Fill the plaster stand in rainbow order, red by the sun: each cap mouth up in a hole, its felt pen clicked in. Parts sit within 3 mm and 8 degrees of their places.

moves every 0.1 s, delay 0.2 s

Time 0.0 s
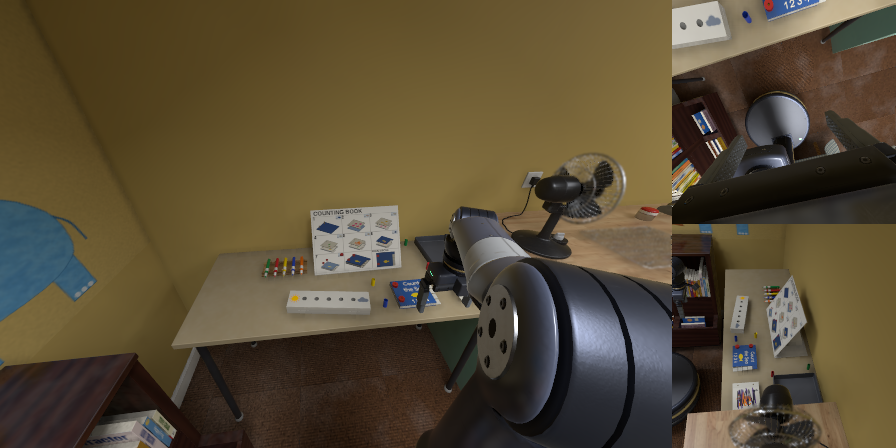C531 R568616341499600500599501513110e538533267

hold
B503498500
B511494500
B522487500
B532481500
B541475500
B548472501
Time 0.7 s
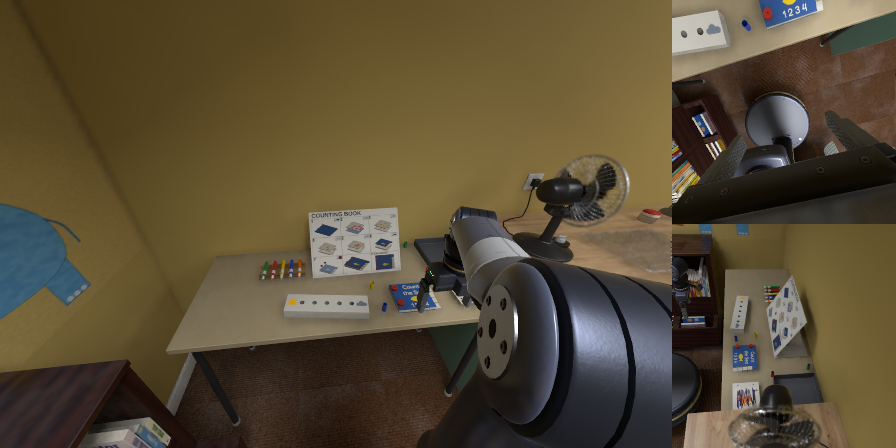C531 R568616341499600500599501513110e538533267

B553469501
B556467500
B555468500
B554469501
B548472501
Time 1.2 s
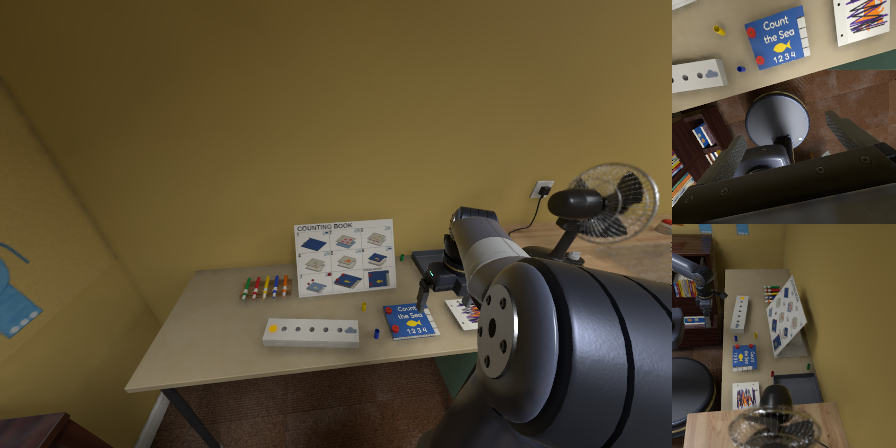C531 R568616341499600500599501513110e538533267

B542475500
B533480500
B523486500
B513492500
hold
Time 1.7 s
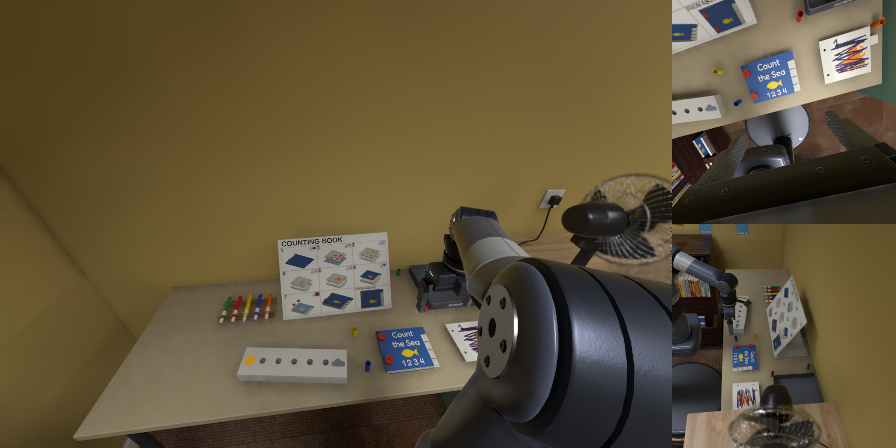C531 R567616341499600500599501513110e538533266

hold
hold
hold
hold
hold
R503507508500505500460
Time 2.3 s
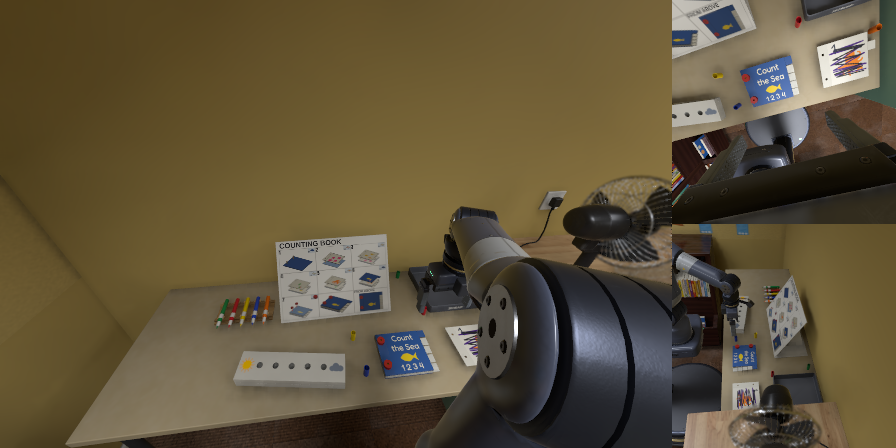C531 R568616341499600500599501513110e538533267

R506515517500510500460
R509520523500515500460
R510521525500518500460
R509522526500519500460
R509522526501519500460
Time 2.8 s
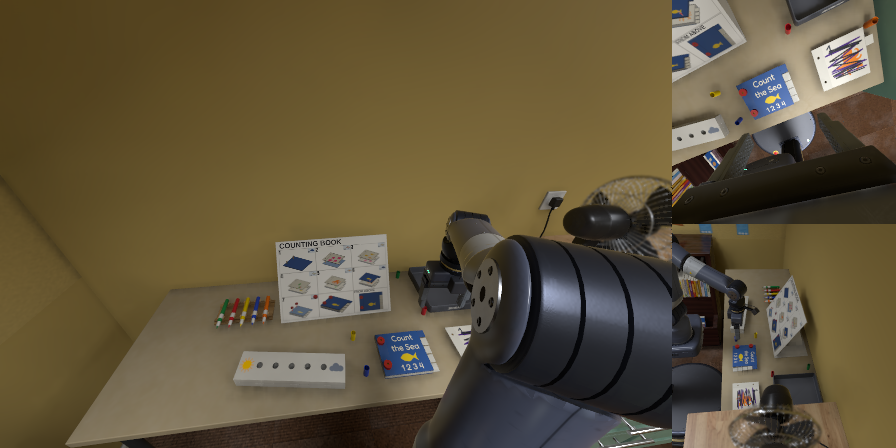C531 R571624350499600499600501493081e543534278

R510522525501519500460
R510521525501519500500
R509522525501519499500
R508523524500519499500
R509523524500519500500
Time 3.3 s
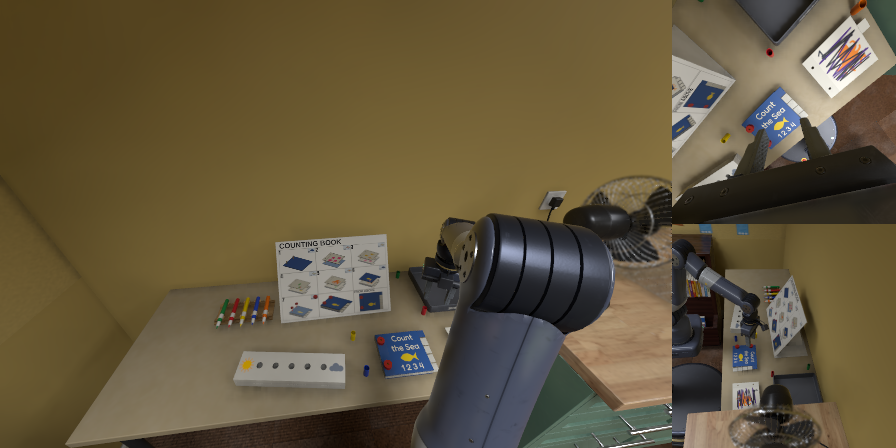C531 R576636364500600500590500457036e549539294

R509523523501519500500
R509524523501519500500
R508524522501518500500
R508525522501519500500
R508526521500519500500
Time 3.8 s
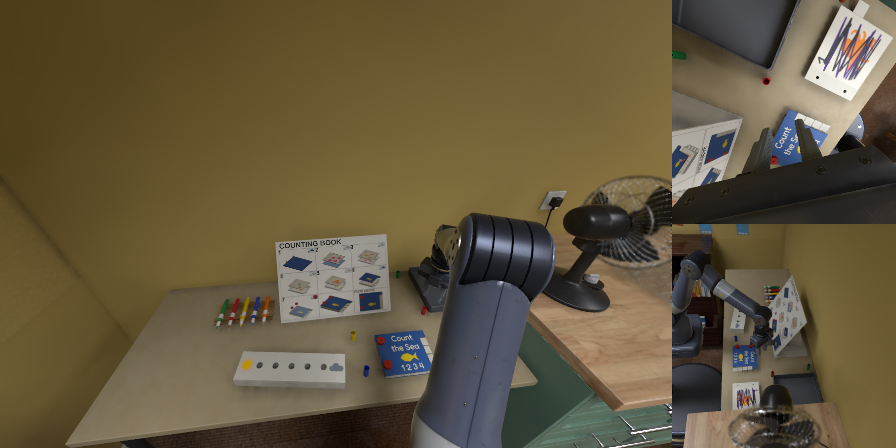C531 R581649377500600500570500428032e555548309

R507527520500519499500
R507528518501519499500
R506529514501518500500
R504528510501516500500
R502524506501511500500
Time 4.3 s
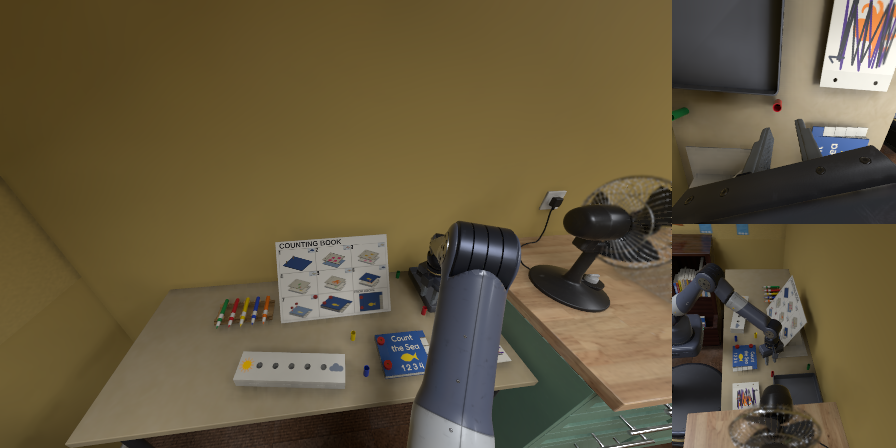C531 R584664387500600500540500408032e559559322

R501519503500506500500
R501511501
R500504499
hold
hold
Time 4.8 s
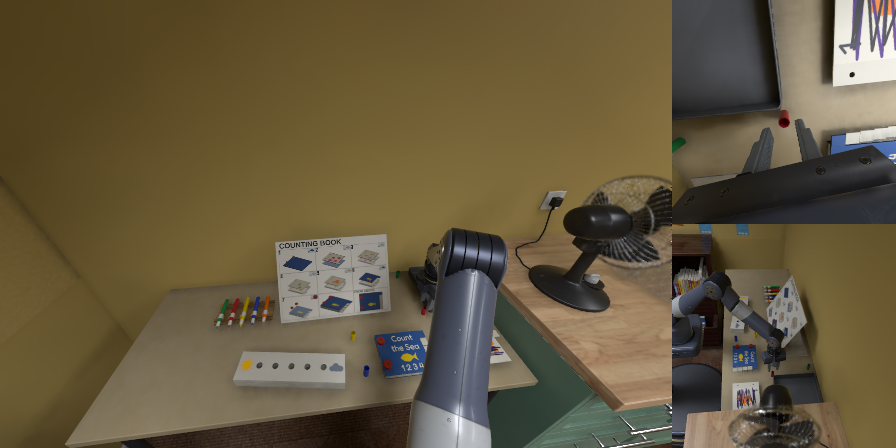C531 R585673389500600500529500404032e561565326

hold
hold
hold
R500498499
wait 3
R500506499
R501513499
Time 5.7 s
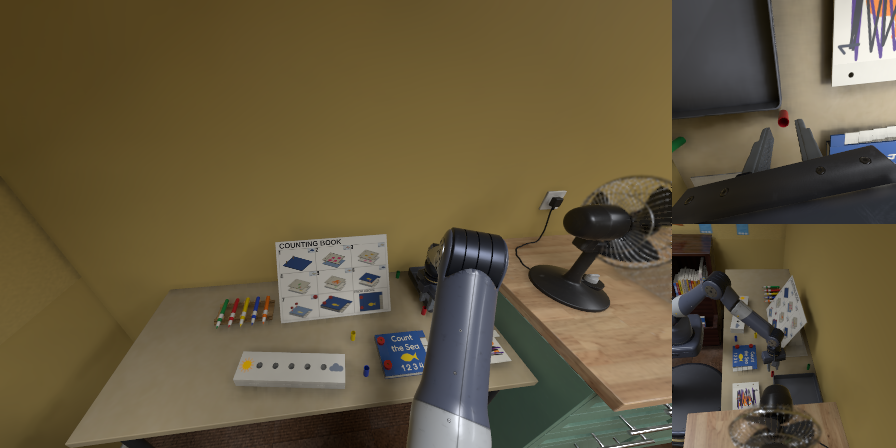C531 R585673389500600500530500404032e561564326

R501515499
R501512499
R500509500
R500507500
hold
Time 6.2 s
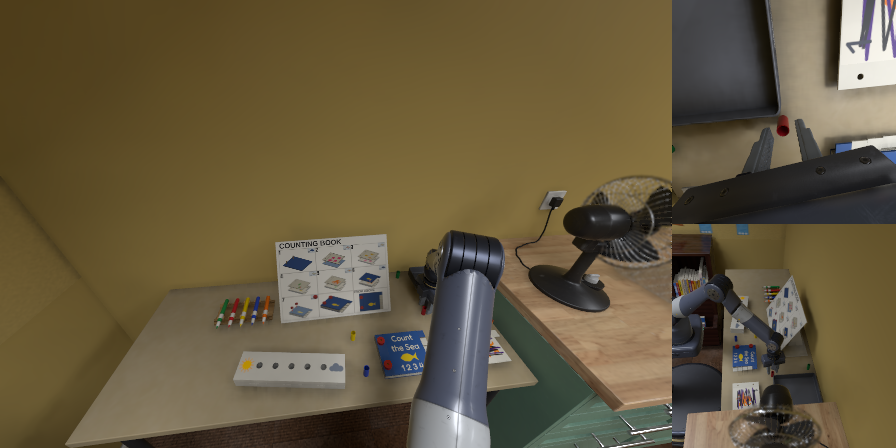C531 R586679389500600500530500404032e562568329

hold
R500499499500501500468
hold
hold
hold
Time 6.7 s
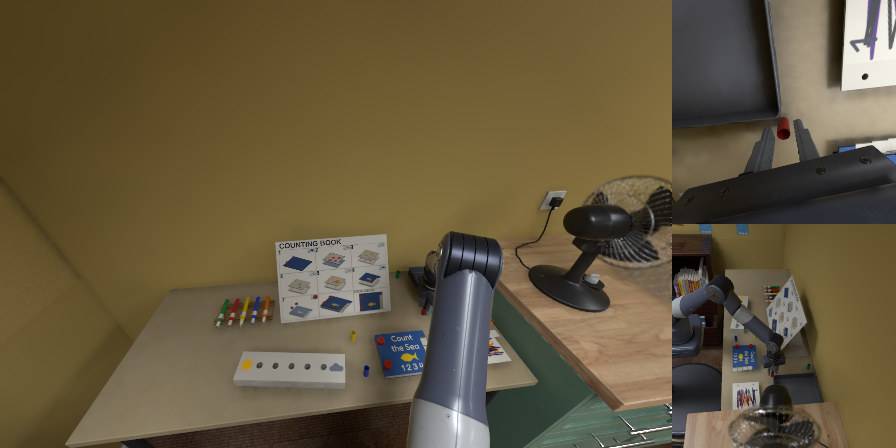C531 R586681389500600500529500404020e562568329

hold
hold
R499497499
R496484498500498500500
R491471496500496500500
R477467491501492500500
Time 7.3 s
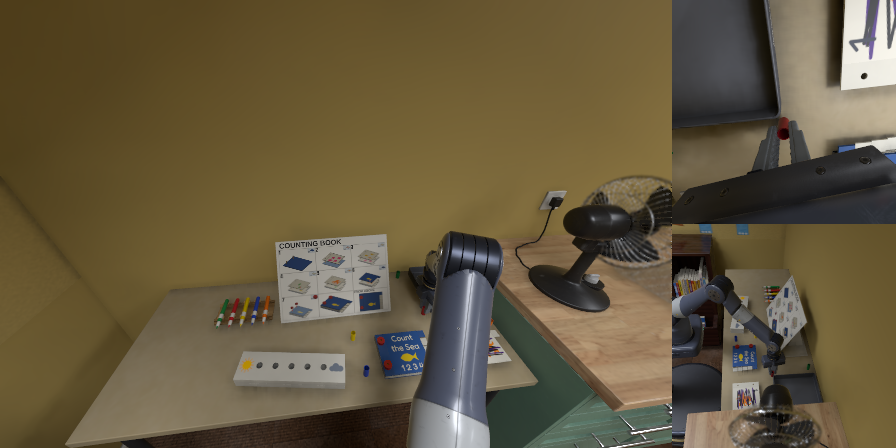C531 R585678389500600499530499405016e561567328

R463472486500488500500
R454477483500486500500
R452483482499486500500
R451487482500486501500
R451490483500486501500
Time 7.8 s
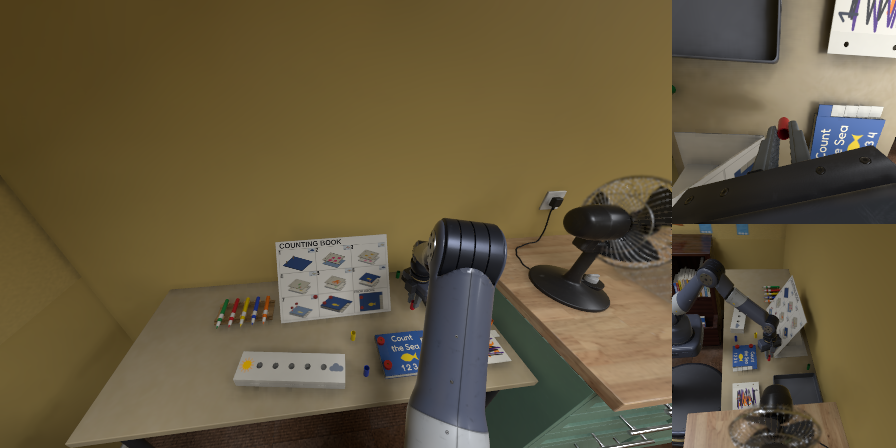C531 R566664382501600500549500413016e550553318

R449492482500486500500
R449494481500486500500
R449495481500486501500
R449496481499486501500
R450498481499487500500
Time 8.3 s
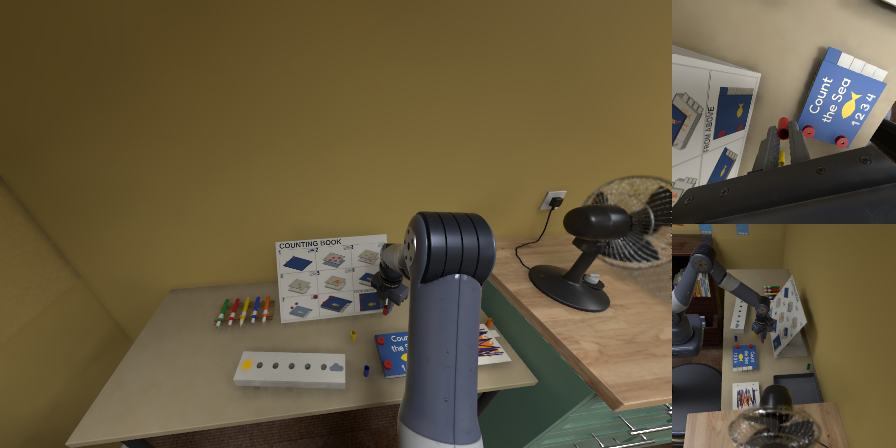C531 R538661372500600500570500429015e537546309

R449498481500487500500
R450497481500486501500
R450495481500486501500
R450494481500486501500
R450494481500486501500
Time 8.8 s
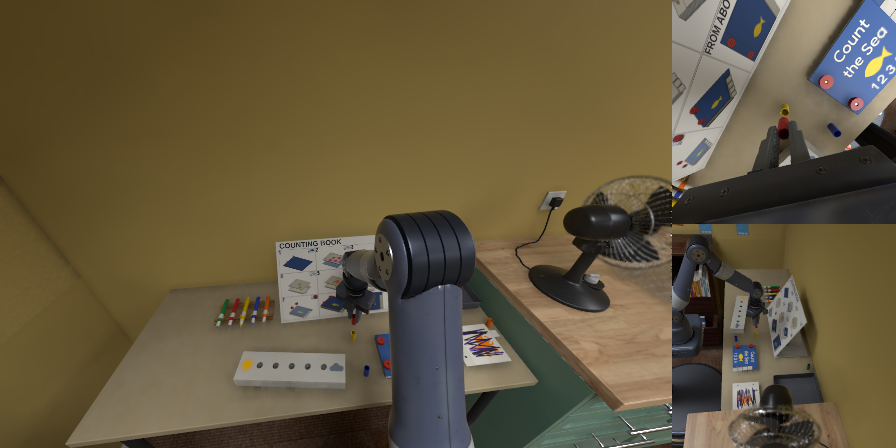C531 R511659362501600500586500449015e526543303

R450495481499486501500
R449496481499486500500
R450498481500487500500
R450499481500487501500
R450501481500486501500
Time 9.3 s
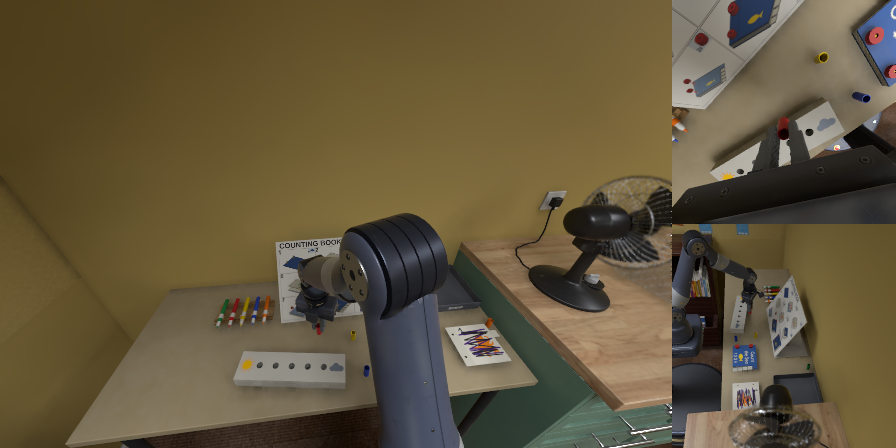C531 R484657352501600500596499473015e515543298

R450504481500486501500
R451507482500487501500
R452509482500486501500
R455513483499487501500
R461517485499489501500
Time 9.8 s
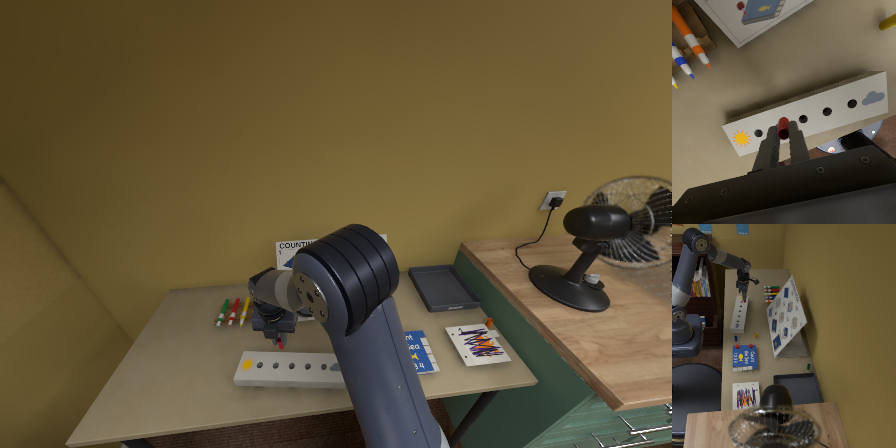C531 R457660342500600500600500499015e502547296

R473519489500492500500
R485517494500495500500
R494510498500498501500
R499503499
hold
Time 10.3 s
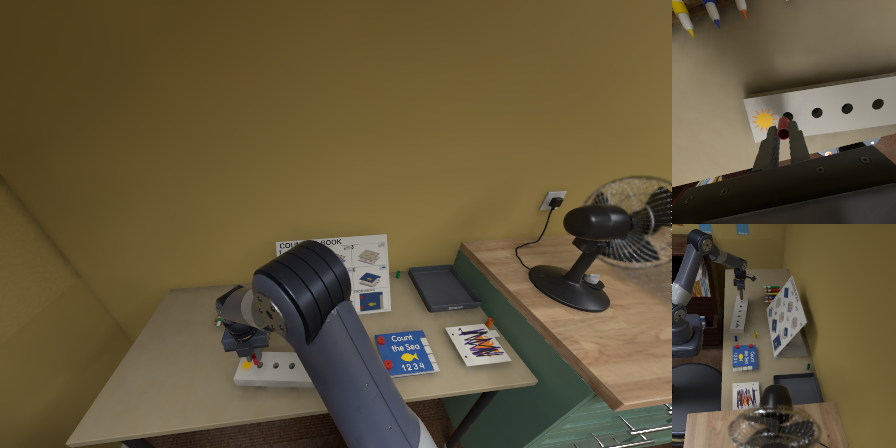C531 R444668337500600500599500512015e492553298

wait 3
R502500500
hold
hold
R501499500
hold
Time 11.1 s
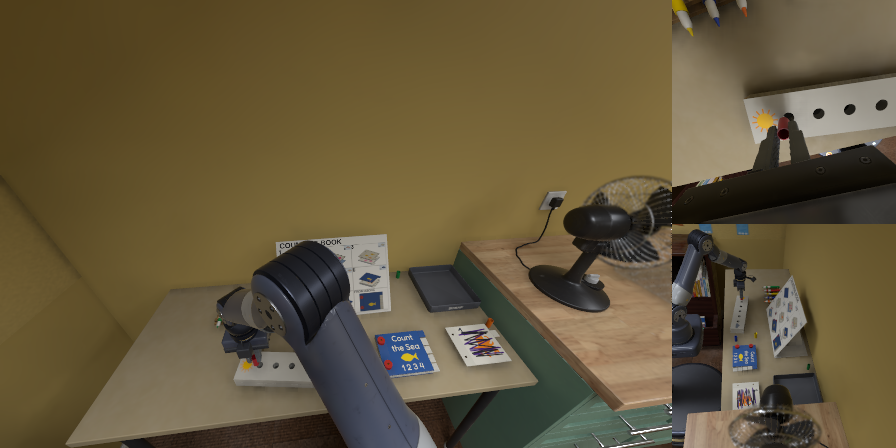C531 R444669337500600500599500512015e492553298

hold
R502500500
R504501500
R505503500
R504504500
R504504499500501500500
R503504499500507500500
R501505500500513500500
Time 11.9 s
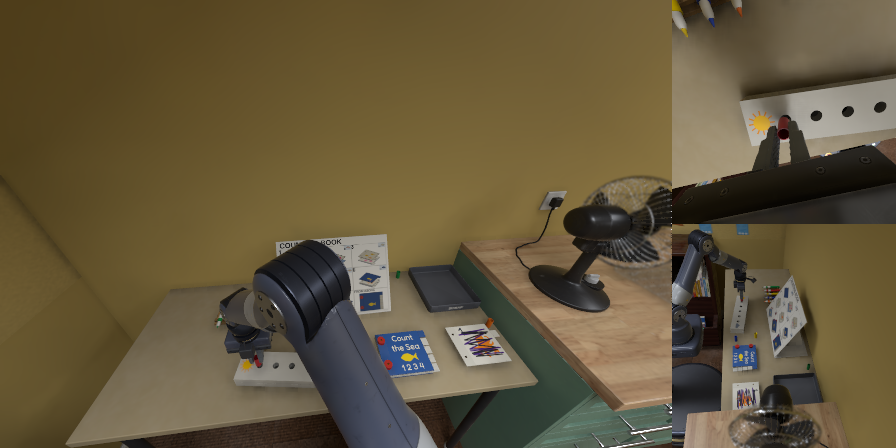C531 R445670337500600500599500512015e492553299

R501505500500516500500
R501505500500518500500
R501505500500514500500
R501505500501508501500
R501505499501504501500
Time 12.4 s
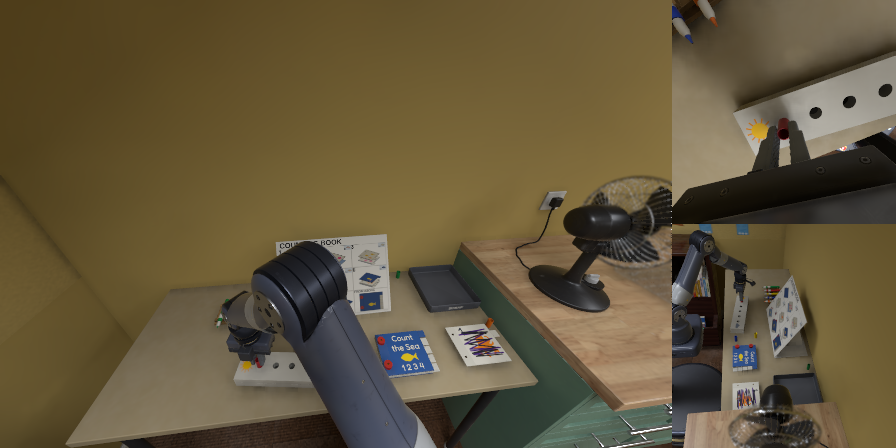C531 R446673337500600499599500486015e491555300

R501505499500502500500
R500504500500502500500
R500502500
hold
hold
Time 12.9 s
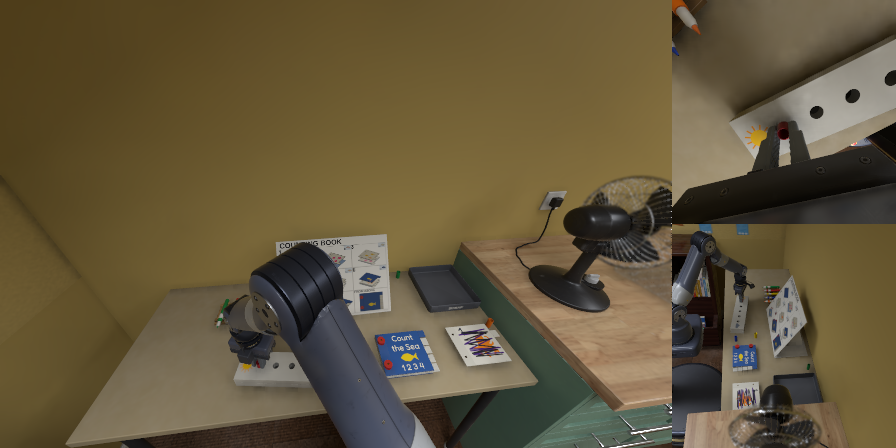C531 R446676337500600500598500479015e490556301

R501500499500500500514
R501499499500500500506
R501499500
hold
R501499500500500500512
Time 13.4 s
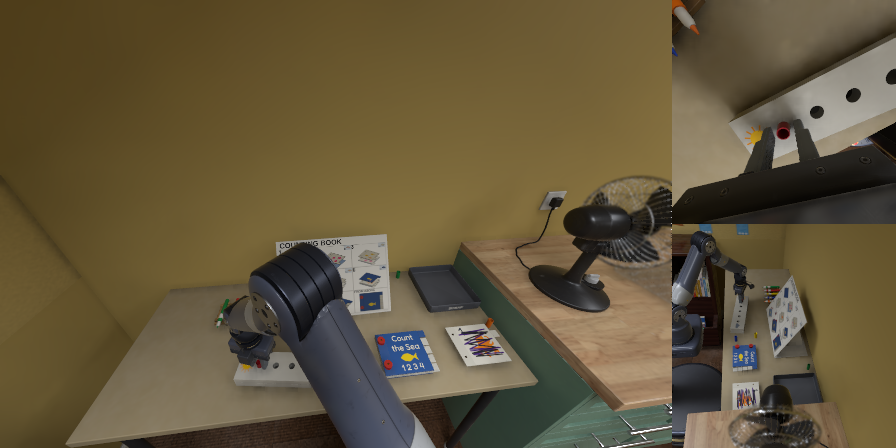C531 R446676337500600500598500479021e490556300

hold
hold
hold
R501496500
R504482500
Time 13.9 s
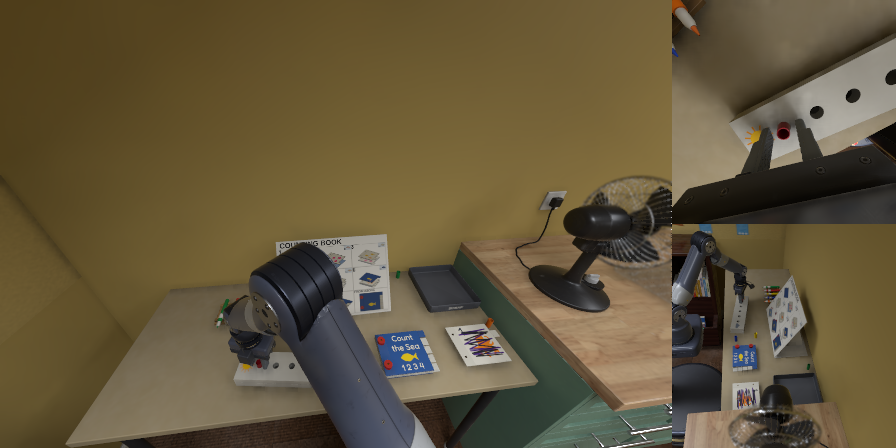C531 R446676337500600500598500479033e490556301

R512469502500501500500
R529468506501505499500
R544474509501509498500
R553481511502511497500
R555487512502511496500
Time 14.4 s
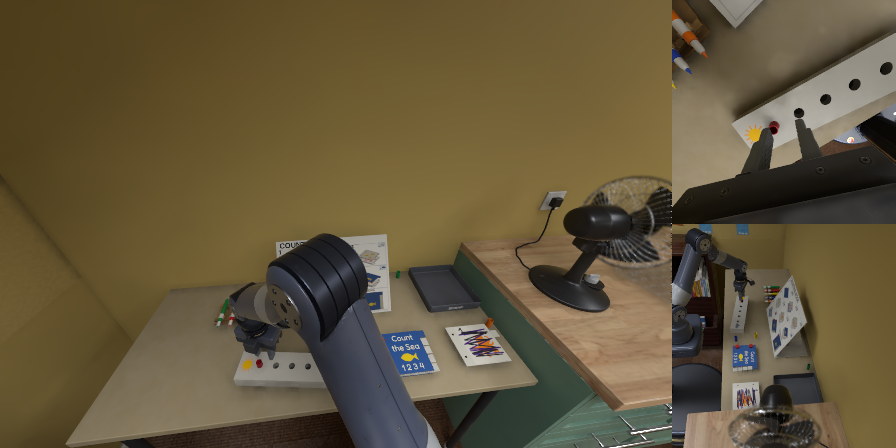C531 R457663340501600501596499473033e500547296

R556491512502511496500
R558493512502512497500
R557495511503512497500
R557496511503512496500
R558498512502512496500
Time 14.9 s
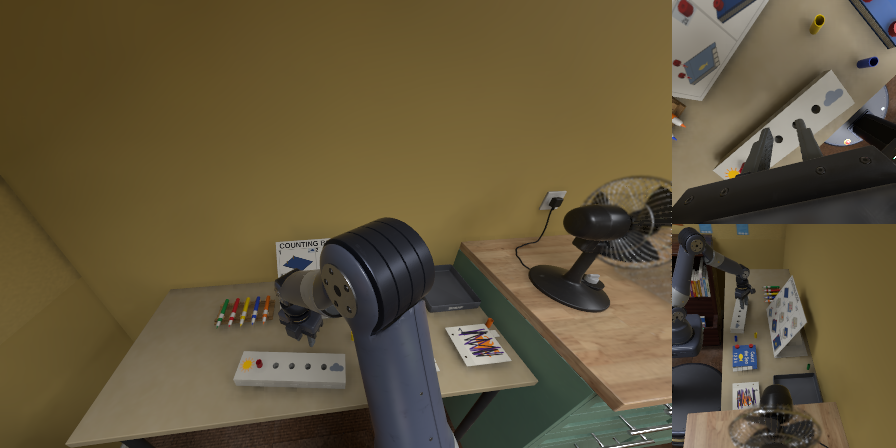C531 R486659346507600504588496453033e515541294

R558500512502511496500
R556501512503511496500
R557502512503512496500
R558502512503512497500
R558502511502511497500
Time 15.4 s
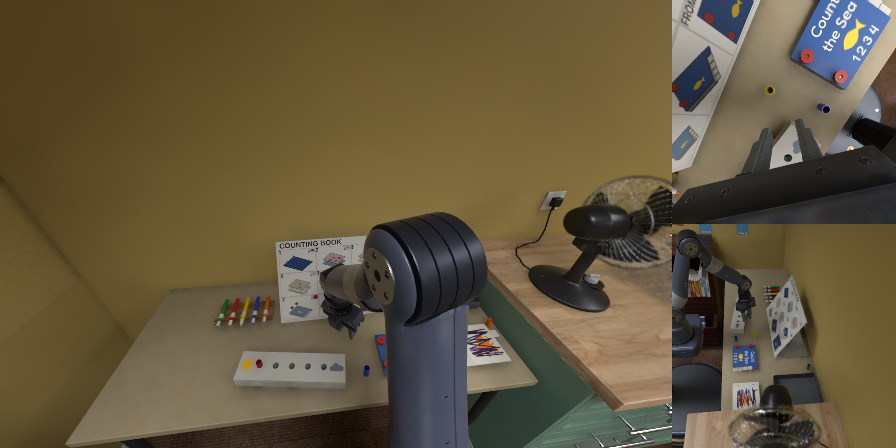C531 R517659353514599506575493434033e526539294

R558502511502511496500
R556501512503512496500
R556500512503512496500
R558500512502512496500
R558500512502511496500
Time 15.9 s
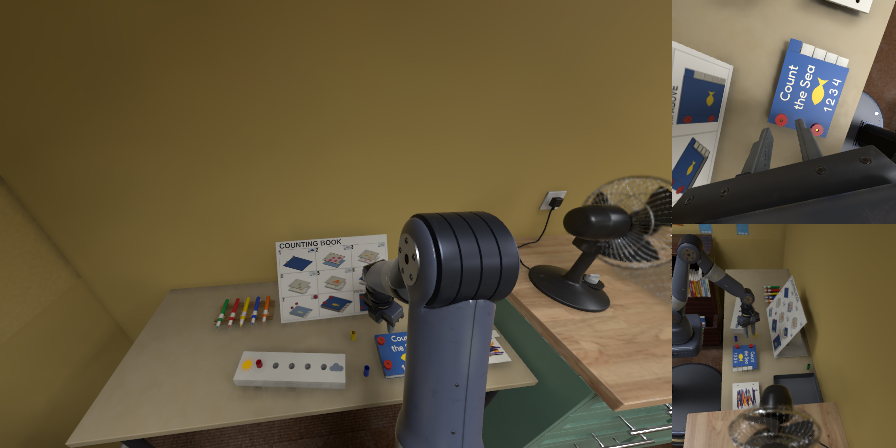C531 R547659359521598506558493419033e536540298

R557499511503511496500
R557498511503511496500
R557498512503512496500
R557500511502512496500
R557501511502511497500
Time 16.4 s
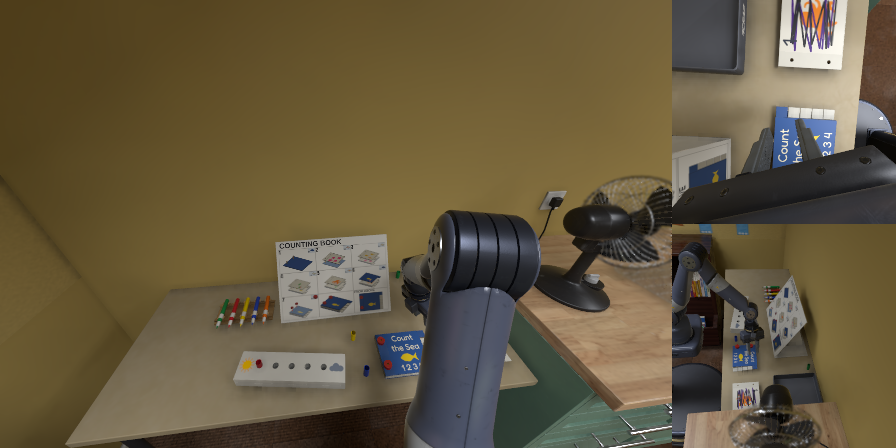C531 R577659365528596505539493408033e546543304

R557503511503511497500
R556505510503511496500
R557507510503512496500
R557508510502512496500
R556510510502511496500
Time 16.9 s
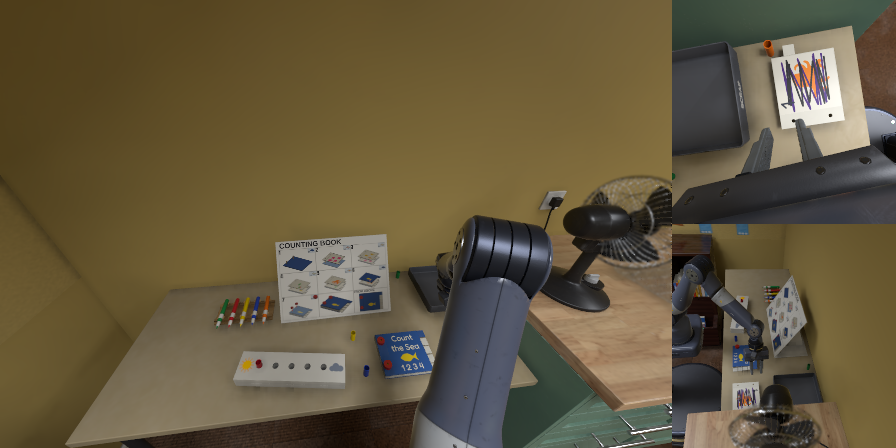C531 R607661370534594502518496402033e560551311

R553512510503511496500
R550515508503511497500
R545518507502510497500
R532519506502506497500
R518517504501503498500
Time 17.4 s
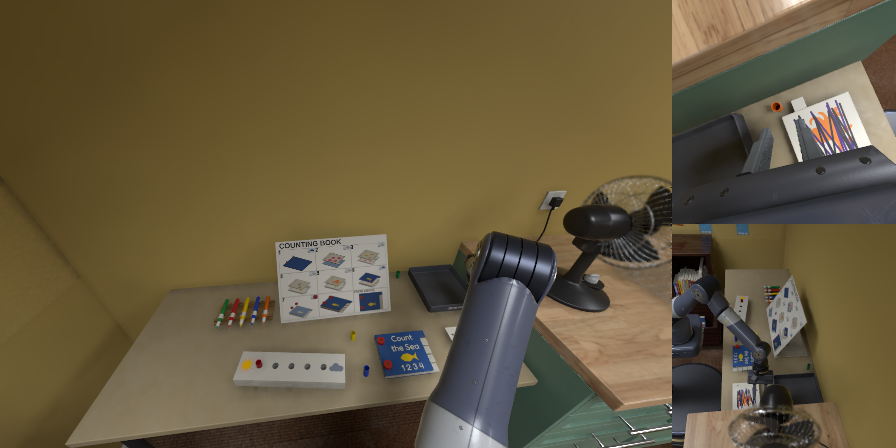C531 R635668375539592498498499400033e574565320

R508510502
hold
R499500500
hold
hold
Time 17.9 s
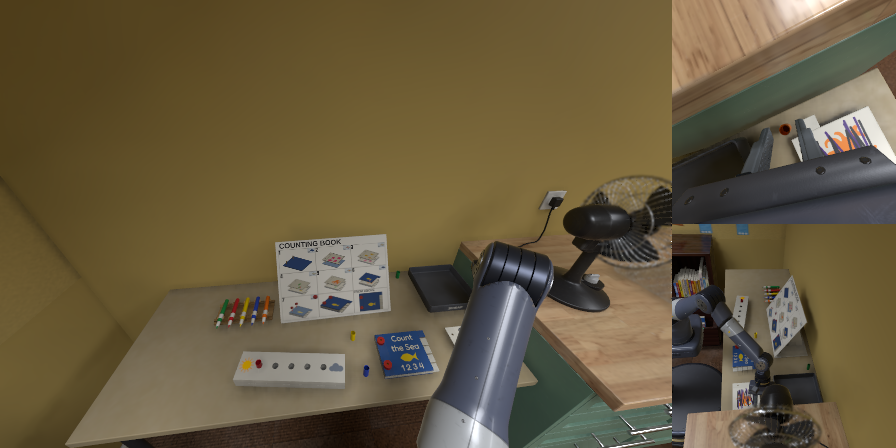C531 R640673376540591497495500400033e578570322

hold
R499499499
hold
R499499499
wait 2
R500506500
R502512500
R502514500
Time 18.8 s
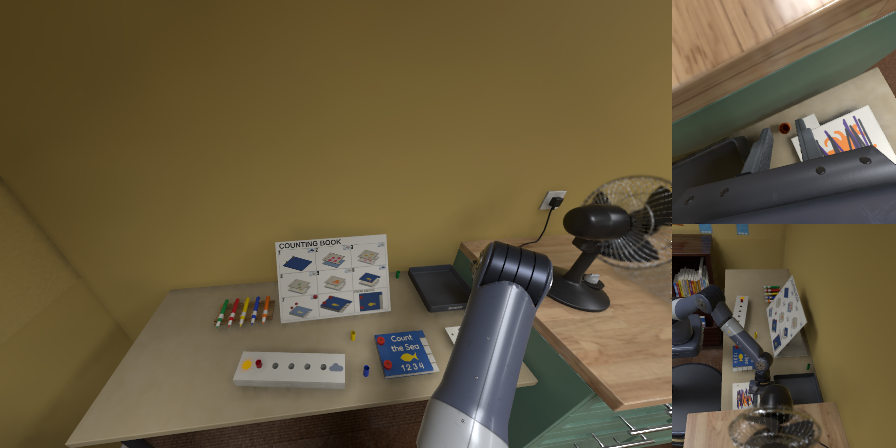C531 R640674376541591498495500400033e578570322

R501512500
R500509500
R500506499
hold
R499500499
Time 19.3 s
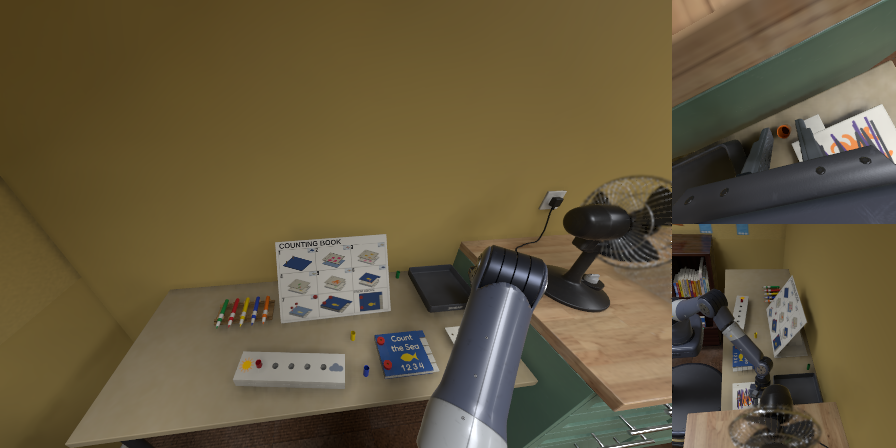C531 R641680376541591498495500400033e579574324

R499499499501500500467
hold
hold
hold
hold
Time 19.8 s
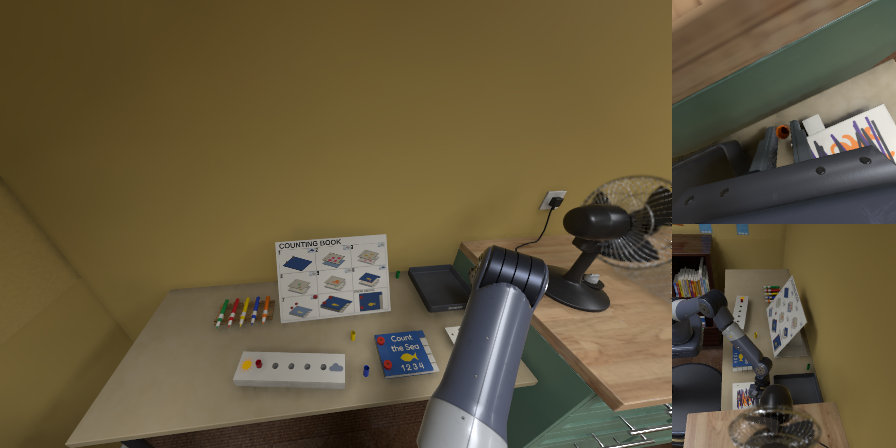C531 R641680376541591498495500400016e579573324

hold
R499497500
R496484499500499500500
R489469498500498500500
R473465494500495500500
R458470492499492500500
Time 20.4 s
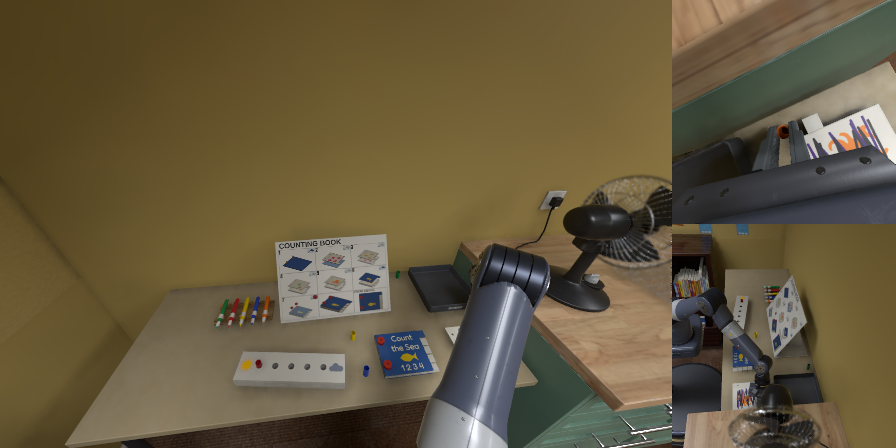C531 R639674376541591499496500400015e577569322

R450477491499491500500
R446483490500491500500
R445488489500491500500
R446492489500491501500
R445495490500491501500
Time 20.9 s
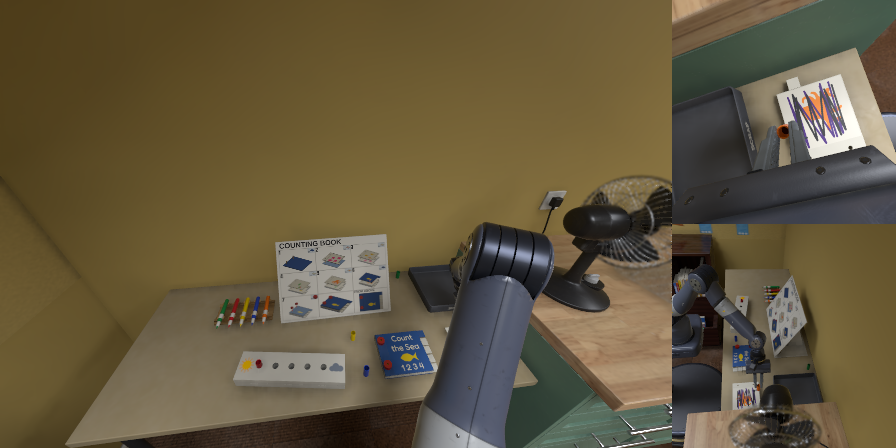C531 R613662371541591505513500401015e561552313

R444498489500491501500
R444500489500491501500
R444500488500491500500
R444500488499491500500
R444500488499491501500
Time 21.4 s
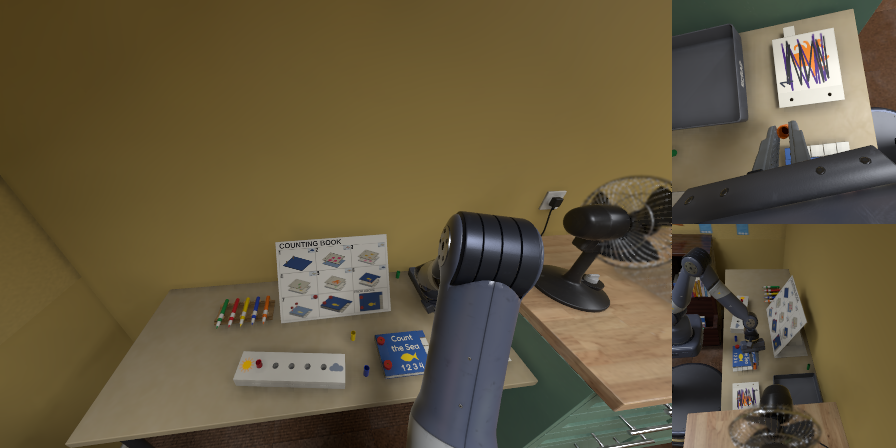C531 R583661365539591512529500404015e547544305

R444500488500491501500
R445499488500491501500
R445498488500491501500
R444499488500491501500
R444500488500491501500
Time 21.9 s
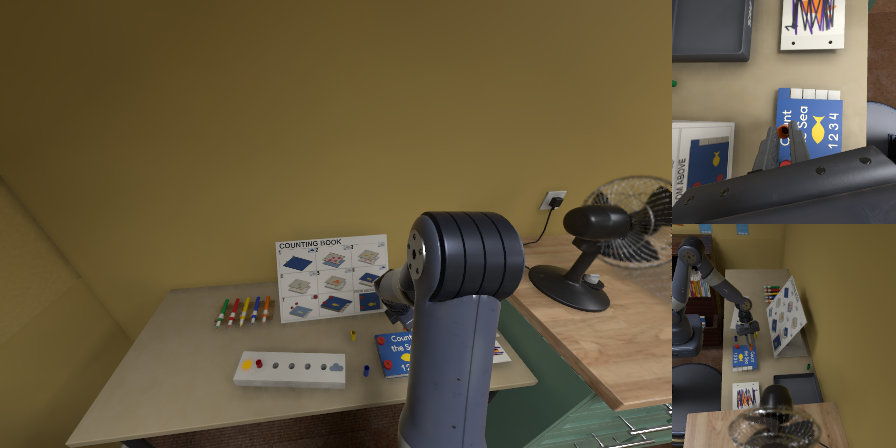C531 R553661359537591518545500411015e534540298

R443501488500491500500
R445501488500491500500
R444501488499491501500
R444501488499491501500
R444502488500491501500
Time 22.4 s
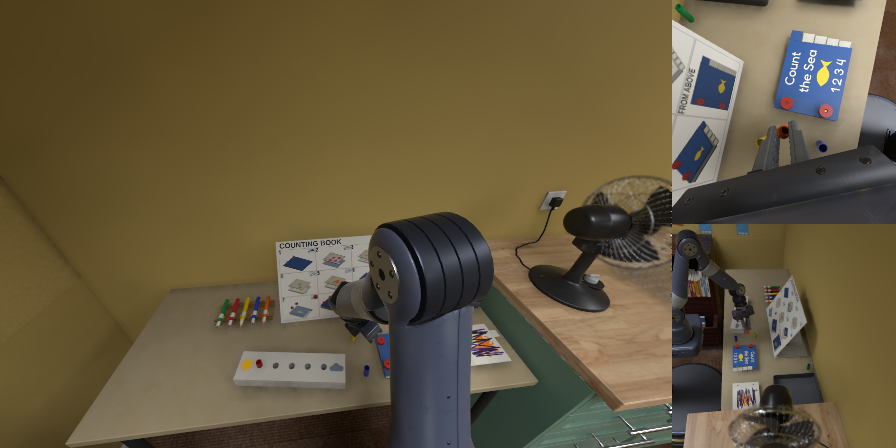C531 R523661352533591524559500420015e523539293

R444503488500491501500
R444503488499491501500
R444503488499491501500
R443503487500491501500
R444504488500491501500
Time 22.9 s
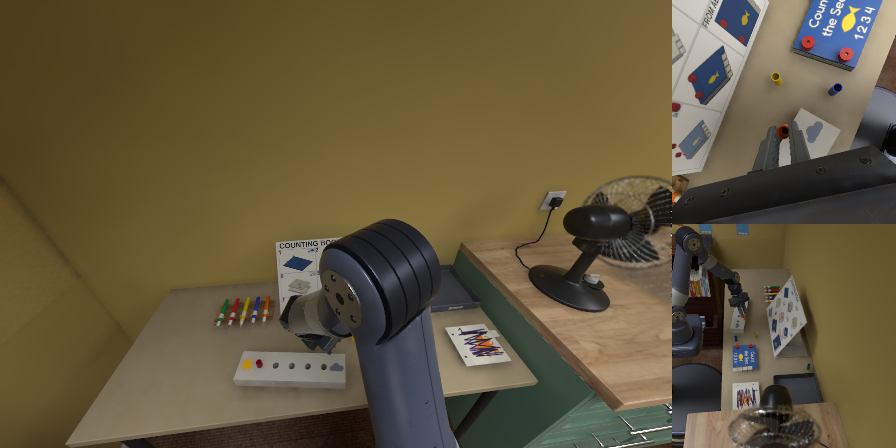C531 R493662345529591529572500431015e510541291

R445505488500491500500
R448506488500492500500
R452508489500493501500
R463510492500494501500
R476510494
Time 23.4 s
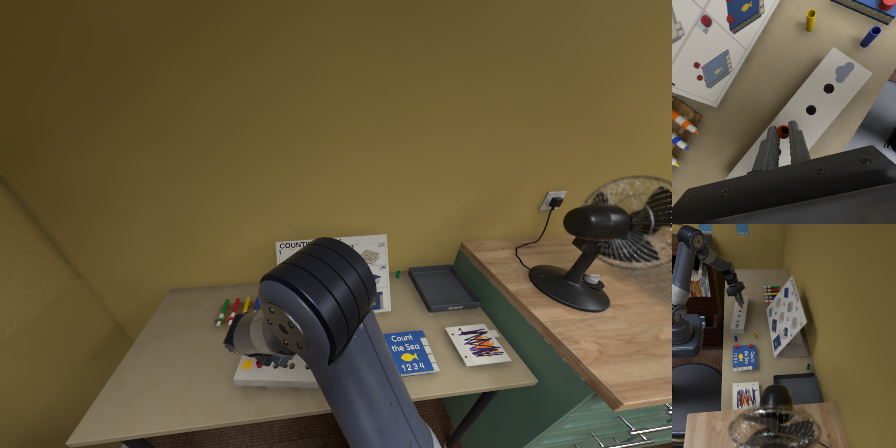C531 R464665339524591534582500443015e495547289

R488507497
hold
hold
hold
hold
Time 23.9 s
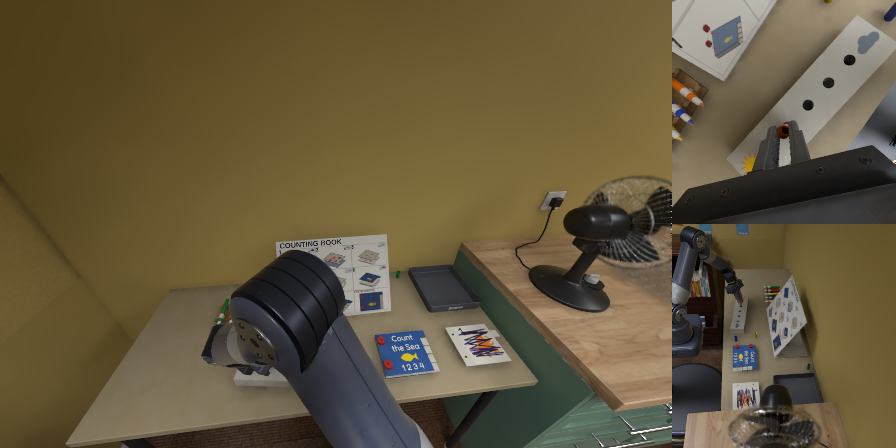C531 R458669337523591534584500445015e490550290

hold
R502499500
hold
R502499500
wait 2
R501500500
R501502500
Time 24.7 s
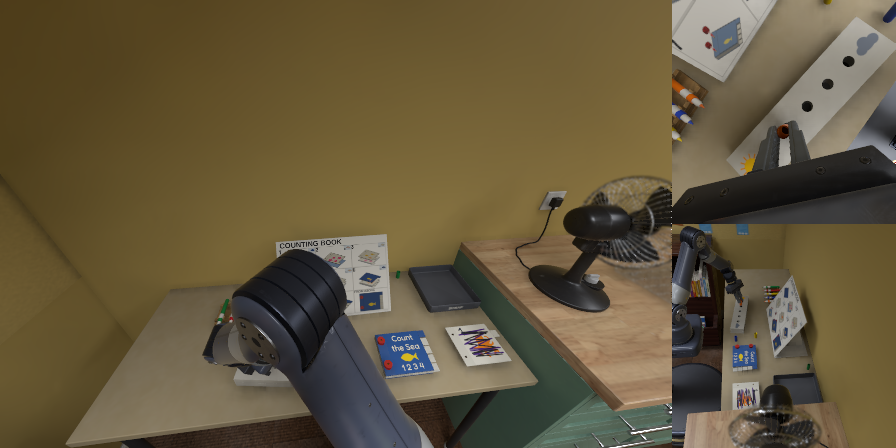C531 R458668338523591534583500445015e491550290

R501503500
R501504500
R501504500
R501505500500506500500
R501505500500513500500
R501505499500516500500
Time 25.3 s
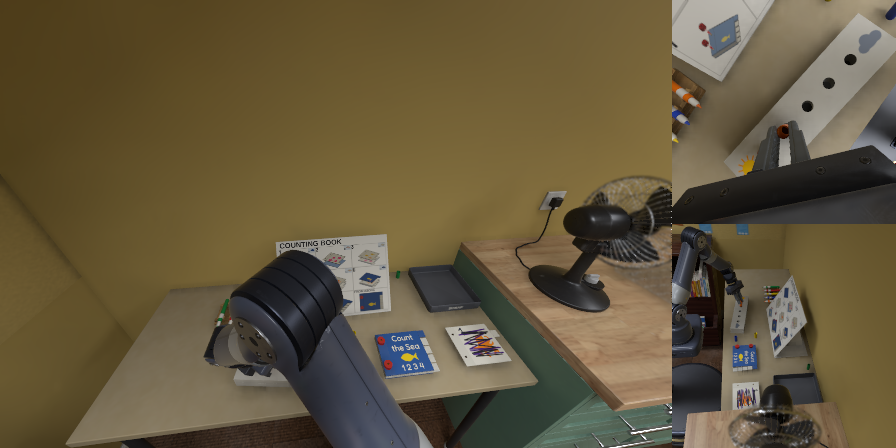C531 R458671338523591534583500444015e489551291

R501505499500517501500
R501505500500514501500
R501505500500508500500
R501505499500504500500
R501505499500503500500
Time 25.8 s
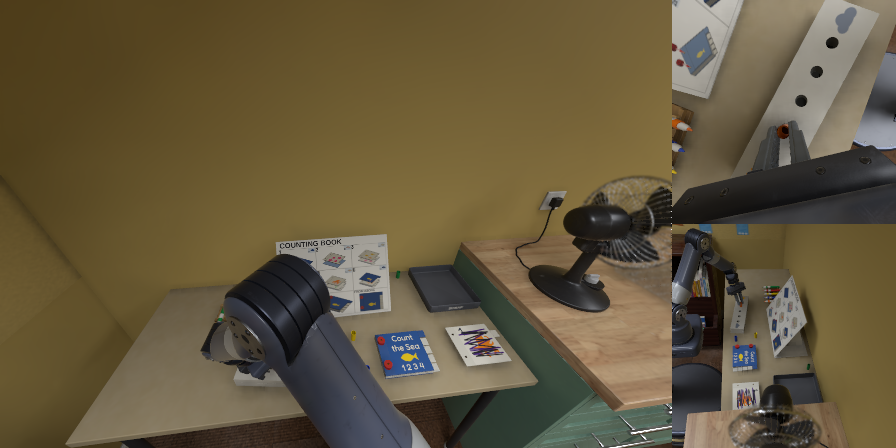C531 R458674338531591526565500424015e485555294

R501505500
R501503500500501500500
hold
hold
R501500500500500501514
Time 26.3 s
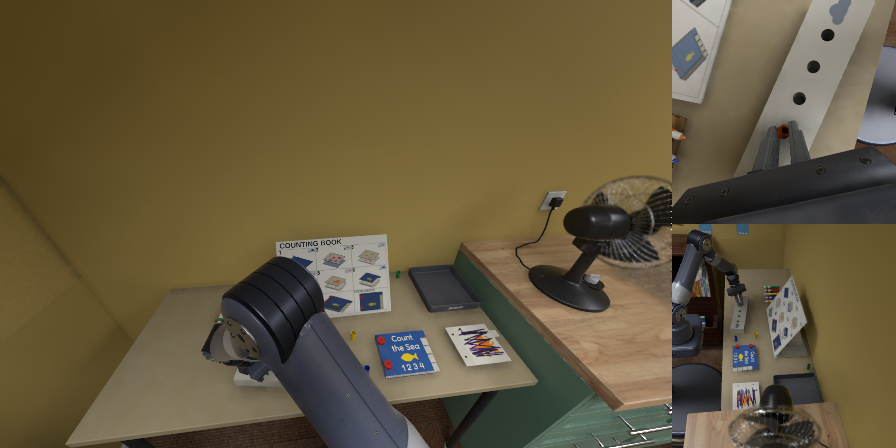C531 R458676338532591525562500421015e484557295

R501499500500500501506
R501499500500500500500
hold
R501500499500500500512
hold
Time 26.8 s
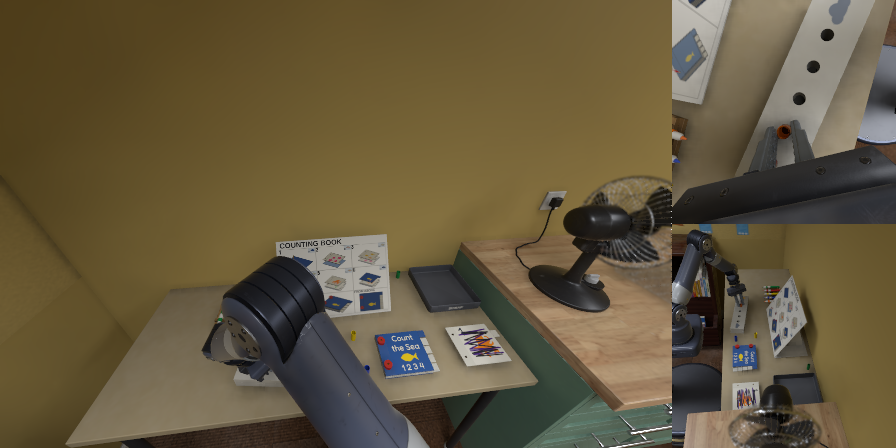C531 R458676338532591525561500421021e484557295

hold
R501499500
R501494500
R503480501
R508469504499498500500
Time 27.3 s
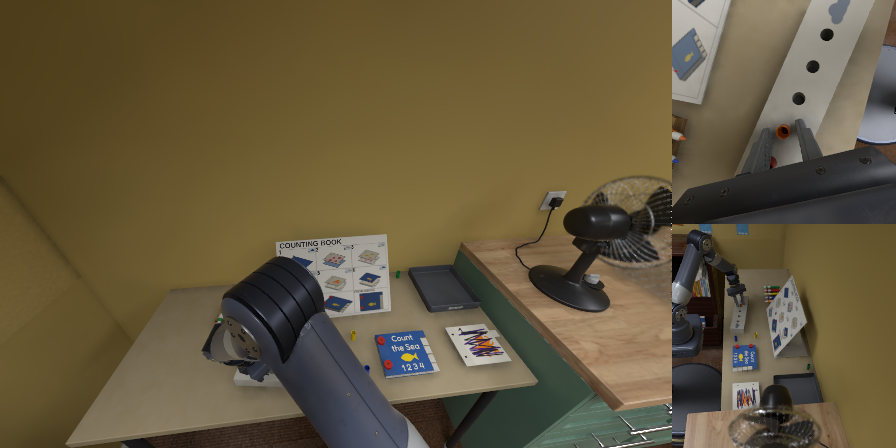C531 R458675338532591525561500421033e485556294

R518468509497493501500
R526473513495487502500
R530480515494484503500
R533485516493483503500
R535491516493483502500
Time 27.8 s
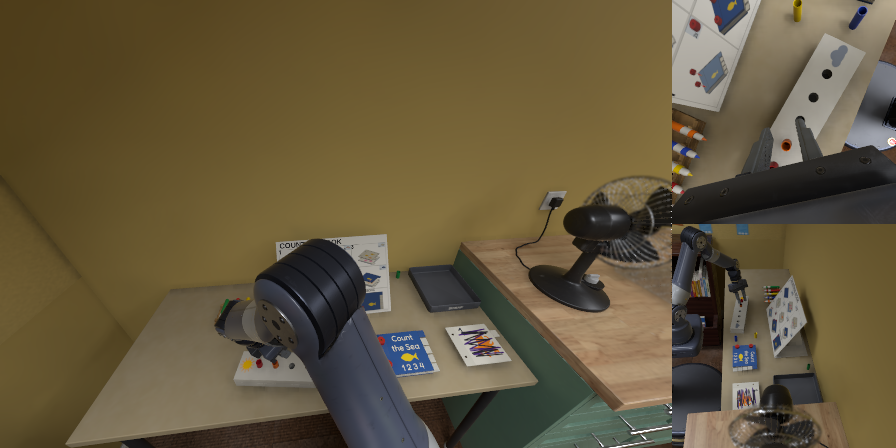C531 R468661343525594524574497433033e499546292

R536494516493483502500
R536497516494483503500
R536499516494483503500
R536501515493483502500
R535502515493484502500
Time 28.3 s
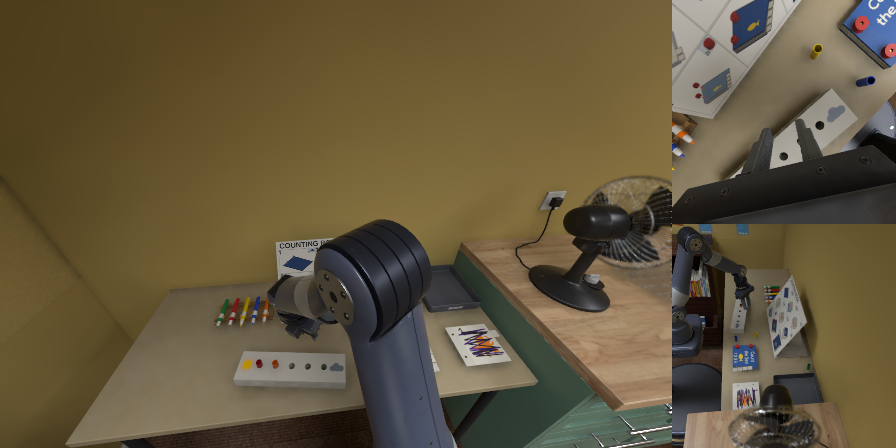C531 R487658352513598518592495460033e514541293

R534505515494484502500
R534508515494483502500
R534511514493483502500
R533514513493483502500
R530519511494484502500
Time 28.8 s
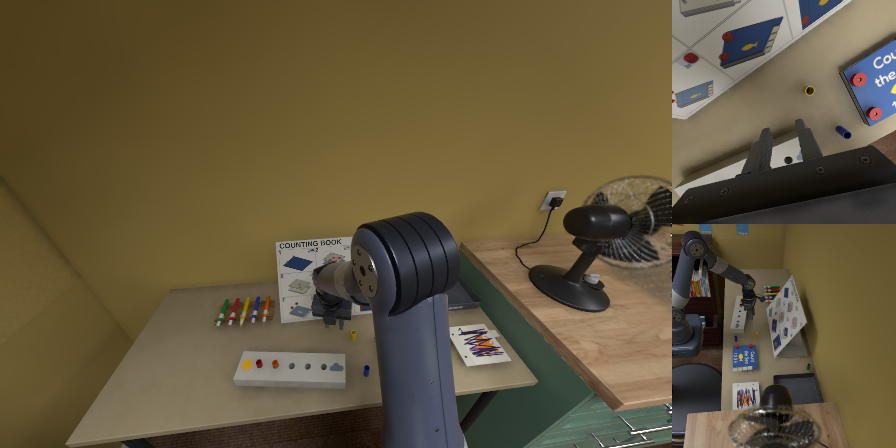C531 R505662360504600508599497490033e522542301

R524521509495486502500
R516521505497490501500
R509518502498495501500
R503509500
R501502500
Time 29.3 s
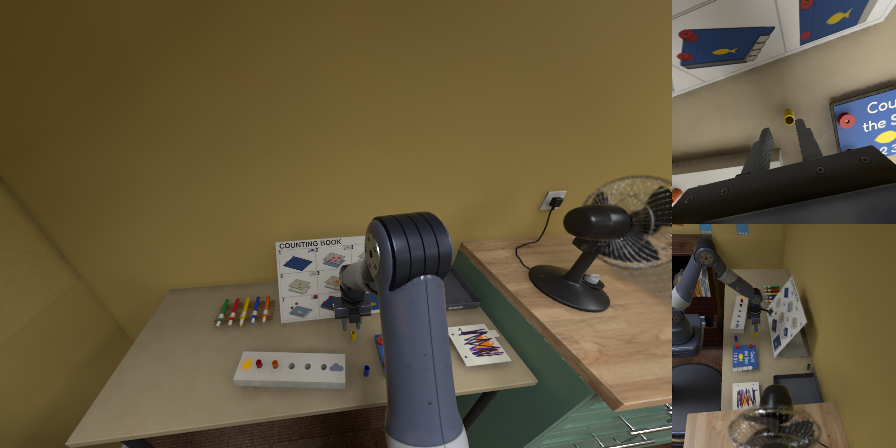C531 R515672364500600500599500512033e526548312

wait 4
R500500499
hold
R500499499
R500499499
hold
hold
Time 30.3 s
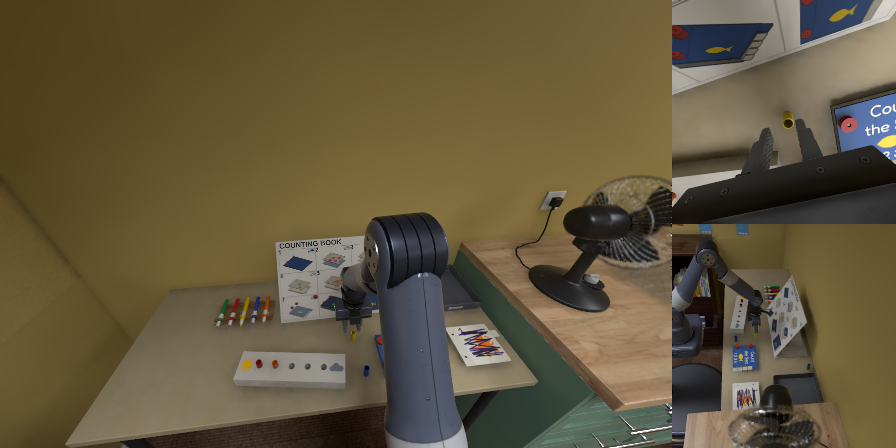C531 R515673364500600500599500512033e526549312

R502504499
R505510499
R505513499
R503513499
R501510499
R501508499
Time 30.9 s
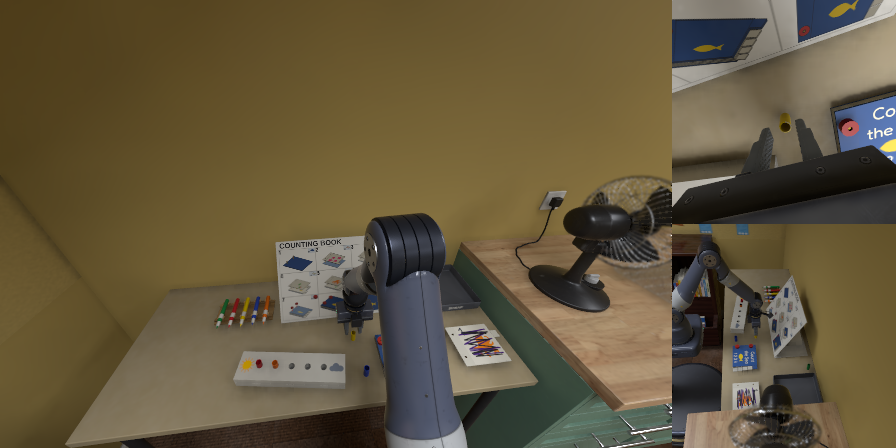C531 R517678363500600500599500512033e526551316

R500505499
hold
hold
R501499499500499500467
hold
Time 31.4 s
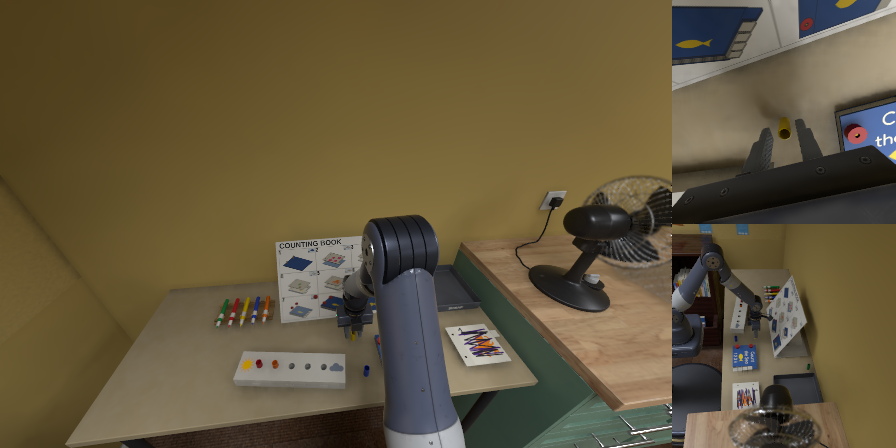C531 R517681363500600500599500512033e526552317

hold
hold
hold
hold
R499495499
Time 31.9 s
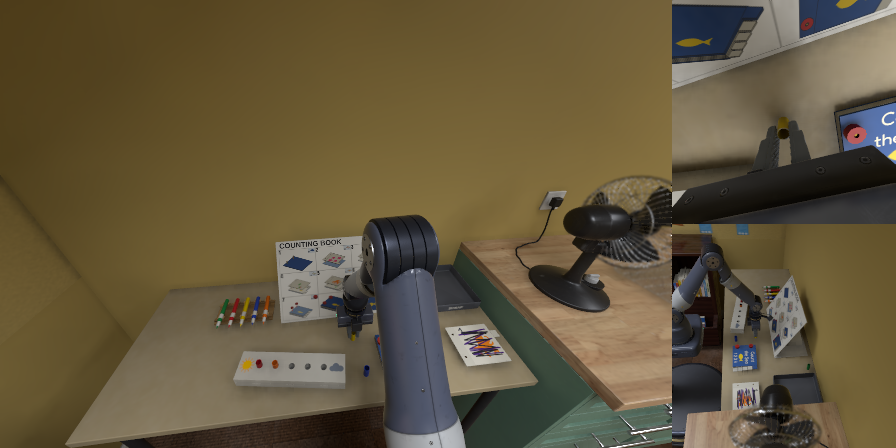C531 R517681363500600500599500512015e526552317

R497482498
R491471495
R479468487
R468471481
R462476478
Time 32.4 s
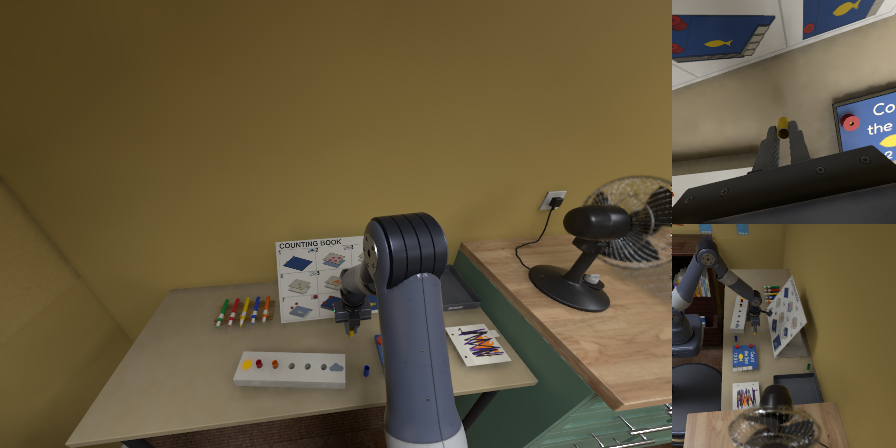C531 R512670361500600500599500512015e524547309

R459481477
R457486475
R457491475
R456496474
R457502475
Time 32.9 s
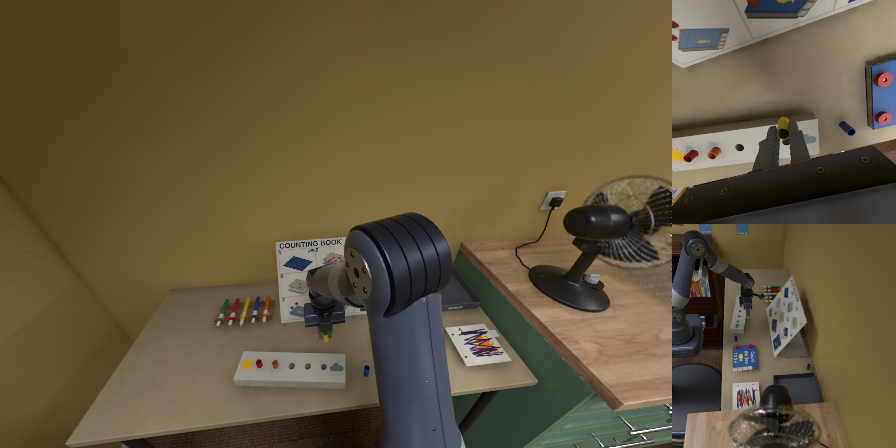C531 R490661348501600500599499513015e517542297

R461509478
R467514481
R479518487
R490516494
R497509498
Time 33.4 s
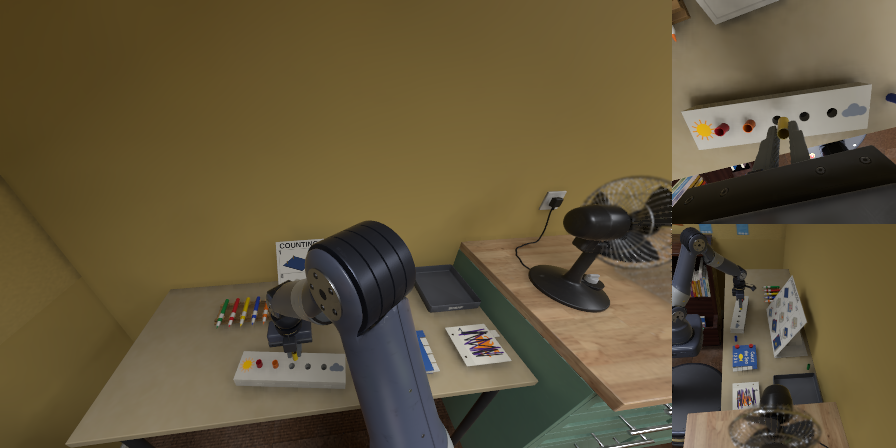C531 R471667337501600500599499513015e507544296

R500502499
hold
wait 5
R501500500
R500502499
R500503499
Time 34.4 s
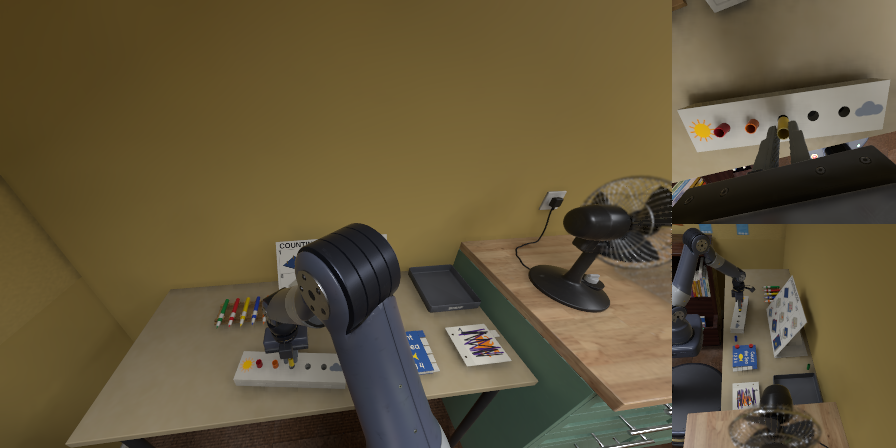C531 R470669337500600499599500513015e505545297

R500504498
R501504499501503500500
R501505499501509500500
R500505500500514501500
R500505500500517501500
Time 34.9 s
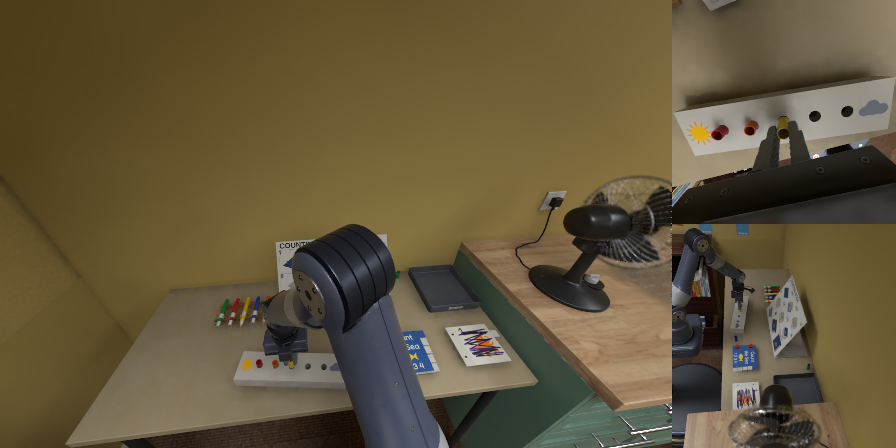C531 R470671336500600500600500506015e504546298

R501505500500517500500
R501505499500512500500
R500505500500506500500
R501505500500503500500
R501505500500503500500
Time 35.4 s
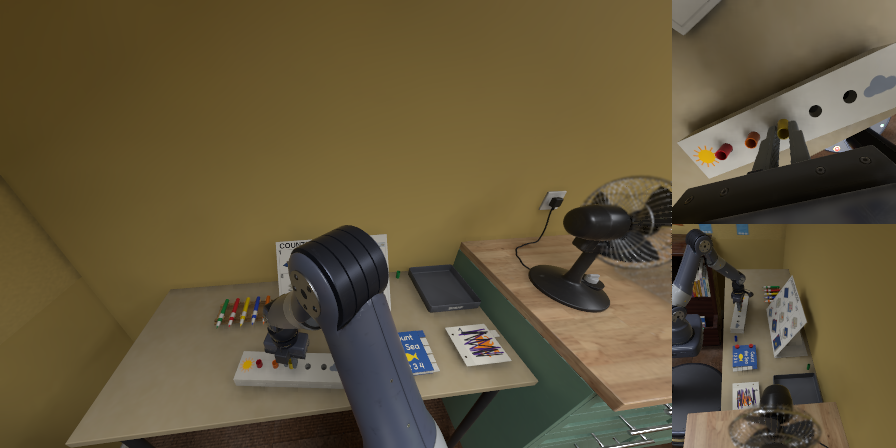C531 R470675336500600500598500483015e503548300

R501504499
hold
hold
R501500500500501501514
R501500500500501500506
R501500500500500500500
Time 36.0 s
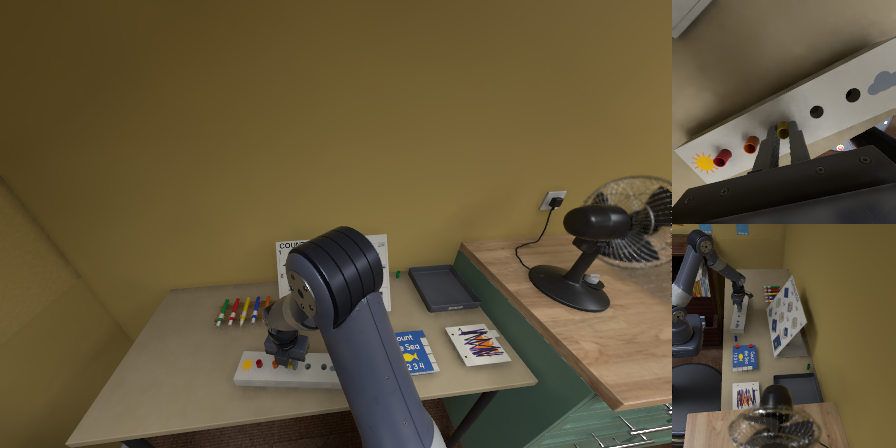C531 R470676336500600500598500480015e502549300

hold
R501499500500500500512
hold
hold
hold
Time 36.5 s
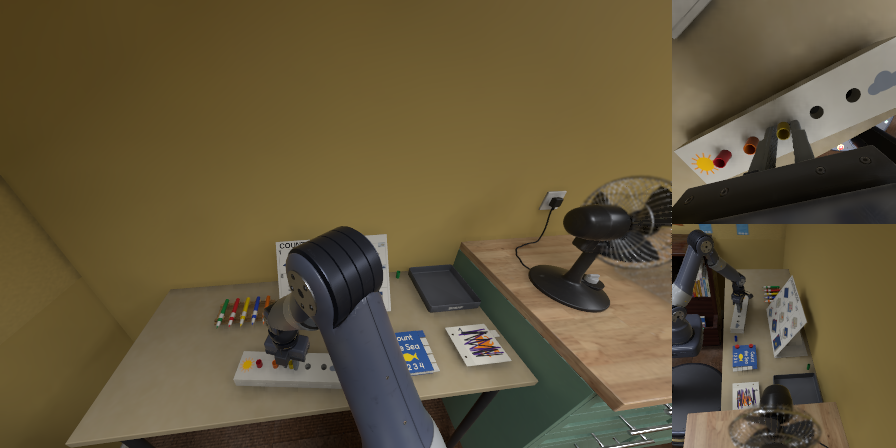C531 R470676337500600500598500479027e502549301

R502492500
R504477501
R513468507
R527469516
R540474524
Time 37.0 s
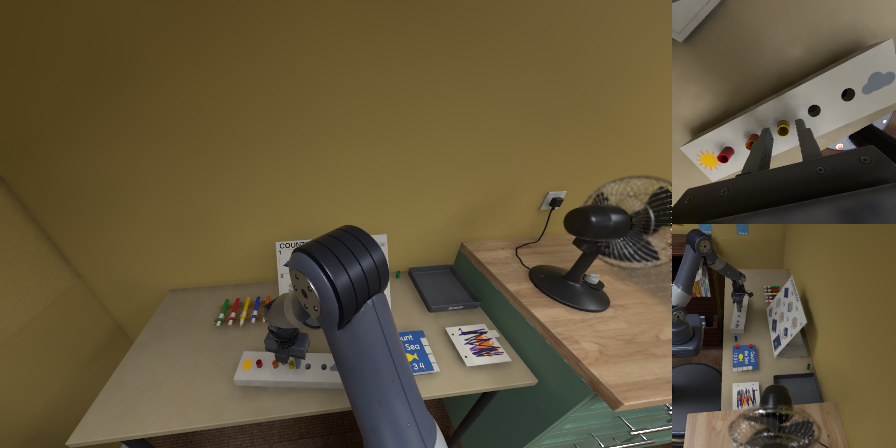C531 R471670337500600500598500479033e506545297

R545480527
R546485528501499500500
R546490529502498500500
R547493531504497499500
R547496532505497499500
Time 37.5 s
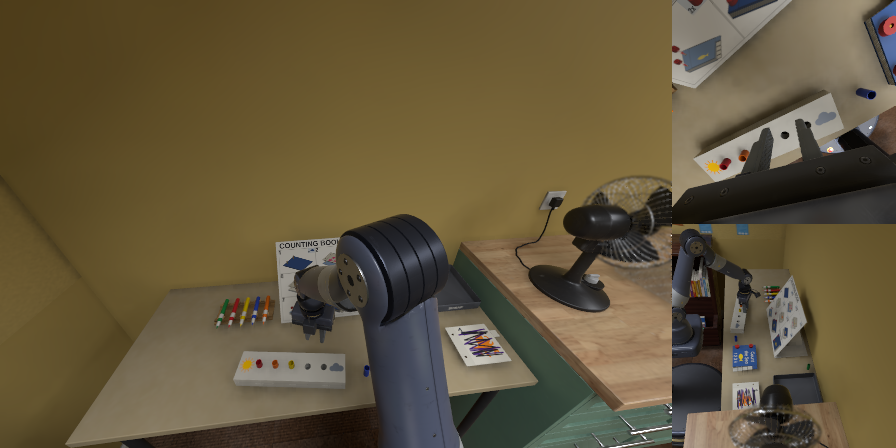C531 R492659351499600501598501480033e520541297

R547497532505496499500
R547498530505496499500
R548498529506496499500
R549496529506496499500
R549495528506496499500
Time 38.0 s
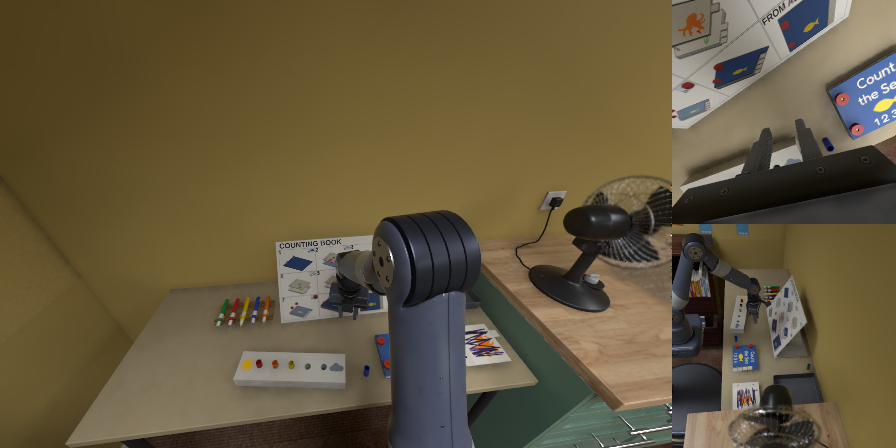C531 R517657367499600509599502487033e530542302

R549495528506496499500
R548495528505496499500
R547495529505496499500
R546497531506496499500
R544498533506497500500
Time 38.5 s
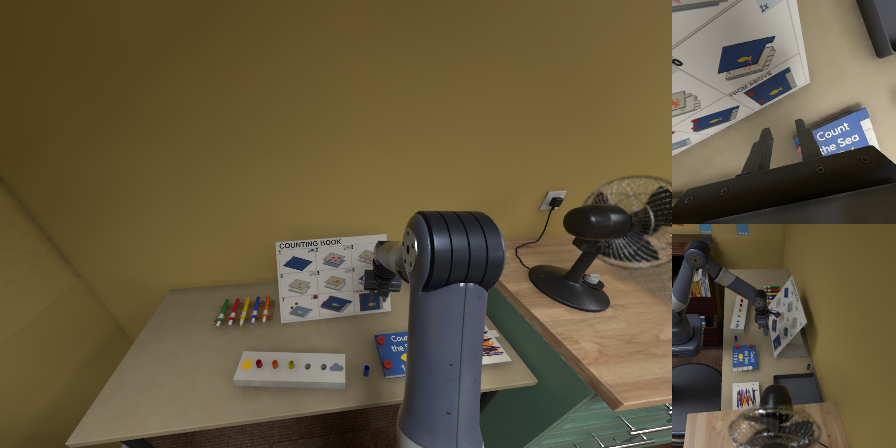C531 R543654383499598518600502495033e540545307

R542500536506496499500
R538502538505496499500
R533506543505496499500
R526510546506496500500
R519515549506496500500
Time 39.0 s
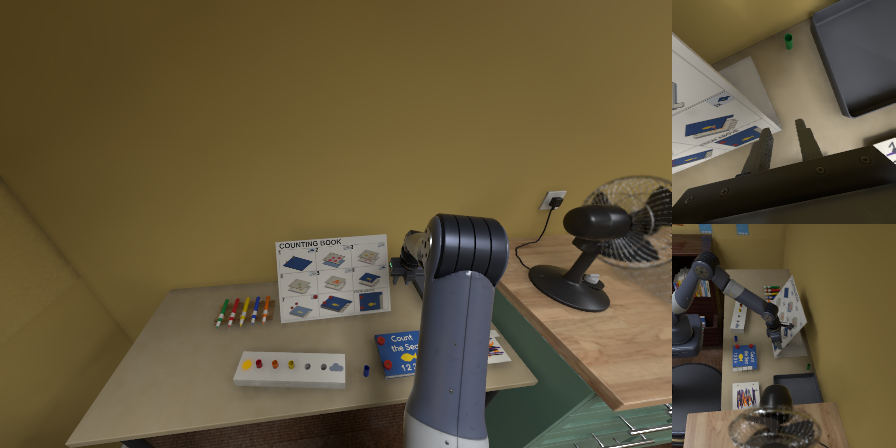C531 R565655403498596528600502502033e550554319

R511518549506497499500
R505522548506497499500
R500524544506496500500
R497524536505497500500
R496523524503498500500
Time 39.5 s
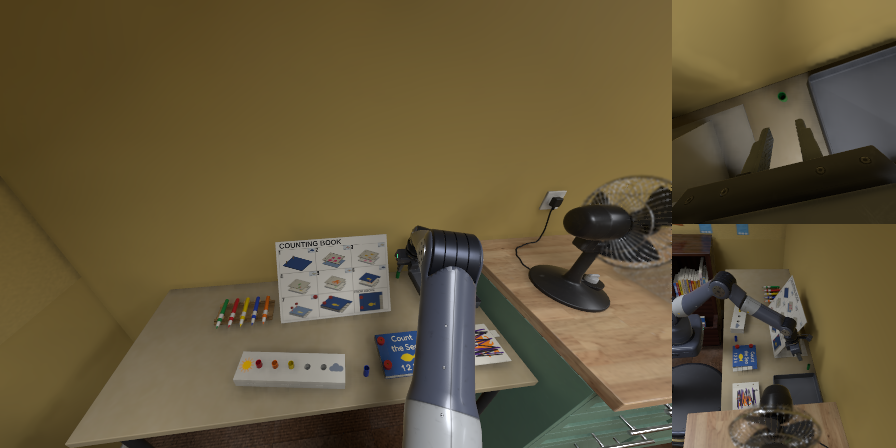C531 R573664429496593537600501510033e556575336

R496517513502499500500
hold
hold
R499499499
hold
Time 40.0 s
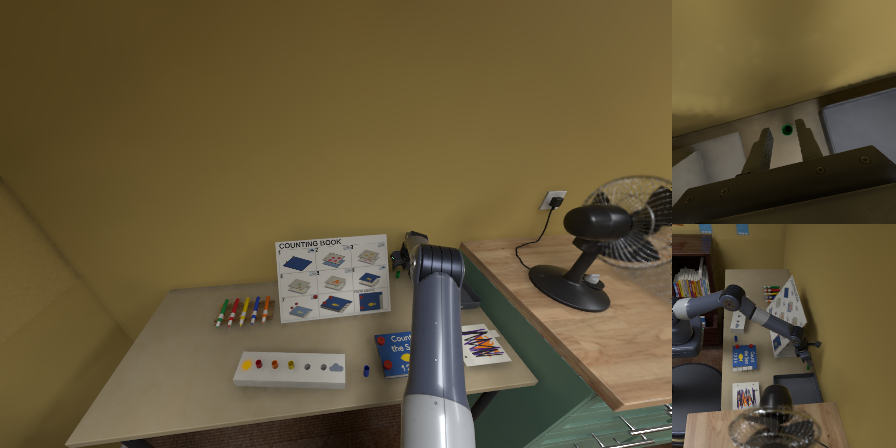C531 R572673438495591540599500512033e556583341

hold
hold
R499499499
hold
hold
hold
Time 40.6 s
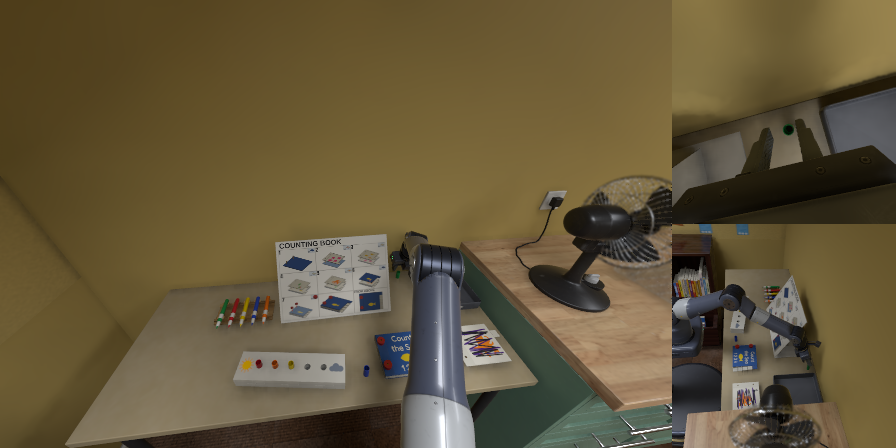C531 R571673438495591540599500512033e556583341

R502505500
R504511500
R503513499
R501511499
R500509499
R500507499
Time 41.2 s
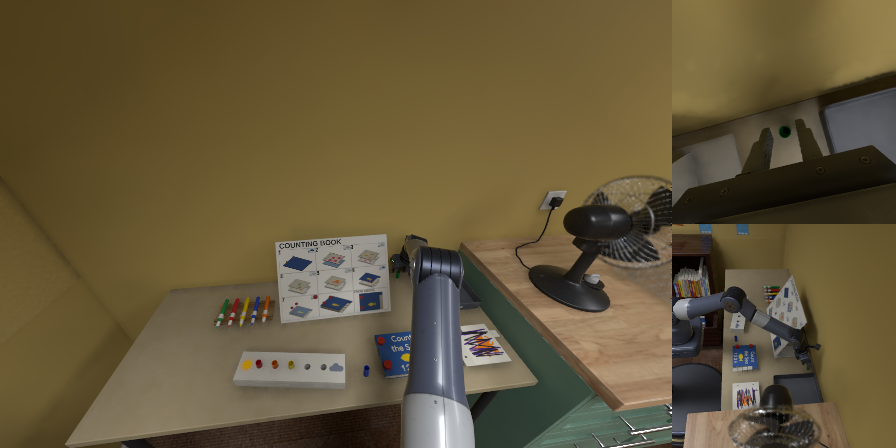C531 R572678439495591540599500512033e557586342

hold
hold
R500499499500500500467
hold
hold
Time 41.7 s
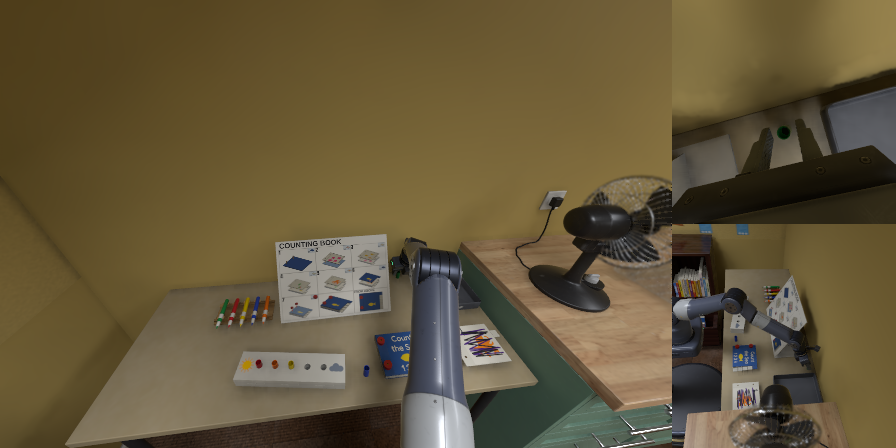C531 R572680438495591540599500512029e557587342

hold
hold
hold
R500497499
R501484496
R502470491
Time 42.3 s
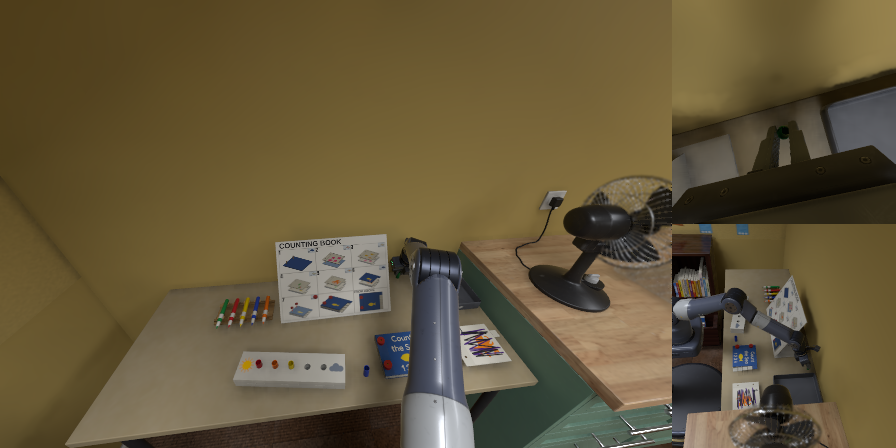C531 R572680438495591540599500512015e557587342

R503463478500503500500
R503465466500506500500
R500469459500507500500
R495474455500507500500
R487479453499507500500
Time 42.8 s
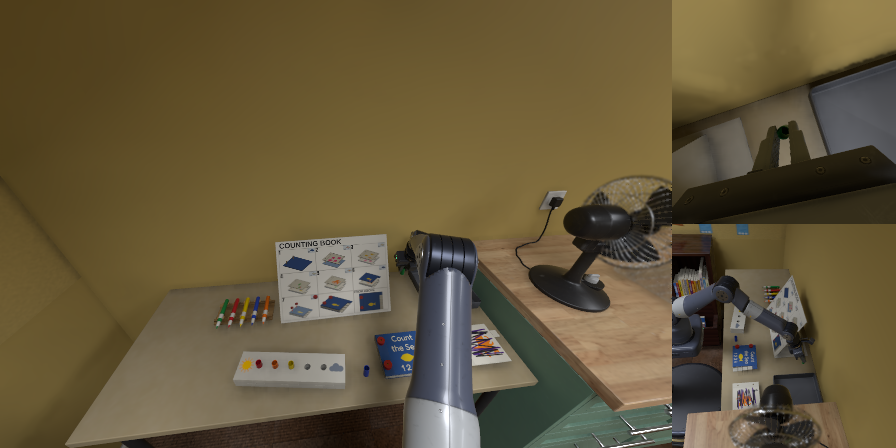C531 R573663425498591541600500505015e555568331

R480482453499507500500
R474487455500507500500
R469491458500507500500
R465494461499507500500
R462495464499507500500
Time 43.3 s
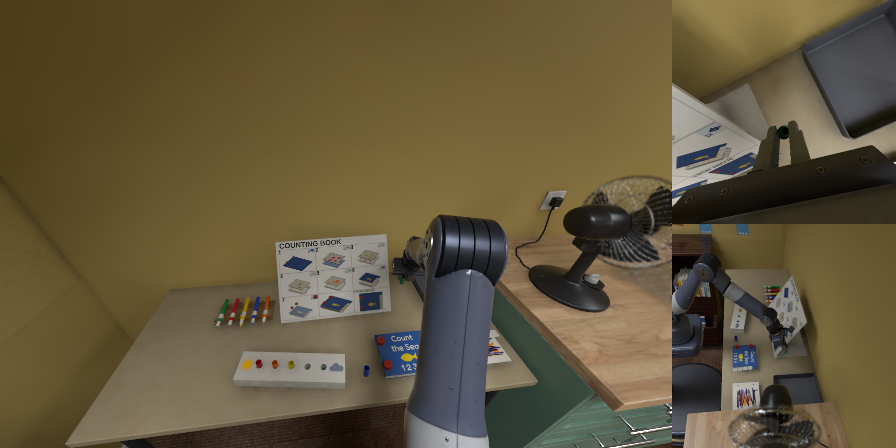C531 R562655401504591541600500492015e547549313

R460497466500507501500
R459498467500507501500
R459500468500507500500
R459500469500507500500
R458501470500507501500
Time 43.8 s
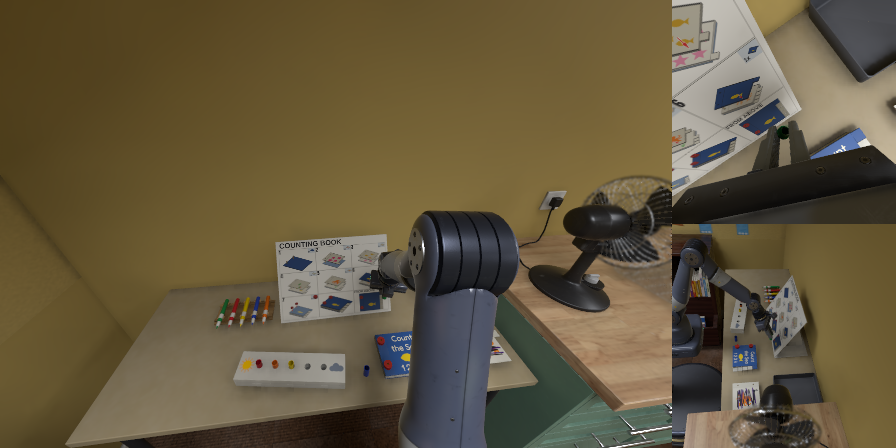C531 R541654383509591540598499479015e536541300

R458501470499507501500
R457501470499507501500
R457500469500507501500
R458500469500507501500
R459500467500507501500
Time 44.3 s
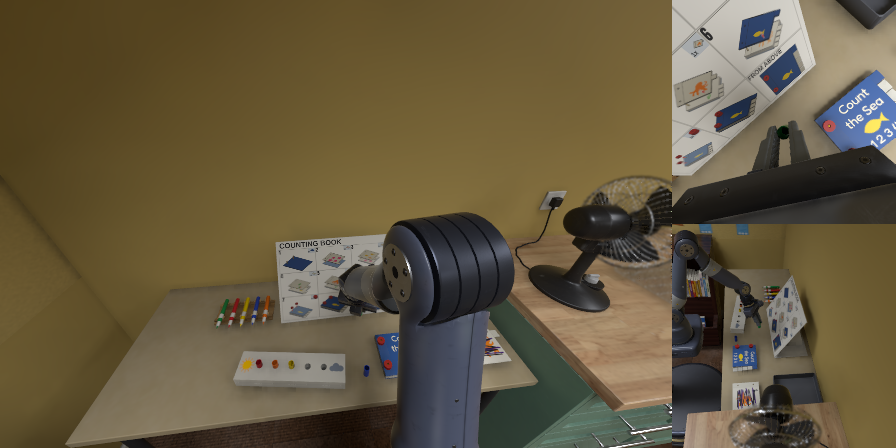C531 R518654366514591539594500466015e527538291

R460503467500508501500
R461507466499508501500
R462511467499507501500
R462515467499507501500
R464519470499507500500
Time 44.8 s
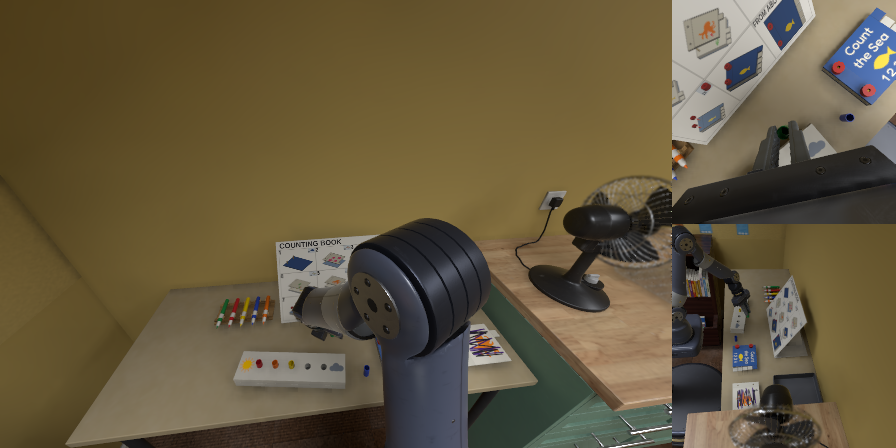C531 R496657349519591537589500454015e517538286

R469521475500506500500
R479521482500504501500
R488519489499502501500
R495512495499501501500
hold
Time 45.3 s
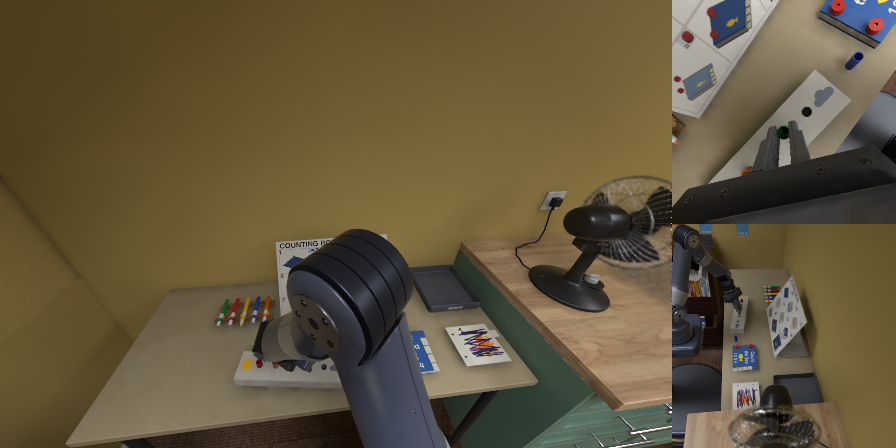C531 R482667337523591534584500446015e504543288

hold
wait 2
R501500500
R502500501
hold
hold
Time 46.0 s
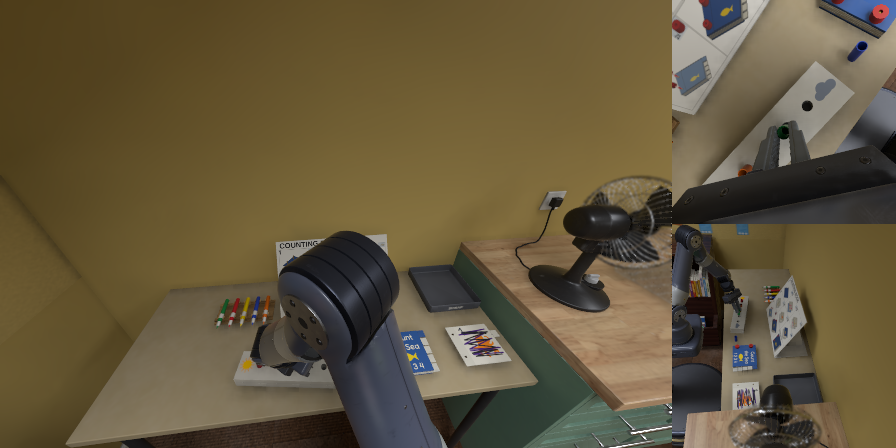C531 R482668337522591534584500446015e503543289

hold
R501501500
R502503500
R502504500
R502505500
R501505500500504500500
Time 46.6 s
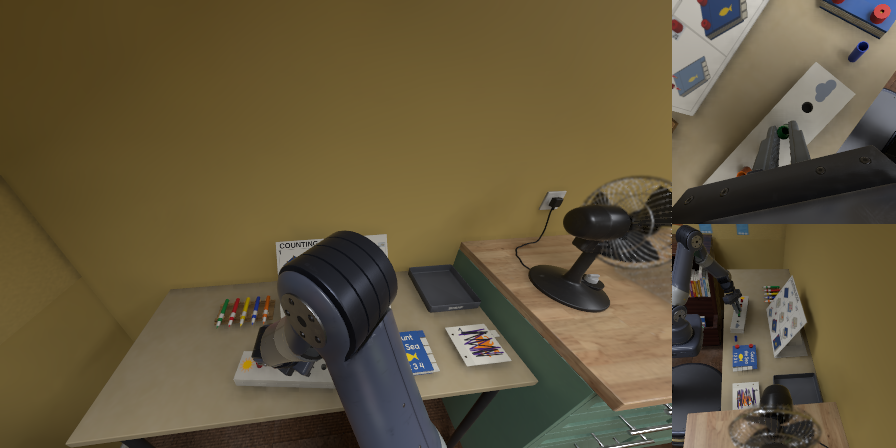C531 R482670337522591534584500446015e502544290

R501505500500510500500
R501505500500515500500
R501505500500517500500
R502505500500516500500
R502505500500511500500
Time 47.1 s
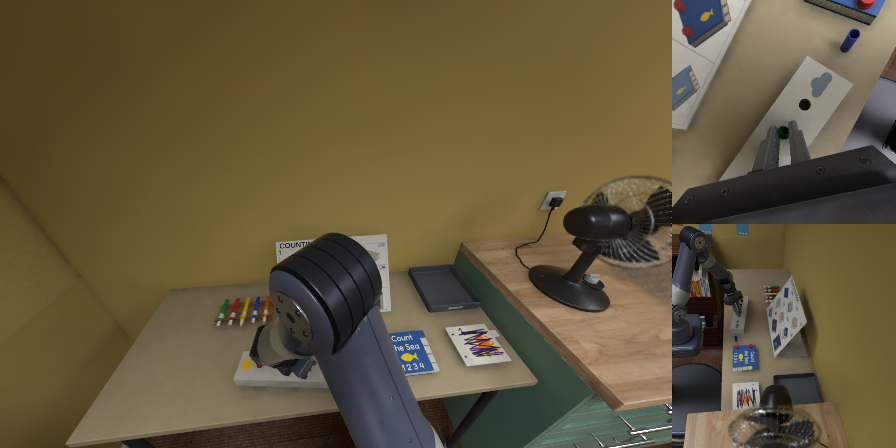C531 R483673337529591529572500430015e499547293

R501505500500506500500
R501506500500503500500
R501506500501503500500
hold
hold
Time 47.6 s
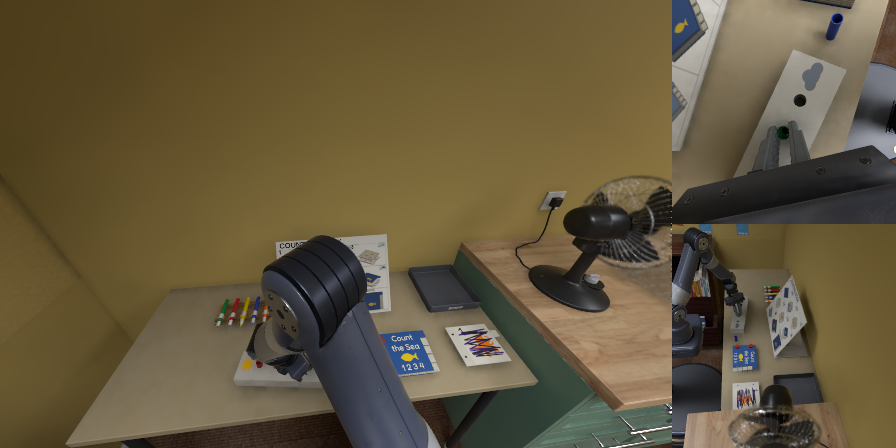C531 R483676337532591525562500421015e496549296

R502500500500500501514
R501500500500500501518
R501499500
hold
hold
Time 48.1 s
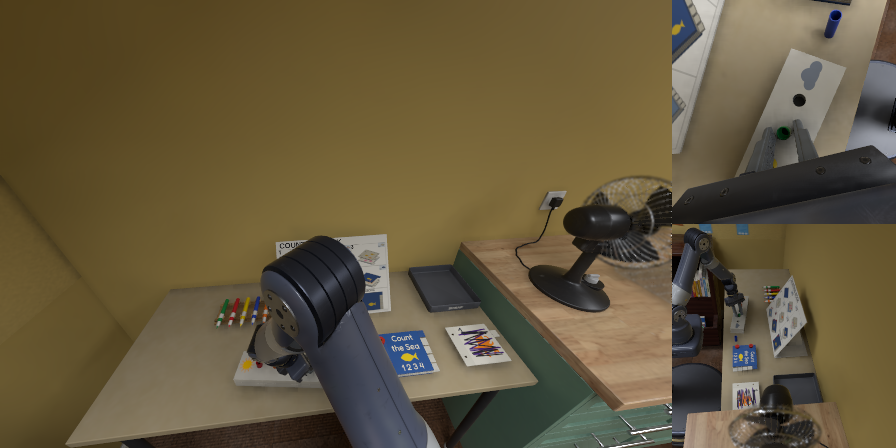C531 R483676337532591525561500421033e496549295

R501497500
R503484500
R506471500499499500500
R513470500497494501500
R519476500495488502500
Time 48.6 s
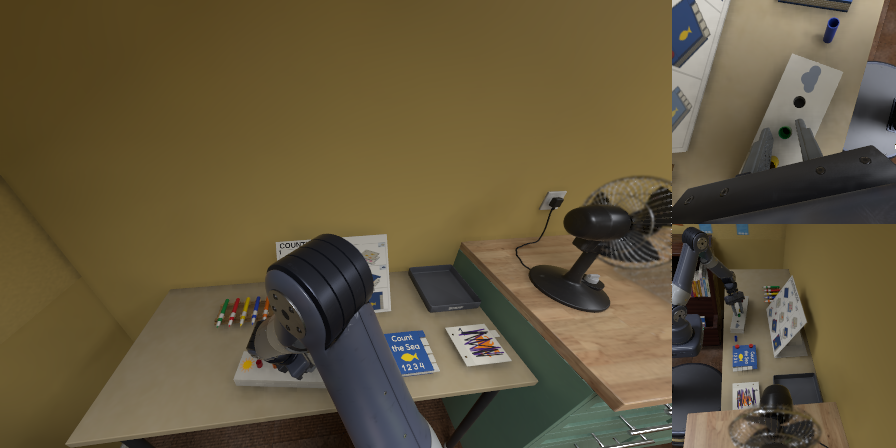C531 R484669337532591525562500422033e501546292

R522482501494484502500
R524486501494483502500
R526489500493483502500
R527492499493483503500
R527496499493483503500
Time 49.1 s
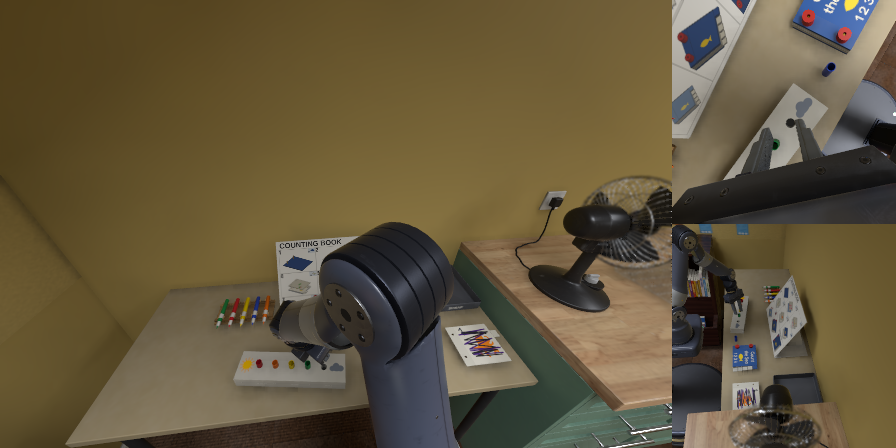C531 R495660338521595522581495442033e516538285

R527498499493483502500
R527501499494483502500
R526504499494483502500
R525506499494483502500
R525508499493484502500
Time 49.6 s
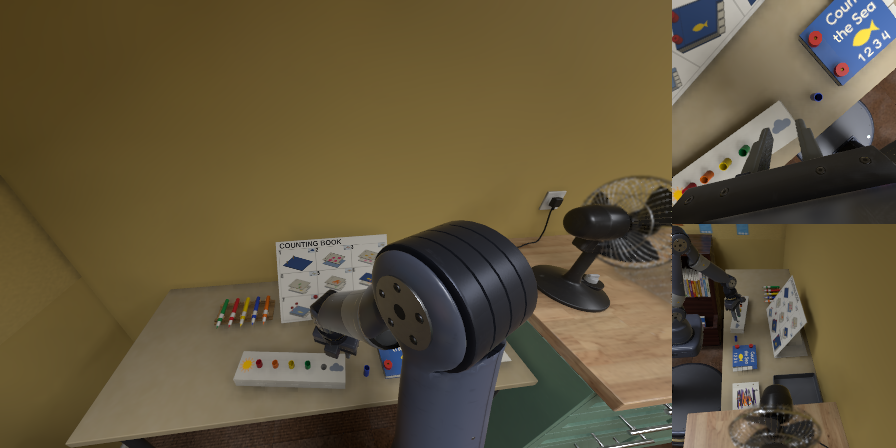C531 R509660337510598515595495471033e526535283

R524510498493484502500
R523513498493483502500
R520516498494483502500
R517518498494485502500
R511519498496490502500
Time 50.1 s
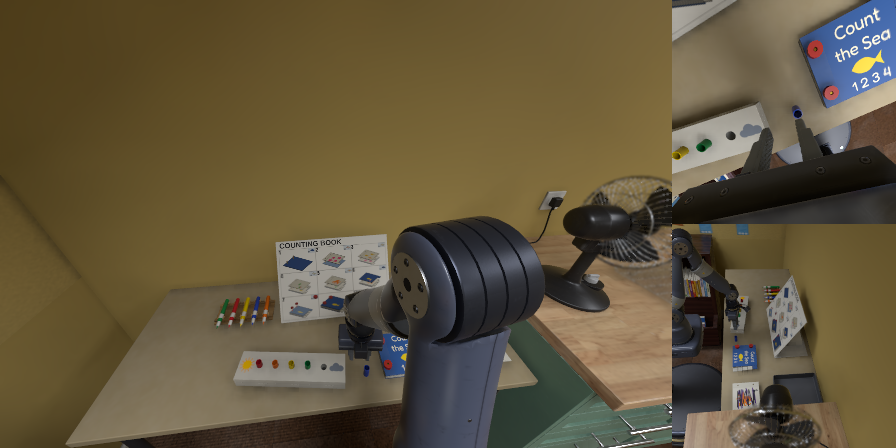C531 R521666336502600504600498502033e530537289

R506518499498494501500
R503511499
R501503500
hold
hold
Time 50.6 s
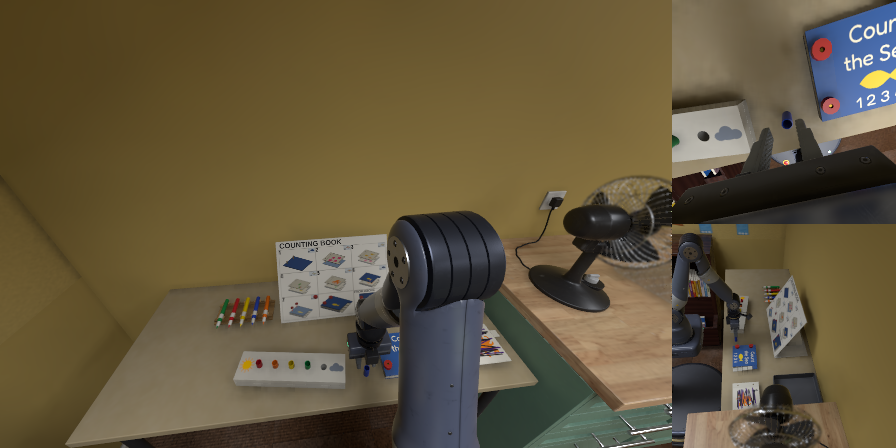C531 R524673336500600500599500512033e530540297

hold
R503505499
R505511499
R504514499
R501513499
R500510500500500500500
R500507500
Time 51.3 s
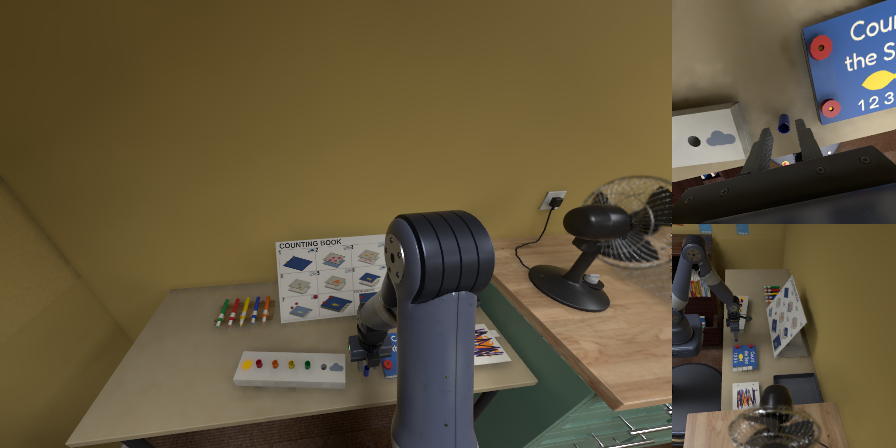C531 R525678336500600500599500512033e530543303

hold
R501501499
R501500499500500500467
hold
hold
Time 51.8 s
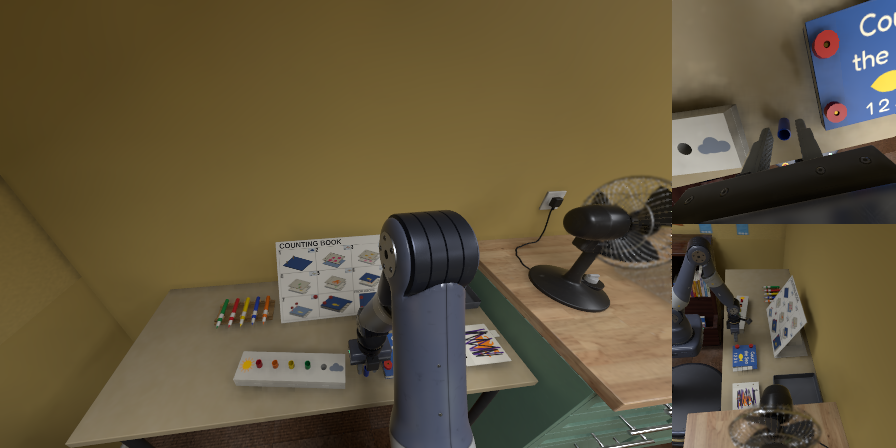C531 R525681336500600500599500512033e530544305

hold
hold
hold
R500497500
R497485500
R492472500
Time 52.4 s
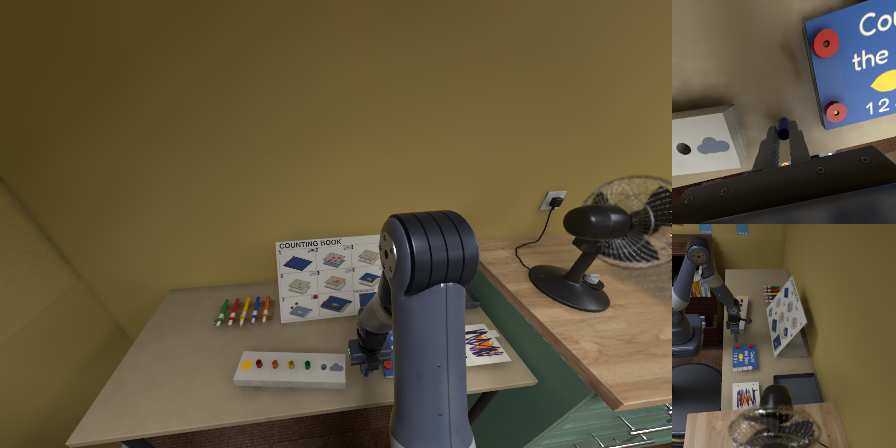C531 R525681335500600500599500512016e530544305

R480466500
R468468500
R459476501
R454483501
R455495501
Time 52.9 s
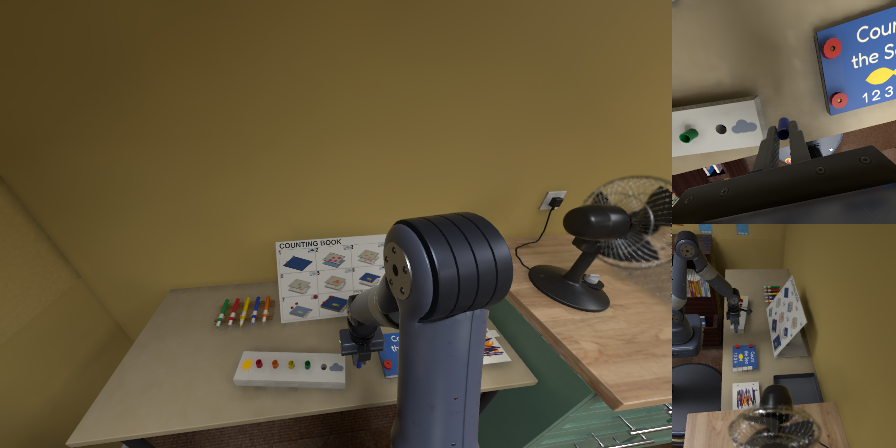C531 R515666336501600500599499512016e527538290

R460505501
R472513501
R485516500
R494511500
hold
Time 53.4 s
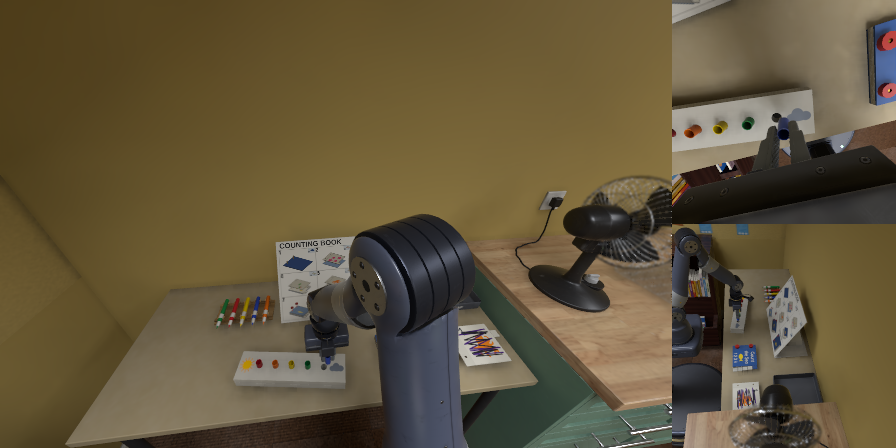C531 R495667336501600500599499512016e518540294

hold
hold
R501501499
R500503499
R499505499
R500505499
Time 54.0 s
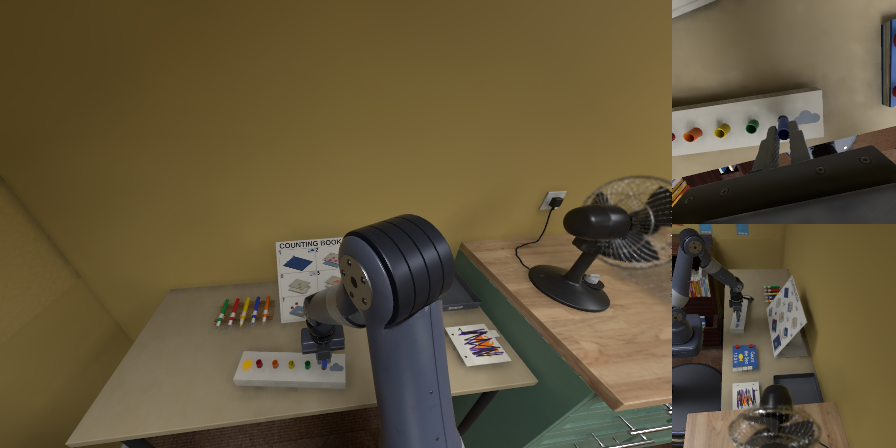C531 R494669336500600500599500512016e517541295

R500504499500504500500
R500505500500511500500
R500505500500515501500
R501505500500517501500
R501505499500516500500
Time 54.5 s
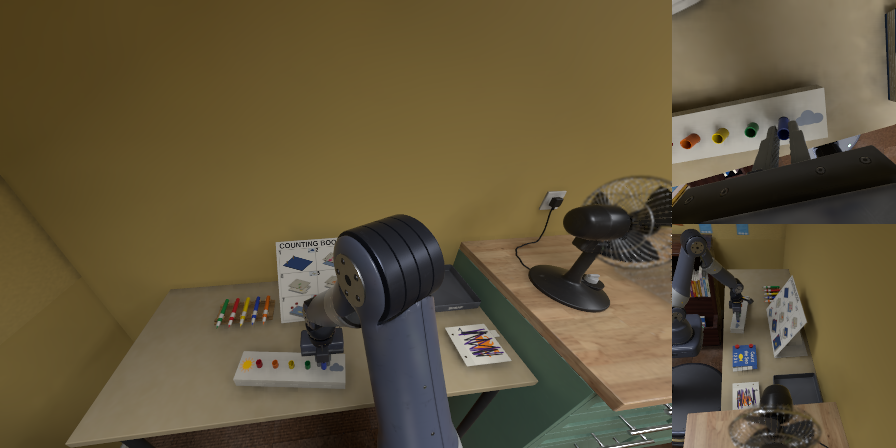C531 R493672336500600500600500501016e516542298

R501506500500510500500
R501505500500505500500
R501505499500503500500
R500505499501503500500
R500504500
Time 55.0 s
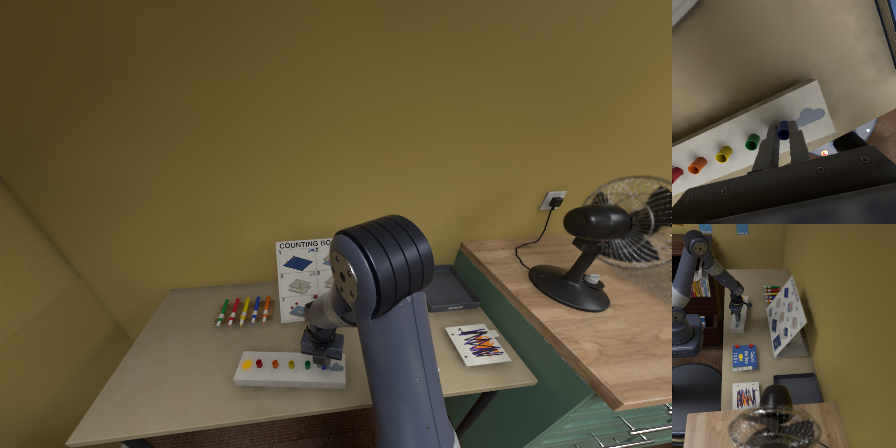C531 R494675336500600500598500481016e514544300

R501501500
hold
hold
R501500500500500500514
R501500500500500500518
hold
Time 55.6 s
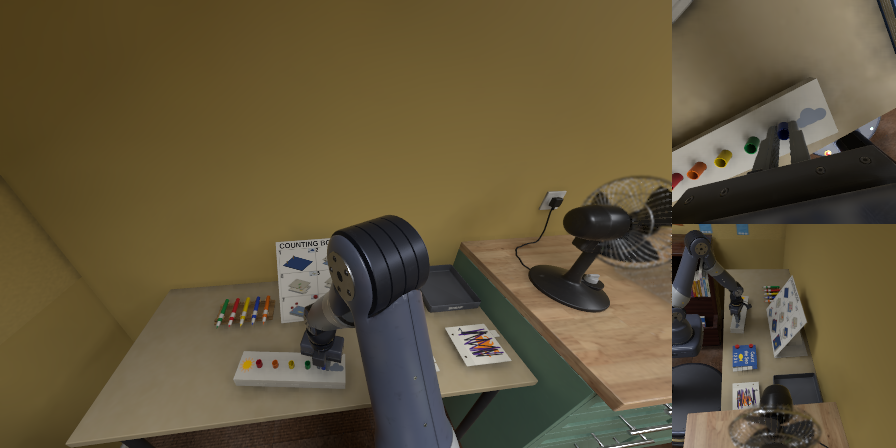C531 R493676336500600500598500479016e514544300

hold
hold
R500496500
R500484503
R498472509499499500500
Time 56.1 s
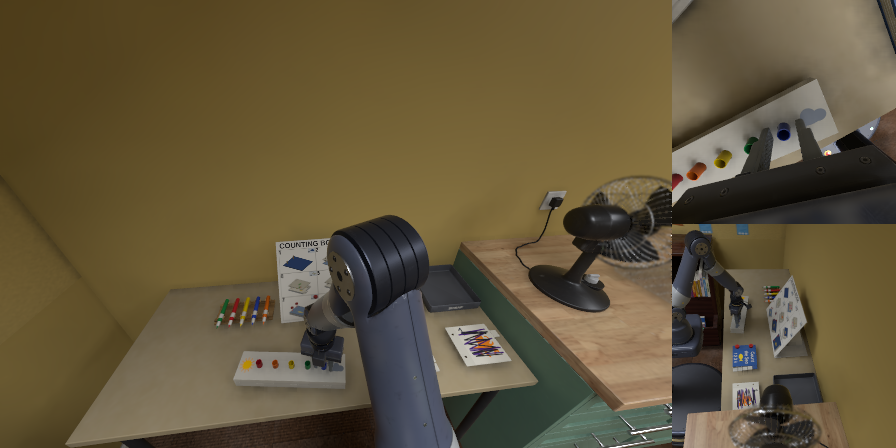C531 R494676336500600500598500479034e514544300

R494471523495496500500
R490476537491493500500
R488484544490491500500
R489491542490491501500
R491495534493494501500
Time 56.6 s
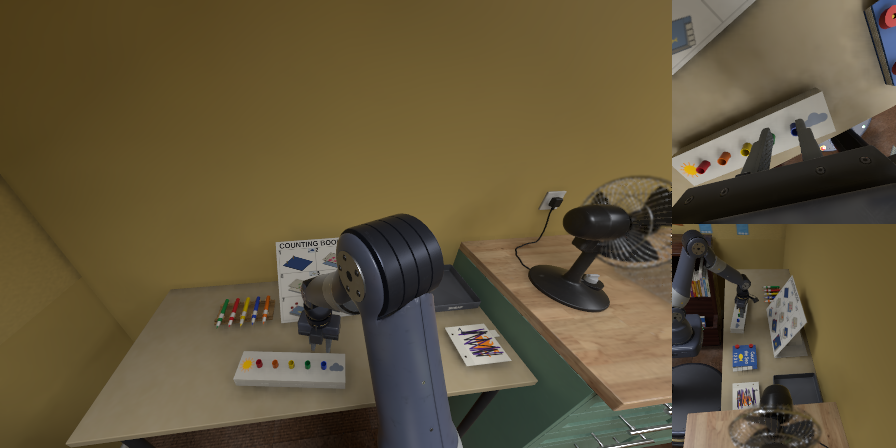C531 R490664348500600492599499487034e515545303

R494497526496496500500
R497498513
hold
hold
hold
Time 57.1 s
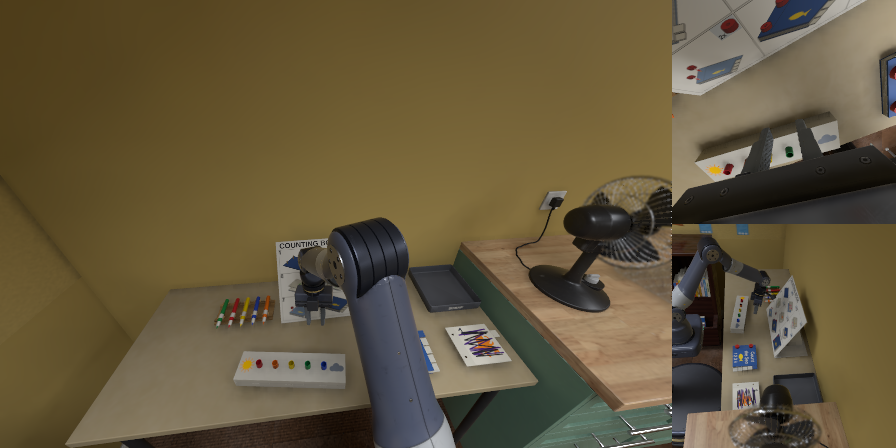C531 R486662362501598482600498496034e513552312

hold
hold
B500503500
B502511500
B504523500
B505534500
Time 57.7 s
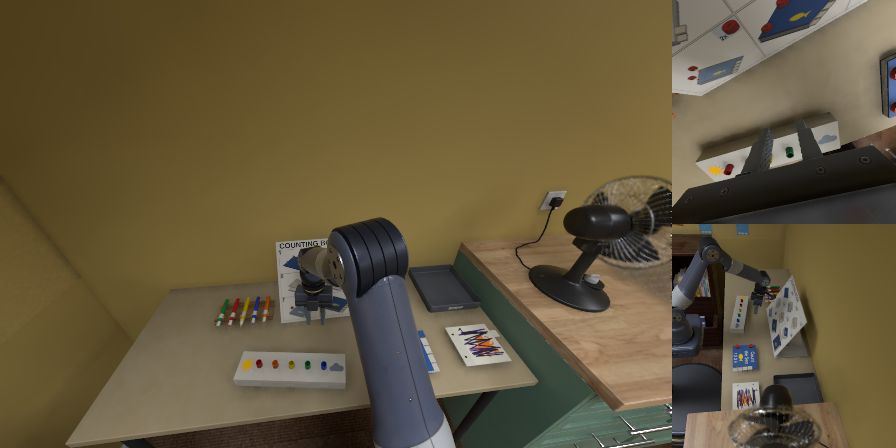C531 R486662362501598483600498495034e511552312

B506545500
B508553500
B509559500
B510563500
B510565500
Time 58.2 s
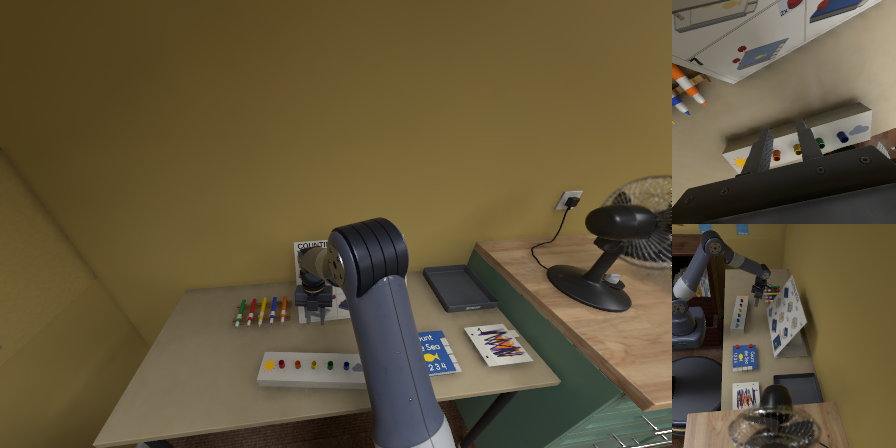C531 R486662362501598483600498495034e510552312

B509564500
B509560500
B509556500
R501500500 B508549500
B506540500
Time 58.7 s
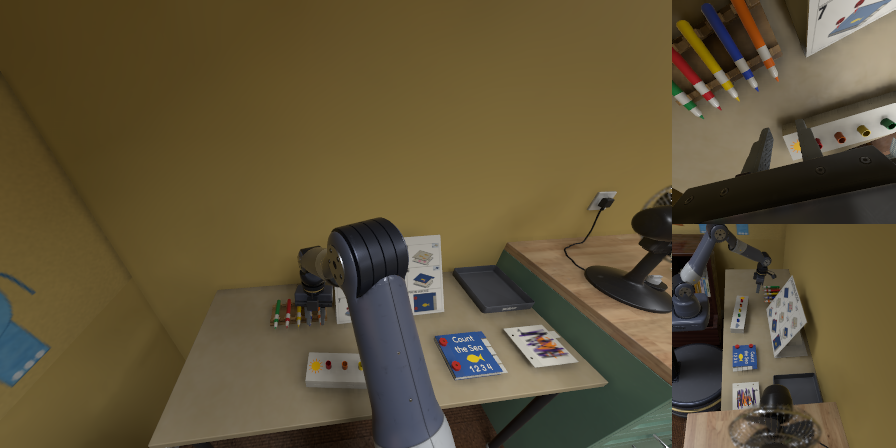C531 R486662362501598483600498495034e510552313

B504528500
B502516500
hold
hold
hold
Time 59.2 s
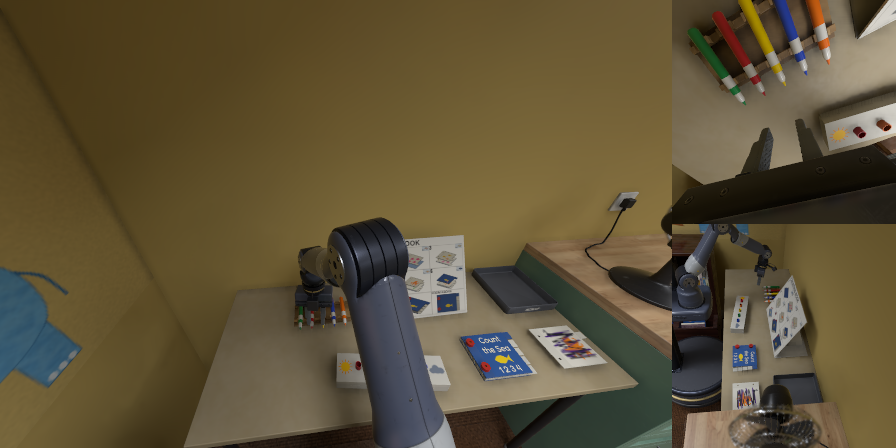C531 R486662362501598483600498495034e514552312

hold
R496500513498498500492
R493502528495496500500
R489506540493494501500
R488508543492493501500
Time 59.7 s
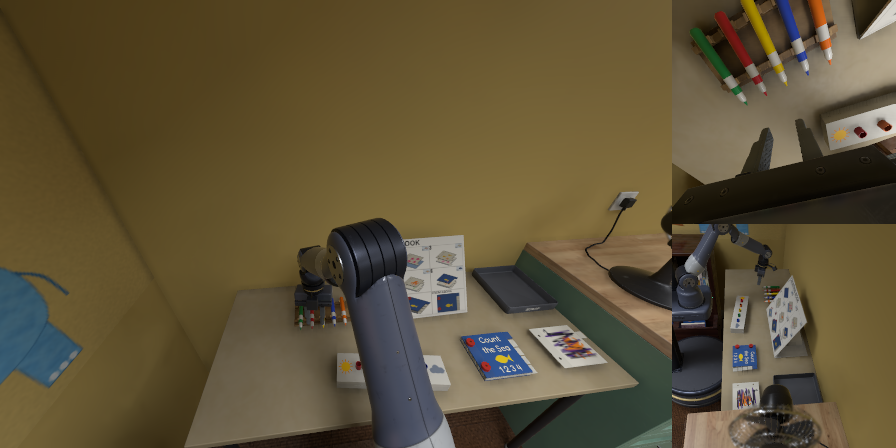C531 R485662366501598481600498498027e511556318

R489514540492493500500
R491519534493494500500
R495521521496496501500
R498519510498498501500
R499511503
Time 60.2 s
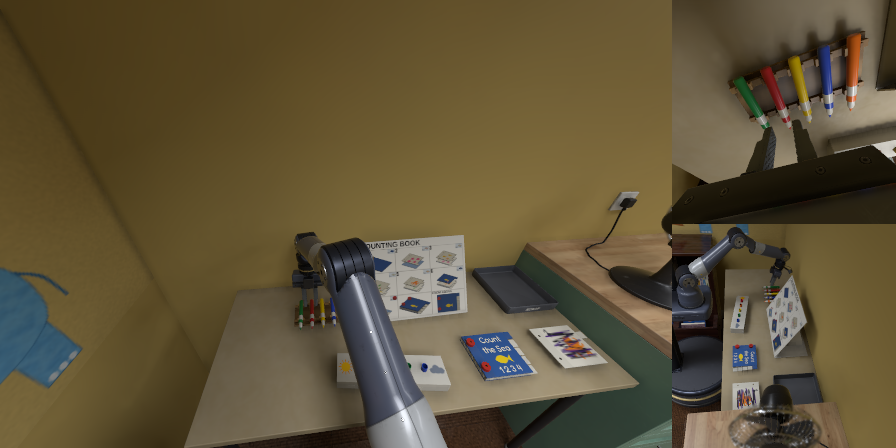C531 R479669386504594467600499509026e506580335

hold
hold
R501499499
hold
hold
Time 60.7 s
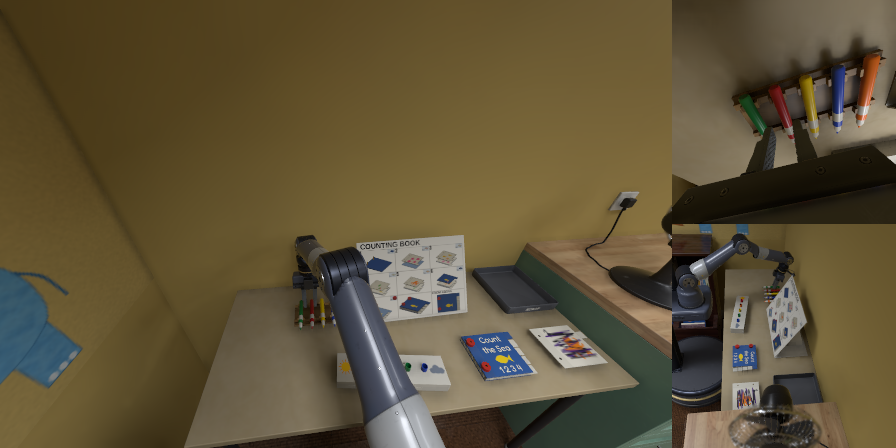C531 R478674388504594466599500511026e505583337

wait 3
R502506498
R503514497
R504517497
R503515498
R502512498
R501508498
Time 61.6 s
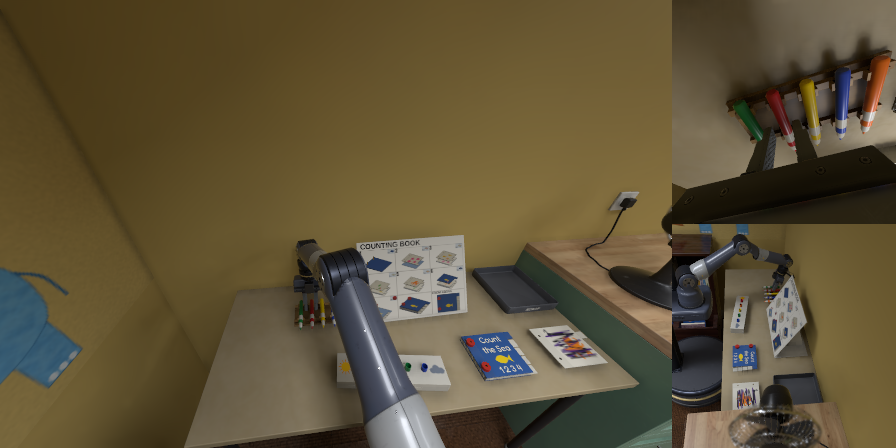C531 R479679387504594466599500510026e505586338

hold
hold
R500499500500500500475
hold
R501500499
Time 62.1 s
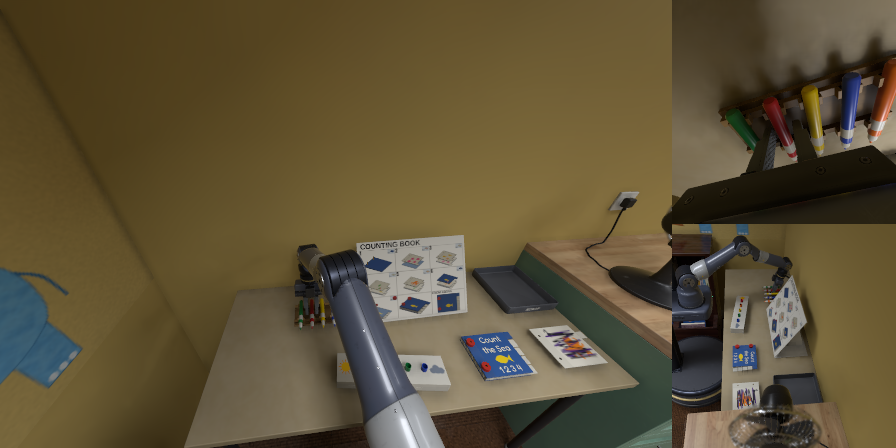C531 R479682387504594466599500510025e505587339

hold
R501497499501500500500
R502487499502501499500
R503476497504503497500
R506473495507506494500
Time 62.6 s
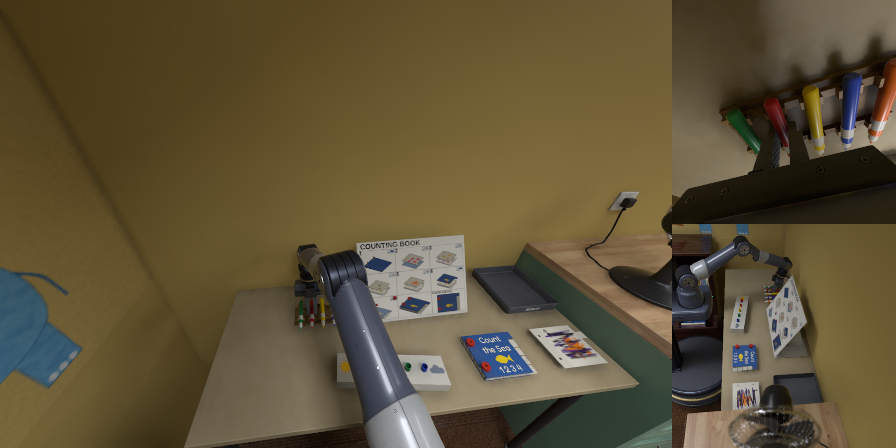C531 R479682387504594467599500510014e505585338

R508475493510509491500
R510479491512511490500
R511481489513511490500
R512481487513511490500
R512481486513511491500
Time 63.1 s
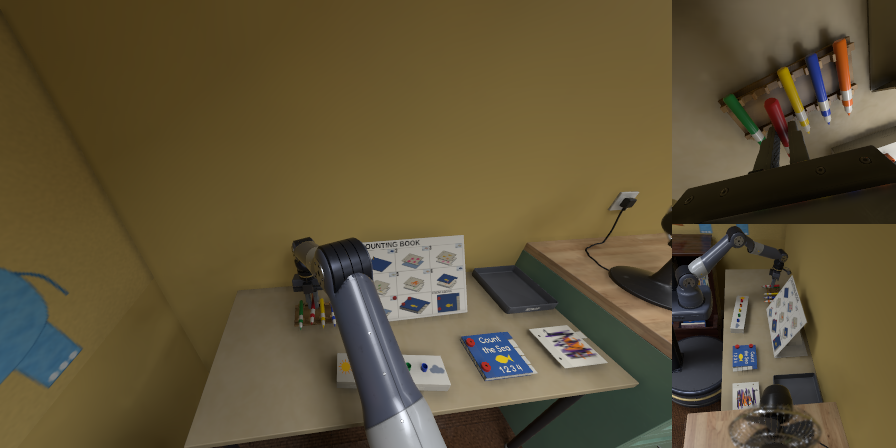C531 R483670384513597481599485494014e506568327

R513483486512511491500
R514483486512511490500
R514484485512511490500
R514485484512511490500
R515486484512511490500
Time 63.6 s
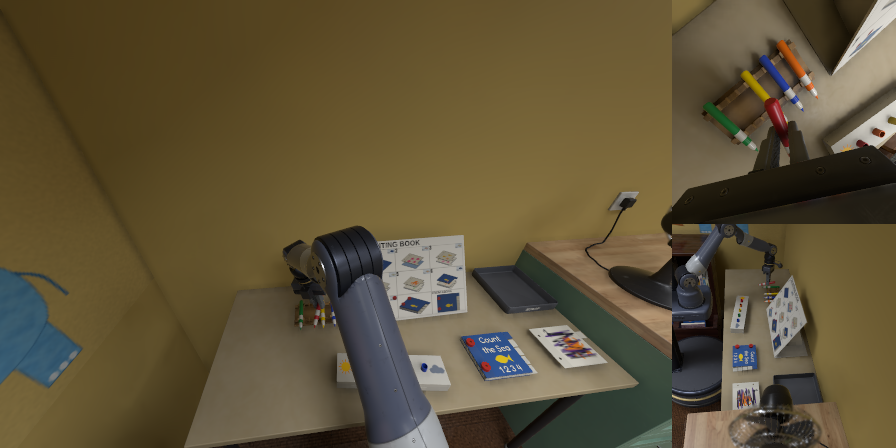C531 R490661377529596500591472469014e506556315

R515486483513511490500
R515487483513511490500
R515487482512511491500
R516487482512511491500
R516488482512511490500
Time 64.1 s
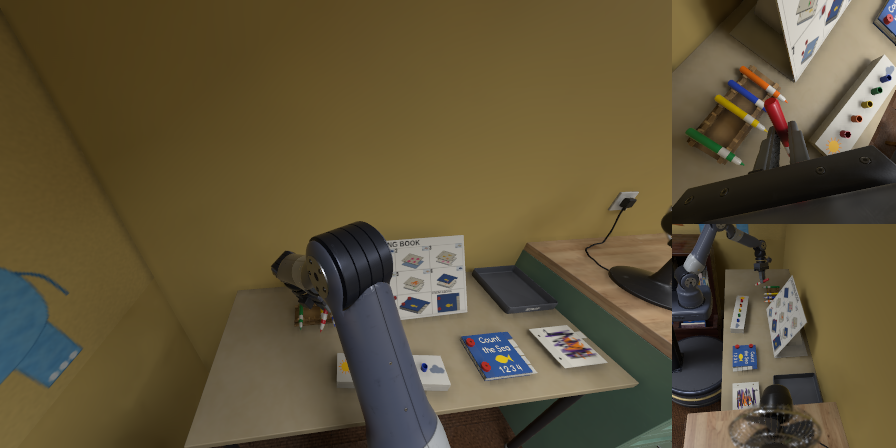C531 R498654368548587514576467444014e506549305

R516488481512511490500
R515488481512511490500
R516489481512511490500
R516492480512511490500
R516494479512511491500
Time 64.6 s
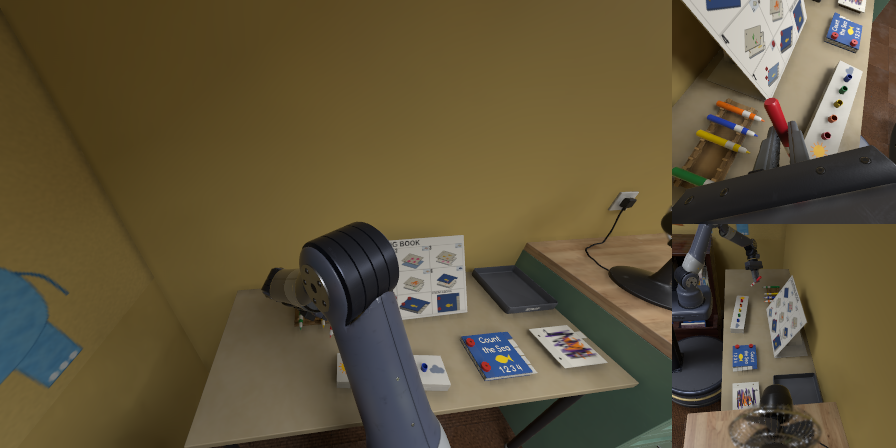C531 R506647358566572521556470423014e505546299

R517495479513512490500
R516497479512511490500
R516499479512511490500
R516502478512511490500
R515505479512511491500
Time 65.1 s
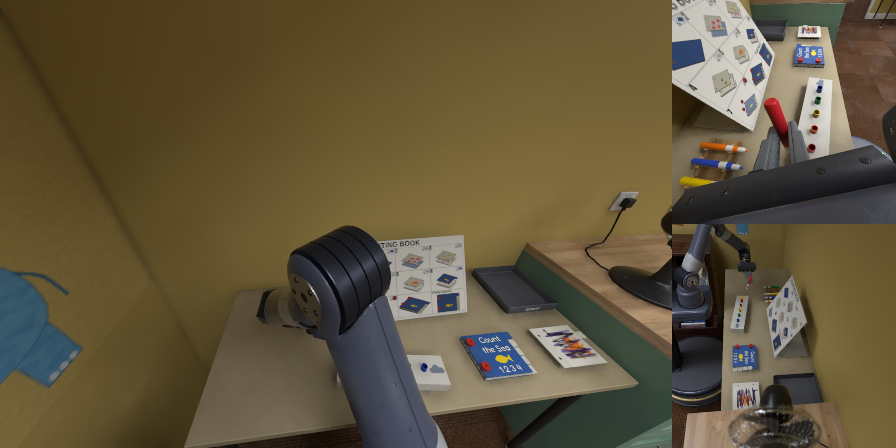C531 R514645347582554520534482408014e502547298

R513508482512511491500
R512511485511510492500
R508514490507507495500
R505515493503504497500
R503510497
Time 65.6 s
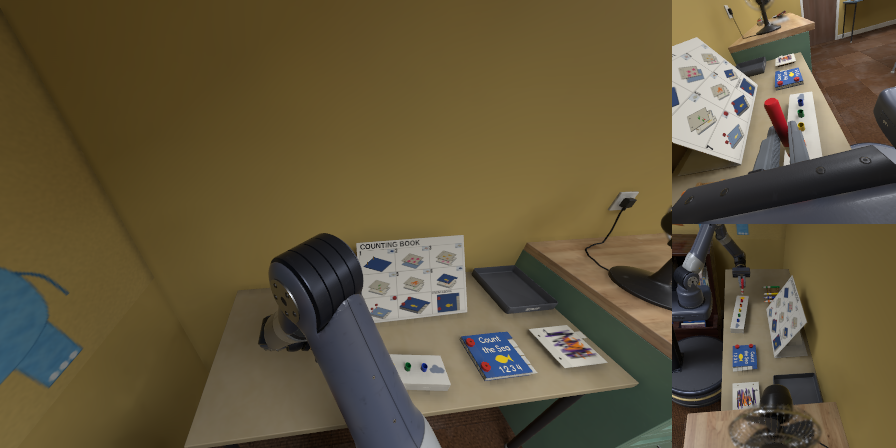C531 R521649337593535513514499401014e494554303

R501504499501500500500
hold
hold
hold
R501502500
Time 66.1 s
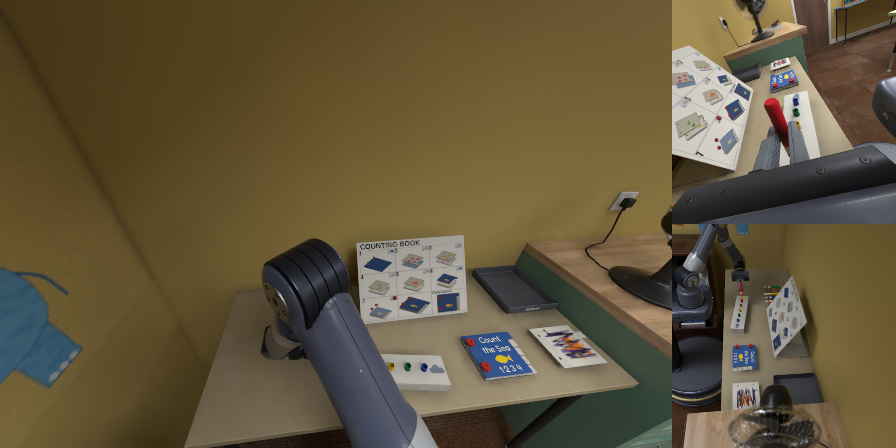C531 R522652336594533511512500401014e492557305

R500504499
R500505499
R500506499
R501506500
R501505500
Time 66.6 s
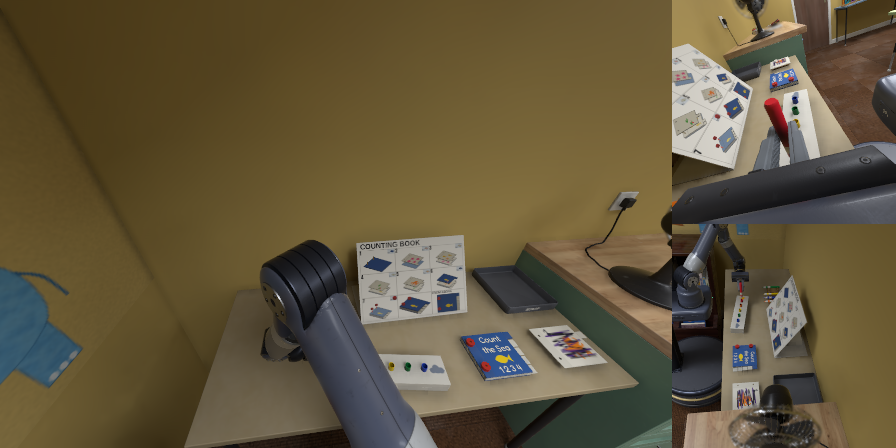C531 R521655336594533511512500401014e491558306

R501505500
R501505499
R501505499
R501506500
R501506500
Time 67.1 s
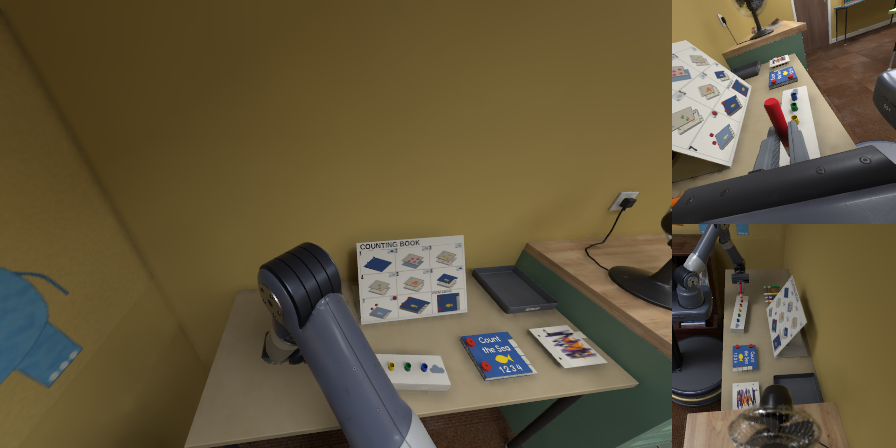C531 R521658336594533511512500401014e489560307

R501505500
R501505499
R501505500
R501505500
R501504499
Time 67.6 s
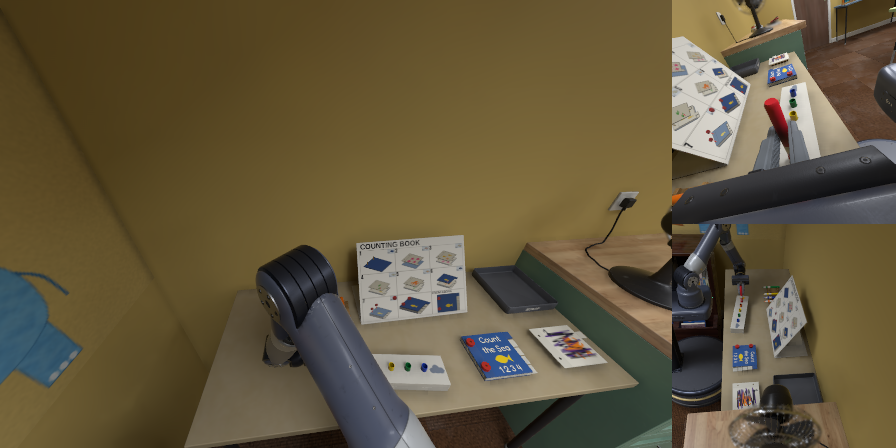C531 R521661336594533512512500401014e488563309

R501502499
hold
hold
R501500500500500500500
hold
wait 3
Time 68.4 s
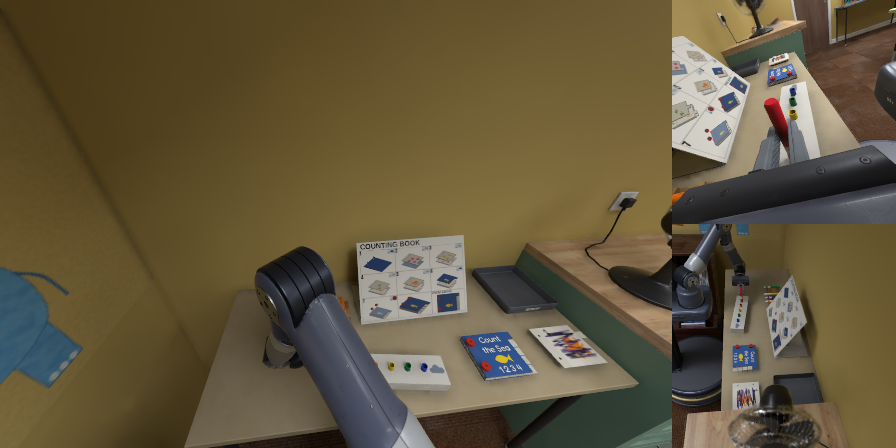C531 R521661336594532512512500401014e487564309

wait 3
R501500500500500500515
R501500500500500501506
hold
hold
R501500499500500501507
hold
R501500499500500500500
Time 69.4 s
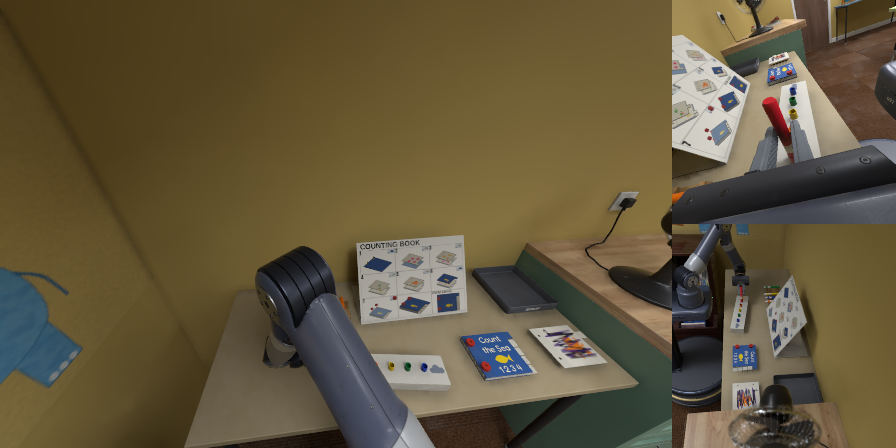C531 R521662336594533512512500401020e487563309

hold
hold
R490496499
R476491498
R471489501496498502500
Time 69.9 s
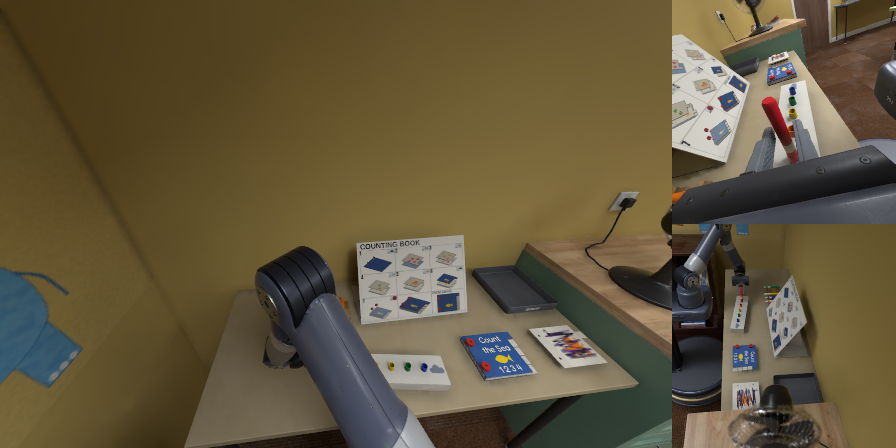C531 R521662336594533511512500401027e487563308

R475490509492494505500
R482492515488492507500
R488494518487491508500
R491496519487490509500
R492496520487490509500
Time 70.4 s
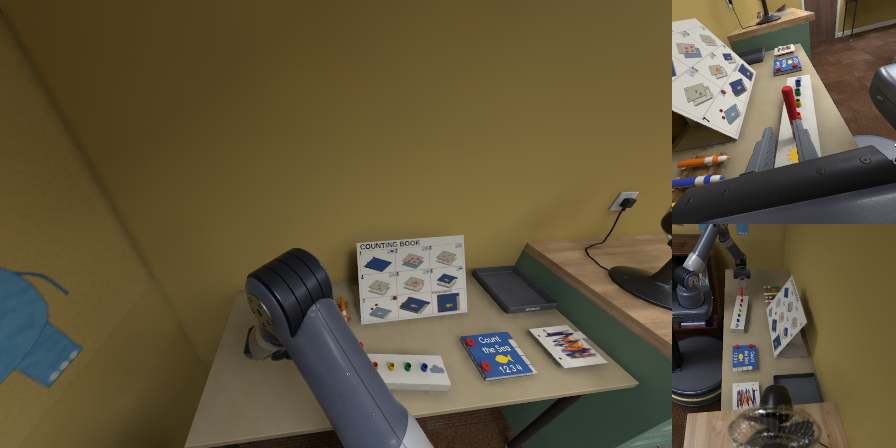C531 R508657340589542514521488403027e488559304

R494497520487490508500
R495498521486490508500
R497498521486490509500
R499499521487490509500
R500500521487490508500
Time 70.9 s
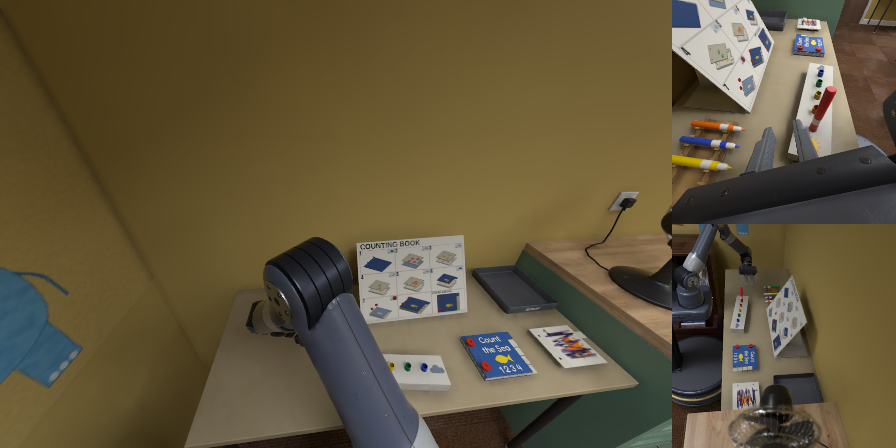C531 R504656352578560517542470414027e496554304

R501501521487490508500
R502501520487490509500
R502501520487490509500
R502501520487490508500
R502502520487490508500
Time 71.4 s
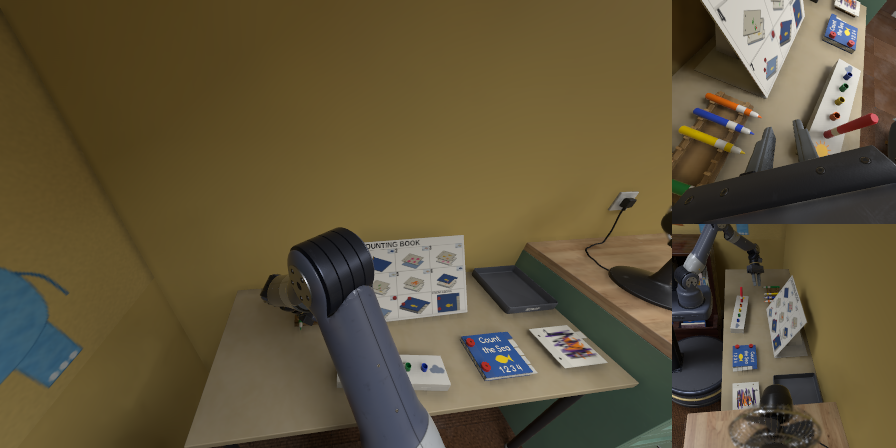C531 R504656363564576513562459433027e503553308

R503503519486490509500
R503503519486490509500
R503504519487490508500
R503505518487490508500
R504506518487490508500
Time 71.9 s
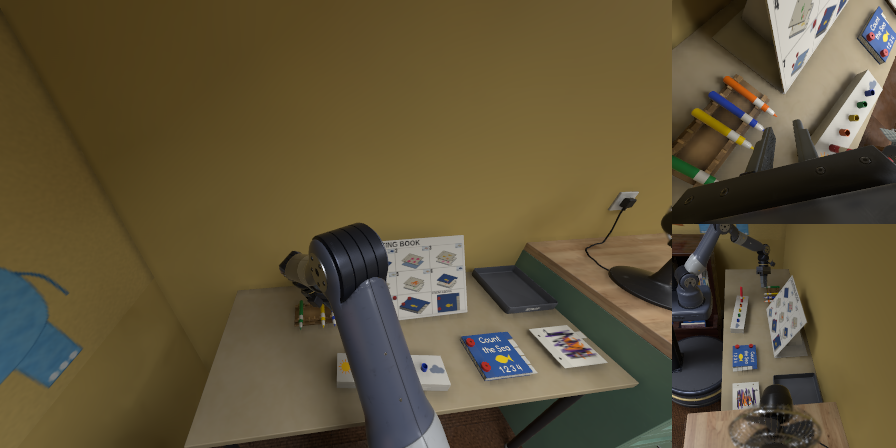C531 R504658374549587503579456458027e508556315

R504506517487490509500
R503508517487490509500
R504509516487490508500
R504510515486490508500
R503511514486490508500
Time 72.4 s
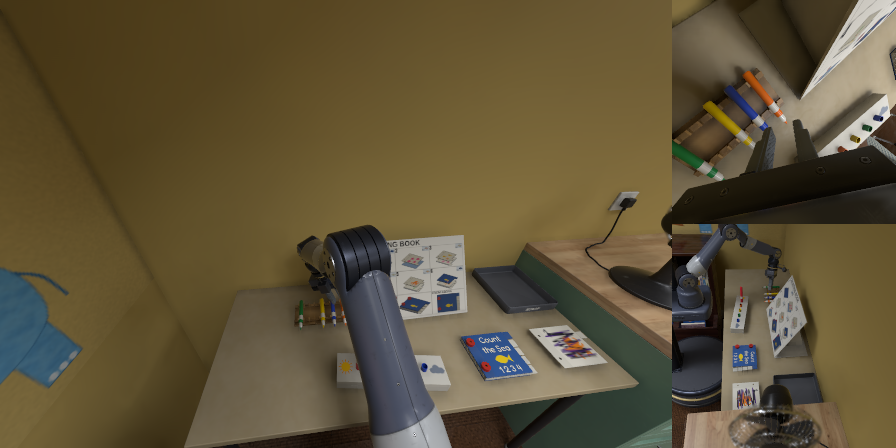C531 R505662384536593488591463484027e511564326

R503513512487491508500
R503514509488491508500
R503515506491493506500
R502516504495496503500
R501511502
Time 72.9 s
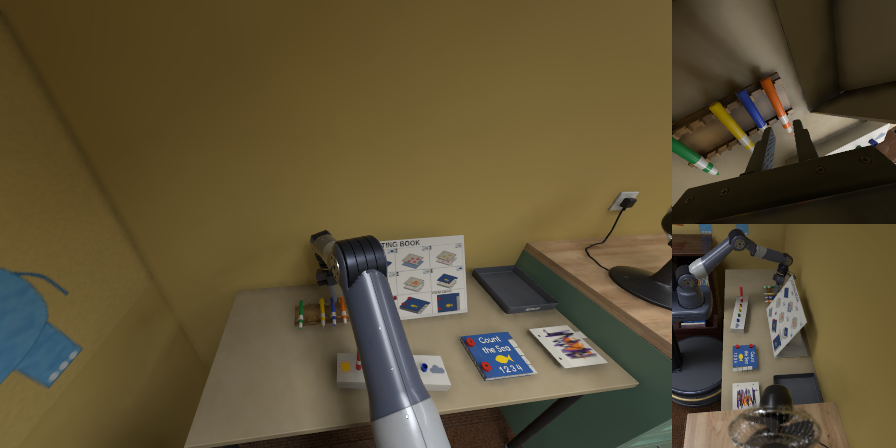C531 R506669391526592471597476509027e513577337

R500504500
hold
hold
R503507498500500500495
R505515498
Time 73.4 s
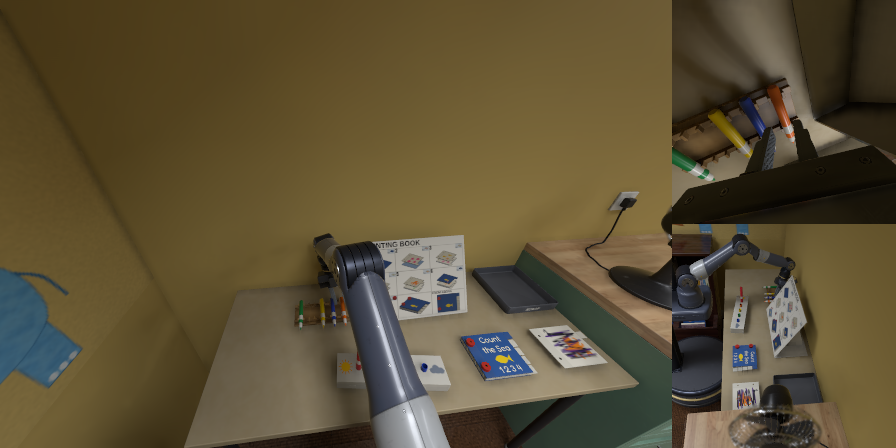C531 R507673392525592469597478511027e513580338

R506517498
R505514498
R503511498
R502509498
R502504499
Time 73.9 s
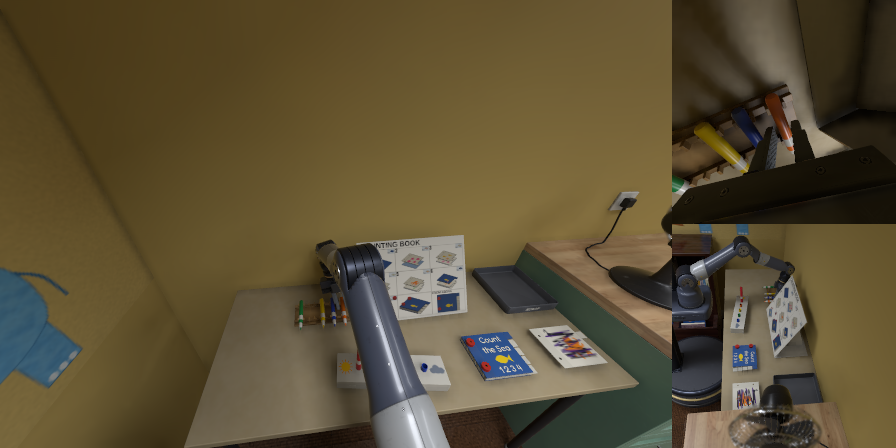C531 R509681391525592468597478511022e514583340

hold
hold
R500499499500500501478
hold
hold
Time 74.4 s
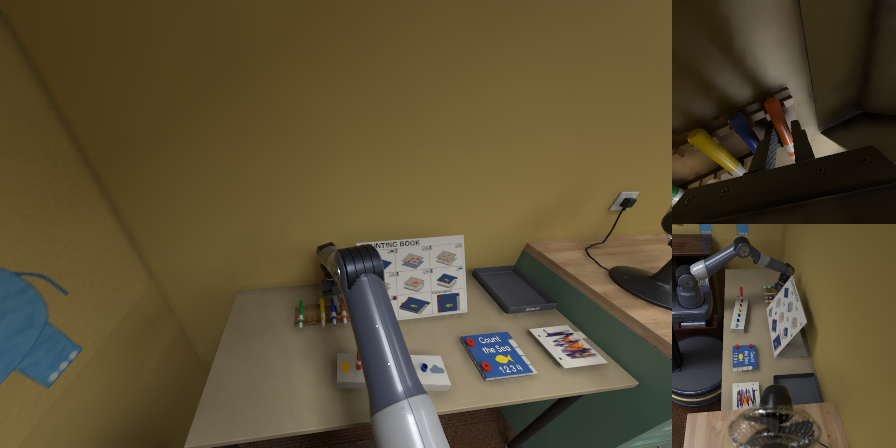C531 R509682391525592468597478511018e514584340

hold
R500497499
R499485498
R496472495501499502500
R493473493503494506500
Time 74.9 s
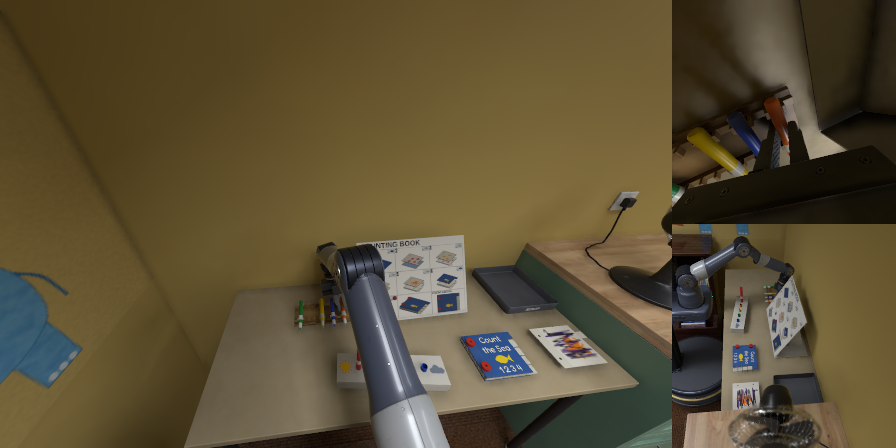C531 R509679390524592468597478511014e514582339

R492481491504489510500
R492484489505488513500
R493485488505488514500
R494485487505487514500
R496486486505488513500
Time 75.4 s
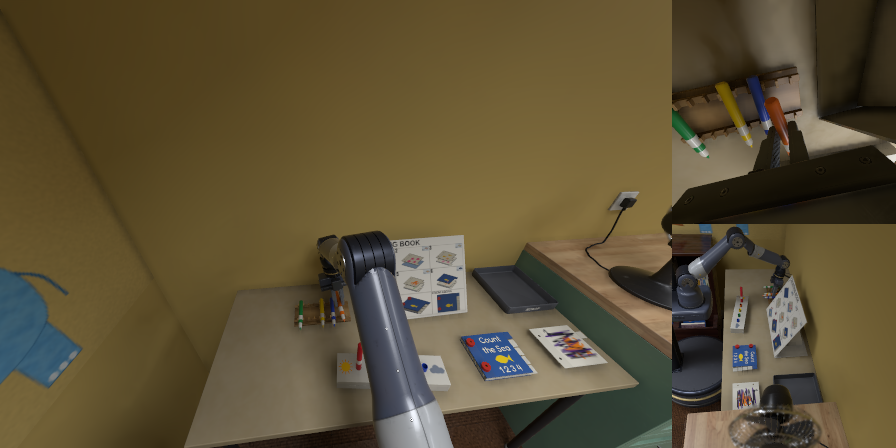C531 R504669386511597479596495527014e517566330

R499486485506488513500
R502486485506488513500
R504487485505487513500
R505487485505487513500
R505488485505488513500
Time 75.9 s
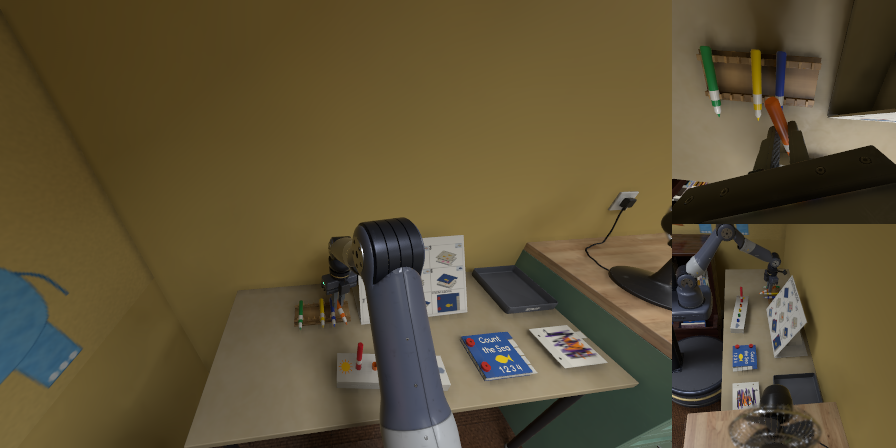C531 R504662378490599490586514550014e524553318

R506488485505488513500
R508488485505487513500
R508488485505487513500
R508489485505487513500
R509490485505487513500
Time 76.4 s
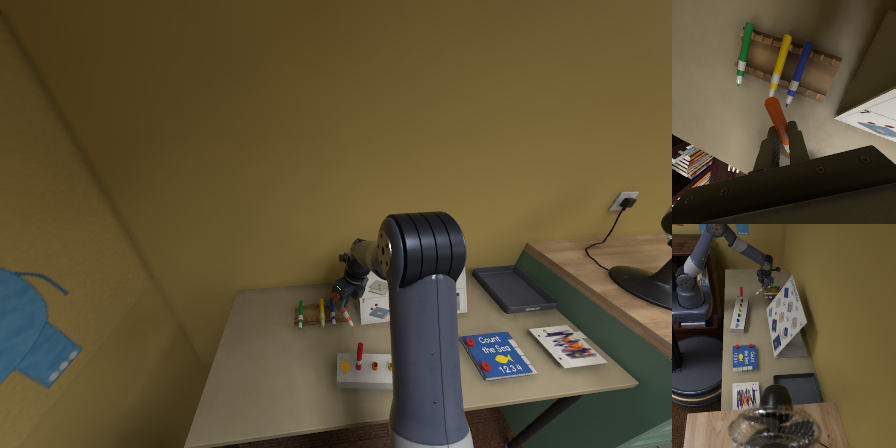C531 R507655370468595495567526570014e532546309

R510489484505487513500
R509489484505488513500
R509489484505487513500
R510490484505487513500
R510491484505487513500
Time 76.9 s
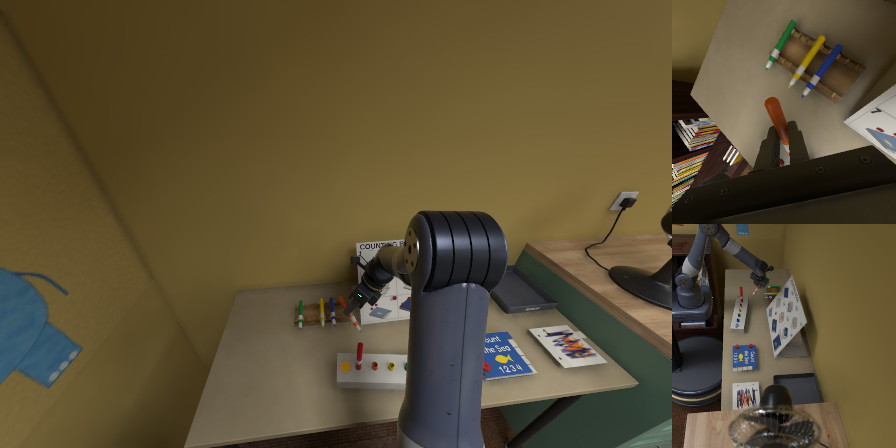C531 R512650362447585494541532586014e539543304

R511491484505487514500
R511492483505487513500
R511493483505488513500
R511495483505488513500
R512497482505487513500
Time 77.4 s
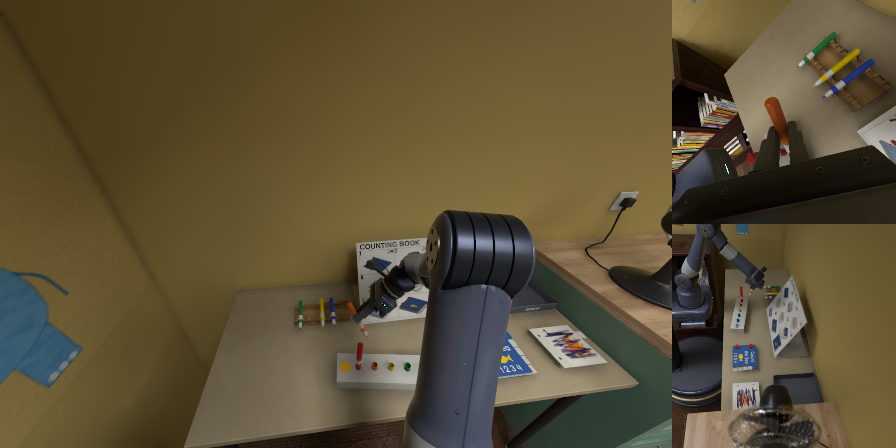C531 R517645354430570487512529595014e546544304

R512498482505487513500
R512500482505487513500
R512501482505487513500
R512503483505487513500
R512505483505487513500
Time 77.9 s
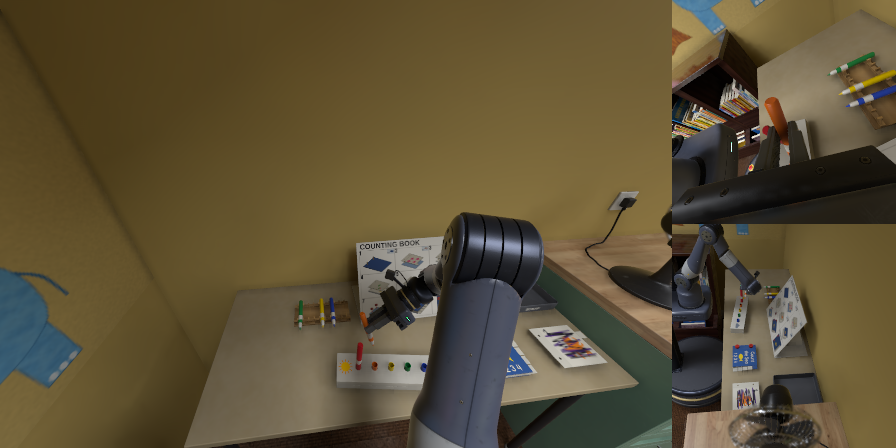C531 R523645344419553475483518597014e553548309

R512506483505488513500
R510508485504488512500
R508510488504489511500
R506514492503492508500
R504515495502496504500
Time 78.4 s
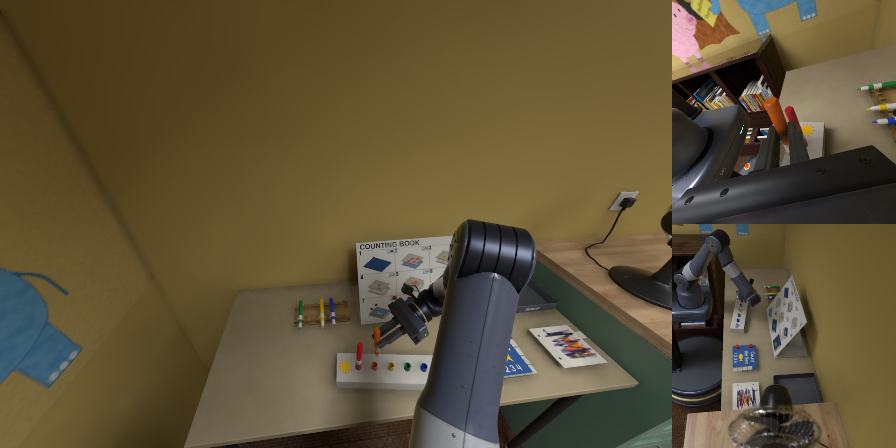C531 R529649337416536461459503591014e561556318

R502509497
R500503498
hold
hold
hold
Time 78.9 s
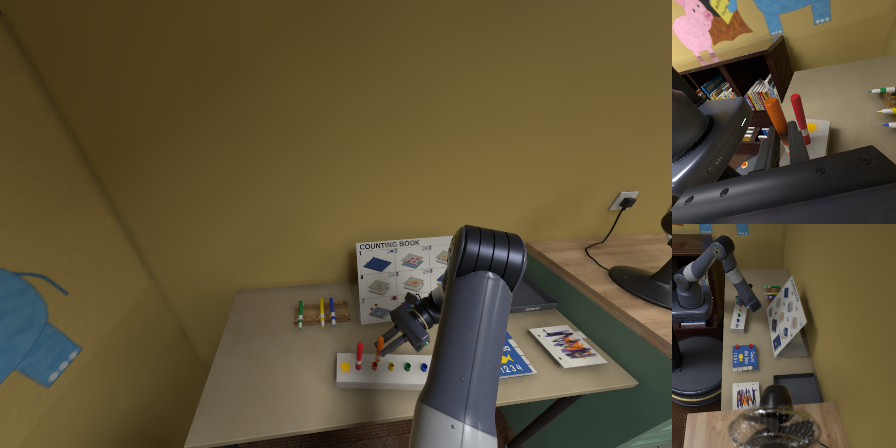C531 R530653335416534458456500590014e563560321

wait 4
R499501500
R497503500
R497504500
R498503500
R499504500
R499505500
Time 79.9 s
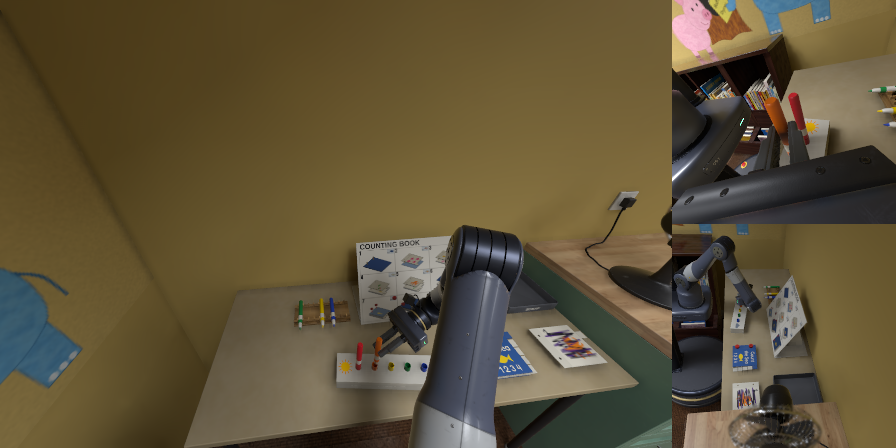C531 R529654336416534458456500590014e562561322

R500505500
R500505499
R500505499
R500506499
R500506500
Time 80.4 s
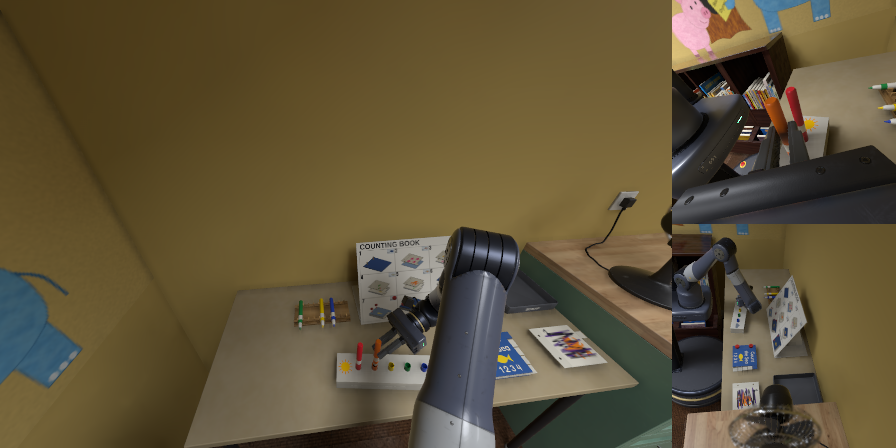C531 R529657336416534458456500590014e563563324

R500505500
R500505499
R500505499
R500505499
R500504500
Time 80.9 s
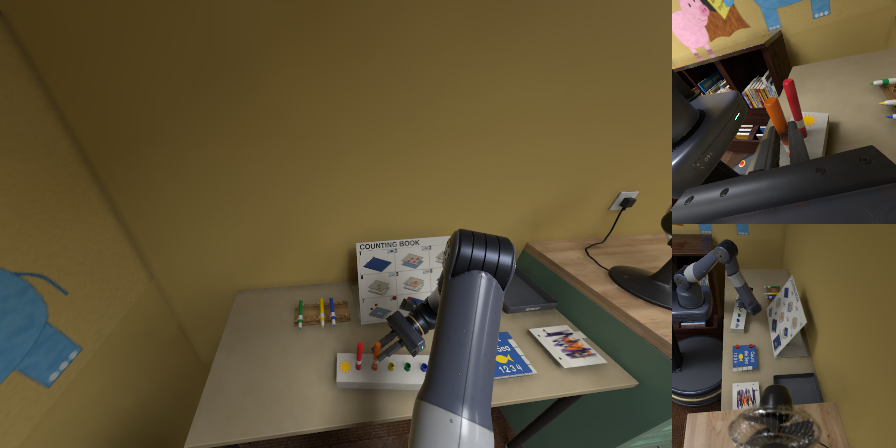C531 R529660336416534458456500590014e564565326

R500503500
hold
hold
R500500500500500500500
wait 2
R500500499
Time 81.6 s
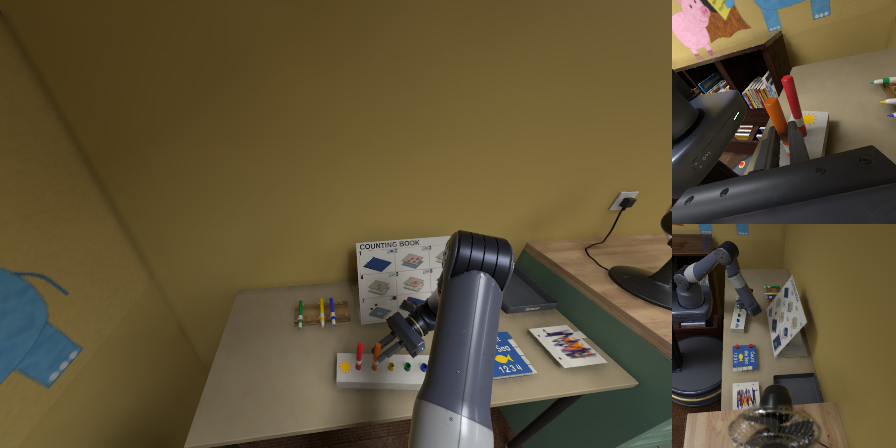C531 R529661336415533458456500590014e564566327

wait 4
R500500500500500500514
R500500500500500500506
R499501499501500499508
hold
hold
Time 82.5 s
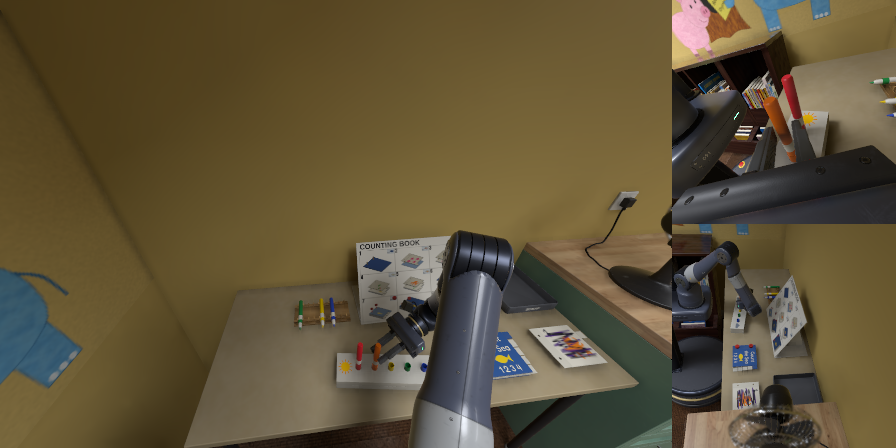C531 R529661336415533458456500590020e564566326

hold
R502499500
R513494506
R524490513500500499500
R521488520497504496500
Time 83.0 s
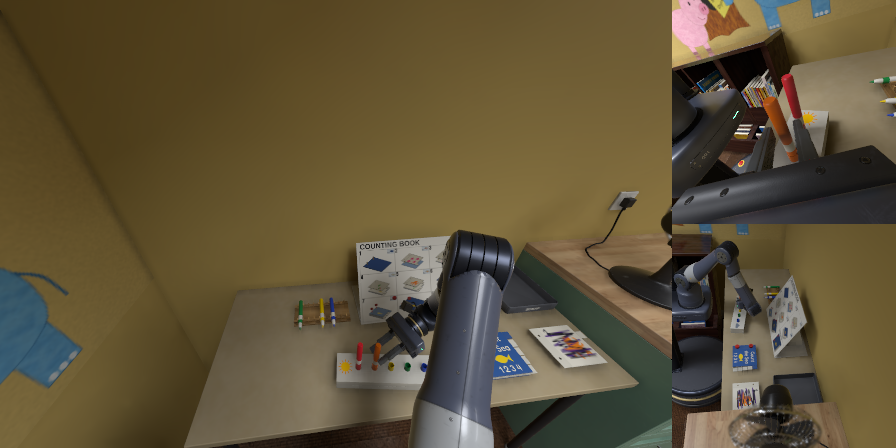C531 R530661336416534458456499590027e565566326

R509488523495508491500
R500489523494511488500
R495492522493512487500
R491494521493512487500
R489494521493513487500
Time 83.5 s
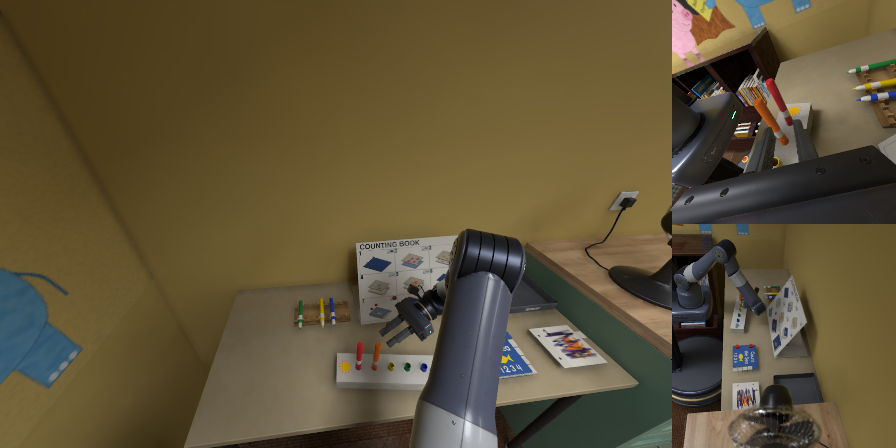C531 R536655347416543466468512594027e564562322

R487495519493513487500
R485496517494512487500
R484497516494512487500
R483499514493513488500
R482500514493513487500
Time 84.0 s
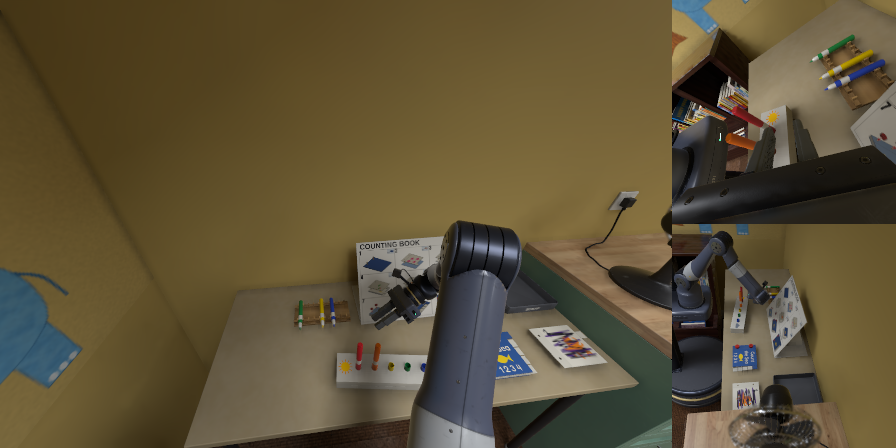C531 R529653358423559477494529596027e555555318

R482500513494512487500
R481500511494512487500
R481501510493512487500
R481501510493512487500
R482501510494512487500
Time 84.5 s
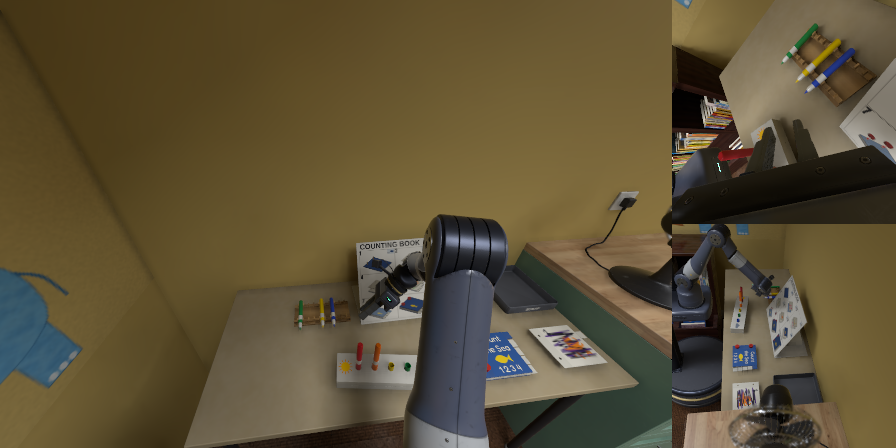C531 R519653365435574485525539589027e545550315

R481501510494513487500
R481501510493513488500
R482502511493512488500
R483503512493512487500
R483504511493512487500
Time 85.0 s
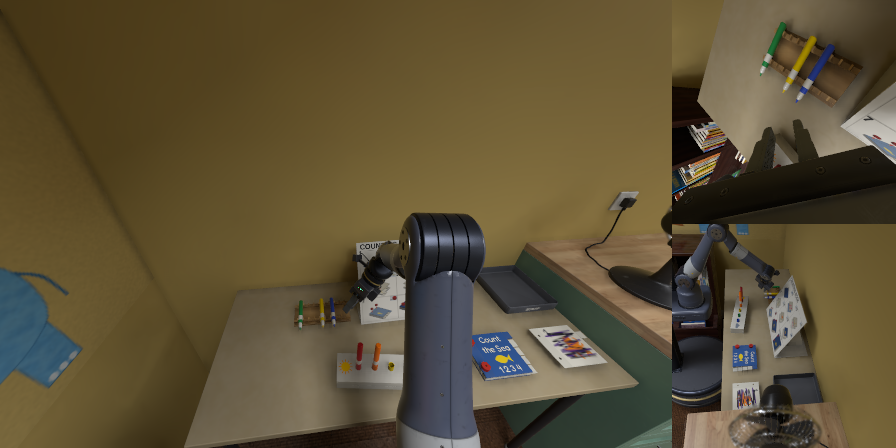C531 R509654371451586488554541574027e536549315

R484505511494512487500
R485506512494512488500
R486507512493512488500
R486508513493513487500
R486509513493513487500
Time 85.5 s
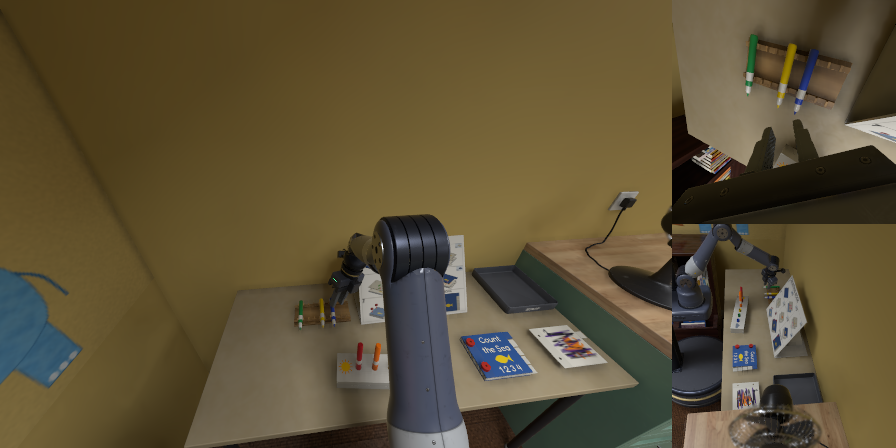C531 R500657378470594484577533555027e527554320

R488510512493512488500
R488511512493512487500
R488512511494512487500
R489513510494512487500
R492514509494512488500
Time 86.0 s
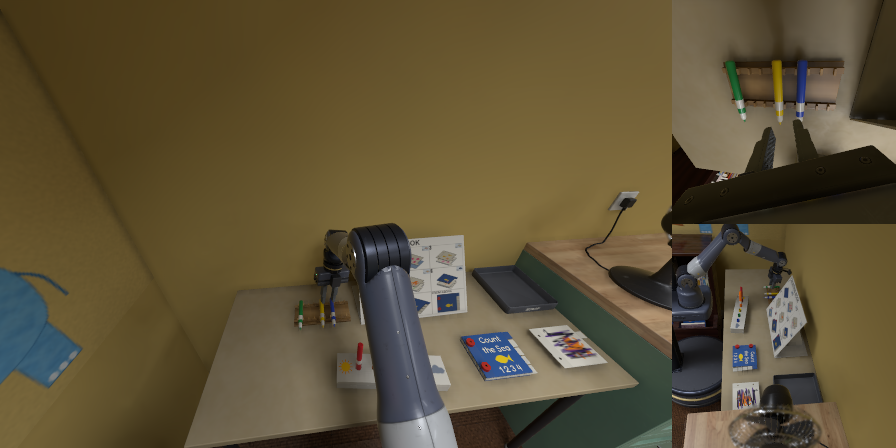C531 R493663385490596476593517531027e517566329

R493515507494511489500
R495515505496507493500
R496515503498504496500
R499510501499502498500
R500504499
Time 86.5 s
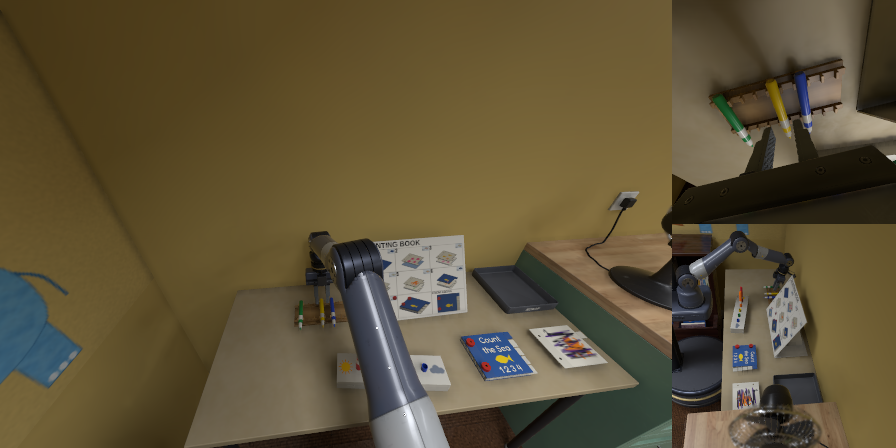C531 R489671389503594467599501513027e511580337

hold
hold
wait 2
R501498500
R502498499
hold
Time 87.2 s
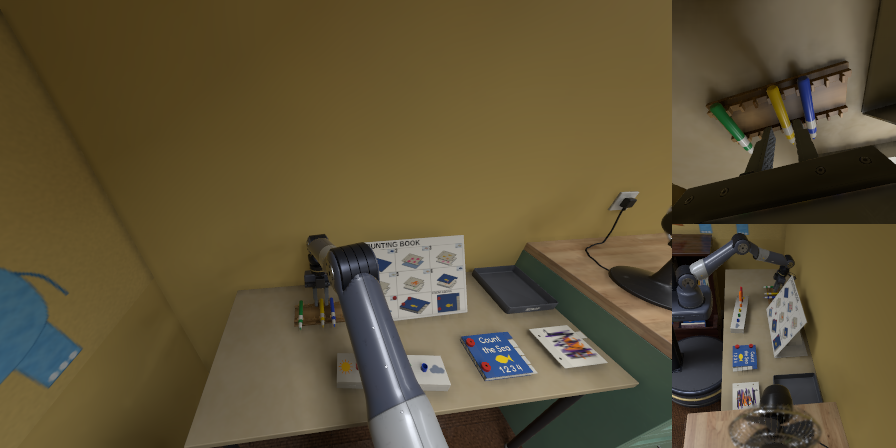C531 R489673389504594466599500512027e510581338

hold
hold
R500507499
R500515498
R500518497
R500516497
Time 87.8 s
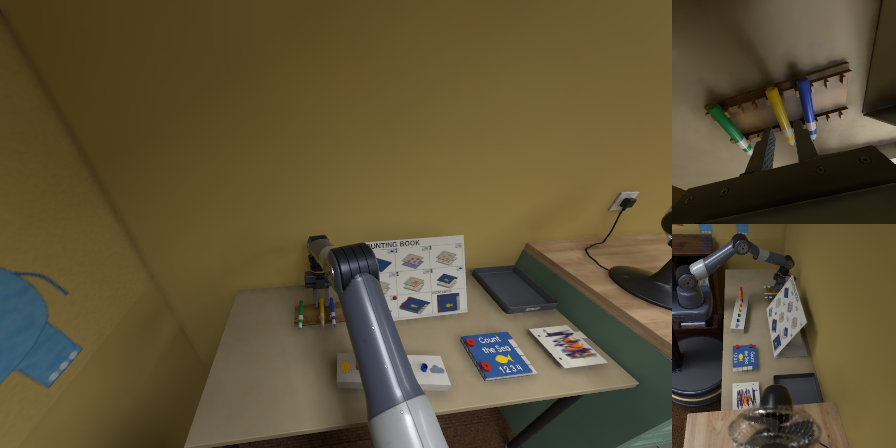C531 R489676389504594466599500512027e510582338

R501511497
R501507498
R501504499
hold
hold
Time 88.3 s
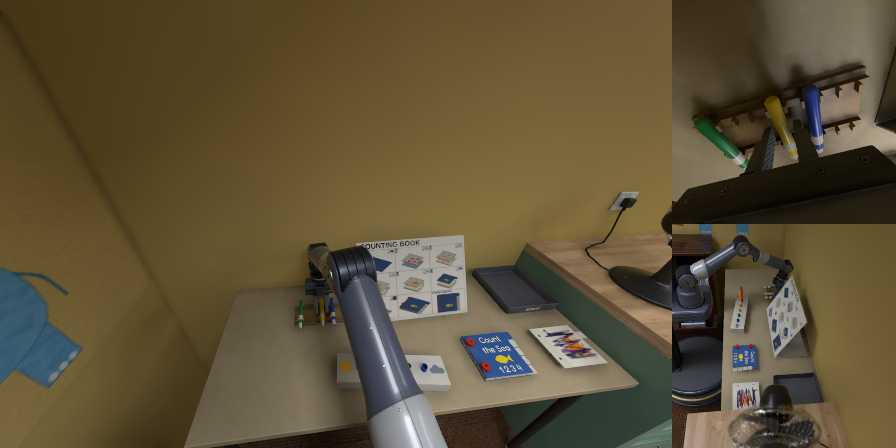C531 R489682388504594466599500512027e510584339

R501499500500500500473
hold
R501499499
hold
R500497499
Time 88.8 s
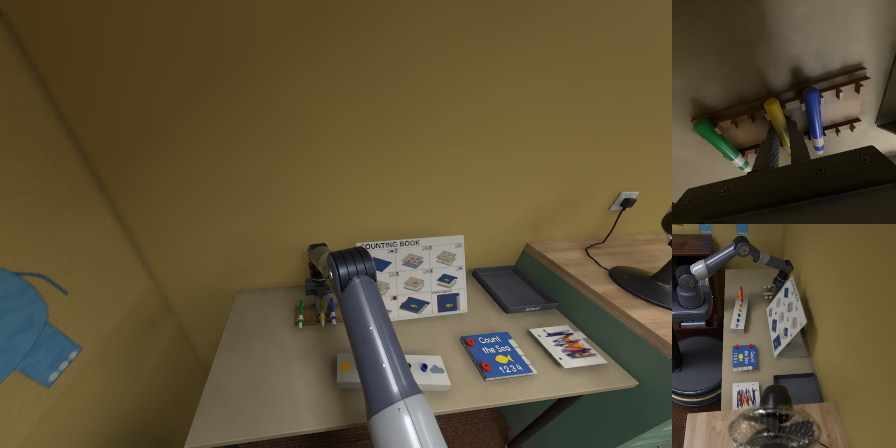C531 R489682388504594466599500512014e510585339

R501486499501499501500
R503475498503498503500
R508471495507495507500
R512475492509491510500
R515477489510490511500
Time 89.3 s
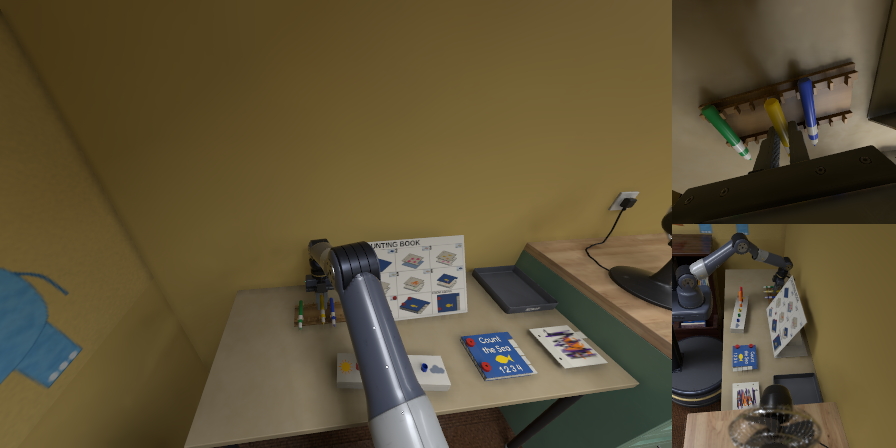C531 R490674387500596471599504515014e512576335

R516479488510490511500
R516480488511490511500
R517482487511490511500
R517483486510490511500
R518483485510490511500
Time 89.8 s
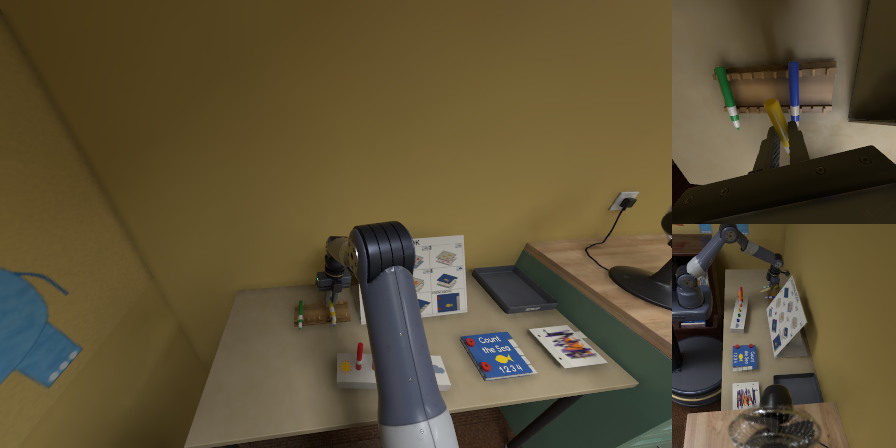C531 R498664381484598489591519536014e523556322

R518485484510490511500
R518485484510490511500
R519486483511490511500
R519487482511489511500
R519487482510489511500
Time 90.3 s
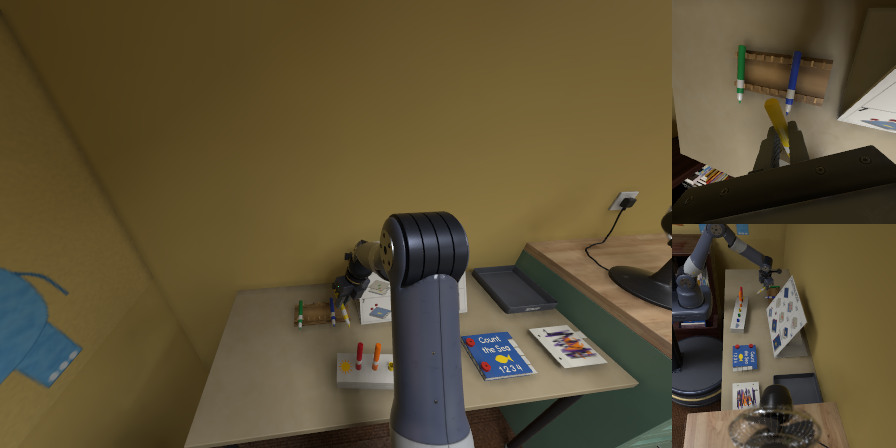C531 R507656373464593503577528557014e533545308

R518488482510490511500
R518488482510490511500
R519488482510490511500
R519488481510489511500
R519489481510489511500
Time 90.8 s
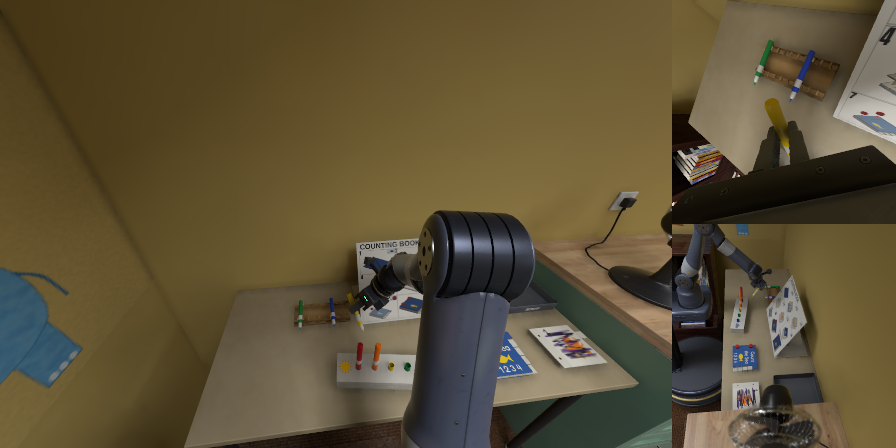C531 R517649364444582512559529576014e542541299

R519490481511490511500
R519491480511490511500
R519493478510489511500
R519496477510489511500
R518498477510489512500
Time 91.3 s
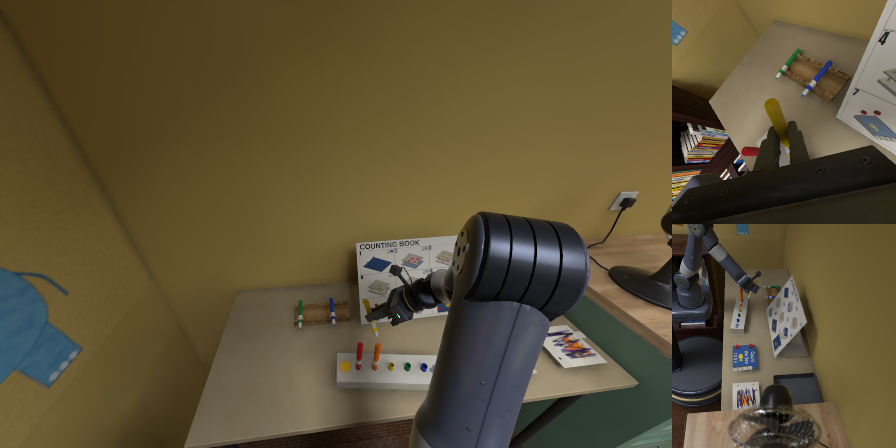C531 R528644353426566515537522590014e551540296

R517501477510490511500
R517505477511490511500
R516507478510490511500
R514511480510490511500
R511514483509491510500
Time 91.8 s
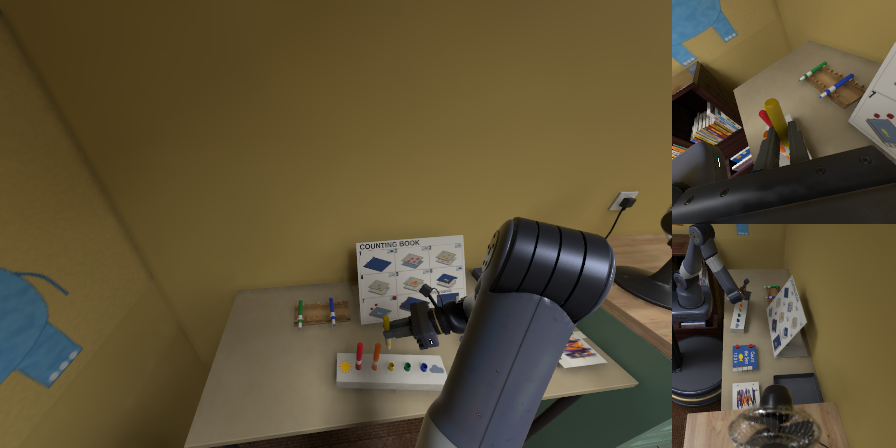C531 R537645341412545511517509598014e564546300

R507517488506493506500
R503516493503496503500
R500510497
hold
hold
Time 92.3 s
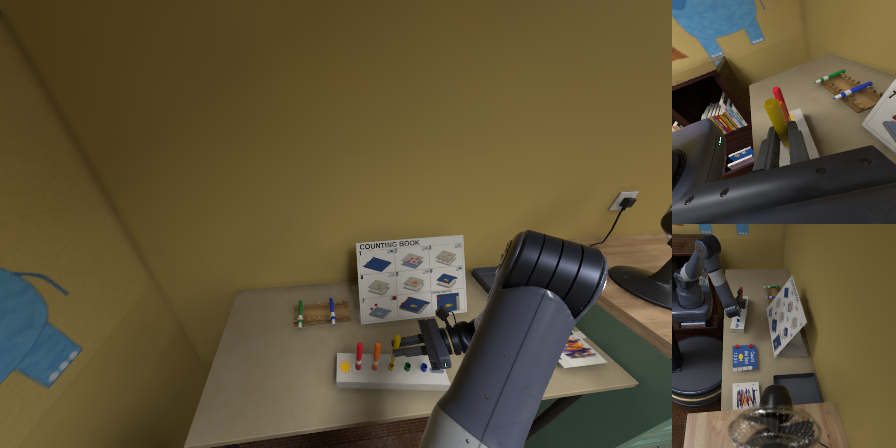C531 R540652336406534505506500600014e574555308

hold
hold
hold
R499500500
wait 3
R500501500
R500503500
R500504500
R500504500
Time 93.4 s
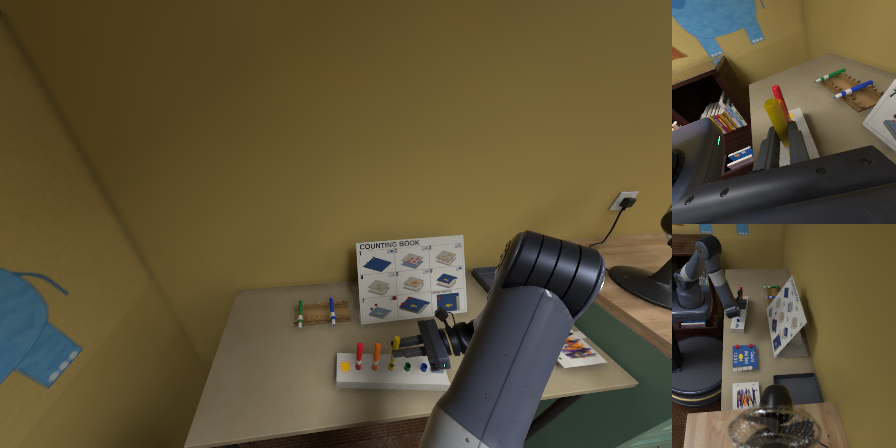C531 R540653336406535505506500600014e574555308

R500505500
R500505500
R500505500
R500505500
R500506499
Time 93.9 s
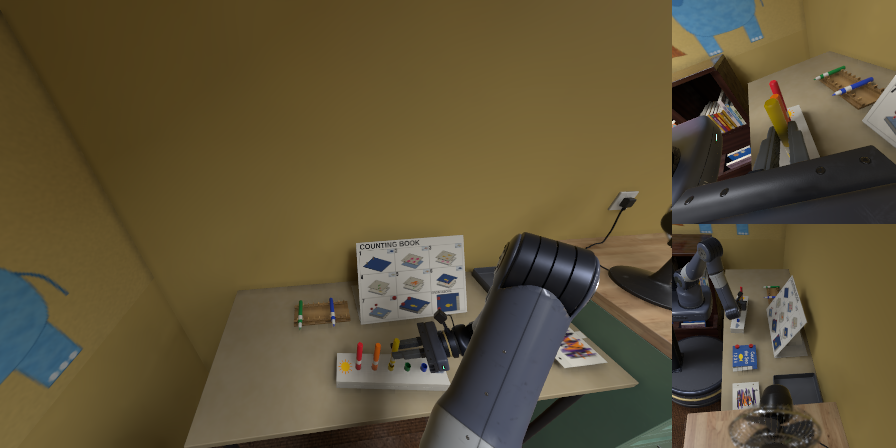C531 R540656336406535505506500600014e576557310

R499506499
R499505499
R500505500
R500505500
R500506500
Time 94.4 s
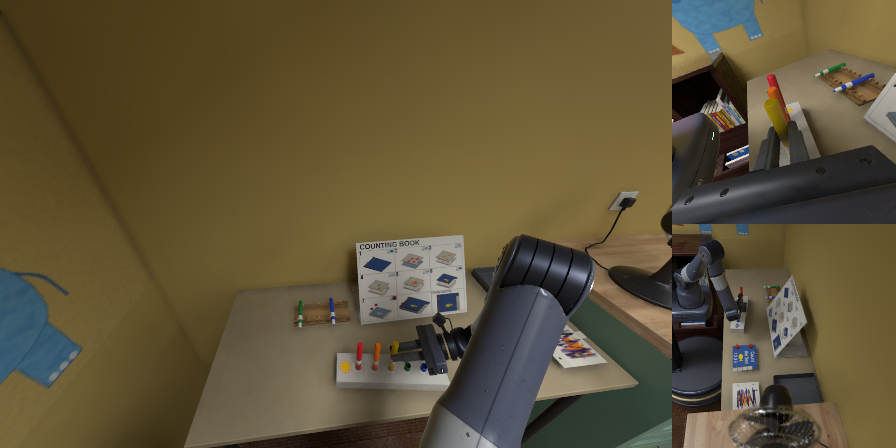C531 R540659336406535505506500600014e577559312

R500505499
R500504499
hold
R500502500
hold
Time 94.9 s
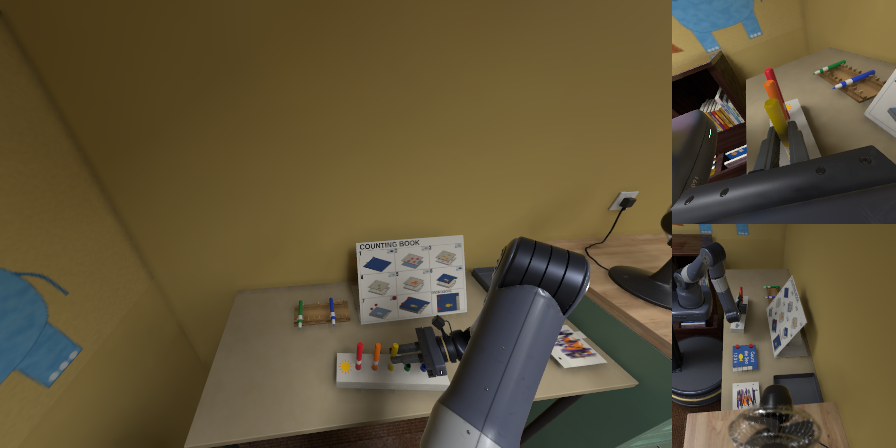C531 R540661336406534506506500600014e578561313

hold
R500500500500500500500
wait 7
R500500500500500500515
R500500499500500499506
R499501499
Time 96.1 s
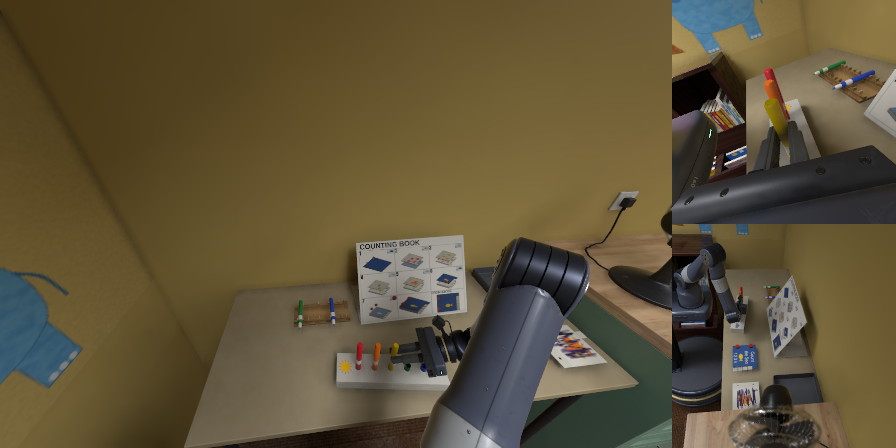C531 R540661337406534505506500600014e579562313

hold
R499500499500500500507
hold
hold
hold
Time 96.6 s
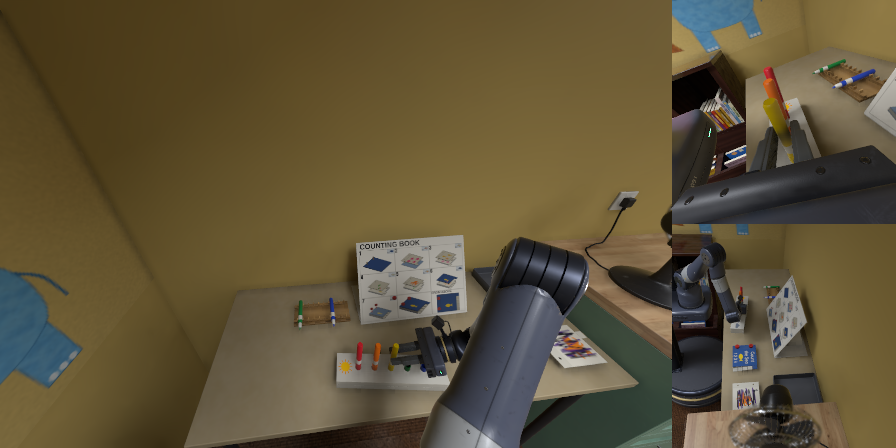C531 R540661336406535505506500600026e578561313

R502499500
R514495499
R527489500500500499500
R527484510497504496500
R517481522493507492500
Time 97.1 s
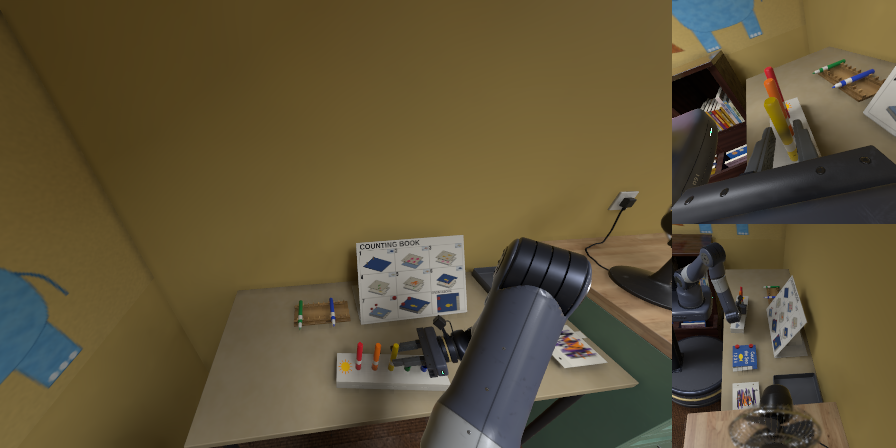C531 R544660336406535506506500600027e580560310

R504482530490509490500
R494485533489510489500
R485489531489511489500
R480493529490511488500
R476496527490511488500
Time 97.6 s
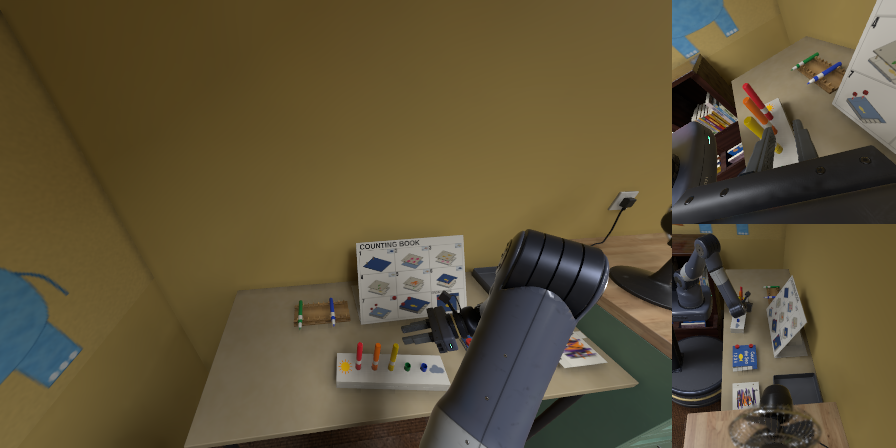C531 R548651350415551511521514597027e568551306

R472499525490511488500
R471502521490510489500
R469503519489510489500
R469504518489511488500
R469504517490511488500
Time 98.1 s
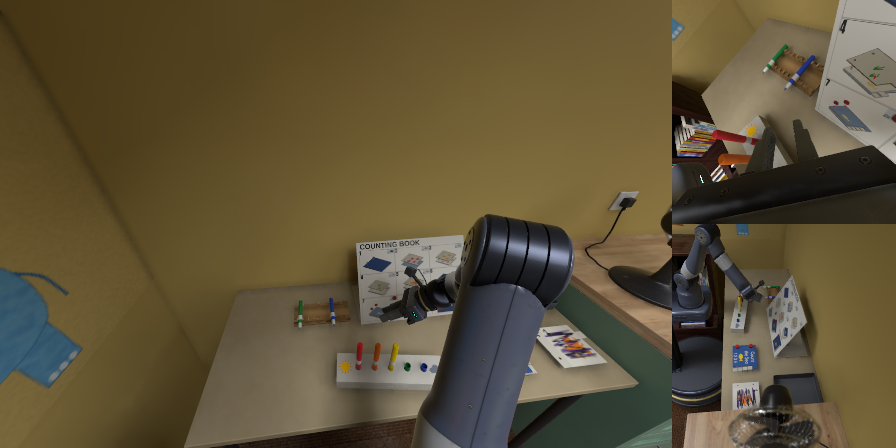C531 R534651363431571514543525587027e553545305

R469504515490511489500
R468504515490511489500
R469504515490510489500
R469503515489510489500
R469503514489511489500
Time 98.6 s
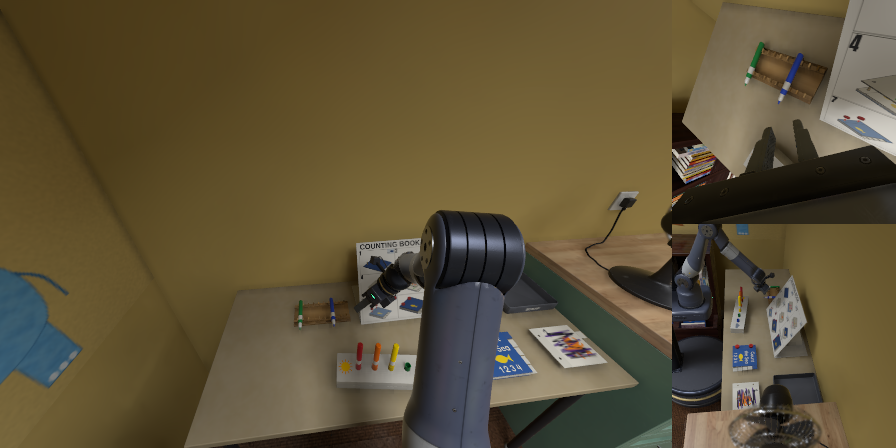C531 R517654372451586510565529570027e539545307

R469504513490511489500
R468505513490511489500
R468507511489511489500
R468508510489511489500
R468508509490511489500
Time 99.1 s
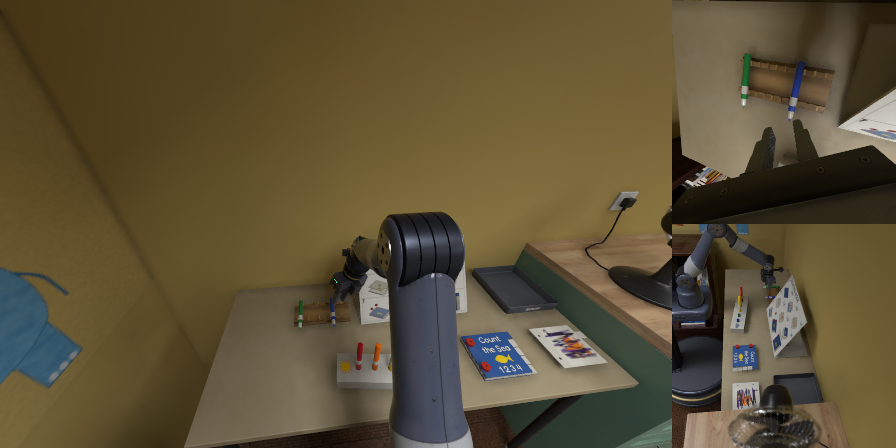C531 R500656380471596499583525550027e526551315

R467510508489511489500
R467511507489511489500
R468513507489510489500
R470514506490510489500
R472516505490510489500
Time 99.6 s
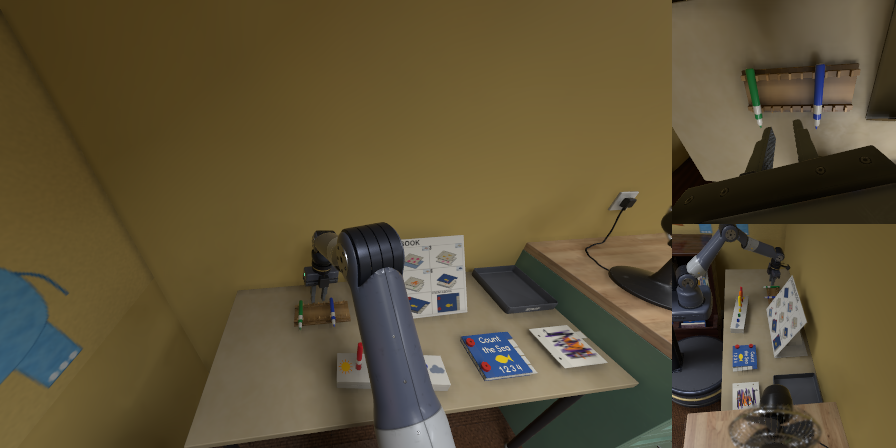C531 R482662384491598482595514528027e512565327

R475517504491509491500
R483518503494507494500
R490518501496504496500
R495512500
hold
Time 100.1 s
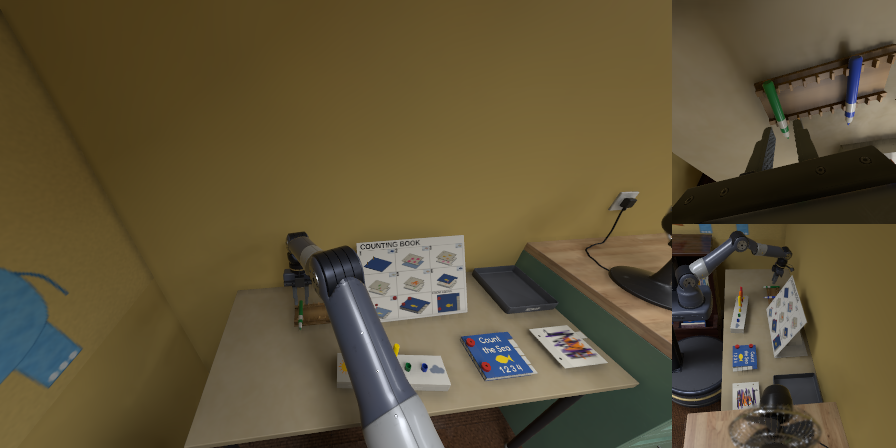C531 R470671387503594467599501512027e501585336

hold
hold
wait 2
R502499499
R502498499
R502498499
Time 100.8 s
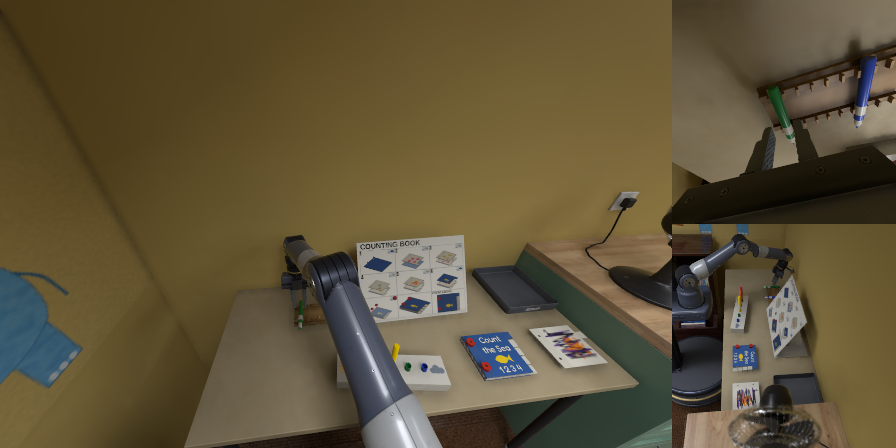C531 R469673387504594466599500511027e500586336

hold
hold
R501508498
R501516497
R500518497
R500515498
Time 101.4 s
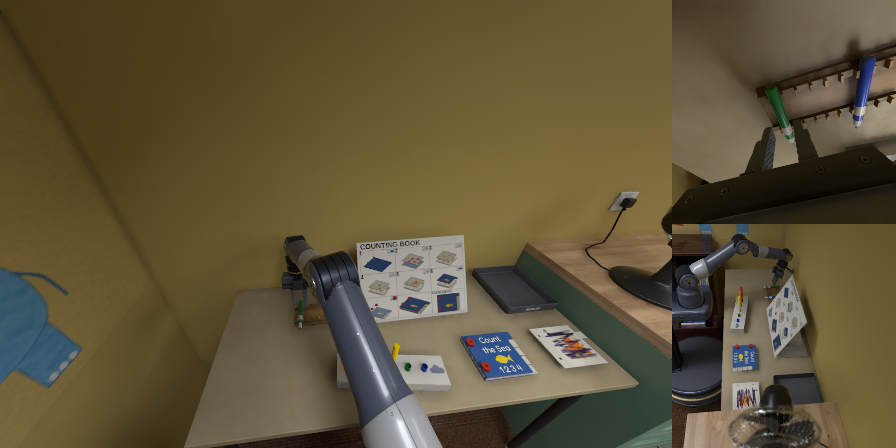C531 R469675387504594466599500511027e500587337

R501512498
R501509498
hold
R501501499
hold
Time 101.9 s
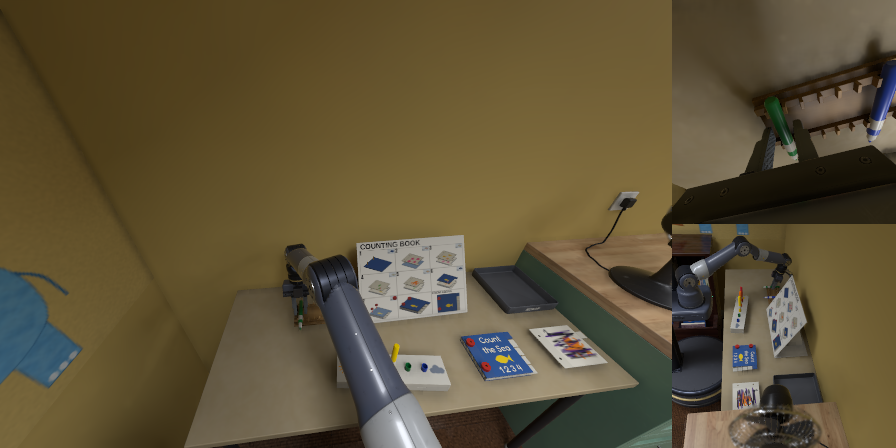C531 R469683386504594466599500511027e499590338

R501499500500500500473
hold
hold
R501499499
hold
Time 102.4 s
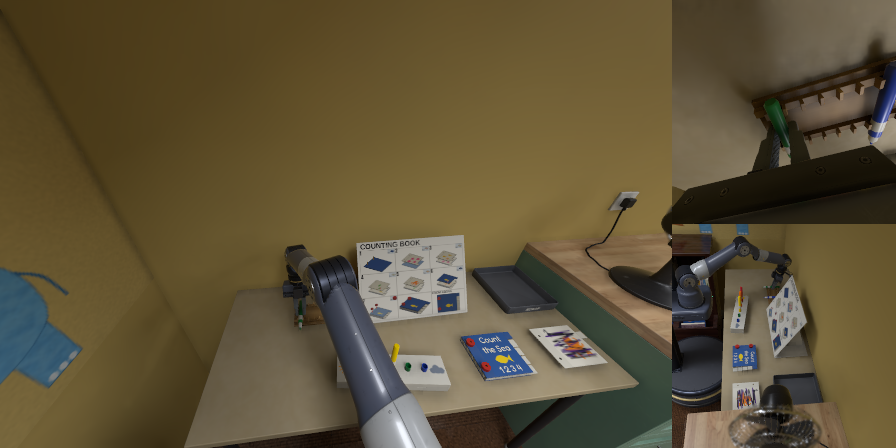C531 R469683386504594466599500511014e499590338

hold
R502492499501500501500
R503478499502499502500
R508469498505496505500
R515468495508492508500
R522471493510490511500
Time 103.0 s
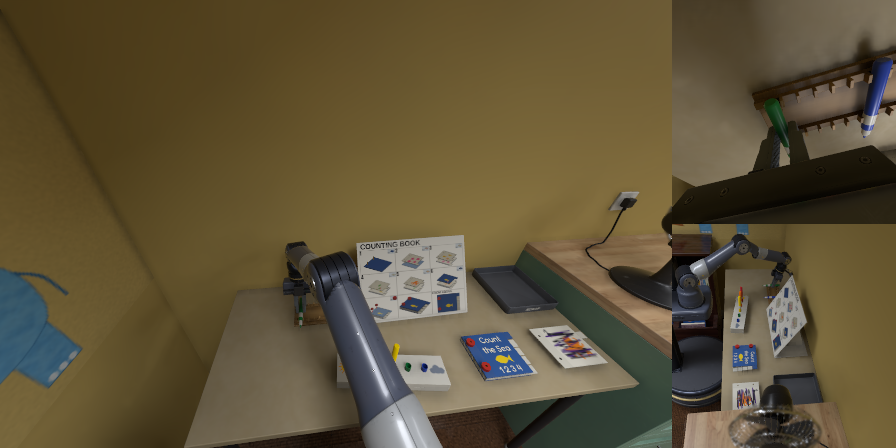C531 R470675386501595470599503514014e502582335

R526475492510490511500
R528478491510490511500
R529480490511490511500
R530481488511490511500
R531482487510490511500
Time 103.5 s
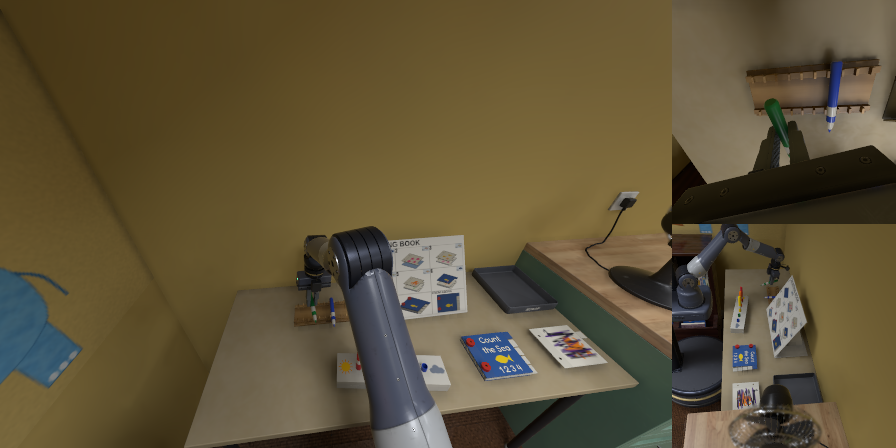C531 R483663382485598488592518534014e515559322

R530484487510490511500
R530486486510490511500
R530487485510490511500
R530487485510490511500
R530487485511490511500
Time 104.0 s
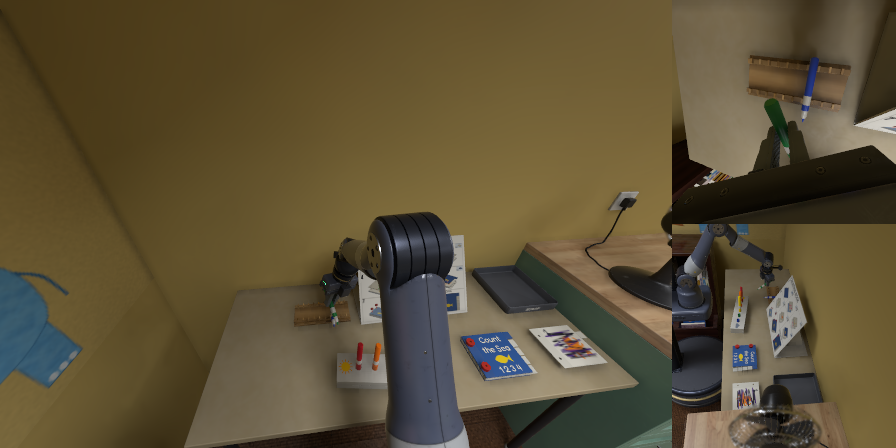C531 R500655375465594502579528555014e529546309

R531488485511490511500
R531487484510489511500
R530487484510489511500
R530487484510490511500
R531487484511490511500
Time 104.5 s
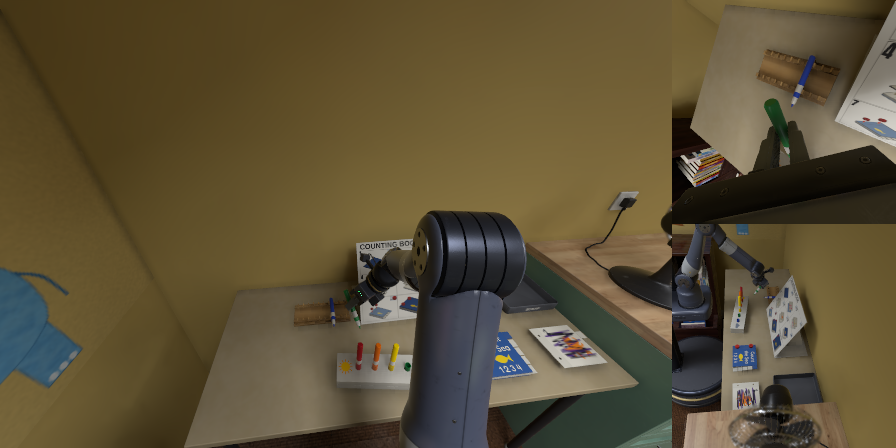C531 R516648367445583512560530574014e541541300

R531489483511489511500
R531490481510489511500
R529492480510490511500
R529495478511490511500
R527499477510490511500
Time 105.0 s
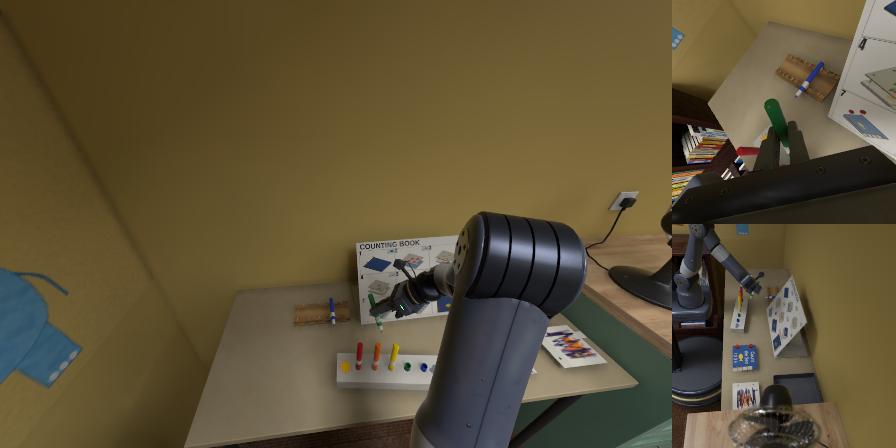C531 R532642357427566515539524589014e552541297

R526501474510489511500
R525505473510489511500
R524508472510490511500
R521512474510490511500
R518516476510490511500
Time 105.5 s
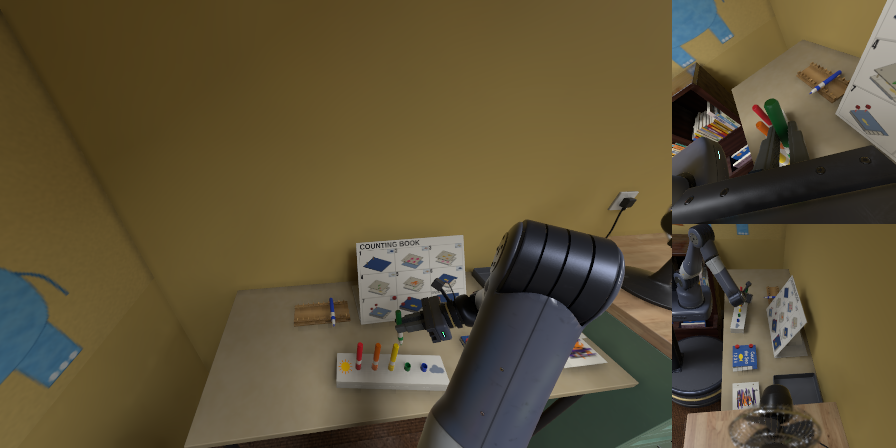C531 R546643344412547511519511598014e567547300

R513519482508492508500
R507519489504495504500
R503515494502497502500
R501507498
hold
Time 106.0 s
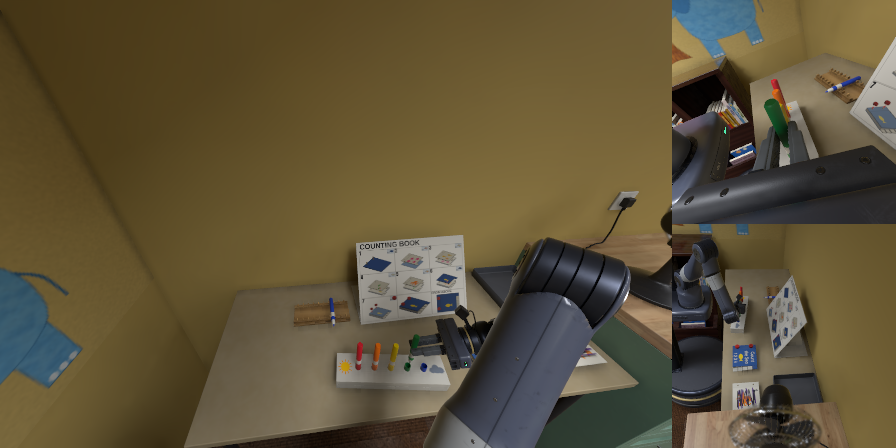C531 R552652336406534505506500600014e581558306

hold
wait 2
R499500500
R498500500
hold
hold
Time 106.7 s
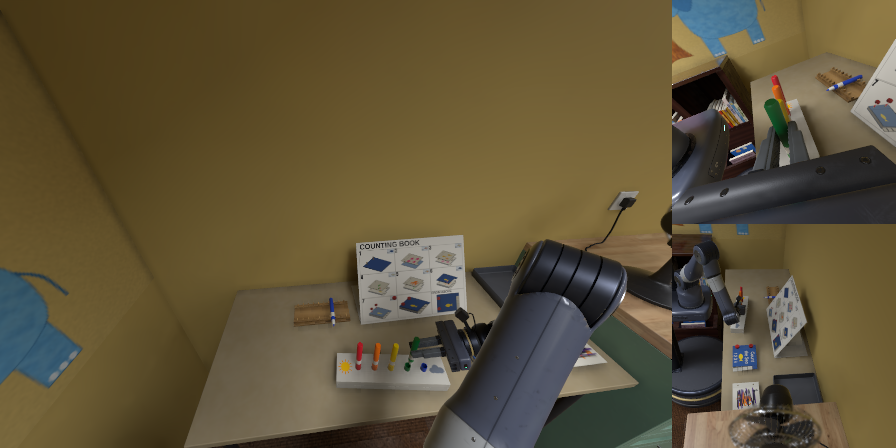C531 R552653336406534505506500600014e581558306

hold
R500501500
R499503501
R499504501
R499505501
R500505500
R500505500
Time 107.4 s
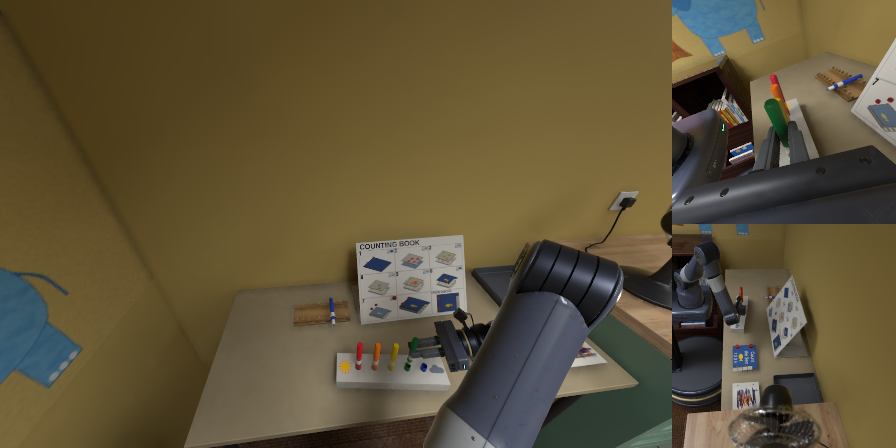C531 R552654336406534505506500600014e581559307

R500505499
R499505499
R499505499
R499506500
R500506500
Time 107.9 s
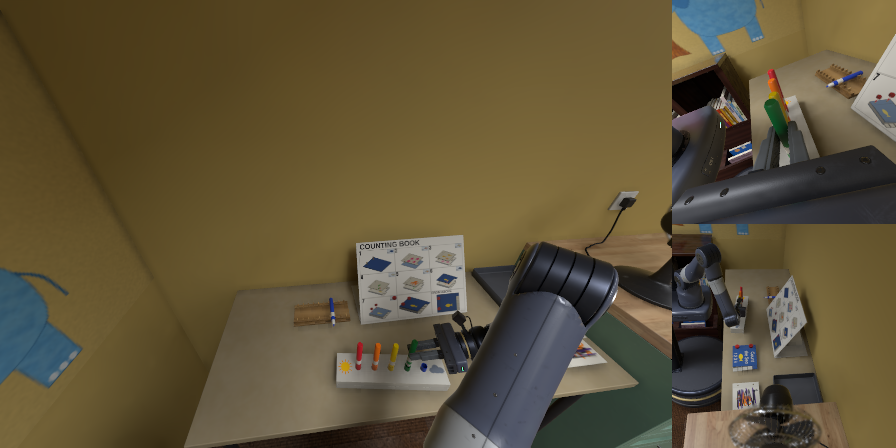C531 R552657336406534505506500600014e583561309

R500505500
R500505499
R500506499
R500506500
R500504500
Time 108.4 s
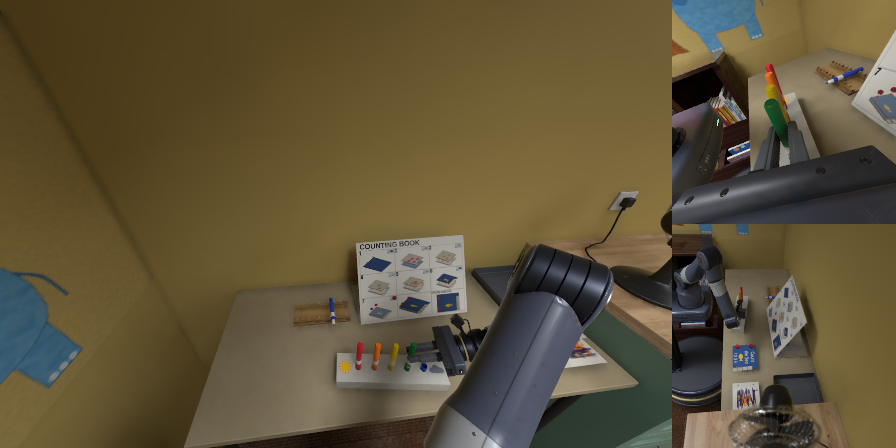C531 R552660336406534505506500600014e584563310

hold
hold
R499501500500500499514
R499501500500500499513
hold
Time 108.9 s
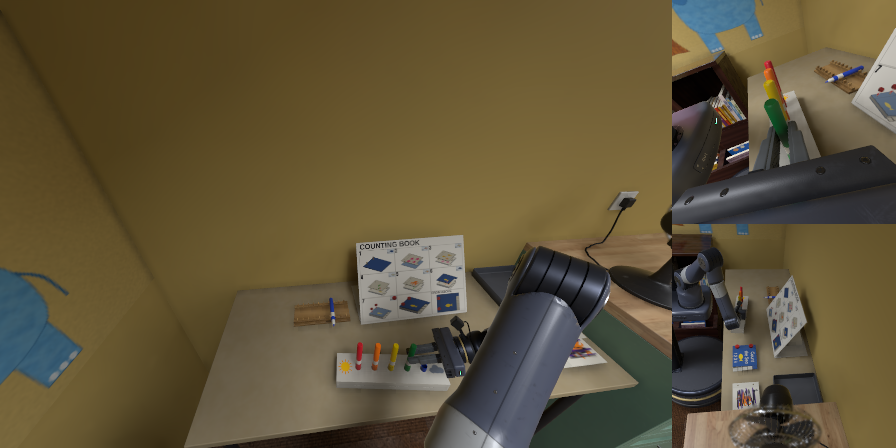C531 R552661336406533505506500600016e585564311

hold
hold
R503498499
R516494499
R528489501500501499500
R526485510496504496500
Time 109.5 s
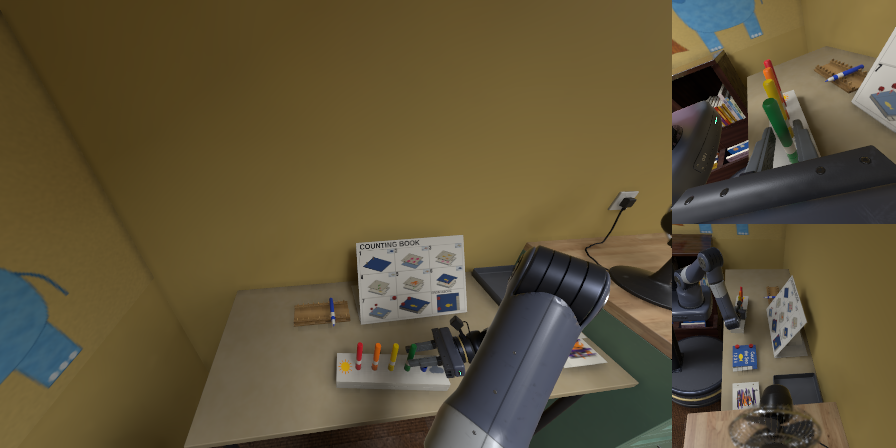C531 R553661336406534505506500600027e585564310

R516482520492507492500
R502484526490509490500
R491487528490510488500
R483491526490511488500
R478492524489511488500
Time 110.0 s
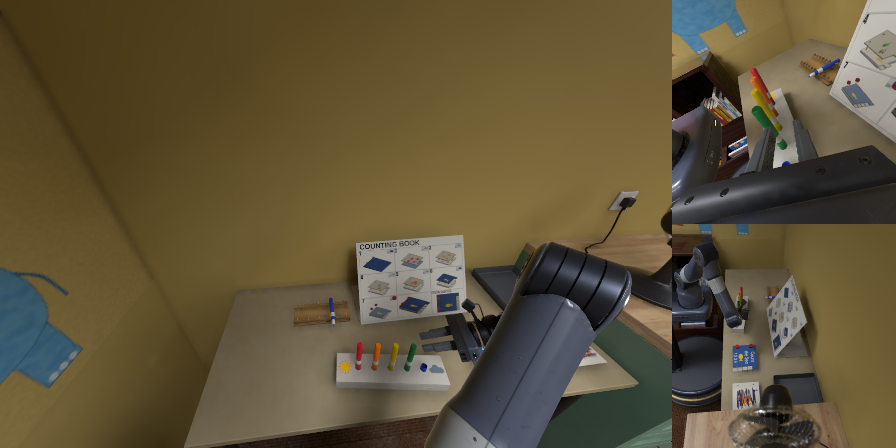C531 R561653345412546510517510598027e578556305

R475495521489511489500
R473497519489510488500
R472498516489510488500
R471498514490511489500
R470499512490511489500
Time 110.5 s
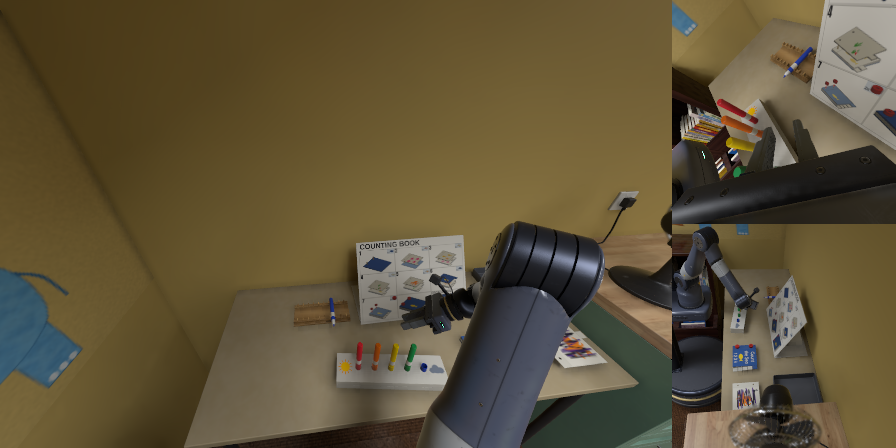C531 R549651357427567514539524589027e561546303

R470500511490510489500
R470501510490510488500
R470501509490510488500
R469501509489511489500
R470502509489511489500
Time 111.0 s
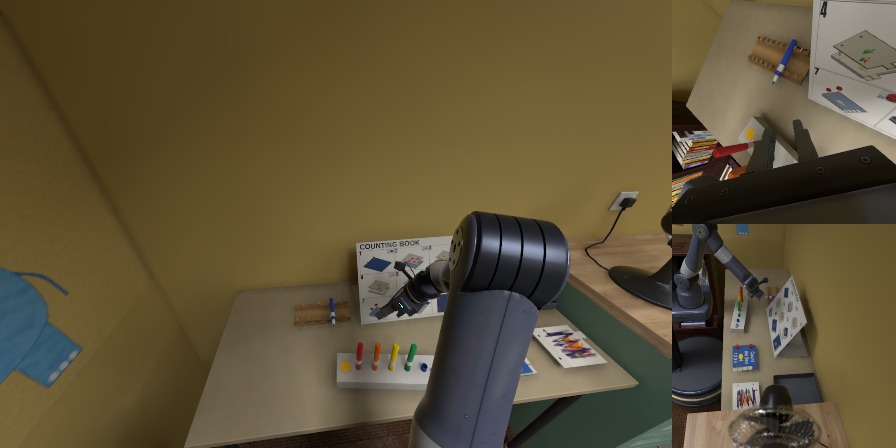C531 R532651363446584511561529574027e546542300

R471503510489510489500
R471504511489510489500
R472506512489511489500
R473507514490511488500
R475509516490511488500
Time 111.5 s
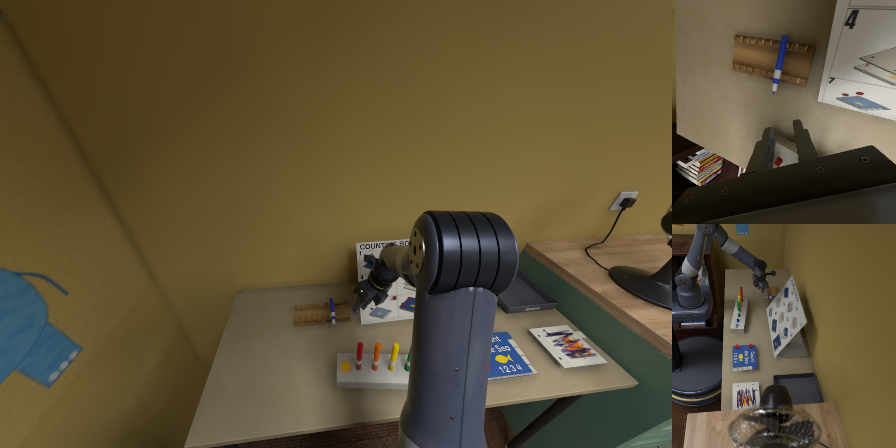C531 R516653369467594501580527554027e535544305

R477511518489511489500
R481513520489510489500
R483514521489510489500
R486516521490511489500
R488519521490511489500
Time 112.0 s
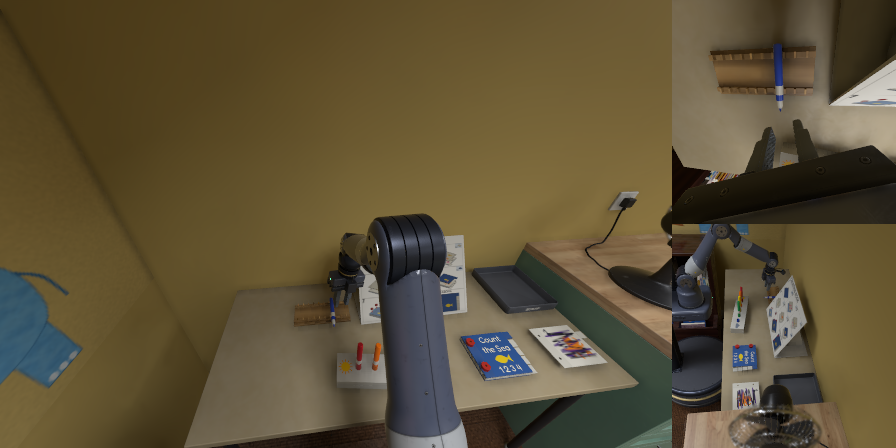C531 R504659379488598485593517533027e524556321

R491520519490510489500
R495520516491508491500
R497520511494506494500
R499519506497504497500
R500511502
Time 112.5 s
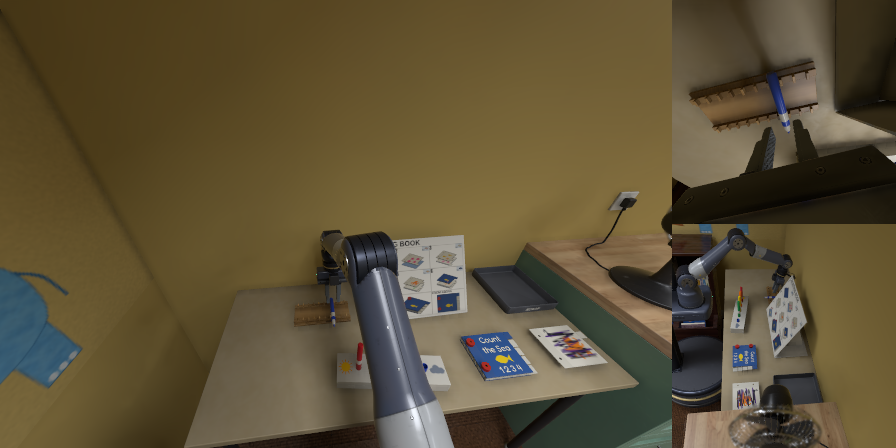C531 R499669389502595468599502513027e516576337

R501503500500500500500
hold
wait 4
R501498499
hold
hold
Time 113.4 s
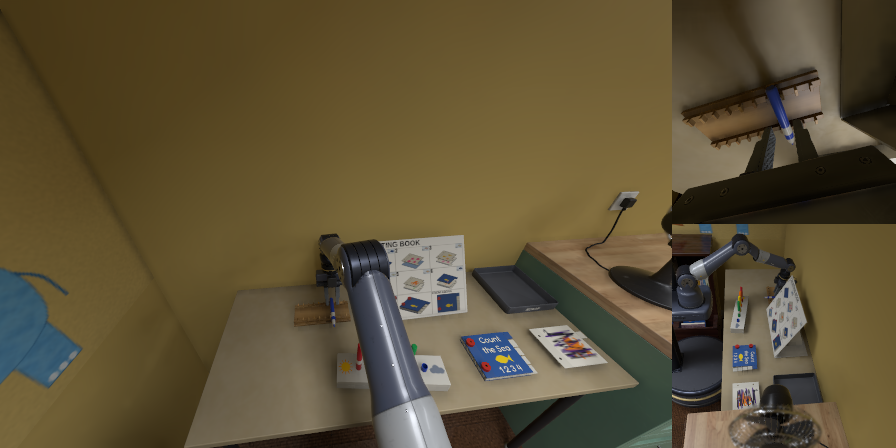C531 R499673390503594466599501511027e516579338

hold
R500508499
R500516498
R500519497
R500516497
R500512497
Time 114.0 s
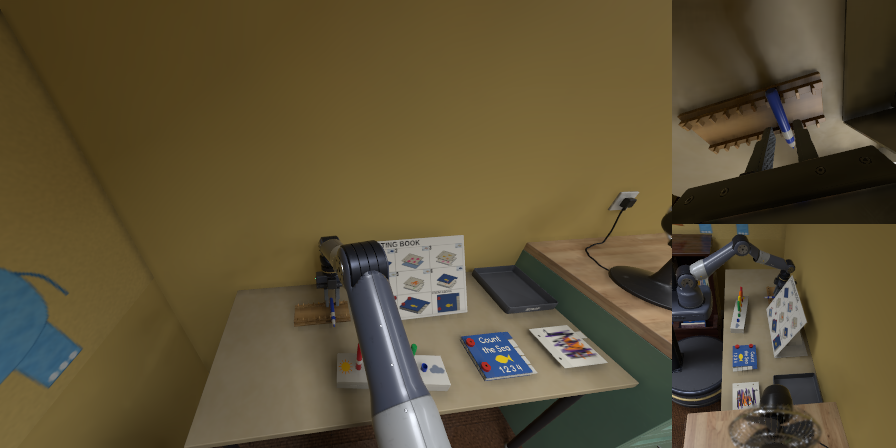C531 R499678390503594466599501511027e515581339

R501508498
R501504499
hold
hold
R501499499500500500473
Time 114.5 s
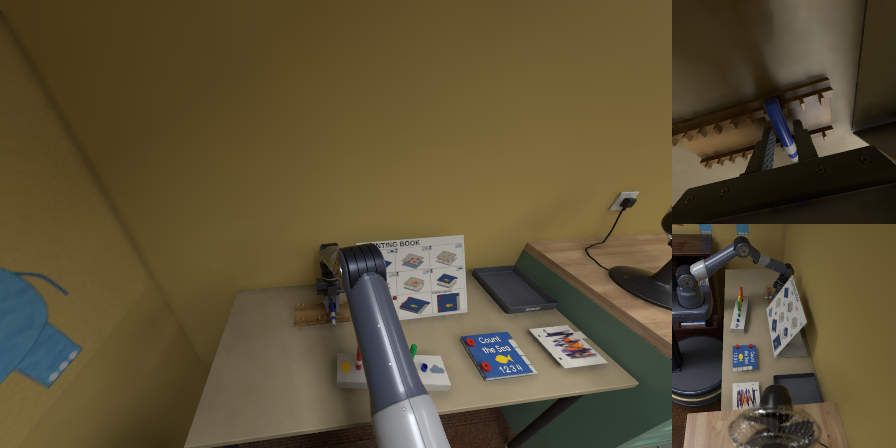C531 R498683389503594466599501511027e515583340

hold
hold
hold
hold
hold
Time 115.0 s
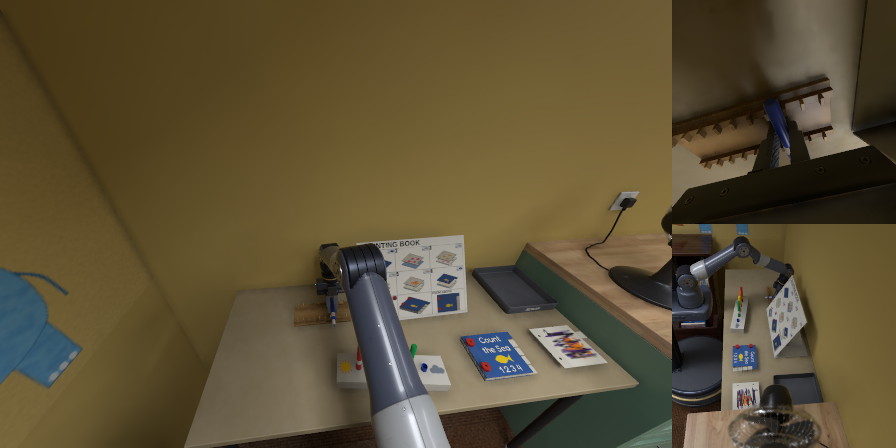C531 R499683389503594466599500511014e515583340

R500491499501500500500
R501478498503499502500
R502469494506496505500
R505467488509493508500
R507469482511491510500
R510473479512490511500
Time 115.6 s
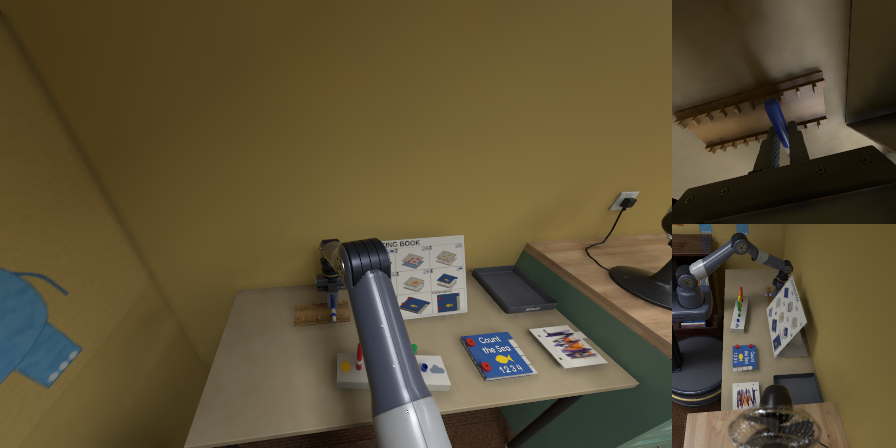C531 R499674387500596472599504515014e518570333

R513476478512490511500
R517479478512491511500
R520480479512491511500
R523482480512490511500
R526483482512490511500
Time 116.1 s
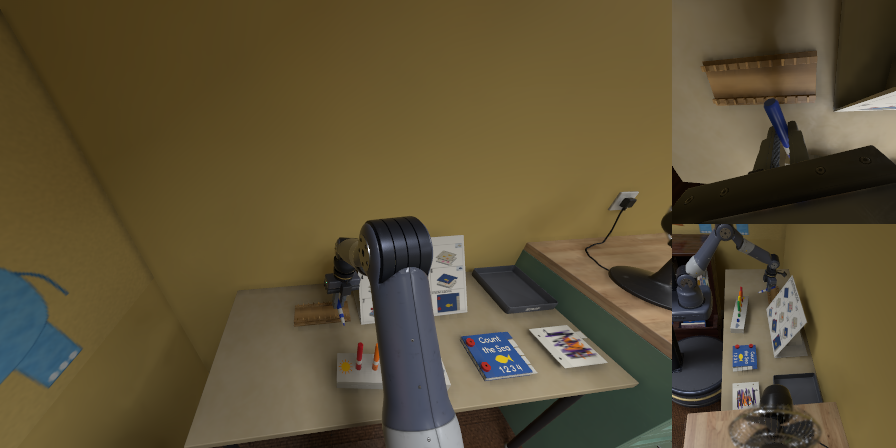C531 R506661376483598493592518535014e528549314

R528485483512491510500
R529486485512491510500
R530488486512490510500
R530489487511490510500
R530489487511490511500
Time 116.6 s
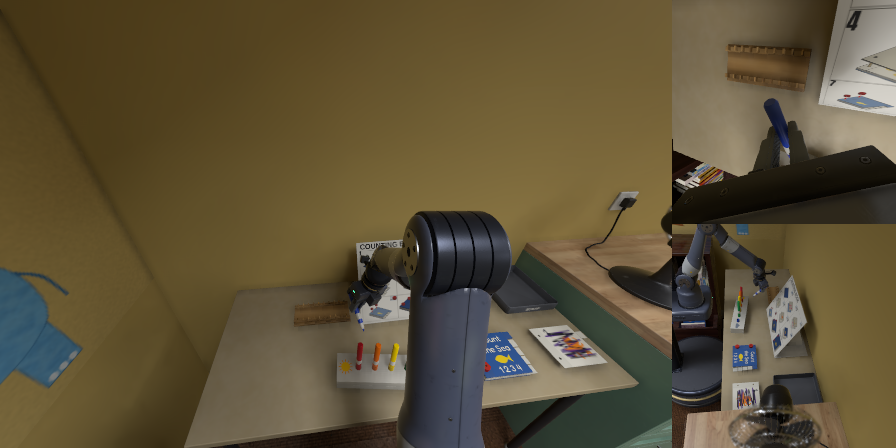C531 R520653368463592511579525555014e539541299

R530488487512490511500
R531488486513490511500
R530489485512490510500
R531490484512490511500
R530491483512490511500
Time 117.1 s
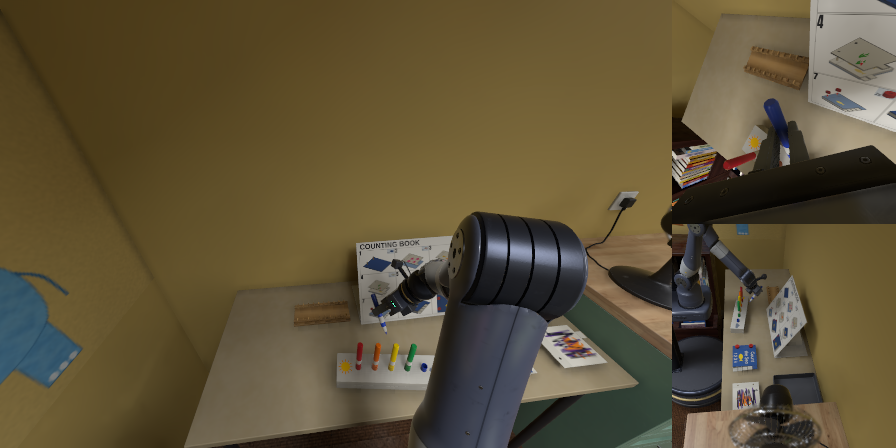C531 R536646361443579522563525574014e550539294

R530493482512490511500
R529496480512490511500
R528499477512491511500
R524502476512491510500
R523506474512490511500
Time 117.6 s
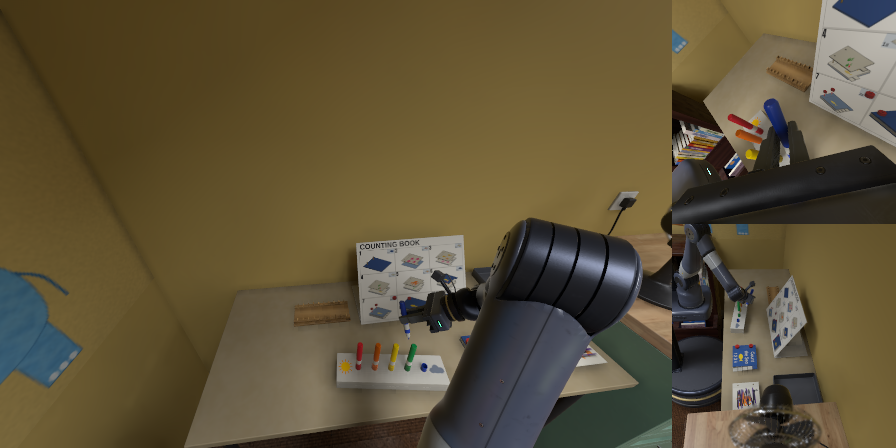C531 R552643351424559526544517588014e565544295

R520511474512490511500
R516515476511491510500
R511517482508493508500
R506519488505495504500
R502515493503497502500
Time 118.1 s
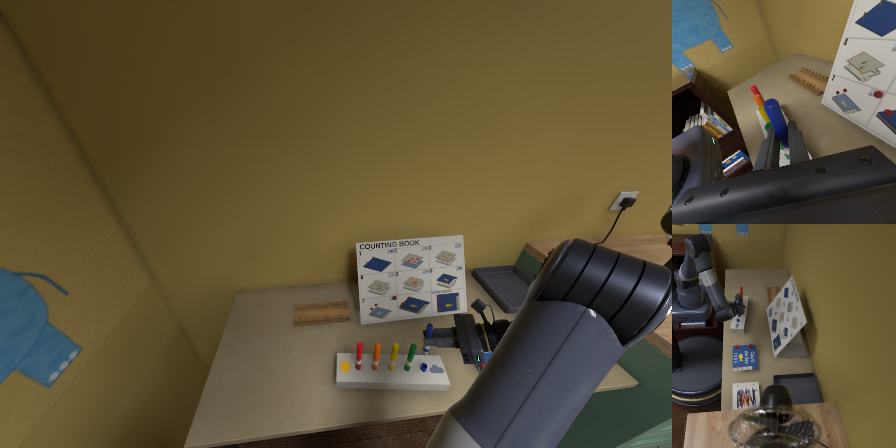C531 R563648338410537524526503596014e583555298

R501507498
hold
hold
R499500499
R499501499
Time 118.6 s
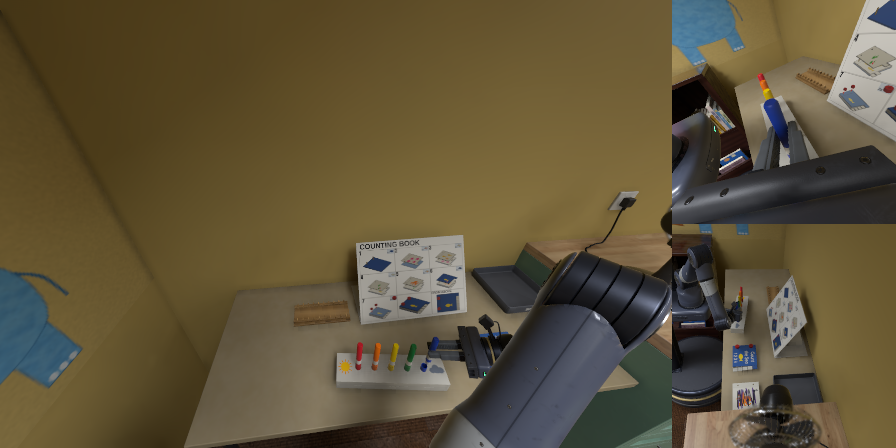C531 R564653336408533522523500597014e587559300

R498503500
R497504501
R497505501
R498505500
R499505500
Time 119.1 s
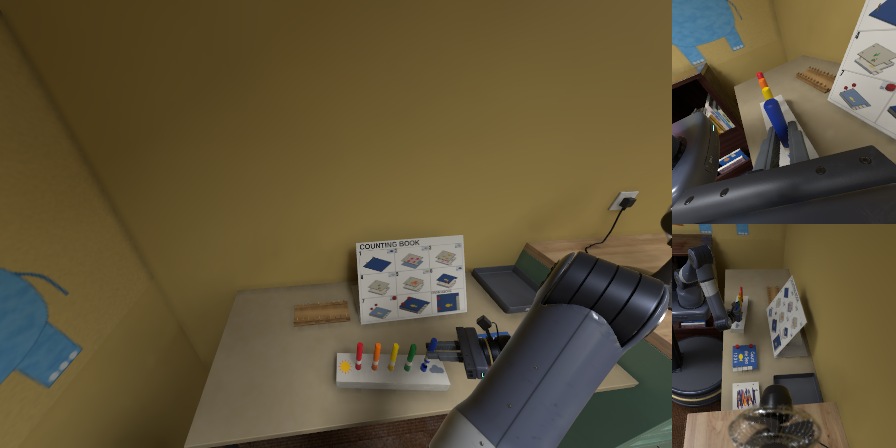C531 R564654336408533522523500597014e588560301

R500505500
R500505500
R500506499
R500506499
R500505500
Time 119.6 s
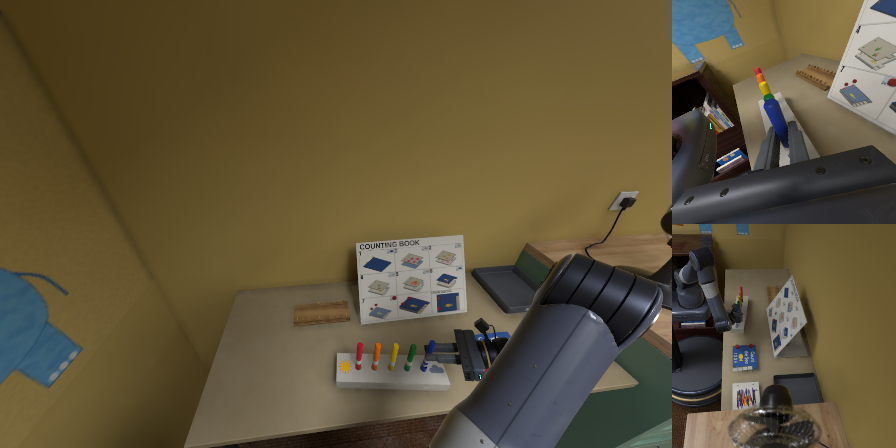C531 R563658336408533522523500597014e589562302

R499505500
R499505500
R499505499
R500505499
R500505500
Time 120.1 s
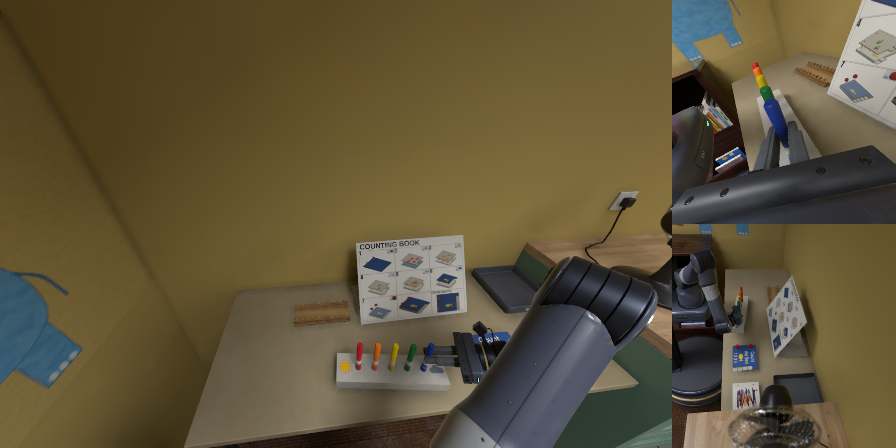C531 R563661336408533522523500597014e591564303

R500503500
hold
hold
R499501500500500499515
R499500500500500499513
hold
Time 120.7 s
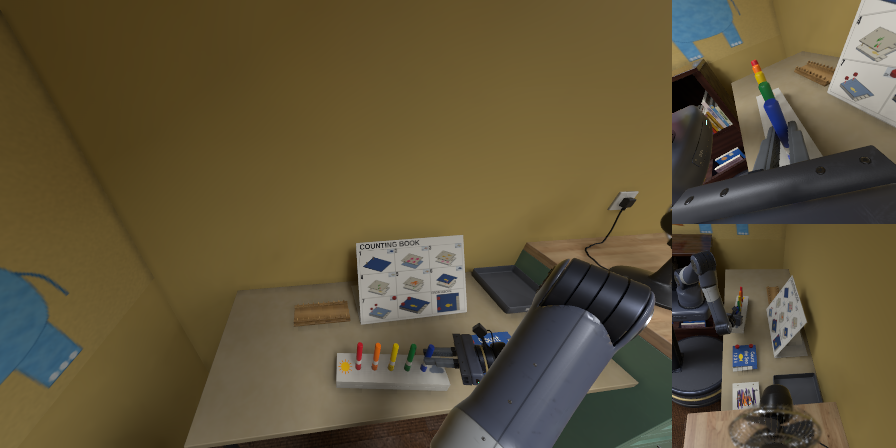C531 R564661336408533522523500597014e591565304

hold
hold
hold
hold
R502499499
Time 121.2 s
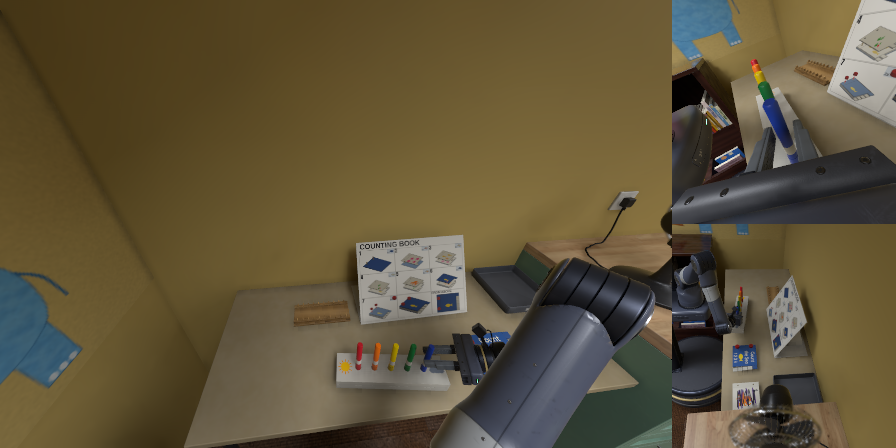C531 R563661336408534522523500597027e591564304

R516495496
R530488492
R536479491
R535472491500500500523
R528472493
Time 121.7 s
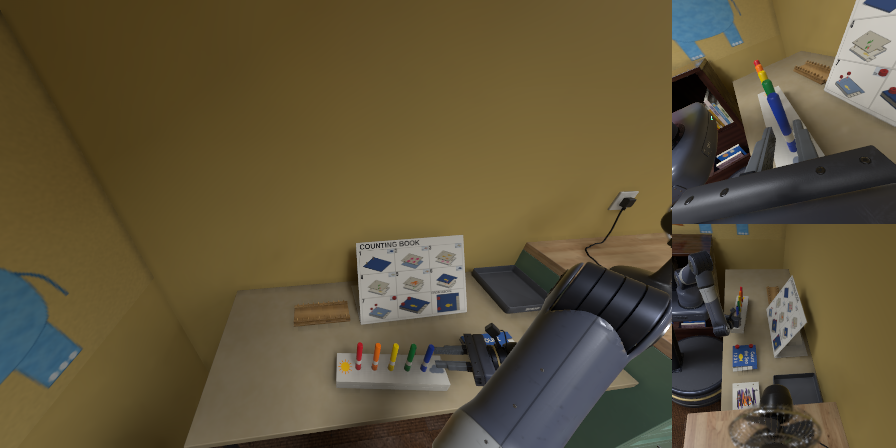C531 R574657334408534522523500597027e593563299

R519478495
R509488498
R502496499
hold
hold
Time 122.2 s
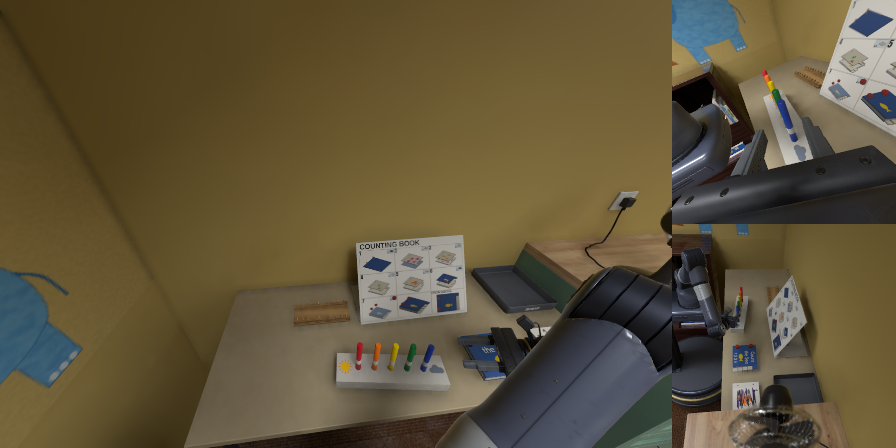C531 R583647332408534522523500597050e593560294

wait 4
R499501500
R498501501
hold
hold
R500499499
hold
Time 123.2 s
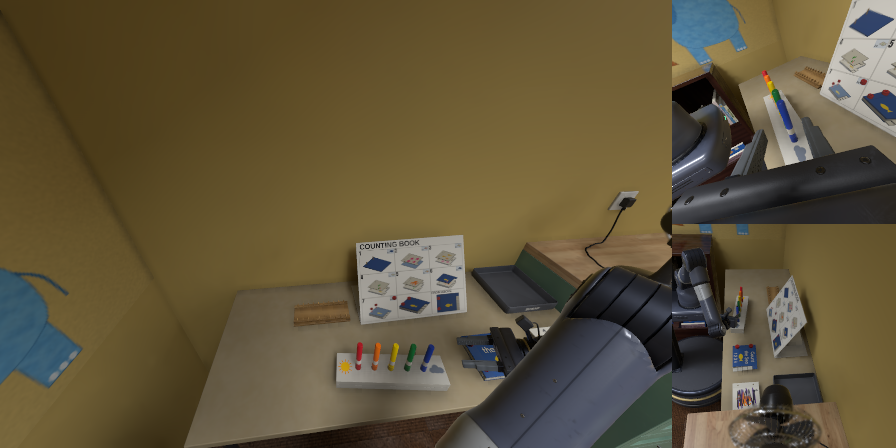C531 R583648332408534522523500597050e593561294

hold
hold
hold
hold
hold
hold
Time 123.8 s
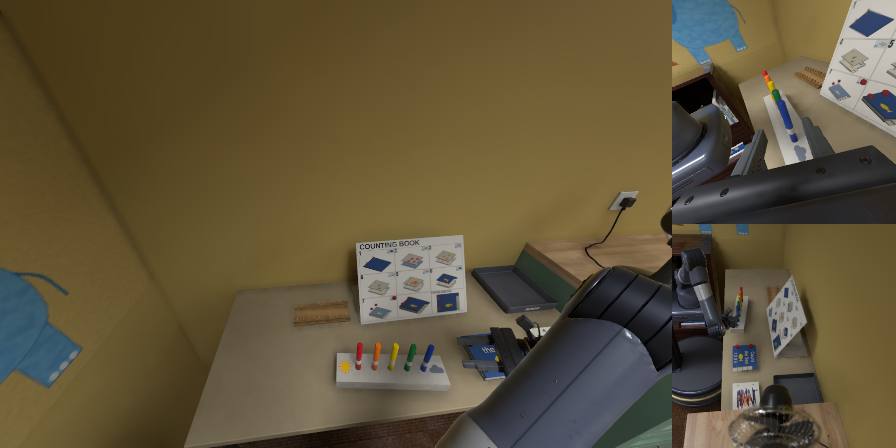C531 R583648332408534522523500597050e593560294

hold
hold
hold
hold
hold
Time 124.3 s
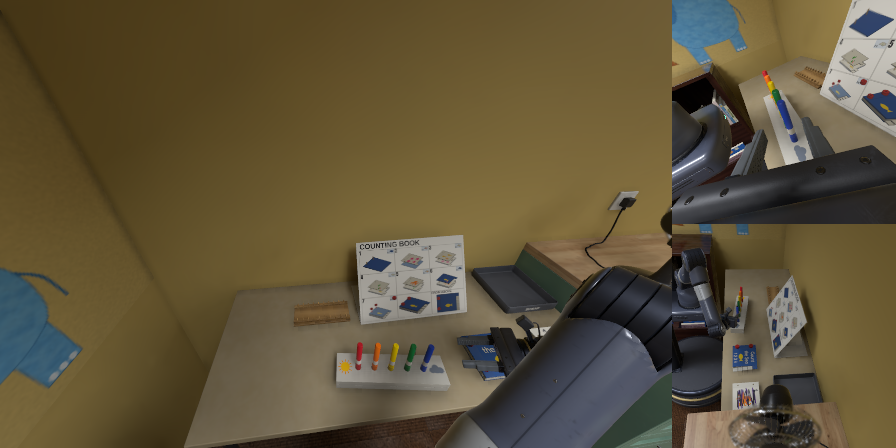C531 R583648332408534522523500597050e593560294

done
